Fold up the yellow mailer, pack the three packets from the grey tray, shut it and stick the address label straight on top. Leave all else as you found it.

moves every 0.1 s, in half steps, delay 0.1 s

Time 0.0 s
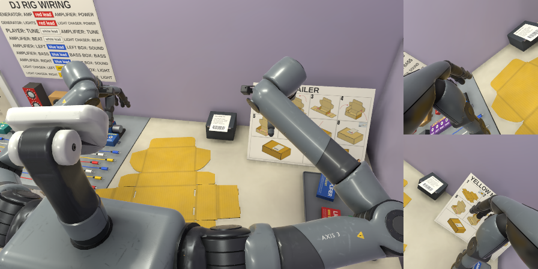C538 R543623418500600500524499597096t517487622i529606624m506607625r482607621e574617321 L417633453500600500477501403096t517513622i529394623m506393625r482393621e347635388

hold
R500496500 L500496500
R500484500e500484500 L500484500e500484500
R500468500e500466498 L500468500e500468500
R500454498e500458500 L500454498e500458502
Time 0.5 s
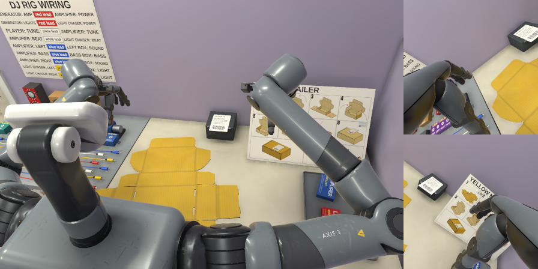C538 R543619418500600500524500597096t517487622i529606624m506607625r482607621e574613321 L417629453500600500477500403096t517513622i529394623m506393625r482393621e347632388

R500452498e499462504 L500452498e503458504
R500452500e499460504 L500452500e502458502
R500456500e500456500 L500456500e500456500
R500460500e500458498 L500460500e500458498
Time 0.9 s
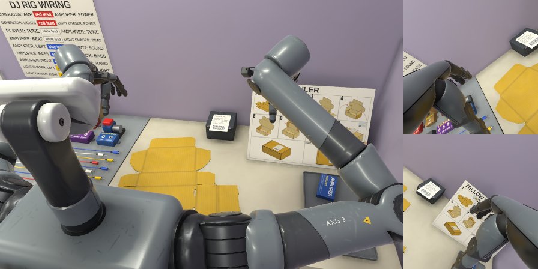C538 R543609418500600500524499597096t517487622i529606624m506607625r482607621e574604322 L417619453500600500477501403096t517513622i529394623m506393625r482393621e347622389

R500460500e500458498 L500460500e500458498
R500454500e500454500 L500454500e500456500
R500456500e500456500 L500456500e500456500
R500460500e500458498 L500460500e498458498
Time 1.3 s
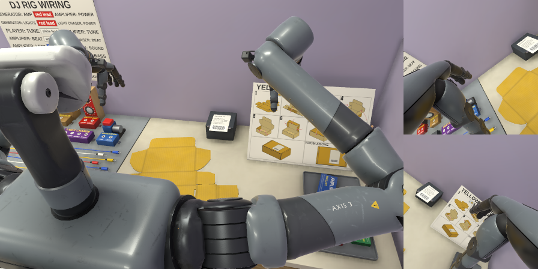C538 R543600418500600500524499597096t517487622i529606624m506607625r482607621e574595322 L417609453500600501477501403096t517513622i529394623m506393625r482393621e348613389

R500472500e501464494 L500472500e497466494
Re501480496 Le499484496
hold
R500500500
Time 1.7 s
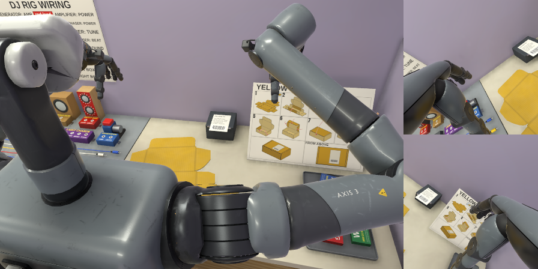C538 R543596418500600500524500597096t517487622i529606623m506607625r482607621e574590321 L417606453500600501477501403096t517513622i529394623m506393625r482393621e347609388

L500498500
hold
hold
B498500508
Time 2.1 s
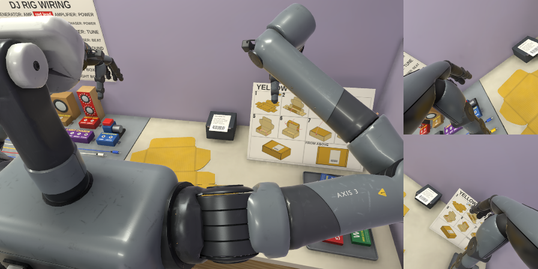C538 R543596418500600500524500597096t517487622i529606623m506607625r482607621e574590321 L417606453500600500477501403096t517513622i529394623m506393625r482393621e347609388

B493500523
R498500498 L498498498 B487500542
R491496497 L491498496 B483499556
B481499565
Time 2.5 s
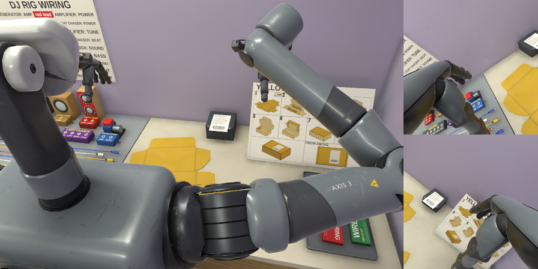C538 R530596423500600500514500599096t517487622i529606623m506607625r482607621e571590330 L401606445500600500487500401096t517513622i529394623m506393625r482393621e338609373

R493496497 B480499568
B481499565
B483499557
B486499544
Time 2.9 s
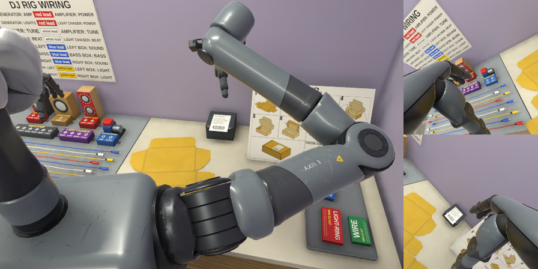C538 R503596429500600501494500600096t517487622i529606623m506607625r482607621e562590347 L373606425500600501507501400096t517513622i529394623m506393625r482393621e325609343

R504500501 B491500527
R504500499 L502500502 B496500509
R507502503 L505500505 B496500489
B492500471
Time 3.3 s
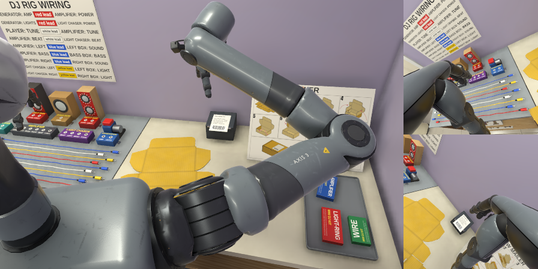C538 R497596429501600501490499599096t517487622i529606623m506607625r482607621e560590348 L367606420500600501511501401096t517513622i529394623m506393625r482393621e323609335

R508502499 L508498501 B486500454
L507496495 B482501442
L504494491 B479501434
R503496493 B478501432
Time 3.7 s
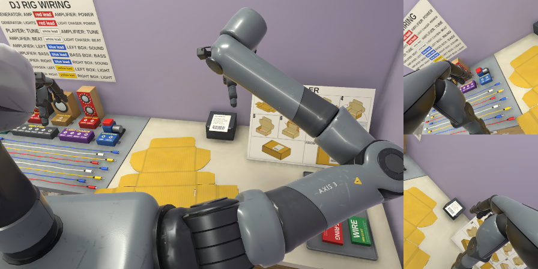C538 R521596410500600500506500600096t517487622i529606623m506607625r482607621e568590321 L391606423500600500495500400096t517513622i529394623m506393625r482393621e333609347

B478501436
R496500503 B481501444
B486500457
R496500503 B492500474
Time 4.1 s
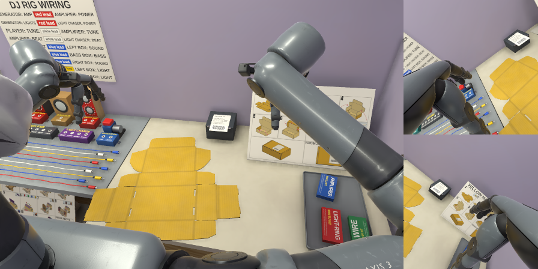C538 R541596387500600501523499597096t517487622i529606623m506607625r482607621e572590291 L415606421500600501478501402096t517513622i529394623m506393625r482393621e345609357

L496502503
R496500509 L495502505
hold
hold
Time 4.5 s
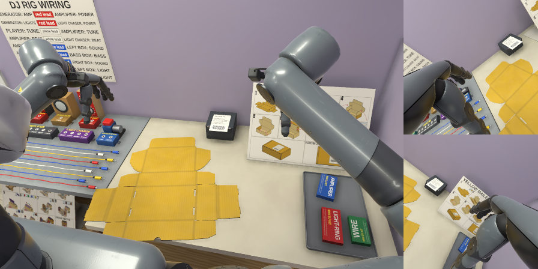C538 R542596386500600500524499597096t517487622i529606623m506607625r482607621e572590289 L416606422500600500476500403096t517513622i529394623m506393625r482393621e346609357

hold
hold
hold
hold
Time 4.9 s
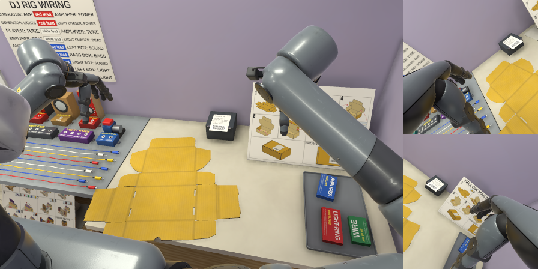C538 R542596385500600501524499597096t517487622i529606623m506607625r482607621e572590289 L416605421500600501477501403096t517513622i529394623m506393625r482393621e346609357

L498502502
hold
hold
Lm500510501r500504501
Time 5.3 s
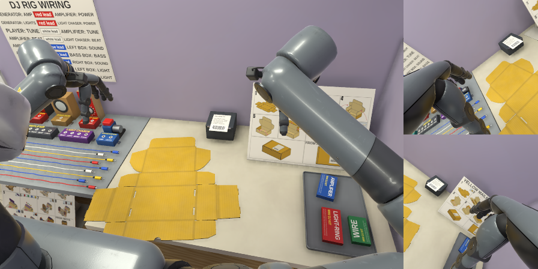C538 R542596386500600500524500597096t517487622i529606623m506607625r482607621e572590289 L416606421500600500477500403096t517513622i529394623m506393625r482393621e346609357

Lm500534493r502523500
Li500501500m500555472r505557482
Lm500550457r505560457
Lm500529462r503541450
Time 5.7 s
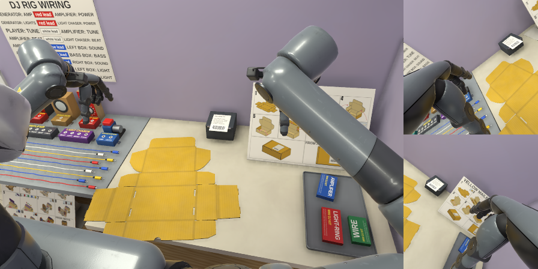C538 R542596386500600500524500597096t517487622i529606623m506607625r482607621e572590289 L416606421500600500476500403075t517513622i529395624m506447600r487447605e346609357

hold
Lm500503492
Lm500501494r500500494
Lm500500496r500499496
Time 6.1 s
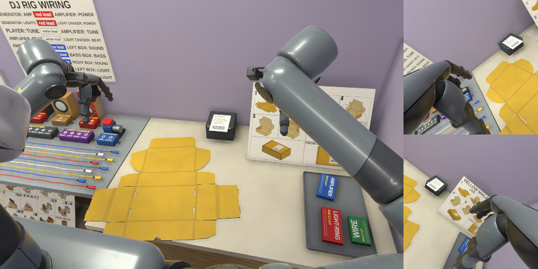C538 R542596385500600500524499597096t517487622i529606623m506607625r482607621e572590289 L416606421500600501476501403071t517513622i529395624m506457578r487461570e346609357

Rm500491501r500497501
Rm500466493r502477499
Ri500499500m500445472r505443481
Rm500449457r505439456
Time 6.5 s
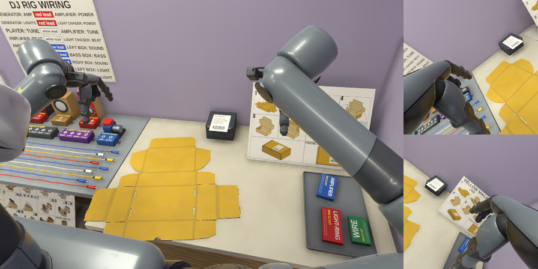C538 R542596386500600500524500597085t517487622i529606624m506573617r484580620e572590289 L416606421500600500476500403071t517513622i529395624m506456575r487460567e346609357

Rm500471462r503460450
hold
Rm500497492r500498487
Rm500499494r500500494
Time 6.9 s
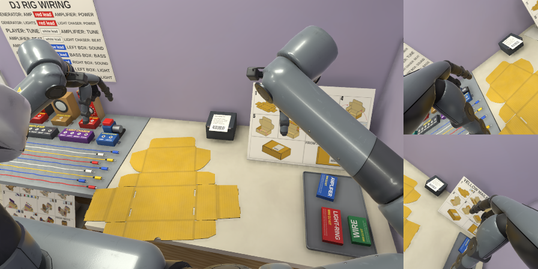C538 R542596386500600500524499597071t517487622i529605624m506544579r487540570e572590289 L416606421500600500476501403071t517513622i529395624m506456575r487460567e346609357

R494514503 L501512492
R475554517498498500500 L502552467
R456594528496496501500 L502590443500502500500
R449608534496496501500 L500604435
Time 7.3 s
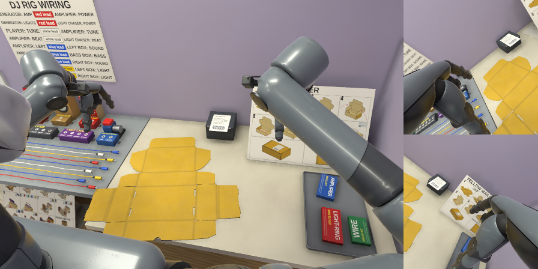C538 R537607389500600499523501597070t517487622i529605624m506543575r487540567e572595292 L417616415500600501476501403071t517513622i529395624m506456575r487460567e342614351

R449608534496496501500 L500604435
R449610532 L502606435498502500500
R454602529498498500500 L505598438e482544434
R463580523498496500500 L505576450500502500500e521590435
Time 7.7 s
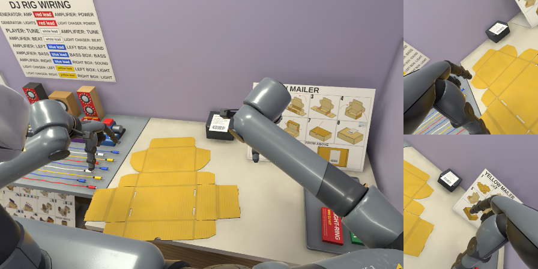C538 R526630396500600496521504598070t517487622i529605624m506543575r487540567e568606299 L417639401500600500475500403071t517513622i529395624m506456575r487460567e336623336

R473560519 L503556463e569636431
R479552516498498500500 L501550469500502500500e592636422
R477556516 L502554467e590608415
R465576523498498502500 L502572455e585584387
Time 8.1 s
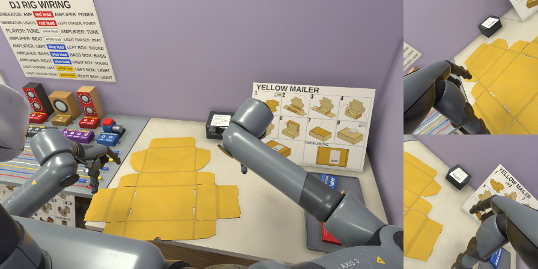C538 R521643400500600494519506598070t517487622i529605624m506543575r487540567e565612303 L417651394500600501473501404071t517513622i529395624m506456575r487460567e352650319

R454598529498496502500 L502594443e555552368
R451606531498496500500 L503604436500502500500e509510372
R451608531498498500500 L501598439e486486391
R451606531498498500500 L499560462
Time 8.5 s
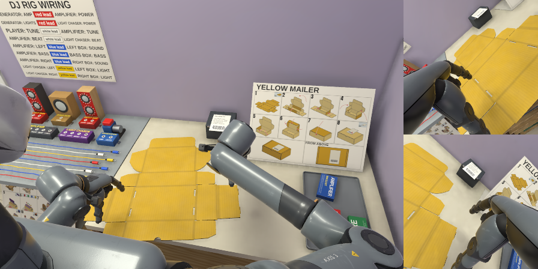C538 R511665407499600491517509598070t517487622i529605624m506543575r487540567e557622310 L418672381500600500472501404071t517513622i529395623m506456575r487460567e357655292

R456606528496496501500 L499522486
R471600521
R486590511 L502500502498500500500
R496572503
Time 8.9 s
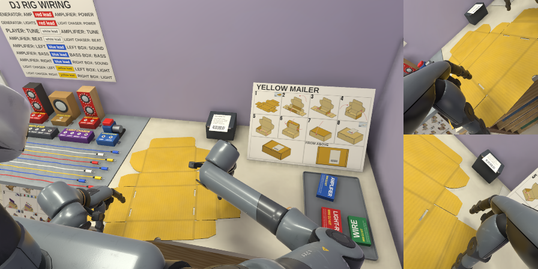C538 R504686411499599489515511598070t517487622i529605624m506543575r487540567e549631314 L418675379500600500472500404071t517513622i529395624m506456575r487460567e357654289

R500554498e489514496
R500530498
hold
hold
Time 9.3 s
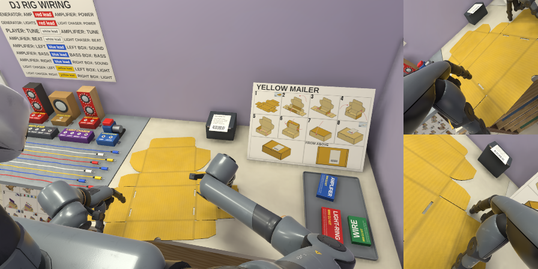C538 R504694411499599490515510598071t517487622i529605623m506543575r487540567e547633314 L418675379500600500472500404071t517513622i529395623m506456575r487460567e357654289

hold
R502500487
R504500475
R510500464
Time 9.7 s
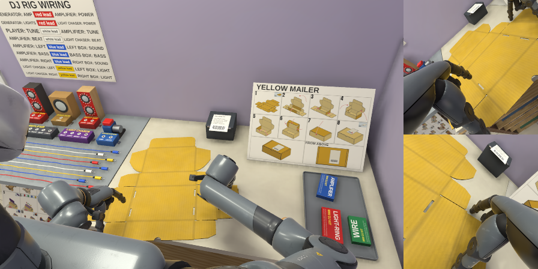C538 R504694409498599490515510598071t517487622i529606623m506543575r487540567e549633312 L418675379500600500472500404071t517513622i529395623m506456575r487460567e357654289

R515498457
R516500454
R516500454i500498500
R516500456i500497501
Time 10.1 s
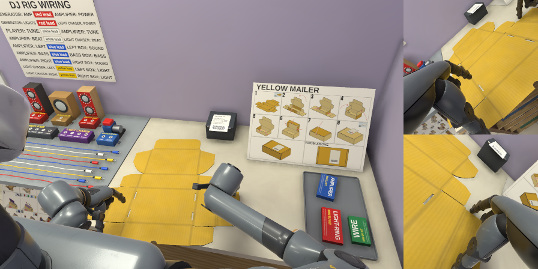C538 R507694399498600490515510598071t517487622i529606623m506543575r487540567e554633304 L418675379500600500472500404071t517513622i529395623m506456575r487460567e357654289

R515500459i499496501
R510500474i499495502
Ri499494502
Ri499494502
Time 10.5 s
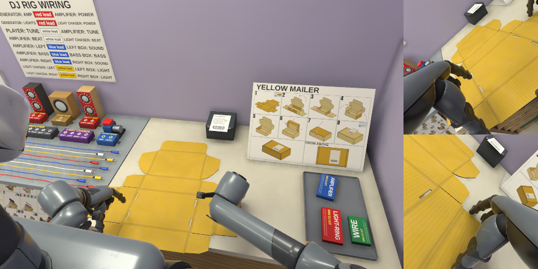C538 R509693393498599490515510598069t517487622i529602625m506543575r487540567e556632298 L418674379500600500472500404071t517513622i529395623m506456575r487460567e357654289

Ri499494501
hold
R500502498
Ri500497501
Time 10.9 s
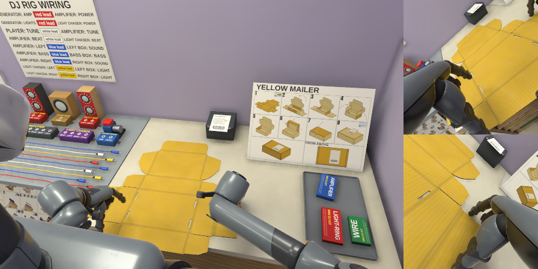C538 R509693394499600490515510598067t517487622i528598625m506543575r487540567e556632299 L418675379500600500472500404071t517513622i529395623m506456575r487460567e357654289

Ri500496501
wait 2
Ri499496501
hold
Ri499496501
hold
R496490503498496500500 L513510494508500499500t500496501i499509501
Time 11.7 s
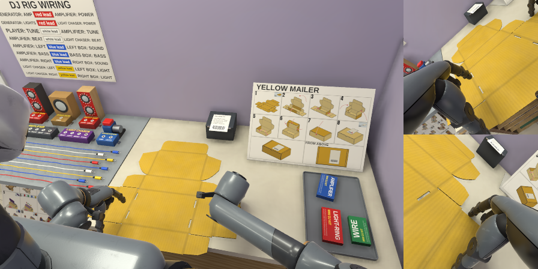C538 R509693394498600490515510598066t517487622i528597626m506543575r487540567e556632299 L418675379500600500472500404071t517513622i529395623m506456575r487460567e357654289

R484456515498484502500e510474521 L548532473527498493500t500490502i499515502
R471436530501468504500i500502500 L577548452543496488500t500489502i499516498
R455456541501452506500i501510498 L587550444548496487500t500488500i499513492
R441488545502442510500i501511497 L586550448547498488500t500489496i499512486e558478396
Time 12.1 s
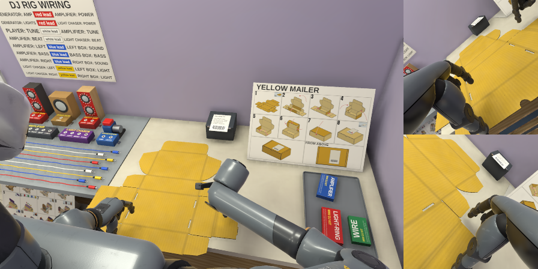C538 R503684399498599490492510599067t517487622i528598626m506543575r487540567e557627305 L432683372506596526476527407050t517501624i527414622m506456575r487460567e363651270

R439502548502442510500 L580552457543500488500t500490491i500509487e546484431
R441502547501444508500 L573556464539500489500t500488485i500503493e514498485
R439502548501440508500 L567558476536502487500t500490492i500501500m500500499e487516539
R434504551502436510500 L558558498534504488500t500488500i499510496m500500497r500500498e485532572
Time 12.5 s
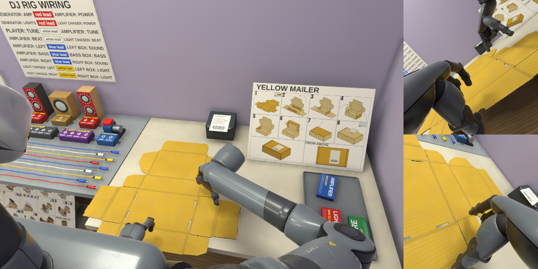C538 R490685409497599489450508586069t517487622i529602625m506543575r487540567e551623318 L448694365512584553479555419031t517486611i527421610m506456575r487460567e367651266

R429504556500432510500 L542544521525502491500t500499497i500501499m500500499r500500499
R429504556502430510500 L525522538511502496500t500496498i500504499
R434510551502436510500 L513504536t500504495i501495501m500500502r500500501
R446526540502448510500 L503500518t500502497m500500501
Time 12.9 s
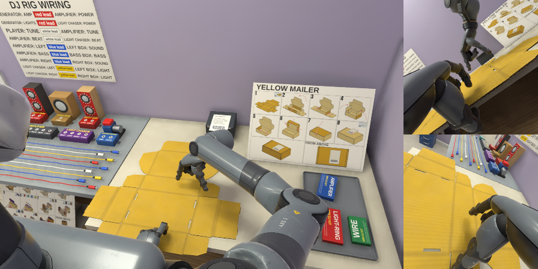C538 R475687421496599487414503551069t517487622i529602625m506543575r487540567e533620336 L454699372516577562480564426024t517482610i526426609m506456574r487460566e369656277

R462538523503464506500 Lt500503498
R483548507502484502500
R500540502
R506522499
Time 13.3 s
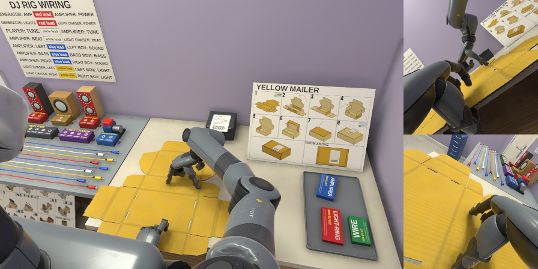C538 R470695424495599487407500537069t517487622i529602625m506543575r487540567e517622342 L454699372516577562480564426029t517485608i527423609m506456575r487460567e369656277

Ri500504499
hold
Ri500504499
Ri500503499
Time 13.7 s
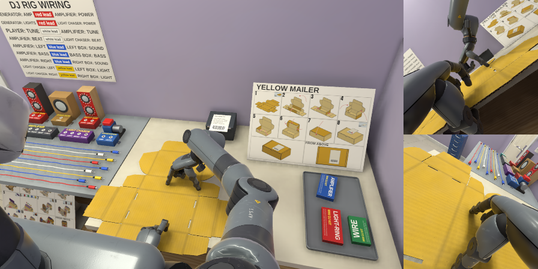C538 R470695424495599487407500537070t517487622i529605624m506543575r487540567e517622342 L454699372516577562480564426029t517485608i527423609m506456575r487460567e369656277

Ri500503499 L500498502
L498484502
L496468503500502500500
L497448505496502501500
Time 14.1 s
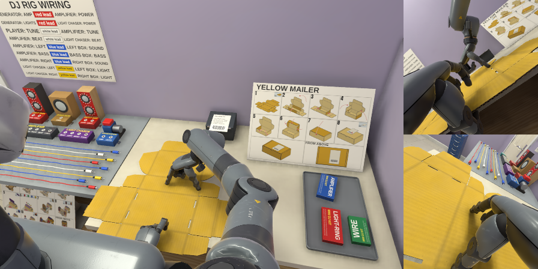C538 R470695424495599487407500537071t517487622i529607623m506543575r487540567e517622342 L454696372517577562480564426029t517485608i527423609m506456575r487460567e369656275

R504508499 L500430510492502501500
Rt499500500i500499500 L504416520487500504500e541498466
L506408531481498506500e543512500
L508408545475498507500e529530560
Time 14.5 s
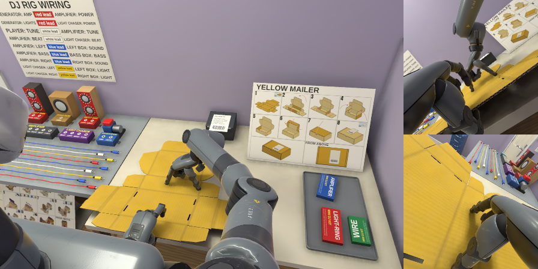C538 R470695424495599487407500537072t517487622i529607623m506543575r487540567e517622343 L454679376515583554479556420029t518485608i527423609m506456575r487460567e376656271

L512414555471500509500t499499499e521542616
Ri500499501 L517424562469502510500e523540652
L520430567469502510500e529526672
Ri500498501 L520436576473502509500e535506671
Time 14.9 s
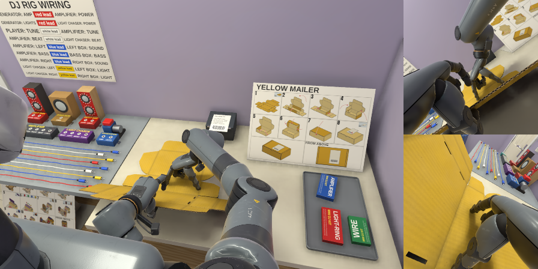C538 R470695424496599487407501537072t517486622i529606623m506543575r487540567e517621342 L457662388510593535476537410029t517485608i527423609m506456575r487460567e380663301

L520444578477502506500e536488654
Rt499501500 L517456572483500505500e531478625
L512470555489500504500e527480581
L501496508498500500500e500496512
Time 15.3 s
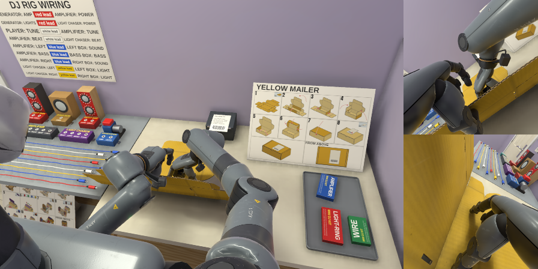C538 R470695424495599487407500537071t517487622i529606624m506543575r487540567e517622342 L460652402506597522474523406029t517485608i527423609m506456575r487460567e387660327

L492524457506500497500t501500500e478514445
L483546426513498496500e452518405
Ri500498500 L481560418517498495500
Rt499501500 L484572424517500495500
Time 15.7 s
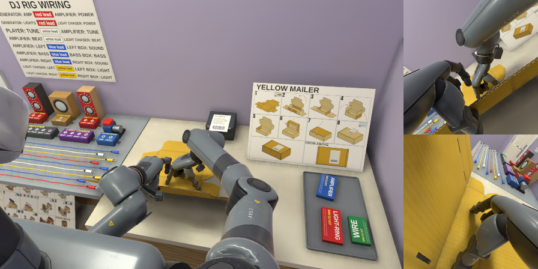C538 R470695424495599487407500537071t517487622i529606624m506543575r487540567e517622342 L457660389508595531475532408029t518485608i527423609m506456575r487460567e378662310

L486580431517500495500
Ri500498501 L487584437516500497500
L489580439512500498500e446474439
Ri500497501 L489554437
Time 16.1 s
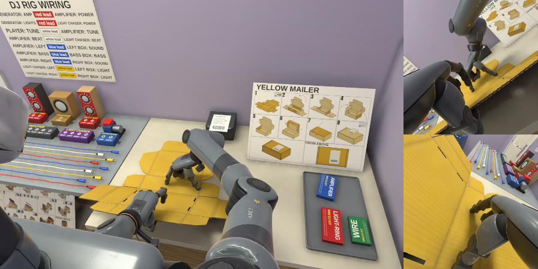C538 R470695424495599487407500537071t517487621i529606623m506543575r487540567e517622342 L454677375511590541476543413029t518485608i527423609m506456575r487460567e364658293

Ri499496501 L487524437496500501500
Rt499501500i499495501 L486490458482500503500
Rt499500499i499495501 L488464488471500507500
Rt499498499i499494502 L488450523463500511500
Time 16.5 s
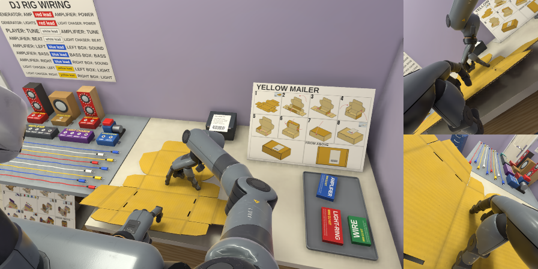C538 R469695424495599487407500537070t516487621i529604624m506543575r487540567e517622342 L451677366509594532476533409029t518485608i527423609m506456575r487460567e363656287

Rt499497498i499493502 L491448540465502510500
Rt499496498i499492502 L497466529479502506500
Ri499491502
Rt500497499i499491502 L498498502498500502500
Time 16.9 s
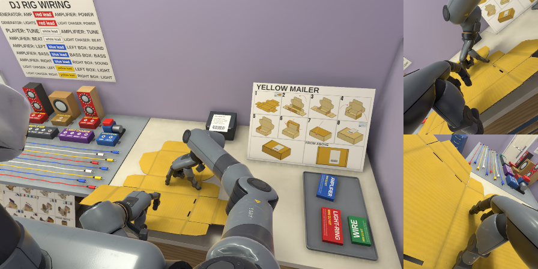C538 R469695424494599487407499536072t516484619i529603624m506543575r487540567e517622342 L450670370505599515474516405029t518485608i527423609m506456575r487460567e372661294

Ri499490503
Ri499489503 L502500502
Ri499489502
Ri499489502 Li500499500
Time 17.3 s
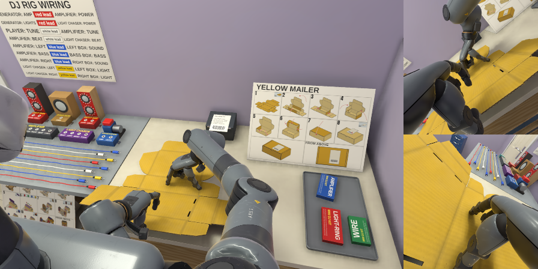C538 R469695424493599488407498537073t516482619i529601625m506543575r487540567e517622342 L450669370504599515473516405029t518485608i527423609m506456575r487460567e372661294

R508486499 L485502531492500499500t499506507i500494507
R509450496499502496500t501504503 L461504578477500498500t499510513i500488514e512508555
R501430486504504497500t501505503i500501500 L447506609469502497500t499515514i501484514
R495436462507506495500i501511498 L441504612469502496500t500516509i501484508
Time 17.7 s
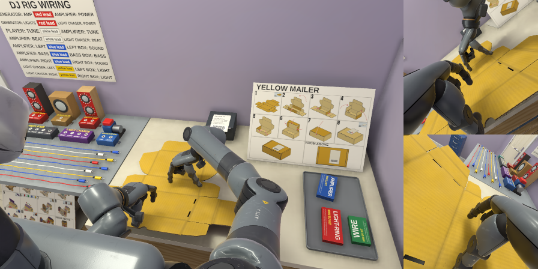C538 R470686422495599489408499538065t517485621i528591627m506543575r487540567e526620340 L443671384505600501473502404045t516495620i528410622m506456575r487460567e374662304

R488454435513508494500i501513497 L434506605474500489500t500518502i501485501
R485468417517510493500i501510497e587496444 L424508599478500478500
R484478409517510495500 L413512593482498469500
R482482410517510495500 L407516590487496462500i500498500
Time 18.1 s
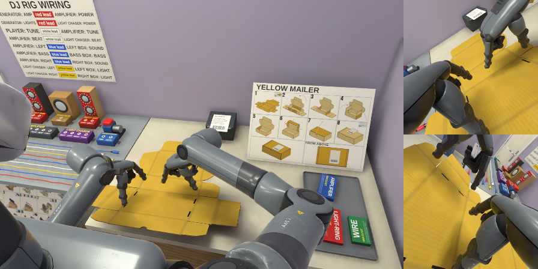C538 R468678407500600501410499544069t517487622i529602625m506543575r487540567e545620328 L427672406520596482472489405069t516512622i529396624m506456575r487460567e375660317

R482490414519510493500 L405522592489496459500
R484498422523508492500 L410524596488496457500
R487514439528506489500 L424530599489496459500
R494534465532502486500 L446538605489498461500
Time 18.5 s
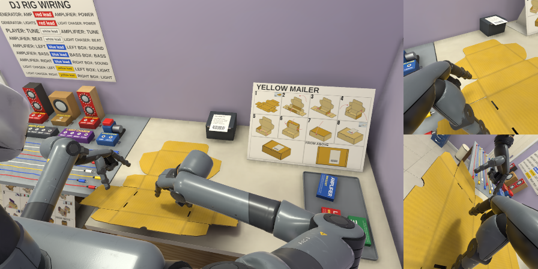C538 R464677391507598519413497550069t517487622i529601625m506543575r487540567e552625316 L410676426549583474470488405071t516512622i529394624m506456575r487460567e373656329

R497542484530500486500 L468540601490500467500
R499536494525498489500 L485538586492500477500
R499530494523498490500 L495536572493500483500
R499526492523500490500 L497532564496498487500
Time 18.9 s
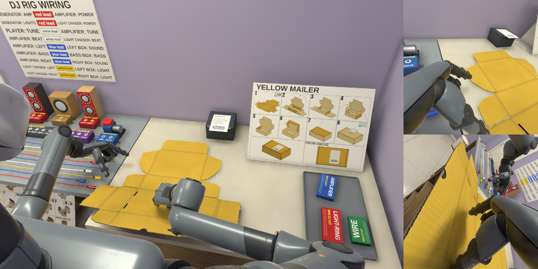C538 R464685390515591537413495548069t517487622i529601625m506543575r487540567e550634308 L406683445565569468466488407071t516512622i529395624m506456575r487460567e375645349

R498532488526498489500 L499520539499498492500
R496538489532498486500 L498510513
R498542490534498486500 L498506498500500502500
R496542491532496486500
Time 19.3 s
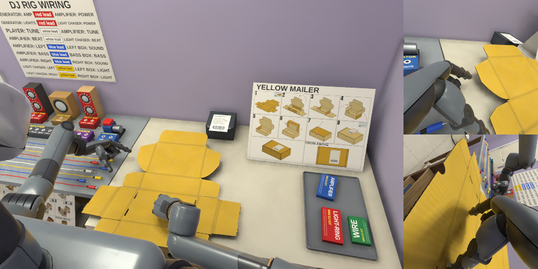C538 R464692388523579556411493546069t517487622i529601625m506543575r487540567e545644299 L406686450568566467466489407071t516512622i529395624m506456575r487460567e377639356

R499530494521496490500 L500500500
hold
R502512500500500500500i500505498
Ri501506498
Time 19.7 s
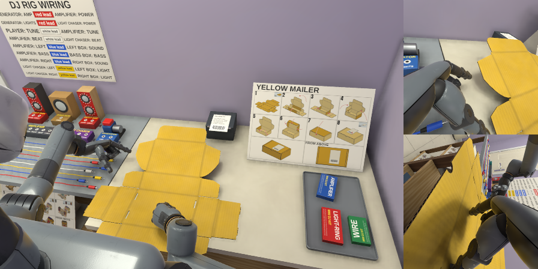C538 R463694388525572564411491544069t515486621i529601625m506543575r487540567e543648294 L406685450568566467466489407071t516512622i529395624m506456575r487460567e377639356

R502512500
Rt503501501i501507498
Ri500505498
Rt505501501 L498502502
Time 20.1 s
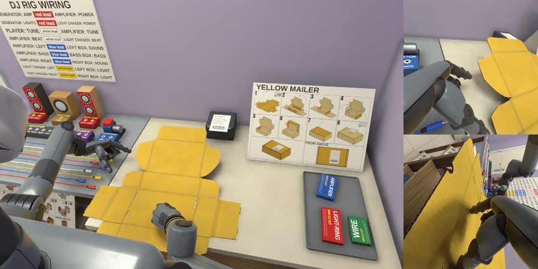C538 R463694387525572564411491544071t514487622i529606624m506543575r487540567e543648293 L406686450568566467466489407071t516512622i529395624m506456575r487460567e377639356

hold
Rt506501501 L498502502
hold
Rt506501501
Rt506501501
Rt507501501i500503499
hold
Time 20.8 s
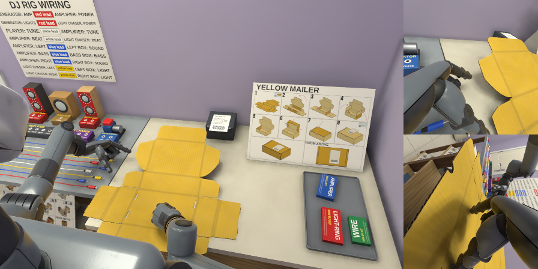C538 R464694388525572564410492544071t515487622i529606623m506543575r487540567e543648294 L406686450568566467466489407071t516512622i529395624m506456575r487460567e377639356

R512510500t507501501 L511500502
R530510499498502500500t508501501 L531500503
R547512500i500501500 L545502500
R555512498i500499500 L551500501500502500500
R557512498500502502500t508498500i500497501 L551500501
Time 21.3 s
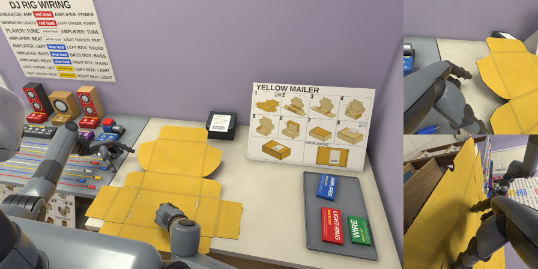C538 R469694387526572564410493544070t516490623i529609622m506543575r487540567e547645291 L412686450568566467466489407071t516512622i529395624m506456575r487460567e380641356

R555512500i500497501 L549500503
R553512501498504502500t508497499i500496501 L547502502
R553512499t508497499i500496501 L549500501500502500500
R544512498i500496502 L539500501
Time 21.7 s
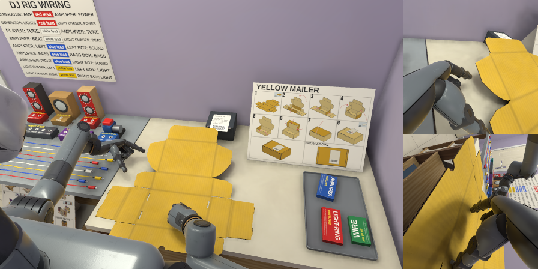C538 R478694386527572564411493545070t517489622i529608622m506543575r487540567e552641287 L422686450567566467465489407071t516512622i529395624m506456575r487460567e384642355

R528512499t507497499i500495502 L520500500
hold
R509512503
Rt506497500i500495502
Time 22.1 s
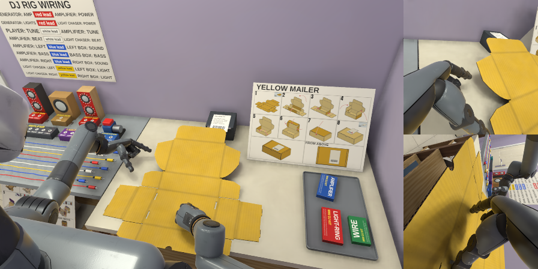C538 R482694386526572564411493545071t518488622i529606623m506543575r487540567e553640286 L426686450567566466464489407071t516512622i529395624m506456575r487460567e385642355

hold
L502502502
Rt505498500 L514516501
L530534499
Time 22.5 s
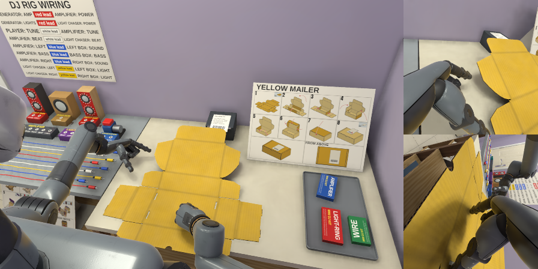C538 R482694386527572564411493545071t518486621i529605624m506543575r487540567e553640286 L426686450567566466464489407071t516512622i529395624m506456575r487460567e386642355

Rt505499500 L546532494
L555514490
L542492486499498492500
Rt505500500 L521474482498494480500
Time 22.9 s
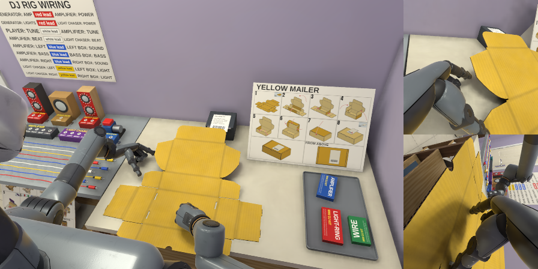C538 R482694386526572564411493545071t518486622i529605624m506543575r487540567e553640286 L436691448568565466464489407071t516512622i529395624m506456575r487460567e390644353

Ri500498500 L508460476499490470500
Rt504500500 L508450468500490465500e486542444
L506444456500488465500e475544431
Rt504501500 L502440445498488468500e469544420
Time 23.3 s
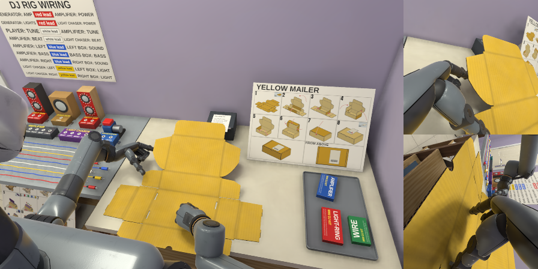C538 R482694386526572564411492545071t518486621i529603624m506543575r487540567e553640286 L438681442582549471469496405071t516512622i529394624m506456575r487460567e387653341

L498442435499490472500e463538417
Rt504502501i500501500 L496448432498492476500e463530417
L492458422496494480500
Rt503502500 L486468411497498484500e478520411
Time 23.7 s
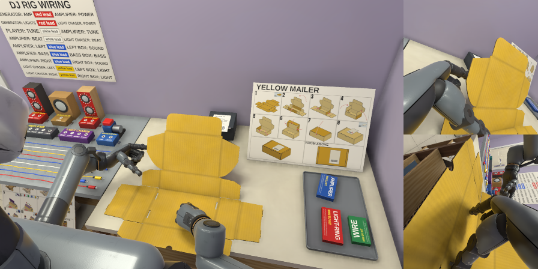C538 R482694386526572564411492545071t518486621i529604624m506543575r487540567e553640285 L437669428592532478477499403071t516512622i529394624m506456575r487460567e380660323

Rt503501500i500501500 L483480406498502486500e461510409
Rt503499499 L483494406e463504409
Rt502496498 L481512408499502496500i500502501
Rt502495498 L480524410
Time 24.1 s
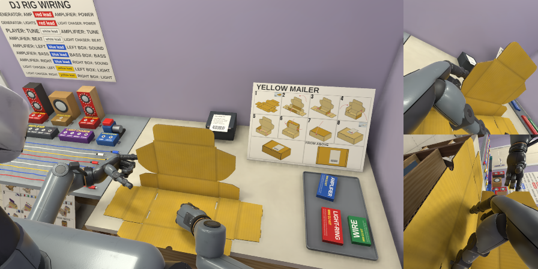C538 R482694386526572564411492545071t518487621i529606624m506543575r487540567e553640285 L433665407594525478477500403071t516512622i529393623m506456575r487460567e374662302

L481536418500502498500
L485544430i500503501e478486433
L488544445e471484450
L491538461e484488468
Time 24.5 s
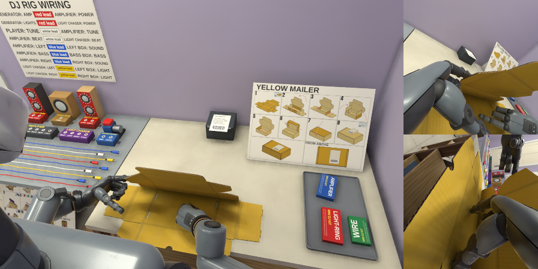C538 R482694386526572564411492545074t517484620i529606623m506543575r487540567e553641285 L429673390594524478477500403071t516512622i529394623m506456575r487460567e370659287

L496526480i500503501
L501512494
Ri500498500
Rt502499499
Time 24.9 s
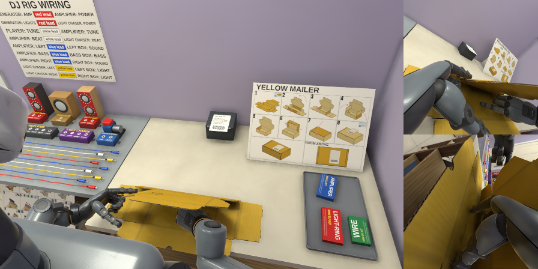C538 R482694386525572564411491545074t517484619i529606623m506543575r487540567e553640285 L428677386594524478477500403071t516512622i529395624m506456575r487460567e370659284

hold
hold
hold
Rt501499500i499496501
Ri499494502
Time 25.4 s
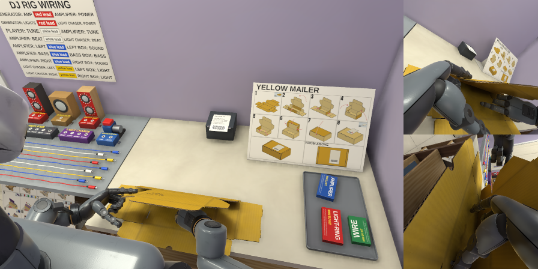C538 R482694386525572564411491545074t517484619i529606623m506543575r487540567e553641285 L428677386594524477477500403070t516512622i529395624m506456575r487460567e370659284

Ri499492502
Ri499490503 Li500501500
Ri499489503
Ri499487503
Ri498486503 L503498504
Ri498485503 L507478527501500504500
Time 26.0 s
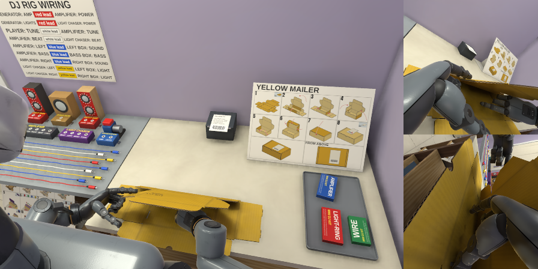C538 R482694386525572565411491545074t517483619i529604624m506543575r487540567e553641285 L428677386594524477477500403071t516512622i529395623m506456575r487460567e370659285

L512456557501500508500i500502500
L517450582502500510500i500503501
L522456598502500514500i500504501
L523472606503500518500i500505501
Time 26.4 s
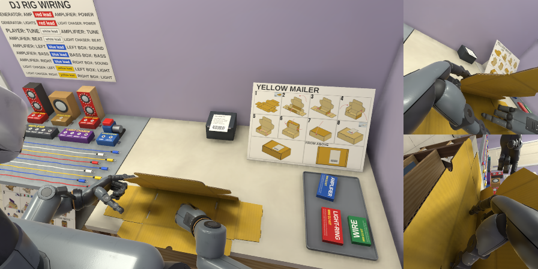C538 R482694386524572565411490545073t517483619i529601624m506543575r487540567e553641285 L431669400593530478476500403070t516512622i529397624m506456575r487460567e367660301

Ri499489503 L522492608506500521500i500505501
L519512606506498523500i500502501
Rt501500500 L515526597507498527500i500496500
Ri499489502 L500532579507498529500i501494499
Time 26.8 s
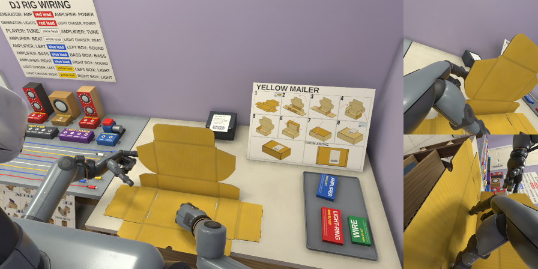C538 R482694386524572565411490545073t517483619i529601625m506543575r487540567e553641285 L435668422587545479476500403068t516512622i528401625m506456575r487460567e369657323

L481530562507498529500
L456522547507500527500i500498499
Rt500501501 L435510534507500527500
L451504519503498518500
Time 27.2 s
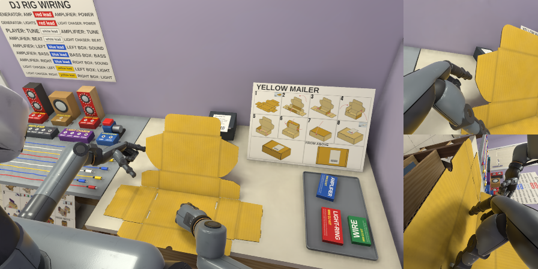C538 R482694386524572565411490545073t517482618i529601625m506543575r487540567e553641285 L428674435576562481476500403070t516513622i529397624m506456575r487460567e366652333

L481500507
L500500502500500502500
hold
hold
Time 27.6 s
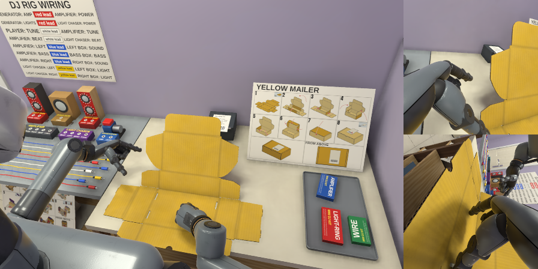C538 R482694386524572565411490545073t516483619i529601625m506543575r487540567e553641285 L423674436572567483477500403068t516513622i529399625m506456575r487460567e365651333

hold
hold
hold
R507486505484504501500 L500520455507500529500t501490502i500501500
R505462507469504508500e543432569 L502536408514500556500t500485501i499507500e469518420
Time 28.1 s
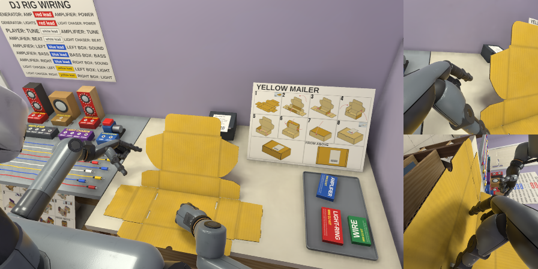C538 R482693386524575561412491546070t516483619i528595626m506543575r487540567e554639287 L423676433566573484476500403066t517511622i528400625m506456575r487460567e363652330

R504460513460498513500t501502502i500501500e545408589 L513538382519500562500t500483497i499509500e478522402
R507476519452494515500t500503503i501512498e533402594 L527534377522498557500t500487493i499507499
R509488527450492515500t500503502i501513497e519398594 L547530378525496548500t501488486i500507494
R509494529450492517500i501509498e505388597 L563522385527496536500t500489487i499509488
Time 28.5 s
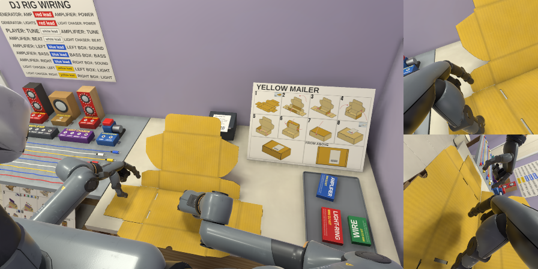C538 R483688389514593534411497545069t517487622i529601625m506543575r487540567e561619306 L427684408530595499478506403041t517491616i527411625m506456575r487460567e362657308

R513496528456492516500e492396589 L565516401527496526500t500489491i499511484
R515498528462494513500 L561514412526496520500t500490496i500510488
R515498526462496513500e474456558 L564512413527496515500t500494499i499511494
R513500528458496514500e467504543 L568514404532496510500t500496500i499511499e538490396
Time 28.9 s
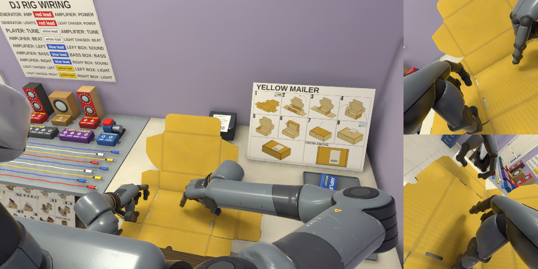C538 R486689394503600506409500542071t517487622i529605624m506543575r487540567e558603321 L440687389515597520479522405021t517478607i527425609m506456575r487460567e370659288

R507504525456494516500 L571516398538496505500i500505500e535478388
R504514520462492515500 L573518399541498501500i500504500e508474419
R503524516472494513500 L576522403540502499500e474484480
R502534510483498507500 L579536419536502496500t500498500e480504522
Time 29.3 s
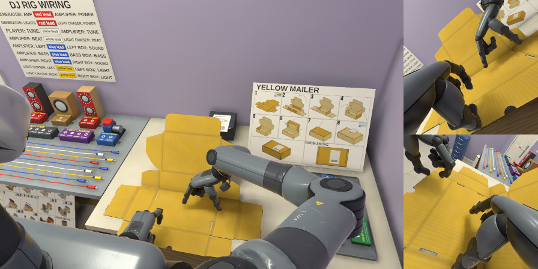C538 R487691398492597479407501537071t517487622i529605624m506543575r487540567e549610329 L455691368511588547480548415016t517477608i526432609m506456575r487460567e372655273

R499538504 L583548442531502492500t500500499i500502499
R500526500 L581548473523502494500t501494498i500508497m500500498r500500498
R504512497500500500500 L571540499515502495500t500500499i500501500m500499500r500501500
R504512497t499502501i500501500 L547524526t501494499i500504499m500500498r500500498
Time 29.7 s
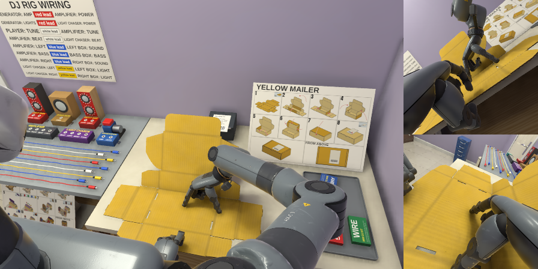C538 R487695398491597476407501537072t517486621i529605624m506543575r487540567e546613331 L471700362515577562482564425010t518473606i525438607m506456574r487460566e378660282

L524510542t499501501i500495502m500500501r500500501
Rt499502501 L508502531
L500502512t499503501i500495502
Rt499503501
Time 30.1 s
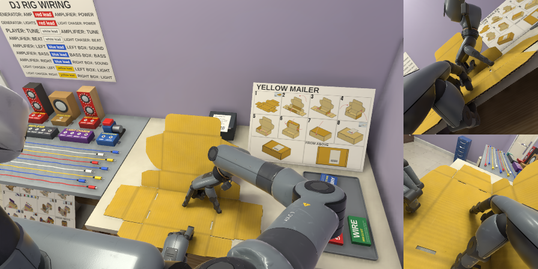C538 R487695398492597475407501537072t518486621i529605624m506543575r487540567e546613331 L474701368515577562482564425013t517474607i526433609m506456575r487460567e382662285

hold
Rt499504501 L500500502
L500492502502500500500i500501500
L498480502504500499500
L498466502504500499500
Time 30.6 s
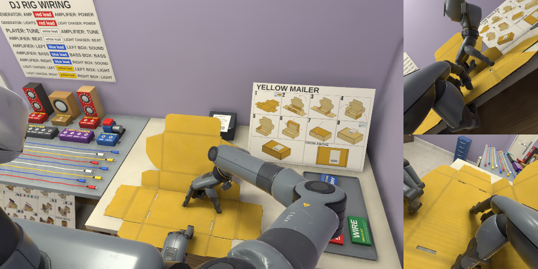C538 R487695398492597475407501537072t517486621i529605624m506543575r487540567e546613331 L474699368516576563482565426014t517475608i526433609m506456575r487460567e381662285

Rt498505502 L501456506506500499500
L504448513510500498500
L506446521516500497500t500498499
Rt498506502 L508450533519500494500
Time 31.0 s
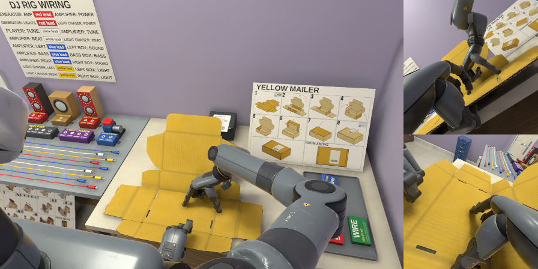C538 R487694399492597476407501537072t517486621i529605624m506543575r487540567e546612331 L474690369517572568483570430016t517477609i526433609m506456575r487460567e380662286

L511458547521500494500t500497498
L514470554519500494500t500496498
L515482558517500495500
L515494560516500497500t501494497
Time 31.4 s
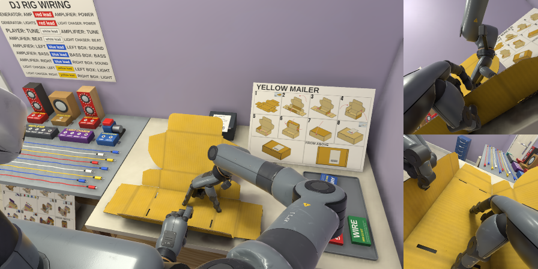C538 R487695399492597476407502537071t517487622i529606624m506543575r487540567e546613331 L476682378519561577486579441016t517477609i526433609m506456575r487460567e381663295

L515506558512500498500
L513514550
L509520541498500500500t501497500
Rt500504501 L507520529
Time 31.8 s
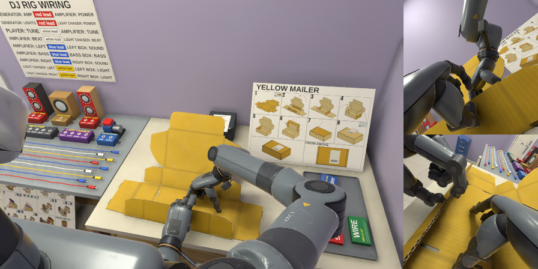C538 R487695399492597476407502537070t516488622i529606624m506543575r487540567e546613331 L479683389520555581487584447012t517473606i526433609m506456575r487460567e385664303

L506518521t501499501
Rt501504501 L502514514
Lt501501501
Lt500502502
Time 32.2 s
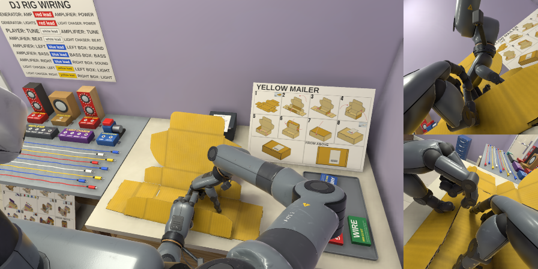C538 R487695399492597476407502537071t515487622i529606624m506543575r487540567e546613331 L480685391520556580486583446011t518471606i526433609m506456575r487460567e386664305

Rt502504502 L502508510
Ri500499500 Lt500503502
Rt503504502
Lt500504502
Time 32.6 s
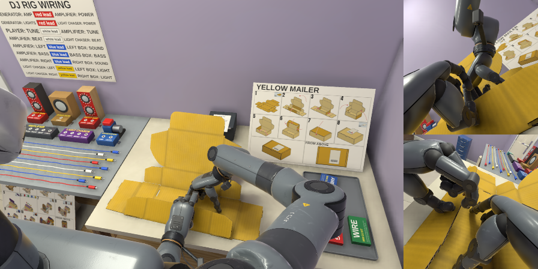C538 R487695399492597476407502537070t516487622i529605624m506543575r487540567e546613331 L480685391520556580486583445011t517472606i526433609m506456575r487460567e386664305

Lt500504503
Lt500504503
Ri500501499 Lt500505503
hold
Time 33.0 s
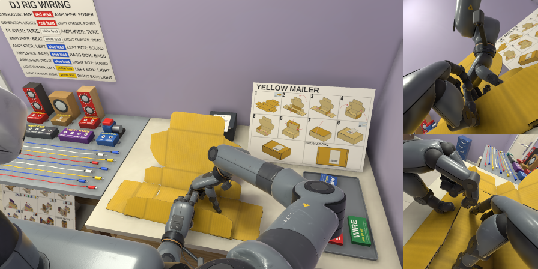C538 R487695399492597476407501536070t516487622i529604624m506543575r487540567e546613331 L480684391520556580486583445012t517473607i526433609m506456575r487460567e386664305

Rt503504501i500502499
L501510508t500508502i500498500
L497496496t501514502i501492500
L495478483t501522504i501487503
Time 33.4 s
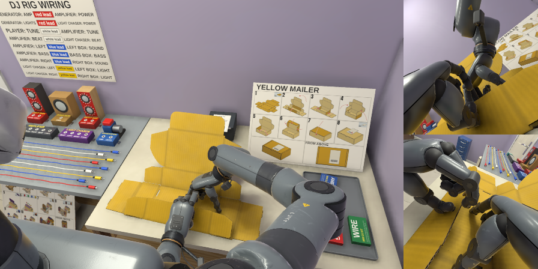C538 R487695399492597476407501536070t516487621i529604624m506543575r487540567e546613331 L480684391520556580486583446014t517475608i526432609m506456575r487460567e386664304

Rt503505502i500503499 L492472469498500500500t500529510i501483511e489498461
L489474461492500501500t500530511i501482515e489498451
L489484461484498503500t501527507i501486512e488496457
Ri500502499 L489488463477498506500t502517501i501487506e490496465
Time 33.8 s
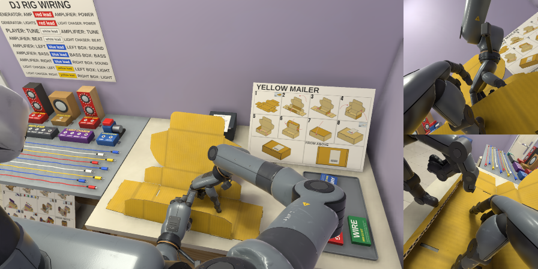C538 R487695399492597476407502536071t517487622i529606624m506543575r487540567e546613331 L478678384519560578486580442059t518508620i528410622m506456575r487460567e383663295

L482462471461498509500t500504500i501489501e499496464
Ri500501499 L469430483445498512500t499497501i501490498e511498474
L446438516435502512500t498495502e507502519
L426470550433504510500e491506573
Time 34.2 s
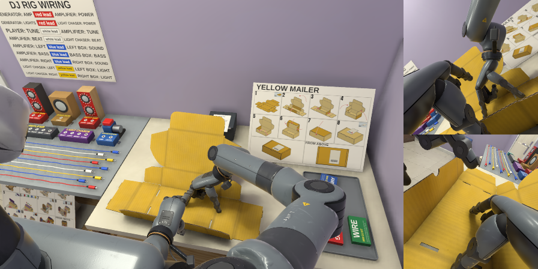C538 R487695399492597476407502536070t517487622i529605624m506543575r487540567e546613331 L472669378514583554482556419073t518516621i529397624m506456575r487460567e383663293

L412490575434506506500e485502596
Rt500504501 L404496586440504503500e496498588
Ri500503498 L402496589453504498500t500499500
Ri500504498 L405496590464502494500
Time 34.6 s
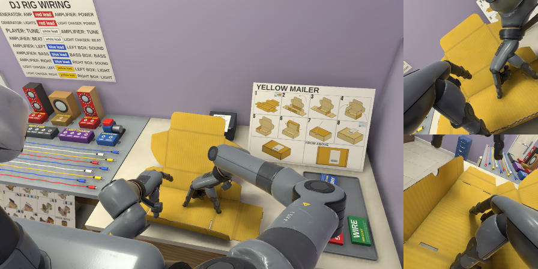C538 R487695399492597475407501536071t519486622i529604624m506543575r487540567e546613331 L452667393512599511478514403072t517514622i529395623m506456575r487460567e381663311

Rt499506501 L403498593474500490500
Rt499505501i501505498 L401498593480500489500
L401498593482500489500
Rt498506501i500505497 L405500592484500489500
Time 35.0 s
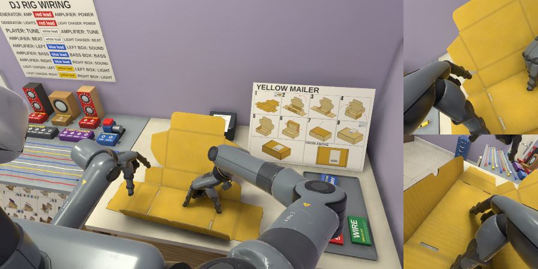C538 R487695398492597475407502536071t519487622i529606624m506543575r487540567e546612331 L431666412519598492477497403072t517513621i529395623m506456575r487460567e378660323

L435520579486498490500
Rt498505500 L470546560489498494500
Rt497504500 L508564535493498497500
L537570514
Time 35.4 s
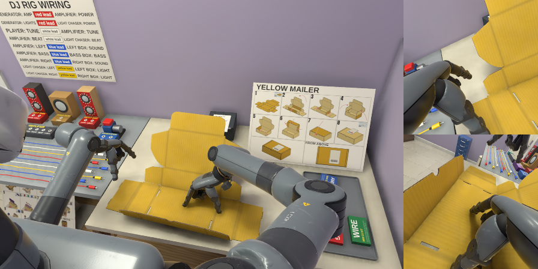C538 R487695398493597475407502536071t518488621i529606623m506543575r487540567e546612331 L419672427526595482477488404071t517513622i529395623m506456575r487460567e378656332

Rt497506501i500505497 L553574503
L553572501
L535548500502500500500
R498514500 L514520499
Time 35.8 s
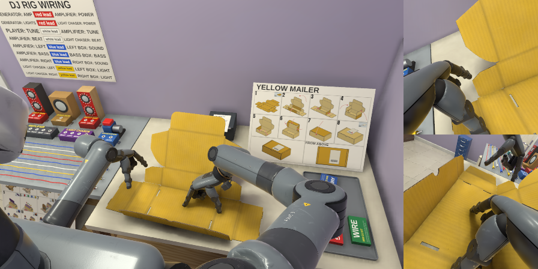C538 R487695398493597475407503537071t518487621i529607623m506543575r487540567e546612331 L429686427526595482477488403071t517513622i529395623m506456575r487460567e382658330

Rt497506501 L502504502
R500512498 L502502502
Rt496506501
hold
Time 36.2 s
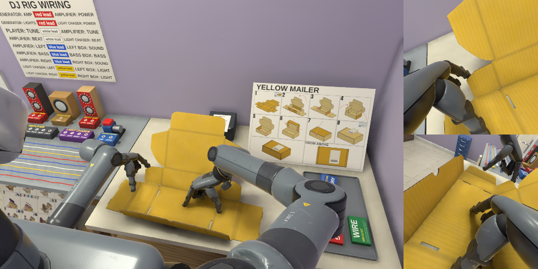C538 R487695398493597475407503537071t518487621i529607623m506543575r487540567e546612331 L430687427526595483477489403071t517513622i529395623m506456575r487460567e383658329

hold
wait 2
L504500497494508501500
L506496489491516504500
L494486477493526505500
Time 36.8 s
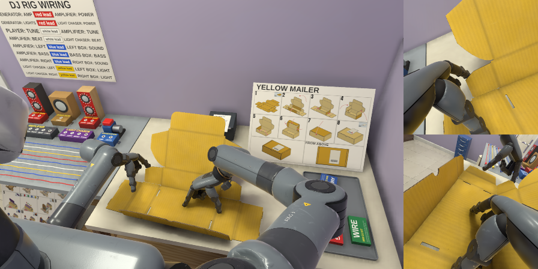C538 R487695398493597475407503537071t517487621i529607623m506543575r487540567e546612331 L431687426525595479473486405072t517513622i529394623m506456575r487460567e382658331

Rt496506501 L480474467499534504500
L479474461501538506500i500501501
L487478462501542506500
L502486465502546502500i500502501
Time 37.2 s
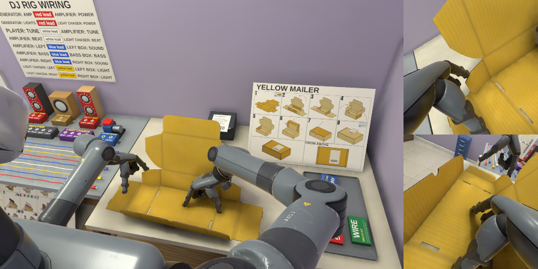C538 R487695398493597475407503537071t517487621i529607623m506543575r487540567e546612331 L427682418514596474451484414072t517513622i529393623m506456575r487460567e375656331

L515496471504550497500i500502501
L527508479505552493500i500501500
L537516489504550489500
L548524497501536486500
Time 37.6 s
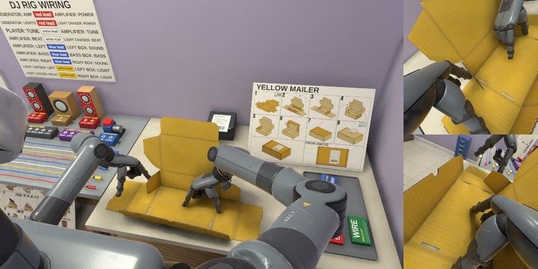C538 R487695398493597475407503537071t517487621i529607623m506543575r487540567e546612331 L430681412507596474423489438071t517513622i529396624m506456575r487460567e373655333

L556528504499518486500
L555530512498504486500i500498499
L548530520498498488500
L537528524498496490500
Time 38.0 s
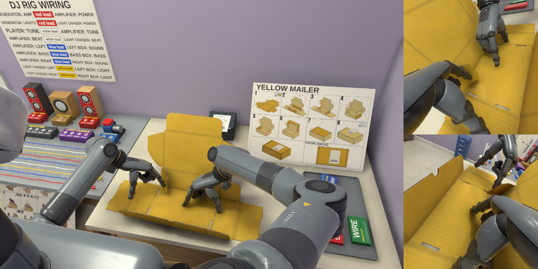C538 R487695398493597475407503537071t517488621i529607623m506543575r487540567e546612331 L442687413513595472415497448070t517513621i529397624m506456575r487460567e379655336

L524516522499496492500i500499500
R500514500 L505466507499500496500i500501500
L485420486504504501500i500503501
L455410467513516506500i500504501
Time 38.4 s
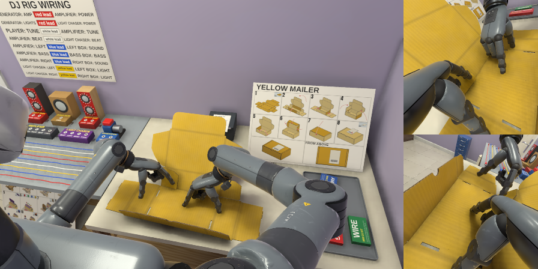C538 R487695398493597475407503537071t517488621i529607623m506543575r487540567e546612331 L446684415517594472415500447070t517513621i529397624m506456575r487460567e379654337

L429430456522528508500i500500501e446500471
Ri500504498 L403460448532542508500i501497499e430500452
L388486443540552507500e417498436
L381500440542556509500i500498499e413492424
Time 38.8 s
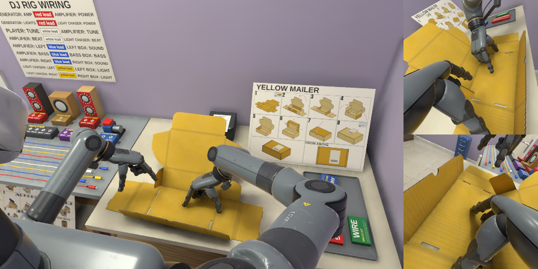C538 R487695398493597475407503537071t517488621i529607623m506543575r487540567e546612331 L429671405508599490405504469070t517513621i529397625m506456575r487460567e365654327

L388506441542556509500e422486417
Ri500503498 L413524449539556503500e442486417
Ri500503498 L444546457538554497500
L481566473535548492500
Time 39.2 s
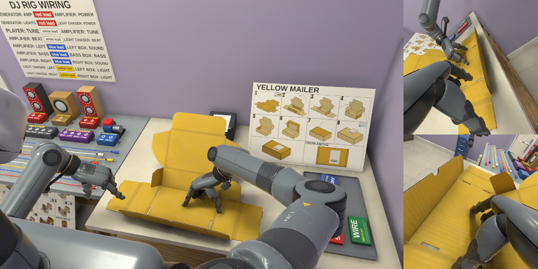C538 R487695398493597475407503537071t517488621i529607623m506543575r487540567e546612331 L408674394506598519401504512069t517513621i529399625m506456575r487460567e352652309

L508574488528542489500
L515556516519530491500
L510526543509518494500
L513502559496508503500
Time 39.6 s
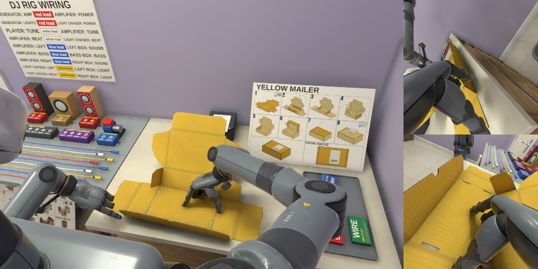C538 R487695398493597475407503537071t517488621i529607623m506543575r487540567e546612331 L409686394521592534408506539069t517513621i529399625m506456575r487460567e353652309

L519490562487500508500
L531488557482494511500
L541492549480494512500i501495498
L551496537479496510500i501494498
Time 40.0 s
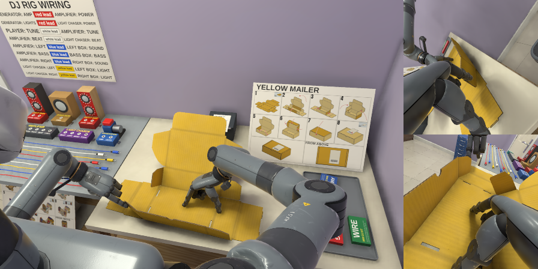C538 R487695398493597475407503537071t517488621i529607623m506543575r487540567e546612331 L414685406515596525408505538070t517513621i529398625m506456575r487460567e357650327

Ri500504498 L558498526479494510500
L563502511480494512500i501494498e545500547
L564504496480496512500i501496498
L559508479479496510500
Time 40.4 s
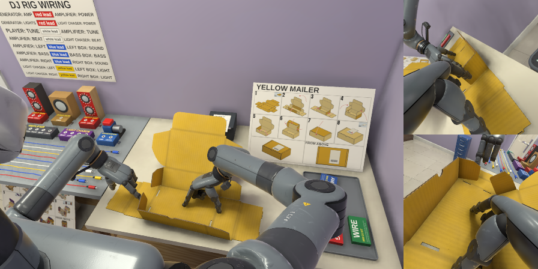C538 R487695398493597475407503537071t517487621i529607623m506543575r487540567e546612331 L426685409507599510406503534072t517513621i529394623m506456575r487460567e366650338

L551512466483496509500i500498499
L539514458491496506500
L528514454496496503500
L517512458
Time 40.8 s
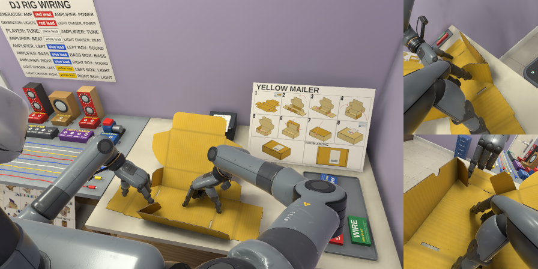C538 R487695398493597475407503537071t517488621i529607623m506543575r487540567e546612331 L435687401501600500405501531071t517513621i529396624m506456575r487460567e369652336

L508506468500498502500
L502482489
L498452511i501495498
L491430528498502498500
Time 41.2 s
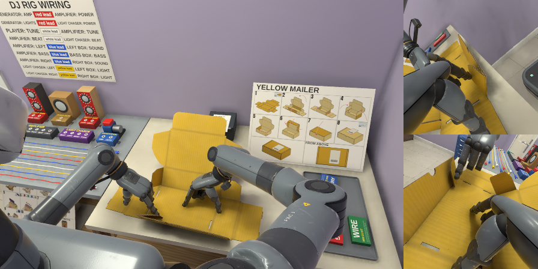C538 R487695398493597475407503537071t517488621i529607623m506543575r487540567e546612331 L437685396500600500405500530071t517513621i529395624m506456575r487460567e368652334

L486424537
L490452526i500499500
L496484511i500501500
Li500502501
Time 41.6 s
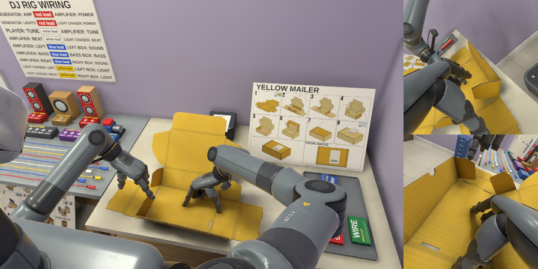C538 R487695398493597475407503537071t517487621i529607623m506543575r487540567e546612331 L435672401501600500405501531072t517513621i529393623m506456575r487460567e368649340

L501502504
hold
hold
L503502504
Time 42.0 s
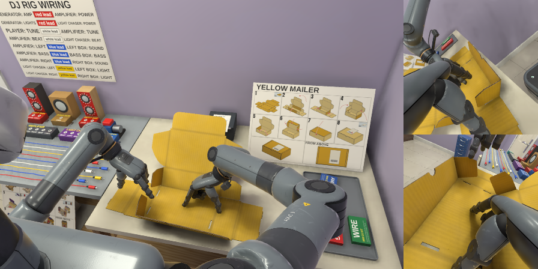C538 R487695398493597475407503537071t517488621i529607623m506543575r487540567e546612331 L435672401501600500405501531072t517513621i529395624m506456575r487460567e368649340

L503504506
hold
hold
hold
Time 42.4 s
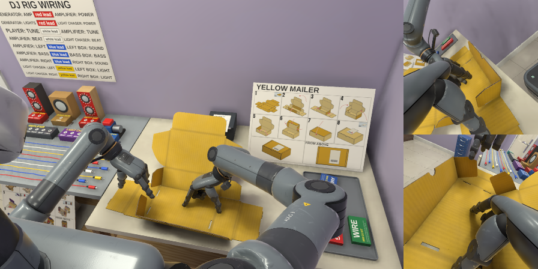C538 R487695398493597475407503537071t517488621i529607623m506543575r487540567e546612331 L435672401501600500405501531071t517513621i529395624m506456575r487460567e368649340

hold
L493500507500500498500t500496502
L458494528499498494500t500490502i500506501
Rt497505501 L420492551496494489500t500485502i499511501e481488506
R500514500t497505501 L408512563496482487500i499512501e481494495
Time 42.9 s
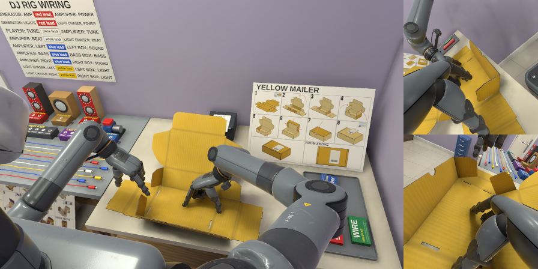C538 R487695398493597475407503537071t517488621i529607623m506543575r487540567e546612331 L426671406505600499404505529060t517505623i528401625m506456575r487460567e366648341

L418540562498468486500i499512496
L434560553498458490500i499512490
Ri500503498 L451572543499456492500t499503499i499512485
Ri500503498 L471580530499466496500t499506499i499506497
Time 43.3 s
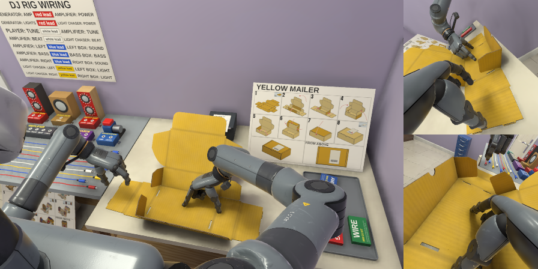C538 R487695398493597475407503537071t517487621i529607623m506543575r487540567e546612331 L412682418515599499401515501044t517497625i527418616m506456575r487460567e364649336

Ri500503498 L487584517502480498500t500486500i499513496m500500498r500500498
L499576506502490500500t500497499i500502496m500500501r500500501
Ri500504498 L504560501t500495494m500500501r500500501
R500502502500500500500 L501508504500500498500t500503495i501490505m500500501r500500501
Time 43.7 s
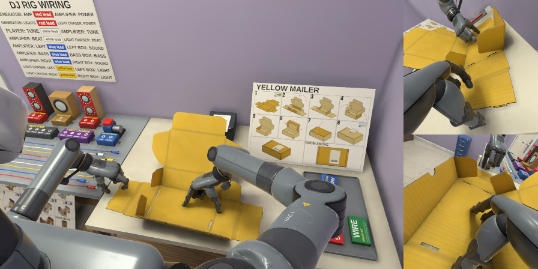C538 R487695398493597475407503537071t517487621i529607623m506543575r487540567e546612331 L410692420516599501401516493036t517493623i527424610m506456575r487460567e365651334

Lt500503499i501487514
Rt498503500 L500500502
Rt499500500
Rt500501500
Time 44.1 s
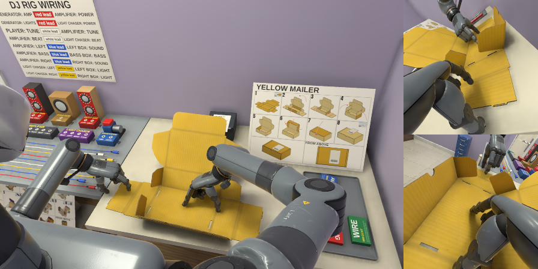C538 R487695399493597475407503537069t515490622i529607623m506543575r487540567e546612331 L410692420516599501402517493046t517496622i527411624m506456575r487460567e365651334

hold
Rt501502501
Rt501502501
R502504500t501502501
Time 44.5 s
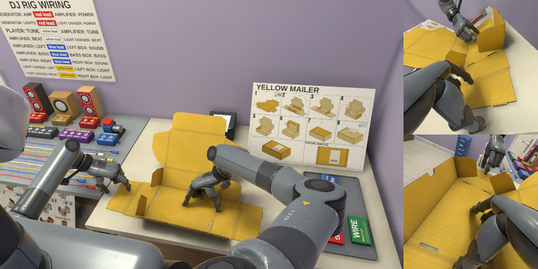C538 R487695399493597475407503537069t516490622i529607623m506543575r487540567e546612331 L410692420516599501402516493046t517496622i527411624m506456575r487460567e365651334

Rt502503501
Rt502502500
hold
hold
Rt501502501i500504498
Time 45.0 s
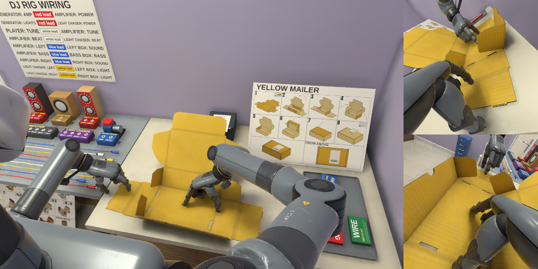C538 R487695399493597475407503537068t517490622i529607623m506543575r487540567e546612331 L410692420516599501402516493046t517496622i527411624m506456575r487460567e365651334

hold
hold
hold
Rt502502500
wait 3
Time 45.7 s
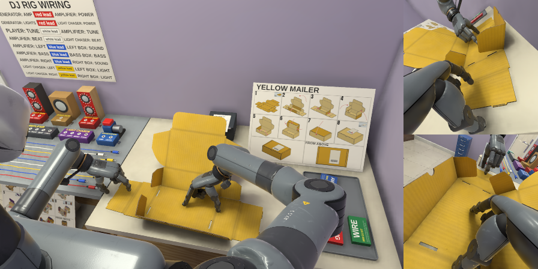C538 R487695399493597475407503537068t518490622i529607623m506543575r487540567e546612331 L410692420516599501402516493046t517496622i527411624m506456575r487460567e365651334

Rt501502501
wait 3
Rt501502500
hold
Rt501501500
Rt501502501
hold
hold
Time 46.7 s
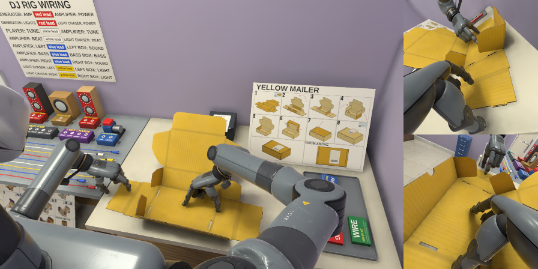C538 R487695399493597475407503537068t518490622i529607623m506543575r487540567e546612331 L410692420516599501402516493046t517496622i527411624m506456575r487460567e365651334

Rt501502500
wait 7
Rt500502500
hold
hold
hold
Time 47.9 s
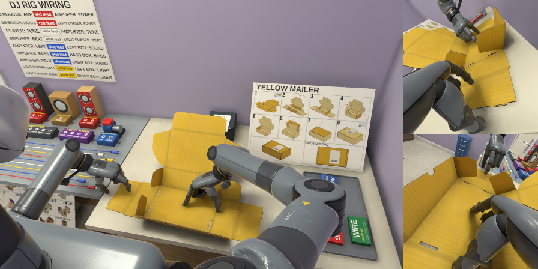C538 R487695399493597475407503537068t517490621i529607623m506543575r487540567e546612331 L410692420516599501402516493046t517496622i527411624m506456575r487460567e365651334

Ri500503498
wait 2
L502502500500498502500t500499498i500502496
L504504497t500494492i499508489
L502508498t500489488i499509490
L500512498t500488498i499508500m500500499r500500498
L500516500t500501499i500500498m500501500r500500499
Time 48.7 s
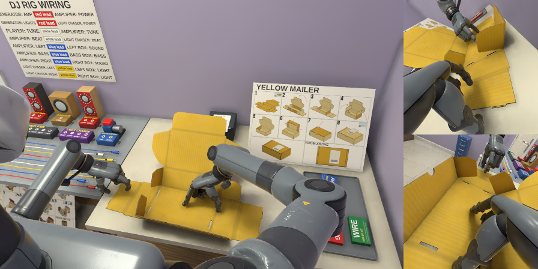C538 R487695399493597475407503537068t517490621i529607623m506543575r487540567e546612331 L410694420516599501402516492033t517487614i527420614m506456575r487460567e365651333

Ri500503498 L500520500t500500495i500502494m500500501r500500501
L500520500t500503494i500499493m500500501r500500501
L500524500t500500494i500501495
L500516500t501495500i500506498m500500499r500500499
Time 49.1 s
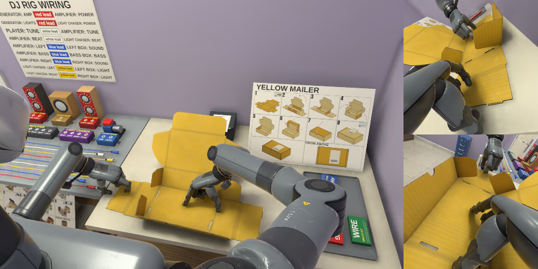C538 R487695399493597475407503537068t517491621i529607623m506543575r487540567e546612331 L410697420515599501402515492030t517486609i527422610m506456575r487460567e365652333

Rt501501501 L500512500500500500500t501485498i499516494m500500497r500500497
Lt500499500i500499500m500500499r500500501
Lm500500501r500500501
Lt500508501
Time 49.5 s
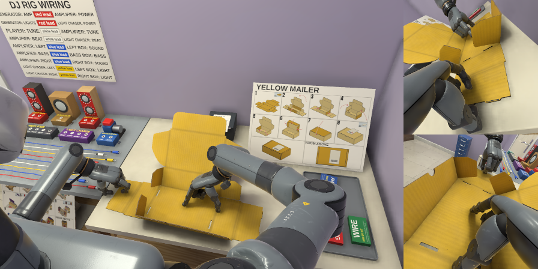C538 R487695399493597475407503537068t517490622i529607623m506543575r487540567e546612331 L410698420515599501401515492019t518478607i526429607m506456574r487460566e365652333

L509508496t499508501m500500501
L519508493t500508501
Rt501501500 L525508491t500506500
L526510489
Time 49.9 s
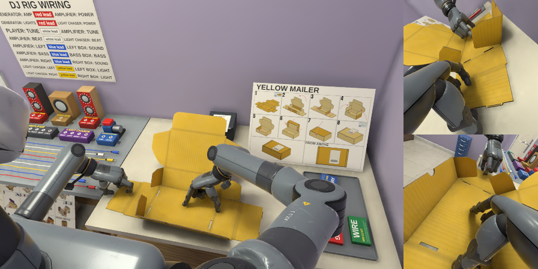C538 R487695399493597475407503537068t517491622i529607623m506543575r487540567e546612331 L413697419514599502401514492031t516486608i527423609m506456575r487460567e366652333

L521510492t502502500
Ri500504497 Lt502500499
Rt499501500 Lt503500499
Lt503499499
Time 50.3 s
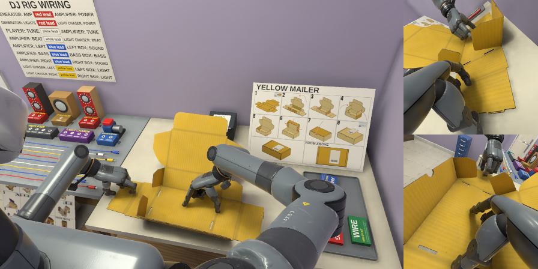C538 R487695399493597475407503537068t519490622i529607623m506543575r487540567e546612331 L415697418514599502401514492032t516488608i527423609m506456575r487460567e367653332

Ri501505497 L508510497t503498499
Lt503498499
Rt499502500 L508506497t503498499
Rt498502500 L504500497499500494500
L502488500500498488500t503498499
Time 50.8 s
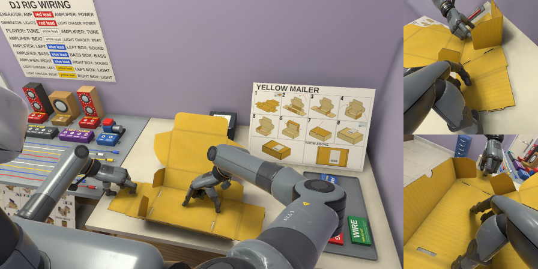C538 R487695399493597475407503537069t518490622i529607623m506543575r487540567e546612331 L415697418514599502401514492030t517486608i527423609m506456575r487460567e367653332

L502476500502498479500
L504466499503500473500t501498499
L506462497501500471500t500499499
L509462496501500471500t499500499
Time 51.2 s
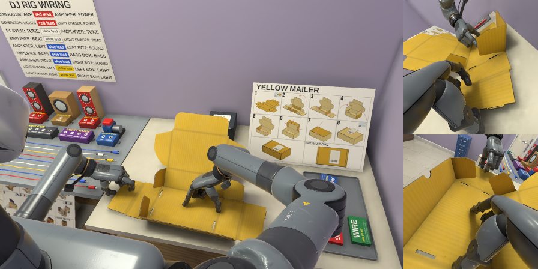C538 R487695399493597475407503537069t517490621i529608623m506543575r487540567e546612331 L416692418529596503405530492029t519484608i527423609m506456575r487460567e367654330

L515464495501500473500
Rt499501501 L521466494502500477500
Rt499502501i500503498 L527468493501500482500t499500499
Rt500503501 L510484498500500488500t499500500
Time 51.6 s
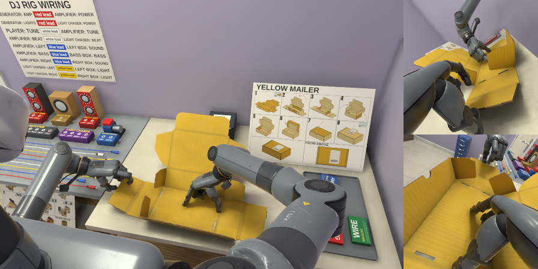C538 R487695399493597475407503537071t516488621i529608623m506543575r487540567e546612331 L419684417546589504412546493029t518485608i527422609m506456575r487460567e368655328

L473508509
L454538514
L458564514
L485560505500500498500
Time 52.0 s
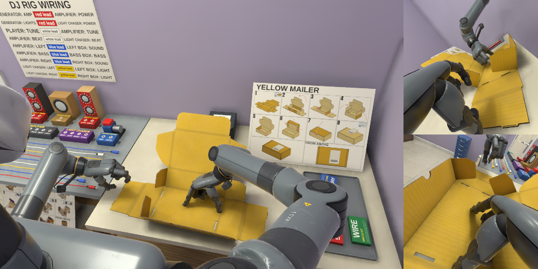C538 R487695399493597475407503537070t517489622i529608623m506543575r487540567e546612331 L414687418549587504413550493029t517484608i527422609m506456575r487460567e367654331

L519530494501500494500
L535498492501500492500
L531478494501500492500
Rt501502500 L526454497502500487500
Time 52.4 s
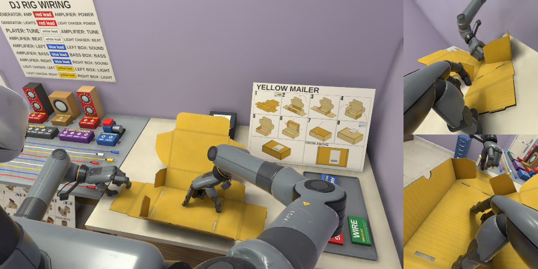C538 R487695399493597475407503537069t517490622i529608623m506543575r487540567e546612331 L417692417553585504416553493029t517484608i527422609m506456575r487460567e370655330

L530430495501500484500
L542422486501500484500
Ri500502498 L556426482501500486500
L565438478500500488500
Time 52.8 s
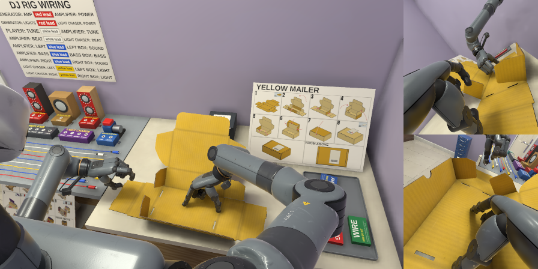C538 R487695399493597475407503537069t517490622i529608623m506543575r487540567e546612331 L425677416562578505422562494029t517485608i527422609m506456575r487460567e372657326

L575450476500500490500
L543476488500500500500
L475512509498500513500
L418534527502504522500
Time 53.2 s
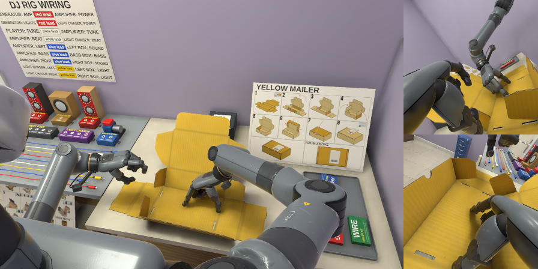C538 R487695399493597475407503537068t517491622i529607623m506543575r487540567e546612331 L436669412564577505423564494029t517485608i527422609m506456575r487460567e373658325

L394538533507512525500
Ri500502498 L388532534513522526500
L386526535517532527500
L382522534519536529500
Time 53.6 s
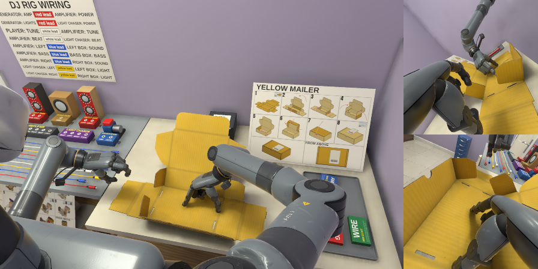C538 R487695399493597475407503537068t517490622i529607623m506543575r487540567e546612331 L413677419549587505413549507029t517485608i527422609m506456575r487460567e364649336

Ri500503498 L380524534521536529500
L407518525516528521500
L455508512506514511500
hold
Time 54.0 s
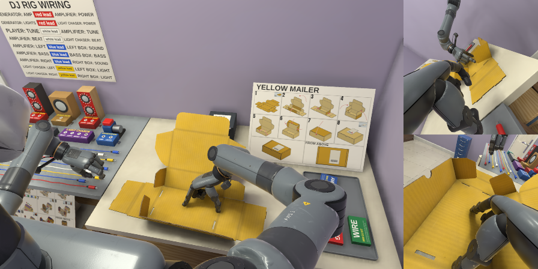C538 R487695399493597475407503537068t518490622i529607623m506543575r487540567e546612331 L391681425535593507411531532029t517485608i527422609m506456575r487460567e359640346

L502500500500500502500
hold
L500500500
L502500500
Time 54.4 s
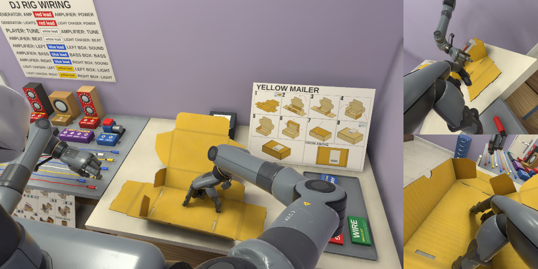C538 R487695399493597475407503537068t517490622i529607623m506543575r487540567e546612331 L391681425534594507411530533029t517485608i527422609m506456575r487460567e359640346

L519512494495490495500
L545528488488478488500
Ri500503498 L560536483483470485500
L564538480483468483500
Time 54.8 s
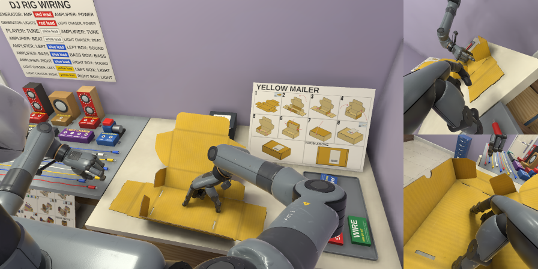C538 R487695399493597475407503537068t517490622i529607623m506543575r487540567e546612331 L397685423539592505410537521029t517485608i527422609m506456575r487460567e362645341

L564538480483466483500
Ri500503498 L562538481485468484500
Ri500503498 L562528481489478486500
Ri500503498 L564512480496490487500
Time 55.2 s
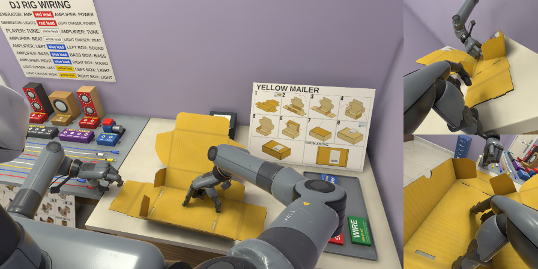C538 R487695399493597475407503537068t517490622i529607623m506543575r487540567e546612331 L411693419548587504413549495029t517485608i527422609m506456575r487460567e367653331

L550492487500498490500
L531476494500500490500
Ri500504498 L524450500501500486500t501501500
L530428495501500484500t501500500
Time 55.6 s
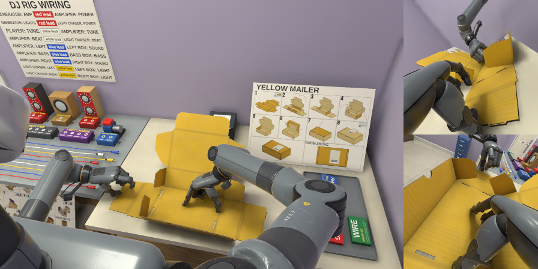C538 R487695399493597475407503537068t518490622i529607623m506543575r487540567e546612331 L420689417555583505417555492029t517485608i527422609m506456575r487460567e370656328

L544420486501500484500
L557426479501500484500
L569438477502500487500
L577450478501500492500e532514484
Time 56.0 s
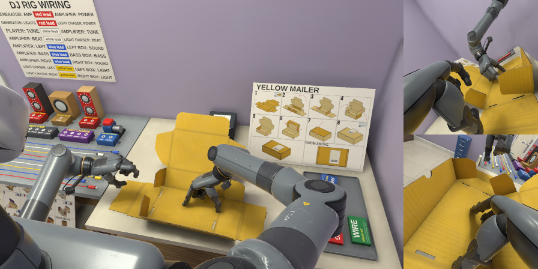C538 R487695399493597475407503537068t517491622i529607623m506543575r487540567e546612331 L431673414564576506424565493029t518485608i527422609m506456575r487460567e373658325

L531484490501502504500
L464520513499502516500
Ri500503498 L416536527502506524500
L394536533509516527500
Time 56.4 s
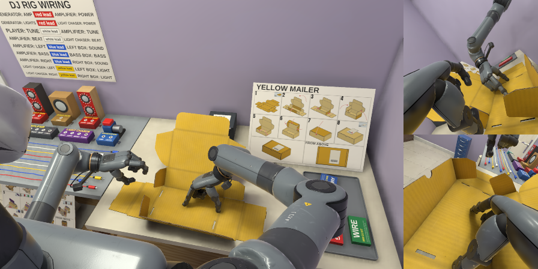C538 R487695399493597475407503537068t517491622i529607623m506543575r487540567e546612331 L432672413559580505420559494029t518485608i527422609m506456575r487460567e371657327

L388530534513526526500
L388526532517532527500
L386524533521534527500
L386522531521536527500
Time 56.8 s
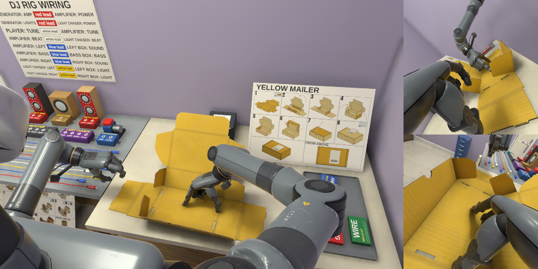C538 R487695399493597475407503537068t518491622i529607623m506543575r487540567e546612331 L408678421543590505411542517029t518485608i527422609m506456575r487460567e362647340

L416514521514526520500
L465504510
hold
hold
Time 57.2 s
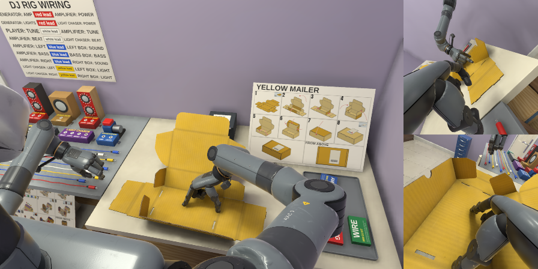C538 R487695399493597475407503537068t518491622i529607623m506543575r487540567e546612331 L393681425535593507411531533029t518485608i527422609m506456575r487460567e360641345

hold
L500502500
L500502498
hold
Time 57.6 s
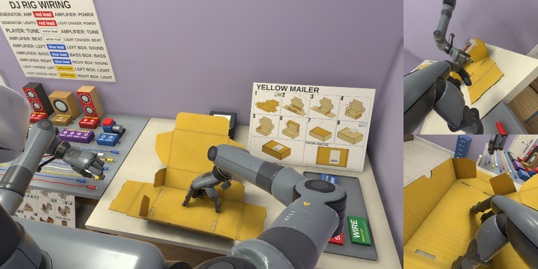C538 R487695399493597475407503537068t518491622i529607623m506543575r487540567e546612331 L393681424534594507410530533029t518485608i527422609m506456575r487460567e360641345

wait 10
Li500500501
Lt500502504i500496506m500500505r500500501
Lt499509512i501487513m500496522r500502515
Ri500503498 Lt499520515i502477514m500473543r500489540
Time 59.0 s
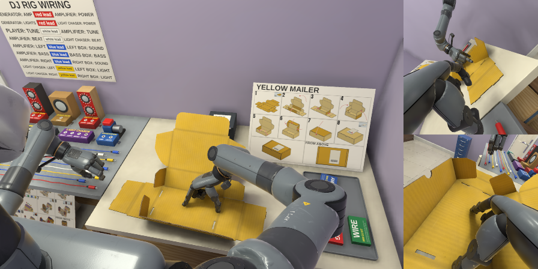C538 R487695399493597475407503537068t518491622i529607623m506543575r487540567e546612331 L393681424534594507410530533031t518486610i527420613m506457578r487460567e360641345

Lt500524510i502480508m500448543r497450552
Lt500519503i501489502m500441526r495434538
Li501494499m500466508r495445515
Lt500504499m500481499r498476500
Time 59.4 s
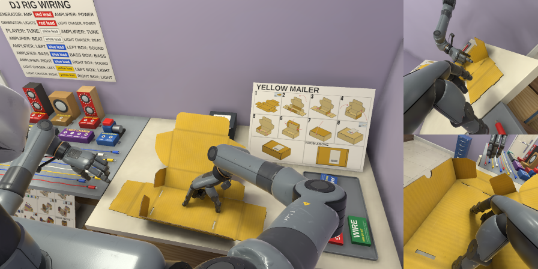C538 R487695399493597475407503537068t518491622i529607623m506543575r487540567e546612331 L393681424534594507410530533094t517510623i529397624m506404625r484409623e360641345

Lm500493499r499491498
hold
hold
Lr500499500
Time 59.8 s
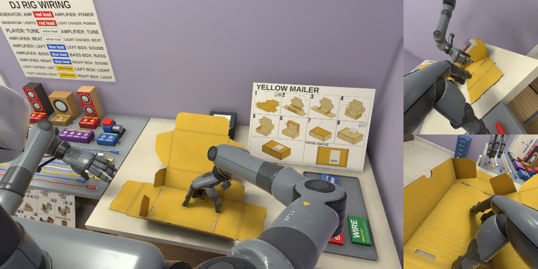C538 R487695399493597475407503537068t517491621i529607623m506543575r487540567e546612331 L393681424534594507410530533096t517513622i529393623m506393624r482393621e360641345

hold
hold
Ri500503498
Rt499501500
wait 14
Rt500501500
hold
hold
hold
Ri500503498
Ri500503498
Ri500503498
Ri500503498
Ri500503498
Ri500503498
Ri500503498
Ri500503498
Ri500503498
Ri500503498
Ri500503498
Ri500503498
Ri500503498
Ri500503498
Ri500503498
Ri500503498
Ri500503498
Ri500503498 Lm500502501
Ri500503498 Li500501500m500520499r501511501
Ri500503498 Lm500544487r504542495
Ri500503498 Lm500556463r505563468
Ri500503498 Lm500543457r504553449
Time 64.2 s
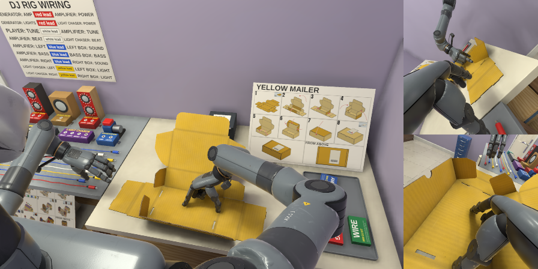C538 R487695399493597475407503537068t517491621i529607623m506543575r487540567e546612331 L393681424534594507410530533087t517513622i529395623m506425618r484420621e360641345

Ri500503498 Lm500520468r501525453
Ri500503498 Lm500505486
Ri500503498 Lm500502493r500500492
Ri500503498 Lm500500495r500500497
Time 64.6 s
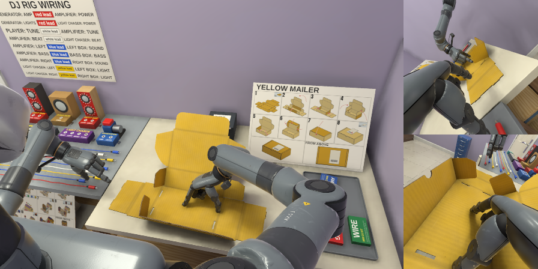C538 R487695399493597475407503537068t517491621i529607623m506543575r487540567e546612331 L393681424534594507410530533071t517513622i529395623m506456579r487460569e360641345

Ri500503498
R500504500i500503498 L508502497498496502500t500489502i499510502
R500506500i500503498 L521506494495488507500t500484501i498516501
R500508498i500503498 L533512490494482509500t500484497i498516498
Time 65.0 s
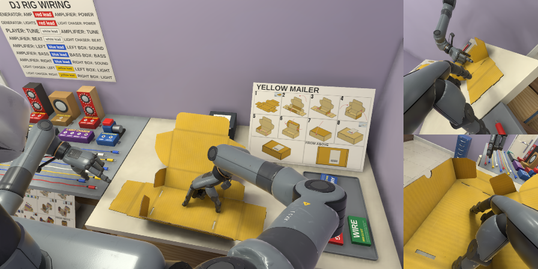C538 R487695399493597475407503537068t518490621i529607623m506543575r487540567e546612331 L394681424533594507409529530063t517507623i528400625m506456575r487460567e360643343

R500512498i500503498 L535514490492480510500t500488493i499512493
R500514500 L535514492491478508500t500489486i499511485
R502516500i500503498 L535514492491478508500t500489493i499507496
R502516498t499502501i500503498 L535514492492478510500t501487498i499512498m500500498r500500498
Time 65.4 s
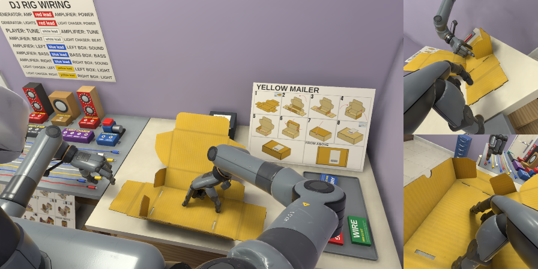C538 R487695399493597475407503537069t518490621i529607623m506543575r487540567e546613331 L402684421525597505404524514035t517489614i527419614m506456575r487460567e361647338

Ri500503498 L535514494492480510500t500499497i500502496m500501500r500500499
Ri500503498 L533518494493482507500t500498499i500504498m500500499
L530524495495486507500t501488496i500511496m500500498r500500498
L526530495497488505500t500502496i500498497m500500501r500500501
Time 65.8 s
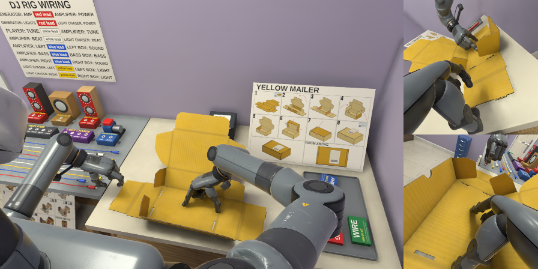C538 R487695399493597475407503537069t518490622i529607623m506543575r487540567e546613331 L408688419518598503402518498026t517483611i526425613m506456574r487460566e363650334

L524532496497490505500t500497499i500503497m500501500r500499500
Rt498502500 L520530496497492505500t499508498i501492498m500500502r500500502
L512528500
L504526501
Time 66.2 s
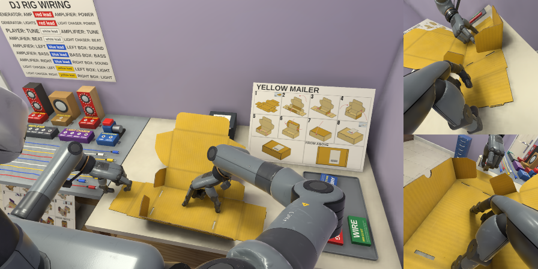C538 R487695399493597475407503537068t518490622i529607623m506543575r487540567e546613331 L413694418515599502402515491024t517481609i526426610m506457574r487459566e365652332

R502518498 L500522502
L500516502
hold
hold
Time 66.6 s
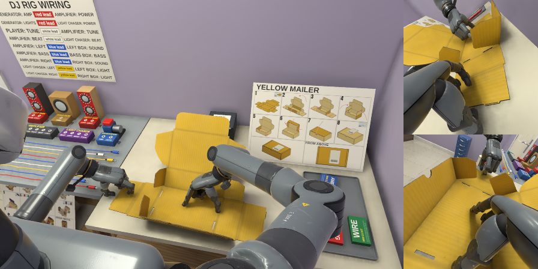C538 R487695399493597475407503537068t518490622i529607623m506543575r487540567e546613331 L413697418515599502401515491028t517484607i527423609m506456575r487460567e366652332

hold
L512508500t501501501
L524506496
L529506493
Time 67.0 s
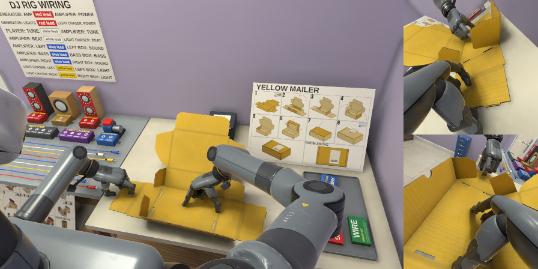C538 R487695399493597475407503537069t518490622i529607623m506543575r487540567e546613331 L415697417514599502401514491029t517485608i527423609m506456575r487460567e366653332

Rt498502500 L525506493
L523506494
L520508496t503498499
Rt498503501 Lt504496499
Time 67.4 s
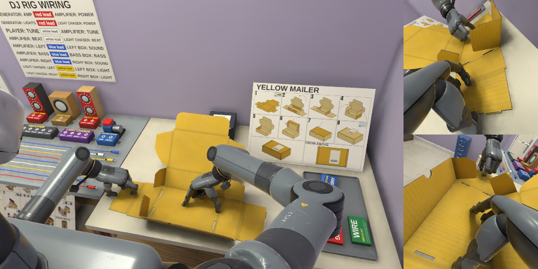C538 R487695399493597475407502537069t518489621i529607623m506543575r487540567e546613331 L416697417513599502401514491032t515488609i527423609m506456575r487460567e366653331

hold
R502516498i501505498 L518508499t504495499
Rt498504501i501505497 L520508496t504495498
Ri501506497 L522508496t504494498
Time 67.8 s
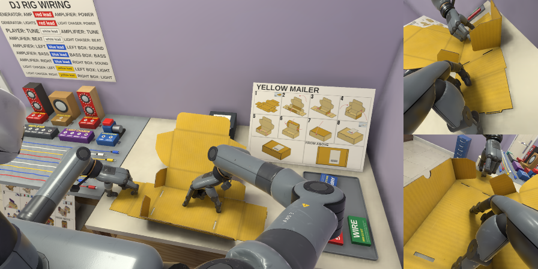C538 R487695399492597475407502537070t517488621i529606623m506543575r487540567e546613331 L417697417513599502401514491032t516488609i527423609m506456575r487460567e367653331

Lt504494498
R498516500 Lt505493498
hold
Ri501506497 Lt504493497
Lt504493497
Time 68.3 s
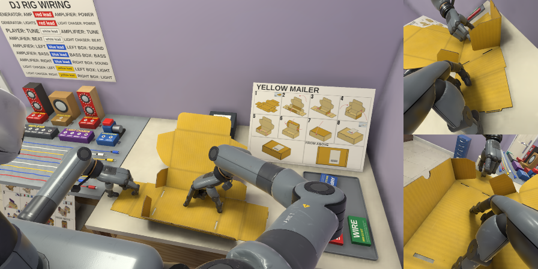C538 R488695399492597475407502537071t517487621i529606624m506543575r487540567e546613331 L417697417513599502401513492031t517487609i527423609m506456575r487460567e367653331

Ri501507497 Lt504493497
Rt499505501i501507496 L518504497497500494500
Ri501507496 L514498499499500492500
Ri501507496 L510488500500498488500
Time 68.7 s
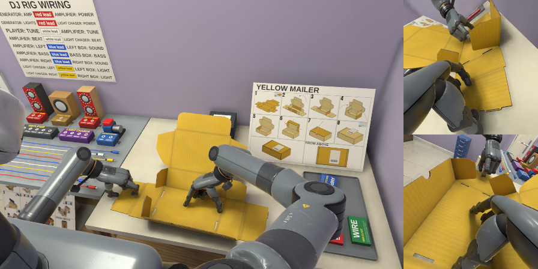C538 R488695399492597475407502537071t517487621i529606623m506543575r487540567e546613331 L417697417514599502401514492029t517485609i527423609m506456575r487460567e367653331

Ri501507496 L510476500500498480500t504494496
Ri501507496 L514468498501500473500
Ri501507496 L518464497501500469500t503495496
L524464496501500469500
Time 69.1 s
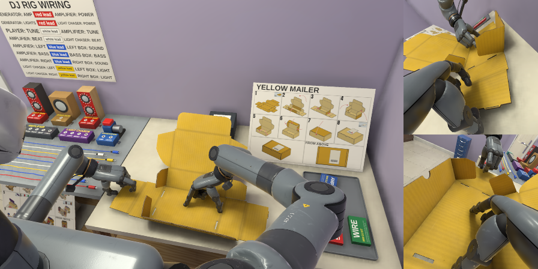C538 R488695399492597475407502537071t517487621i529606623m506543575r487540567e546613331 L417691416529596503405529492026t519482607i527423609m506456575r487460567e366654329

R496516499t499505501i501507496 L524466496501500473500
L527468493502500475500t500500499
L531472492500500480500t500502500
L514484499499500486500t499504501
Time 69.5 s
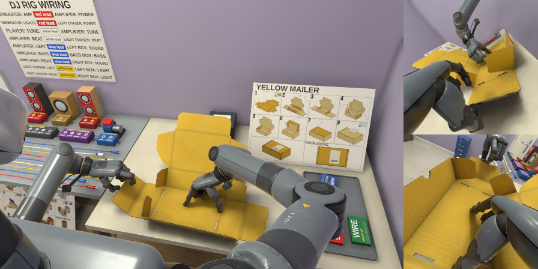C538 R488695399493597475407502537071t517487621i529607623m506543575r487540567e546613331 L422683415546589504411546493023t520479605i527423609m506456575r487460567e368656327

Ri501506497 L474508511t499504501
R494516499 L450534517t498504501
L454562516t498504501
L481564509500498498500
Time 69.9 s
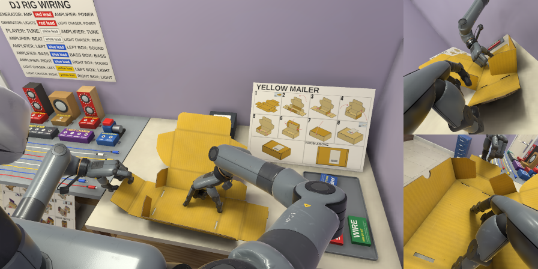C538 R487695399493597475407503537071t517488621i529608623m506543575r487540567e546613331 L417686417550587504414550493027t519483607i527423609m506456575r487460567e367655329

Ri500505497 L518536497501498496500
Rt499504501i500504498 L537502493501500494500t499500500
R501516496 L532478496501502492500
L525454502500500488500e513506496
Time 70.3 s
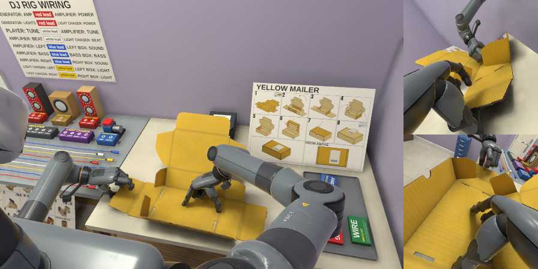C538 R487695399493597475407503537071t517489622i529608622m506543575r487540567e546613331 L420692416553585505415553493029t517485608i527423609m506456575r487460567e370656328

L530432497501500484500
Ri500503498 L543424488501500484500
L554428484501500486500
Ri500503498 L568438482499500486500
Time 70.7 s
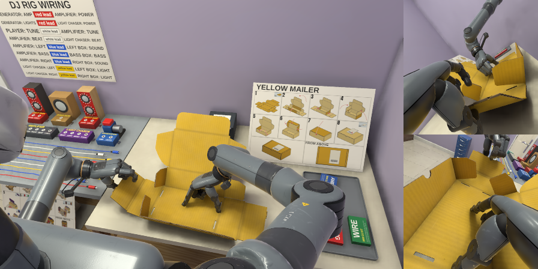C538 R487695399493597475407503537070t517489622i529608623m506543575r487540567e546613331 L428677414562579506422562493029t517485608i527423609m506456575r487460567e373658325

Ri500502498 L578450480500500490500t501499500
L548474487500500500500
L483510509498500513500
L426534528500504520500t501500500
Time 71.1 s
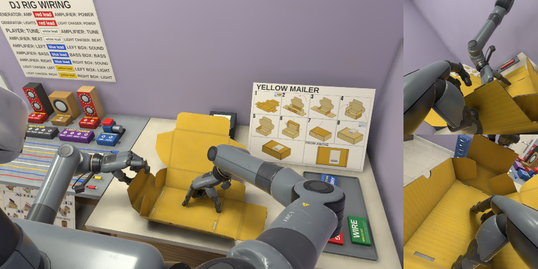C538 R487695399493597475407503537070t517489622i529608623m506543575r487540567e546613331 L439668411564577506423564493029t517484608i527423609m506456575r487460567e374659324

Rt500503500 L399540535505512526500
Ri500501499 L389534536511522526500
Ri500501499 L384528535517530527500
Ri500501499 L382526535521534527500
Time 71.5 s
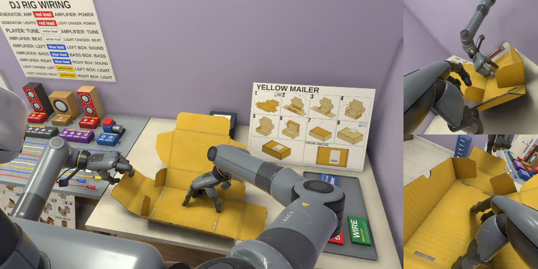C538 R487695399493597475407503537070t517489621i529608622m506543575r487540567e546613331 L417676417549587504413549506029t518484608i527423609m506456575r487460567e365651335

L382524535521536527500
L404520530516530523500
Ri500500499 L450510515506516513500
L489504504501504506500
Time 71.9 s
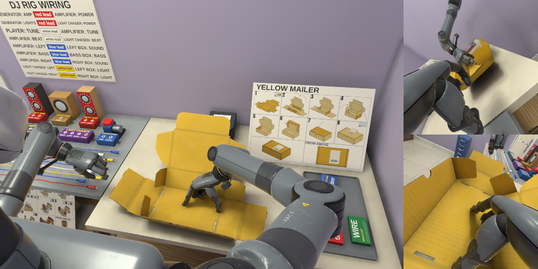C538 R487695399493597475407503537071t517489621i529608622m506543575r487540567e546613331 L394681424535593507411531532029t518484608i527423609m506456575r487460567e360641345

hold
Ri500500499
hold
hold
L501502504
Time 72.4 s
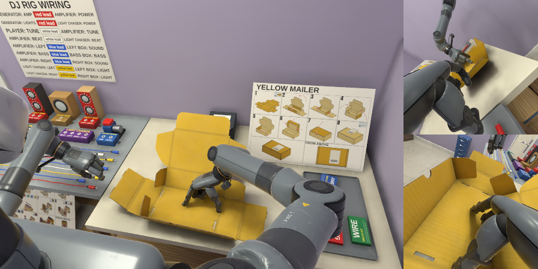C538 R487695399493597475407503537070t517489621i529608623m506543575r487540567e546613331 L393681424534594507410530533029t518484608i527423609m506456575r487460567e359641344

L501502506
Ri500499500
Ri500499500
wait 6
L500502502
hold
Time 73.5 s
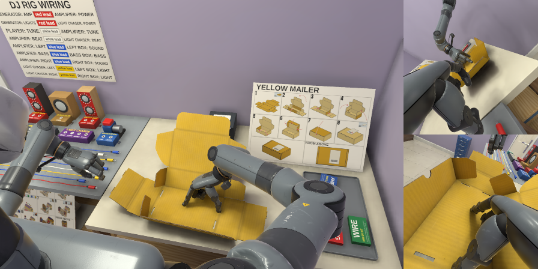C538 R487695399493597475407502537070t517488621i529608623m506543575r487540567e546613331 L394681424534594507410530533029t518484608i527423609m506456575r487460567e360641345

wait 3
Lt499502504i500496505m500500504r500500501
Lt499509511i501488513m500498520r500501513
Lt499519514i502478514m500477541r500492537
Lt500525510i502477508m500445544r497456552
Lm500446529r495439541
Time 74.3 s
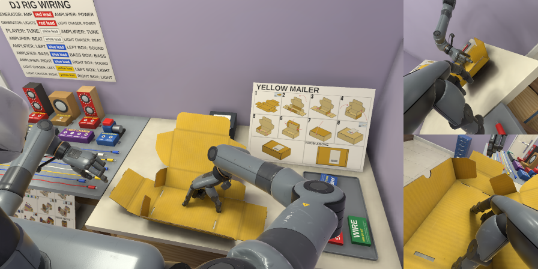C538 R487695399493597475407502537070t517488621i529608623m506543575r487540567e546613331 L394681424534594507410530533067t516502622i528401624m506436616r487452604e360641345

Lm500460510r496447518
Lt500503499i500498500m500481500r498472502
Ri500499500 Lm500491499r499486498
Ri500499500
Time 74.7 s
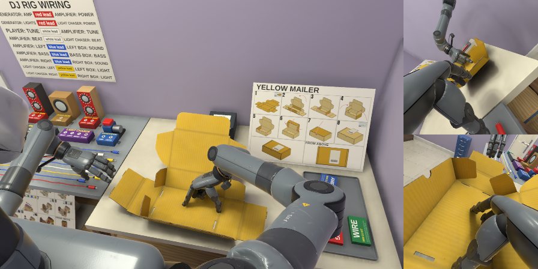C538 R487695399493597475407502537070t517488621i529608623m506543575r487540567e546613331 L394681424534594507410530533096t517512622i529394623m506394625r482397622e360641345

Ri500499500 Lt500501500
Ri500499500
Ri500499500
Ri500499500
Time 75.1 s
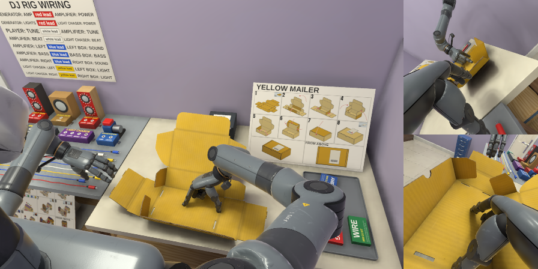C538 R487695399493597475407502537070t517488621i529608623m506543575r487540567e546613331 L394681424534594507410530533096t517513622i529394623m506393625r482393621e360641345

Ri500499500 L513496494500494502500t500496501i500504501m500504500r500504500
Ri500499500 L548480475500480510500t500490502i499510502m500510500r501510500
Rt499504501i500499500 L580466457497468517500t500489502i499514501m500512500r501511500
L598456444498460521500t500487501i499512500m500512500r501511500e504546422
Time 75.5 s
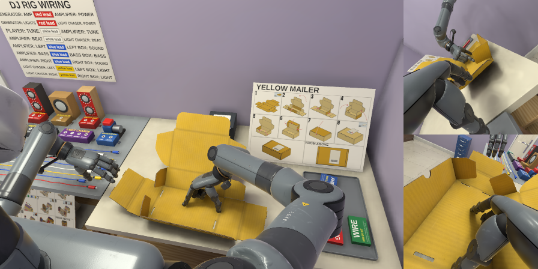C538 R487695399493597475407502537071t517488621i529607623m506543575r487540567e546613331 L402677419526596510405523520086t517505624i528404625m506402625r483402621e359647336

L605452442498456521500t500488500i499510500m500512500r501511500
L612454443499458518500t500490500i499511500m500512500r501511500
L616462446499462516500t500490500i499511500m500512500r501511500
L620478454498472511500t500489500i499510500m500512500r501512500e541522493
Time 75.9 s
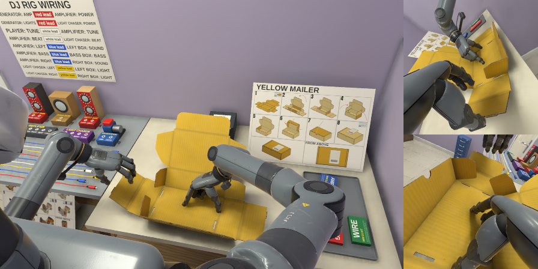C538 R487695399493597475407502537070t517488621i529607623m506543575r487540567e546613331 L425668406507599515401508489058t517492624i527418625m506416625r484415621e362654325

L621494464499484506500t500490500m500510500r501511500e552520507
L619514472t500491500i500505500m500505500r500505500e553516511
Ri500500499 L610532478500498500500t500500499r500504500
L579558486t501486497i499512498m500506499
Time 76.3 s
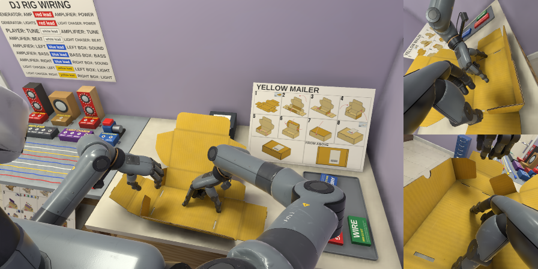C538 R487695399493597475407502537070t517488621i529607623m506543575r487540567e546613331 L450670399502599515402505481040t517481624i526425625m506425625r485424621e373657327

Ri500500499 L547582491t500498500i500502500m500502500
Ri500500499 L522594496t501488498i499507499m500504499
R502512498i500500499 L506596501t499505501i500496500m500498500
R509478494i500500499 L500582502i500497500
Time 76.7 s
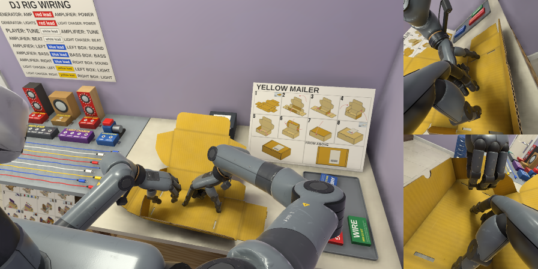C538 R487695399493597475407502537070t517489621i529607623m506543575r487540567e546613331 L457688398503599515402505481027t518473622i526431624m506429624r485426621e376659323

R521434492498502500500i500500499 L498560502
R538406497498514498500t500499500i500502499e550442471 L500532500
R552408497496530499500t500496500i500502499e553434466 L497524496
R564434503492546499500
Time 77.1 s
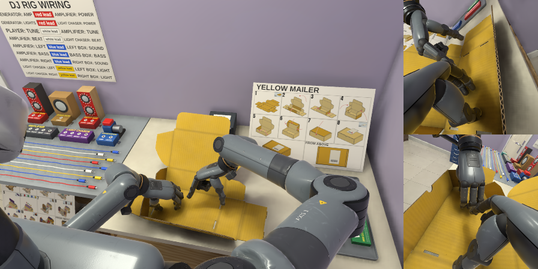C538 R494678397491596475412504547067t516490622i529603624m506543575r487540567e555602325 L458694398502599516402505481035t514479623i526427624m506427624r485426621e376660322

R569462510489558498500i500502499 Lt503502501
R569480510489562496500 Lt504502501
R569484508489562496500t501500500
R569486508489562498500 Lt504502501
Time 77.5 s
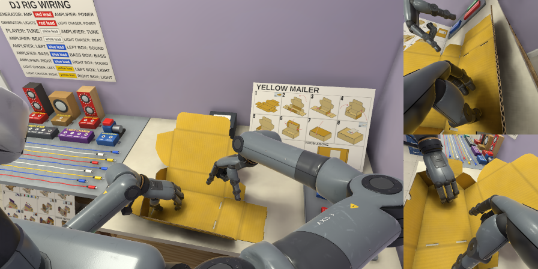C538 R509672398481595474441510580068t516488622i529601625m506543575r487540567e564593315 L458694398502599516402505481036t515479623i526427624m506427624r485426621e376660322

R569486510489564498500e522460464
R569486508489564498500 Lt505502501
R567486508489564496500 Lt505502502
R566488506489564496500
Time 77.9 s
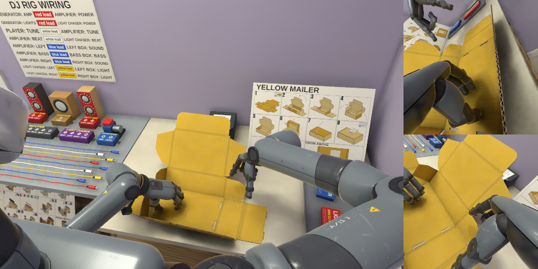C538 R523668399471593478485518597068t517487622i529601625m506543575r487540567e568586307 L458694398502599516402505481036t516479623i526427624m506427624r485426621e376660322

R563490509491562497500 Lt505502502
R541514513491554497500
R513542518491544497500
R484562521496526499500 Lt506502500
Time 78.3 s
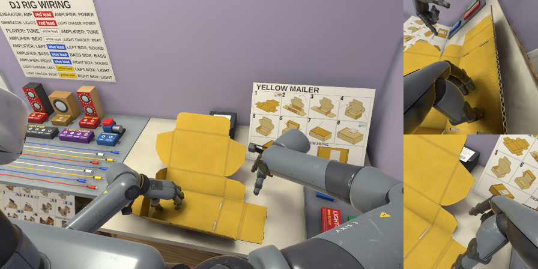C538 R532670401466593486525524594068t517487622i529601625m506543575r487540567e568586305 L458693398502599516402505481036t516479624i526427624m506427624r485426621e376659322

R463568521
R455574518e481542540
R457570518
R470544514
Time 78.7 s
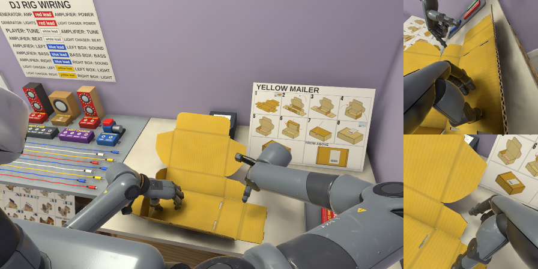C538 R524685405465593486528524593068t517487622i529601625m506543575r487540567e564595313 L458693398502599516402505481036t516479623i526427624m506427624r485426621e376660322

R489518506
R500504502500502500500
Lt505503501
hold
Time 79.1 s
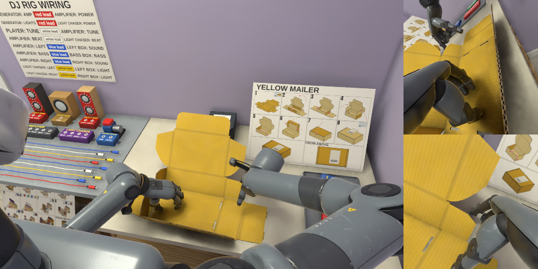C538 R522687406465593487529524593068t517487622i529601625m506543575r487540567e564597314 L458693398502599516402505481036t517479623i526427624m506427624r485426621e376660322

hold
hold
R501502504
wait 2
R501502504 L495520497
L495516497t506503502
hold
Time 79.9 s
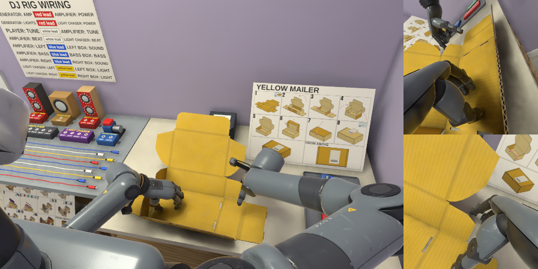C538 R522687406465593487529524593068t517487622i529601625m506543575r487540567e564597314 L458693398502599516402505482036t517479624i526427624m506427624r485426621e376660322

hold
L495516497
hold
Lt505504500
hold
Lt504504500
R491498483498500500500
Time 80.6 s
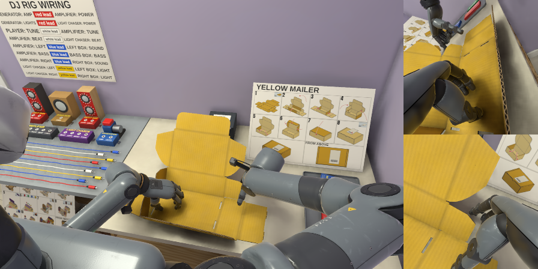C538 R523687406465593487529524593068t517487622i529601625m506543575r487540567e564597314 L458693398502599516402505482036t518479624i526427624m506427624r485426621e376660322

R482492457496500501500
R484482446496490501500
R495470448498474498500
R496468454498462498500i501504499
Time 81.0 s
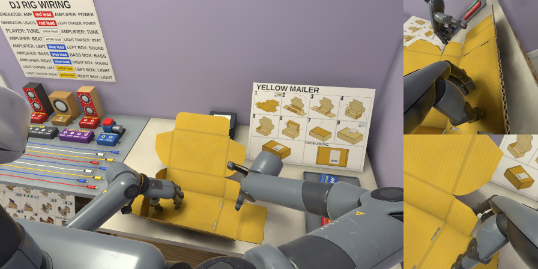C538 R520684397466593483524526594069t517487622i529602625m506543575r487540567e567593308 L458693398502599516402505482036t518480624i526427624m506427624r485426621e376660322

R491470463500458498500i501505498 Lt503504500
R481480473502454502500 Lt503503500
R472490481505452503500e497482505
R466500492507448507500e495492515 Lt502503500
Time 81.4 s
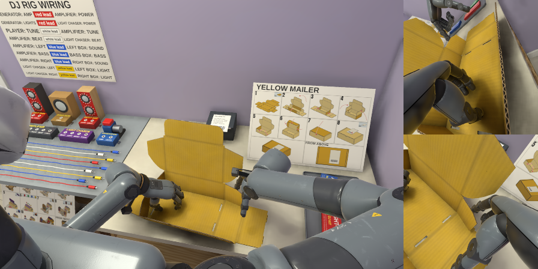C538 R518679389473593475493524597071t517487622i529608623m506543575r487540567e568587306 L458693398502599515402505481037t518481623i526427624m506427624r485426621e376660322

R458510506510446510500e489508528 Le504502489
R453522519512460512500i500499501e484526535 Lt502501500
R446530528509478515500e482538536 Lt502498501
R456532536506492513500e480536536 Lt502497501
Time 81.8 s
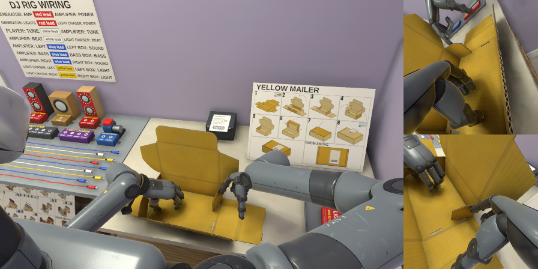C538 R509682390475593474462515591070t517488622i529605624m506543575r487540567e565591312 L458693398502599515402505481041t517484623i526427624m506427624r485426621e377659321

R466534539504500511500 Lt502496501
R479532538504504509500
R488526535503506508500 Lt502496500
R497484515503502504500 Lt502495500
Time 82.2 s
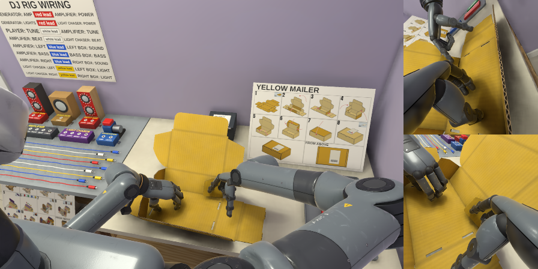C538 R502688398467592477461509591070t517488622i529605624m506543575r487540567e561599318 L457693398502599515402505481040t517483624i526427624m506427624r485426621e376660321

R502428487502498498500
R516408456508486490500 Lt502494500
R530424428517472483500
R544456405526460477500e537442404 Lt501494500
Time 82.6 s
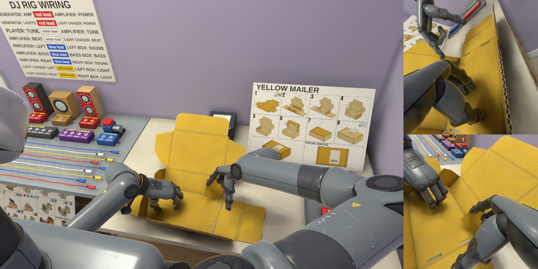C538 R504675393473594480455505589070t517488622i529606624m506543575r487540567e567588308 L457693398502599515402505481039t517482624i526427624m506427624r485426621e376660322

R555488388534450474500e530450395
R558504382537444471500 Lt502493499
R558510382537444471500
R546524396540446472500 Lt502492499
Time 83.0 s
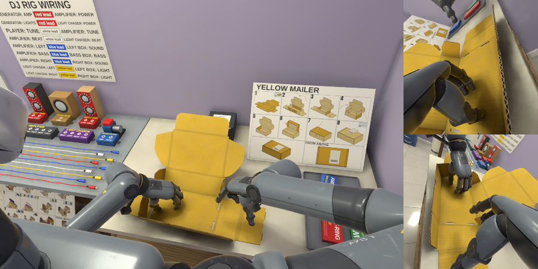C538 R516671370497600501426497567070t517488622i529606624m506543575r487540567e572578284 L457693398502599515402505481039t517482624i526427624m506427624r485426621e376660321

R530540419542446476500
R510558452541452480500 Lt502492499
R491570483540458487500 Lt502492499
R484564503535466492500 Lt502491499
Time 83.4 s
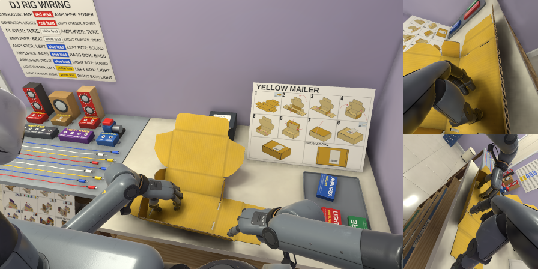C538 R521680356507594534406495534070t517487622i529606624m506543575r487540567e572579275 L457693398502599515402505481038t516481624i526427624m506427624r485426621e376660321

R497538517524478496500e502516534
R511516526514486498500
R518498542
R517490552492500501500e490466567
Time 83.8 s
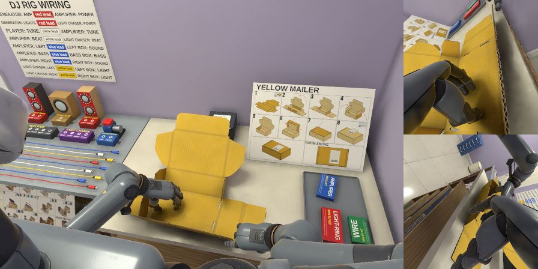C538 R521687360504587550402494518070t517487622i529606624m506543575r487540567e572579285 L457693398502599515402505481037t516480623i526427624m506427624r485426621e376660321

R513484559480504502500e482460580
R503484562476504502500e475460588
R489488561476504502500e471468585 Lt503496500
R473490556476506502500
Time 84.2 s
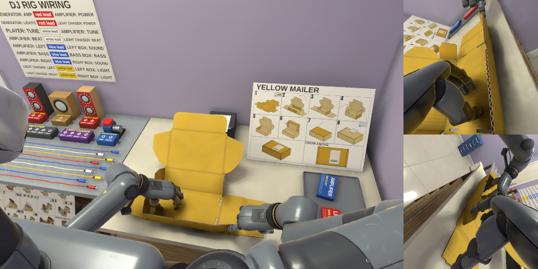C538 R522684372503593538402495520070t517487622i529605624m506543575r487540567e567571303 L457694398502599515402505481031t516474623i526427624m506427624r485426621e376660321

R460494548476506504500e460484582 Lt503501501
R450500539476506504500e462494572 Lt503503501
R444506526478506504500e464500561 Lt503505501
R439510513478506504500e465500553 Lt503507501
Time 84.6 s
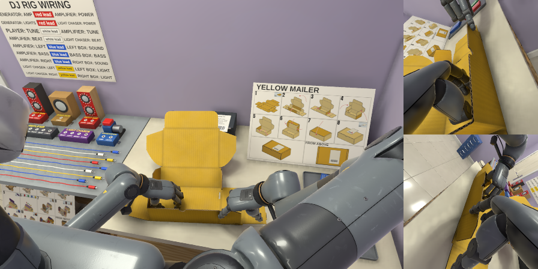C538 R513683380502598521403497524070t517487622i529605624m506543575r487540567e558568319 L458694398502599516402505481029t516472623i526427624m506427624r485426621e376660321

R440514497482506501500e474506537 Lt504508501
R444516484492506499500e494516513 Lt504508502
R455516476 Lt504509502
R467516473500502500500m500501502 Lt504510502
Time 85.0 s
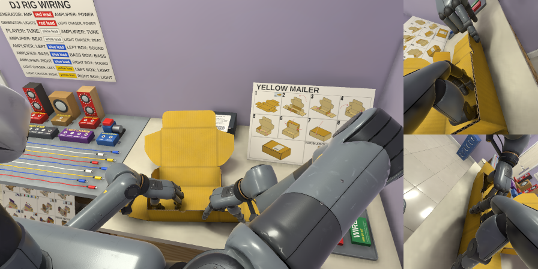C538 R501686379502599511404499528069t517487622i529604624m506543573r487540567e556570324 L458694398503599516402506482032t516475623i526427624m506427624r485426621e377660321

R480504481 Lt504509501
R494474499
R506444513i501503499m500501503 Lt505506501
R522426520e489434484
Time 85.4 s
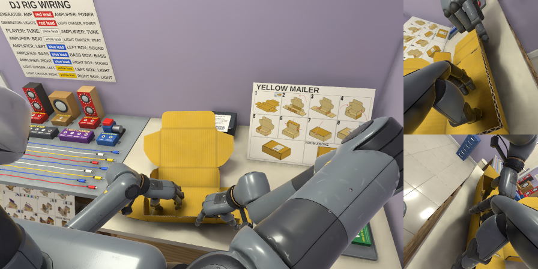C538 R498683376502599511404498528070t517487622i529605624m506544575r487540567e556566322 L458693398502599516402505482037t517480623i526427624m506427624r485426621e377660322

R528428517500500500500m500501500e503454471
R522458508m500500499e506480479
Ri500499500e501496494
hold
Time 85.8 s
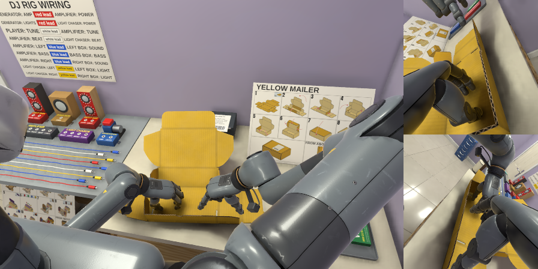C538 R502671378502599511404498528071t517487622i529607623m506544575r487540567e556560318 L458693398502599516402505482036t517480624i526427624m506427624r485426621e377660322

Ri500499500
hold
hold
R500498500
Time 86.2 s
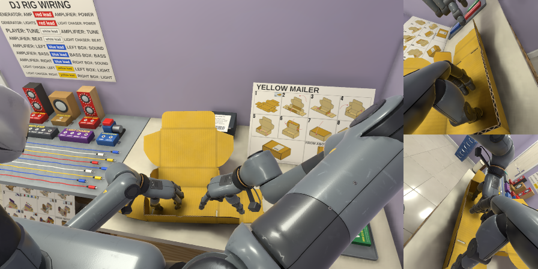C538 R502671379502599511404498528071t517487622i529605623m506544575r487540567e556560318 L458693398503599516402505482036t517479624i526427624m506427624r485426621e377660322

hold
R498500500
hold
hold
hold
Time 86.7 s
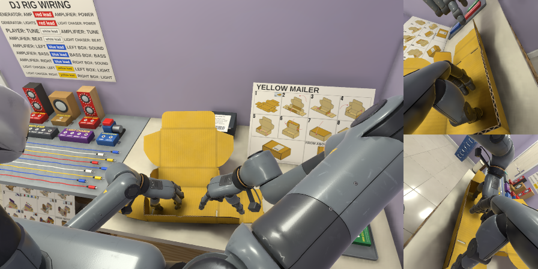C538 R502671378502599511404498528071t517487622i529605623m506544575r487540567e556560318 L458693398503599516402505482036t517480624i526427624m506427624r485426621e377660322

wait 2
R506488523480518516500t499505502i499494502e492502514
R512478547461538529500e488510524 Lt503507501
R516474556451546535500e494530525
R516478554452546537500e505542515
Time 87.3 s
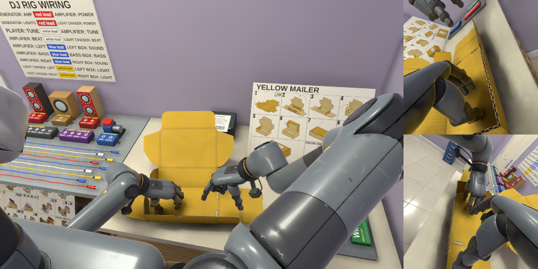C538 R504667385484598489414492550063t516492623i528600625m506544575r487540567e555562321 L458693398503599516402506482037t517480624i526427624m506427624r485426621e377660322

R517478552454546537500e512554510
R515482550454548537500e517562503
R511488547456550538500e520572498
R506496544458550540500e521572490 Lt503506501
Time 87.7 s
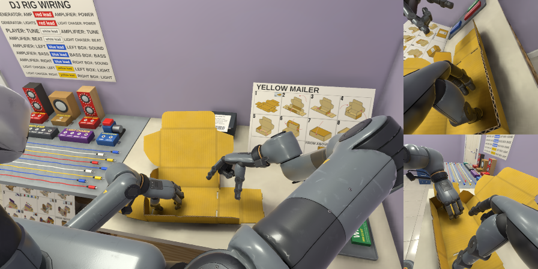C538 R506662395451581469439493579063t516492623i528599625m506544575r487540567e558575323 L458693398502599516402505481037t517480624i526427624m506427624r485426621e377660322

R501502540460550540500e513560494
R496508535463552541500
R490514532465554541500
R485520529467556541500
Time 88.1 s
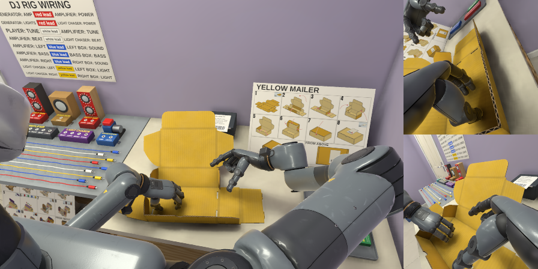C538 R505663403418552475474505596063t516492623i528599625m506544575r487540567e560587322 L458693398502599516402505481037t517480624i526427624m506427624r485426621e377660321

R481524528469556540500
R480528526469556540500
R478528524469556540500
R476530523470556538500
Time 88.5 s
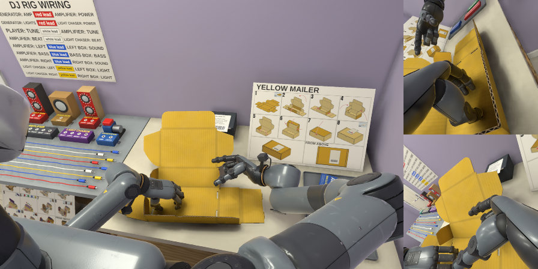C538 R500667410402521504509526596063t516492623i528599625m506544575r487540567e562598317 L458693398502599516402505481037t517480624i526427624m506427624r485426621e377660321

R477538518475548533500e504572465
R480542512480538526500e497572470
R485530507488522514500
Lt503505500
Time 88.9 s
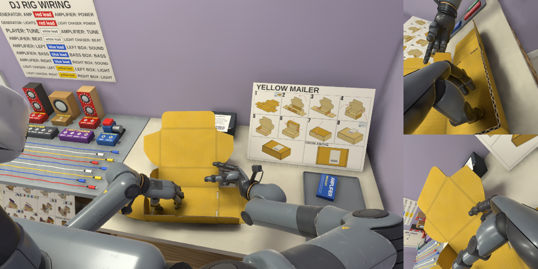C538 R497673414404504529528543586063t516492623i528599625m506544575r487540567e562611310 L458693398502599516402505482037t517480624i526427624m506427624r485426621e377660322

hold
hold
R498502500500500500500
Lt502505501
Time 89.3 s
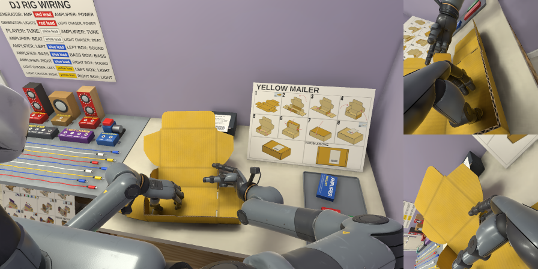C538 R497673414405504530528543586063t516492623i528599625m506544575r487540567e562612310 L458693398502599515402505481037t517480623i526427624m506427624r485426621e377660321

R498508502496500501500
R500520502487500504500
R499522496
R499514484502498500500
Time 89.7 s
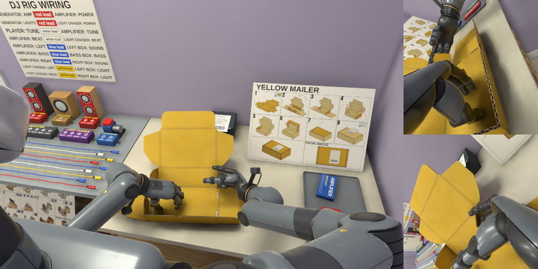C538 R497675414404503529527547584062t516492623i528599625m506544575r487540567e562611312 L458693398502599515402505481037t517480623i526427624m506427624r485426621e377660321

R499512470509496496500
R500512465509494496500i500501499 Lt503505502
R500514465506492497500i500502499
R500514467504490497500
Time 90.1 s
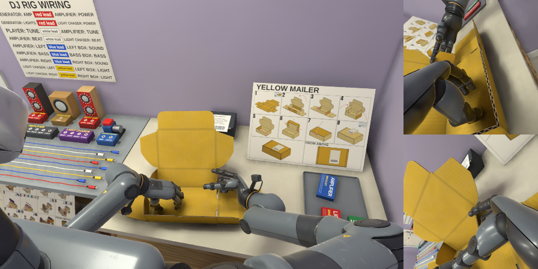C538 R497676407403504526525539588061t516493624i528598625m506544575r487540567e563612308 L458693398503599516402505482036t516479624i526427624m506427624r485426621e377660321

R503516469504490499500
R503518469504490499500i500503499
R503520471504488499500i500504499
R503520471504488499500
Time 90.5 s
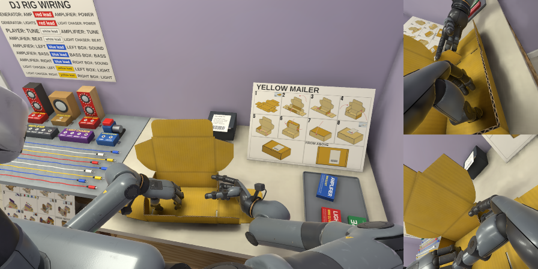C538 R497678400402504519519534592062t516493624i528598625m506544575r487540567e564611307 L458693398503599516402505482036t516479624i526427624m506427624r485426621e377660321

R504524479512490498500 Lt503506500
R504532489526494497500
R501532494526498497500
hold
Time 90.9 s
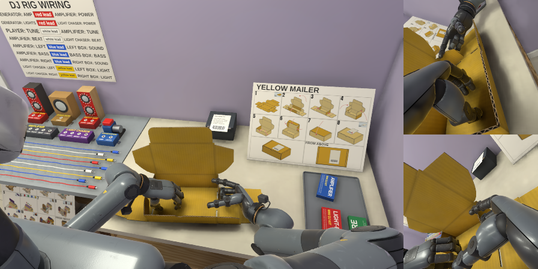C538 R497681398401503514515516598064t516493624i529602624m506544575r487540567e562617307 L458693398503599516402505482036t517479624i526427624m506427624r485426621e377660321

R502518498498500498500i500499500
Ri500498501
hold
R500516500494500501500t500506500i499492501 Lt504513500i501494500m500494500r499494500
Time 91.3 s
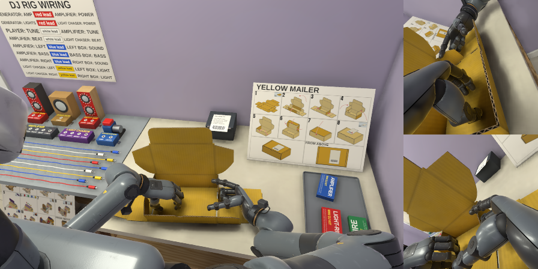C538 R497681398401504514515514598064t516493624i529602624m506544575r487540567e561617307 L458693398503599516402506482036t517479623i526427624m506427624r485426621e377660321

R499516504496500501500t501511500i499486501 Lt504517500i501491500m500491500r499491500
R497516507496500501500t501511500 Lt504519500
R495514507496500501500t500510500i499489500 Lt504518500
R495514507t500510500i499489500 Lt503516499r500499500
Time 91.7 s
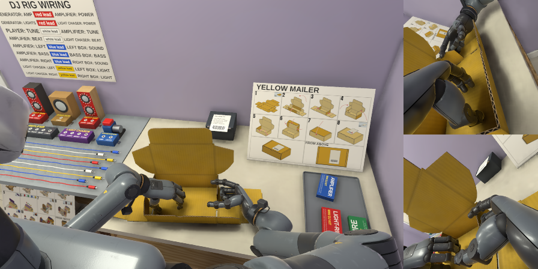C538 R497682399401503514515512598046t517505624i527590625m506544575r487540567e560619308 L458693398503599516402506482053t518488623i527419624m506418624r484418621e377660322

R497512507496500499500t500510500i499490500m500500499r500500499
R495512507t501525497i498476497m500500497r500500497
R496512509498500500500t503539490i497462490 Lt501509500
R496512509t503538488i497462487m500500497r500500497 L492490501
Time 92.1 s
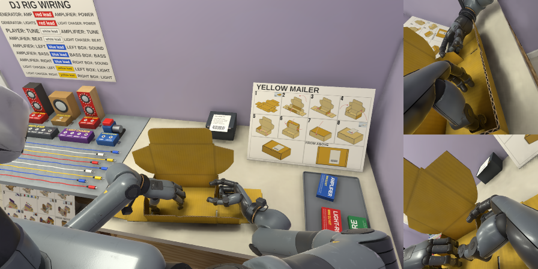C538 R497682401401503515515511598009t518529622i525566623m506544572r487540565e559619310 L458693398502599515402505481058t519493623i527418624m506418624r484418621e377660322

R495510507498500500500t499482502i502516502m500500503r500500502 L492444501t501506500
R495504507500500500500t498470506i503533507 L494400503t499496500
Ri503530506m500500503 L492386499t498491501
Ri501511501 L468402502500506498500t498491501e488488524
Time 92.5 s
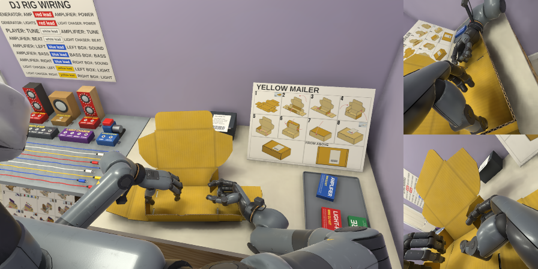C538 R496683402401503514515511598030t517516624i527582625m506544575r487540566e558620311 L456676398503599515402506481060t518495623i527418624m506418624r484418621e375658326

Ri500501500 L428432507497512494500e467488508
Ri500498500 L396462511495518493500t499497500e448486493
Ri500498500 L378484512494520491500e442486484
Ri500498500 L374496513496520489500e443484480
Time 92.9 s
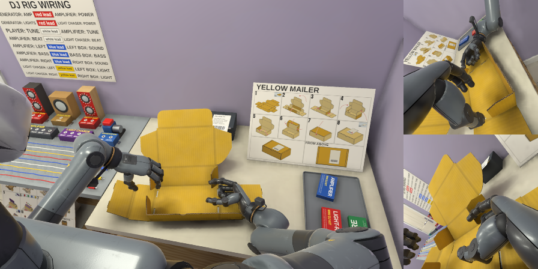C538 R496683402401503514515511598034t517512624i527582625m506544575r487540566e558620310 L437666400510599512401511493055t517489624i527418624m506418624r484418621e366655325

L375504515498520488500e450484483
L377510518500518490500e459484487
L379516526502516487500e466484494
L380526532503512485500e473484499
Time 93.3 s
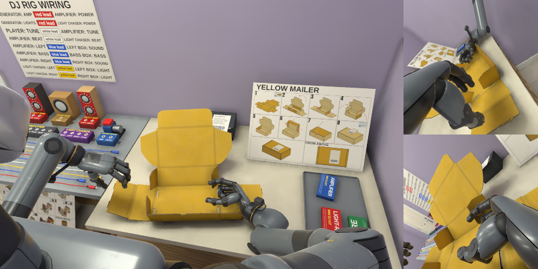C538 R496683402401503514515511598034t517512624i527581625m506544575r487540566e558620310 L412667403520597511402520506054t517489624i527418624m506418624r484418621e357652322

L385534537505508485500e481486506
L402548534506506487500
L431566525506504491500
L462560515505502495500
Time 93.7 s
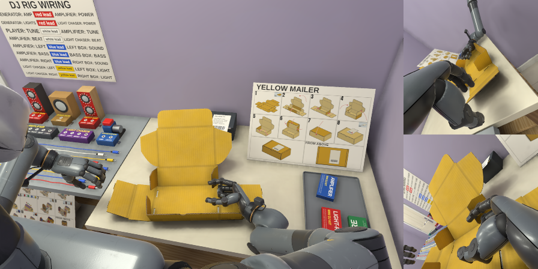C538 R496683402401504514515511598034t517512624i527580625m506544575r487540566e558620310 L391677411531594513405530512054t517489624i527418624m506418624r484418621e354650323

L485532507
hold
L500500498
hold
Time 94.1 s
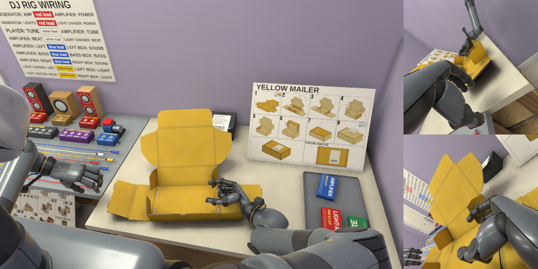C538 R496683402401503514515511598034t517512624i527580625m506544575r487540566e558620310 L389681411532594514406530513054t517489624i527418624m506418624r484418621e355650324

hold
hold
L500498498
hold
hold
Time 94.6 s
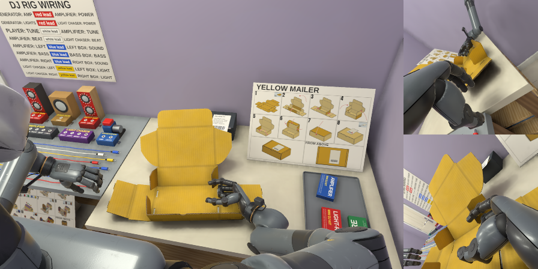C538 R496683402401503514515511598034t517512624i527580625m506544575r487540566e558620310 L389681411532594514405530513054t517489624i527418624m506418624r484418621e354650323

L500498500
hold
R502492500t500497500i500503500 L504492499t500503500i500497500m500497500r500497500
R505460495t500491500i501510500e519468493 L522450500t500508500i501491500m500491500r499492500
R513424492502498498500t500486500i501515500 L546410498498498502500t500514500i501486500m500486500r499486500
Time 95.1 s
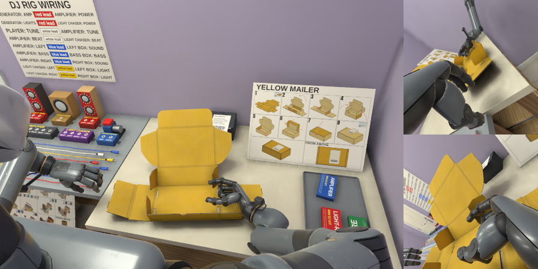C538 R496680402401503514515511598038t517509624i527584625m506544575r487540566e560618310 L391677411532594514406530513060t517491624i527415625m506415624r484415621e354650324

R528410489506486487500t500483500i501517500 L581416489496490509500t500517500i502483500m500483500r498483500
R543414490511470474500t500483498i501515498 L610448480493482516500
R556436494517456460500i501510498 L628478475492478522500m500494500e526518499
R560460497521446449500 L634496476492474524500e536518508
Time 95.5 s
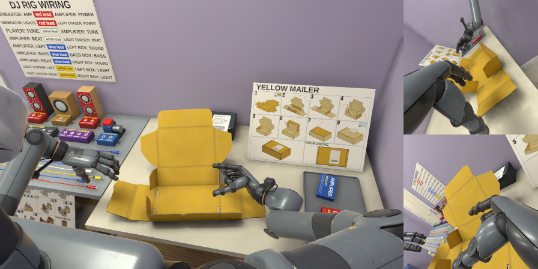C538 R504663399402521497497502600067t517490623i529603624m506544575r487540566e566600309 L412664407519597513402519501093t517508623i529398625m506398624r482398621e357651324

R561472499521442447500 L634506478492474522500e542516519
R558476496523442445500 L633508480493478519500e550512532
R553482488525444447500 L632510486496484513500e560510540
R550486483531444448500 L633512494497490509500e569506542
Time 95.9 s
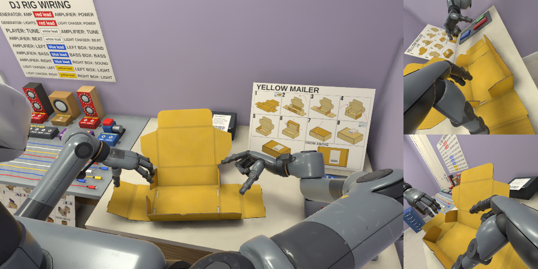C538 R517659397426560468457494590071t517487622i529605623m506544575r487540566e563588317 L441666403503600509401504483094t517508623i529398625m506398624r482398621e368654331

R544498476537446449500 L626522502e572504538
R539506469542448452500 L615536506
R533516457547452457500 L582560503
R526522451552454462500 L545582500
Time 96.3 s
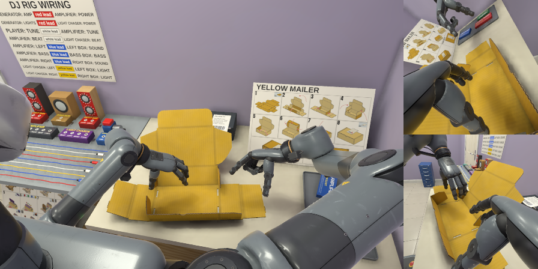C538 R527662390465590472424491565071t517487622i529605623m506544575r487540566e564580314 L464674404500600509402502482094t517508623i529398625m506398624r482398621e382655337

R523526445554454464500 L520596498
R521528445556454463500 L506596499
R523532445557454465500 L500580500
R521532449551458468500 L498558500
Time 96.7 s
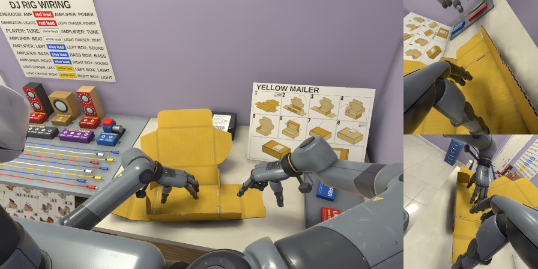C538 R533668380496600507405494532071t517487622i529605623m506544575r487540566e569577299 L467693404501600509402502482094t517508623i529398625m506398624r482398621e383657334

R515520469531474480500 L498532500
R504506489511490494500
hold
Lt501498501
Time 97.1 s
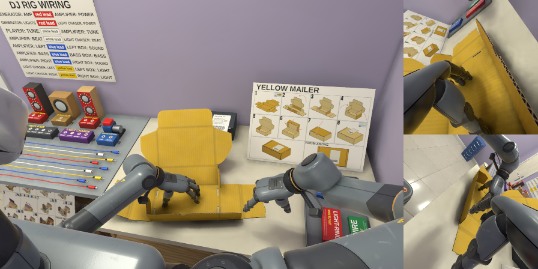C538 R535671376504598521402499520071t517487622i529605623m506544575r487540566e571576293 L468694404501600510402503482095t516510623i529398625m506398624r482398621e383657333

Li500501501
Lt502497501m500499501
R502502502
Lt502497501
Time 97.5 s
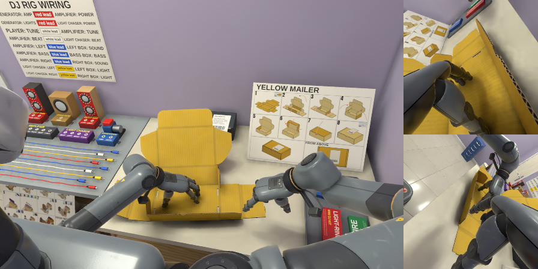C538 R535671376503598521402499520071t517487622i529605623m506544575r487540566e571577294 L468694404501599510402503482095t516509623i529398625m506398625r482398621e383657333

R501502504 Lt502497501
hold
Lt502496501
hold
Lm500499500
hold
R493500483500506500500 L495518497498506500500t503495502
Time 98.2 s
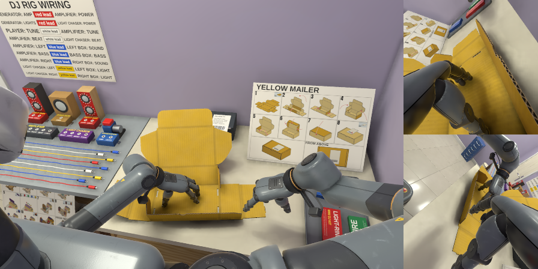C538 R535671376503598521402499520071t517487622i529605623m506544575r487540566e571577294 L468694404501600510402503482095t516509623i529398625m506398625r482398621e383657333

R487500460500514500500 L496518491498514500500i500501500
R482500446500518500500 L495518485498518500500
R478500445500518500500 L494518481498520500500
R476500445500518500500 L496518480498520498500
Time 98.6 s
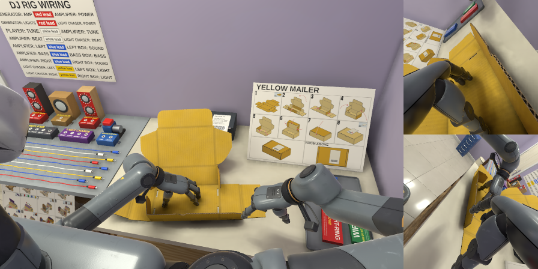C538 R531671366506598521405499531071t517487622i529605623m506544575r487540566e571574283 L468694402501599510400502493094t516508623i529399625m506397624r482398621e382656335

R477502449498518500500 L499518482496520499500t503496501m500501500
R484500466498512500500 L498518486496514501500
Lt505495502m500502501
R500500500500500502500 Lm500502501
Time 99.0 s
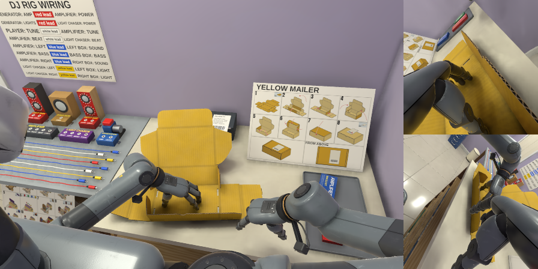C538 R528671358508598519408500540071t517487622i529605623m506544575r487540566e571572276 L468694400502599510400502503095t515509623i529399625m506397624r482398621e381655336

hold
Lt506494502m500502501
hold
Lm500503501
R503502504 Lt507494502i500499500m500503500
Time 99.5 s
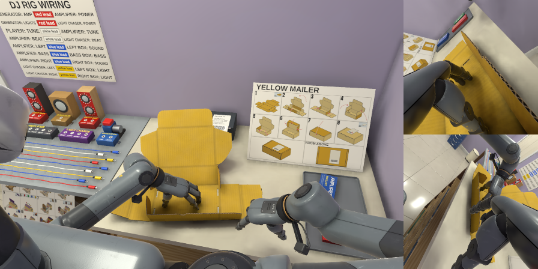C538 R528671358507598520408499540071t517487622i529605623m506544575r487540566e571573276 L468694400503599510400503503095t515509623i529399625m506397625r482398621e381655336

R517502540500486498500
R534504587500470500500e500512589
R525524595507460503500e498528600 Lt506493502i500501500m500503501
R503552575517456503500
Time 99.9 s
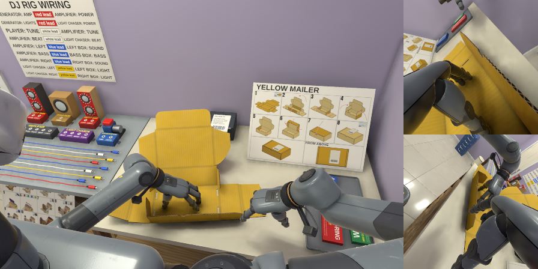C538 R532673372503597523402498522071t517487622i529605623m506544575r487540566e571576291 L468694400502599510400502503095t518509623i529398625m506398624r482398621e381655336

R484572537523458504500 Lt504493502
R474574515525462506500 Lt503492502
R485554519519474505500 Lt502493502
R503524540511486502500 L496518499t502493502
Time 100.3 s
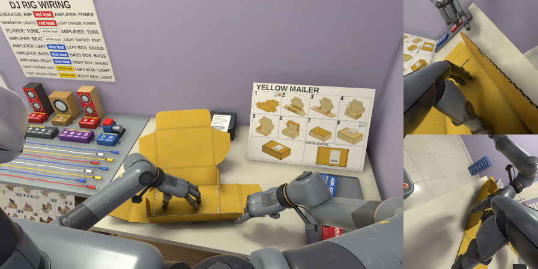C538 R528686378491593537400493494071t517487622i529605623m506544575r487540566e570589300 L468694400502599510400502503094t519509623i529398625m506398625r482398621e381655336

R508500557500494500500
R504488564487500498500 Lt501492502
R491488565479504496500
R480492560479506494500
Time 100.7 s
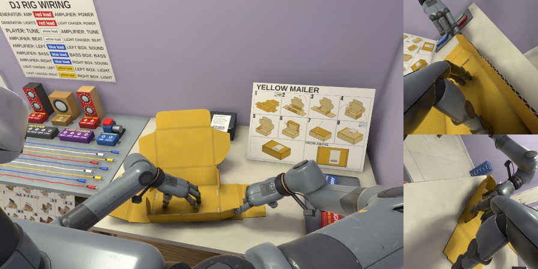C538 R529685391491595530401493493071t517487622i529606623m506544575r487540566e566591312 L468694400503599510400502503094t518509623i529398625m506398625r482398621e381655336

R467496553477506494500 Lt501492502
R455498545477506496500
R445502532477506496500 Lt500492502
R440504519477504496500
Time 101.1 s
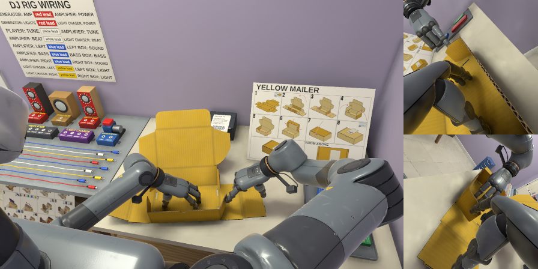C538 R520684399495599514400495497070t517487622i529605624m506544575r487540566e557591326 L468694400503599510400502503094t518509623i529398625m506398625r482398621e381655336

R440508503477504496500 Lm500502500
R441510488479504496500e471492532
R449514475487504496500e487488517 Lt500492502
R457514465496504499500i500501499e504486499
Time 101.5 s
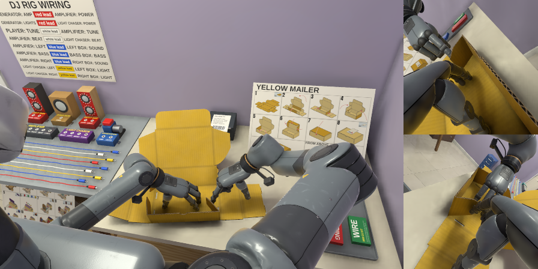C538 R507686397498600499400498501070t517487622i529604624m506544575r487540566e551590332 L468694400502600510400502503094t517509623i529398625m506398624r482398621e381655336

R469512465500504498500e512490488
R482508469e512490490 Li500501501
R494486487i500499500
R503458506i500498501 Lt500492502
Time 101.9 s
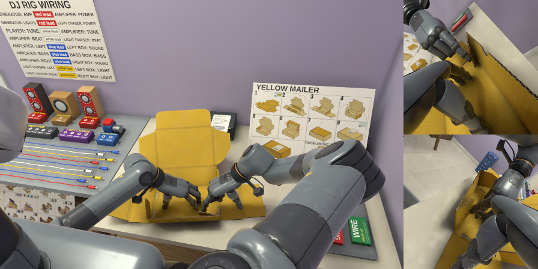C538 R503687390499600499400499503070t517487622i529604623m506544575r487540566e553587330 L468694399502600510400502503094t517508623i529398625m506398624r482398621e381655336

R514432522i499496501 Lm500503501
R523422528498498502500i499495502
R520444523i500500501
Ri500504500
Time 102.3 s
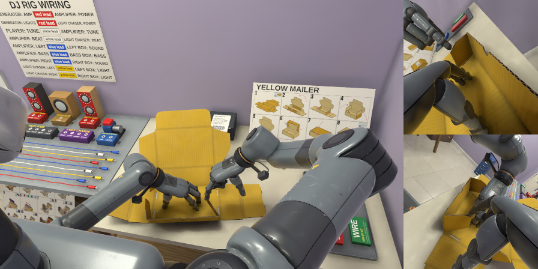C538 R506672395498600499400498502068t517487622i528600625m506544575r487540566e554580329 L468694399502600510400502503094t517508623i529398625m506398624r482398621e381655336

R503500504i500505499 Li500502500m500503501
hold
hold
Lt500492502i500501500
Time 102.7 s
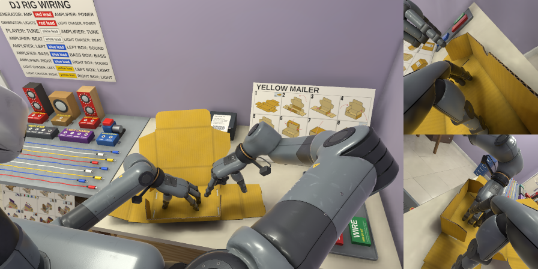C538 R506672395498600499400498502070t517487622i529605624m506544575r487540566e554580329 L468694399503599510400502503093t517508623i529399625m506398625r482398621e381655336

hold
R504494509487514506500
R507484519470538516500 Li500500501
R509478525459552522500
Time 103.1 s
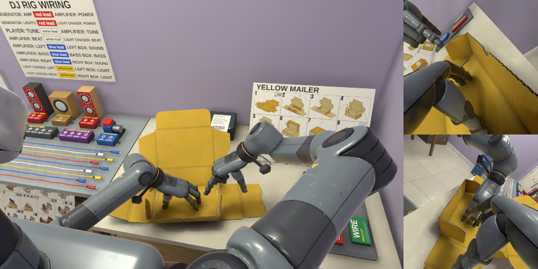C538 R507670396492599489401494515070t517487622i529605624m506544575r487540566e553581329 L468694399503599510400502502093t517508623i529399625m506398625r482398621e381655336

R509476525453556523500
R511476525454558525500
R511480525456558524500 Li500499500
R506486523456556526500
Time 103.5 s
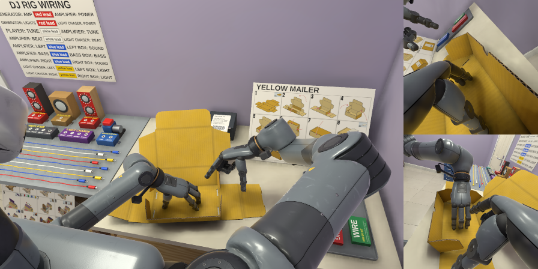C538 R508664400465587466419490558070t517487622i529605624m506544575r487540566e553584330 L468694399503599510400502503093t517508623i529399625m506398625r482398621e381655336

R504492522456556528500 Lt499493501
R500498522459556530500 Lt500494501i500501500m500502500
R496504521459556532500e512516486 Lt500489502i500505501m500503500
R491510520459556534500 Lt500485503i500507501m500505500
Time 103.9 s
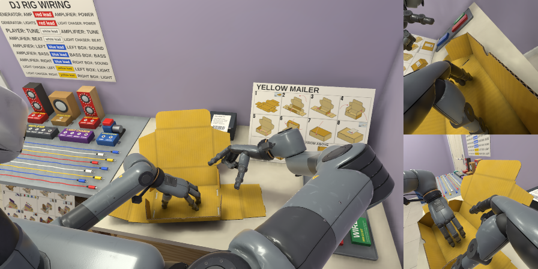C538 R506662404432563463451499587070t517487622i529605624m506544575r487540566e555589327 L468694399502600510400502502093t517509623i528401626m506398624r482398621e381655336

R487514521462556535500 Lt500488503i500503501m500503501
R484518521464556535500 Lt500491502i500501500m500501500
R481524520464556537500 Lt501495501i500499499
R479526518464556537500 Lt501496501i500498499m500499500
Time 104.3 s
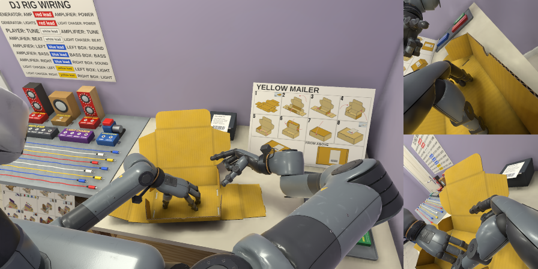C538 R502664409407533483489518598070t517487622i529605624m506544575r487540566e559595323 L468694399503600509400502503090t516508623i528403626m506400625r482398621e381655336

R477526516464558537500 Lt501497501
R474532515470552534500 Lt501497501
R478542512477544529500 Lt500498501i500497499m500498500
R485536509485530519500
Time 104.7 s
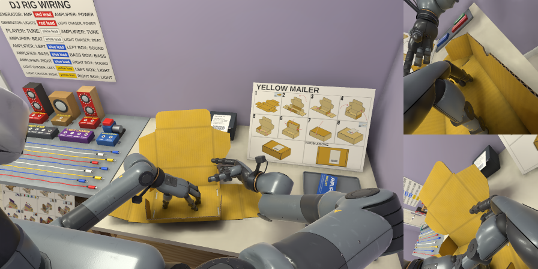C538 R497670413401507516517541590071t517487622i529605624m506544575r487540566e562606315 L468694399503600509400503503090t516508623i528403626m506400625r482398621e381655336

R493518505
Lt501495501i500498499m500499500
R498502502500500500500 Lt501494501i500499499
Lt501493502m500501500
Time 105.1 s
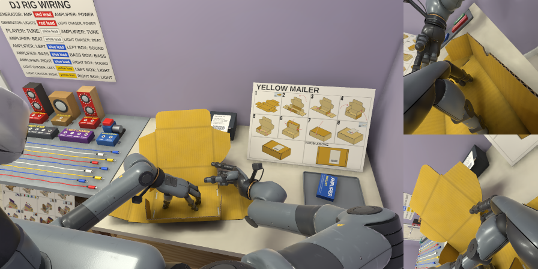C538 R496672413402504521521544588070t517487622i529605624m506544575r487540566e562610313 L468694399503600509400503503090t516507623i528403626m506400624r482398621e381655336

Li500500499
R501500504
R501504504498500500500
R501518504490502502500
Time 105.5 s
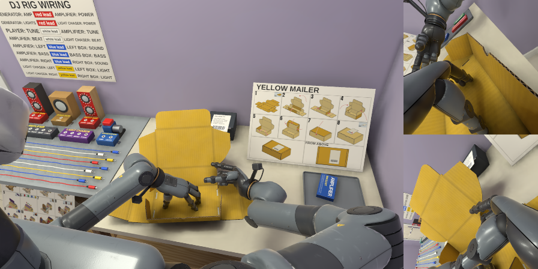C538 R497672413402504521521544587070t517487622i529605624m506544575r487540566e561609313 L468694399503600509400502503090t516507624i528403626m506400624r482398621e381655336

R500526500488500502500 Lt500494501
R502518487498498500500e499496504 Lt500495501i500499499
R503514473506496499500e506500489 Lm500499500
R506516466506494499500 Lt501496501i500498499
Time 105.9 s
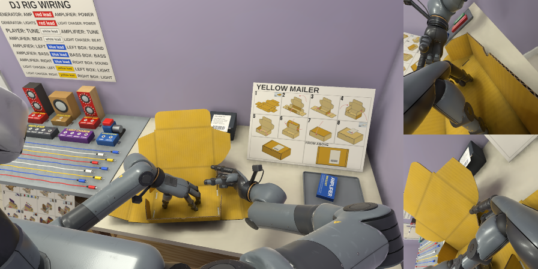C538 R497675411402504520519545587070t517487622i529604624m506544575r487540566e561609314 L468694399502600509400502503090t516508623i528403626m506400624r482398621e381655336

R506516466506490499500i500502499 Lt501497501i500497499
R508518468506488499500 Lt501498501
R508520468508486499500 Lm500499500
R508524468510484498500i500504499
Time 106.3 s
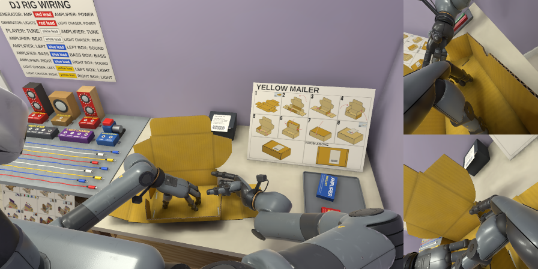C538 R498677403401504512513538592070t517487622i529603624m506544575r487540566e562609312 L468694399503600509400502503091t516508623i528403626m506400624r482398621e381655336

R508526474514486498500 Lt501496501i500498499
R506532487526492497500 Lt501493502i500499500m500501501
R503534493530496499500i500501499 Lt501494501m500501500
R501528496518498501500 Lt501496501i500498499
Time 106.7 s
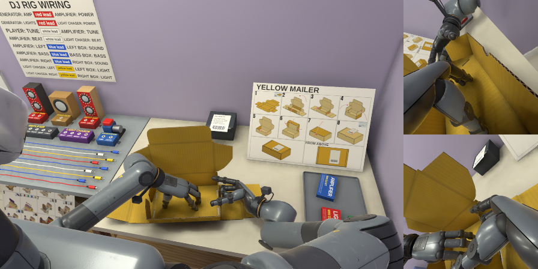C538 R499680400400504506507519598072t518487622i529607623m506544575r487540566e560615312 L468694399503600510400502503091t516508623i528402626m506399625r482398621e381655336

Rt499500500 Lm500501500
Rt495500500i500501500 Lt501497501
Rt494501500 Lt501498501i500498499m500499500
Rt493501500
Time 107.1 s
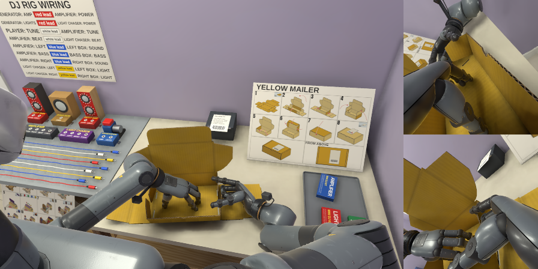C538 R499681400400503506506516598072t521486622i529606624m506544575r487540566e560617312 L468694399503600510400502503090t516508623i528403626m506400625r482398621e381655336

Rt492502500
Rt491501500 Lt501496501i500499499
Rt494505501i499493502 Lt501492502i500501500m500501500
R500518502500500500500t496510502i499487502 Lt501494502i500499500
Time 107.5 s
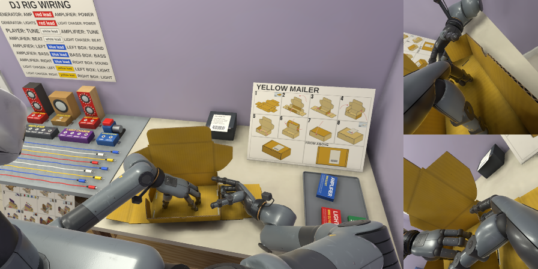C538 R499681400400504506506517598071t521487622i529605624m506544575r487540566e560616312 L468694399503600510400502503091t516508623i528403626m506399624r482398621e381655336

R499518506t496512501i498484501 Lt501495501
R497518507500500500500t496513501i499487500 Lt501497501i500498499m500499500
R497518505502500500500t495513500i499489500 Lt501495502i500501500m500500501
R497516505t494513500i499495500
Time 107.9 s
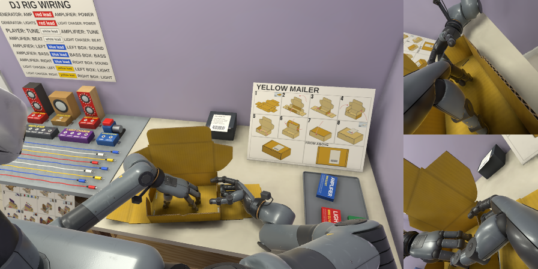C538 R498681401400504506506515599048t523501624i527589625m506544575r487540566e559618313 L468694399503600510400502503090t516507624i528402626m506399625r482398621e381655336

R497516507t494505500i499495500 Lt501493502m500501500
R497516507500500500500t494505500i499495500
R497516507502500500500t495508500i499492500 Lt501494502i500499500
R497514507t497525496i498477496m500500497r500500498 Lt501496501
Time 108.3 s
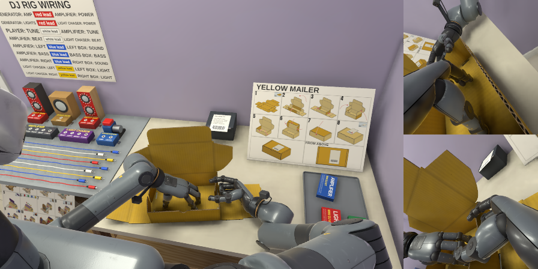C538 R497681403400504506506513599035t522511624i527581625m506544575r487540566e557619314 L468694399503599510400502503090t516507624i528403626m506400625r482398621e381655336

R497514507t499540489i497462488r500500497 Lt501493502
R497514507502500500500i497467489m500500497 Li500501500
R497512509t498513496i499489497m500500497r500500497
R498510511502500500500t496494503i501510505m500500497r500500497
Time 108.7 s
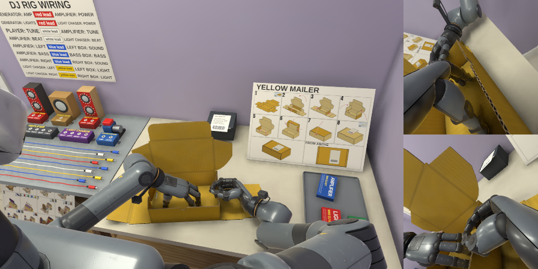C538 R496682404400504506506512599000t523539618i524551618m506544571r487540563e556620315 L468694399502600510400502503090t516506624i528401626m506400624r482398621e381655336

R498510511t495487504i501517506m500500497
R501512508502502500500t496484504i502519506m500500497r500500497 Lt501495501i500501500
R505514507500502500500t496486502i502519504m500500497 Lt501496501
Rt497489501i501517503m500500497r500501497 Lt502497501
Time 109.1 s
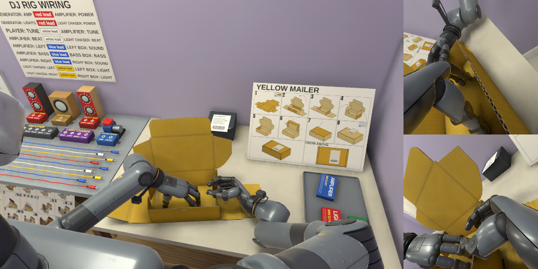C538 R495681404400504506506509599011t520525623i525562623m506544567r487540560e556620315 L468694399502599510400502503090t515506624i528400625m506400624r482398621e381655336

Rt497491501i501515502r500501499 Lt502498501i500501500m500499500
Rt497492501i501513502m500500501r500501500 Lt502499500i500499500
Rm500500502r500500502 Li500499500
Rt497495500m500500503r500500503
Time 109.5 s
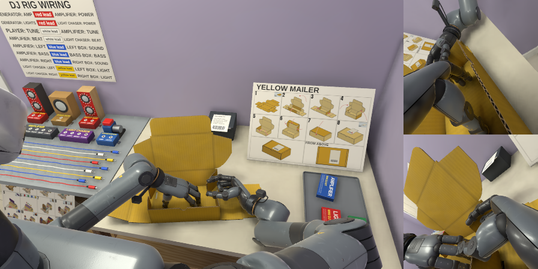C538 R495681405400503506506510599023t520518624i526572625m506544567r487541559e555620316 L468694399502600510400502503091t516507623i528400625m506399624r482398621e381655336

Ri501507500m500500503 Lt501499501
Rt497495500m500500503r500500503
Rt499500500m500500499r500500499 Lt501500500
Rt500501500i502517500m500500499r500500499
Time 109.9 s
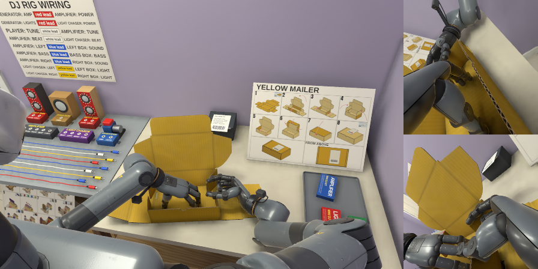C538 R495681405400503506506510599025t521517624i526574624m506544570r487541562e555620316 L468694399502600510400502503091t515507623i528400625m506399624r482398621e381655336

Ri502518500
Rt499500500i502518500
Ri502518499
Ri502518498
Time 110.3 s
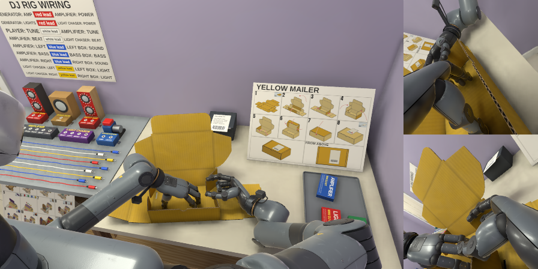C538 R495681405400503505505508600028t522519624i527583625m506544568r487541561e555621316 L468694399502599510400502503092t515507623i528400625m506399624r482398621e381655336

Ri502518498
hold
Ri499490501
hold
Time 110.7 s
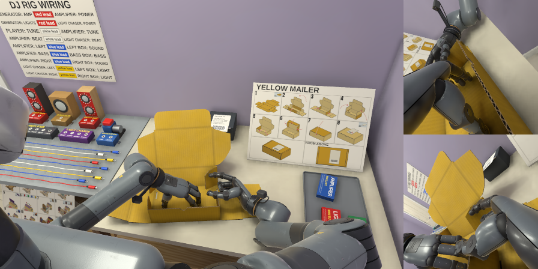C538 R496682405400504506506510599035t524519624i528598623m506544568r487541561e555620315 L468694399502600509400502503092t516509623i528401625m506399624r482398621e381655336

Li500499500
hold
hold
R504478497
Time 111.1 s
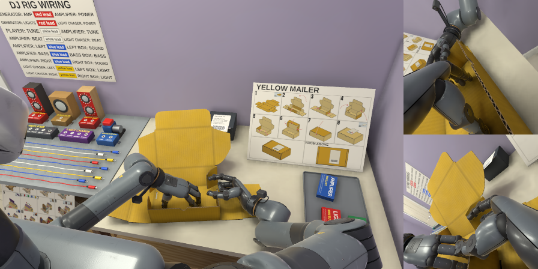C538 R496682405400504506507511599029t524520624i527586625m506544568r487541561e556620315 L468694399502600509400502503092t516508623i528401626m506399624r482398621e381655336

R508448497
R511428506
R510426512e523450494
R509440519
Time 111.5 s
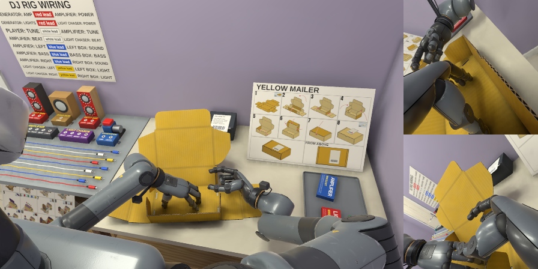C538 R498668406400504506507511599030t521518624i527586625m506544569r487541561e561611312 L468694399502600509400502503092t516509623i528401626m506399624r482398621e381655336

R509462519
R506482513
hold
hold
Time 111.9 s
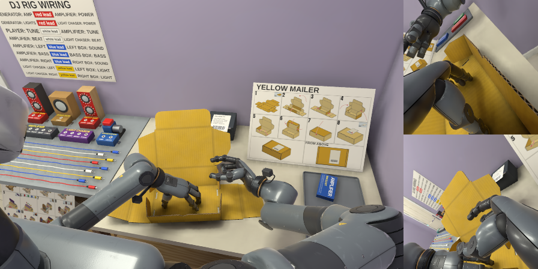C538 R499663408400504506507511599030t521518624i527586625m506544569r487541561e562608313 L468694399502600509400502503092t516509623i528401626m506399624r482398621e381655336

hold
R499502504
hold
hold
R499504504
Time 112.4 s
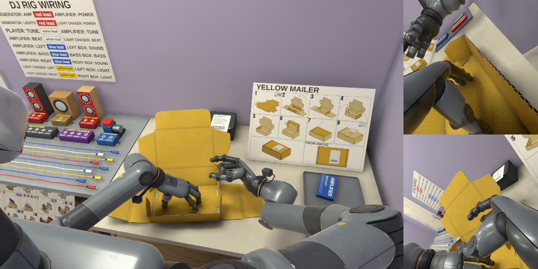C538 R499663408400504506507510599030t521518624i527586625m506544569r487541561e562608313 L468694399502600509400502503092t516509623i528401626m506399624r482398621e381655336

hold
R501502504
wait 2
R497506507492504501500t496488500m500500506r500499506
R494510511484508503500t496482499i501506500
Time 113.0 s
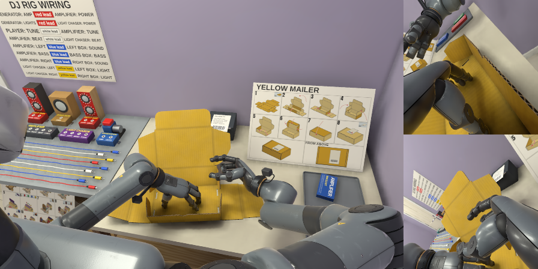C538 R499663408400504507507511599030t521518624i527586625m506544569r487541561e562608313 L468694399502600509400502503092t516509623i528401626m506399624r482398621e381655336

R494510513482510503500t496479499i501512500
R494510513482512501500t499480499i502516500m500500502
R494510513482512501500t500484499i502514499
R492510514484510501500
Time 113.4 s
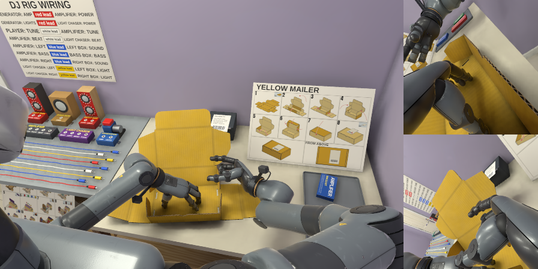C538 R498665411401503514514524596063t517493623i529601625m506544575r487540567e563608312 L468694399502600509400502503092t516509623i528401626m506399624r482398621e381655336

R492510514484510501500
R494508511484510501500
R495506507488508502500
R499504504
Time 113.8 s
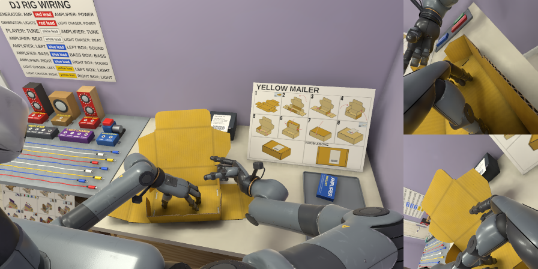C538 R496666413402504521521535591071t517487622i529604624m506544575r487540567e563609311 L468694399502600509400502503092t516508623i528401626m506399624r482398621e381655336

hold
hold
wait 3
R503502504
hold
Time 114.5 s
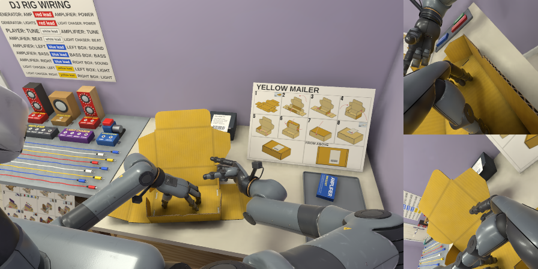C538 R496667413402504522521536591071t517487622i529604624m506544575r487540567e563609311 L468694399502600509400502503092t516509623i528401626m506399624r482398621e381655336

hold
hold
R500524502
R500546500
R500550500492500501500
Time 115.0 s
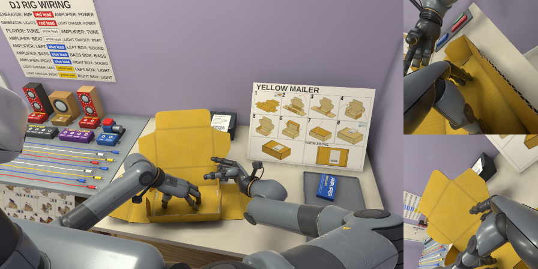C538 R496670413402504521521536591071t517487622i529604624m506544575r487540567e562611312 L468694399502600509400502503092t516509623i528401626m506399624r482398621e381655336

R500542502484500503500
R503526491492498501500
R502516477504496497500
R504516469506494497500
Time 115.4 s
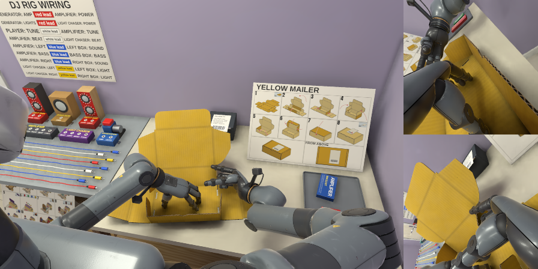C538 R496676412402503520520540590070t517487622i529603624m506544575r487540567e561612313 L468694399502600509400502503092t516508623i528401626m506399624r482398621e381655336

R506516468504492499500i500503499
R509518470504488499500
R509520472504486499500
R510520474504486499500i501504498
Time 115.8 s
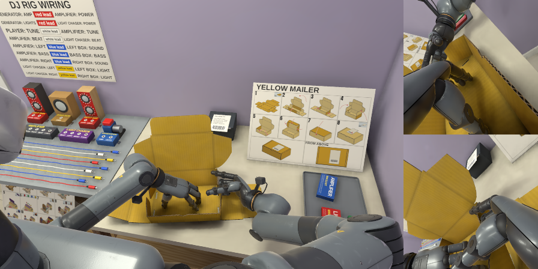C538 R497677404401504513514533593070t517487622i529604624m506544575r487540567e562612311 L468694399502600510400502503092t516508623i528401626m506399624r482398621e381655336

R508522476508486501500
R505528485522490500500
R503534493534496498500e479546506
R502528498524500498500
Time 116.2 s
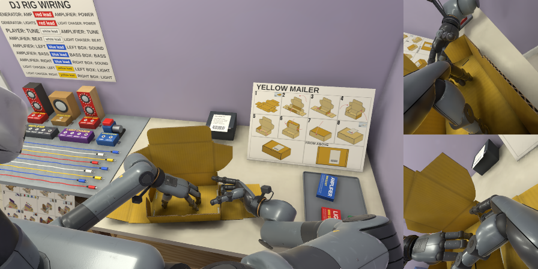C538 R499681400400504506506519598071t518487622i529604624m506544575r487540567e559617312 L468694399502600510400502503092t516508623i528401626m506399624r482398621e381655336

R502520498508500499500t497501500i501504498
Rt492501500
R502516498498500500500t491501500
Rt489494497
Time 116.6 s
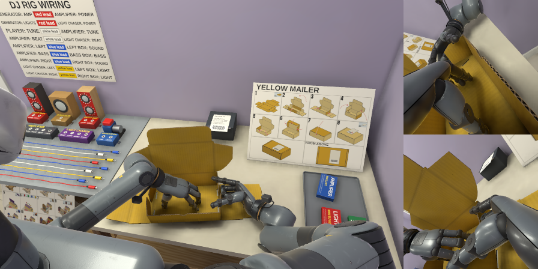C538 R499681400400504506506512599070t524487622i529605624m506544575r487540567e559618312 L468694399502600510400502503092t516508623i528400626m506399624r482398621e381655336

Rt491505501
Rt492512502
Rt493519504
Rt493512502
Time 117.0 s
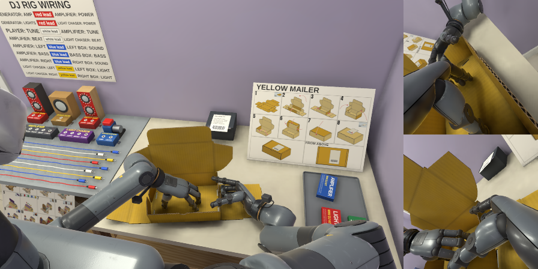C538 R499681400400504506506512599062t523496624i529605624m506544575r487540567e559618312 L468694399502600510400502503092t516508623i528400626m506399624r482398621e381655336

Rt493502500i500505498
Rt493495499i500506498
Rt494495499i501508497
hold
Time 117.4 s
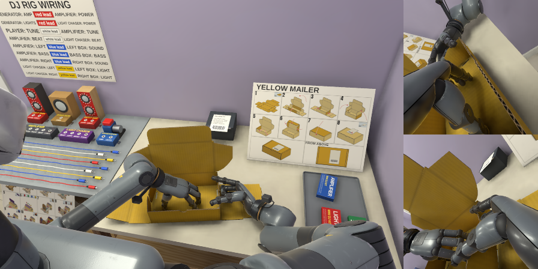C538 R499681400400504505506511599061t522498625i529608623m506544575r487540567e559618312 L468694399502600510400502503092t515508623i528400626m506399624r482398621e381655336

hold
hold
Rt493496499
Rt494500499
hold
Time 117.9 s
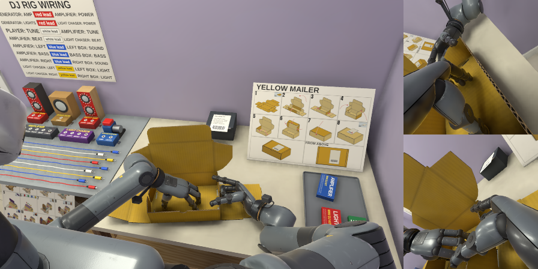C538 R499681400400504506506511599063t523497625i529610622m506544575r487540567e559618312 L468694399502600510400502503092t515508623i528400626m506399624r482398621e381655336

hold
hold
Rt493498499
hold
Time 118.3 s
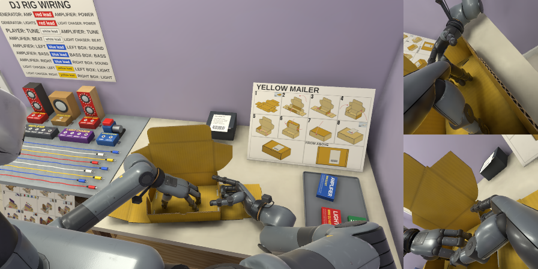C538 R499681400400504506506511599062t523498624i529610622m506544575r487540567e559618312 L468694399502600510400502503092t515508623i528400626m506399624r482398621e381655336

hold
hold
R503518504t494504500i499490503
R501518506i499485503
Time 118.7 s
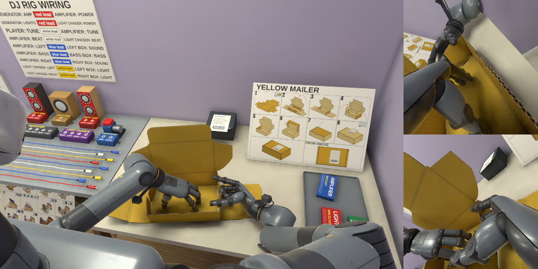C538 R499681400400504506506511599063t523497624i529610622m506544575r487540567e559618312 L468694399502600510400502503092t515508623i528400626m506399624r482398621e381655336

R499518508i499486502
R499516508i499489500
R499516506t494517500i499487502m500500499r500500499
R497516507t496534497i498471499m500500497r500500497
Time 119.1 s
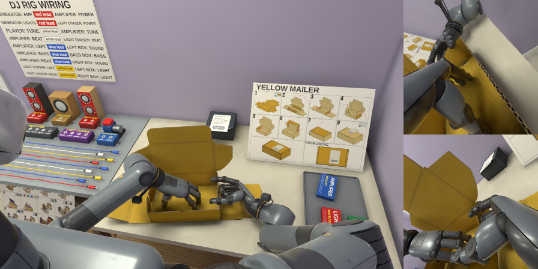C538 R498681401400504506506511599050t523501624i528591625m506544575r487540567e558618314 L468694399502600510400502503092t515508623i528400626m506399624r482398621e381655336

R497514509500500500500t497536495i498467497
R497514509t497516497i499479496m500500497r500500497
Rt495495501i500501499m500500497r500500497
Rt494483503i502517502m500500497r500500497
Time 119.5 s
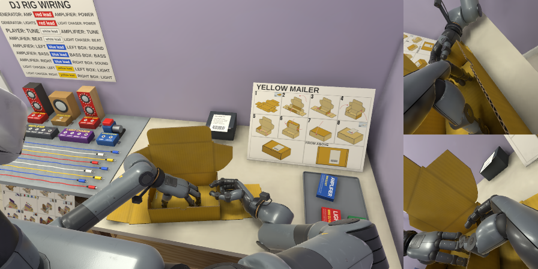C538 R498682403400504505506511599004t523532622i525561623m506544571r487540563e557619314 L468694399502600510400502503092t515508623i528400626m506399624r482398621e381655336

Rt494482502i502520503m500500497r500500497
Rt495484501i502519502m500500497r500500497
Rt496487500i502516501m500500497
Rr500501499
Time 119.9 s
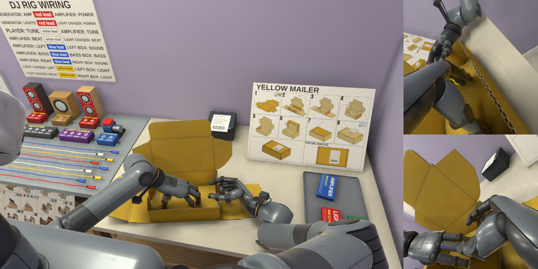C538 R497681403400504505506510599028t521515625i526574625m506544568r487540559e557619314 L468694399502599510400502503092t515508623i528400626m506399624r482398621e381655336

Rt495493499i501512500
Rt495494499i501511499m500500501r500501501
Rt495494499i501511499m500500503r500500502
Ri501511500r500500503
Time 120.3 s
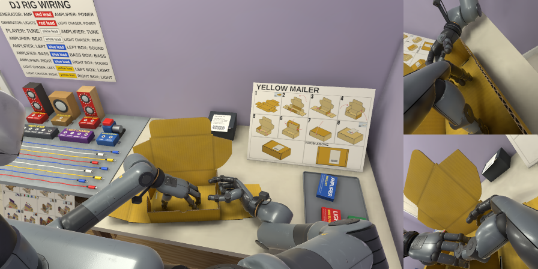C538 R497681403400504505506509599036t521509624i526578625m506544567r487541559e557619314 L468694399502599510400502503092t515508623i528400626m506399624r482398621e381655336

Rt495495500m500500503r500500503
Ri501510500m500500503r500500503
hold
Rt497505499i500495498m500500502
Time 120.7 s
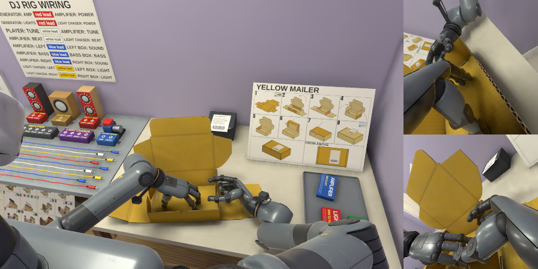C538 R497680403400504505506509599041t521505625i527582626m506544571r487541563e557619314 L468694399502599510400502503092t515508623i528400626m506399624r482398621e381655336

Rt498515499i498484498
hold
Rt497508500
Rt496496500i500503500
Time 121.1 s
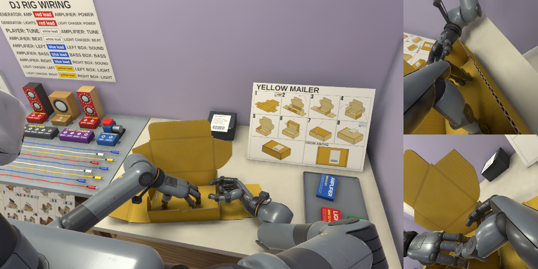C538 R498682403400504506506510599018t523519624i525565624m506544572r487541564e557619314 L468694399502600510400502503093t515508623i528400626m506399624r482398621e381655336

Rt496490500i501509501
Ri501511501
hold
hold
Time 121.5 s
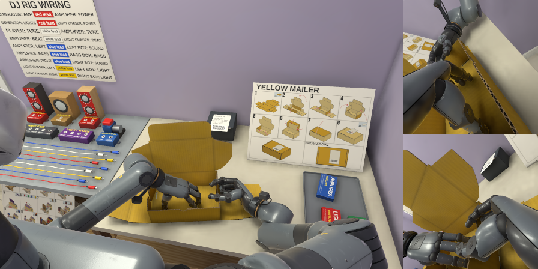C538 R497681403400504505506510599026t523513624i525568624m506544572r487541564e557619314 L468694399502600510400502503093t515508623i528400626m506399624r482398621e381655336

hold
hold
hold
hold
Rt498516500i499492501
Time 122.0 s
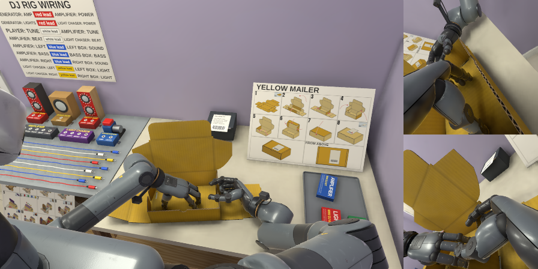C538 R497681403400504505506510599028t523512624i526569624m506544572r487541564e557619314 L468694399502600510400502503093t515508623i528400626m506399624r482398621e381655336

Rt499518499
Ri499492500
Rt498509499i499493499
Ri500497499
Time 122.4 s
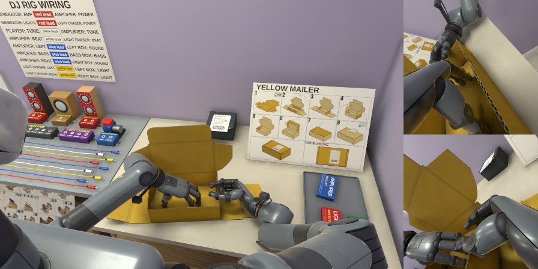C538 R498682403400504506506511599008t525527624i525560625m506544572r487541564e557619314 L468694399502600510400502503093t515508623i528400626m506399624r482398621e381655336

Ri500502500
hold
hold
Ri501510501
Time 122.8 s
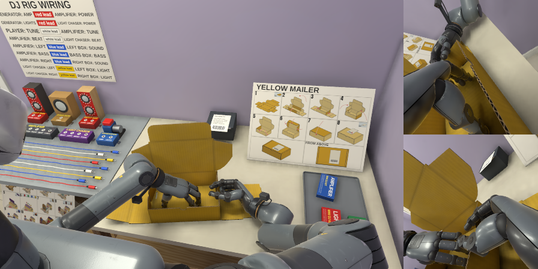C538 R498682403400504506506511599006t525529624i525559624m506544572r487541564e557619314 L468694399502600510400502503093t515508623i528400626m506399624r482398621e381655336

Ri501512501
hold
Ri501514502
Ri501514502
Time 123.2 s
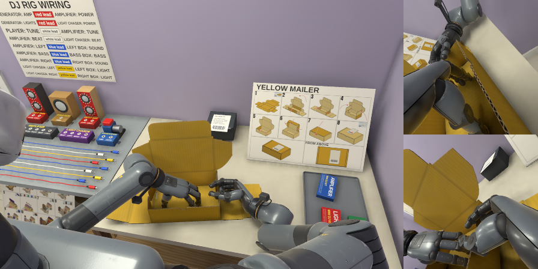C538 R497682402400504506506510599007t524530623i525564624m506544572r487541564e557619314 L468694399502599510400502503093t515508623i528400626m506399624r482398621e381655336

hold
hold
hold
R505516507492502499500
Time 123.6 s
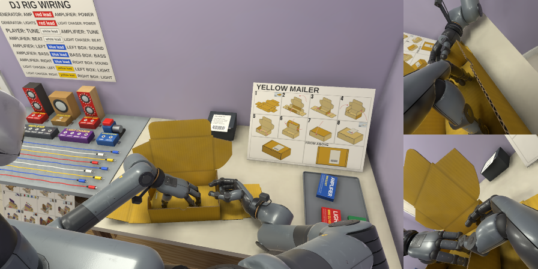C538 R497682402400504506506509599009t524531623i525568625m506544572r487541564e557619314 L468694399502599510400502503093t515508623i528400626m506399624r482398621e381655336

R505518507486502501500
R505520507484500501500
R506522509484500501500i500496500
Ri500494499
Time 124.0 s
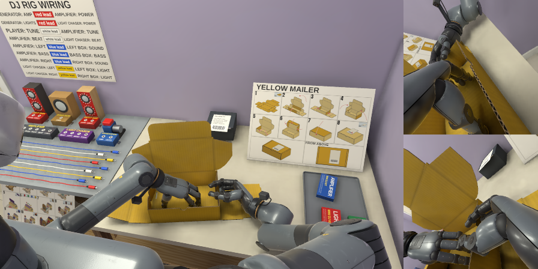C538 R497682402400504505506516599006t523531623i525564624m506544572r487541564e557618314 L468694399502599510400502503093t515508623i528400625m506399624r482398621e381655336

R506520509490500500500i500495500
R503516508494500499500i500503501
Ri501511503
Ri501514503
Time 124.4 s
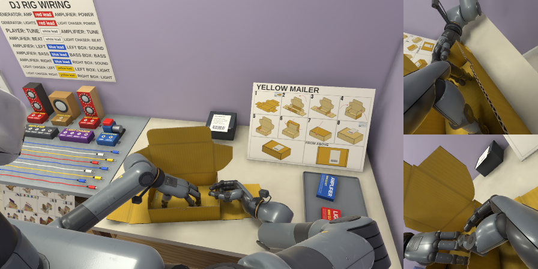C538 R497683402400504505506519598003t525530623i524556623m506544572r487541564e557618315 L468694399502599510400502503093t515508623i528400625m506399624r482398621e381655336

R505512505 L494510503t502494502i500503500m500503500r501508500
R505512507504500501500 L495466505t502480503i499510501m500507500e500500500
R505514507510502500500 L497414505t503464502i499520501m500512500
R503514504508500501500 L495380505t503454496i498524500m500514500
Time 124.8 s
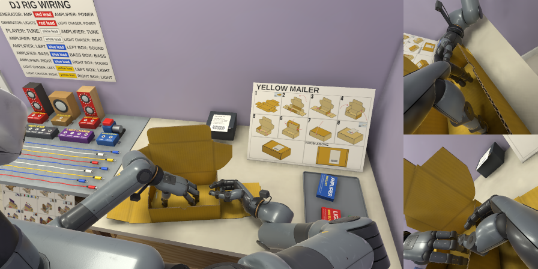C538 R497683403400504506506514599005t526532623i525562625m506544572r487541564e557619314 L467686399502600509400502503067t517491626i527410626m506405624r483405621e381655337

R504514501502500500500 L482382503500500498500t503463493i499521499m500512500r500503500
R502514502 L442414506499498494500t499524498i501489498m500501500r500504500
L400448508499496492500t498532501i501487499m500503500r501509500
L404478507497498494500t498525501i501493499m500503500r501510500
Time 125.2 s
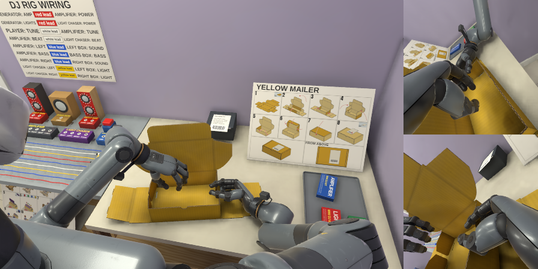C538 R498683403400504505506512599005t526532623i525564625m506544572r487541564e557619315 L456666399506599510400506501053t517484625i527415626m506414624r484410621e373652338

L450496505497500496500t500502499i499506499m500507500r501510500
L489504506t500498499i500504499m500502500r500504500
Li500501500
Lt500501500
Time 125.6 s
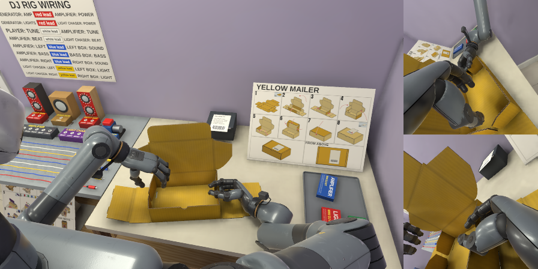C538 R498683403400504505506512599005t526532623i525564625m506544572r487541564e557619315 L450665399508599509400508501053t517488623i527419624m506418624r484418621e369652336

hold
hold
R499502504500500500500
hold
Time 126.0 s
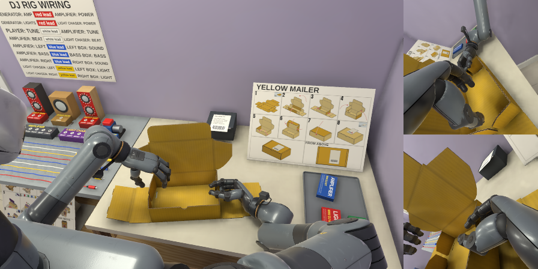C538 R497682403400504506506512599006t525532623i525565626m506544572r487541564e557619314 L450665399508599509400508501054t517489623i527418625m506418624r484418621e370652336

Ri500499499
Ri500497498
Ri500497498
R502508500498500500500i500498498 L486500502500500498500
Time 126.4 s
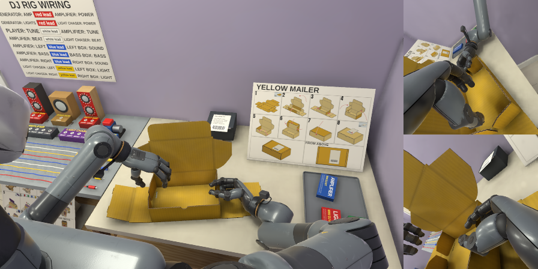C538 R498682403400504506506512599005t524531623i525563624m506544572r487541564e557619314 L450665400508599509400508501054t517489623i527418625m506418624r484418621e370652336

R502516498i500500499 L448502505499498496500
R501520496496500501500i500502501 L408502507501496492500
L379504508500496490500
R502516498 L367506508500498488500e449496442
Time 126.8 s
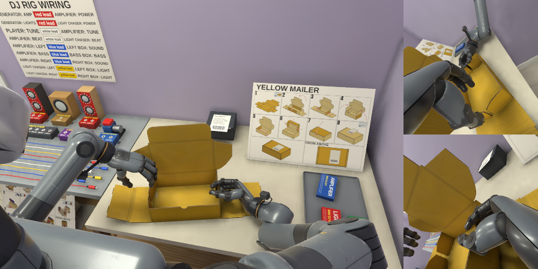C538 R498683403400503505506514599003t527532623i525561623m506544572r487541564e557619315 L432665400513599510401513499054t517489623i527418625m506418624r484418621e360652328

L366514512502500487500e459496442
L369524516506502487500e464494450
L371534517507504484500e471494463
L380546520507506484500e481496473
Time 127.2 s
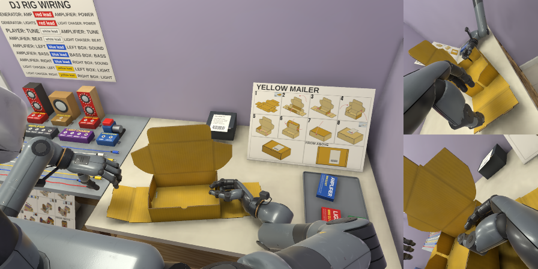C538 R498683403400503505506514599003t527533623i525561623m506544572r487541564e557619315 L404669403524596513403524502054t517489623i527418625m506418624r484418621e352651317

L406566517508504488500
L439572513505502493500
L473546507
hold
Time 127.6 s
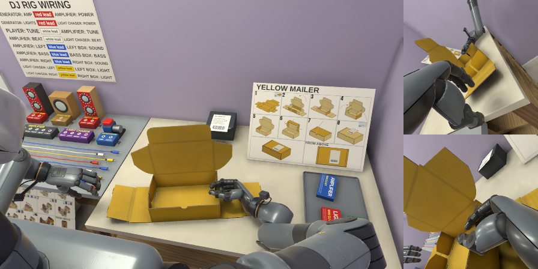C538 R498683403400504505506514599003t527532623i525560623m506544572r487541564e557619315 L389681405532593517405531505054t517489623i527418625m506418624r484418621e352651314

hold
hold
hold
hold
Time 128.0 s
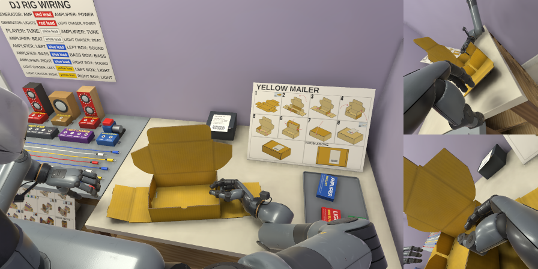C538 R498683403400503505506514599003t527532623i525560623m506544572r487541564e557619315 L389681405531594517405531505054t517489623i527418625m506418624r484418621e352651314

L503504506
R502516498
hold
hold
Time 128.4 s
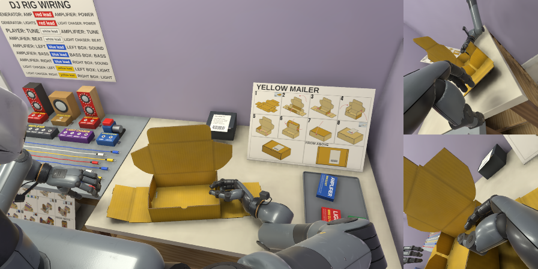C538 R498683403400503505506514599003t527532623i525560623m506544572r487541564e557619315 L390681406531594517405531505054t517489623i527418625m506418624r484418621e352651315

R502514500504500499500i500506502 L514520501500498512500
R502514500508500501500i501510503 L531538501500496524500
R502516500506500501500i501512503 L536546499499494531500
R504516499i501513502 L536542499499492529500
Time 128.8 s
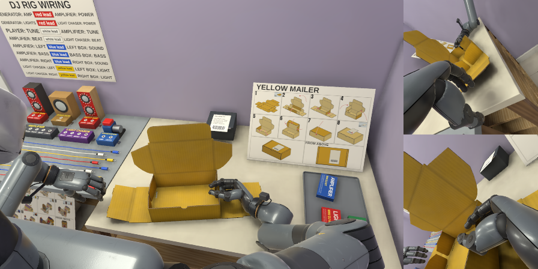C538 R497683403400503505505509599005t527533623i525565626m506544572r487541564e556620315 L394688405516597517401516502054t517489623i527418625m506418624r484418621e352651314

L535528502501496516500
Ri501508499 L535510504500500502500
L536480508500504480500
L542456507501506459500i500496500
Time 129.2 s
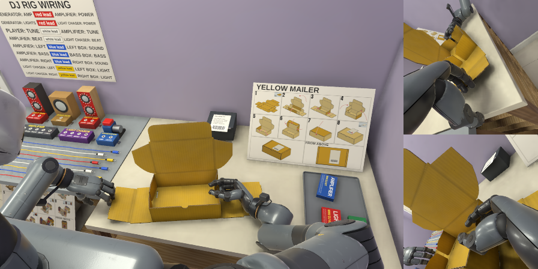C538 R497683403400503505505509600005t527534623i525568625m506544572r487541564e556621315 L400689405515597518401515501051t517489623i526422625m506421624r484419621e354653314

L550448507501508451500m500496501
L560452507501510449500i501494500m500496501
L573462509501510449500m500495501
L581470510499510451500i500495500
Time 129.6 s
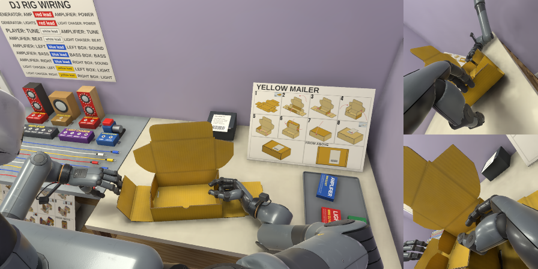C538 R497682403400503505505509599007t528532623i526569624m506544572r487541564e556620315 L413678406550585517413549507054t517489623i527418625m506418625r484418621e361656316

L587478509498508458500
R506518501 L589482508500506467500i500499500
L587488507m500501500
L580498506i500501500m500502500
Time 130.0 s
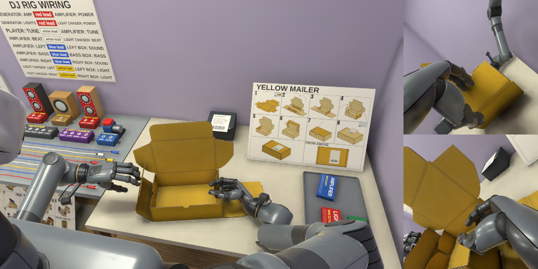C538 R497683403400503505505508600006t527534623i526569624m506544572r487541564e556620315 L432673407569571514428568511057t517489623i527416625m506415625r484418621e370659319

L585522507502500502500
L583542507505498505500i500502500
L554536506
Li500502500
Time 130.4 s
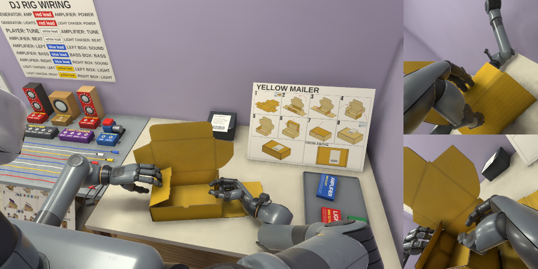C538 R497683403400503505505508600006t527534623i526569624m506544572r487541564e556621315 L447679407568572516426566512056t517489623i527417625m506417625r484418621e377660321

Li500502500
L501504504i500502500
L503504504i500503500
L503504504500500502500t500498500m500503499r500502500
L509510504502498514500t500492500i499508500m500508499r501508500
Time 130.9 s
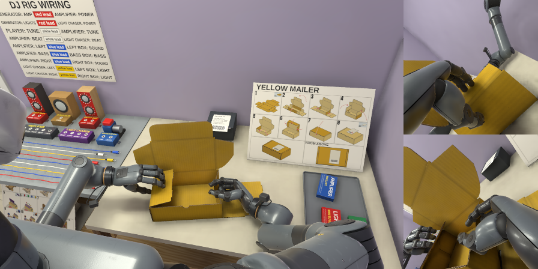C538 R497683403400503505505508600006t527534623i526569624m506544572r487541564e556621315 L448679407567572516426566512055t517489623i527417625m506417625r484418621e377660321

L515518505507496525500t500488500i499512500m500512500r501512500
L513522506512492530500t500498500i500501500m500499500r500503500
L509524504512490532500t500496500i500501500m500497500e498502488
L511526504513490536500e500502488
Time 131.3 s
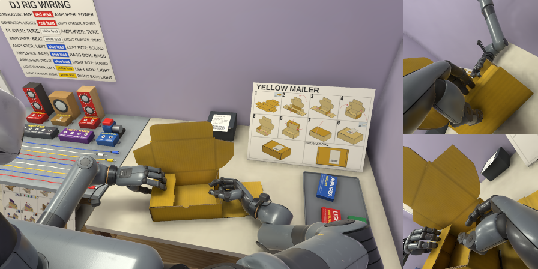C538 R497683403400503505505508600006t527534623i526569624m506544572r487541564e556621315 L448682408553582523415551512045t517483624i526421625m506424625r485426621e376660319

L509526503516488542500t500493499i500506499m500503499r500503500e498502486
L506526501529480550500e493504473
L504524501543474555500m500504500e478502469
L507518503536472554500t501497500i500504500r500502500e486498490
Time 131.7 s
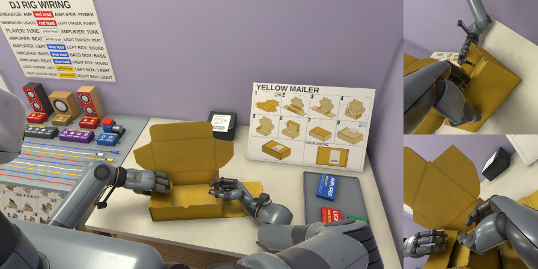C538 R497683403400503505505509600006t527534623i526569624m506544572r487541564e556620315 L449687408520588543402519507038t517478623i526423624m506424624r485427621e374661315

L509516506518470554500t501497499i500504500m500502500r500502500e523504512
L510514510505470550500t500497500m500502500r500502500e553506525
L508514513500472547500t500496500i500504500m500503500r500502500
L506510509500480533500t500495500i500504500r500502500
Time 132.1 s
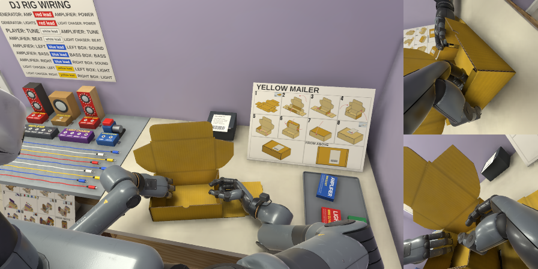C538 R497682403400503505505509599006t527534623i526569624m506544572r487541564e556620315 L449690409477582553403481486033t517476623i526426624m506427624r485430621e382661319

Lt500493499i500504500m500503500r500502500
L503504504500498502500t501492499i500504500
Lt501491498i500505499m500503499r500502500
Lt501491498i499507499m500503499r500502500
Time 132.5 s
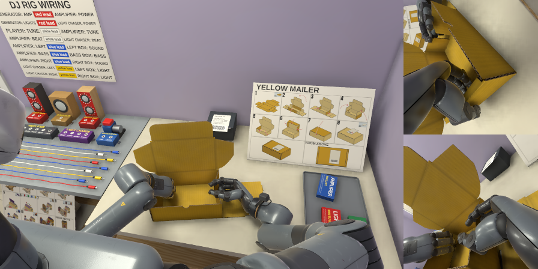C538 R497683403400503505505509600006t527534623i526569624m506544572r487541564e556620315 L448690410466579551406472480027t517473623i526428624m506430624r486432621e384661320

Lt501490498m500503500r500502500
L503502504t501490498i500506499
L498502502t501488497i500506499m500503500r500502500
L498500502t501487497i500507499m500503499r500502500
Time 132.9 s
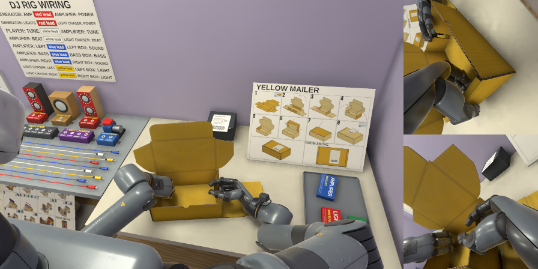C538 R497683403400503505505509600006t527534623i526569624m506544572r487541564e556620315 L447690410465579551406472480021t517470622i525432624m506433624r486434621e383661320

L496500503t501488497i499507499m500504499r500503500
L496500503t502487496i499507498m500504499r500503500
L496500501t502487496i499507498m500504499r500503500
L498500500499504496500t502487496i499507498m500504499
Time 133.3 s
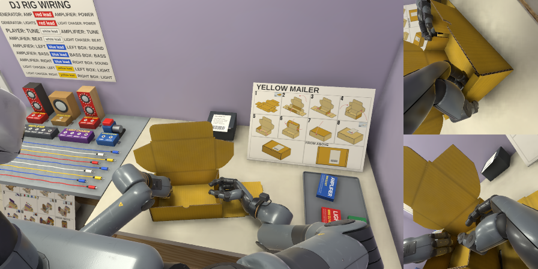C538 R497683403400503505505509600006t527534623i526569624m506544572r487541564e556620315 L446690409465579551406472480010t517464621i525437623m506437623r486437621e382661319

L498502500500510488500i500507498m500504499r500502500
L498504500502516477500t502488496i499508498m500505499r500502499
L496504499504522469500t502486495i499509498m500506499r500503499
L495506497505524462500t502485495
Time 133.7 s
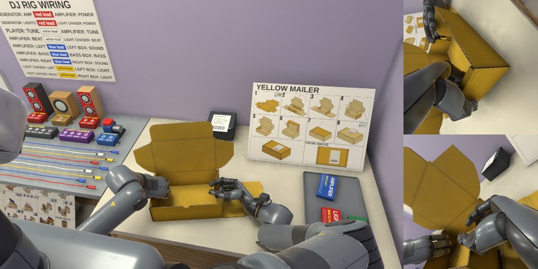C538 R497683403400503505505509600006t527534623i526569624m506544572r487541564e556620315 L446690409479581554402483488006t517462621i525440623m506439623r486439621e375661315

L495508497503526463500t503484494i499510497m500506498r500503499
L496510499504524465500t503483493i499511496m500507497r500504499
L496510501503520471500t504482493i499512496m500508497
Lt504481492i499512495
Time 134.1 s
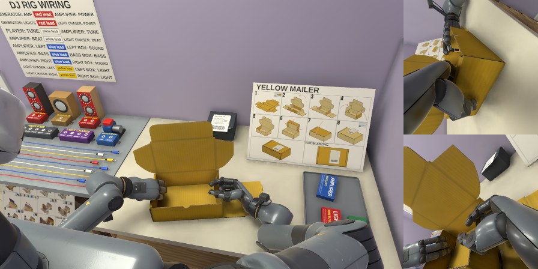C538 R497683403400503505505509600006t527534623i526569624m506544572r487541564e556620315 L445690409511580559401510506004t516460621i525440624m506440624r486439621e363657313

L502508500499504496500t505481492i499513495m500509496r500505498
Lt505480491i499515494m500510495r500506498
hold
Lt505478490i499515494m500511495
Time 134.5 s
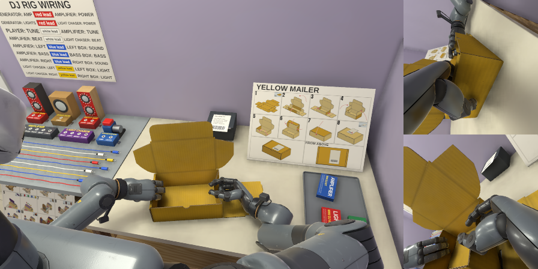C538 R497683403400503505505509600006t527533623i526569624m506544572r487541564e556620315 L445690409516579559401514509003t516460621i525440624m506440624r486439621e362657313

hold
L502510500t506477490i499516494r500506498
Lt506476489i499517493m500511494e505504495
L502512500
Lt506474488i499518492m500512494r500507497
R504514501
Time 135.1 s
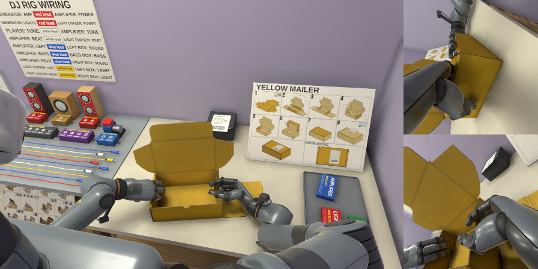C538 R497683403400503505505509600006t527533623i526569624m506544572r487541564e556620315 L445690409516579559401514509003t516459621i525440624m506440624r486439621e363657313

R500500500 Lt507473487i499519492m500513494
R498482500498500498500 Lt507472486
R503456504503494493500i500501500
R507440505509482484500 Lt507470484i498520491m500514493
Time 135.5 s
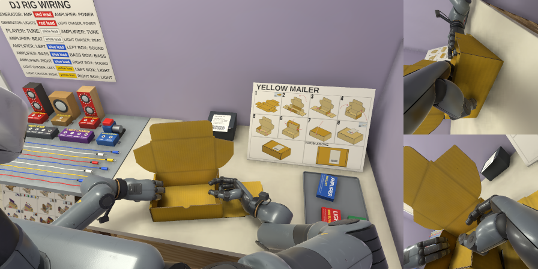C538 R497680403400505504505510599010t523532623i526574625m506544572r487541564e559616314 L445690409516579559401514509003t516460621i525441624m506440624r486440621e362657313

R515446505517466469500
R520458509522452453500
R520464511527446446500
R514468510528446442500
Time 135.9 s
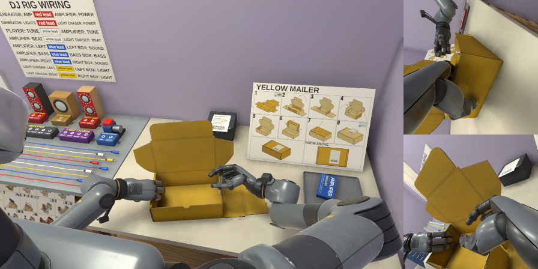C538 R500670403407532481479498598009t522532623i526572625m506544572r487541564e559602321 L445690409516579559401514509003t516459621i525441624m506440624r486440621e362657313

R505472507530450440500
R493476505532456439500
R472484505537464436500e487416519
R454492504543474435500e489414508
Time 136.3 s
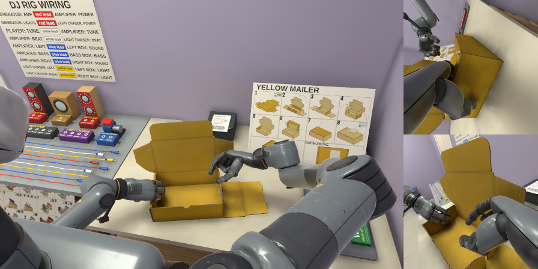C538 R501666404441574466445495584009t522532623i526572625m506544572r487541564e555586327 L445690409516579559401514509003t516459621i525441624m506440624r486440621e362657313

R437502501549484436500 Lt508471485m500514492
R425510499552490438500
R419510500554494439500
R425510501551496446500 L502512500
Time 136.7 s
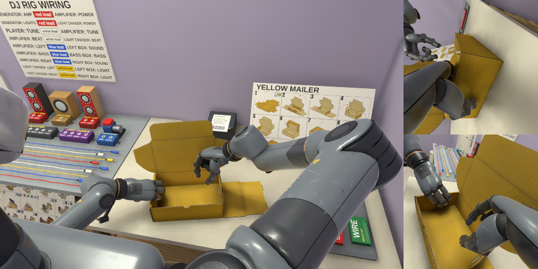C538 R488667404487599494434495575009t522532623i526572625m506544572r487541564e549570331 L445690409516579559401514509003t516460621i525441624m506440624r486440621e362657313

R456506502531496468500
R488502502510498490500
L502512500498500500500
hold
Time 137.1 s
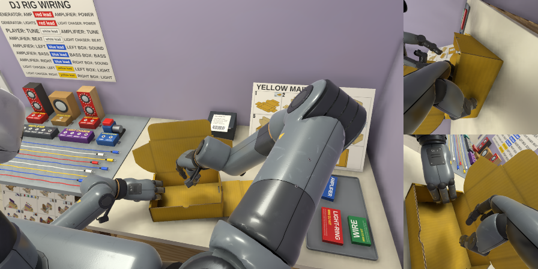C538 R480668405506599514432494573009t522532623i526572625m506544572r487541564e542563335 L445690409517579559401514509003t516460621i525441624m506440624r486440621e362657313

L502512500
hold
R498502502
Lm500515492
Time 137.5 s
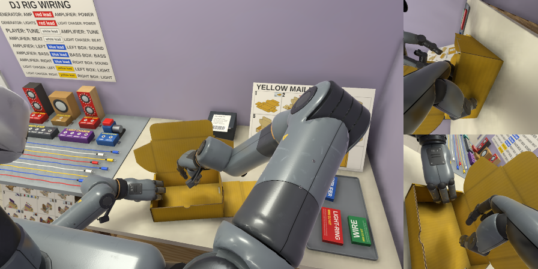C538 R480668405506599514432494573009t522532623i526572625m506544572r487541564e542563335 L445690408517579559401514509003t516459621i525441624m506440624r486440621e363657313

R500502500
hold
hold
hold
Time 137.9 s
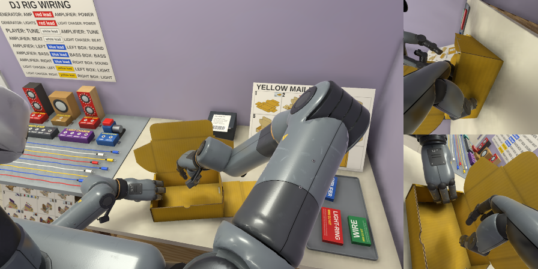C538 R480668405506599514432494573009t522532623i526572625m506544572r487541564e542563335 L445690408517579559401514509003t516460621i525441624m506440624r486440621e362657313

Rt500498501i500502501 Lt508472486m500515491
Rt499488502i501510502m500500501
Rt497476503i502522502m500500502r500500501
Rt495464500i502525500m500500502r500499502
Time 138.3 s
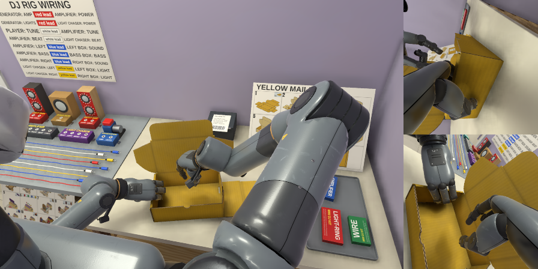C538 R480668405506599514432494573019t522526625i526578626m506544572r487541564e542563335 L445690409517579559401514509003t517460621i525441624m506441624r486440621e362657313

Rt496466497i502522497m500500502r500499503
Ri501512497
Rt499489497
hold
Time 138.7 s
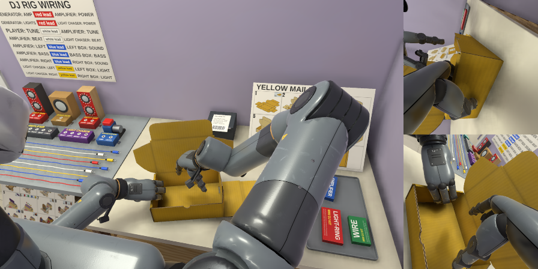C538 R480668405506599514432494573067t517490623i529604624m506544575r487540567e542563335 L445690409517579559401514509003t517460621i525441624m506441623r486440621e362657313

hold
R467506508
R432510516500498498500
R416512519
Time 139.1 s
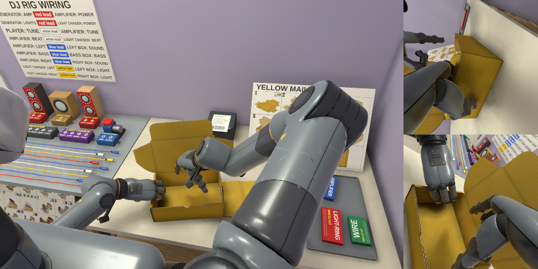C538 R476669406506599513431494572071t517487622i529605624m506544575r487540567e535563340 L445690408517579559401514509003t517460621i525441624m506441623r486440621e362657313

R420516519
R443526512
R469534508
R487534504
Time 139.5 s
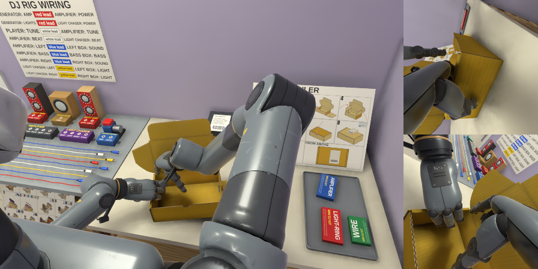C538 R461673409507599513431496572071t517487622i529605624m506544575r487540567e524567346 L445690409517579559401514509003t517460621i525441624m506441623r486440621e363657313

R496526503500498500500 Lt507473487m500516491r500505498
R504522501
R510526500
R513530502
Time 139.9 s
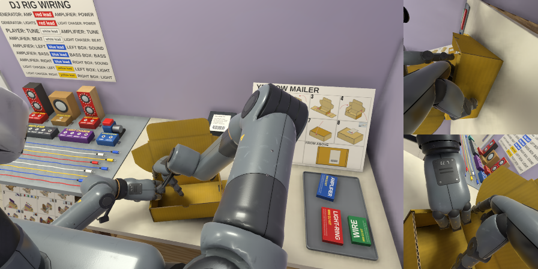C538 R460677409506599514430494571072t517487622i529608623m506544575r487540567e526571346 L445690408517579559401514509003t517460621i525441624m506441623r486441621e363657313

R513534504
R511532504i499494502
Ri499492503
Ri499490504
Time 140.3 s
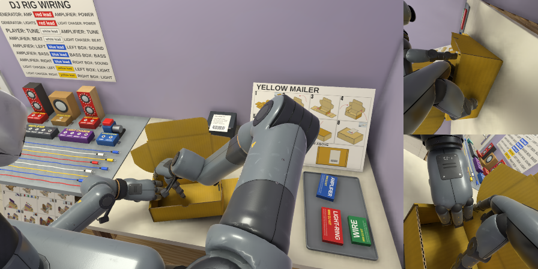C538 R461679409503599517429491570074t517487622i530612621m506544575r487540567e530575346 L445690408517579559401514509003t517460621i525441624m506441623r486441620e363657313

Ri499488505
R507528507i498486505 Lt507474488i499518492m500515491r500503499
R509532506i498485505 Lt506481493i499514494m500513492r500502499
R511536506i498484506 Lt505487496i500510496m500510494r499501500
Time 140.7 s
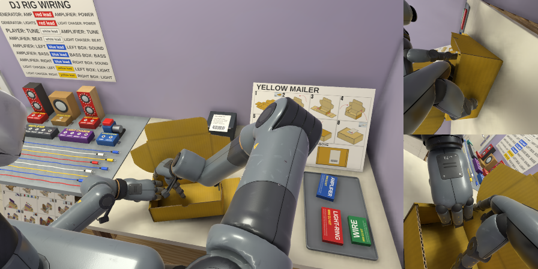C538 R461679409503598517429490570074t517487622i530612621m506544575r487540567e531576345 L445690408517579559401514509003t517460621i525441624m506441623r486441621e363657313

Ri498482506 Lt504493498i500506498m500507497r499500500
Ri498481506 Lt503496499i500503499m500504498r499500500
Ri498480506 Lt502497499i500502499m500503499
Ri498481506 Lt501498500i500501500m500502499
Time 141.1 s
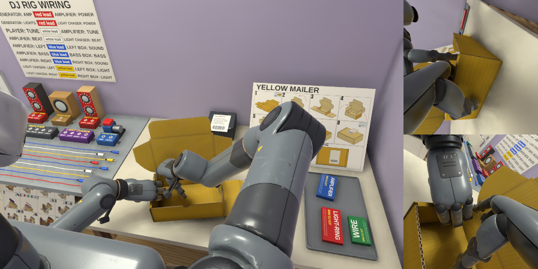C538 R462679409502598518429489570073t517487622i529610622m506544575r487540567e532577345 L446691408517579559401514509006t517463622i525441624m506441624r486440621e363657313

Ri498480506 Lt501499500i501500500m500502499
Ri498480506 Lt501499500m500501499r499500500
Ri498480505
Ri498480505 L497506507m500502500
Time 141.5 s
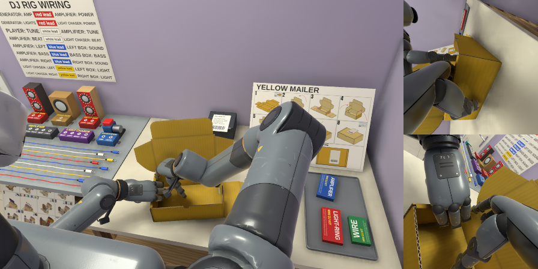C538 R462679410502598518430488570072t517487622i529607623m506544575r487540567e532577345 L446691408517579559401514509008t517464623i525440624m506440624r486439621e363657313

hold
Ri498479505 Lt500499500
hold
Ri498478505 Lm500501500
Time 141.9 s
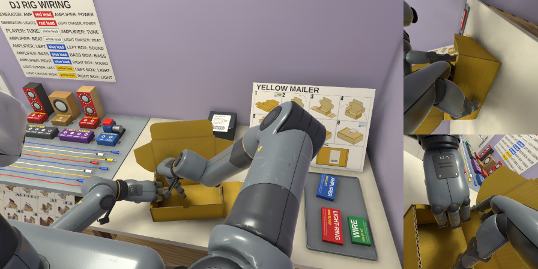C538 R461679410502598518430488570072t517487622i529607623m506544575r487540567e532577345 L446691408517579559401514509008t517464623i525439624m506440624r486439621e363657313

Lt500499500i500501500m500500499
Lt500501500i500499500m500499500r500499500
Ri498477505 Lt500502500i500498500m500498500r500498500
Lt500503500i500497500m500498500r500497500
Ri498477505 Lt500504500i500497500m500497500r500497500
Ri498477505 Lt500507500i501495500m500495500r500495500
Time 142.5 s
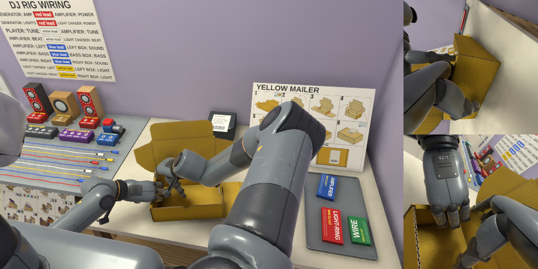C538 R461678410502598518430488570072t517487622i529607623m506544575r487540567e532577345 L445691408517579559401514509014t517466623i525436624m506437625r486436621e363657313

Ri498476505 Lt500507500i500495500
hold
Li500499500
hold
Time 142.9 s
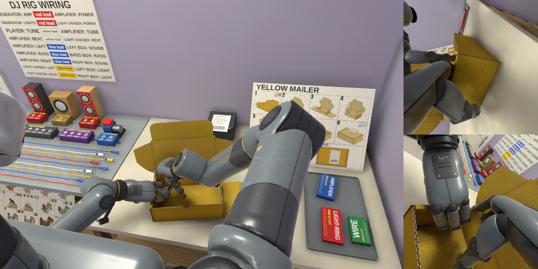C538 R461678410502598518430488570071t517487622i529606623m506544575r487540567e532577345 L445691408517579559401514509025t517473623i525432624m506433625r486432621e363657313

Ri498476505
hold
Ri497475505 Lt500501501
R508532499
R502520498
R496504499
R495486497
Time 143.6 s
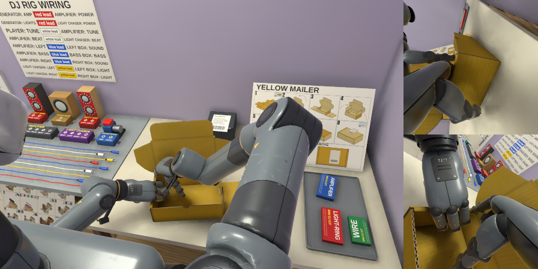C538 R460677410503599516430490571069t517487622i528600625m506544575r487540567e529574346 L445691408517580558401514509026t517474624i525432624m506433625r486432621e363657313

R497480494i498481503
R499486494i500496500
Ri502517497
Ri502521496
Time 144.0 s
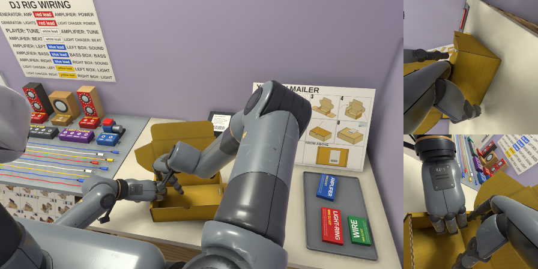C538 R460674409506599513430495571062t517487622i527588628m506544575r487540567e525567346 L445691409517580558401514509026t517474624i525432624m506433625r486432621e363657313

Ri502517496
hold
hold
R502500498 L499500496
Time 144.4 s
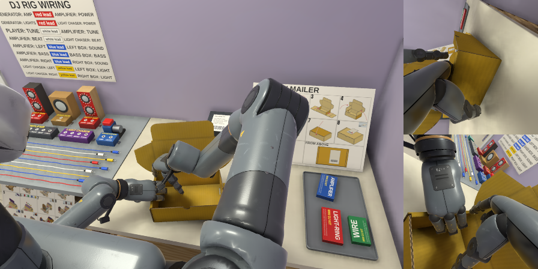C538 R460674409507599513430496572071t517487622i529605624m506544575r487540567e524567346 L445692409517580558401514509026t517474624i525432624m506433625r486432621e363657313

hold
L500500498
hold
hold
R545466490500498502500t500505501i499490501 Lt500505500i500496501m500495500r500496500
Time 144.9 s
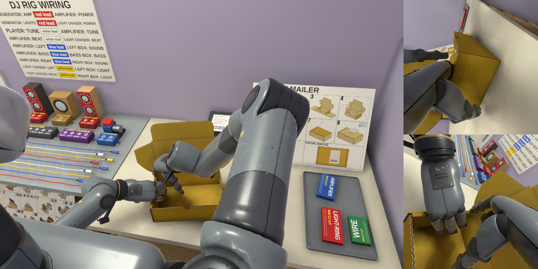C538 R460674409507599513430496572071t517487622i529605624m506544575r487540567e524567346 L445691408517580558401514509026t517474624i525432624m506433625r486432621e362657313

R590436482498492502500t500510502i499485502 Lt500510500i501490501m500490500r499490500
R618446481495478507500t500512501i499485498 Lt500515500i502484500m500485500r499488500
R631474484494464509500t500513499i499488492 L504492497496498501500t500516499i502482499m500484500r499486500
R645494490492458510500t500512493i499488486e615578418 L503456504476492502500i501489500m500489500r499489500
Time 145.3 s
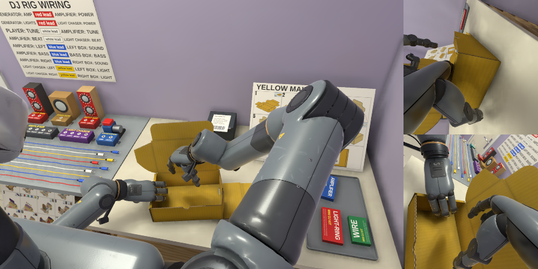C538 R482664405501599512420494560049t517500623i527587622m506544575r487540567e547567332 L445691408516580557401514508054t517488624i527417625m506418625r484420621e362657313

R645502492492454512500t500513487i499491487e581574432 L504418509454486506500i500496500
R645510492492456512500t500511486i500496493e549562455 L510408508446476506500t500502500
R637516495494462511500t500506496i500498500 L517420505447466501500
R630538501496478509500t500510501i499489496m500500498r500500498 L528446499459454497500
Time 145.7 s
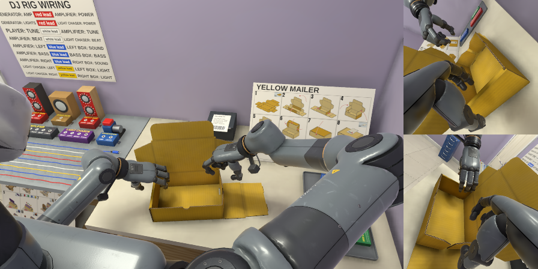C538 R512666404491599506406489533030t517514610i527578611m506544575r487540567e560581321 L447674408507596528402511487065t517494623i527413625m506413625r484413621e369656326

R621560509497494509500t500501499i500500499m500501500r500501500 L538474495469444497500
R610578515499506506500t501508496i500493497m500500499r500500499 L545492492477440496500
R595582517501512504500t500497496i501506501m500500501r500500501 L548500493483438495500
R557556510500510500500 L548508493485436497500e557514488
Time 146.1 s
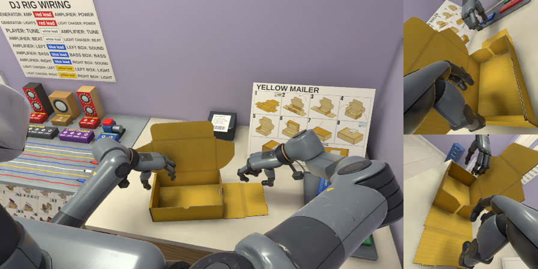C538 R536681406485599505407484534021t518520609i526572608m506544574r487540566e558597323 L456671406502599511417508444065t517494623i527413625m506413625r484413621e382659326

R519520505t499495499 L545518492485438497500e531504503
Ri500502500 L533544492489454498500e505500503
L517572495494472499500e500504488
L508586499498486498500e498508476
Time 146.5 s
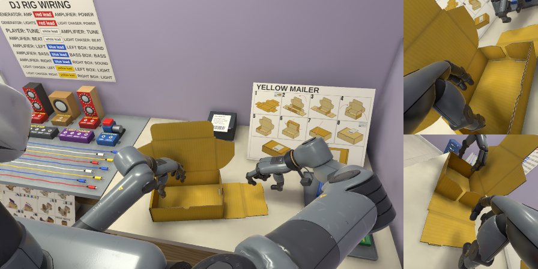C538 R539683407486599505408485536029t517516608i527577609m506544575r487540567e557599324 L463680405501600502442503419065t517494623i527413625m506413625r484413621e387660325

L504586499
L502572498
L500550498
L498526498
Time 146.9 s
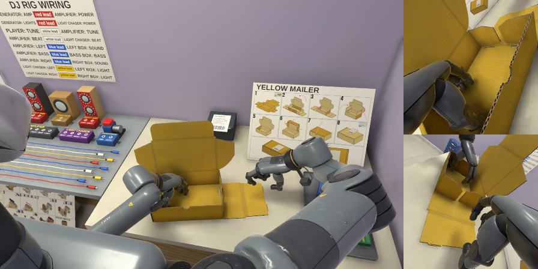C538 R539683407486599505408485536029t517515608i527577609m506544575r487540567e557599324 L464694405502600503444503417066t516495623i527413625m506413625r484413621e386661322

L496522499
hold
hold
Lt501499501
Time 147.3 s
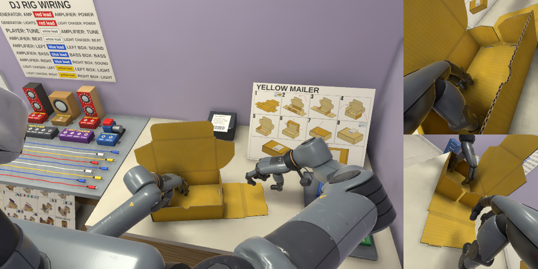C538 R539683407486599505408485536029t517515608i527577609m506544575r487540567e557599324 L464694405501600502444502417066t516495623i527413625m506413625r484413621e387661322

hold
hold
R499500504 Lt502498501
hold
R501502504
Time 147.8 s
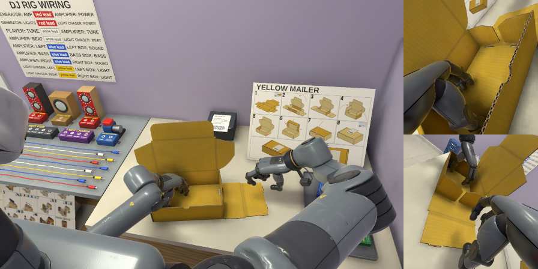C538 R539683407486599505408485536029t517515608i527577609m506544575r487540567e557599324 L464694405501600502444502417065t516494624i527413625m506413625r484413621e387661323

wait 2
L496518499t502498500
L496516499
L498514498
L498514498
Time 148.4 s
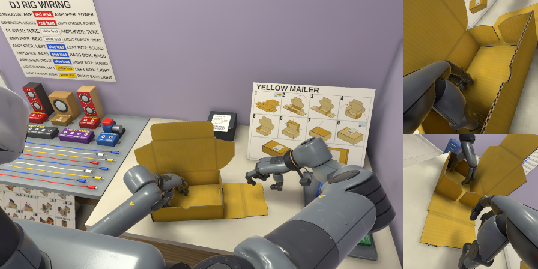C538 R539683407486599505408485536029t517515608i527577609m506544575r487540567e557599324 L464694405501600502444502418065t517494624i527413625m506413625r484413621e387661322

R500500502
hold
R500506502
R496534501
R494564499500502502500
R494572499
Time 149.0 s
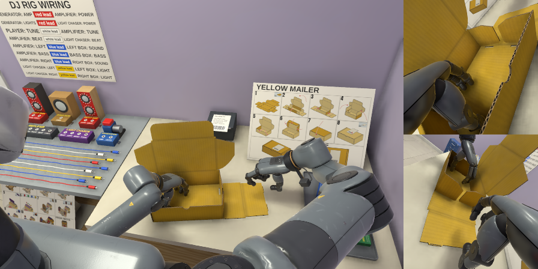C538 R538688407486599505408485536029t517515608i527577609m506544575r487540567e555604325 L464694405501600502443502418065t517494624i527413625m506413625r484413621e386661322

R496560501
R498536500
Lt502498500
hold
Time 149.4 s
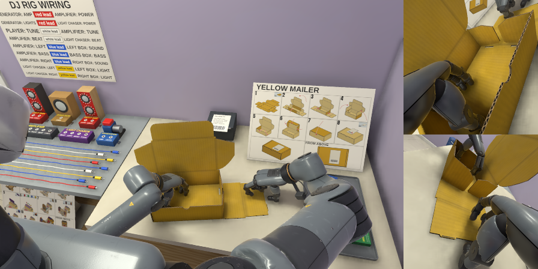C538 R537697407485599506408484537028t517516608i527577609m506544575r487540567e552610326 L464694405501600502443502418065t517494624i527413625m506413625r484413621e386661322

hold
R488506500
R476506500500500500500t501499501
R469506499
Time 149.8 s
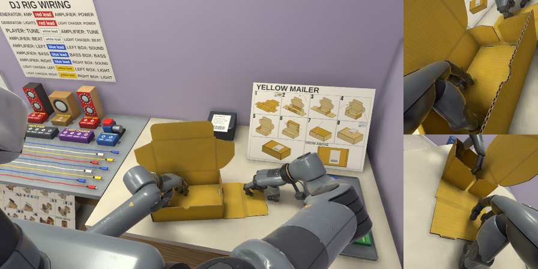C538 R536697407486599506408485537029t517516608i527577609m506544575r487540567e553609326 L464694405501600502443502418065t517494623i527413625m506413625r484413621e386661322

R473506499 Lt502498501
R478506500
Rt503501500
Rt503502500 Lt504495501
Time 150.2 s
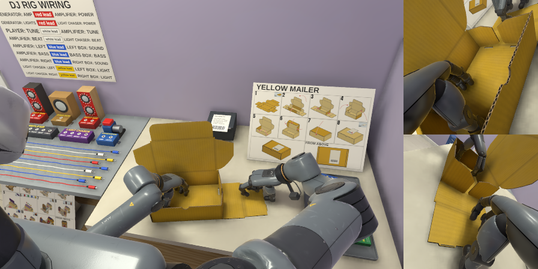C538 R533697407487599506408486537031t515513608i527577609m506544575r487540567e554608325 L464694405501600502443502418068t515497623i527413625m506413625r484413621e386661322

Rt503502499 L498514500502498498500t504494501
Rt504503499
R488504500498502502500t504500503i500503504 Lt505493501
R499480506496510501500t504493511i500509511e510474498 L498510498t505492501
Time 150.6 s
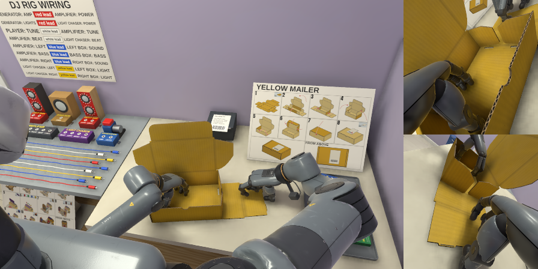C538 R533697407487599506408486538031t516513609i527578610m506544575r487540567e554608325 L464694405501600502444502417068t515496624i527413625m506413625r484413621e386661322

R510460512494524499500t505488515i501510514 L498506498
R513460518493544493500t503485512i501515511 L500504500t505492500
R505476517488560490500t499484505i501516505
R501486516486566488500t497487499i501514500 L504506499t502493500
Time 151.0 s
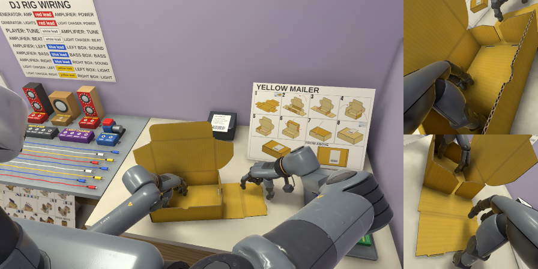C538 R534690410493600503423493563057t520496624i528597625m506544575r487540567e558597323 L463694405501600502444502417063t519492624i527413625m506413625r484413621e386661322

R497490517486566488500t497491498i501508499
R493492519486566488500 L500506500t500497500
R491496520488566488500t499497499
R495510515490556490500 Lt500498500
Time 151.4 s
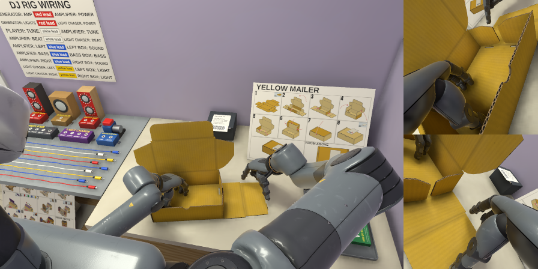C538 R534689413500600494463506593070t517488622i529605624m506544575r487540567e555584328 L464694405502600502444503417062t519491624i527413625m506413625r484413621e386661322

R498526511492542491500 L498506500
R501528504495524495500 Lt499499500
R499522496 L498506500502502500500
R501514469500506498500 L498506498502508500500t498500500
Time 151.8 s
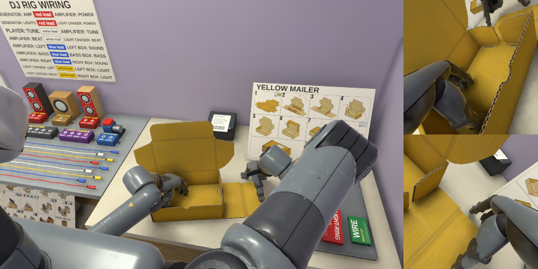C538 R534693414502599490483511598071t517487622i529605624m506544575r487540567e549581333 L464694405502600502444503417063t519491624i527413625m506413625r484413621e386661322

R500506445500512500500 L497506496500514500500t498500500
R499502439498516500500 L495506495500516500500t498501500
R497502448498516500500 L495506495502516500500t498501500
R496504454498514498500 L495506495502516500500t498501500
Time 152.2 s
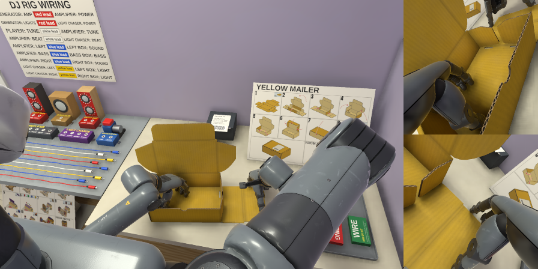C538 R533694402500599490494510599072t517487622i529607623m506544575r487540567e553576329 L464694404502600502435503424064t518493624i527413625m506413625r484413621e383661323

R496504456498514498500 L495506495500516500500
R496502456498516500500i500497501 L495506495500518500500t498500500
R496500458498516500500e515488479 L495506497502516498500t498500500
R498490478e511492484 L498510498502510498500t497500500
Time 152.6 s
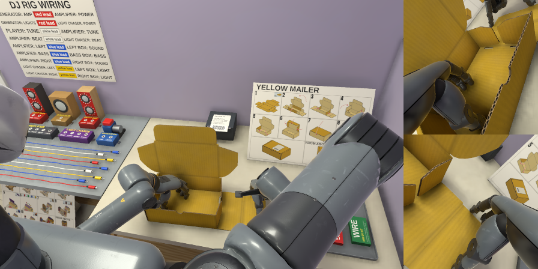C538 R532694393499599490506510599071t517487622i529606623m506544575r487540567e555572325 L463694403502600502427503432065t517494624i527413625m506413625r484413621e380660325

R500480500i500497501e503484491 L498514498
R499484508 L498516500
R501496506i500501500
R501500504500500500500
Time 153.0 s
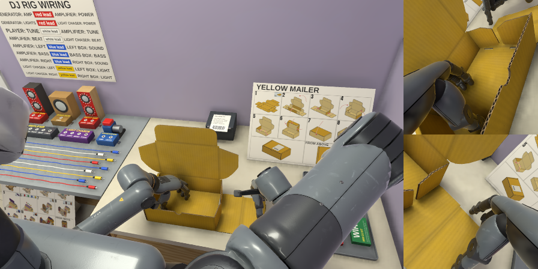C538 R533691393499599489506511599070t517487622i529604624m506544575r487540567e555570324 L463694402502600502426503433066t516495624i527413625m506413625r484413621e380659325

R501500504 Lt499498500
hold
hold
R505488493502488502500t500509502i500498501
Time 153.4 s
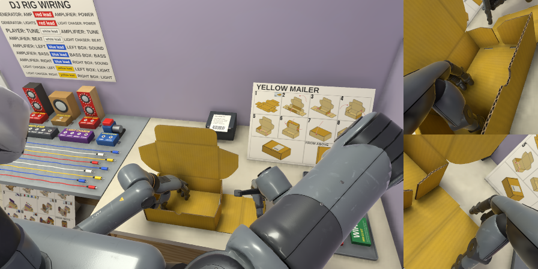C538 R533691393499599489507511599071t517487622i529604624m506544575r487540567e556570324 L463694402502600501426503433066t516495623i527413625m506413625r484413621e380659325

R511476482505476503500t500514502i499492501e541506444
R511482482509464504500t500517499i499488501e549526432 Lt499497500
R508494486511456506500t500513494i499488499 L496514501502502500500
R505504493511450506500t500512488i499490494
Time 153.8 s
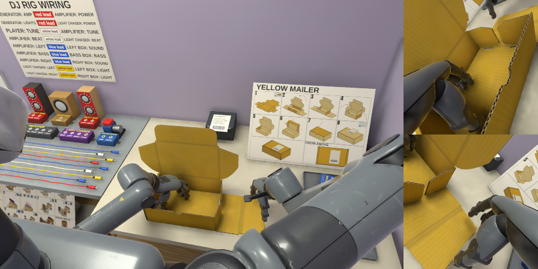C538 R534687389499600495481504598047t517505622i528592625m506544575r487540567e564575312 L463694402502600501426502433065t516494623i527413625m506413625r484413621e380659325

R503510495512448508500t500511486i499489488
R503512495512448508500t500504493i499489485
R506512497512450508500t500503495i500496493 L496514501t499497501
R504512497512450508500t500500499i500498496
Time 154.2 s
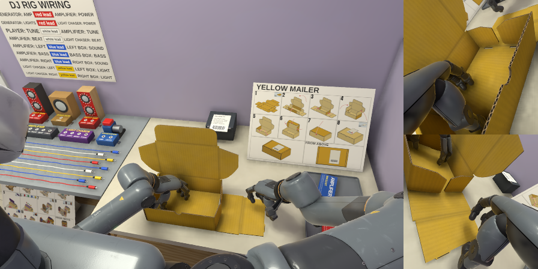C538 R535688388495600503445495584031t517513610i527579611m506544575r487540567e570588301 L463694402502600501426502433065t517494623i527413625m506413625r484413621e380659325

R500516498512450508500t501507498i500496501m500500499r500500499
R496522501511454506500t500501499i500498498m500500501r500500501
R496528503509460506500t500505499i500496499m500500499r500500499
R496530503505474503500t499498500i500501498m500500501r500500501 Lt499497500
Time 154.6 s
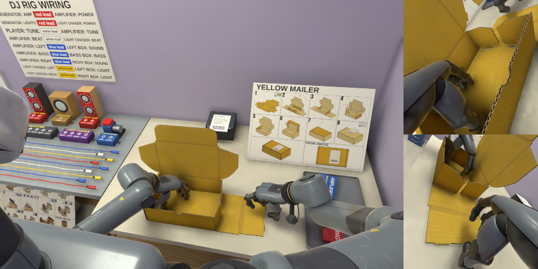C538 R535693388488599508421485559026t518517608i527576610m506544575r487540567e569598302 L463694402502600501426502433065t517494624i527413625m506413625r484413621e380659326

R496528503
R498524500t500497500
R500520502
hold
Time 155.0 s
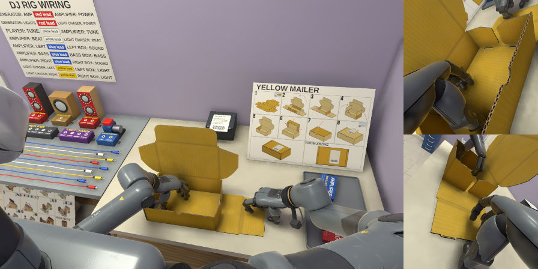C538 R535697388487599508418485556029t518515608i527577609m506544575r487540567e568602304 L463694402502600501426502433065t517494624i527413625m506413625r484413621e380659326

R498508502
hold
hold
R487508504
R475508507
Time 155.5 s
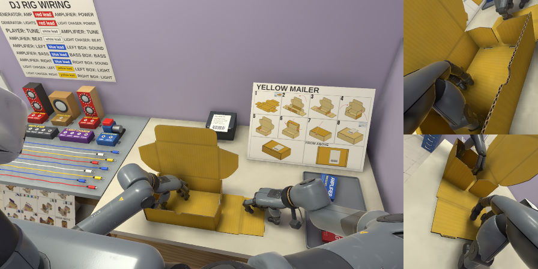C538 R534697388488599508418486556029t517515608i527577609m506544575r487540567e568602304 L463694402502600501426502433065t517493624i527413625m506413625r484413621e380659325

R469506508500500502500
R475506507
R481506506
hold
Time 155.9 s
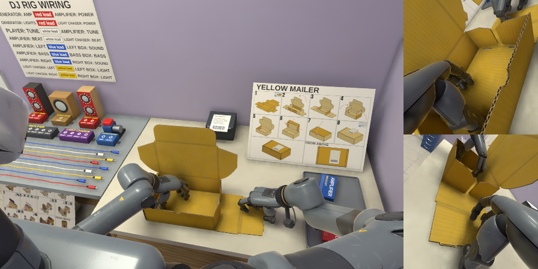C538 R530697389488599509418485556030t516514608i527577609m506544575r487540567e567602305 L463694402501600502425502433067t514495623i527413625m506413625r484413621e380659326

Rt502502500 Lt502495500
Lt503495500
Rt502503500 Lt504494501
hold
R492504501t502503499 Lt505493501
R494498501501500504500t503503499
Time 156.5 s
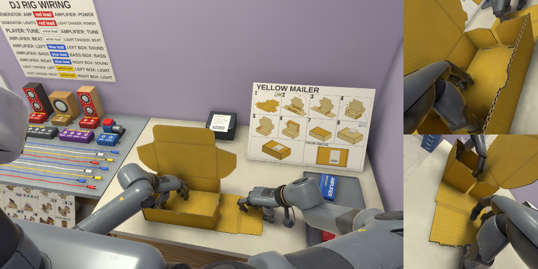C538 R530697389488599509418485556030t516514608i527577609m506544575r487540567e567602305 L463694403501600502425502433067t514496623i527413625m506413625r484413621e380659326

R496488501506500509500 Lt505492501
R496474501511500518500t503503499
R492466499514500524500 Lt503494501
R488464500515500526500 Lt502490500i500504500m500502500
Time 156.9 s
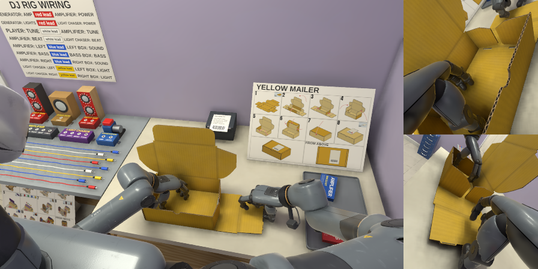C538 R530692389478596516420473554029t517514608i527577609m506544575r487540567e569604300 L462694403501600501425502433067t515496624i527413625m506413625r484413621e379659326

R482464503514500524500 Lt502484500i499508500m500504500
R476464504514502522500 Lt503477498i499511499m500506499
R470466505512502520500t502503499 Lt503479499i500507500m500504499
R467470508509500517500 Lt503485500i500501500m500501500
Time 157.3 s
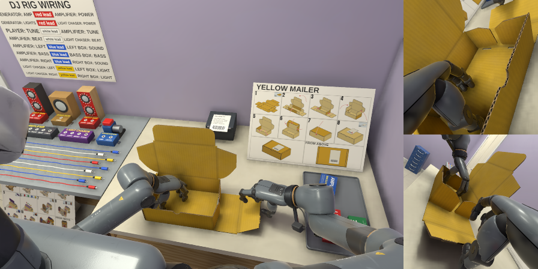C538 R527684389464590526426456551028t517516608i527577609m506544575r487540567e570605295 L462694402501600501425502433052t515489623i526423624m506418624r484413621e379659326

R485488505506500511500 Lt502506500i501490500m500495500
R524512496503500508500 Lt502509500i501490500
R545540492501500504500 Lt502509500m500496500
R544564494t499498501 Lt502509500
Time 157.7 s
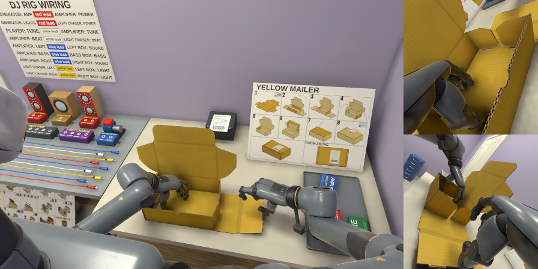C538 R530685389459587528428450549027t519517607i527577609m506544575r487540567e569608294 L463694403502600502425503433061t516491623i527413625m506413624r484413621e380659326

R512560498500500502500
R476532504503500504500 Lt502508500
R463498511505500505500t499499500
R471476509505500507500 Lt502508500
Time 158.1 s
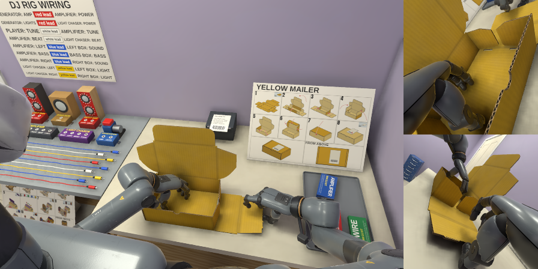C538 R529692389457585530430448548029t517515608i527577609m506544575r487540567e567614296 L463694403502600502425503433066t516495623i527413625m506413624r484413621e380659326

R472452513506500511500 Lt503505500
R470430512508502513500 Lr500500499
R457422510511500514500
R443426512508500513500 Lt503504501r500499499
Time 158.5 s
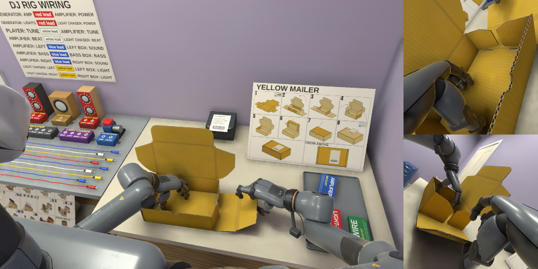C538 R522679391450579535435439545029t517515608i527577609m506544575r487540567e569611293 L463694403502600502425503433066t516495623i527413625m506413624r484414621e380659326

R430438515506500511500 Lt504504501r500498500
R422450518505500507500
R455476512500500500500 Lr500498500
R524512498492500489500 Lr500498500
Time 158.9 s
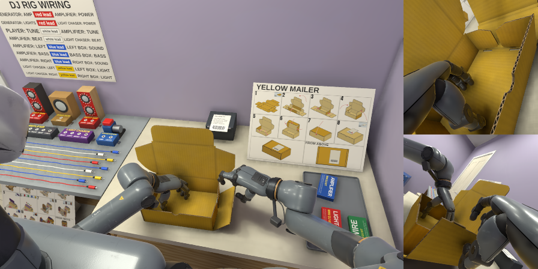C538 R508668394446576537437435543029t517515608i527577609m506544575r487540567e569610293 L463694403502600502425503434065t516494624i527413625m506413624r484413621e380659326

R581536485490496479500
R606536479493486475500
R613532475497476470500
R615528475500470467500e500472524 Lt504504499
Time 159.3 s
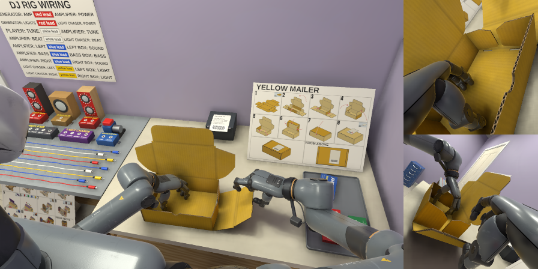C538 R529676389458586529423450539029t517515608i527577609m506544575r487540567e570604294 L463694403502600502425503434065t516494624i527413625m506413624r484413621e380659326

R619524474504464467500
R621522472504462467500
R593518477501470473500
R545510490499486486500 Lt504504500
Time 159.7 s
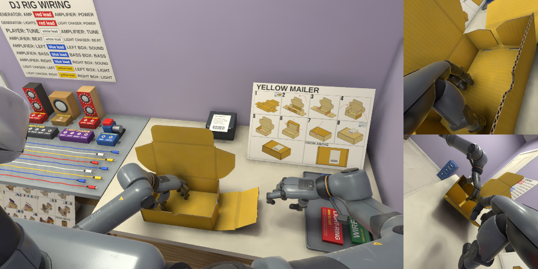C538 R553680383472593523407468517029t517515608i527577609m506544575r487540567e569602299 L463694403502600502425503434065t516495623i527413625m506413624r484412621e379659326

hold
hold
Lt505503501
Rt500500501i500501502
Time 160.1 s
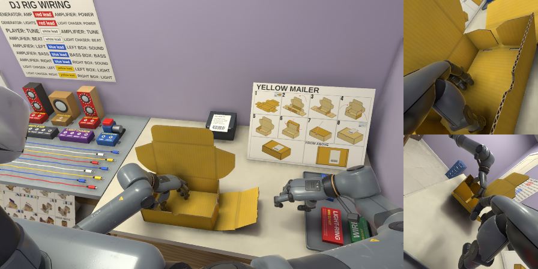C538 R554681383474594523406470516029t517515608i527578610m506544575r487540567e569602300 L463694403502600502425503434065t517494623i527413625m506413624r484412621e379659326

Rt500496507i500507509m500501511r500499504
Rt500487514i501518515m500510531r500502524
Rt500477513i502523512m500538546r499528549 Lt505503500
Rt500477507m500560537r496555549
Rm500553519r495563529
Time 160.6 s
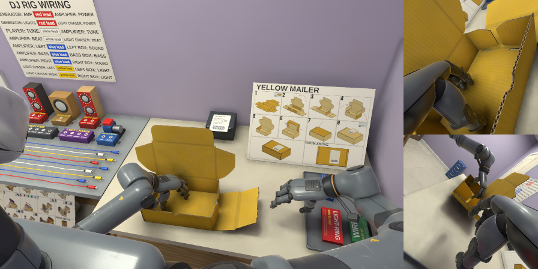C538 R554681383474594522406470516078t517494623i529602624m506576622r486562615e569602300 L463694403502600502425503434065t517494624i527413625m506413624r484412621e380659326

Ri500505499m500526502r497538507
Rt500498499m500511499r498517498 Lt505502500
Rm500504499r499508498
Rt500499500 Lr500500499
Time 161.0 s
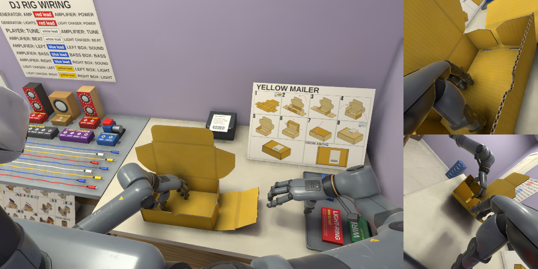C538 R554681383474594523406470516096t517488622i529606623m506606625r482603621e569602300 L463694403502600502425503434065t517494623i527413625m506413624r484412621e379659326

hold
Rr500501500 Lt505502501
Lr500499500
hold
R498504502500500502500t500505501i499495501m500494500r501494500
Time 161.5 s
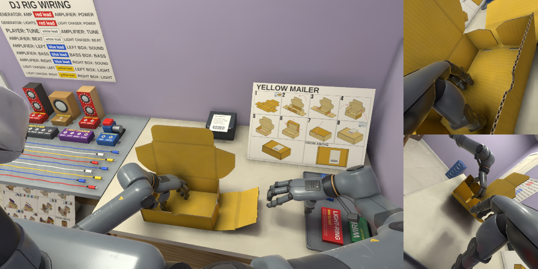C538 R554681383474594523406470516096t517487622i529607623m506607624r482607621e569602300 L463694403501600502425502434065t517494624i527413625m506413624r484413620e379659326

R492506503501498504500t500511501i499489501m500488500r501488500
R487510504501498508500t500513501i499488501m500487500r501488500 Lr500498500
R483514507502498510500t500514501i499487500m500488500r501488500
R479516508502498510500t500514500i499488500m500488500r501488500 Lr500498501
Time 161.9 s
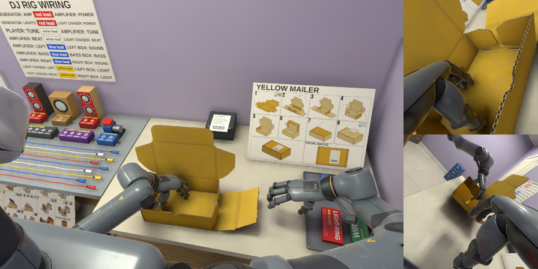C538 R552683384469592523407465514076t517500623i528593625m506593624r483594621e568605301 L463694403501600502425502434065t517494624i527413625m506413624r484413621e380659326

R475518509504496511500t500503500i500499500m500499500r501493500
R473520509503496516500t500512500i500495500m500497500r501494500
R469522510503496518500t500501500i500497500m500498500r500498500
R467520510502498512500t500504500m500495500r500496500
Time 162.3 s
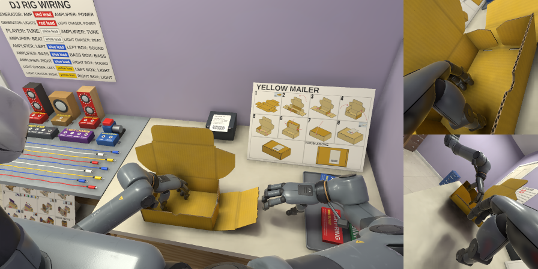C538 R545686386458587524411455510059t517511624i527586625m506588624r484585621e565612305 L463694403501600502425503434065t517494624i527413625m506413624r484411622e380659326

R467514508501498506500i500496500m500495500 Lt504502499r500501499
R465496508501498508500t501509500i500495500m500498500
R455474512503496516500t502526496i499486499m500496500
R446460514504496522500t500499500i500499500m500501501 Lt504501500
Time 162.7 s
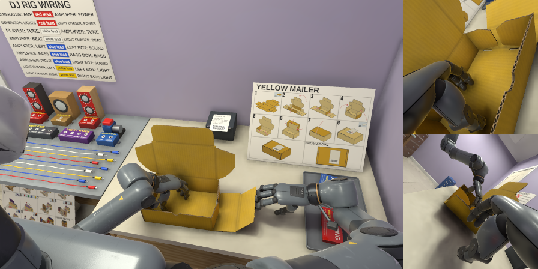C538 R538685387450583525415447508044t518519623i526579625m506581624r484582621e564614306 L463694403501600502425503434066t517495623i527413625m506413624r484413621e379659326

R438458515504496520500i500503500m500502501
R432462516503496518500m500504501
R428470517503496518500e495502507 Lt504500501
R424478518502498514500m500502500e496502509
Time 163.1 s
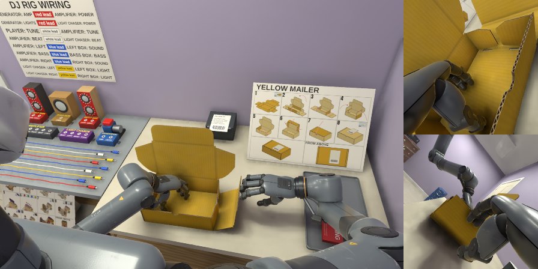C538 R524676390438574526424435504053t517512624i527581625m506583625r484582621e563614306 L463694403502600502425503434065t517495623i527413625m506413624r484413621e379659326

R420482517501498508500e496502509
R424486516501498504500i500501500e496502509 Lt504500501
R430494515500500502500m500499500e494504509
R430512517502502500500 Lr500500501
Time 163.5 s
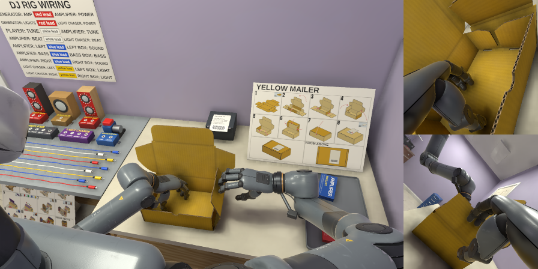C538 R507673394435571526427432503054t517511624i527581625m506584625r484582621e562615308 L463694403501600502425502434065t517494624i527413625m506413624r484413621e380659326

R426534519503502495500 Lt503500501
R440538515503500493500
R471522507
R492508503 Lr500500499
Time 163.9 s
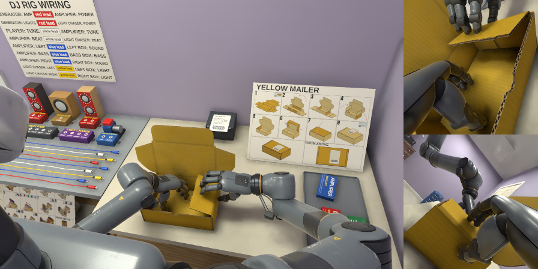C538 R496679396437573527425434502055t517510623i527583625m506583625r484582621e559619312 L463694403501600502425502434065t517494624i527413625m506413624r484413622e380659326

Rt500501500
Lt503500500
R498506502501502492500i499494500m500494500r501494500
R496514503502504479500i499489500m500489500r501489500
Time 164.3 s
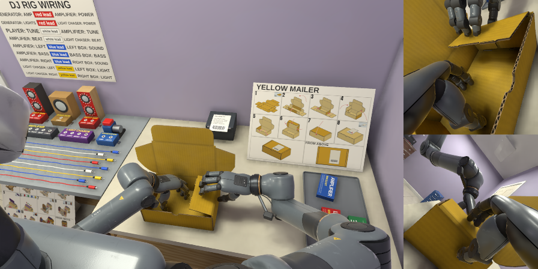C538 R496679396439574528423436502055t517511623i527583625m506582625r484581621e559618311 L463694403501600502425502434065t517494624i527413625m506413624r484413621e380659326

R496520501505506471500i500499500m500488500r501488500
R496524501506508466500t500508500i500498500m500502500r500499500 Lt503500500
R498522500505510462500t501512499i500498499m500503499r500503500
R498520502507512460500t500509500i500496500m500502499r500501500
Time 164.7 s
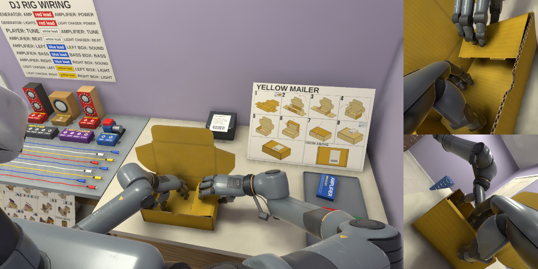C538 R496684397460585534410456505046t517516623i527580625m506577625r485574621e562613310 L463694403501600502425502434065t517494624i527413625m506413624r484413621e380659326

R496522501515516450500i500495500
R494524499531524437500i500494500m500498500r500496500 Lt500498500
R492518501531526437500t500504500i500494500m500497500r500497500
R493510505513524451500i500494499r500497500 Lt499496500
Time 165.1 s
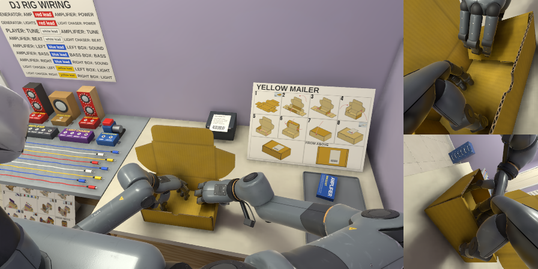C538 R496688397504585552402494516039t517520624i526576625m506575624r485572621e564603312 L463694402502600501425502433067t519496623i527413625m506413624r484413621e380659326

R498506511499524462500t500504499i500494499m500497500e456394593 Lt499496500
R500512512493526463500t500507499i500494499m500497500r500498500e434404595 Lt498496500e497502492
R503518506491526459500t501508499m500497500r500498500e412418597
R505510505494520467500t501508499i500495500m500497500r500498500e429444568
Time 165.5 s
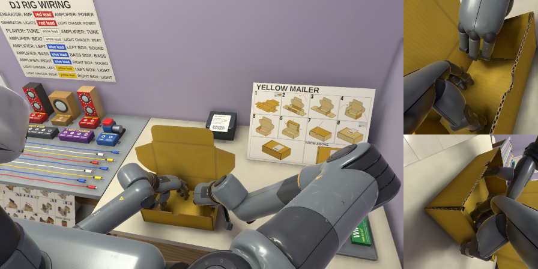C538 R496690398536581547408522534032t517523623i526572624m506571624r485569621e551582332 L463694403502600501426502433065t517494623i527413625m506413624r484413621e380659326

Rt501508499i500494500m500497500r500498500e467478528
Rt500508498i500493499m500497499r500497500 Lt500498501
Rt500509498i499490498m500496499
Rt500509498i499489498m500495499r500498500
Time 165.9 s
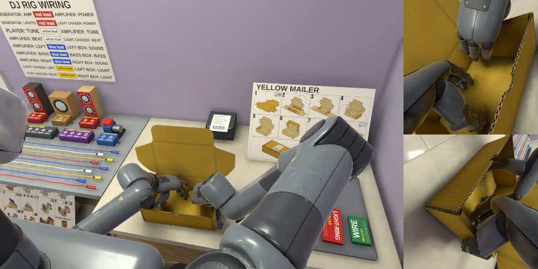C538 R497689398543578545411528537026t517527622i526571624m506569624r486566621e547579335 L463694402502600502426502433065t516494623i527413625m506413624r484413621e380659326

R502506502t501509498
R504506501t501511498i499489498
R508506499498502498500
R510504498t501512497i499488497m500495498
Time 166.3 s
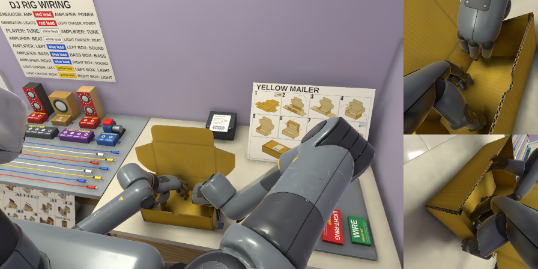C538 R497689398543578545411528537024t517529622i526570625m506569624r486565621e548580334 L463694403502600501426502433064t517494624i527413625m506413624r484413621e380659326

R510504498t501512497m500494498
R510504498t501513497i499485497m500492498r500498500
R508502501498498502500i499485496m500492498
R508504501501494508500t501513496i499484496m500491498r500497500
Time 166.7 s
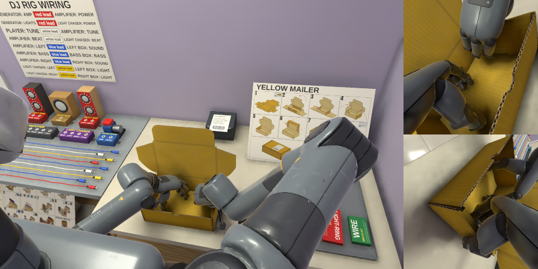C538 R499689397543579544411527537016t517534622i525567624m506566624r486564621e549579333 L463694403502600501426502433064t518493624i527413625m506413624r484413621e380659326

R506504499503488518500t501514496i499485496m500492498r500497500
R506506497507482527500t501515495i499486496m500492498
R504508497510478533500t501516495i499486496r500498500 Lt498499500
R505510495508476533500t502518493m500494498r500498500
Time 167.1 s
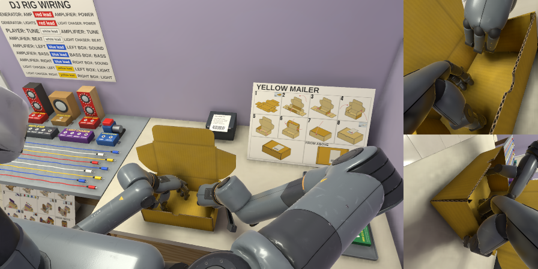C538 R499689397523582553404510527009t516535622i525561623m506561623r486561621e561592319 L463694402502600501426502433065t517494624i527413625m506413624r484413621e380659326

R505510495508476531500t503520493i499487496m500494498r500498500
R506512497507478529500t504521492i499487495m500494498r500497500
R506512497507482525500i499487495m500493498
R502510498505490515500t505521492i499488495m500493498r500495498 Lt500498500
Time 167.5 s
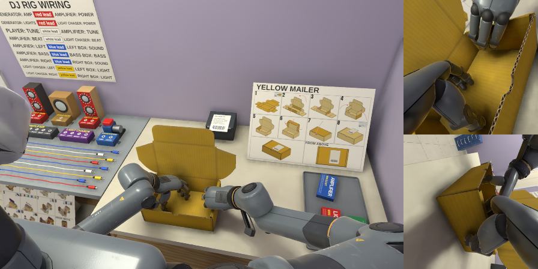C538 R500690396498580560401489512004t514538621i525558623m506559623r486559621e566613302 L463694402502600501426502433065t516494624i527413625m506413624r484413621e380659326

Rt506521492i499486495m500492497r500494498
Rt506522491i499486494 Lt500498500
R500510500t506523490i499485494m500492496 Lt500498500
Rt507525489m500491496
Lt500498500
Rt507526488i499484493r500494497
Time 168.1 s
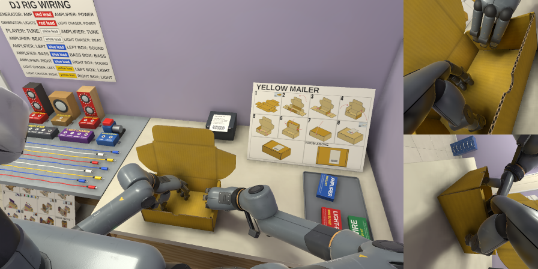C538 R500690396496579561401487510003t514538621i525558623m506558624r486559621e565615300 L463694402502600501426502433064t517493623i527413625m506413624r484413621e380659326

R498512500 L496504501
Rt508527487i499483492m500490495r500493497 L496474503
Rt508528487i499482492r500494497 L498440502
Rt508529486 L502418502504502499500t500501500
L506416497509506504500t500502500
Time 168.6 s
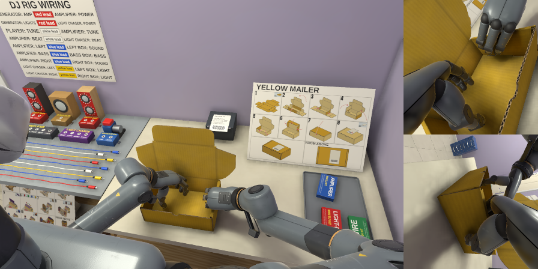C538 R500690396496579561401487510003t515539621i525558623m506558623r486558621e565615300 L463683402502600503425503434063t517492623i527413625m506413624r484413621e379659327

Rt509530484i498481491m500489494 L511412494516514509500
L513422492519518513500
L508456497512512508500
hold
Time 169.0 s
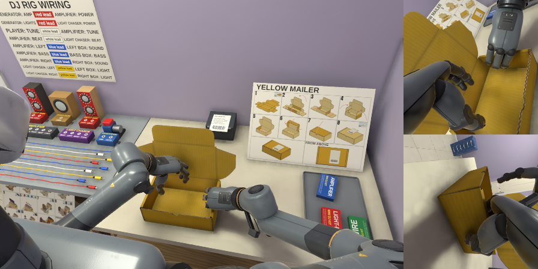C538 R500690396496579561401487510003t515539621i525558623m506558623r486559621e565615300 L465668401496599514419505442064t516493623i527413625m506413624r484412621e380656334

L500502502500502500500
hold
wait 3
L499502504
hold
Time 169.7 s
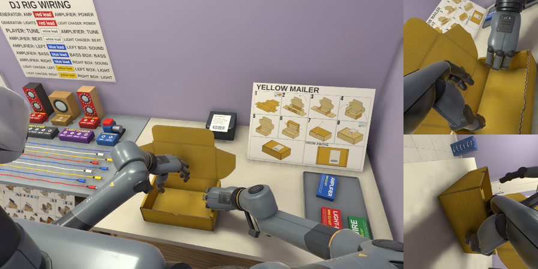C538 R500690396496579561401487510003t515539621i525558623m506558623r486559621e565615300 L465668401496599514418505442064t516493623i527413625m506413624r484412621e379656334

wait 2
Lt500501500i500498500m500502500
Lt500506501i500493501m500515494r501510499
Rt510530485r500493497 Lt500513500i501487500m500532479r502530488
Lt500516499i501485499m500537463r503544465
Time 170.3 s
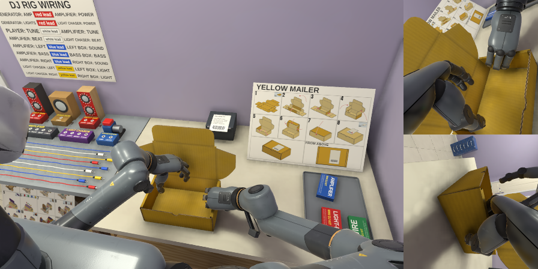C538 R500690396496579561401487510003t515539621i525558623m506558623r486559621e565615300 L465668401496599514418505442066t516497624i528408625m506422621r484418620e379656334

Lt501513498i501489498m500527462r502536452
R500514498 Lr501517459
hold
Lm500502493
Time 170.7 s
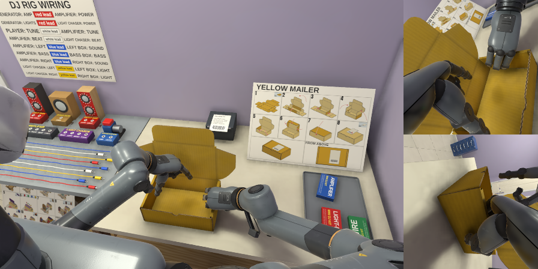C538 R500690396496579561401487510003t515539621i525558623m506558623r486559621e565615300 L465668401496599514418505442070t517512622i529395624m506455581r487460571e379656334

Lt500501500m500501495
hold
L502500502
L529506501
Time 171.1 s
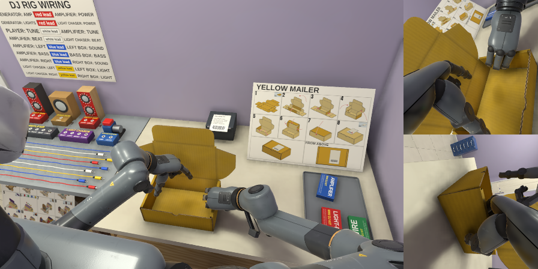C538 R500690396496579561401487510003t515539621i525558623m506558623r486559621e565615300 L465668401496599514418505442071t517513622i529395623m506457575r487460567e380656334

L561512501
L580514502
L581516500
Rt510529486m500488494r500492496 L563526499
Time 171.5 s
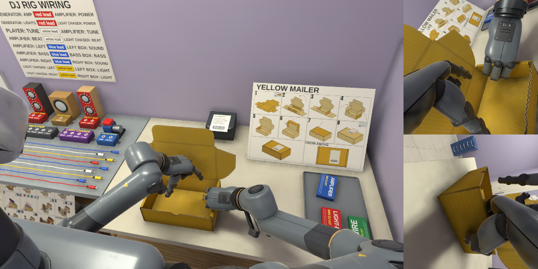C538 R500690397496579561401487510003t515539621i525558623m506558623r486559621e565615300 L478670401496599514418505442071t517513622i529395623m506457575r487460567e390655338

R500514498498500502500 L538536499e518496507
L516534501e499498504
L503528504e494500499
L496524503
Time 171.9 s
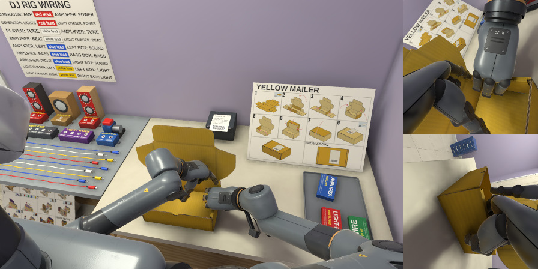C538 R500690397495579561401487510003t515539621i525558623m506558623r486558620e565615300 L485677401496599514418505442071t517513622i529395623m506457575r487460567e392655339

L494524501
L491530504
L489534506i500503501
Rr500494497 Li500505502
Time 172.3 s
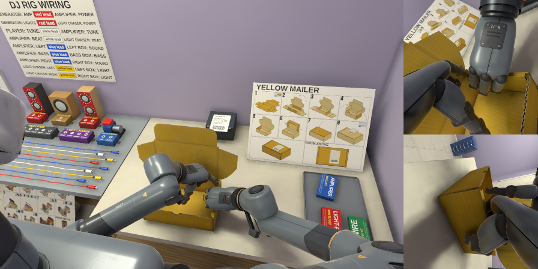C538 R500690396496579561401487510003t515538621i524558623m506558623r486558620e565615300 L485679401499599516418509443073t517513622i529390622m506457575r487460567e390656337

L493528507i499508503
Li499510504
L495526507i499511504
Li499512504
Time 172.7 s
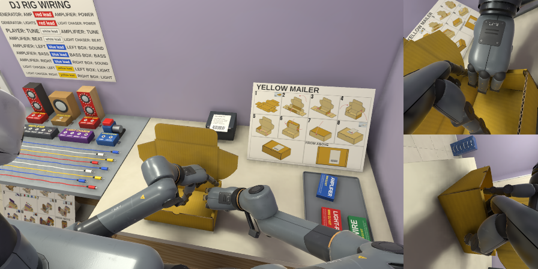C538 R500690396496579561401487510003t515538621i524558623m506558623r486557620e565615300 L485679401501599517418510444074t517513622i530389621m506457575r487460567e389656336

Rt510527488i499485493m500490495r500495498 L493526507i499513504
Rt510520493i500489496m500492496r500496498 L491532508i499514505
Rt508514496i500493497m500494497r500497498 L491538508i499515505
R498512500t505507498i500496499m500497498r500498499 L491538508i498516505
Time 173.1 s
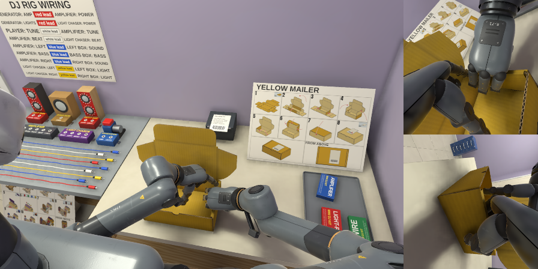C538 R500690396496579561401487510004t517537622i525558623m506558623r486558620e565615300 L484680401502598517418511444074t517513622i530389621m506457575r487460567e389656336

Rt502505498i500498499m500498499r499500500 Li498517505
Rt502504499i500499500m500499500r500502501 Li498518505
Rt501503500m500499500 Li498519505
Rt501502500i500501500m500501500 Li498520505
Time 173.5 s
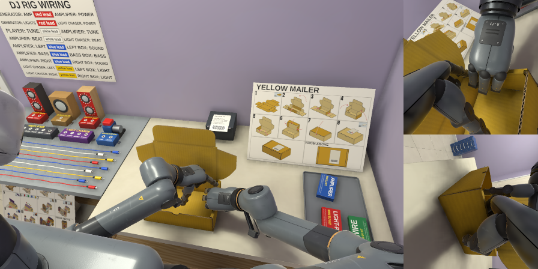C538 R499690396496579561401487510006t518535623i525558624m506558623r486559620e565616300 L484679401503598518418513444073t517513622i529391622m506457575r487460567e388656335

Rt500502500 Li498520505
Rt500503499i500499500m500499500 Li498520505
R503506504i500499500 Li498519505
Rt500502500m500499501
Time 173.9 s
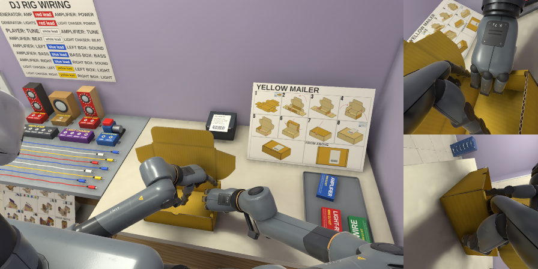C538 R499691396495580560401486510007t517535623i525559624m506559624r486559620e565616300 L484679401503598518418513444073t517513622i529391622m506457575r487460567e388656335

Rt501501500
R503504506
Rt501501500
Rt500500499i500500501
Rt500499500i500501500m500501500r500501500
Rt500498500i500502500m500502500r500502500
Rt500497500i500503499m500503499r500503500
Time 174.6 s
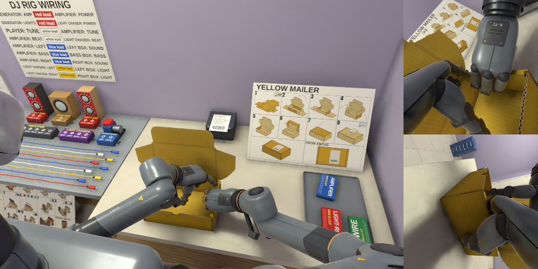C538 R499691396495580560401486510010t517533623i525560624m506560625r486560620e565616300 L484679401503598518418513444073t517513622i529391622m506457575r487460567e388656335

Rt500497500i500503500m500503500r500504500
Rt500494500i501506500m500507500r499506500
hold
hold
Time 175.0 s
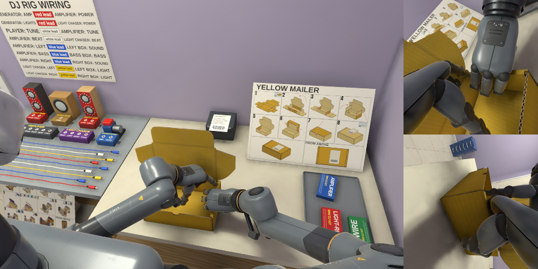C538 R499691396495580560401486510021t517528623i525565624m506566624r486566620e565616300 L484679401503598518418513444073t517513622i529391622m506457575r487460567e388656335

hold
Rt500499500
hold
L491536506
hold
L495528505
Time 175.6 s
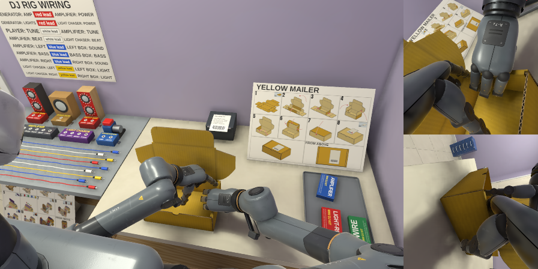C538 R499691396495580560401486510024t517527623i525567624m506567624r486567620e565616300 L484679401503598518418513444073t517513622i529391622m506457575r487460567e388656335

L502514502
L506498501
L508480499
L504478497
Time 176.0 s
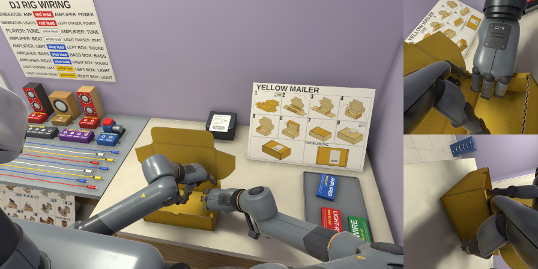C538 R500691396495580560402486510024t517527623i525567624m506567624r486567620e565616300 L485677401500599516419509443069t517513622i528399625m506457575r487460567e391655338

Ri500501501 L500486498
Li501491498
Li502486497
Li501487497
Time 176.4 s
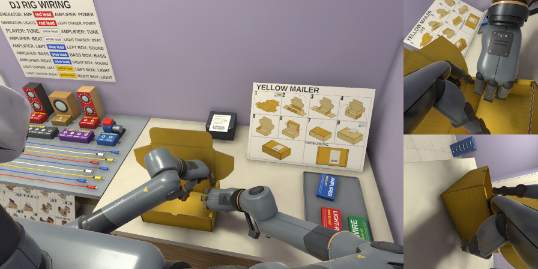C538 R500691396495580560401486510024t517526623i525568625m506567624r486567620e565616300 L485675401497599514419506442066t517513622i528405626m506457575r487460567e392655339

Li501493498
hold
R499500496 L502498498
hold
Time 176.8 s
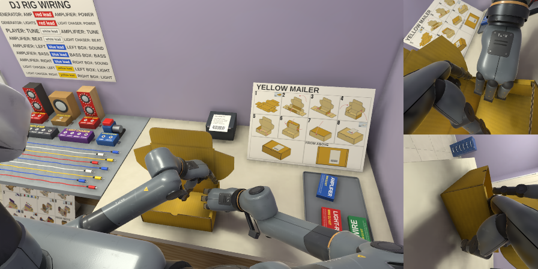C538 R500691396495580560402486510024t517526623i525568625m506567624r486567620e565616300 L485675401496599514418505442071t517513622i529395624m506457575r487460567e393655339

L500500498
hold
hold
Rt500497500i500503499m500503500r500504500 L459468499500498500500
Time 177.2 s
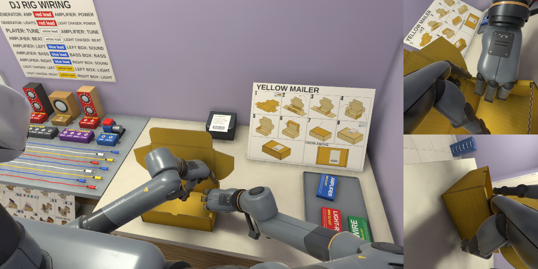C538 R500691396495580560402486510024t517526623i525568625m506567624r486567620e565616300 L486675401496599514418505442071t517513622i529395624m506457575r487460567e393655339

Rt500491500i501508499m500509500r499509500 L416438499498494500500
Rt500486500i501515499m500514500r499513501 L389448502495488497500
R498492500498500500500t500483500i502520500m500517500r499515501 L379476506493480497500
R496460503480506502500i501513500r499512500e508438535 L381494507491476497500
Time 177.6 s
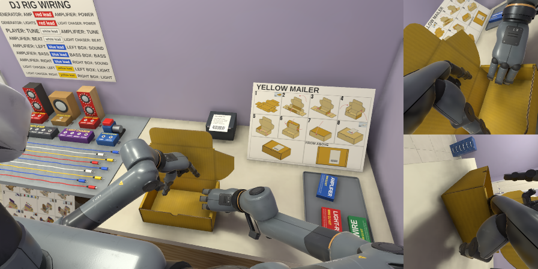C538 R500691396495580560402486510051t517514623i527582624m506581625r484580621e565615300 L464665401497599511424505435071t517513622i529395624m506457575r487460567e380656334

R499428506460512501500i500505500e507388564 L394500507491478497500
R513410502447520501500e503362560 L392502507491476497500
R532408488440532503500 L380502510491474497500
R560424471447542501500 L378498512491482496500
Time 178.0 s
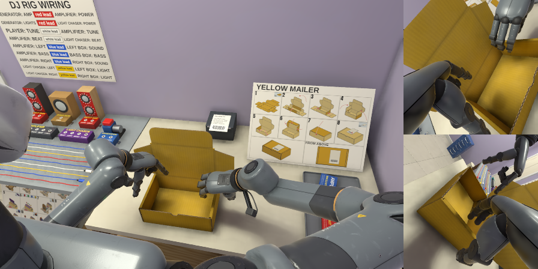C538 R502674395499596529405491529064t517507623i527587624m506587624r484587621e566589311 L440666403498600505437503422071t517513622i529395624m506457575r487460567e368657325

R591452451461548499500 L383488517495496495500
R614480443473540499500 L399476528499516494500
R626492453484520501500 L422464541505542493500
R630496466488502500500 L450466539509544492500
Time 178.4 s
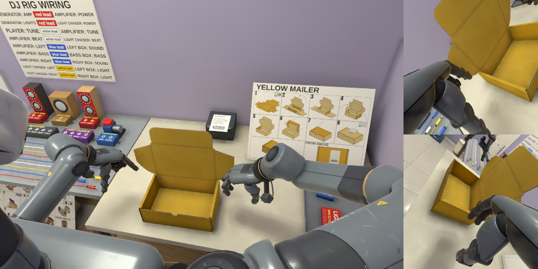C538 R525667383504600508416499555064t517507623i527587624m506587624r484587621e570577298 L418660408504600504428506431071t517513622i529395624m506457575r487460567e356652322

R630498478492488501500 L478482524505522495500
R631498482494482501500 L493496507
R633496480494480501500 L500500500500500500500
R632496478496480503500 L502500498
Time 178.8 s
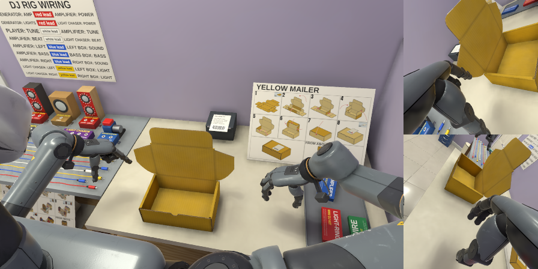C538 R553667378503600503411501545064t517507623i527587624m506587624r484587621e571579292 L416658411507600506422509438071t517513622i529395624m506457575r487460567e355650324

R631496480496480503500e498516525
R625506483494482501500
R617522485496482499500
R587554486496486499500
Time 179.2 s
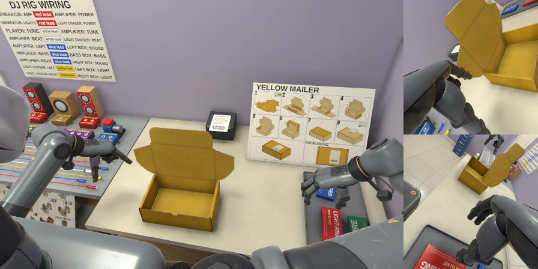C538 R581668374500600501405500532064t517507623i527587624m506587624r484587621e570585299 L416658411507600506422509438071t517513622i529395624m506457575r487460567e355650324

R544584494
R514582498
R500544500
hold
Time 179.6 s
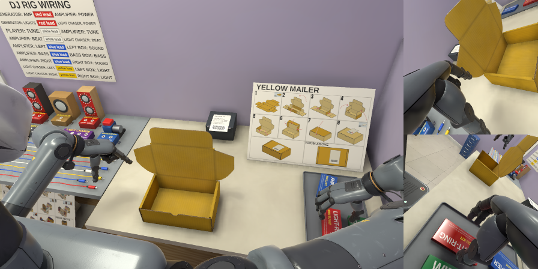C538 R587682373500600500404500529064t517507623i527587624m506587624r484587621e568596305 L416658411507600506422509438071t517513622i529395624m506457575r487460567e355650324

hold
R500500500500498500500
hold
R500502500500500500500
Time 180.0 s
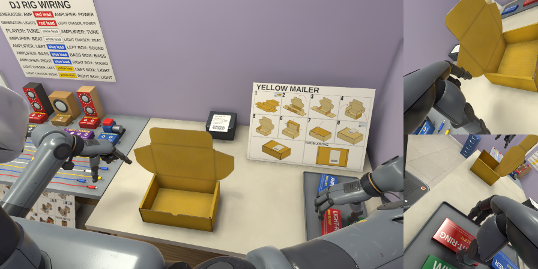C538 R586682373500600500404500529064t517507623i527587624m506587624r484587621e568596306 L416658411507600506422509438071t517513622i529395624m506457575r487460567e355650324

hold
hold
hold
hold
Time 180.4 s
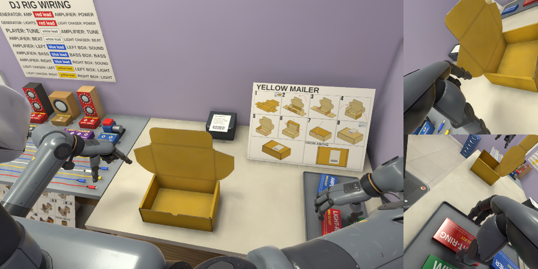C538 R586682373500600500404500529064t517507623i527587624m506587624r484587621e568596305 L416658411507600506422509438071t517513622i529395624m506457575r487460567e355650324

R500498502
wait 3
Lm500500501
Lm500499511r500501505
Li500499500m500490531r500499524
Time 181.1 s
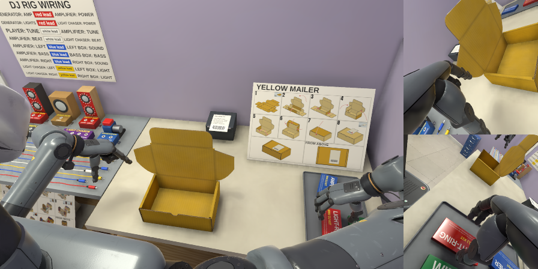C538 R586682373500600500404500529064t517507623i527587624m506587624r484587621e568596305 L416658411507600506422509438071t517513622i529395624m506457576r487460567e355650324

Lm500462546r499472549
Lm500440537r496445549
Lm500446518r495436529
Lm500472502r497462507
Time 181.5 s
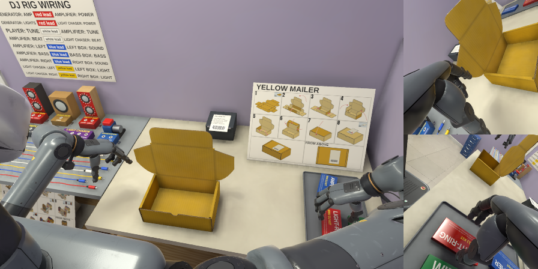C538 R586682373500600500404500529064t517507623i527587624m506587624r484587621e568596305 L416658411507600506422509438093t517513622i529394624m506413625r485425621e355650324

Lm500489499r498482498
Lr499493498
R500514502t500496500i500504500m500504500r500504500
R503538504t500494500i500505500m500505500r500505500
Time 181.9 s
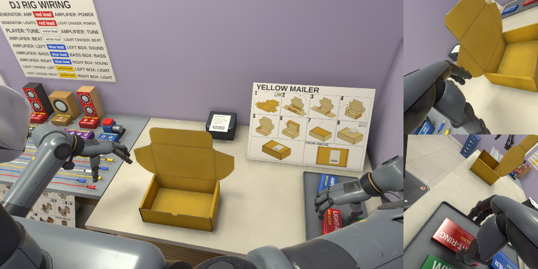C538 R586682373501600500404500529064t517506623i527587624m506587624r484587621e568597306 L416658411507600506422509438096t517513622i529394624m506393624r482395621e355650324

R501552504
R501552504 Lr500499500
R500540502r500501500
hold
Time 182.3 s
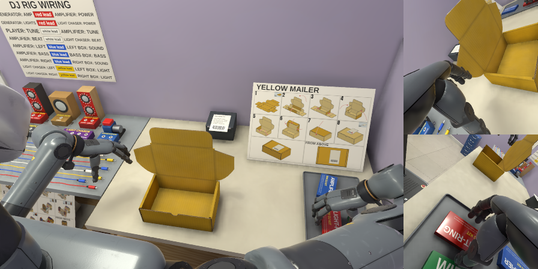C538 R587690374501600500404501529075t518500623i528592624m506592624r483592621e565605310 L416658411507600506422509438096t517513622i529394624m506393624r482393621e355650324

hold
R504522497t499503501
Rt499503501
Rt499508500i499493500m500495500r500495500
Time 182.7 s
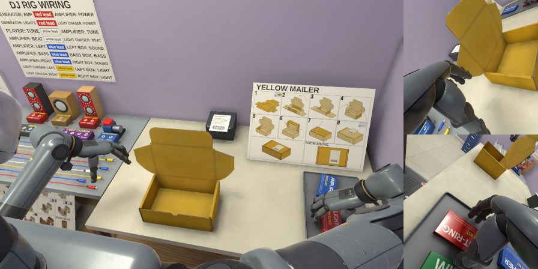C538 R586691375503600500404503529076t518499623i528592624m506592624r483592621e565604310 L415658411507600506422509438096t517513622i529394624m506393624r482393621e355650324

Rt499507500
R503522495i499493500m500495500r500495500
Rt499508500i499493500m500495500r500495500
Rt499508500m500495500r500495500
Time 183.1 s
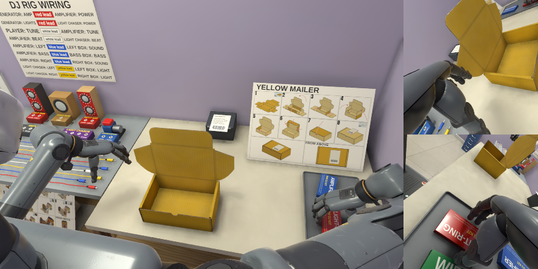C538 R587691374504600500405504530067t518502623i527585624m506587624r484587621e565604310 L415658411507600506422509438096t517513622i529394624m506393624r482393621e355650324

Ri499494500m500495500r500495500
Rt499508500i499495500m500495500r500495500
Ri500495500m500495500r500495500
Ri500496500m500495500r500495500
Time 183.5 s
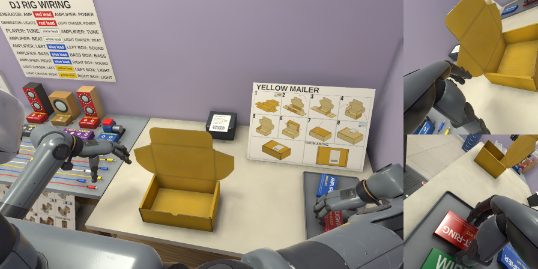C538 R588691374504600500405504530059t518504623i526578624m506581625r484581621e565604310 L415658411507600506422509438096t517513622i529394624m506393624r482393621e355650324

Rt499508500i500496500m500495500r500495500
Ri500496500m500495500r500495500
Ri500496500m500495500r500495500
Rt499508500i500496500m500495500r500495500
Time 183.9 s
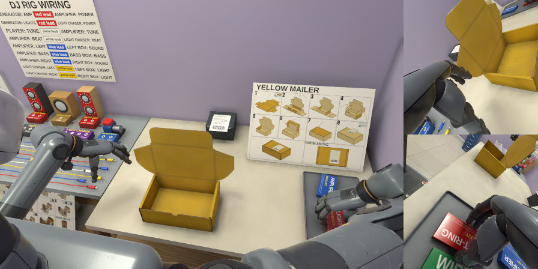C538 R588691374504600500405504530053t518504623i526573624m506575625r485575621e565604310 L415658411507600506422509438096t517513622i529394624m506393624r482393621e355650324

Rt499504500i500496500m500495500r500495500
Ri500496500m500495500r500495500
Ri500496500m500495500r500495500
Ri500496500m500495500r500495500
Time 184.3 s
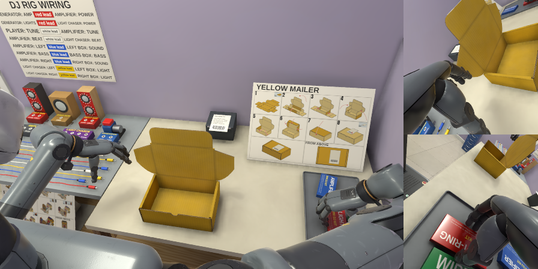C538 R588691374504600500405504530048t518504623i525568624m506569625r485569621e565604310 L415658411507600506422509438096t517513622i529394624m506393624r482393621e355650324

Ri500496500m500495500r500495500
Ri500496500m500495500r500495500
Rt499504500i500496500m500495500r500495500
Ri500496500m500495500r500495500
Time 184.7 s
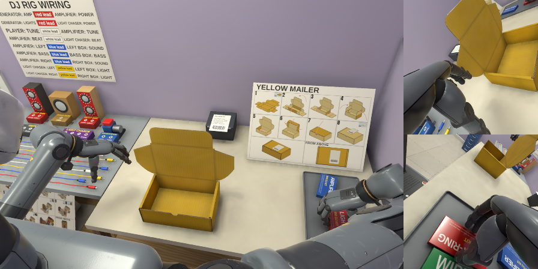C538 R588691374504600500405504530043t518504623i525564624m506563625r486563621e565604310 L415658411507600506422509438096t517513622i529394624m506393624r482393621e355650324

Ri500496500m500500499r500495500
Ri500496500m500501499r500495500
Ri500496500m500501500r500495500
Rt499506500i500499500r500497500
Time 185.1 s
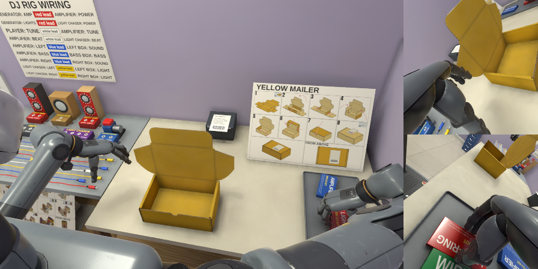C538 R587691374504600500405504530041t518503623i525559625m506562624r487557621e565604310 L415658411507600506422509438096t517513622i529394624m506393624r482393621e355650324

Rt499511500i500498499m500499500r500499500
Rt500517500i500496498m500497499
Rt500518500i500495499m500496499
Rt500517499i500496499m500497499r500499500
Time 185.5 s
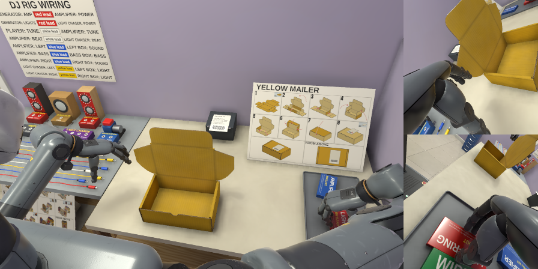C538 R588691374503600500405503530037t518504623i524557624m506561624r487555621e565604310 L415658411507600506422509438096t517513622i529394624m506393624r482393621e355650324

Rt500516500
Rt500517499i500497499
Rt500517499i500496499
Rt500518499m500497499
Rt500516499
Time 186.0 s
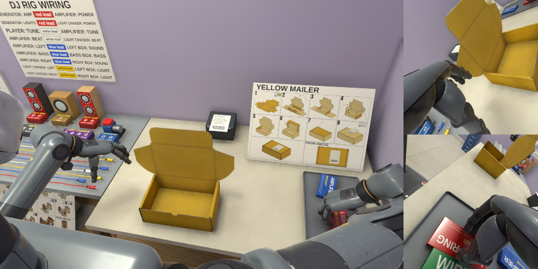C538 R587691374503600500404503529031t517510623i524555624m506560624r487554621e565605310 L415658411507600506422509438096t517513622i529394624m506393624r482393621e355650324

Rt501516499i500496498
Rt501517499i500495498m500497499
hold
hold
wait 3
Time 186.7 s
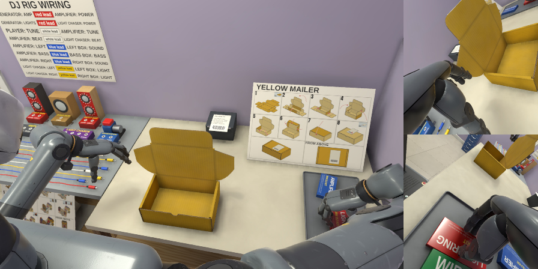C538 R587691374503600500404503529026t516515623i524556624m506560624r487554621e565604310 L415658411507600506422509438096t517513622i529394624m506393624r482393621e355650324

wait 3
R497516496
R497502496
R497478496
R500444498
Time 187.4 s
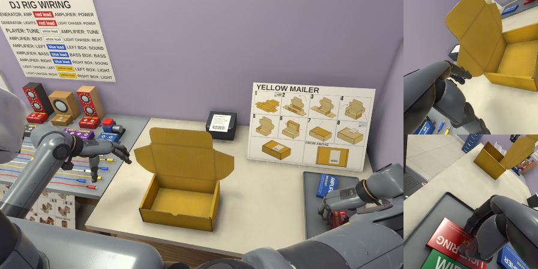C538 R587690374502600499404502529015t517524623i524553623m506557623r487554621e566602308 L416658411507600506422509438096t517513622i529394624m506393624r482393621e355650324

R500438498t501509498i499491499m500492499r500497500
R497466496
Rt499502502i500504503m500499502r500498500
Rt499500503i500505503m500500502
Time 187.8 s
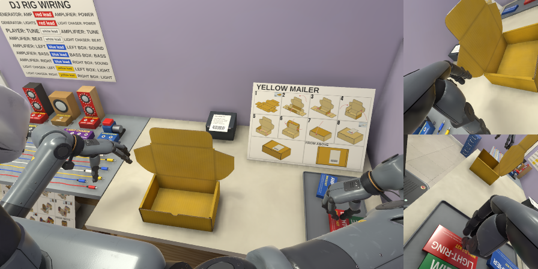C538 R587681374501600500404501529000t518532621i523545622m506550623r487552621e568597306 L415658411507600506422509438096t517513622i529394624m506393624r482393621e355650324

Rt499501502
Rt500506500
Rt500507500m500499500
Ri500504501
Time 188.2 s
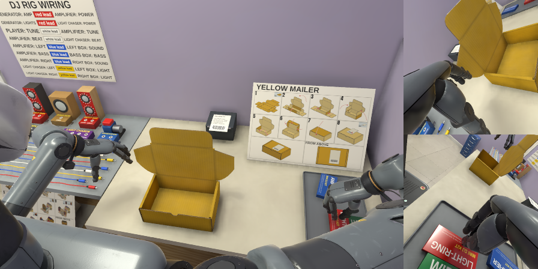C538 R587681374500600500404500529001t517534624i524551625m506552625r487551621e568597306 L416658411507600506422509438096t517513622i529394624m506393624r482393621e355650324

Rt499491503i501516503m500508502r500502501
Rt498463501i504544500m500531503r499517503
Rt499443493i507567489m500561495r496548500
Rt501445486i507564480m500568483r494566489
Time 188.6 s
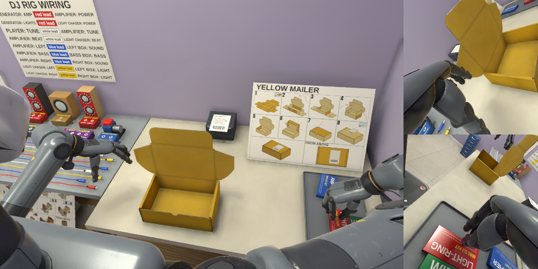C538 R587681374500600500404500529039t516517627i526575629m506569628r486561623e568597306 L416658411507600506422509438096t517513622i529394624m506393624r482393621e355650324

Rt501458481i504540481m500547482r494557483
Rt501476486i502516488
Rt500484489i501505494m500508494
R500500500i500504496m500505496r499507494
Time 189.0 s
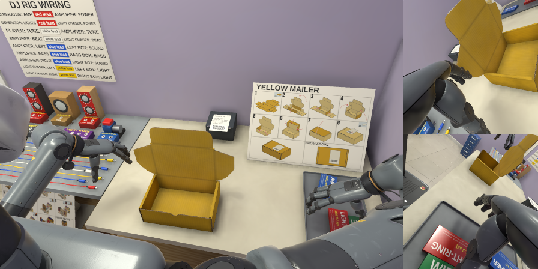C538 R587681374500600500404500529096t518475616i531627610m506627611r480625609e568597306 L416658411507600506422509438096t517513622i529394624m506393624r482393621e355650324

Rt499496496i500498501m500499502r500501500
R502500500500520500500t500503500m500497503r500499501
R504504499500548500500m500496503
R504506497502564500500
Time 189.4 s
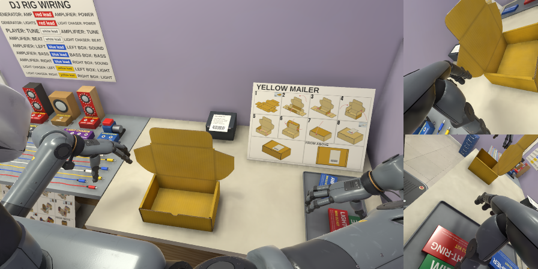C538 R587681374501600500408501539096t517467609i531626610m506628611r480627607e569595302 L416658412507600506422509438096t517513622i529394624m506393624r482393621e355650324

R504504499502568500500i500499501
R506504499502568502500
R504506499502568502500
R504506501502568500500
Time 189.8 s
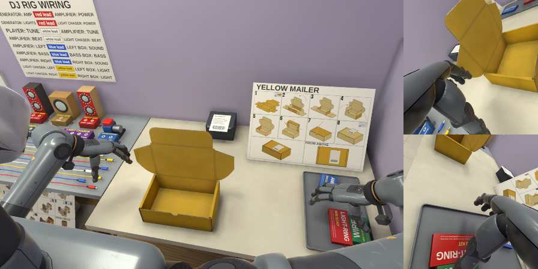C538 R588682374500600500439500579096t517469610i531625611m506626612r480626608e572589289 L416658411507600506422509438096t517513622i529394624m506393624r482393621e355650324

R504506499502566500500
R504504499502568500500
R504506499502568500500
R504506499502566500500
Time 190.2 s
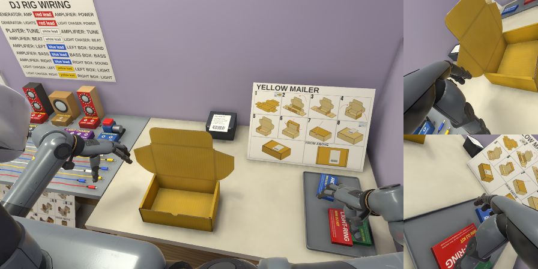C538 R589684374500600501485499599096t517469610i531625611m506626612r480626608e573584283 L416658411507600506422509438096t517513622i529394624m506393624r482393621e355650324

R504504501500566500500
R504502501500548500500
R500500502
R500502498500502498500
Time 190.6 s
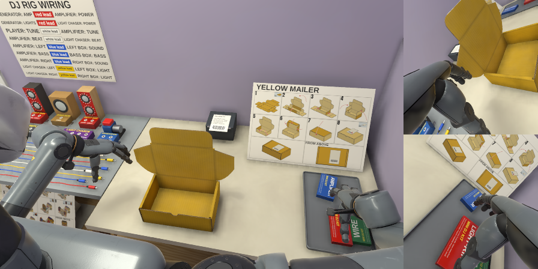C538 R590685374500600502525499597096t517469610i531625611m506626612r480626608e572579284 L416658411507600506422509438096t517513622i529394624m506393624r482393621e355650324

hold
hold
R500524500
R498546500
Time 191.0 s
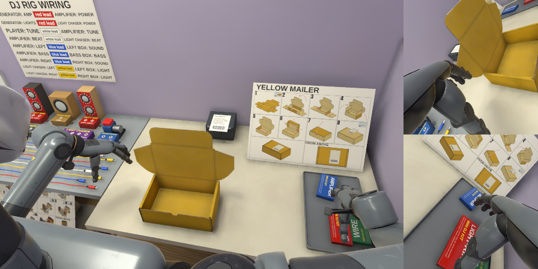C538 R590685374501600502525498597096t517469610i531625611m506626612r480626608e572581284 L416658411507600506422509438096t517513622i529394624m506393624r482393621e355650324

R500550498
R500540500
R500522500
hold
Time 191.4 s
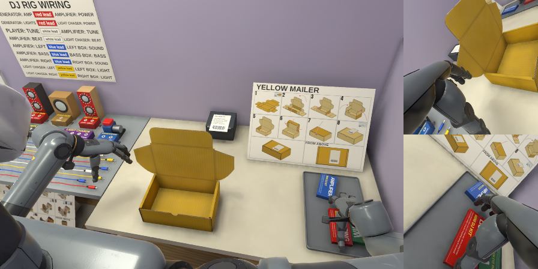C538 R590695374501600501525499597096t517469610i531625611m506626612r480626608e573589285 L416658411507600506422509438096t517513622i529394624m506393624r482393621e355650324

hold
hold
Rt500500502i500497502m500498502r500498502
Rt500504505i499495504m500495504r501495504
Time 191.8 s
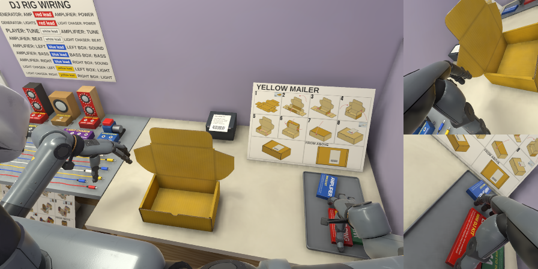C538 R590695374501600501525498597096t517469610i531625611m506626612r480626608e573589284 L416658411507600506422509438096t517513622i529394624m506393624r482393621e355650324

hold
Rt500504504i500496504m500495504r501495504
Rt500503502i499495504m500495504r500495504
Ri499494504m500495504r500495503
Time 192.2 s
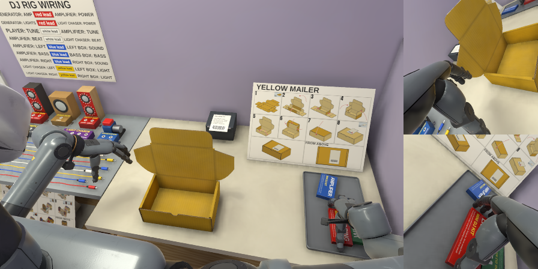C538 R590695374501600501525498597096t517473616i531619615m506621616r481620613e573589284 L416658411507600506422509438096t517513622i529394624m506393624r482393621e355650324

Rt499502500i499493504m500495503r501495504
Rt499502500i499493504m500494503r501495503
Rt500503500m500495503r500495503
Rt500502501i500500499m500495503r501494503
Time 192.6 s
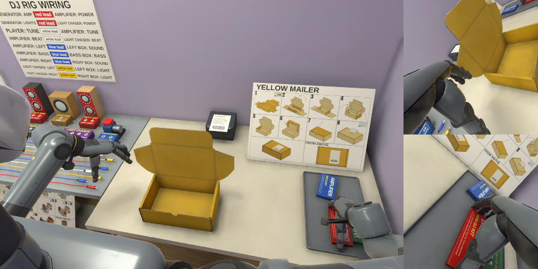C538 R590695374501600502525498597096t517476616i530613620m506615620r481614617e573589284 L416658411507600506422509438096t517513622i529394624m506393624r482393621e355650324

Rt500499500i500501499m500495503
Rm500494503r500498501
Rm500493503r500501499
Rm500492503
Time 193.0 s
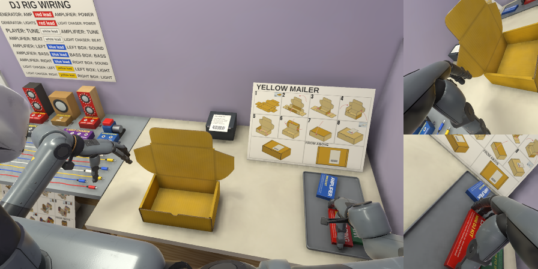C538 R590694374501600502525497597096t517475616i530613619m506613623r482611619e573589284 L416658411507600506422509438096t517513622i529394624m506393624r482393621e355650324

Rm500492502
Rm500492502r500501500
Rm500492501r500501500
Rt500505502i500497501m500496501
Rt500511505i500493503m500494501r500498501
Rt500517506i499490503m500492501r500497501
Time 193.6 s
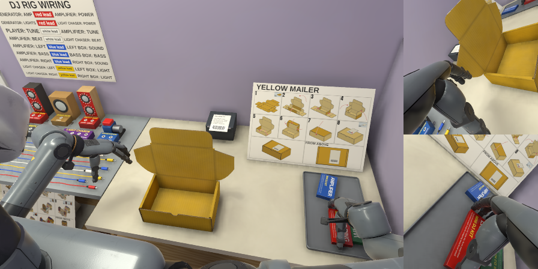C538 R590694374501600502525497597096t517477617i530611620m506611623r481613618e573589284 L416658411507600506422509438096t517513622i529394624m506393624r482393621e355650324

Rm500491502
Rt500514505r500498501
Rm500491502
Ri500493503
Ri500493503r500498501
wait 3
R502500498
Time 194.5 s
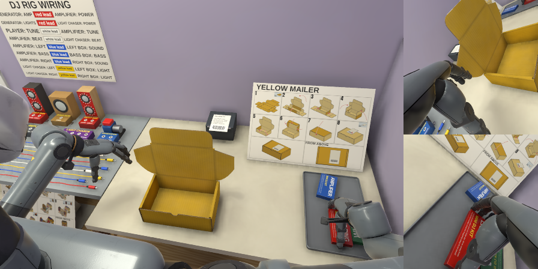C538 R590694374501600502525498597096t517479618i530611621m506610623r482611619e573589284 L416658411507600506422509438096t517513622i529394624m506393624r482393621e355650324

R502492498t500513504r500497501
R502480500
R500468502
R498450500
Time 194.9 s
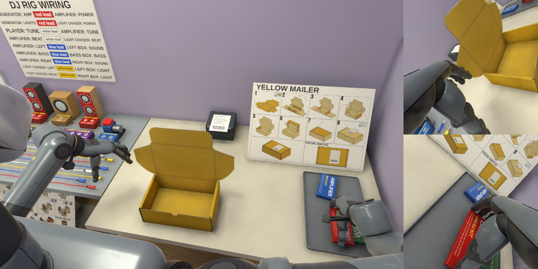C538 R590690374501600502525498597096t517479618i530610621m506610624r482610619e573584284 L416658411507600506422509438096t517513622i529394624m506393624r482393621e355650324

R500440500
R500458500
hold
hold
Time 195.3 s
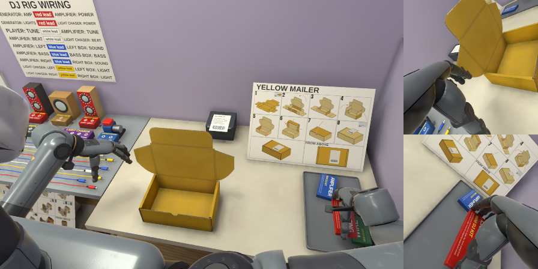C538 R590682374501600502525498597096t517479618i530611621m506610624r482610619e572577284 L416658411507600506422509438096t517513622i529394624m506393624r482393621e355650324

hold
hold
R486466502500492500500
R472432503500482500500t499511504m500490502
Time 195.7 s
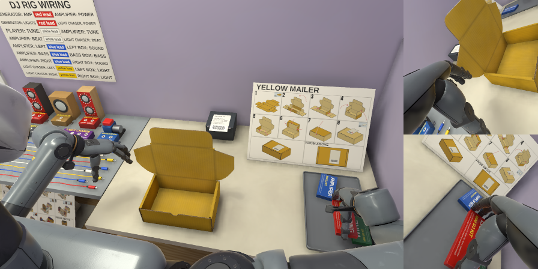C538 R589680374501600501522498597096t517479618i530611621m506610624r482610619e571575284 L416658411507600506422509438096t517513622i529394624m506393624r482393621e355650324

R458426506500474500500e489452486
R424456506498456500500e498492480
R396484507498436500500
R386496508498426500500
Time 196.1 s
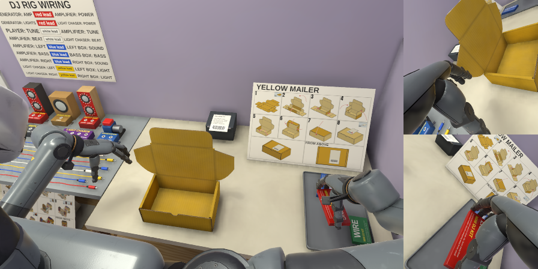C538 R574669375501600501490499600096t517478618i530610621m506609624r482610620e571571280 L415658411507600506422509438096t517513622i529394624m506393624r482393621e355650324

R382496513498426502500
R379498514498426502500
R376498512500426500500 L498500500
R378496512500426500500
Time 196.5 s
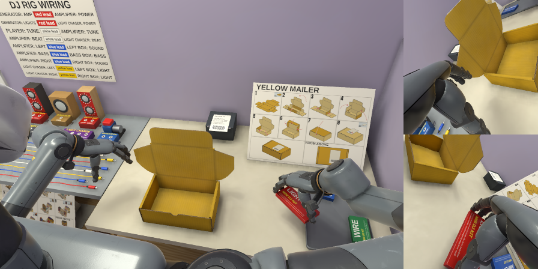C538 R548669378501600501439500579096t517478618i529610621m506609624r482610620e571573288 L416658411507600506422509438096t517513622i529394624m506393624r482393621e355650324

R378496512498426500500
R379498514498428502500
R375498517498432502500
R370500522498448500500
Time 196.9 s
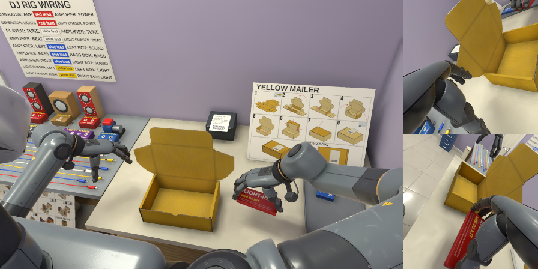C538 R521669381500600500407500536096t517478618i529610621m506609624r482610620e568576305 L416658411507600506422509438096t517513622i529394624m506393624r482393621e355650324

R367500530500466500500
R366500536500482500500
R369502540i501494502r499498501
R369504542
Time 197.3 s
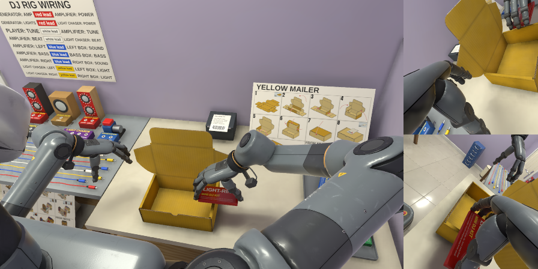C538 R493669389501600499402501520096t517478618i529610621m506609624r482610620e557578324 L416658411507600506422509438096t517513622i529394624m506393624r482393621e355650324

R377510541
R402538532i501494502r499497501
R431566523
R466588512
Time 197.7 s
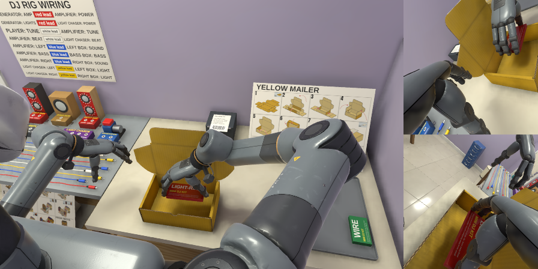C538 R471677396501600499402501520096t517478618i529610621m506609624r482609620e544585338 L415658411507600506422509438096t517513622i529394624m506393624r482393621e355650324

R492592503t500512504i501494502r499497501
R504578499i501494502r499497501
R504556499i501494502r499497501
R502528500i501494502r499497501
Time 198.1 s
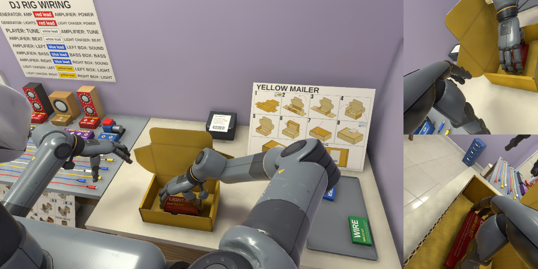C538 R470694397500600499402500520096t517478618i530610621m506609624r482609620e540597340 L416658411507600506422509438096t517513622i529394624m506393624r482393621e355650324

R500508498502500500500i501494502r499497501
Ri501494502r499497501
Ri501494502r499497501
Rt499508503i501495501m500494501r499498501
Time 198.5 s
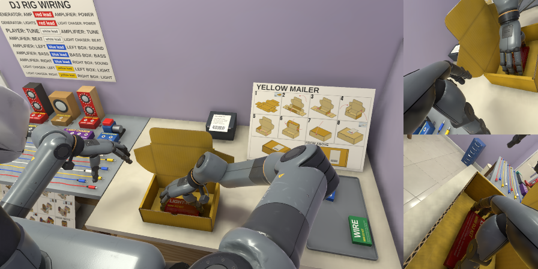C538 R470694397499600501402499520096t517478618i530610621m506609624r482609620e541598340 L416658411507600506422509438096t517513622i529394624m506393624r482393621e355650324

Rt500502501i500499501m500498501r500499500
Rt500499500i500501500m500501500r500501500
Rt500499499i500501499m500502499r500501499
Rt500498498i500502498r500502499
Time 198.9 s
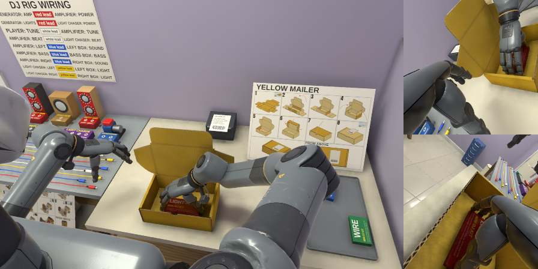C538 R470694397499600501402499520096t517477618i530612620m506611624r482611620e541598339 L416658411507600506422509438096t517513622i529394624m506393624r482393621e355650324

Rt500498498i500502498m500502498r500503498
Rt500495497i501507496m500509495r499508495
Rt500493496i501509494m500511492r499508494
Ri501506496m500511492r499508494
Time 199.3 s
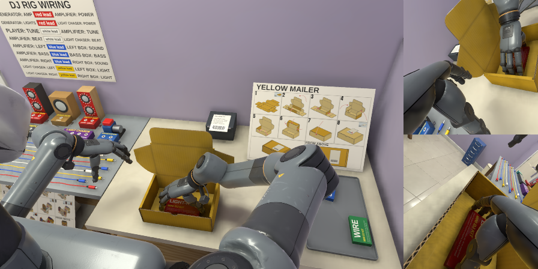C538 R469695396500600500402500520096t517474616i530618616m506618619r481617615e541598340 L416658411507600506422509438096t517513622i529394624m506393624r482393621e355650324

Rt499496498m500505496
Rt500501501m500501499
Rm500499501
R502488500t500501501
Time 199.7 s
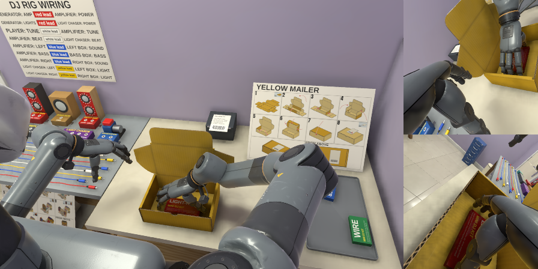C538 R470695396500600500402500520096t517471615i531620614m506623615r480622612e540598340 L416658411507600506422509438096t517513622i529394624m506393624r482393621e355650324

R500444498
R505402495500504500500
R523392490500522500500
R542410484500542500500
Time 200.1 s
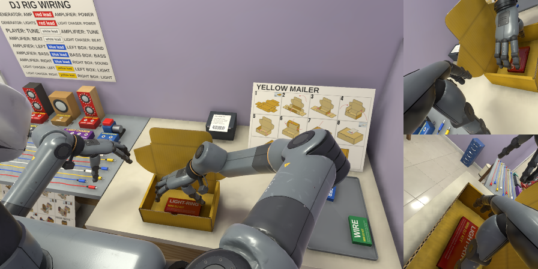C538 R471678395500600501404500527096t517475617i531620614m506622615r480622611e545584337 L416658412507600506422509438096t517513622i529394624m506393624r482393621e355650324

R564446480500560500500
R578478480498572500500
R580492479498578500500
R574494481500574500500
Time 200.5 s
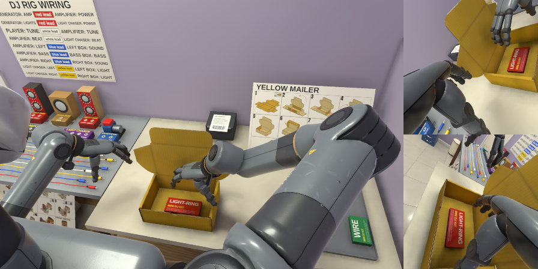C538 R487670391500600500430500571096t517475617i531620614m506622615r480622611e551565327 L416658411507600506422509438096t517513622i529394624m506393624r482393621e355650324

R558496485500558498500
R543496490500542498500e494466487
R537498493500536498500e515492479
R541502491500536498500e522502476
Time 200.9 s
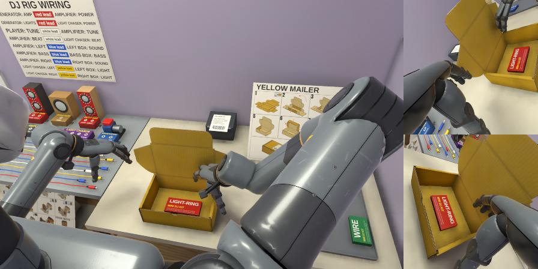C538 R497669388499600500460499592096t517475617i531620614m506622615r480622611e551557323 L415658411507600506422509438096t517513622i529394624m506393624r482393621e355650324

R552502486500548498500e525504471
R568498484500564500500e535512459
R581496487502574500500e546528449
R588496494502576500500e548544449
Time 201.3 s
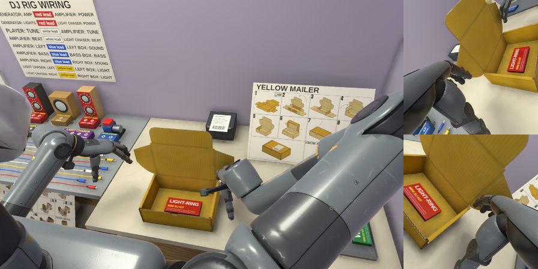C538 R511669386499600501504499600096t517475617i531620614m506622615r480622611e558560314 L416658411507600506422509438096t517513622i529394624m506393624r482393621e355650324

R599496507504578501500e544554451
R607496521507578503500e536554461
R613496530509578503500e520540478
R616494536509578503500e506520499
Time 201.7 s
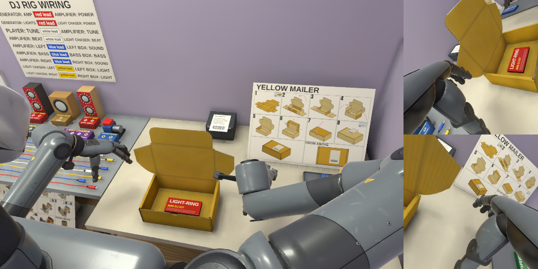C538 R534668388498600505559497581096t517475617i531620614m506622615r480622611e566570306 L416658411507600506422509438096t517513622i529394624m506393624r482393621e355650324

R615492540511578502500e497510515
R615490540511578502500e492506524
R615492540511578502500e488510533
R617492540511578502500e485514539
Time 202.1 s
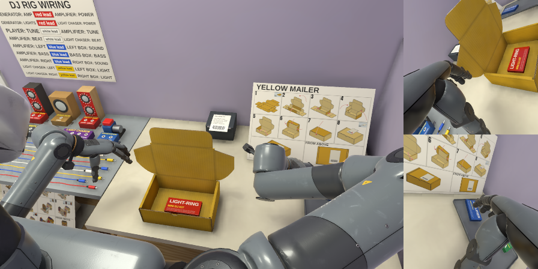C538 R559667396500599512594496534096t517475617i531620614m506622615r480622611e564572310 L416658411507600506422509438096t517513622i529394624m506393624r482393621e355650324

R615492542511578502500e480518546
R615492542511578502500e475526553
R611506539511576502500e468536559
R602522538511570502500
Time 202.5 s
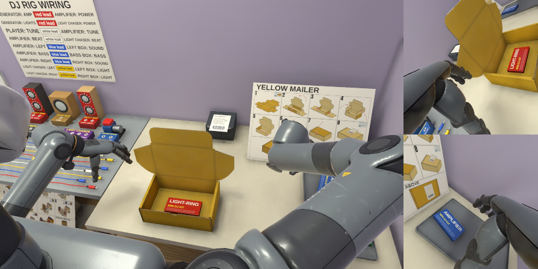C538 R584666404505598517597499477096t517475617i531620614m506622615r480622611e559578321 L416658411507600506422509438096t517513622i529394624m506393624r482393621e355650324

R570554528508548501500
R533584514506524499500
R509572506
R501532504
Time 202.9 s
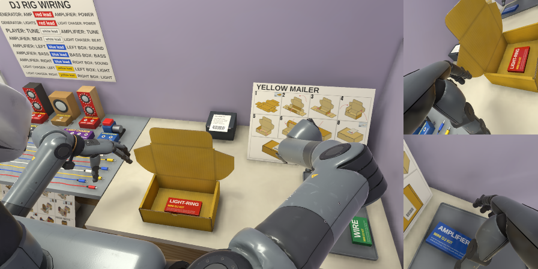C538 R594680407508598518589501455096t517475617i531620614m506622615r480622611e553592330 L416658412507600506422509438096t517513622i529394624m506393624r482393621e355650324

hold
hold
hold
hold
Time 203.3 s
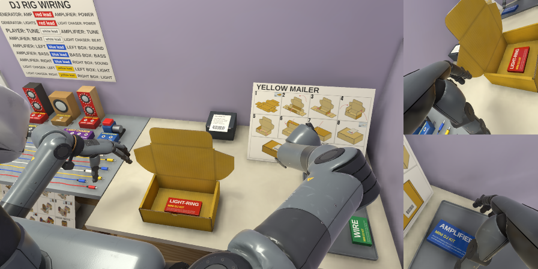C538 R594681407509598519589500455096t517475617i531620614m506622615r480622611e553592330 L416658411507600506422509438096t517513622i529394624m506393624r482393621e355650324

hold
R500500502
hold
R500500500
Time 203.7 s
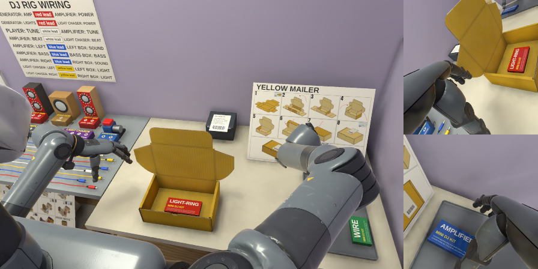C538 R594681408509598519589500455096t517475617i531620614m506622615r480622611e552592331 L416658411507600506422509438096t517513622i529394624m506393624r482393621e355650324

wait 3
Rt499499499i500498502m500499501r500499500
Rt499504502i499493506m500494504r500497503
Rt500509504i499487508m500489507r501492506
Rt500512505i499488507m500487507r501490507
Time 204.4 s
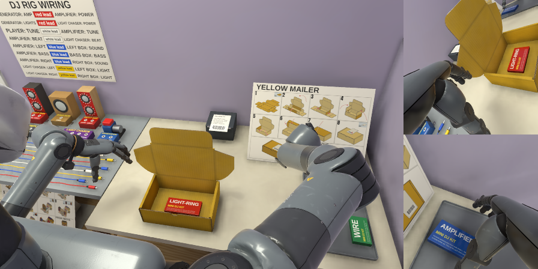C538 R594681408509598519589500455096t517476617i530617618m506619618r481620613e552592331 L416658411507600506422509438096t517513622i529394624m506393624r482393621e355650324

Rt500509504m500490506r501491506
Rr501492504
Ri500498501
hold
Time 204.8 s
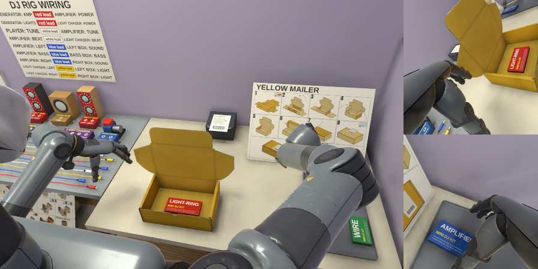C538 R594681408509598519589500455096t517487622i529607623m506607625r482609620e552592331 L416658411507600506422509438096t517513622i529394624m506393624r482393621e355650324

hold
hold
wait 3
R500508502t500511502i500496502m500495500r501494500
R500516502i499490501m500489500r501488500
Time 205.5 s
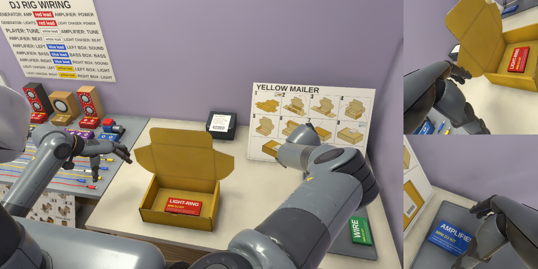C538 R594681408509598519589500455096t517487622i529606624m506607625r482607621e552593331 L416658411507600506422509438096t517513622i529394624m506393624r482393621e355650324

R498522502i499492501m500489500r501487500
R500520502t500505500i500495500m500496500r501494500
R498520502i500496500m500496500r500497500
R500520502t500510501i500494501
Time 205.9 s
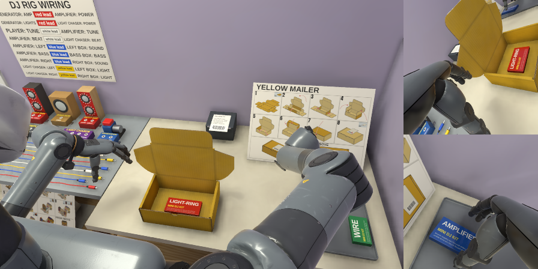C538 R594686408509598519589500455081t517499624i528596625m506597625r483595621e550597332 L416658411507600506422509438096t517513622i529394624m506393624r482393621e355650324

R500532502t500501500i500499500m500499500
R500540500t500508501i500496501m500498500e482530511
R500530498t500496499i500501499e486518511
hold
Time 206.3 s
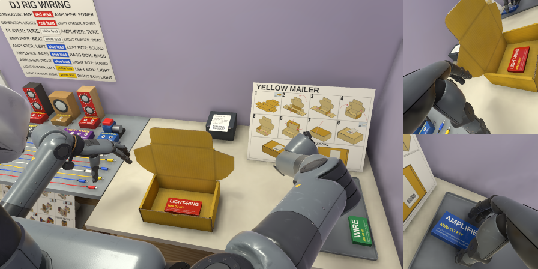C538 R594693409509598519589500455072t517505624i528592626m506594625r483594621e547602334 L416658411507600506422509438096t517513622i529394624m506393624r482393621e355650324

hold
Ri500501500
R500502502498500500500t500503500i500496500m500497500r500496501
R500504502492500501500t500506500i499494500m500495500r501494500
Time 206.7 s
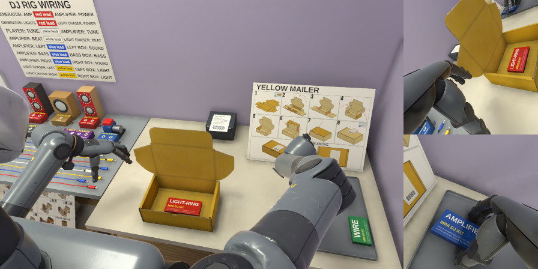C538 R594693409510598518589500455077t517500623i528593625m506594625r483594621e547602334 L416658411507600506422509438096t517513622i529394624m506393624r482393621e355650324

R500504502487500504500t500506500m500495500
R498504502t500506500i499494500m500495500r500495500
Rt500505500i499494500m500495500r500495500
Rt500505500m500495500r500495500
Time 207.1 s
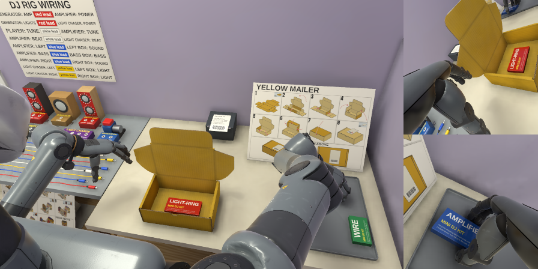C538 R594693409508599512589498455064t517507623i527586625m506590624r484587621e543605337 L416658411507600506422509438096t517513622i529394624m506393624r482393621e355650324

Rt500505500i499495500m500495500r500495500
Rt500504500i500495500m500495500r500495500
Rt500504500i500495500m500495500r500495500
Rt500499500i500500501m500495500r500495500
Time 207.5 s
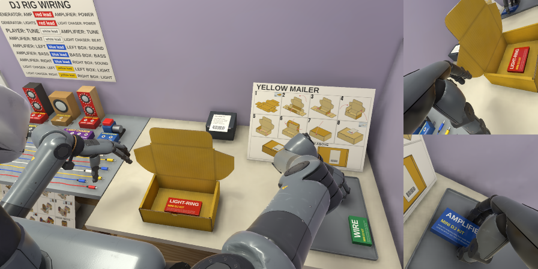C538 R594693409508599512589498455055t517511623i527581625m506585624r484581621e543605337 L416658411507600506422509438096t517513622i529394624m506393624r482393621e355650324

R500500500i500501500m500495500r500499500
R500494500m500495500r500501500
R500484502m500495500
R500472502500500500500m500495500
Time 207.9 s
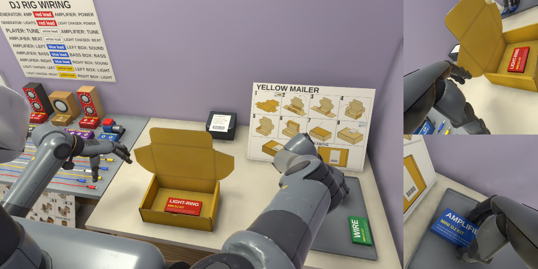C538 R594692409508599512589498455054t517510623i527581625m506580624r484580621e544604336 L416658411507600506422509438096t517513622i529394624m506393624r482393621e355650324

R500462500t500505500i500498500m500500501r500499500
R500450498t500513500i500494500m500499500
R502448498t501520498i499490499m500497499r500498500
R502466500t501519497i499489498m500494498r500497500
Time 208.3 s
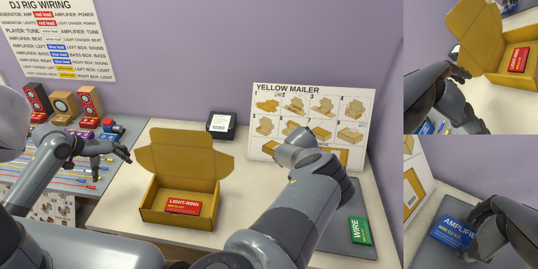C538 R594683409508599512589498455044t517517624i526578625m506578625r484579621e548596334 L416658411507600506422509438096t517513622i529394624m506393624r482393621e355650324

Rt501515497i499489499m500492499
Rt499497502i500499501m500497501r500496500
Rt499495502i500499501m500497501r500495500
Rt499496502i500498501m500497501r500495500
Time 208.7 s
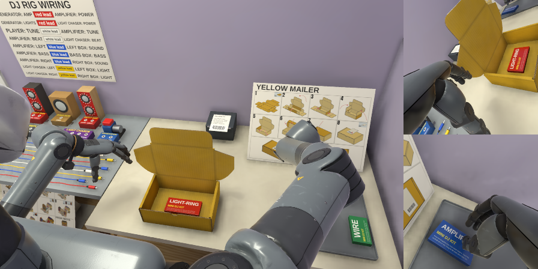C538 R594681409508599512589498455024t517529622i525568624m506572624r485576621e549595334 L416658411507600506422509438096t517513622i529394624m506393624r482393621e355650324

Rt500502500m500495500r500495500
Rt500503500i500496500m500495500r500495500
Rt500503500i500495500m500495500r500495500
Rt500502500i500495500m500495500r500495500
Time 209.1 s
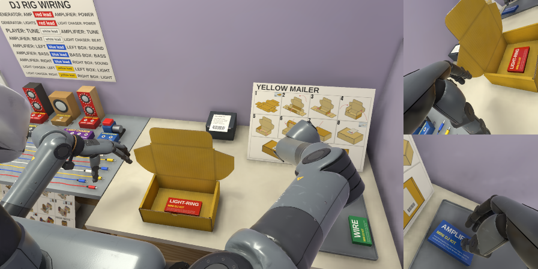C538 R594681409508599512589498455020t517529623i525565625m506566624r485570621e549595334 L416658411507600506422509438096t517513622i529394624m506393624r482393621e355650324

Rt500503500i500495500m500495500r500495500
Ri499495500m500495500r500495500
Rt500503500i499495500m500495500r500495500
Rt500503500i499495500m500495500r500495500
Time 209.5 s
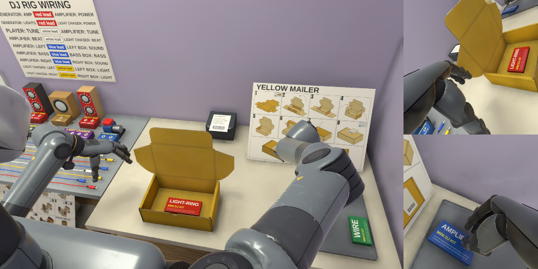C538 R594681409508599512589498455011t517532623i525559625m506560625r486563621e549595334 L416658411507600506422509438096t517513622i529394624m506393624r482393621e355650324

Rt500503500i499494500m500495500r500495500
Rt500503500i499495500m500495500r500495500
Rt500504501m500495500r500495500
Rt500500501i500503500m500503500r500501500
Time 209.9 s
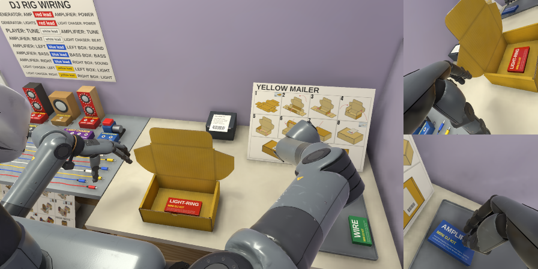C538 R594681409508599512589498455002t517535623i524553625m506554625r486558621e549595334 L416658411507600506422509438096t517513622i529394624m506393624r482393621e355650324

R500500500t500494500i501512500m500511500r499508500
R498504500498502500500t500487500i502518501m500514500r499512500
R498506500t500483500i502519500m500515500r499516500
R498506500498502500500t500482500i502519500m500516500r498517500
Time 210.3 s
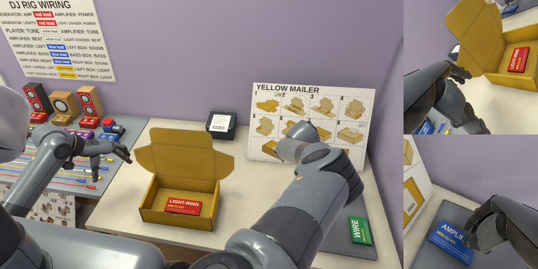C538 R594682409507599511589498455020t517528624i525565626m506565625r486565621e548596335 L416658411507600506422509438096t517513622i529394624m506393624r482393621e355650324

R498506500498502500500t500482499i502518499m500518500r499514501
R498506500498502500500t500482499i502518499m500520500r498519500
R498506500498502500500
R498506500498502500500r499509499
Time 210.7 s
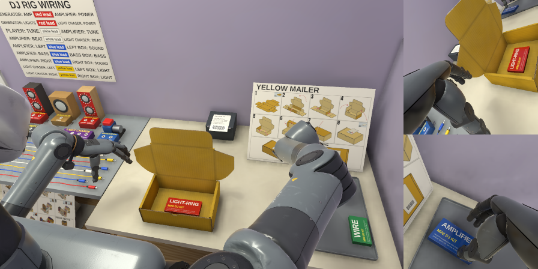C538 R594683409507599509588498453064t517507623i527588625m506587625r484586622e546598336 L416658411507600506422509438096t517513622i529394624m506393624r482393621e355650324

R498508500498504500500i500502500m500503500
R498508502498504500500
R498508502496502501500
R498508500496502499500
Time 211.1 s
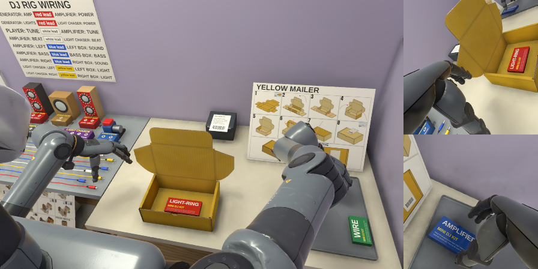C538 R593685409507599507587497451073t517502623i528592625m506592625r483592621e542602338 L416658411507600506422509438096t517513622i529394624m506393624r482393621e355650324

R498512498
R500516500
R502520500
R500524500
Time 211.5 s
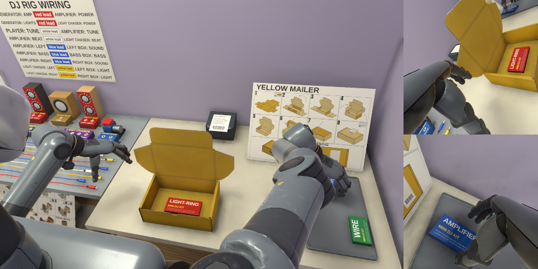C538 R593687409508600506587496451073t517502623i528592625m506592625r483592621e539606339 L416658411507600506422509438096t517513622i529394624m506393624r482393621e355650324

R500526500
R498524502
R498516500
hold
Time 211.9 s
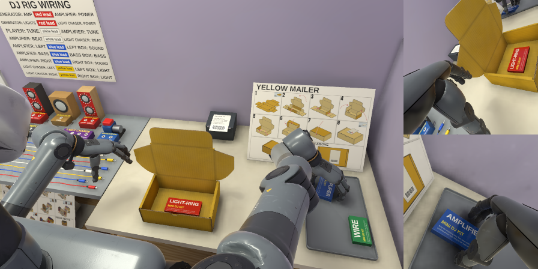C538 R593693409507600506587496451073t517502623i528592625m506592625r483592621e532614340 L416658411507600506422509438096t517513622i529394624m506393624r482393621e355650324

hold
hold
hold
Rt500507500i499495500m500496499r500495500
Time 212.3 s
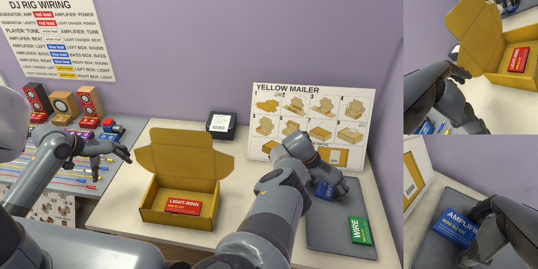C538 R593693409508600506587496451073t517502623i528592625m506592625r483592621e532614340 L416658411507600506422509438096t517513622i529394624m506393624r482393621e355650324

Ri499494500m500495499
Rt500507500m500495500r500495500
Rt500506500i499494500m500495500r500495500
Rt500505500i499494500m500495500r500495500
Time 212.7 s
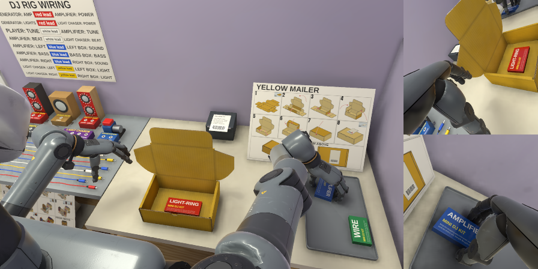C538 R593693409508600506587496451061t517509623i527586625m506587624r484587621e532614340 L416658411507600506422509438096t517513622i529394624m506393624r482393621e355650324

Rt500505500m500495500r500495500
Rt500504500i500495500m500495500r500495500
Rt500499500i500500501m500495500r500495500
Rt500500501m500501500r500495500
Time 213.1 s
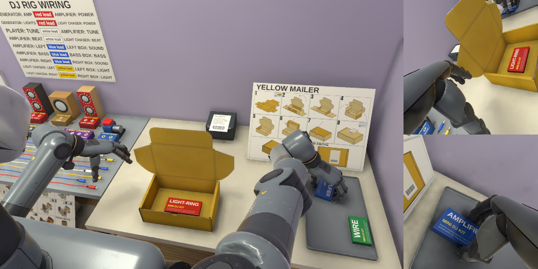C538 R593693409508600506587496451052t517512623i527581625m506581624r484581621e532614340 L416658411507600506422509438096t517513622i529394624m506393624r482393621e355650324

Rt500507500i500497500m500500501r500499500
Rt500515499i499492499m500498500r500498500
Rt501521497i499489498m500495499r500497500
Rt501519497
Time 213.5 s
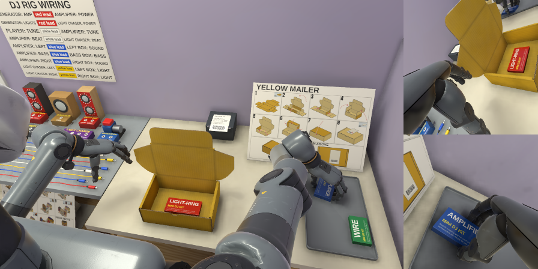C538 R593693409508600506587496451050t517513624i527580625m506580624r484580621e532614340 L416658411507600506422509438096t517513622i529394624m506393624r482393621e355650324

Rt501520497i499489498m500494499
hold
hold
Ri499489499
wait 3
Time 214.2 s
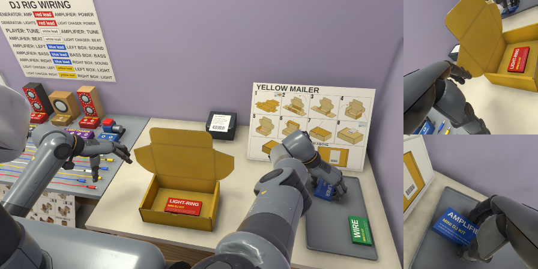C538 R593693409508600506587496451050t517514624i527580625m506580625r485579621e532614340 L416658411507600506422509438096t517513622i529394624m506393624r482393621e355650324

R500494500
R500486500
R502474500
R502466500
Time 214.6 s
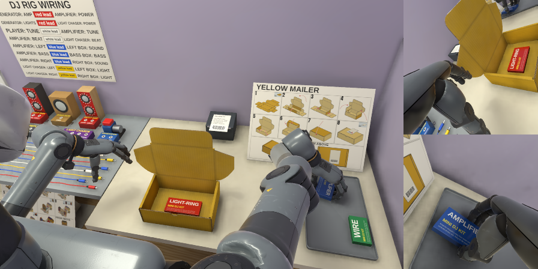C538 R593690409508600506587496451050t517514624i527580625m506580625r485579621e537609339 L416658411507600506422509438096t517513622i529394624m506393624r482393621e355650324

R500456498
R500452498
R500468500
hold
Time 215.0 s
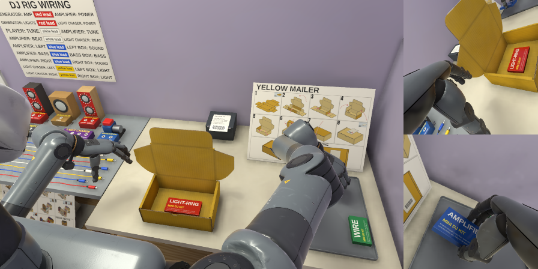C538 R593682409508600506587496451050t517514624i527580625m506580625r485579621e543601337 L416658411507600506422509438096t517513622i529394624m506393624r482393621e355650324

hold
R500500500
hold
hold
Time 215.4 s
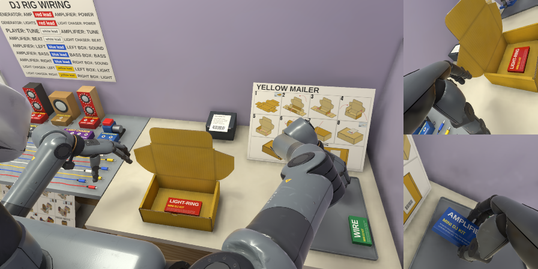C538 R593682409508600506587496451050t517514624i527580625m506580625r485579621e543600337 L416658411507600506422509438096t517513622i529394624m506393624r482393621e355650324

hold
hold
hold
R500498500
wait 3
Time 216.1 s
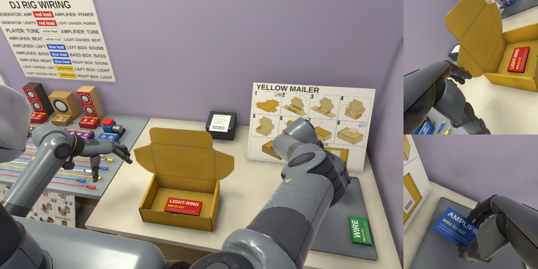C538 R593682409508600506587496451050t517514624i527580625m506580625r485579621e544600337 L416658411507600506422509438096t517513622i529394624m506393624r482393621e355650324

R487462494500492500500e531446482
R476426490500482500500
R458426481500468502500
R434460471498452502500
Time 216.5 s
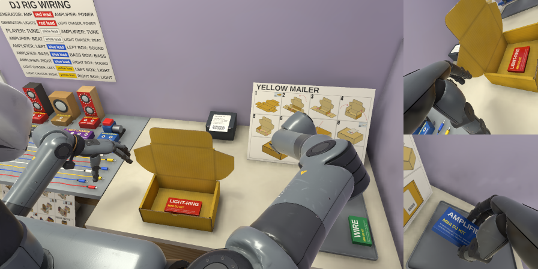C538 R588671407507600507593496463050t517514624i527580625m506580625r485579621e553586330 L416658412507600506422509438096t517513622i529394624m506393624r482393621e355650324

R417484466498440502500
R408496464498432502500t502520497m500495499r500496499e541454436
R402498465499428504500e534462439
R402498465499428504500e528476444
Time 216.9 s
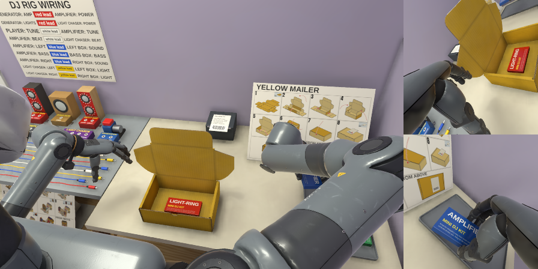C538 R569668400502600508599497511050t517514624i527580625m506580624r485579621e562576317 L416658411507600506422509438096t517513622i529394624m506393624r482393621e355650324

R402496465498430502500e525482447
R404498463498430502500e520486452
R404498463499428504500e516492454
R402498465499428504500e515494457
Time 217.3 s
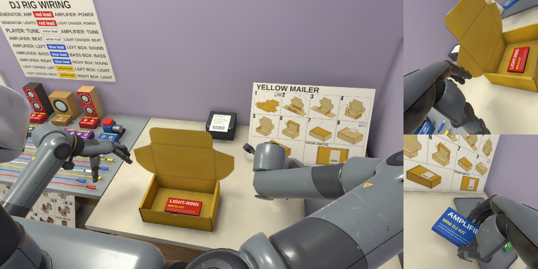C538 R548668392497600507580498559050t517514624i527580625m506580624r485579621e566573306 L416658411507600506422509438096t517513622i529394624m506393624r482393621e355650324

R403498467498428502500e512498465
R401498467498428502500e508496474
R393498473499432504500e503496491
R382498487500442502500e494502521
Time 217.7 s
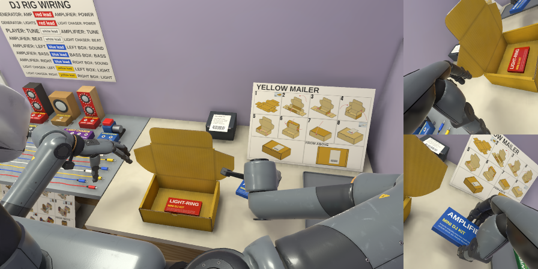C538 R525667385493600504540500592050t517514624i527580625m506580624r485579621e568572301 L416658411507600506422509438096t517513622i529394624m506393624r482393621e355650324

R373502505500458502500e480506558
R370504524498476502500e463510588
R373502537e447514603
R373502541e436516605
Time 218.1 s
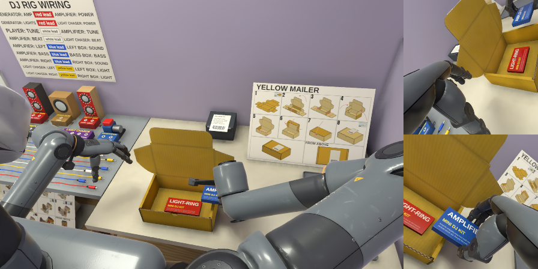C538 R498668389491600501521500598050t517514624i527580625m506580624r485579621e561574318 L416658411507600506422509438096t517513622i529394624m506393624r482393621e355650324

R379510538502500500500e428520598
R394530533e428536584
R419552525e438552564
R458576514e458560540
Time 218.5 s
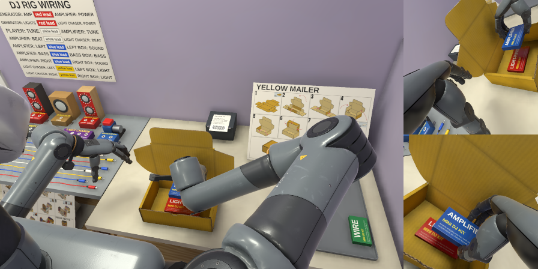C538 R475674397492600502520500598050t517514624i527580625m506580624r485579621e545581337 L415658411507600506422509438096t517513622i529394624m506393624r482393621e355650324

R489582504e477560520
R502570498e491550506
R504546497e492536503
R502522498e498514500
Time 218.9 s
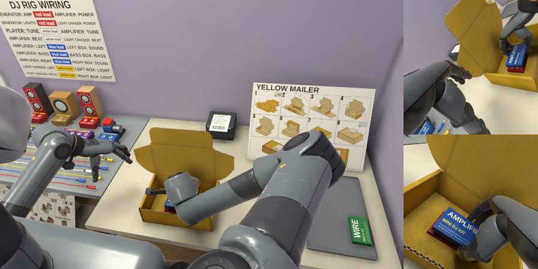C538 R474689398492600502521500598050t517514624i527580625m506580624r485579621e541592340 L416658411507600506422509438096t517513622i529394624m506393624r482393621e355650324

hold
hold
hold
Rt501512499i500493500m500497500r500498500
Rt500502500i500499500m500499500r500499500
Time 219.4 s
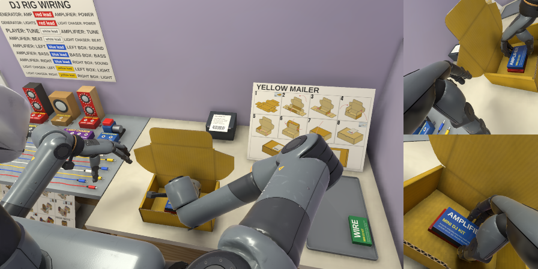C538 R474690397492600502521500598050t517513624i527580625m506580624r485579621e541592340 L416658411507600506422509438096t517513622i529394624m506393624r482393621e355650324

Rt500499500i500501500m500501500r500501500
Rt500499500i500501500m500502500r500502500
Rt500499500i500502500m500503500r500503500
Rt500498500i500503500m500503500r500503500
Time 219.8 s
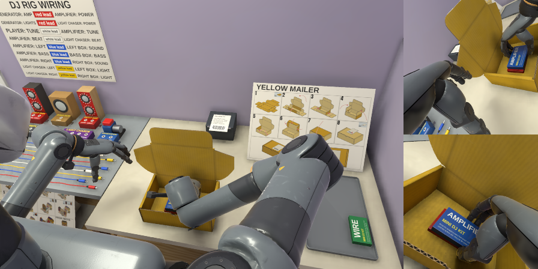C538 R474690397492600502521500598054t518511624i527582625m506582625r484581621e541592340 L416658411507600506422509438096t517513622i529394624m506393624r482393621e355650324

Rt500492500i501507500m500507500r499508500
Rt500492500i501508500m500508500r499509500
hold
Rt499497500
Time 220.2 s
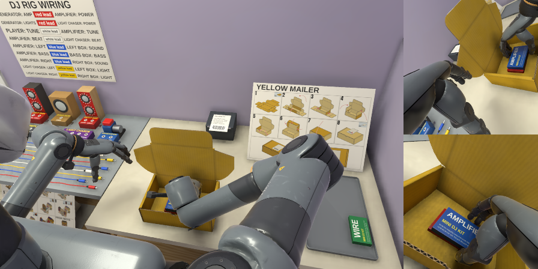C538 R474689397492600502521500598069t517504624i527590625m506590625r484590621e541592340 L416658411507600506422509438096t517513622i529394624m506393624r482393621e355650324

hold
hold
R502480500
R504430497500498500500
R522400488500492498500e535426471
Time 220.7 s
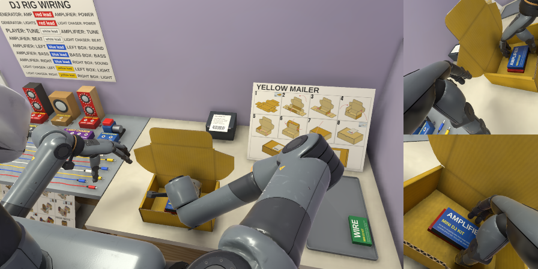C538 R474686397492600502520500598072t517502624i528590625m506591625r483591621e543588339 L416658411507600506422509438096t517513622i529394624m506393624r482393621e355650324

R562416474499478496500e564420440
R601448463499464494500e579434410
R625474459499456494500e582450390
R631488458499456494500
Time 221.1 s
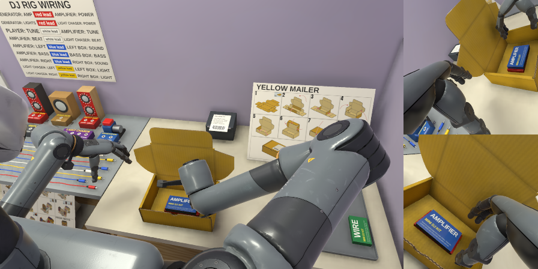C538 R489670392495600501501499600072t517502624i528591625m506591625r483591621e558574321 L415658411507600506422509438096t517513622i529394624m506393624r482393621e355650324

R631494460499460494500e561480379
R632494464499470494500e546490384
R634496468499488496500e533496392
R635496473500506498500e523502402
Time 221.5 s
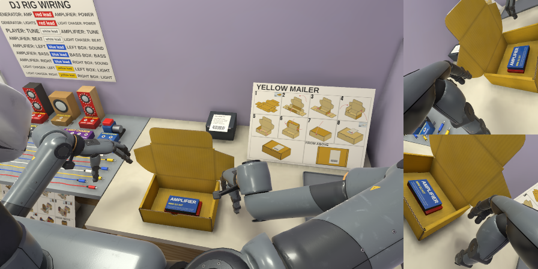C538 R518669383499600500476499597072t517502624i528591625m506591625r483591621e569571296 L416658411507600506422509438096t517513622i529394624m506393624r482393621e355650324

R636496477500518498500e512498419
R637498479498524498500e506498432
R635494482500526500500
R635496482500526498500
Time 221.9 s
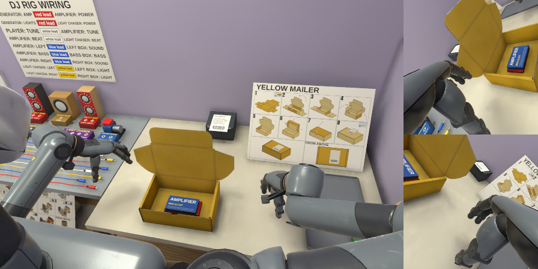C538 R547668378499600500489500599072t517502624i528591625m506591625r483591621e571571280 L416658411507600506422509438096t517513622i529394624m506393624r482393621e355650324

R633496482500526498500
R635496480500526498500
R637496479500526500500
R635500482500526500500
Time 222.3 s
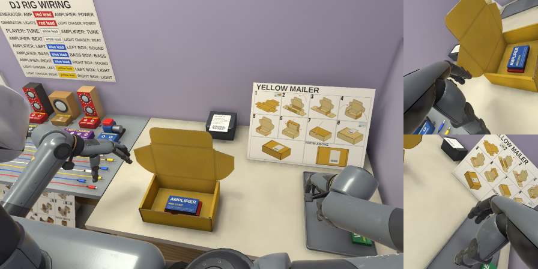C538 R577667374500600501508500600072t517502624i528591625m506591625r483591621e570570275 L416658411507600506422509438096t517513622i529394624m506393624r482393621e355650324

R625514483500524498500
R601540486498520498500
R559574491500512498500
R522584498500504498500
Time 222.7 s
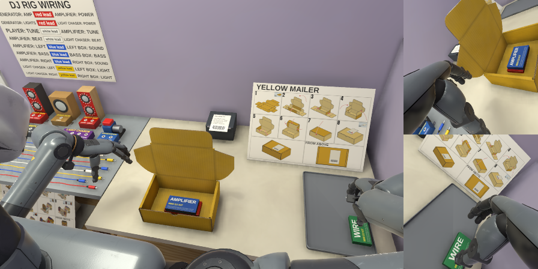C538 R601673370500600500525500597072t517502624i528591625m506591625r483591621e571573281 L416658411507600506422509438096t517513622i529394624m506393624r482393621e355650324

R500554498
R498516498
hold
hold
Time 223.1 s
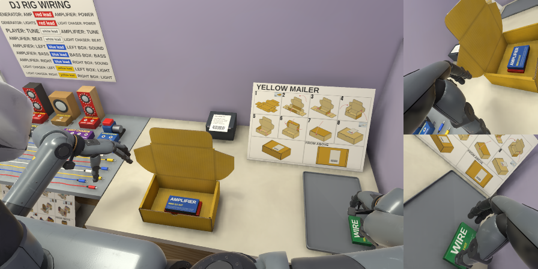C538 R602682370500600500525500597072t517502624i528591625m506591625r483591621e572578282 L416658411507600506422509438096t517513622i529394624m506393624r482393621e355650324

hold
hold
R498502502
hold
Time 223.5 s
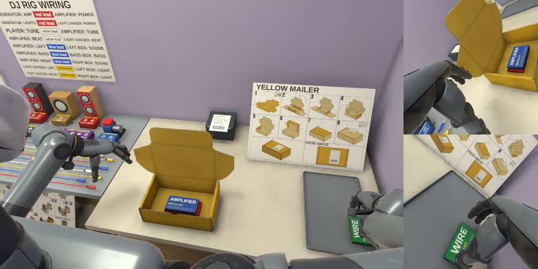C538 R602682370500600500525500597072t517502624i528591625m506591625r483591621e572578282 L416658411507600506422509438096t517513622i529394624m506393624r482393621e355650324

hold
hold
hold
R500506500502500500500t500498500i500503500m500503500r500503500
R500512498504502499500t500492500i501508500m500509500r499508500
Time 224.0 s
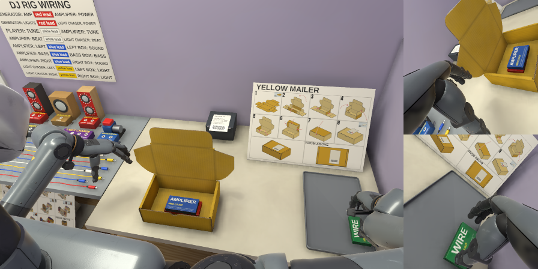C538 R602683370500600500525500597072t517502624i528591625m506591625r483591621e572579282 L416658411507600506422509438096t517513622i529394624m506393624r482393621e355650324

R501514496t500487499i501510500m500514500r499514500
R502514498502500500500t501487498i501509499m500513500r499510500
R500514502i501508498r499507500
R500516500r500504500
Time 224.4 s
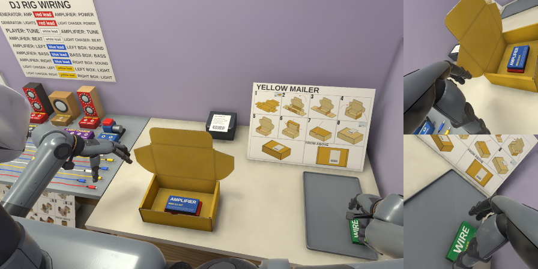C538 R602686370501600502526498597096t517489622i529602625m506605625r482604621e573583280 L416658411507600506422509438096t517513622i529394624m506393624r482393621e355650324

R500520502t500499500
R500526500i500501500
R500528498
R500524498
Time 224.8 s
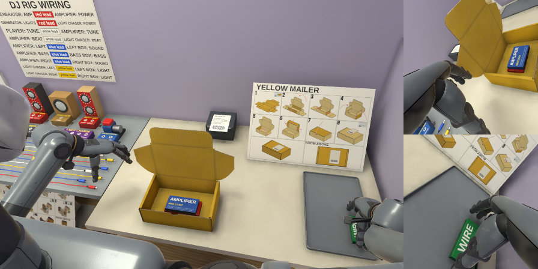C538 R602691370501600502525498597096t517487622i529607623m506607625r482607621e573588280 L416658411507600506422509438096t517513622i529394624m506393624r482393621e355650324

R498516500
hold
hold
R500498500
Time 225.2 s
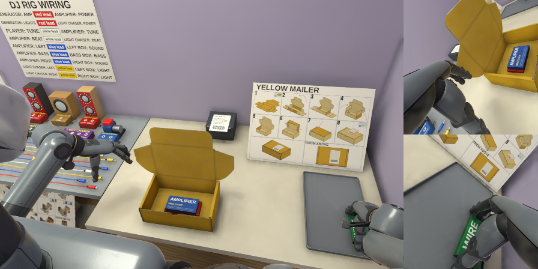C538 R602693370501600502525498597096t517487622i529606623m506607625r482607621e573590280 L416658411507600506422509438096t517513622i529394624m506393624r482393621e355650324

Rt500505502i500498501m500498500r500497500
Rt500508502i500496502m500495500r500495500
Rr500495500
Rt500507501i500496501m500495500r500495500
Ri500497500m500495500r500495500
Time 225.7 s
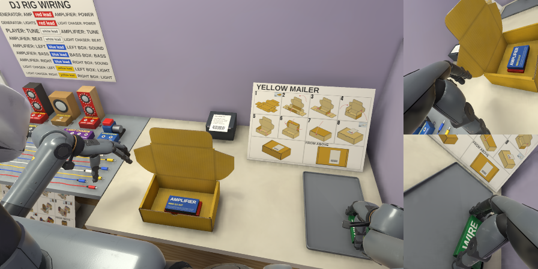C538 R602693370501600502525498597091t517494624i529602625m506602625r482602621e573590280 L416658411507600506422509438096t517513622i529394624m506393624r482393621e355650324

Rt499500500i500502500m500495500r500495500
Rm500495500r500495500
Rm500500499r500499500
Rt500509502i500498501m500499500r500499500
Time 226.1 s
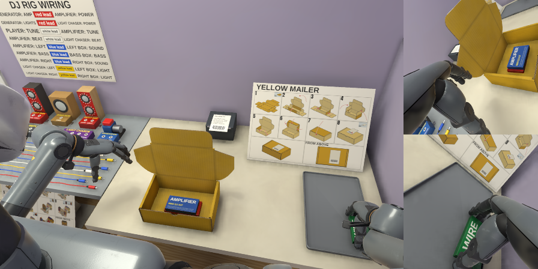C538 R602693370501600502525498597090t517493623i529602625m506597625r483597621e573590280 L416658411507600506422509438096t517513622i529394624m506393624r482393621e355650324

Rt501518502i500493502m500498500r500498500
Rt501523502i499489503m500495501
Rt500519501m500493500r500496501
Rm500492500r500495501
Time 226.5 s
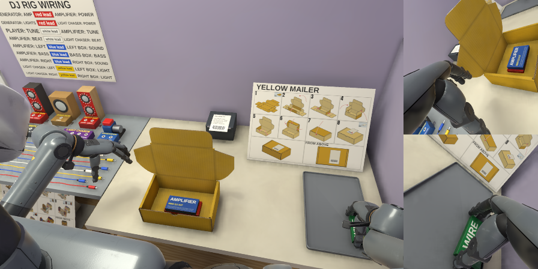C538 R602693370501600502525498597085t517498624i528600625m506599624r483599620e573590280 L416658411507600506422509438096t517513622i529394624m506393624r482393621e355650324

hold
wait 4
R500500498
hold
hold
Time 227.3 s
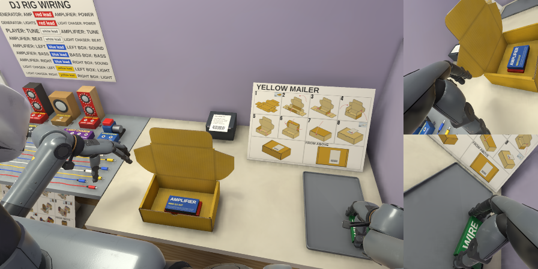C538 R602693370501600502525498597085t517497624i528599626m506598624r483598621e573590280 L416658411507600506422509438096t517513622i529394624m506393624r482393621e355650324

hold
R500498500
R500492500
R498480500
R496468501
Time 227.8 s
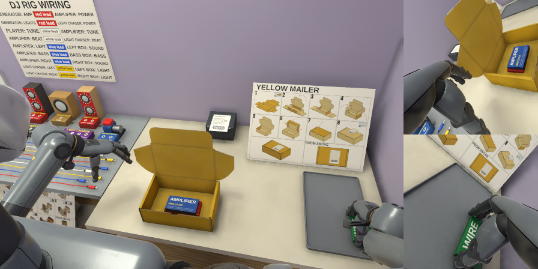C538 R602691370501600502526498597085t517497624i528599626m506598624r483598621e573588280 L416658411507600506422509438096t517513622i529394624m506393624r482393621e355650324

R492454503
R492446501
R494464499
hold
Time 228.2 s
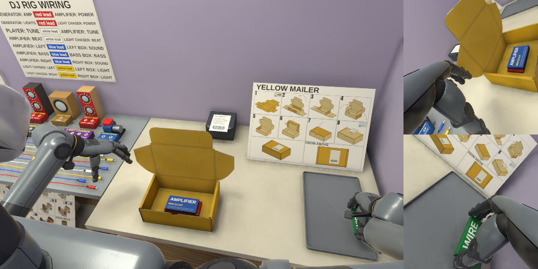C538 R600682370501600502526497597085t517497624i528599626m506598624r483598621e572580279 L416658411507600506422509438096t517513622i529394624m506393624r482393621e355650324

hold
hold
hold
R484456503500492500500
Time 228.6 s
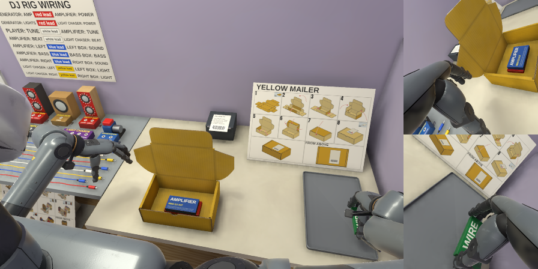C538 R601682370501600502526498597085t517497624i528599626m506598624r483598621e572580279 L416658411507600506422509438096t517513622i529394624m506393624r482393621e355650324

R469416506500482500500e490446477
R432426506500466500500e490456477
R393466505498444500500t500518502i500493502m500494501e494478491
R376488512498432500500
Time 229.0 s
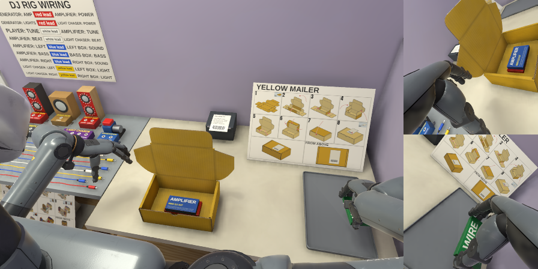C538 R587669372501600503501497600085t517497624i528599626m506598624r483598621e571571275 L415658411507600506422509438096t517513622i529394624m506393624r482393621e355650324

R369498516496430501500
R367498516498428500500
R366496514498428500500
R364494512498426500500
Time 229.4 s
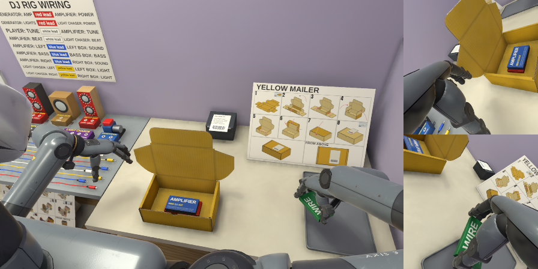C538 R559669375500600501450499587085t517496624i528599626m506598625r483597621e571572280 L416658411507600506422509438096t517513622i529394624m506393624r482393621e355650324

R364494514498426500500e499508559
R366496514498428502500e495510572
R367498516498428502500e490514579
R367498518498436500500e485518584
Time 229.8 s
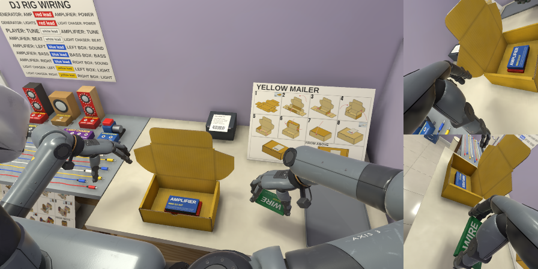C538 R531668378500600501412500548085t517496624i528599626m506598625r483597621e570574295 L416658411507600506422509438096t517513622i529394624m506393624r482393621e355650324

R367498520498446500500e477516587
R367498526500462500500e469512589
R370500534500482500500e463510586
R375502539500494502500e456506583
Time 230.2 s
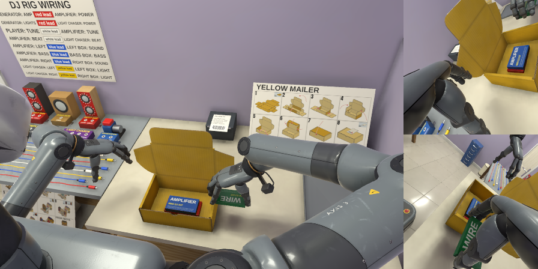C538 R502668384501600499402501521085t517496624i528599626m506598625r483597621e564577314 L416658411507600506422509438096t517513622i529394624m506393624r482393621e355650324

R375504541i500494501e448506583
R377508541e439504580
R383516537
R412542528
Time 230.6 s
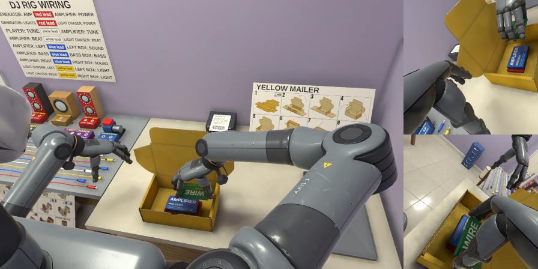C538 R476670392500600499402500520085t517496624i528598626m506597625r483597621e550579332 L416658411507600506422509438096t517513622i529394624m506393624r482393621e355650324

R452570515
R485576505e472542527
R500564502e484532513
R504538501502500500500e495522505
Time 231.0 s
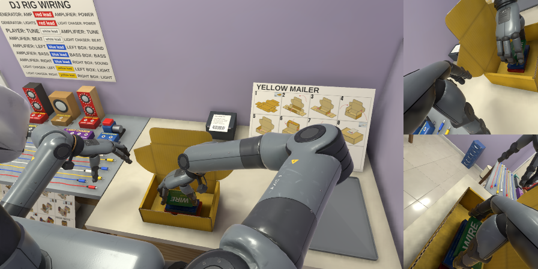C538 R469684394500600499402500520085t516496624i528598626m506597625r483597621e543587339 L416658411507600506422509438096t517513622i529394624m506393624r482393621e355650324

R502516498
hold
R500502500t502519502i500495501r500497500
hold
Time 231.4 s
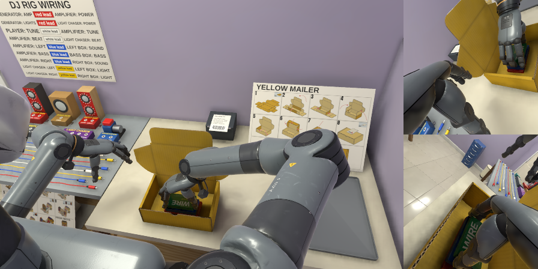C538 R469686394500600500402500520085t517496624i528598626m506597625r483597621e543588339 L416658411507600506422509438096t517513622i529394624m506393624r482393621e355650324

Ri500496501r500497500
Rt500509501i500498501m500498500r500499500
Rt499500500i500501500m500501500r500501500
Rt499499500r500501500
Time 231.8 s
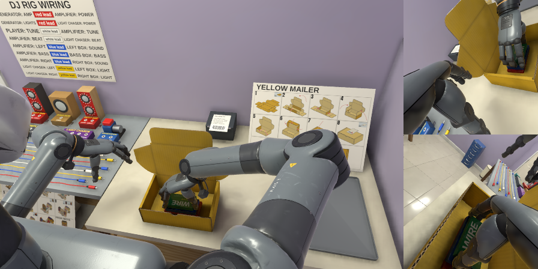C538 R469686394500600500402500520087t517495624i528599626m506598625r483597621e543589339 L416658411507600506422509438096t517513622i529394624m506393624r482393621e355650324

Rt499498500i500501499m500501500r500502500
Rt500499500i500502499m500502500r500502500
Rt500498500m500504500r500504500
Rt500494498i501506498m500507500r499508500
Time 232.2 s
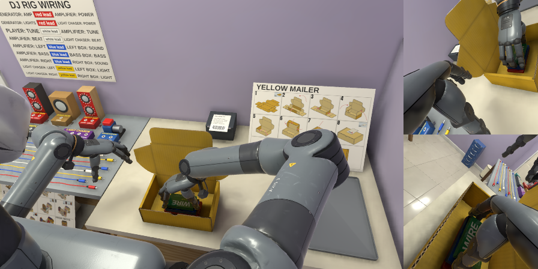C538 R469686394500600500402500520091t517492623i528599626m506600625r483600621e543588339 L416658411507600506422509438096t517513622i529394624m506393624r482393621e355650324

Rt500494498i501508498m500506500r499506500
Ri501509497r500504500
Rt501499500i500505498m500502499
Rr500501500
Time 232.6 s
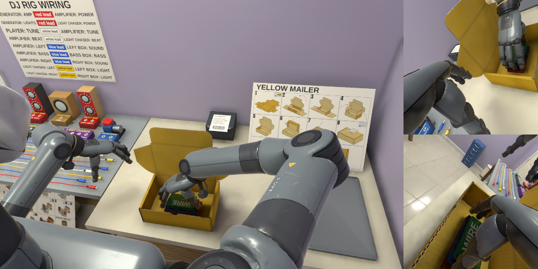C538 R469686394500600500402500520096t517486622i529607623m506606625r482606621e543588339 L416658411507600506422509438096t517513622i529394624m506393624r482393621e355650324

Ri500499500
Rt500501500
hold
R500482498
R499454496
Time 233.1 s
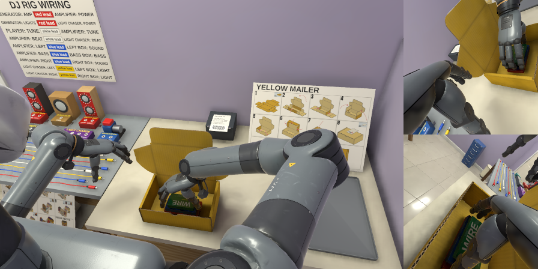C538 R469686394500600500402500520096t517488622i529606623m506607624r482607621e544588339 L416658411507600506422509438096t517513622i529394624m506393624r482393621e355650324

R499434496
R499430496e514456485
R499448496e505466493
R500478498e503486495
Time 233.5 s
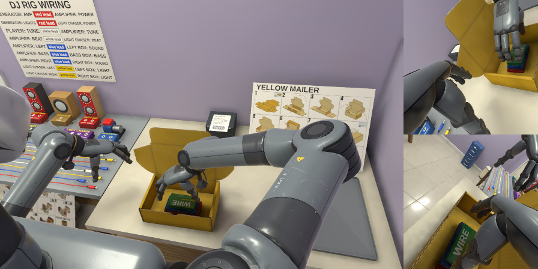C538 R469673394500600500402500520096t517487622i529606623m506607624r482607621e546579336 L416658411507600506422509438096t517513622i529394624m506393624r482393621e355650324

hold
hold
hold
hold
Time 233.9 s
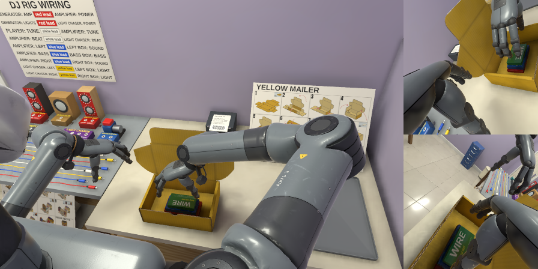C538 R469671394500600500402500520096t517487622i529606623m506607624r482607621e546579336 L416658411507600506422509438096t517513622i529394624m506393624r482393621e355650324

hold
R543498490500528500500t500510502i499492502m500496500r500497500 Lt500498501i499506501m500503500r500503500
R586496482502556498500t500512502i499490502m500491500r501491500e525414457 Lt500492502i499509501m500509500r501509500
R586494480502554500500m500488500r501488500 Lt500488502m500512500r501512500
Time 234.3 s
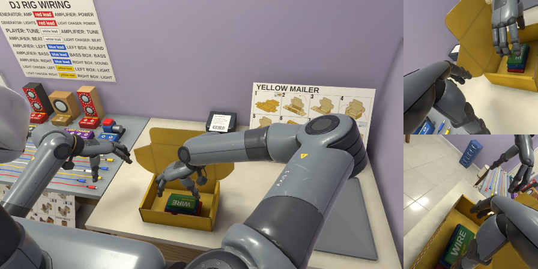C538 R475671393501600500406501534095t517492623i529602624m506605624r482605621e549571331 L415658412507600506422509438096t517512622i529398624m506394624r482395621e355650324

R562494483500538502500i500495500m500494500r500495500e505444473 Lt500494501i499505500m500505500r500505500
R545498488498530502500t500502500i500499500m500499500r500496500e530496464 Li500503500m500505500r500504500
R539500491498528500500t499500500i500499500m500498501e556536449 Lm500502500r500502500
R543500490500528500500m500498500e559546443
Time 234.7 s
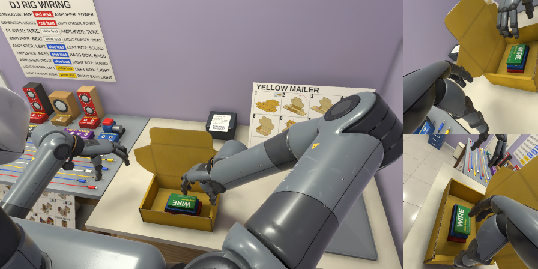C538 R488670389500600500420500559080t517500624i528595625m506597624r483596621e556567323 L415658411507600506422509438084t517504624i528405625m506404624r483403621e355650324

R565496486500540500500e565552421
R592492479502556500500e567554396 Lt500498499
R602484481509538503500 L502496500506516499500t500497500i500503500m500502500
R590474492517496503500 L507492503511542496500t500487502i499508501m500505500
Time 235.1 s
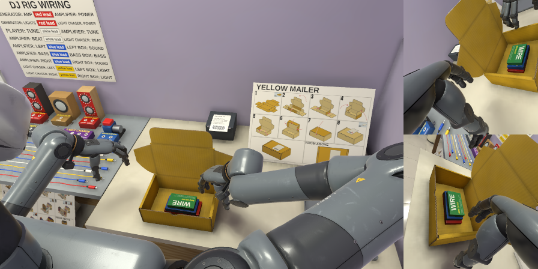C538 R504669386500600501443499582079t516499624i528595625m506595624r483595621e568576303 L416658411507600506421509440081t517503624i528406625m506405624r483405621e354650324

R562472503517472503500 L505492507513548496500t499499500i500499500m500500501
R528482509513474502500 L501496508509534496500i500497500m500499500
R510488512508482501500 L499498506506522497500t500505499
R508492509506484499500e468446536 L502496502504518497500
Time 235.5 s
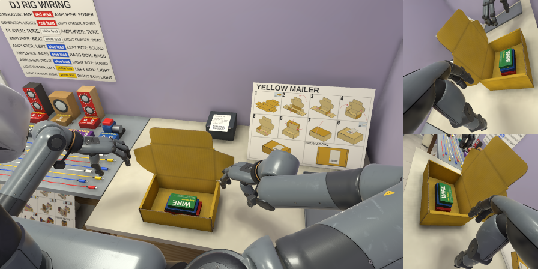C538 R515665386496599512431489572079t516499624i528595625m506595624r483595621e565563302 L417657413512599512407515466077t517500624i528406625m506406625r483405621e353647328

R508488509508484499500e474462527 L504496499504516497500m500499500
R505490503506482501500e495496507 L504496499506516499500
R504492501504482501500e509518494 L504496501506516499500
R508498497502484500500e509516494 L502496502504516497500
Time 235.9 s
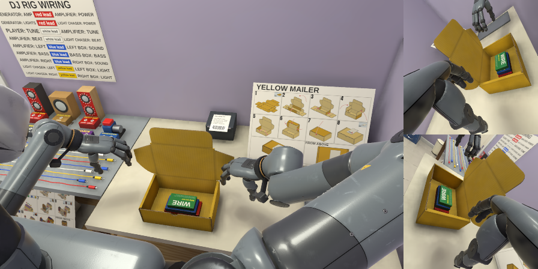C538 R516662388495598517423485562079t516499624i528595625m506595624r483595621e563561305 L418656413515598513404518478079t517501624i528406625m506405625r483405621e353646330

R508494501504478499500e502508502 L503496504506520497500
R506484509513458502500e500510510 L505494505511538496500
R507476515519440503500e499520518 L507492507515558495500
R509474519519432503500e500530524 L510490510517566495500
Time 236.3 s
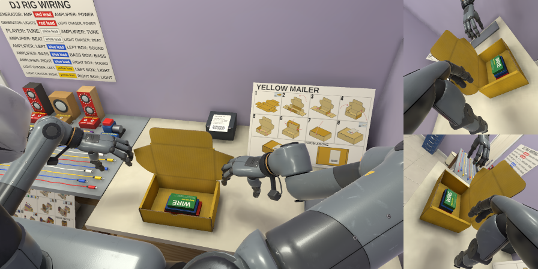C538 R517659389490597522410482540079t516499624i528595625m506595624r483595621e564563306 L419655414521596516402521503079t517501624i528406625m506405625r483405621e354644335

R510474521518430501500e499538531 L513488514519568493500
R509474525520430500500e495544540 L515488516519568493500
R504474532521432502500e487546551 L522488518519566494500
R493478552517440503500e470540568 L537490534515556495500
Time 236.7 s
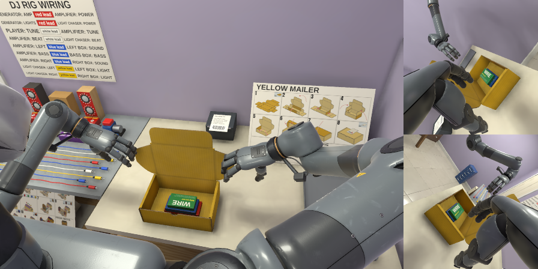C538 R519654394477593527403480487079t516499624i528595625m506595624r483595621e563572314 L422652417534593515418521553079t517501624i528406625m506405625r483405621e359638349

R480484567513454502500 L551494544509540496500e546450573
R454492559506476501500 L562498529506520499500e535466549
R436496538 L566500506
R429496521502500500500 L569498488502500500500
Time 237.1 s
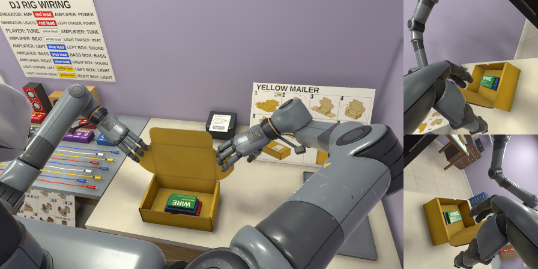C538 R513651406469591526411481459079t516499624i528595625m506595624r483595621e554577328 L434651423539591512434519573079t517501624i528406625m506405625r483405621e368631360

R433494510 L562494481
R460498505 L538496487
hold
hold
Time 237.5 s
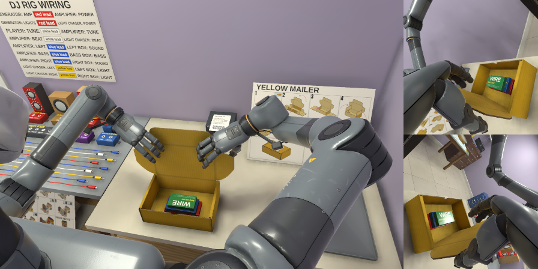C538 R502651408469591527411482459079t516499624i528595625m506595624r483595621e552577331 L445650421539591513434518573079t517501624i528406625m506405625r483405621e372632361

hold
R500498498
hold
R500498498
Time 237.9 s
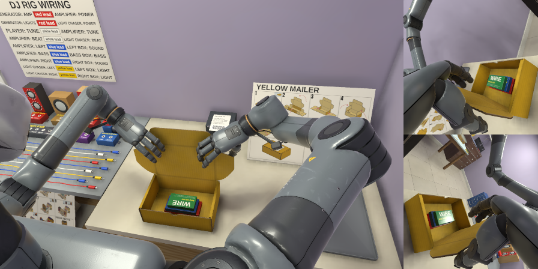C538 R502651408469591527411481459079t516499624i528595625m506595624r483595621e552577330 L445651421539591513434518573079t517501624i528406625m506405625r483405621e372632361

R500498498 L498500500
R500498500
L500498498
hold
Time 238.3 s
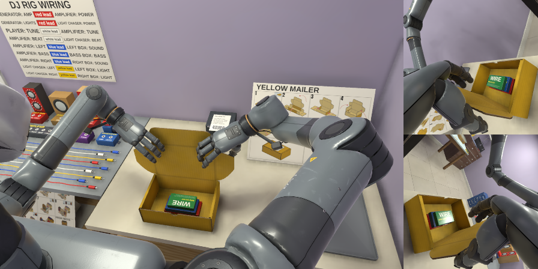C538 R502650408469591527411481459079t516499624i528595625m506595624r483595621e552577330 L445651421539591513434518573079t517501624i528406625m506405625r483405621e372632360

Ri500501500m500499500r500499500 Lt500501500r500501500
R495500497500510500500t500506500i500495500m500493500r501494500 L502500498500490500500t500495500i499506500m500506500r501507500
R491498496500524500500t500511500i499489500m500488500r501488500 L505500493500476500500t500489500i499511500m500512500r501512500
R492498491502528500500t501511500m500488500r501488500 L504500489500472500500i499511500m500512500r501512500
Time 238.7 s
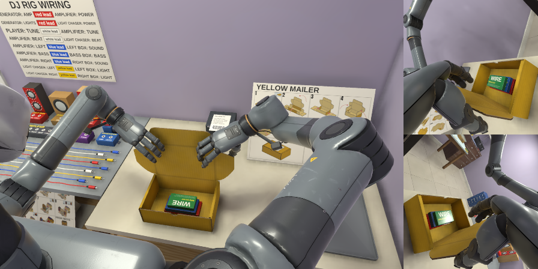C538 R501650408470591528409481464074t516501624i528593625m506591624r483592621e554576328 L445651421538591515430518569074t517499624i528409625m506408625r483409621e370634358

R496500489504524499500t501497500i499490500m500488500r501493500 L498500488502478498500t500494500i499511500m500512500r500499500
R500502488504520499500i499490500m500488500r500503500 L496502489504480497500t500505500i499511500m500512500
R500504488504520501500i499489500m500488500 L496504489504478497500i499512500m500512500
R498506488504524501500i499489500m500495500 L500504488504476497500t501492499i500503499m500501499r500501500
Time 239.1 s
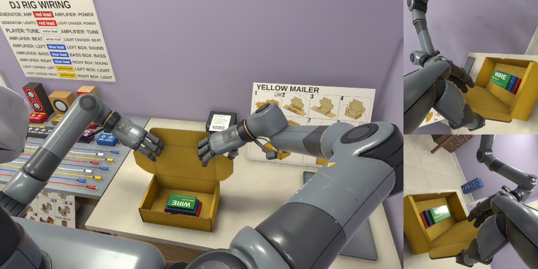C538 R500650406476590535404483480059t515501624i526579625m506575624r484587621e559574321 L445651418536590523420518557055t516495624i526423625m506424625r484411621e365639352

R496506487504528501500i499494499m500496500 L501504486504474499500t503471497i499508498m500501498r500504500
R492506487504528501500t502510501i500495499r500499500 L503506485504472499500t504455491i499515495m500505497r500506500
R490508490504528499500t503528499i499489497m500494498r500496500 L506506487506472499500t504459489i499517495r500507500
R488508492504530499500t504544494i499481494m500490496r500494500 L510506488506472499500t504464486i498520494m500515497r500507500
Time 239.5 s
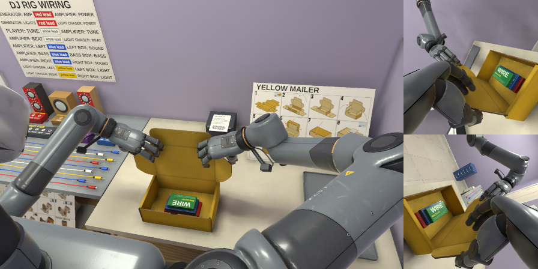C538 R500651404484589543402483499051t515502624i526570624m506570624r484589621e563573314 L444652416531589532410517540020t517470621i525437622m506429622r484414621e361643344

R486508492504530499500t504543491i499482493m500490496r500493500 L512504488504472497500t503477490i499514496m500514498r500507500
R482504493504528499500t504537487i498482494m500486497r500493500 L514502487504472497500t502489496i499510498m500511499r500505500
R481500493506528499500t503520491i499487497m500486498r500494500 L514500487506470499500t502493498i499508499m500505501
R481500493504528499500t502508497i499491500m500490501 L514500489504472499500t503498500i500505500m500501502
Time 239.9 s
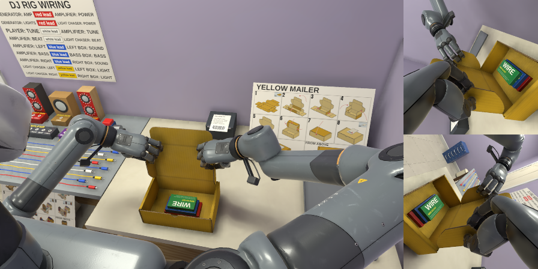C538 R497653403495588547403484520000t517538620i524552619m506556620r484581621e565574310 L446653414525588541404517522000t516458618i524444621m506443621r484420621e360647337

R481500495502526500500t503504499i499492500 L516500489502474500500t503503502i500501501m500498502r500500501
R482500501500524500500t503499501i500497501m500500502 L517500493500474500500t503505502i500499501r500499500
R482500503500522500500t503496501i500500501 L519502494500478500500t502503502i500500501m500501501r500499500
R480502504500518500500t503494501i500502500m500502501 L517502495500482500500t500503501i500499501r500501500
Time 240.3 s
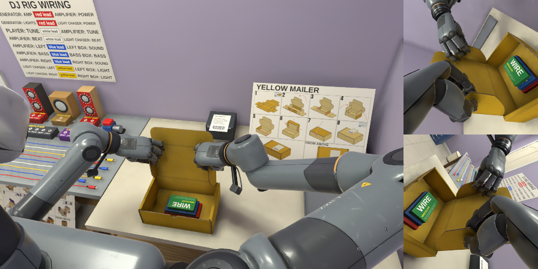C538 R494652402504587549409484537001t516533621i524549622m506551623r485576621e565574311 L449652412516587546402517503005t518465621i524445623m506442623r485421621e363650334

R480502504500514502500t500499501i500499501m500496501r500500501 L518504497500486500500t500502501i500499501m500501501r500501500
R480502504t500500501i500500502m500496501 L518504497t500502501
R481502506500498500500t500501500 L518502499500502502500
R485502505t501500500m500499500r500499500 L514502499t500501500i500499500
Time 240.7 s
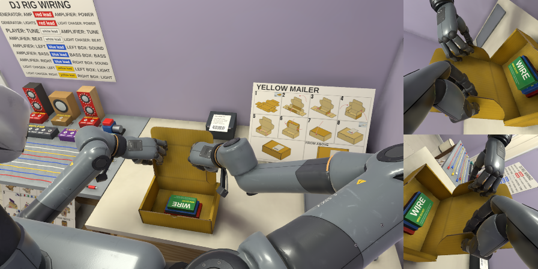C538 R491653402507587548412483544006t516526623i524549624m506548624r485576621e563575313 L452653411513587547402517495011t517470623i524444624m506443624r485422621e365652334

R492500503500496500500 L506502501500504500500
Rt501501500i500501500m500501500
R500500500t500508500i501510500m500513500r501489500 L500500500i500499501
Rt500504501i502518501m500520502r501492500 Lt501499500
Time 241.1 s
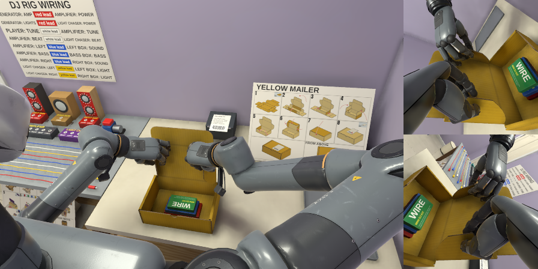C538 R489653403507587549411483542008t517524623i524549624m506549624r485575621e563574314 L454653411513587547401517498013t516472623i524443624m506443624r485422621e366651334

Rt500501500i502518501m500516500r500497500
Ri501513500m500511500 Li501494500m500493500r501512500
Rt501498500 Lt500504500i501489500m500487500r501508500
Rt501499499i500502500 Li501489500
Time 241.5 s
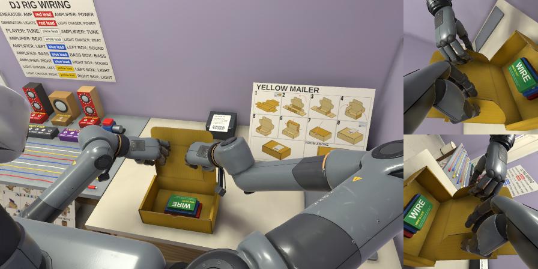C538 R489653403507587549411483542026t516525624i525568625m506567624r485570621e563575314 L454653411514587547401517498017t517473623i525439625m506440624r485428621e366651334

Lt500504500m500493500
Rt501500499i500501500m500501500 Li500498500m500499500
R509498496494498501500t501494500i501506500m500507500r499506500 L492498503494504501500t501506500i501494500m500495500r500495500
R523494492488494502500t501487500i501512500m500512500r499512500 L481496506488510502500t501512500i501489500m500489500r499489500
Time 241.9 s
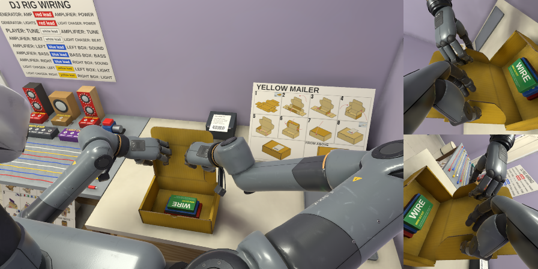C538 R490653403506587548411483542031t517522623i526570625m506570624r485570621e563573314 L454653411514587547401517498031t516478624i526431625m506431624r485430621e365651335

R531494494492478503500t501483499i501513500m500513500r499513500 L471498509490526502500t501517499i501486500m500486500r499486500
R533492494497464505500t500486499m500509500 L467494508494538499500t501515499r499490500
R533466482489490506500t500493499 L463464497487510498500t500508499
R531434470475530507500t499501501 L461434485476470502500t499499500
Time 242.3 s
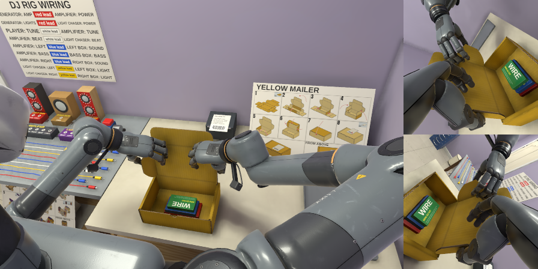C538 R496651401497590543406483528061t518506623i527583625m506583624r484583621e563567310 L448651412521590537402516515062t518495623i527417625m506417624r484416621e360646339

R531432470464548513500t499504501 L459432487462452503500t499495501
R536448483457550522500 L457450500451452499500
R543468500450546529500t500503500e473448499 L460472517444454494500
R547482512449544532500e485478505 L465484529442456492500
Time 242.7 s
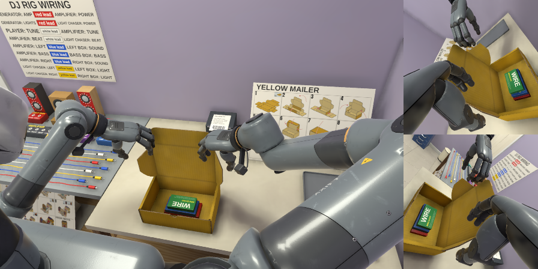C538 R503638395494598518423484561059t517508624i527584625m506584624r484584621e558550305 L438639410512598514404515477060t517492624i527416625m506416624r484416621e361643344

R548494518449542534500e498506511 L470492534441460488500t500499500
R544500518452540537500e507526517 L472498536440462484500
R537510526455536545500e513550528 L477508541442464480500
R529524537460532550500e517574538 L486524547442468474500
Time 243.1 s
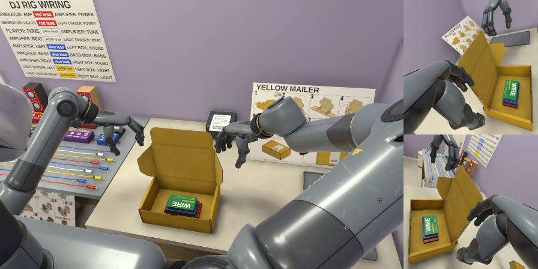C538 R512637398468594488448494585058t517509623i527584625m506584624r484584621e559555309 L432638416524594475417506445059t517491624i527416625m506416624r484416621e365641349

R515546548464528549500e513594548 L507548550446472469500
R495564552470524548500e502598555 L529564546454478470500
R464564539480514536500e490578548 L549562522470486479500
R439548521491506518500 L562546495486492488500
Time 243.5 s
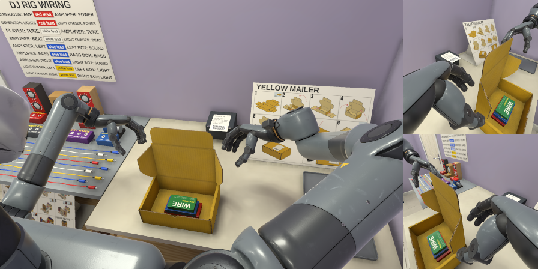C538 R512647407434571475466502594058t517510623i527584625m506584624r484584621e559574321 L436647425549571449429498429058t517491624i527416625m506416624r484416621e373644350

R432524506499502506500 L559524477495498495500
R441506499 L548508473
R453500496 L541500478
R461500499 L536500483
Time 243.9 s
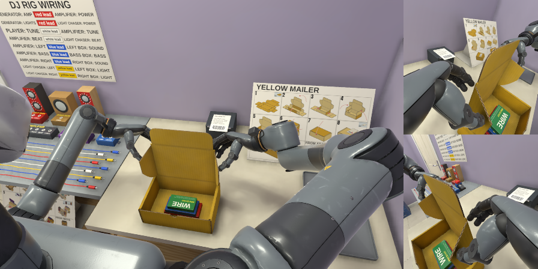C538 R499651409430567474467502594058t516509623i527584625m506584624r484584621e557577324 L448652421552567447430498429059t516491624i527416625m506416624r484416621e377647348

R476500500 L523500490
R490500500 L509500494
L502498498t501499500
hold
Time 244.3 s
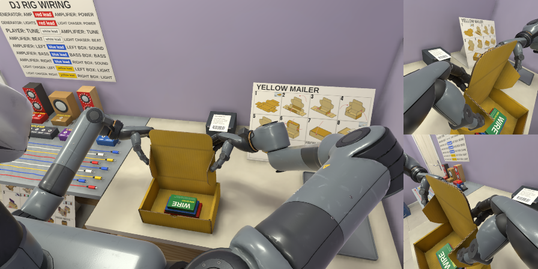C538 R495652409430567474467502594059t516509623i527584625m506584624r484584621e557577325 L452652419552567447430498428059t516491624i527416625m506416624r484416621e378648348

R500500500500502500500i500499500 Lt502500500r500501500
R495500495504508499500i499494500m500494500r501494500 L501500494506494499500t501500500i499506500m500506500r501506500
R489502484514518498500i499488500m500488500r501489500 L503500483513484496500i499511500m500512500r501512500
R488500480514522498500i499488500m500488500r501488500 L504498479513480496500i499512500m500512500r501512500
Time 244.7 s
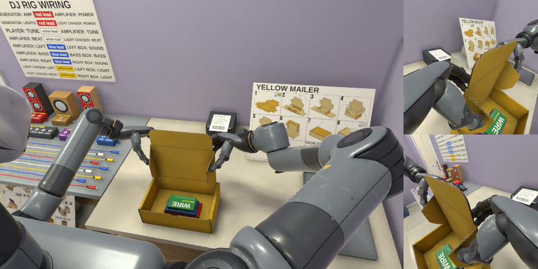C538 R494652409430568479471500596056t516508623i527581625m506581625r484581621e560578321 L452652419554568451432501426057t516492624i527419625m506419624r484419621e377650344

R491498485506522501500i499488500m500488500r501488499 L505498485505480495500i499512500m500512500r501512500
R491498497501520504500i499488500m500488500r501487499 L507500495499480496500i499513500m500512500r501512500e508518468
R493502505499518506500i500502500m500488500r501487500 L507502503497480496500i499513500m500512500r501512500
R493502505499518506500t501512500i500497499m500500499r500496500 L507502503497480496500t501492500i500503499m500500499r500504500
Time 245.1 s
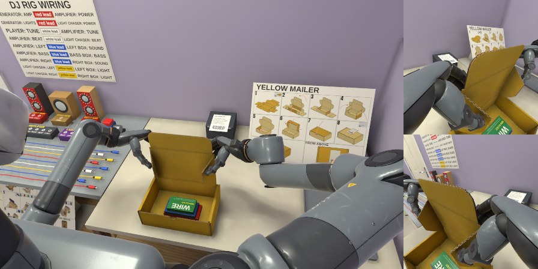C538 R492651407427568493486495599041t516508623i525566625m506565625r486565621e564582314 L454652416563568462444505417042t516493624i525434625m506435625r486435621e377654336

R492500503499518506500t502526497i499490496m500500498 L506502499497482494500t501490500i500498499
R492500501501518504500t502524497i499488497 L506500497497482494500t501486500i500501499m500499500r500502500
R494500503501518504500t502522496i499487497m500494499r500498500 L506500499497482496500t500491499i500504499r500504500
R494500503501516506500t501515497i499487497m500492499r501494500 L507500503497484496500t501492499i500506499m500504500
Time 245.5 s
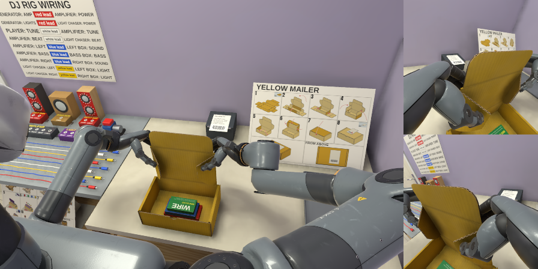C538 R491652408424565503500495600019t517527622i525560623m506564623r486563621e567589309 L455652417570565470456505410033t516485624i525436624m506435624r486439621e379657331

R494500503501516506500t501512497i499488497m500492499r501493500 L507500503497484496500t501492499i499507499m500505499r500505500
R494500503501516504500t501511497i499488497m500492499r501492500 L504500501499484496500t501492499
R494498501501516504500t501513496i499488497m500493499r501494500 L504500499499484494500t501491499i500506499m500504499r500503500
R496498503501516506500t501516495i499487496m500494499r500495500 L504498501499484494500t502491499i500506499m500504500r500503500
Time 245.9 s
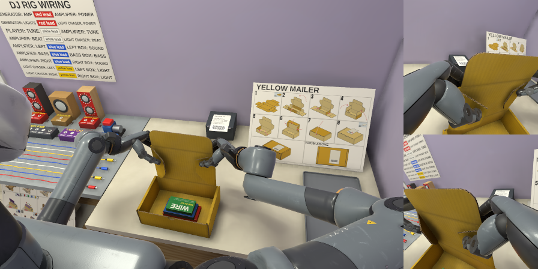C538 R490652409423563512512495599005t517532621i524554623m506554622r487555621e568600304 L456652418575562478468505406022t516479623i525442624m506440623r487444621e381659327

R496500503501516506500t502519494i499485495m500494499r500495500 L504500501499484496500t502491499i500506499m500504500r500503500
R497500505501516506500t503521493i499484494m500493498r500495500 L505500503499484496500t502491499i499506499m500504500r500503500
R497500505501516506500t503523492i499482493m500492497r501494498 L505500503499484496500t501490498i499507498m500505499r500504500e505506483
R496500503501514504500t504526490m500490496 L504498501499486496500t501490498i499508498m500505499r500504500e494504489
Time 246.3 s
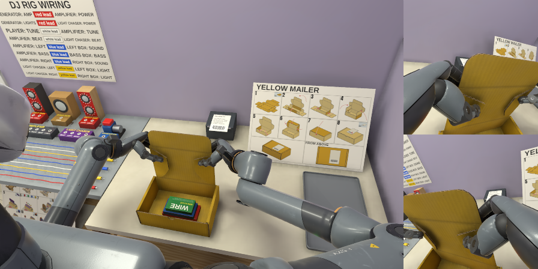C538 R490651410423560522524496597003t516532622i524552624m506551623r487551622e567610300 L457652419579559486479505402009t517471622i524447623m506445623r487447621e383661323

R496500503502510502500t503521493i499486494m500492497 L502498500500490498500t501491498i499508498m500505499r500505499e489500494
Rt503514496i499490496m500495498r500496498 Lt501489497i499509497r500505498
R496500501500502500500t502510498i499493497m500496498 Lt502486497i499509497m500505499r500506497
Rt502506499i500495498m500497499r500497499 Lt502484496i499510497m500505499
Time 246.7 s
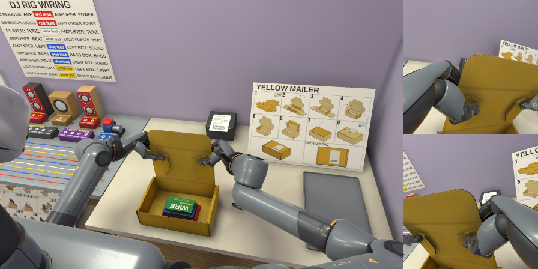C538 R490651411424559527530495595003t515531622i524551624m506551624r487551622e566614298 L457652419581559491485505401005t516470622i524449624m506448623r487449622e382661322

Rt502504500i500496499m500498499r500498499 Lt502483495i499511496
Rt502502500i500498499 L504500497t503482495m500506498
R492500499t502502500i500498500m500499500 L502500498t502487497i499508497m500504498r500504498
R486500502t502502500i500499500 L496502499t502491498i500505498m500503499r500503499
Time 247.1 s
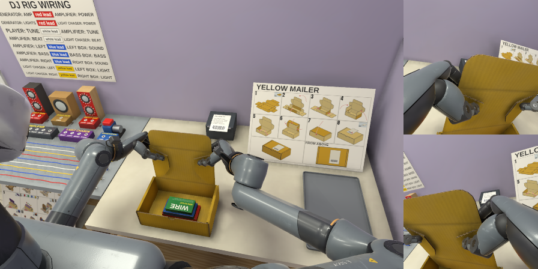C538 R491651411424559527531495595005t515529623i524550624m506551624r487550622e566614299 L457652419581558491485505401004t516470623i524450624m506450624r487449621e382661322

R484500503t502502500 L492502501t502494499i500504499m500502499
R482500501t501502500r500499500 L490502502t501496499i500502499m500501499r500502499
R482500501t501502500 L490502502t501497500m500501500
R482500503t501502500m500500499 L490502502t501498500i500501500
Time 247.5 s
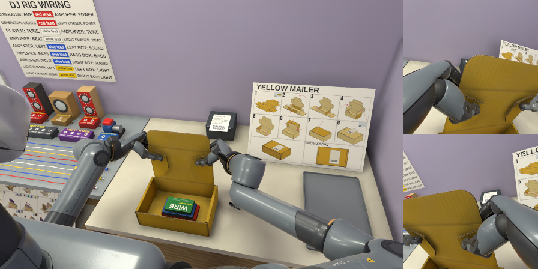C538 R488651411424559527531495595006t516528624i524551625m506551624r487550622e565615300 L455652419581558491485505401006t516472623i524450624m506450624r487450621e380661322

R484502503m500501500 L490502502t501498500
R486502502i500500499r500498499 L491502504t501498500i500501500m500500499r500501500
R486502502t501502499 L491500504
R484500503 L489500504500498500500t500499500
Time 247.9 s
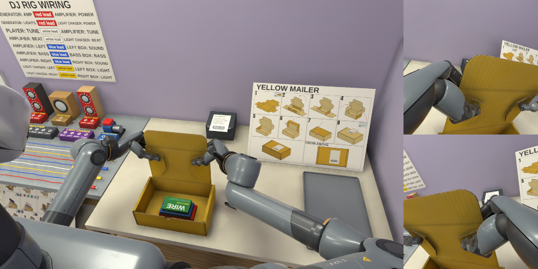C538 R486651412424559527531495595007t516527624i524551624m506552624r487550622e564616301 L453652420581558491485505401007t517473624i524450625m506449624r487450621e379660322

R484500503m500499500 L488500502m500500501
R486500502i500499500 L488500502
R488500502r500499500 L490500502
R488500502 L490502502
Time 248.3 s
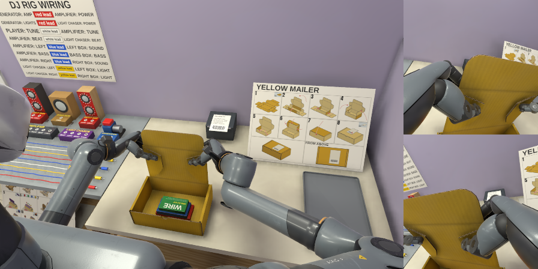C538 R483651412424559527530495595007t516527623i524551624m506551624r487550622e563618303 L451652420581558491486505401008t516473624i524450625m506449625r487450622e378660322

R488500502 L490502502
R486500502 L489500504
R491500504r500498499 L491500504
R494500503
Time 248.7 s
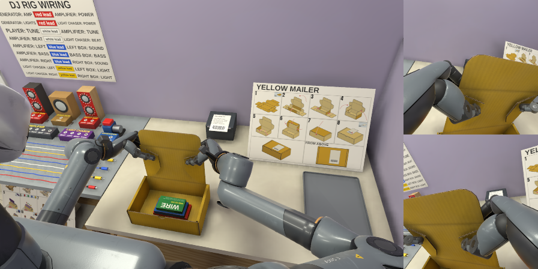C538 R481651413424559527530495595007t516527623i524551624m506551624r487550622e562619304 L448652421581558491486505401008t516474624i524450625m506449625r487450622e377660322

hold
hold
R488500502 L490500502
R476500504 L478500504
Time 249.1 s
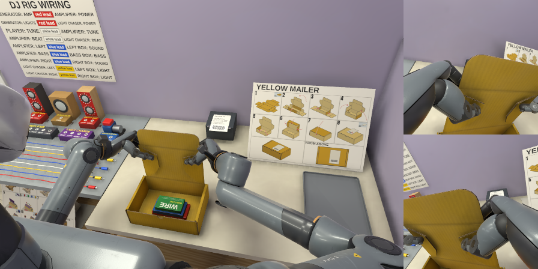C538 R480651413424559527530495595007t516527623i524551624m506551624r487550622e562619304 L448652421581558491486505401008t516474624i524450625m506449625r487450622e377660322

R467500506 L469502508
R461500509 L463502509
R459500509500500500500 L461500509
R459500509 L461500509
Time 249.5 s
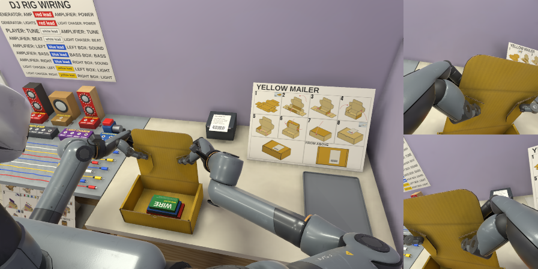C538 R473651415424559527530495595007t516527623i524551624m506551624r487550622e558623309 L441652423581558491486505401008t516474624i524450625m506449625r487450622e373659322

R465500508 L467502508
R472500505 L473502507
R484500503 L484500503
hold
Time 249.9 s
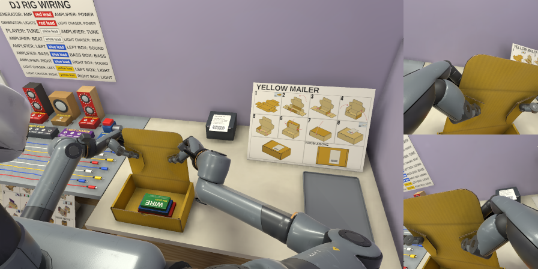C538 R467651416424559527530495595007t516527623i524551624m506551624r487550622e555626312 L434652424581558491486505401008t517474624i524450625m506449625r487450622e370658322

Rt500502500
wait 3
R500500502 L502502502
R501502504
L502502502
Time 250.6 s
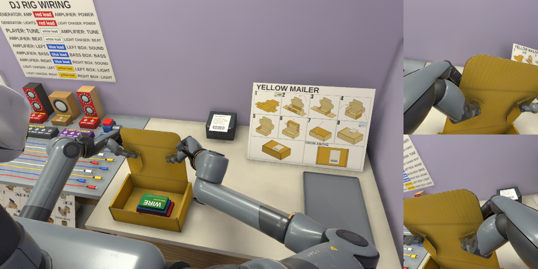C538 R467651416424559527530495595008t516527624i524551624m506551624r487550622e554626312 L434652425581558492486505401008t517474624i524450625m506449625r487450622e370658322

Rt501502500
hold
hold
R498502490496494499500t500501500r500499500 L499502492494510503500t500499500i500500499
R498502480492486499500t499500500r500500501 L498502486493522505500t500501500i500501500r500501500
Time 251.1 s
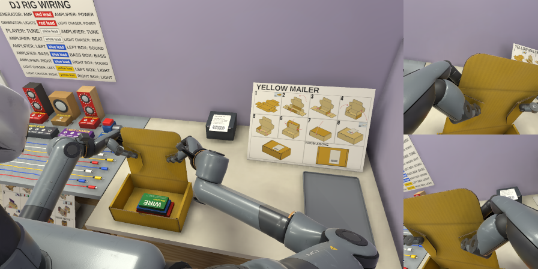C538 R467652416424559526530496595008t517527624i524551624m506551624r487549621e555624312 L434652424581558490485504401008t517474624i524450625m506449625r487450622e370657323

R501502482493476495500t500499500i500501500m500501500r500501500 L494502489495530507500i500499500m500499500r500499500
R504502487497468492500t500498500i500502500m500502500r500501499 L491500494499534508500t500501500i500498500m500498500r500498500
R508500490498464490500t500498500i500503500m500503500r500503500 L489498498503536508500t500502500i500497500m500497500r500497500
R511500492498462490500t500498500i500503500m500503500r500503499 L487498498505536507500t500502500i501494501m500496500r500497500
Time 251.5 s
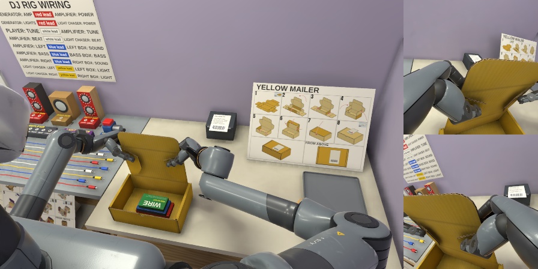C538 R466652412422562509510499599012t517524624i524553625m506553625r487551622e560608317 L433652421573562471463501407011t516476624i524450625m506448625r487449622e365653331

R509498494501464492500t500494499i501515500m500513500r499507499 L488498500505534507500t500506499i501484500m500487500r499489500
R512498498501468492500t500489499i502523499m500514499r498517499 L488498500505532507500t500510499i502475499m500483500r499485500
R514498499501468494500t501483498i503528497m500517500r498521500e442356563 L487500504505534505500t501516499i503472497m500481500r498481500
R521496506503464495500t501480498i503526497m500517500r498523500e427384558 L486502511503538504500t501520498i502477498m500481500r498481500
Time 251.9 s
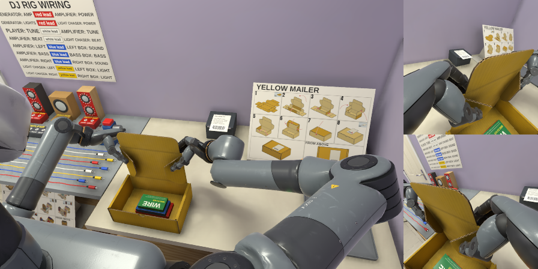C538 R468652410426566490485498599036t516515623i526571625m506565624r486563621e554579329 L430652421560567457441502420035t516485624i525432625m506434625r486436622e364647341

R525502506503458493500t500483500i502516500m500519501r498522500e426426552 L480500516500540502500t500514500i501486500m500483500r498480499
R526510508507456482500t500486501i501511502m500521501r498518501e442468541 L451498523502524500500t500505500r499487499
R520524509515454471500t500488500i501511502m500522500r498520500e461502531 L420490531504504501500t500497501r499492499
R516530507522452465500t500491498i501509501m500521499r499516500e468518528 L429460523515478503500t500495501
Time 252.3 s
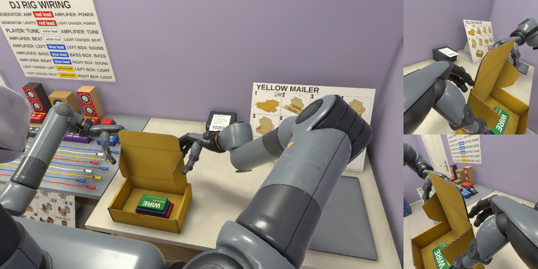C538 R474654412439574472455496589081t517494624i528594624m506589626r484590622e542570338 L421652425549568446425502434069t517500623i527414624m506415625r484415621e363640350

R511536506522452465500i501506500r499511499e474526523 L457424510525456506500t500495500r500499500
R507552507521458468500i501506498r499508499e472542527 L478406500532444506500t500495500
R501572506517464472500t500499500i500504499m500503500e468548526 L491400497536442506500
R491588506511478484500m500501500e470560524 L508406497536444506500e489526449
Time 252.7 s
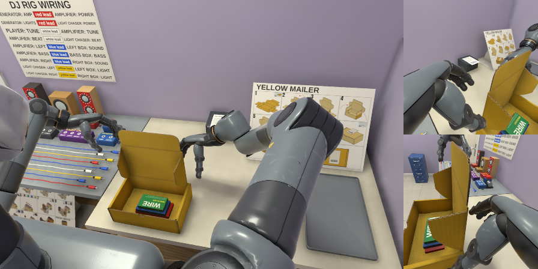C538 R477665413469590470428499569096t517487621i529604624m506606624r482605621e535578344 L412636428558578478449514415064t517494624i527414624m506414625r484413621e355643338

R483594505 L521414494538448505500
R481580497 L562436483538460505500
R485554486 L604460471534476510500
R494526487 L629478462533486512500
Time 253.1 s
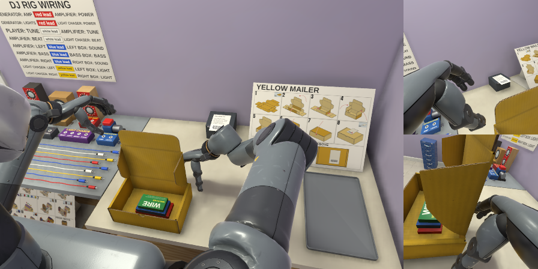C538 R474682413476592471423500564096t517487622i529606623m506607624r482607621e531590346 L421621427555581520478537410063t517493624i527414624m506414625r484413621e358648333

R499508494502500500500 L627488463528492511500
L585494476518498507500
L531498492
hold
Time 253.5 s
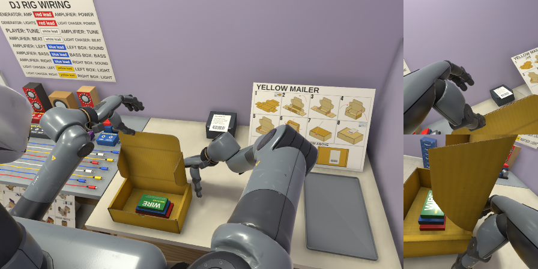C538 R474685412476593471423500564096t517487622i529606623m506607624r482607621e532591346 L443618422547581536479550416063t517493624i527414624m506414625r484413621e366651335

hold
hold
hold
R504500499
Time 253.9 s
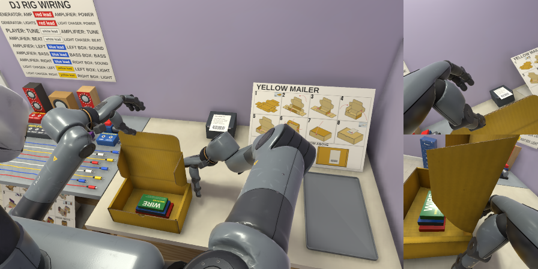C538 R473684412476593471423500564096t517487622i529606623m506607624r482607621e532591346 L442619422548580536479550416063t517493624i527414624m506414625r484413621e366651335

hold
hold
R500498498
hold
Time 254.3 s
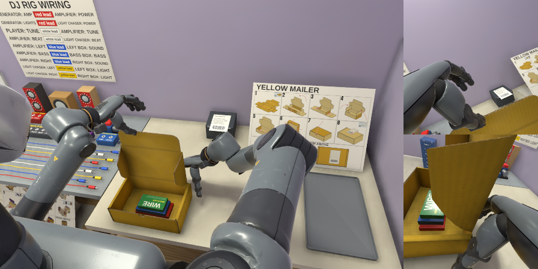C538 R473685412476593471423500564096t517487622i529606623m506607624r482607621e532591346 L442619422547580536479550416063t517493624i527414624m506414625r484413621e366651335

hold
R500500500 L495518485504500499500t500495500i499506500m500505500r500505500
L491536471506500499500t500490500i499511500m500511500r501511500
L492542477t500489500i499513500m500512500r501512500
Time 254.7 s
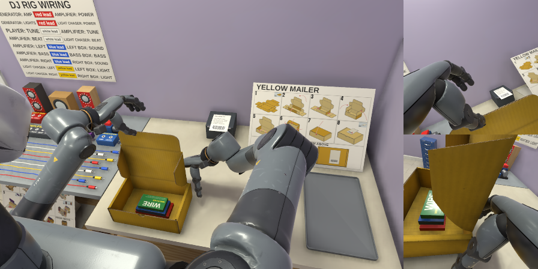C538 R474685412476593471423500564096t517487622i529606623m506607624r482607621e532591346 L441621420547580537479551417058t517491624i527416625m506416625r484416621e364653329

L498540490t500489500i499512500m500512500r501512500
L502536500t500490500i499510500r501511500
L503528504t500491500i500504500m500506500r500505500
L500520502t500497500i500504500m500504500r500504500
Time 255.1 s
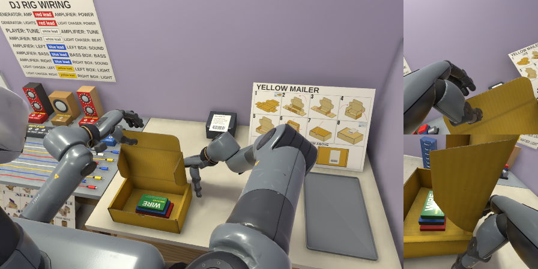C538 R473684412476593471423500564096t517487622i529606623m506607624r482607621e532591346 L441629418548579538479552417031t517478624i526431625m506430625r485431621e364655323

Lt500497500
L500502498t500492498i500506499m500503499
Lt500498500i500501500m500501500
hold
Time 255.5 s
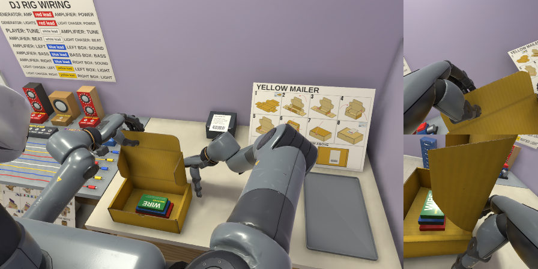C538 R473684412476593471423500564096t517487622i529606623m506607624r482607621e532591346 L441631418548579538479552417020t517471623i525435624m506434624r486433621e364656322

hold
Lt500499500i500502500m500503500r500503500
Lt500495500i500504500m500506500r500505500
Li500504500
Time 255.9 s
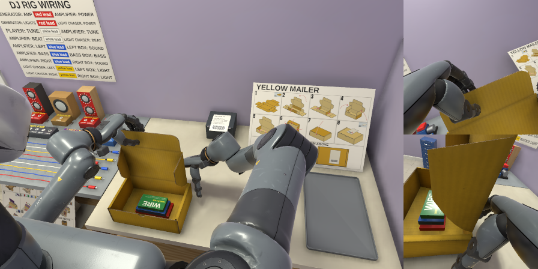C538 R473684412476593471423500564096t517487622i529606623m506607624r482607621e532591346 L441631418548579538479552417021t517472624i525435624m506435625r486434621e364656322

Lt500495500i500504500m500506500r500505500
Lt500495500i500505500m500506500r500505500
Lt500496500m500506500r500505500
Lt500495500i500505500m500506500r500505500
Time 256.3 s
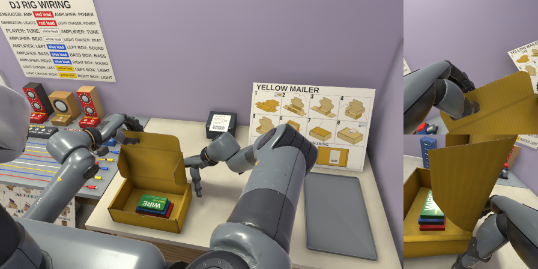C538 R473684412476593471423500564096t517487622i529606623m506607624r482607621e532591346 L441631418548579538479552417008t517466624i525441625m506443625r486441621e364656322

Lt500495500i500505500m500505500r500505500
Lt500499500i500503500r500505500
Lt500495498i500503499m500501499r501506500
L500502500t501488495i500506497m500502497
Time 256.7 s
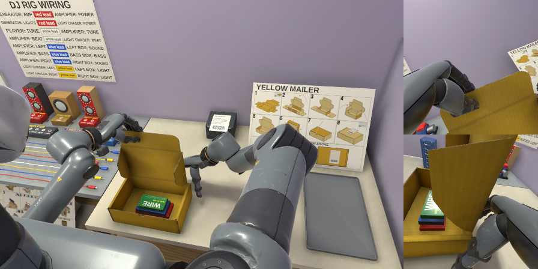C538 R473684412476593471423500564096t517487622i529606623m506607624r482607621e532591346 L441631418548579538479552417003t517464624i524443625m506447626r487447621e364656322

Lt502483493i499508496m500503497
Lt502485495m500504498
Li499508497r500504498
Lt501487495m500505498
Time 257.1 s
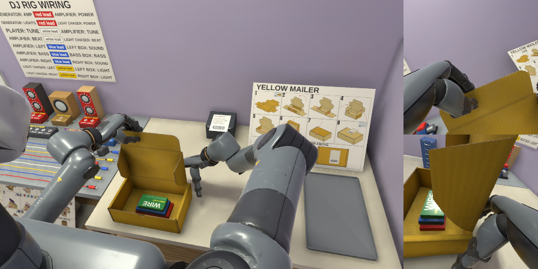C538 R473684412476593471423500564096t517487622i529606623m506607624r482607621e532591346 L441631418548579538479552417000t517461623i524444624m506447624r487449621e364656322

L500498498504500497500
L497500496509500496500
L496504489525500493500
L494508479543500488500
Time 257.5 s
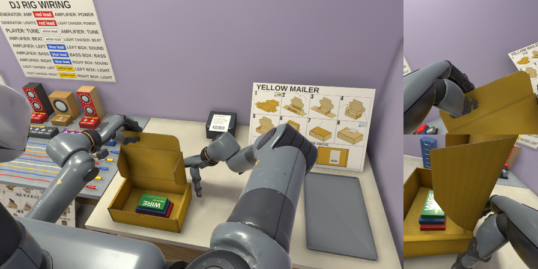C538 R473684412476593471423500564096t517487622i529606623m506607624r482607621e532591346 L440632418550574544480559422000t517462623i524444624m506448624r487450621e364657316

L493514473552500486500
L493520471556498486500
L495526472550498487500
L496532476541500491500i499511496m500504499r500502499
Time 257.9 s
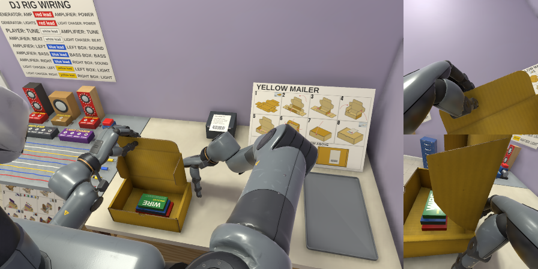C538 R473684412476593471423500564096t517487622i529606623m506607624r482607621e532591346 L439633412556547568488586450000t518461623i525441625m506447624r487450621e371661293

L497538484533500492500
L498544490529500493500
L499548496533500492500t500490497i499513496m500506497
L500550500539500491500
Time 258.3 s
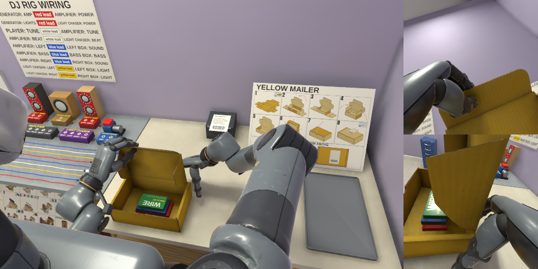C538 R473684411476593472423500564096t517487622i529606623m506607624r482607621e532591346 L438638408558524577493597475000t518458621i524442625m506445626r487447622e377661285

L501550504535500490500t500493498r500506497
L503546508527500491500e511506525
L504540509521500494500t501490497i499508497m500507496e499506531
L504536511517500495500i500506497e496504533
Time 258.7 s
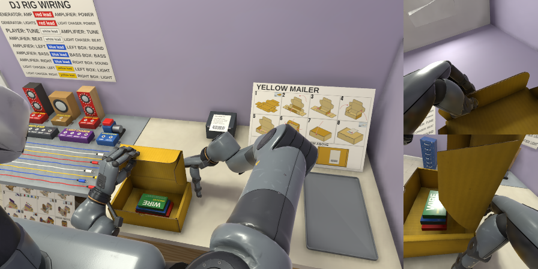C538 R473684412476593472423500564096t517487622i529606623m506607624r482607621e532591346 L438645408559501581499600499000t517461623i524446624m506446626r487446622e380662289

L504530511511500496500e495504529
L502524512506500497500t502487495i500504498e494502523
L502518510
L501512506498500500500
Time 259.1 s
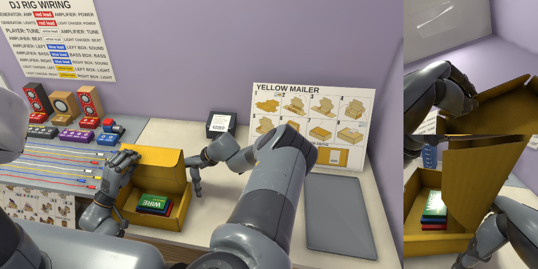C538 R473684412476593472423500564096t517487622i529606623m506607624r482607621e532591346 L439648410559494581502600507000t516462623i524447623m506445626r487444623e379663294

L501510504
Li500503499r501509496
Lt502490497i500502499m500506497r501507497
L499508506492500499500t501497499i500501500m500502499r500502499
L499504506486498501500t500501500i500499500m500499500r500499500e492498489
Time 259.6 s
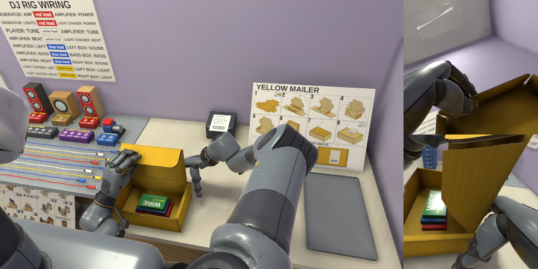C538 R473684412476593472423500564096t517487622i529606623m506607624r482607621e532591346 L439648410559494581501600507000t516462623i524446623m506445626r487444622e379663294

L498494500478498504500t500501500i500499500m500499500r500499500e480494477
L496482491473500507500t500502500i500498500m500499500r500499500
L494466481467500508500t500503500i500498500m500499500r500499500
L493452475461500507500t500506500i501494500m500494499r499494499
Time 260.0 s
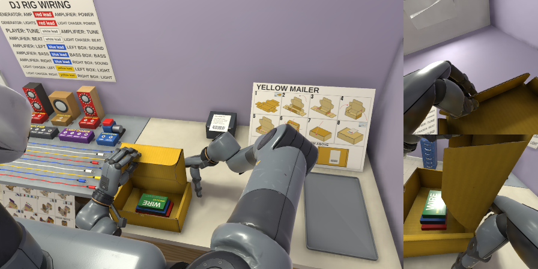C538 R474684412476593471423500564096t517487622i529606623m506607624r482607621e532591346 L438645409558509581497600491005t516464623i524444624m506442626r486441623e376661286

L493438473457500510500t500511500i501487500m500489498r499488499
L499430474455498512500t500515500i502479500m500485499r499485499
L525436481450486517500t500517500i502481500m500484499r499484499e570506481
L552448493447472522500i501490500m500489500e630518509
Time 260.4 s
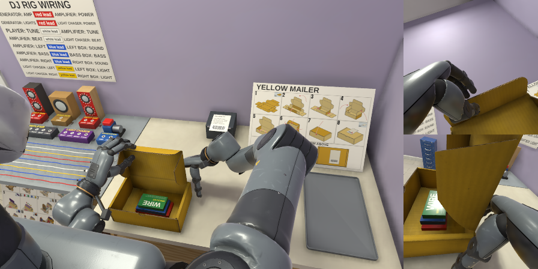C538 R473684412476593471423500564096t517487622i529606623m506607624r482607621e532591346 L438633403554539574490591460031t516476623i526427624m506430625r485429622e380660279

L563456501447468524500i500497501e630520556
L564462507447470524500e601516610
L547480524441480523500e568508661
L530502543437494522500e544490689
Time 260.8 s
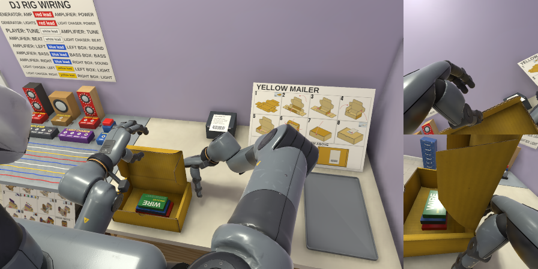C538 R474684412476593471423500564096t517487622i529606623m506607624r482607621e532591346 L451625403530574561489566425048t516485623i526421625m506421624r485421621e403663301

L521516559435504520500e528468690
L517520562436508518500e515452670
L511510539459506511500e505460607
L504500511485504505500e501482540
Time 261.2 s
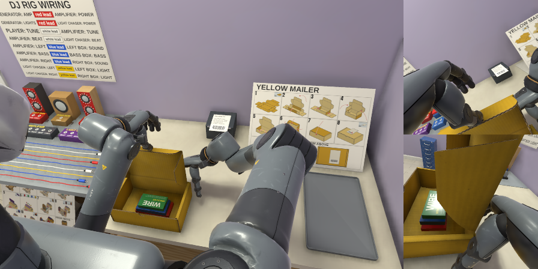C538 R473684412476593471423500564096t517487622i529606623m506607624r482607621e532591346 L455629414519596520481524405048t516486623i526421625m506421624r484420621e407656334

hold
hold
hold
hold
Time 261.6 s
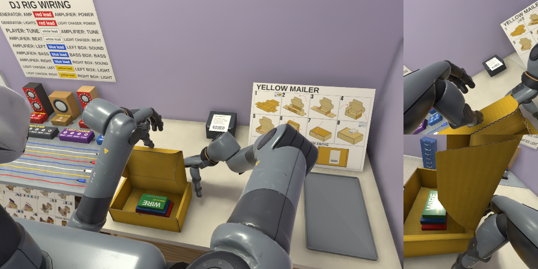C538 R473684412476593472423500564096t517487622i529606623m506607624r482607621e532591346 L455629414518597517480521404048t516486623i526421625m506421624r484420621e407655335

L501502504
L500502502
hold
hold
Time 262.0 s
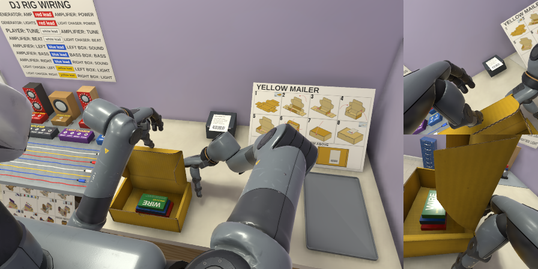C538 R474684412476593471423500564096t517487622i529606623m506607624r482607621e532591346 L455629415518597517480521404048t516486623i526421625m506421624r484420621e407655335

hold
hold
R498500498 L505508515494500501500e491492520
R495498495500498500500 L507516525490500502500e480486534
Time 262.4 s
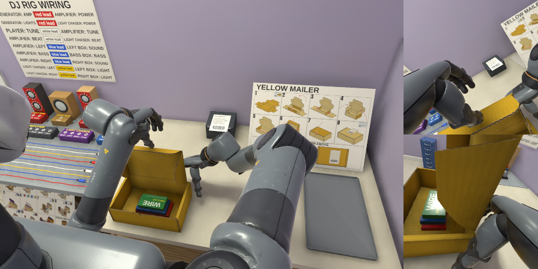C538 R473684412476593471423500564096t517487622i529606623m506607624r482607621e532591346 L455630416518597516480519404048t516486623i526421625m506421624r484420621e406655336

R495498497 L498520502490500502500e467496520
L490520467494502501500e455508496
L488524447e440516482
L487530441500500500500e433516476
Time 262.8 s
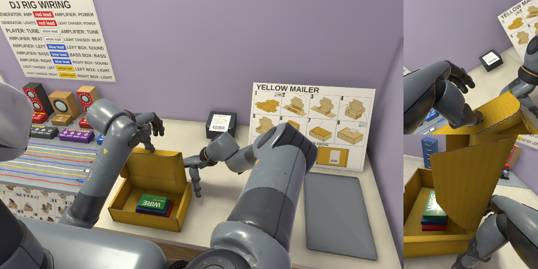C538 R473684412476593471423500563096t517487622i529606623m506607624r482607621e532590346 L454635411517598511479515403048t516485623i526421625m506421624r484420621e396656337

R500500498 L488536447e443518464
L490542457502500500500t501501500
L490554457508498499500
R500500500 L488564453511498496500t501502501
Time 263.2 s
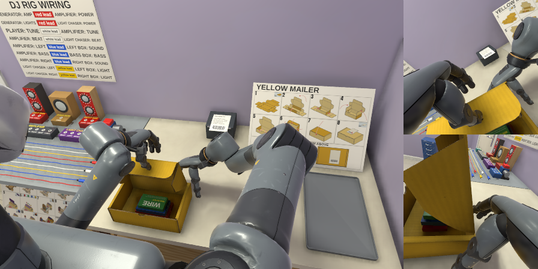C538 R473684411476593471423500563096t517487622i529606623m506607624r482607621e532590346 L452644401517598514480518404047t517484623i526421625m506421624r484420621e385660326

L489572453515498495500
L491574461516498497500t500502501
L494564479514498498500
L499554496511498496500t500499500
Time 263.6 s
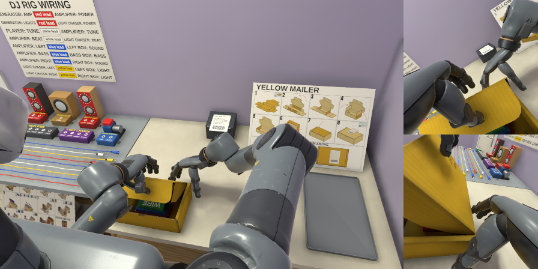C538 R472684411476593471423500563096t517487622i529606623m506607624r482607621e532590346 L450658393519595525482528406051t517488624i526421625m506421624r484420621e374662308

L500544502511498496500
L498538500514498498500t500496500
L497530496518498497500t500495500
Ri500498501 L497522494518498497500t500494500
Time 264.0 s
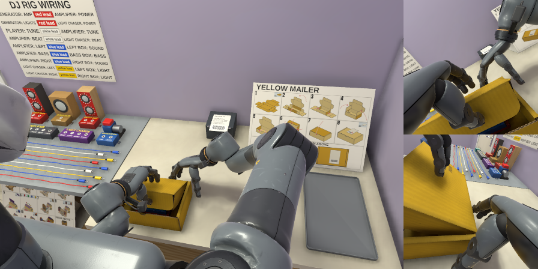C538 R473684412476593472423500564096t517487622i529608623m506607624r482607621e532590346 L450665392521592534484537409053t517490624i526421625m506421624r484420621e370661299

L497514496512498498500t500493499
Ri500497501 Lt500493499
Lt500493499
Ri500497501
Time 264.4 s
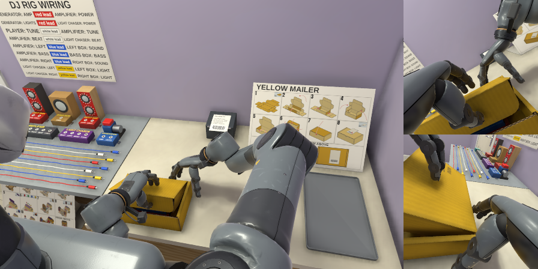C538 R473684412476593472423500564096t517487622i529607623m506607624r482607621e532590346 L449667391522590538485541410049t517487623i526421625m506421624r484420621e369660295

Lt499494500
Rt500502501i500495502m500497500r500497500 Lt499494500
Rt500508502i499491501m500491500r501491500 L501508504508498499500t499494500
Rt500512502i499487501m500488500r501488500 L500516500512496498500
Rt500513501i499488501m500488500r501488500 L497520494512496498500e492496477
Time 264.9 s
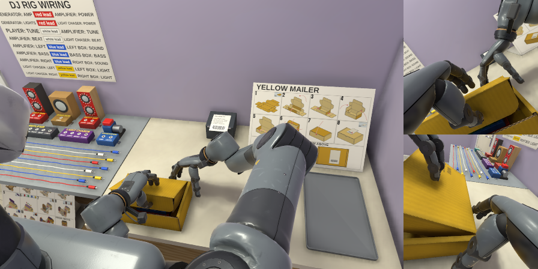C538 R473684412476593472423500564095t517491623i529604624m506601624r483601621e532590346 L449668391523589540486544411049t517486623i526421625m506421624r484420621e369660292

Ri499486501m500488500r501488500 L497522492506498501500t500493500e491494483
Rt500504500i499485501m500488500r501488500 L499522492495502507500e498498498
Rt500492499i499485501m500488500r501488500 L501520492482502513500e507504519
Ri499486500m500488500r501488500 L499522494469502520500t501495500r500501500
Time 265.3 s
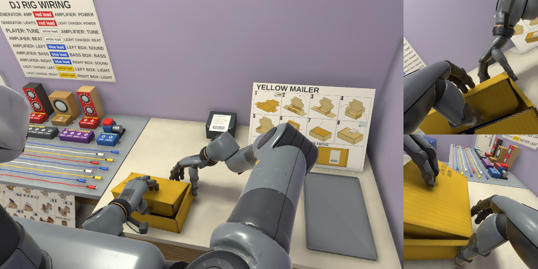C538 R473684412476593472423500564070t517502625i528592624m506586624r484585621e532590346 L449672388520589540485543411049t516485624i526421625m506419625r484420621e368660292

R504498499i499487500m500488500r501488500 L500524498461504521500
R520472509500498500500i499487500m500488500r501488500 L502522500458504524500t502494500m500503500
R538440521502504500500i499488500m500490500r500495500 L502518502461502521500
R554420531513520502500t500499500i499488500m500495500r500495500 L502514502476500514500m500504500
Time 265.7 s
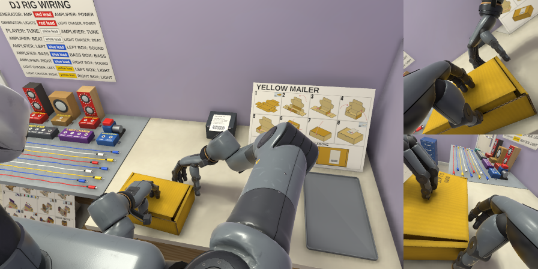C538 R475680413476593472423500564066t517492623i526578625m506571625r485571621e534586345 L448676386506599514479515403048t516484624i526421625m506418625r485421621e376662303

R563416533523536504500t500509502i500497500r500498500 L502514500491500506500m500504500
R567416533531548503500t501529502i499490498m500495498r500497500 Lt501498499m500504500
R565418533533556504500t500505500i500497500m500499500 L500508500
R563422535535556504500t500502498i500496500 L500492502t501500499i500502499
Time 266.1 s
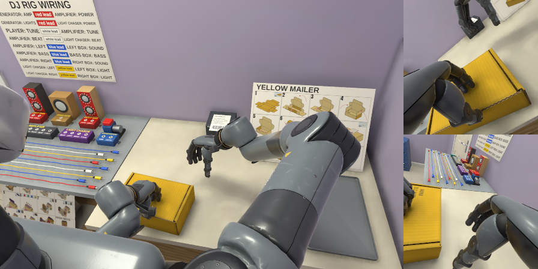C538 R489661421470595498445485582043t517507626i525568624m506566624r486568621e551577331 L448677386502600508478508403045t517482623i527420625m506422624r485421621e377663304

R560428538535556502500t500498498i500500501m500501501 L499472504498502500500t501501500
R549436548539554501500t500507499 L494438509500508500500t501502500m500499500
R537450558542550498500t500512500 L482414515500516500500t500503501i500499500m500498500
R524470575548548495500t500514500e492616501 L461418531498532502500
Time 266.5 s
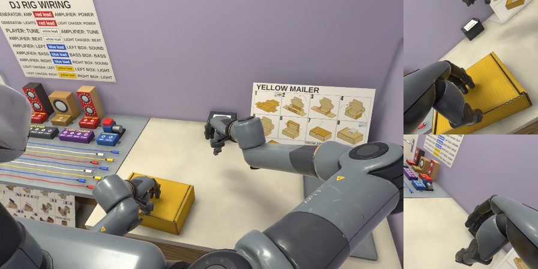C538 R501646431475590535481460590042t517508624i525567625m506566624r486567621e561590319 L447668387502600507474507404044t518483623i526422624m506423624r485421621e379663309

R508488590551544491500t500515500 L441432545496550503500t499502500e460482560
R496502600553542488500t500511499i500495499m500498499 L430440553496560503500t499501500m500499500e453476563
R490510603553540488500t502524494i499486496m500493498 L430440553498562502500
R488514594549536489500t500503500i500501500m500501500 L437446546498556502500
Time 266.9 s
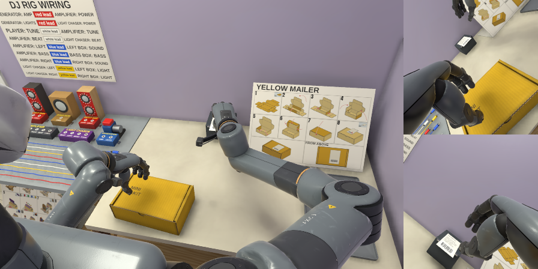C538 R504642452499571570504430571024t517524623i525564624m506565624r486567621e548614328 L435653396502600504440504420048t517485623i526421624m506421624r485421621e370658323

R489514583545532488500t501508499i500499500m500499500 L444450541498550502500
R489512561535524490500t499493502i501508502m500504501 L446452540498550502500
R489508530519512494500t499496501 L441448545496556501500e456442573
L436444548496560501500e429414578
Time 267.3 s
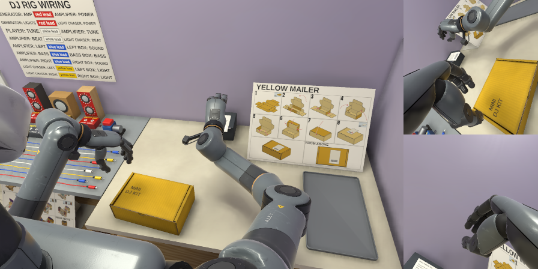C538 R503643468520548586511412547017t517531623i525563624m506565624r486567621e528622338 L422642406501600502414502450048t517485623i526421624m506421624r485421621e364649337

L434440549498562502500e424396573
L444450539498550502500e445408555
L471474519498524500500e474450527
L495494505
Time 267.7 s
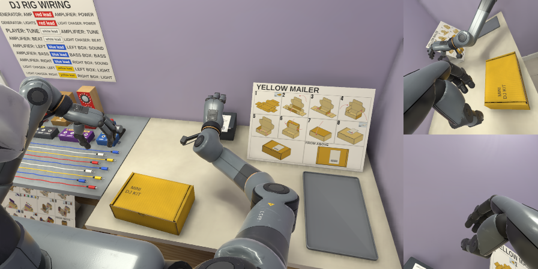C538 R503643469520547586511411545022t517528623i525566624m506566624r486567621e528622338 L410631415500600500401500487048t517485623i526421624m506421624r485421621e352632349

L502500500
hold
hold
hold
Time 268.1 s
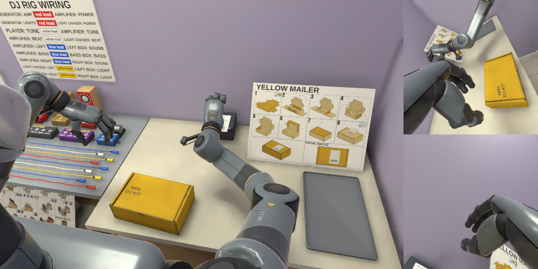C538 R503643468520547586511412545022t517528623i525566624m506566624r486567621e528622338 L410631415500600500401500487048t517485623i526421624m506421624r485421621e352632349

R496500501 L500500498
hold
L500500498
hold
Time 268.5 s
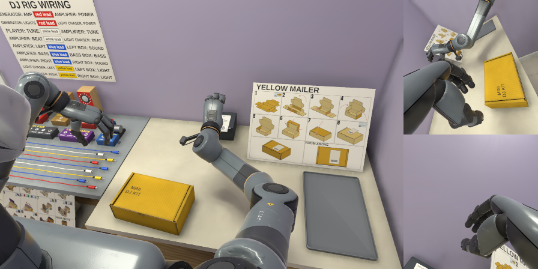C538 R502643469520547586511412545022t517528623i525566624m506566624r486567621e528622338 L410631415500600500401500487048t517485623i526421624m506421624r485421621e352632348

hold
hold
R500506500e502502502 L500506500e500506500
R500520500e502516502 L500520500e500520500
R500536500e502534500 L500534500e500534500
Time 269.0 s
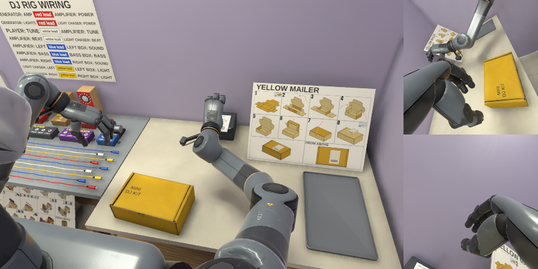C538 R502645469520547586511412545022t517528623i525566624m506566624r486567621e528623339 L409633414500600500401500487048t517485623i526421624m506421624r485421621e352634348

R500548500e500544500 L500546500e500544498
R500556500e496546501 L500554500e499548496
R500548500e498544500 L500550500e500546498
R500542500e500544500 L500544498e500544500
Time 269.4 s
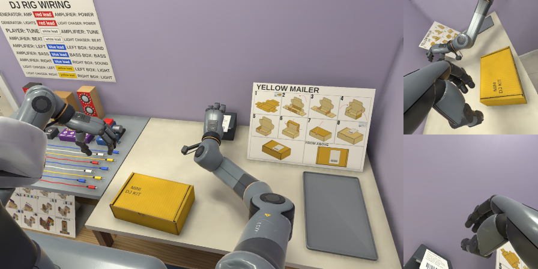C538 R502656469520547586511412545022t517528623i525566624m506566624r486567621e527633339 L409644415500600500401500487048t517485623i526421624m506421624r485421621e352644348

R500542500e500544500 L500542498e500542500
R500544498e500544500 L500542500e500542500
R500540500e502542500 L500540500e500542500
R500542500e500544500 L502542500e500544500
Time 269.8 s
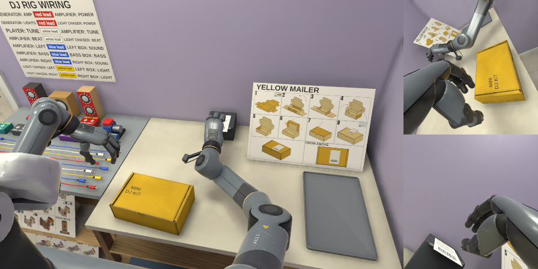C538 R502666469520547586511412545022t517528623i525566624m506566624r486567621e527643339 L409653415500600500401500487048t517485623i526421624m506421624r485421621e352653348

R500540500e502544500 L502540500e500542502
R500530500e506540499 L500530500e501538506
R502514500 L500514498
L500504498
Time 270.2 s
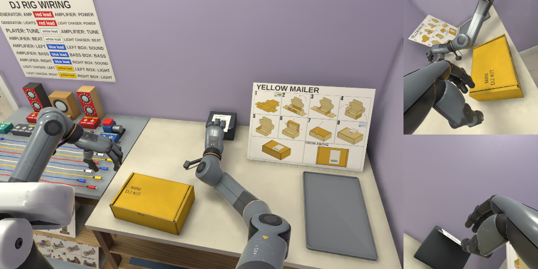C538 R502672469520547586511412546022t517528623i525566624m506566624r486567621e528650339 L410660415500600500401500487048t517485623i526421624m506421624r485421621e352661349

hold
hold
hold
R500520510488500502500
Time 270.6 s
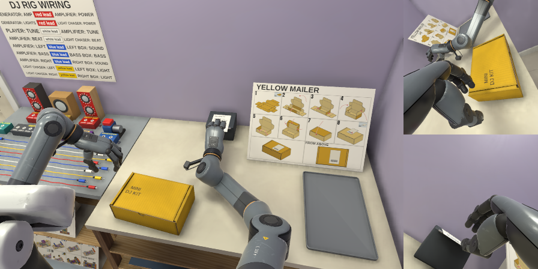C538 R502672469520547586511412545022t517528623i525566624m506566624r486567621e528650339 L409659414500600500401500487048t517485623i526421624m506421624r485421621e352660348

R502534522481500506500
R505530528483500505500
R505520528488498502500
R505512528
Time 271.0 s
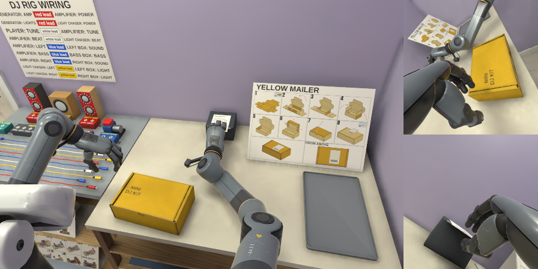C538 R503678474518557580513418556022t517528623i525566624m506566624r486567621e522650341 L409660414500600500401500487048t517485623i526421624m506421624r485421621e352660348

R507504527498500500500
R507500527
R506500523
R502498514
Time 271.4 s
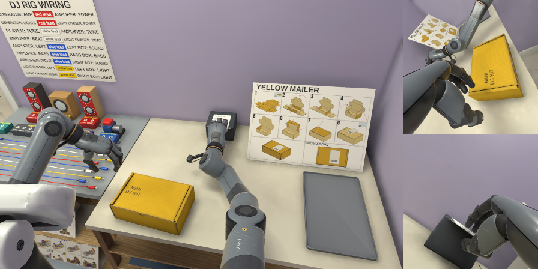C538 R505679480518558580513418556022t517528623i525566624m506566624r486567621e512647345 L409660414500600500401500487048t517485623i526421624m506421624r485421621e352660348

hold
hold
R502500500
hold
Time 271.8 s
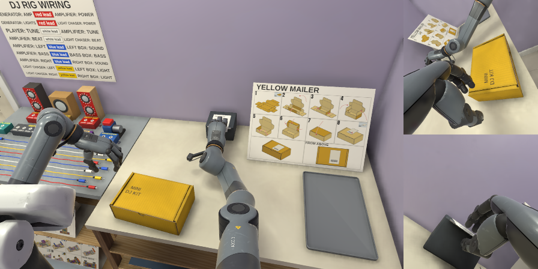C538 R505679480518558580513418556022t517528623i525566624m506566624r486567621e511647345 L410660414500600500401500487048t517485623i526421624m506421624r485421621e352660348

hold
Rt500502500i500498500m500498500r500497500
Rt500505500i500496500m500496500r500495500
hold
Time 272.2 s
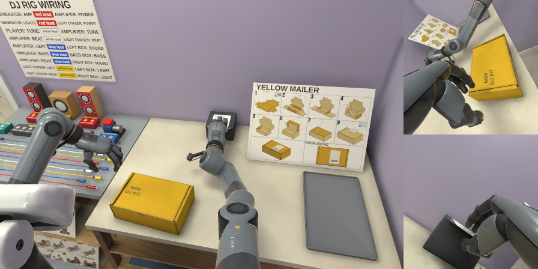C538 R505679480518558580513418556019t517529623i525564624m506564624r486565621e511647345 L409660414500600500401500487048t517485623i526421624m506421624r485421621e352660348

Rt500504500i500496500m500496500r500495500
Rt500504500i500496500m500496500r500495500
Ri500496500m500496500r500495500
Rt500503500i500496500m500496500r500495500
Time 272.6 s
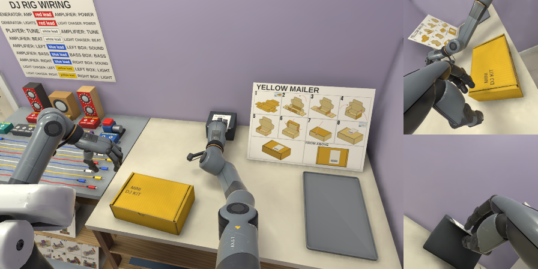C538 R505679480518558580513418556009t517534623i525560625m506560624r486559621e511647345 L409660414500600500401500487048t517485623i526421624m506421624r485421621e352660348

Rt500504500m500501500r500495500
R502500500i500501500m500501500r500495500
Rt500504500i500501500r500496500
Rt500501500i500498500m500499500r500499499
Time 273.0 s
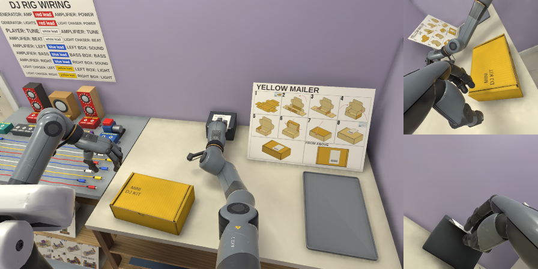C538 R505679480518558580513418556006t517537624i525559625m506560625r487555622e511647345 L409660414500600500401500487048t517485623i526421624m506421624r485421621e352660348

Rt501504498i500496499r500498499
Rt501508497i499494498m500497499r500497499
Rt501509497i499494498m500497499r500498499
R500502500r500497499
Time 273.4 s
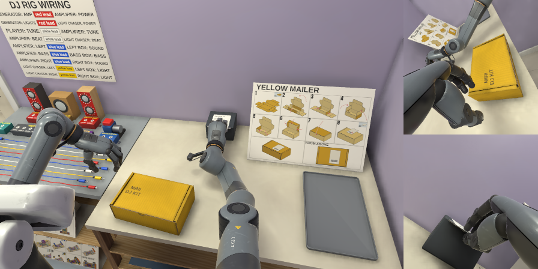C538 R505678480518558580513418556002t517539623i524557624m506559624r487555622e511647345 L409660414500600500401500487048t517485623i526421624m506421624r485421621e352660348

hold
R500504500500500500500i499494498 L500500502
Rm500497499
R500502500
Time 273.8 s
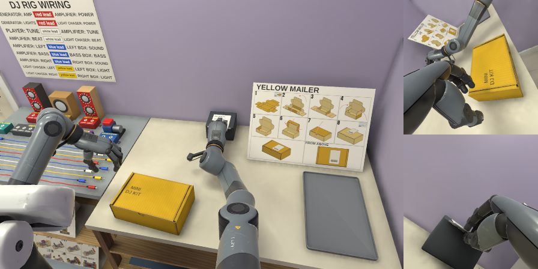C538 R505678480518557580512418556001t517540623i524557625m506558624r487555621e511647345 L409660414500600500401500487048t517485623i526421624m506421624r485421621e352660348

hold
hold
hold
R500498500
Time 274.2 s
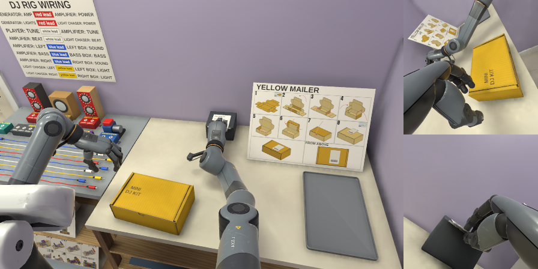C538 R505678480518557580512418556001t517540623i524557625m506558624r487555621e511647345 L409660414500600500401500487048t517485623i526421624m506421624r485421621e352660348

R499476496504500499500
R498446490510500498500
R492416479514500498500t500505498i500495498
R483402464516500497500i500496499m500498499
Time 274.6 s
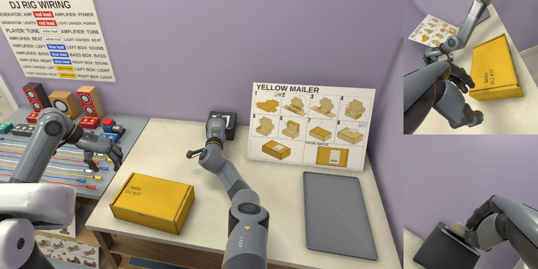C538 R504668478519552583511415551000t517542622i524555624m506557624r487552621e520646344 L409660415500600500401500487048t517485623i526421624m506421624r485421621e352660348

R462424436512502498500t500504499e570504471
R441458407508504499500e560520463
R429484389506504499500e544532462
R424494386506504499500e526536465
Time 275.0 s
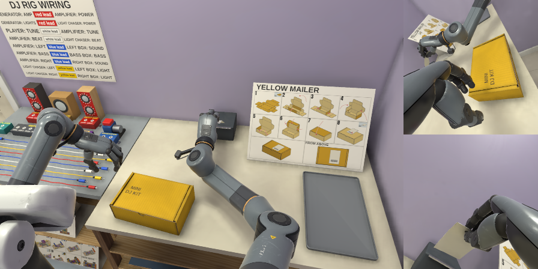C538 R493656460521546586511411545000t517542622i524555624m506557624r487552620e534649336 L409660415500600500401500487048t517485623i526421624m506421624r485421621e352660348

R422498386504504499500e513536469
R422500386502504498500i500496498e502536475
R422500384502504498500e492536479
R420500384504506499500e481538483
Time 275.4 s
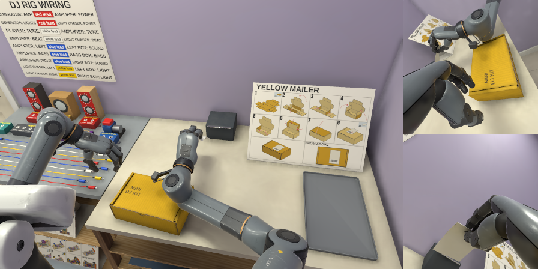C538 R477655435524544586512410542000t517542622i524554624m506557624r487552620e535657330 L409659415500600500401500487048t517485623i526421624m506421624r485421621e352660348

R418508383i500496499m500497499e471540487
R420506384502504498500e466540490
R420508384502506498500e456538492
R423506388e448536495
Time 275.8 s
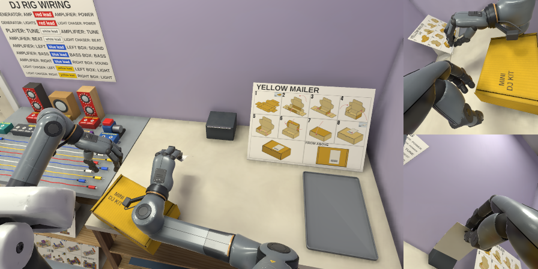C538 R461655410528542586513409540000t517542622i524554624m506556624r487552620e528665328 L409660414500600500401500487048t517485623i526421624m506421624r485421621e352660348

R429512399502504500500e446534494
R442520415e448538483
R464516450502502500500e467528484
R487508482
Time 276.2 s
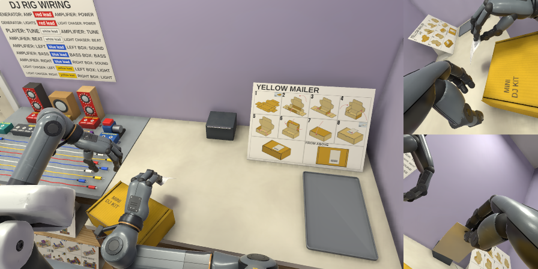C538 R449658393529541586513409539000t517542622i524554624m506556624r487552620e519672325 L409659414500600500401500487048t517485623i526421624m506421624r485421621e352660348

hold
hold
R504466499 Lt500503500i500497500m500497500r500497500
R514436499 L500500490500506498500t500509500i501492500m500492500r499492500
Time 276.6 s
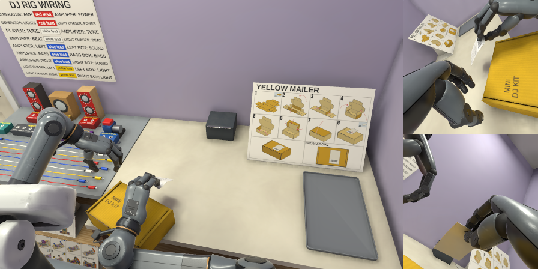C538 R449656393529541586514409539000t517542622i524554624m506556624r487552620e519672325 L409660415500600500401500487049t517486623i527421624m506420624r484420621e352660348

R545446502 L501502449499528494500t500514500i501487500m500486500r499486500e464484478
R580474504 L503506406496550491500t500517500i501484500m500483500r499484500e438472458
R598488505 L503506384494560489500t500518499i502483500m500482500r499486500e439470454
R602494504 L504506377494564487500t500515498i501486499m500485500r499488500e452474458
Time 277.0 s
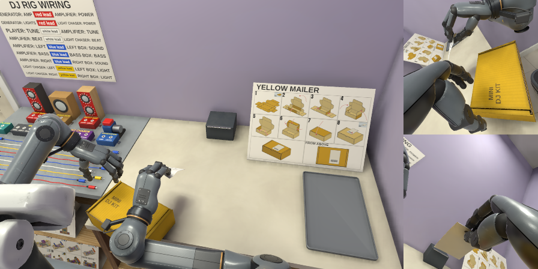C538 R464648393529541586513409539000t517542622i524554624m506556624r487552620e532668322 L410661398505600498402506518086t516504624i528402625m506402625r483403621e342656341

R600498504 L505508379494564487500r499492500e456472461
R599500507 L503508382494564489500r499493500e459466467
R601498506 L503508382494564489500e464462472
R594496503 L504514387492560489500e469466475
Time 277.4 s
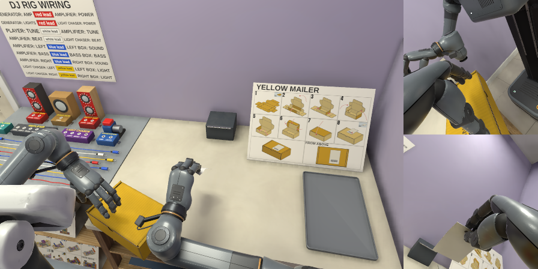C538 R486647395529541586513409539000t517542622i524554624m506556624r487552620e551661310 L411663372511599491422514561096t516513622i529394624m506393625r482393621e333649334

R557498500500502500500 L504540420492542491500e480478479
R520500500 L502566457495524495500e490502479
L499582486
L500584500
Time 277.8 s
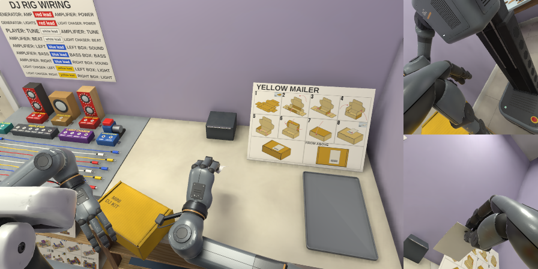C538 R493647395529541586513409539000t517542622i524554624m506556624r487552620e557657305 L412675361512598485437519575096t516513622i529394624m506393625r482393621e331649329

L505574505
L510560510
L513540518
L517520525
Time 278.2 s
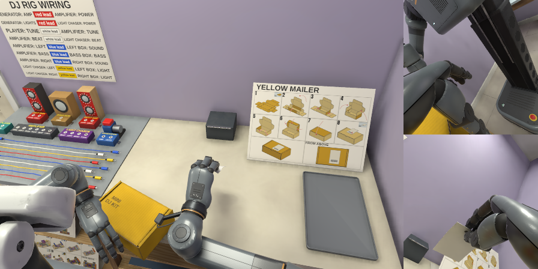C538 R493647394530541586514409539000t517542622i524554624m506556624r487552620e556657305 L413688363512598485437519575096t516513622i529394624m506393625r482393621e333654329

L525508528502494500500
L534502528502486500500
R500500500 L535500526500480500500r500501500
L535498526500480500500
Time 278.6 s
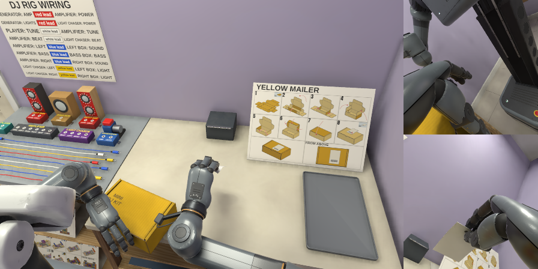C538 R493647395530541586513409539000t517542622i524554624m506556624r487552620e556657305 L420690369513598486431519569096t517513622i529394624m506393625r482393621e337657334

L536498528500480500500
L536500528502480500500
L538500528502482500500
L536500528500482500500
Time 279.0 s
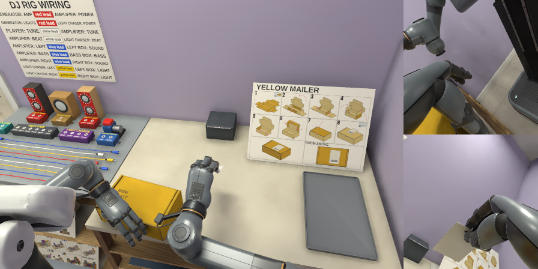C538 R493647395530541586513409539000t517542622i524554624m506556624r487552620e556657305 L428689375515598489422519559096t517513622i529394624m506393625r482393621e341659337

L536500528500480500500
L533500527500482500500r500500499
L521498513500488500500
L505496495
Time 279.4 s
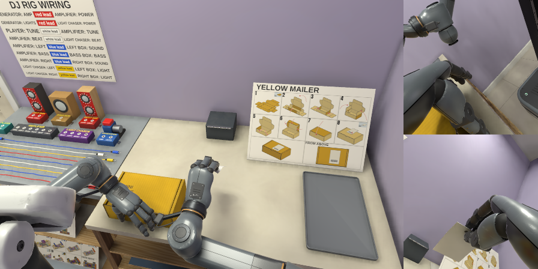C538 R493647395530541586514409539000t517542622i524554624m506556624r487552620e556657305 L434689380516598490415519549096t517513622i529394624m506393625r482394621e344661340

hold
Lr500500501
hold
hold
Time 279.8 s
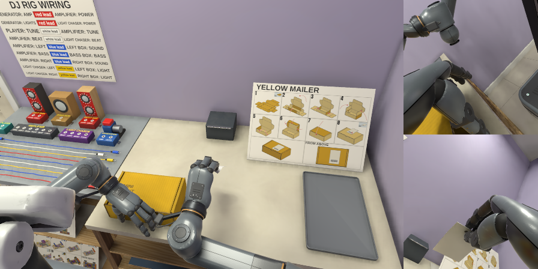C538 R493647395530541586513409539000t517542622i524554624m506556624r487552620e556657305 L434689379516598490415519549096t517513622i529394624m506393625r482393621e344661339

hold
hold
R502500500
R502500500
hold
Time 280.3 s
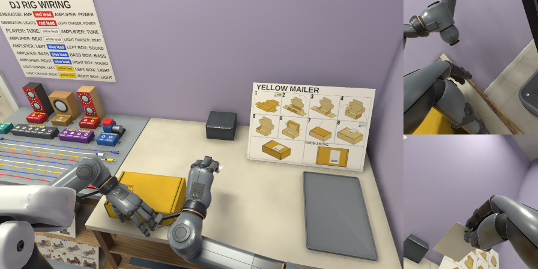C538 R493647395530541586513409539000t517542622i524554624m506556624r487552620e556657305 L434689379516598490415519549096t517513622i529394624m506393625r482393621e344661339

hold
L499458496t500495502i499505501m500506500r500505500
L499418494t500489502i499511501m500511500r501511500
L497402494t500488502i499511501m500512500r501511500
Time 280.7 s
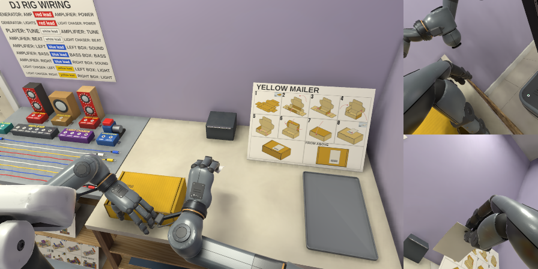C538 R493647395530541586513409539000t517542622i524554624m506556624r487552620e556657305 L434680378516598490415519549094t517510623i528400625m506398625r483399621e343658341

L494406501500498500500t500488501i499512500m500512500r501511500
L477424529501490504500i499511500m500512500r501511500
R492500501 L458450560501478508500i499511500m500512500r501511500
R456506502500496500500 L444478583502472512500t500497498i499511500m500512500r501511500
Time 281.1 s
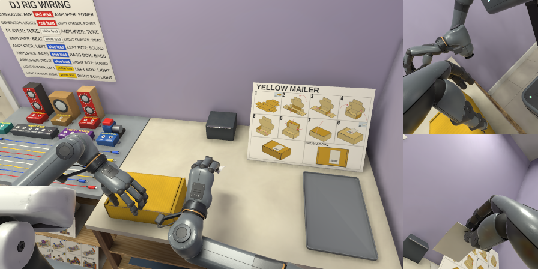C538 R493647395530541586514409539000t517542622i524554624m506556624r487552620e556658305 L429664384514599493410516542067t517497624i527415625m506413625r484413621e341652345

R417510503500494500500e448530548 L438496595502468514500t500492499i499510500m500511500r501511500
R397512504500492500500e433532559 L437504599504466513500t500490500i500505500m500505500r500505500
R395512505500492500500e427532556 L437506599504466513500t500489500i500503500m500504500r500505500
R397512504500492500500e424530550 L438506597504468513500t500496500i500504500
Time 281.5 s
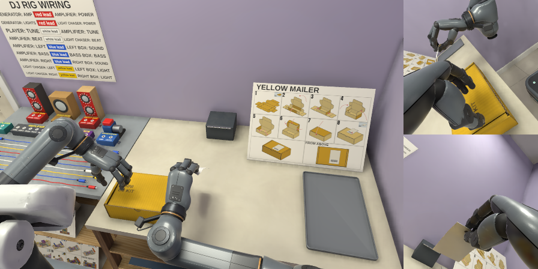C538 R473650396525541588511409539000t517542622i524554624m506556624r487552620e543665317 L415664405506600497402507519048t517488624i526423625m506423625r485422621e340646347

R399512502500492500500i500495498m500497498e421524545 L441504590504470513500t501484498i499511498m500507499
R399512502500492500500e422518539 L463502555504480509500t500498500i500500499m500501500
R401516504500492500500e423514532 L487502519t500499500i500497500m500499500
R421530504500492500500e440512519
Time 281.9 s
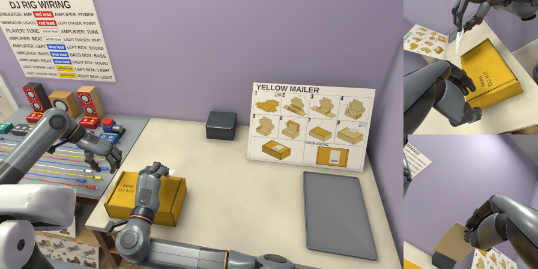C538 R450653397521541589509409540000t517542622i524554624m506556623r487552620e525669325 L407664418500600499400500504038t517481623i526427624m506426625r485424621e341643350

R448540505e461510507
R476530504
hold
hold
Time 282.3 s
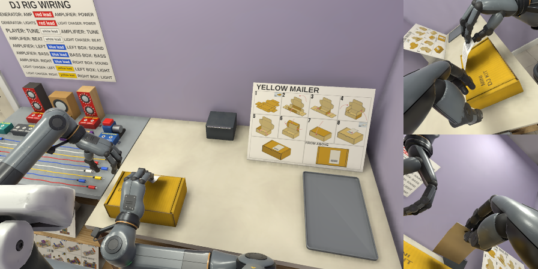C538 R443659398519541589509409540000t517542622i524554624m506556623r487552620e519670326 L407664418500600500400500504042t517482624i526425625m506424625r485424621e341643349

hold
hold
hold
L500498502
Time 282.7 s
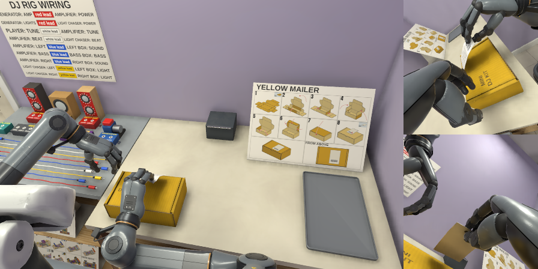C538 R443659398519541589509409540000t517542622i524554624m506556623r487552620e520670326 L407664418500600500400500504042t517482624i526425625m506424625r485424621e341643349

L502498502
hold
hold
hold
R497514492500498500500
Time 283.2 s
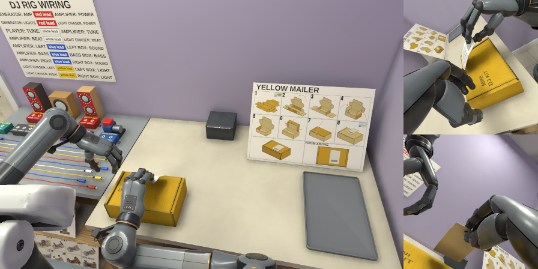C538 R444659398519541589509409540000t517542622i524554624m506556623r487552620e520670326 L407664418500600500400500504042t517482624i526425625m506424625r485424621e341643350

R492528487
R493534485
R495536485
R497536484
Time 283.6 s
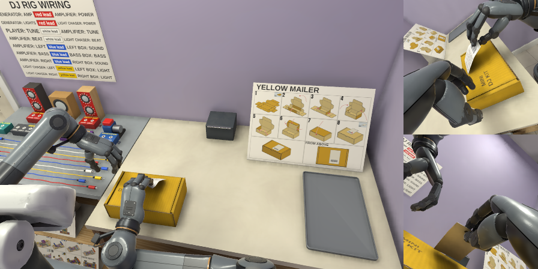C538 R442664395518541589508409540000t517542622i524554624m506556623r487552620e519673324 L407664418500600500400500504042t517482624i526425625m506424625r485424621e341643350

R497534482
R497528484
R498522488e499504496
R499514492
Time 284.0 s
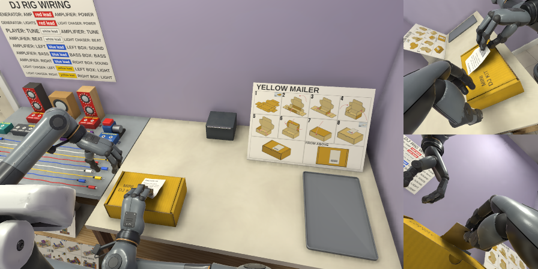C538 R442671392518541589508409540000t517542622i524554624m506556623r487552620e519675322 L407664418500600500400500504042t517482624i526425625m506424625r485424621e341643350

hold
hold
hold
L544498496500506498500t500497500i500501500m500501500r500502500
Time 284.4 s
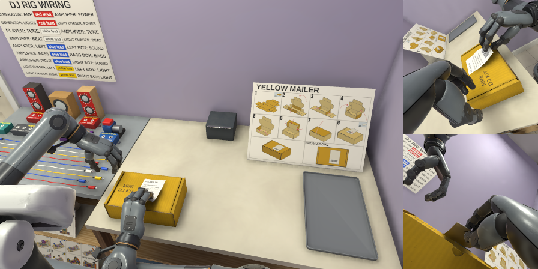C538 R441673391518541589508409540000t517542622i524554624m506556623r487552620e519675322 L407664418500600500400500504042t517482624i526425625m506424625r485424621e341643350

L590496492500512498500t501488498i500506499m500503499
L610496490502514498500t500496500i500502500m500501500
L610496490502512498500t501488498i499507499m500504499
L608496491500512498500t499505501i500498501m500500501
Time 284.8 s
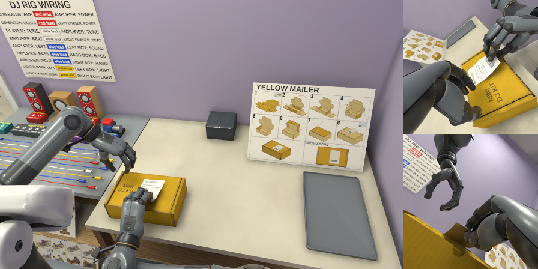C538 R441673391518541589508409540000t517542622i524554624m506556623r487552620e519675322 L426664417501600500401501512032t517475623i526428624m506426624r485426621e351646358

L602500490500512498500
L578520492500510498500
L552540495502506498500
L524550498
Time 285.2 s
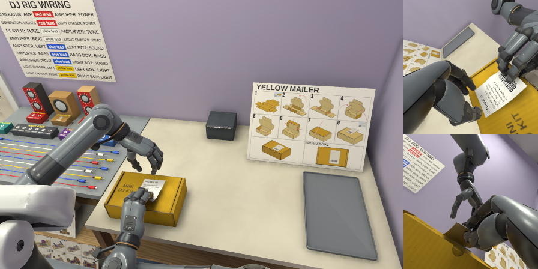C538 R442672391518541589508409540000t517542622i524554624m506556623r487552620e519675322 L445666415502600499402502520036t516479624i526427625m506426625r485426621e362648364

L506552499
L500542498
L498530498
L500516500
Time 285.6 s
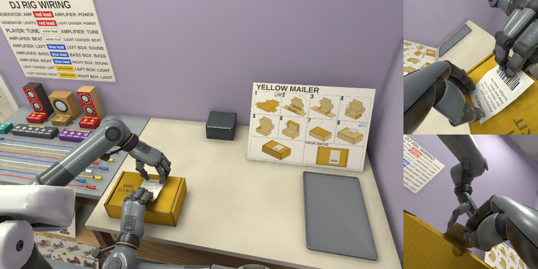C538 R441673391518541589508409540000t517541623i524554624m506555623r487552620e519675322 L447675415503600500402503520037t517480624i526426625m506426625r485426621e362652362

hold
Lt500501500
hold
Rt500504499i500497499m500499500
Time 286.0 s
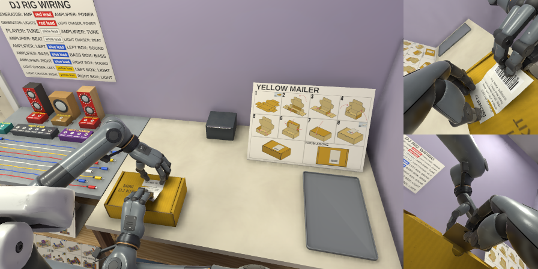C538 R441672391518541589508409540000t517541623i524554624m506555623r487552620e519675322 L447676415502600500402502520037t517480623i526426625m506426625r485426621e362651363

Rt500501500i500499500
Rt500499500i500501500m500501500r500501500
Rt500499500i500501500r500502500
Rt500498500i500502500m500503500r500503500 Lt500501501m500500499
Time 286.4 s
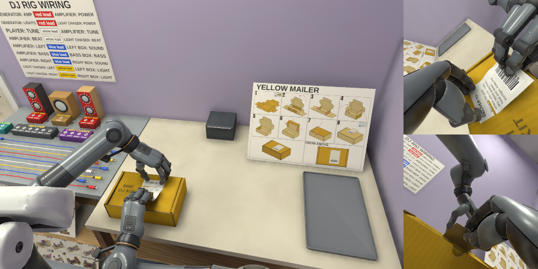C538 R441672391518541589508409540000t516540623i524554624m506555623r487553620e519675322 L447676415502600500402502520037t517480623i526426625m506426625r485426621e362651363

Rt500498500i500503500m500503500r500503500
Rt500493500i501507500m500507500r499507500
Rt500491500i501507500m500506501r499509500
Rt500490500 Lt499501501
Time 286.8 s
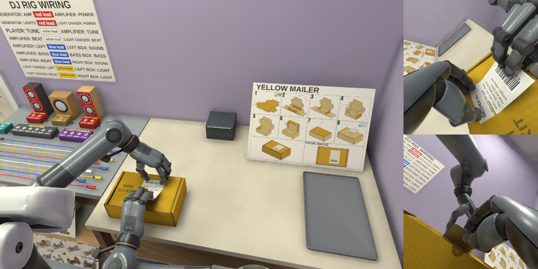C538 R441672391518541589508409540008t517535623i525559624m506560623r486558620e519675322 L447676414502600500402502520038t517480624i526426625m506427624r485426621e362651363

Rt500492500i500503501
Rm500501501
R499500494
R498500486
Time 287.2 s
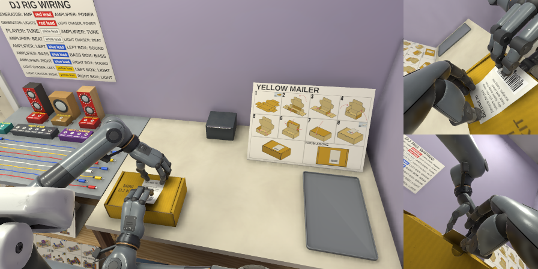C538 R441672391518541589508409540021t517526623i525564625m506564624r486564620e519675322 L447675414502600500402502520038t517480624i526426625m506426624r485426621e362651363

R493498475t500502500 Lt499501500
R492496465 L496514501
R490496455t499504499 Lt496501499
R490498457t498504499
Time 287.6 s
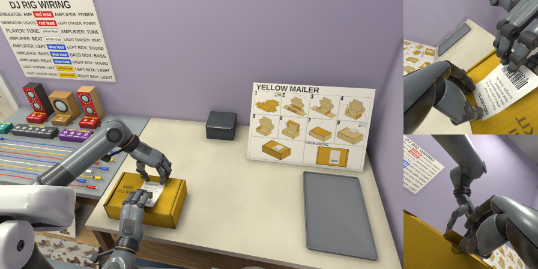C538 R441672386518540590508409540021t518526624i525564625m506564625r486564620e518676320 L447675414502600500402501520036t520478624i526426625m506426624r485426621e362651363

R493500475t499503499 Lt496503500
R499502496t499502500 Lt496503500
Rt500502500
Lt496503500
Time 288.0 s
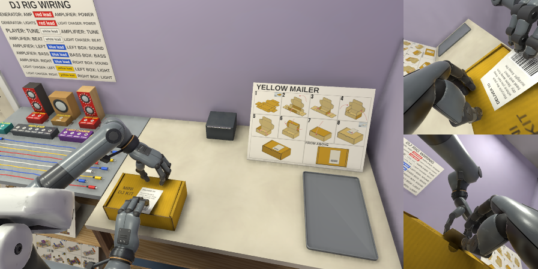C538 R439672381518541590508409540018t516530623i525564625m506564625r486564620e518677318 L447676414502600500402502520036t518479623i526426625m506426624r485426621e362652362

Lt496504501
hold
R499502504
R499504506
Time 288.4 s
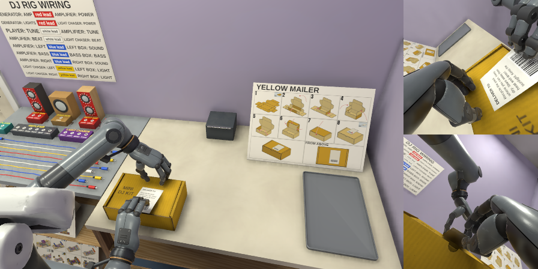C538 R440672381518541590508409540016t516531623i525564625m506564625r486564620e517677319 L447676414502600500402502520037t517479624i526426625m506426624r485426621e362652362

Rt501499501 Lt496504500
hold
hold
Lt496505500
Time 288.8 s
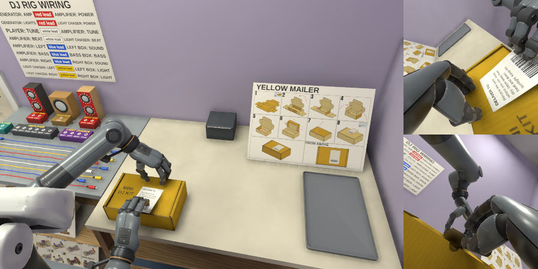C538 R439672381518541590508409540017t517530624i525564625m506564625r486564620e517677319 L447676414502600500402502520037t517479623i526426625m506426624r485426621e362652362

Rt500501500i500498500m500499500
Ri499494500m500495500r500496501
hold
Ri499494500m500495500r500496500 Lt496505501
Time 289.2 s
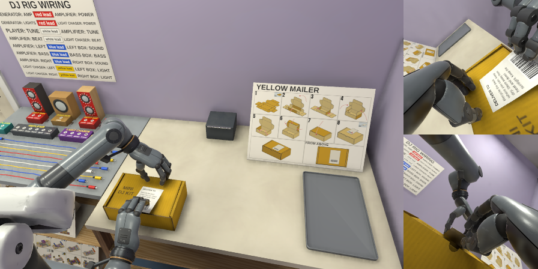C538 R439672381518541590508409540014t517531624i525560625m506561625r486562621e517677319 L447676414502600500402502520037t517480623i526426625m506426624r485426621e362652362

Ri499493500m500495500r501494500
Ri499493500m500495500r501494500
Rm500495500
Rt500502500i500497499m500497500r501494500
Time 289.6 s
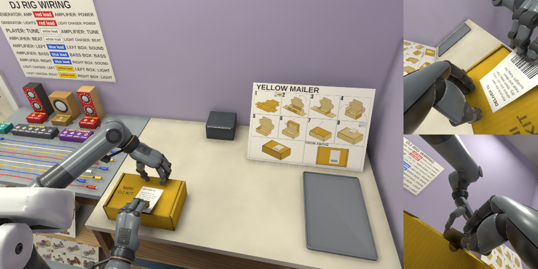C538 R439672381518541590508409540007t517531624i524553626m506555625r487556621e517677319 L447676414502600500402502520037t517480624i526426625m506426624r485426621e362652362

Rt500506498i500496498m500500499r501493500
Rt500510497i500495498m500500499
Rt501511497i500497499m500499499 Lt496506500
Ri500498499
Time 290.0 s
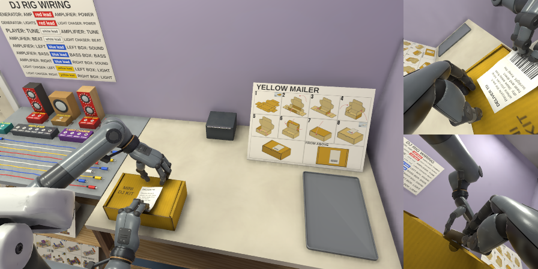C538 R439672381518541590508409540000t517534623i523546623m506554624r487549622e517677319 L447676414502600500402502520037t517480624i526426625m506426624r485426621e362652362

Rt501510498i500497499m500497500
Ri500495498m500497499 Lt495506500
Rm500497499
Rt501509497i499493497m500496498
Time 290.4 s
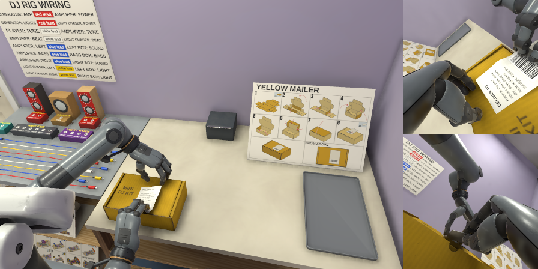C538 R439672381518541590508409540000t517536623i524548624m506553624r487548621e517677319 L447676414502600500402502520037t517480623i526426625m506426624r485426621e362652362

Rm500497499
hold
R499500504501502504500e497498505 L495500507
R501498504502502512500e494500503 L495484507
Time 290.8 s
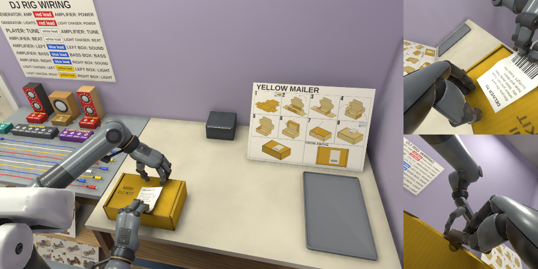C538 R440672381518541590509409540000t517536623i524548624m506552624r487548621e517677319 L447676414502600500402502520038t516481623i526426625m506426624r485426621e362651362

R504494509503502518500 L500472498500504498500t499502501
R506492513504504520500 L503470485500506498500t503497500
R507492519503504516500 L505480483500506500500t504495500
R509496525502504514500 L502496487
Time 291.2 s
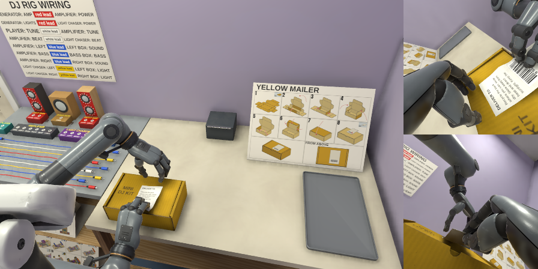C538 R440671384515541590521410537000t517536623i524548624m506552624r487548621e516678319 L447671413503600500403503523041t514484624i526426625m506426624r485426621e362650363

R507504525 L499504494
R506508523501500504500 Lt501499500
R502504514
R503502504
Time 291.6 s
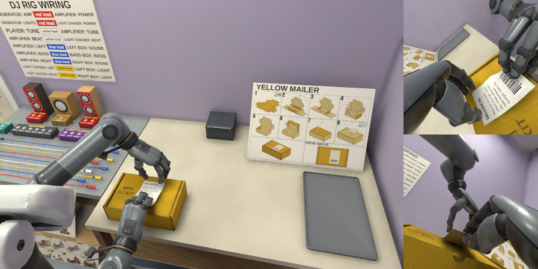C538 R441672389514541590526411536000t517536623i524548624m506552624r487548621e516678319 L447671412502600499403502524038t516481624i526426625m506426624r485426621e362650363

hold
hold
hold
R500500500t502509498
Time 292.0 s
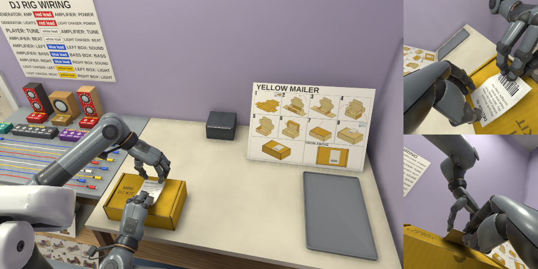C538 R442672389514541590526410536000t517536623i524548624m506552624r487548621e516678319 L447671412502600499403502524038t517481624i526426625m506426624r485426621e362650363

hold
R499498496
hold
hold
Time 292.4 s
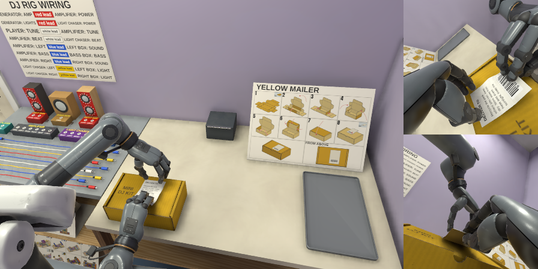C538 R442672389514541590526410536000t517537623i524548624m506552624r487548621e516678319 L447671412502600499403502524038t517481624i526426625m506426624r485426621e362650363

hold
L502510500
L502520500
L500522500e495502495
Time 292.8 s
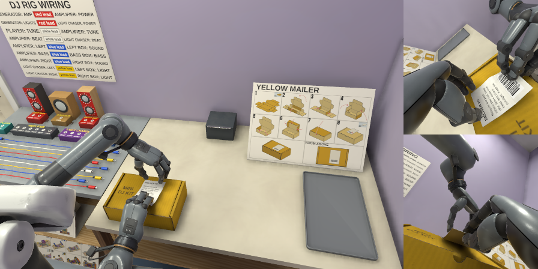C538 R442672389514541590526410536000t517537623i524548624m506552624r487548621e516678319 L447672412502600499403502524038t517481624i526426625m506426624r485426621e362651363

L500520500
L500516500
L500514500
L500512500
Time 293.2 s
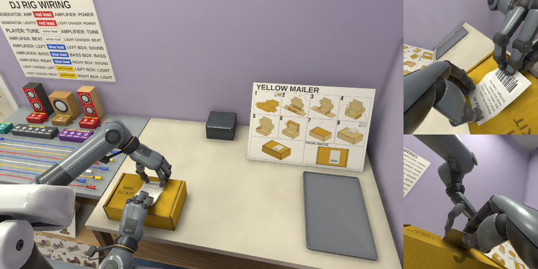C538 R441672389514541590526410536000t517536623i524548624m506552624r487548621e516677319 L447675412502600500403502524038t517480624i526426625m506426624r485426621e361651362

hold
hold
Rt501504499i500496498m500498499
Rt500499500i500499500m500499500
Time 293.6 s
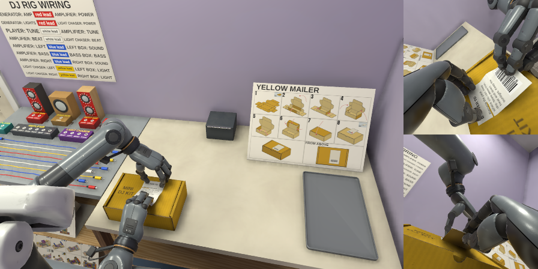C538 R442672389514540590526410536000t517536624i524548624m506552624r487548621e516677319 L447676412502600500403502524038t517480624i526426625m506426624r485426621e362651362

Ri500501500m500501500r500501500
Rt500498500i500502500m500502500r500502500
Rt500498500i500503500m500503500r500503500
Rt500497500i500504500m500504500r500504500 Lt499500500
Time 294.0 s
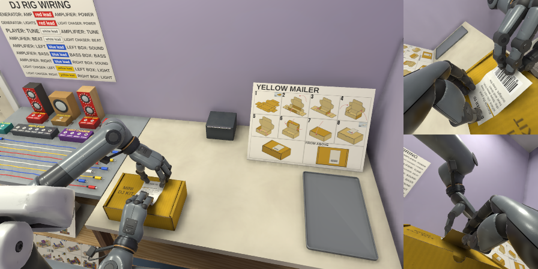C538 R442672389514540590526410536001t517534624i524550624m506554624r487550621e516678319 L447676412502600500403502524038t517480624i526426625m506426624r485426621e362651362

Rt500492500i501514501m500510500r499511500
Rt500491499r499509500
Rt501492499r499508499
Rt501495499r499506500
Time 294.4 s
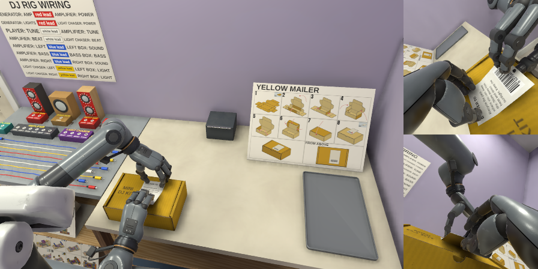C538 R442672389514540590526410536021t516525623i525562625m506563624r486559621e516678319 L447676412502600500403502524038t517481624i526426625m506426624r485426621e362651362

Lt499499500
hold
Rt500501500
Rt500502501 Lm500500501
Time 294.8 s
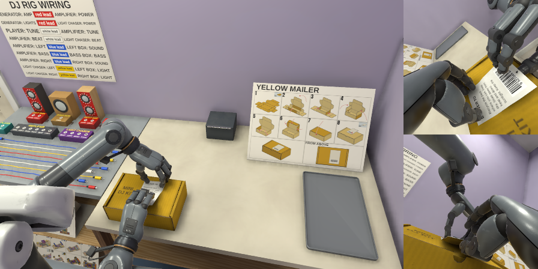C538 R442672389514540590526410536024t517523623i525563625m506564624r486564621e516677319 L447676412502600500403502524038t517480623i526426625m506426624r485426621e362651362

Rt500503501
Rt500503501
Rt500503500
hold
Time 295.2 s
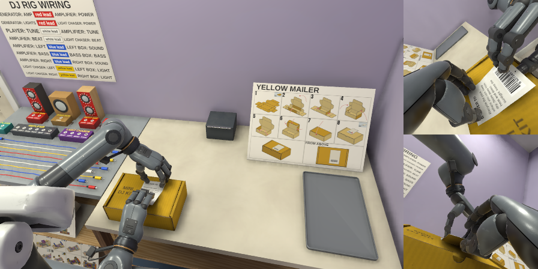C538 R441671388514540590526410536021t517526624i525563625m506564624r486564621e516678319 L447676412502600500403502524038t517480623i526426625m506427625r485426621e362651362

hold
R501502506t500501500
Lm500499500
hold
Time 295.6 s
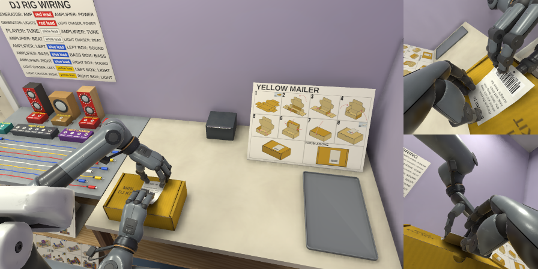C538 R442672389514540590526410536020t517527624i525563625m506564624r486564621e516677319 L447676412502600500403502524038t517480623i526426625m506427625r485426621e362651362

hold
R499500494
R498500486
R496500478
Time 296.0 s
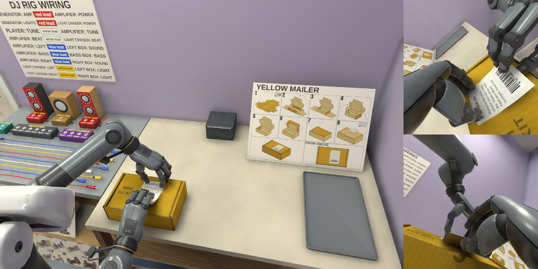C538 R441672388514540590526410536020t517527624i525563625m506564624r486564621e516678318 L447676412502600500403502524038t517480623i526426625m506426625r485426621e362651362

R493500471
R492500467t500502500
R492500467e491520473
R494502479t500502500e491518475
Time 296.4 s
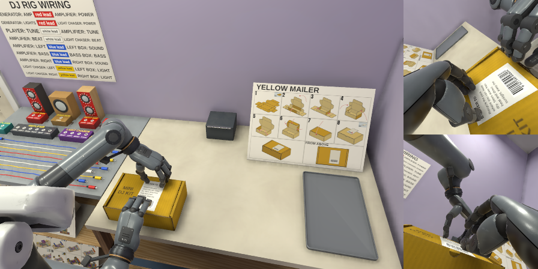C538 R440671380514541590526410536019t517528624i525563625m506564624r486564621e515681315 L447676412502600500403502524038t517480623i526426625m506426625r485426621e362651362

Re496508489
hold
hold
R538486495508500488500t500498500i500503500m500503500r500503500 L500498502
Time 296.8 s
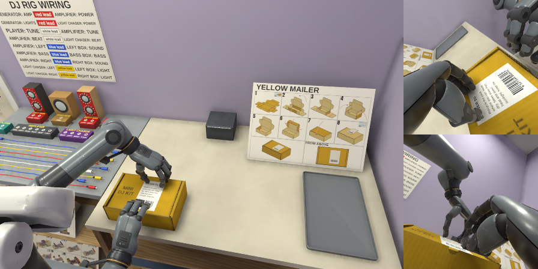C538 R439672379514541590526410536018t517529624i525563625m506564624r486564621e514682313 L447676412502600500403502524038t517480623i526426625m506426625r485426621e362651362

R575470486514502477500t500492500i501508500m500508500r499508500 L500486498
R593464485514502475500t500487500i501513500m500513500r499513500e597464499 L498482480
R593466485512500477500t500483500i502517500m500517500r499515500e599454494 L494484458t501500500
R590466492507498482500t500484500i501515500m500515500r499515500e599448484 L487496452
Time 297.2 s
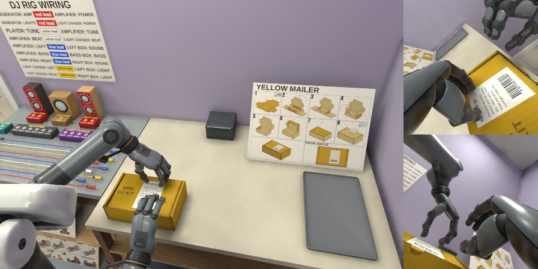C538 R458664376520529594510404527042t517518624i526576625m506576624r485576621e534674312 L447673408502600500403502524037t516480623i526426625m506426625r485426621e359651361

R590468502500498490500i501510500m500510500e595444473 L488508455
R594470512495498497500e591438465 L493520475m500501500
R596472515492498501500r500502500e586430458 L499524494
R597472517492496503500e583422451 L500516500
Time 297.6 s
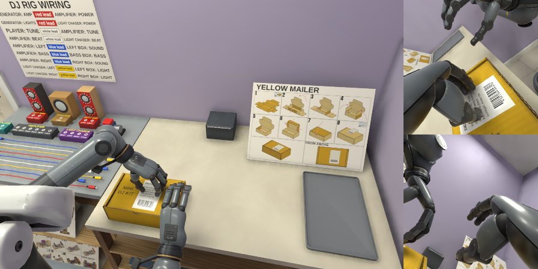C538 R477657378519531593506405530062t517507624i527586625m506586624r484586621e554660305 L445676402502600500403502524037t517480623i526426625m506426625r485426621e355653357

R588474515492496503500e572420448 L500506500
R554484508 L500494500t499500500
L500484498
L495480485500500498500
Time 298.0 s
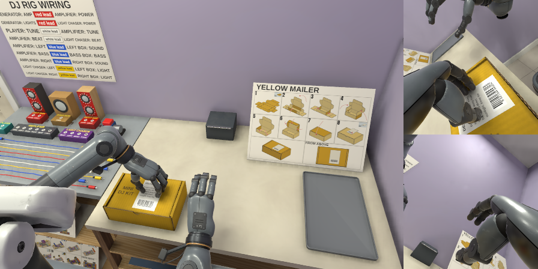C538 R490654380516534592506406534062t517507624i527586625m506586624r484586621e564649297 L445674401502600499403502524037t517480623i526426625m506427625r485426621e355653357

L490486467
L490498455
L490508457
L495518474
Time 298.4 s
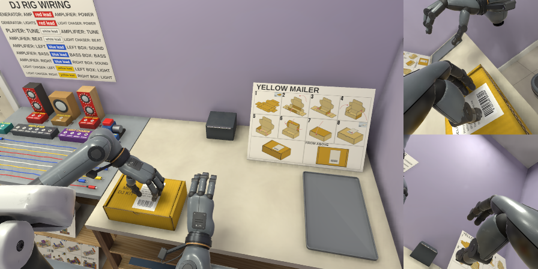C538 R489654380517534593506406534062t517507624i527586625m506586624r484586621e564649298 L443674393503600500403503524037t516480623i526426625m506427625r485426621e350653353

L499524492
L500518500
L500504502
L500492502
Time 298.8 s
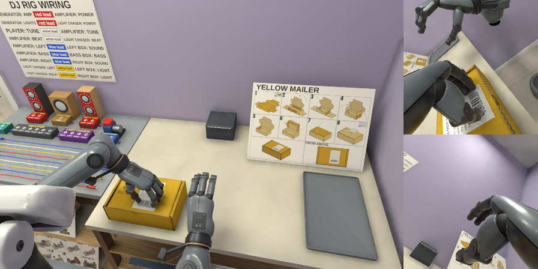C538 R489654380517534593506406533062t517507624i527586625m506586624r484586621e564649298 L443676392503600500403503524037t517480623i526426625m506427625r485426621e350654352

L500480502
L500478502
L496480501
L484458511500494498500
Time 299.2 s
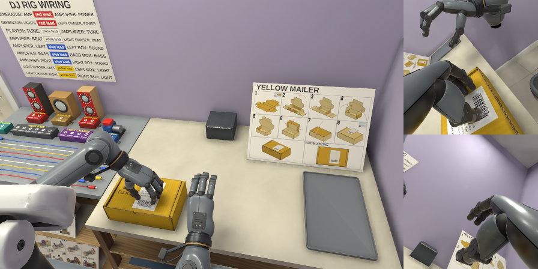C538 R489654380517534592506406534062t517507624i527586625m506586624r484586621e564649298 L443672393503600499403503524037t516480623i526426625m506427625r485426621e350653353

L466438526499488496500
L434448542499480494500
L408472555501472494500
L395486560501470492500
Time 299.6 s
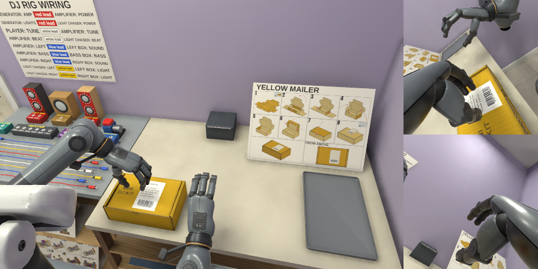C538 R490654380517534592506406534062t517507624i527586625m506586624r484586621e564649298 L430662401507600500401507509037t516480623i526426625m506427625r485426621e343648349

L393488560501468492500
L397488559499468492500
L397488561499468492500
L397488559501468492500
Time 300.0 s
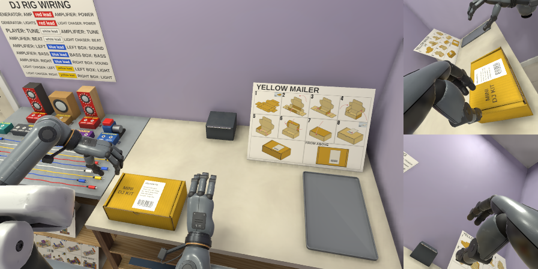C538 R489654380517534593506406534062t517507624i527586625m506586624r484586621e564649298 L407659414514599502402514486037t516480623i526426625m506427625r485426621e336647340

L402490554501470494500
L439494533501482496500
hold
L500500502500500502500
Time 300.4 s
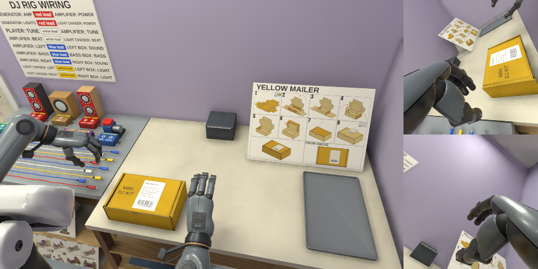C538 R489654380517534593506406534062t517507624i527586625m506586624r484586621e564649298 L394658422518598505406519472037t516480623i526426625m506427625r485426621e333646337

hold
hold
hold
hold
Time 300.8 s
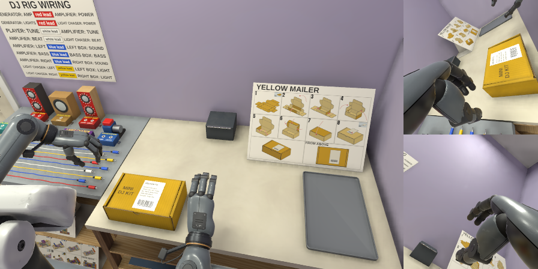C538 R489654380517534592506406534062t517507624i527586625m506586624r484586621e564649298 L394658422517598505406518472037t516480623i526426625m506427625r485426621e334646338

R500498498
hold
R500500498
hold
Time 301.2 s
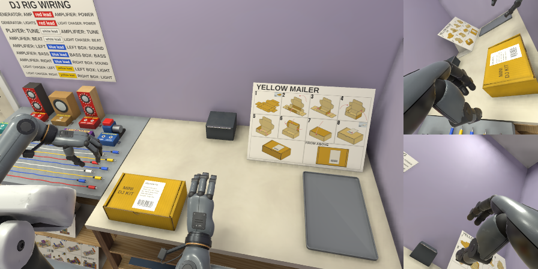C538 R489654379517534592506406534062t517507624i527586625m506586624r484586621e564649298 L394658422517598505406518472037t516480623i526426625m506427625r485426621e334646338

hold
hold
hold
hold
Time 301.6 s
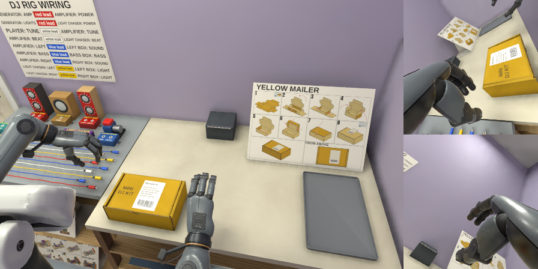C538 R489654379517534592506406534062t517507624i527586625m506586624r484586621e564650298 L394658422517598505406518472037t516480623i526426625m506427625r485426621e334646338

hold
hold
hold
hold
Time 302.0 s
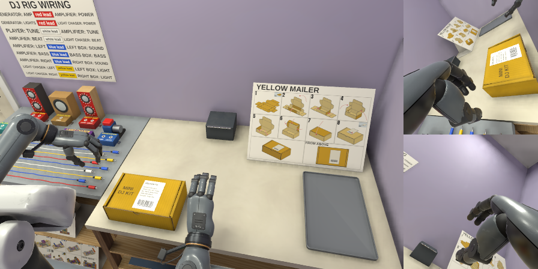C538 R489654379517534592506406534062t517507624i527586625m506586624r484586621e564650298 L394658422517598505406518472037t516480623i526426625m506427625r485426621e334646338

done
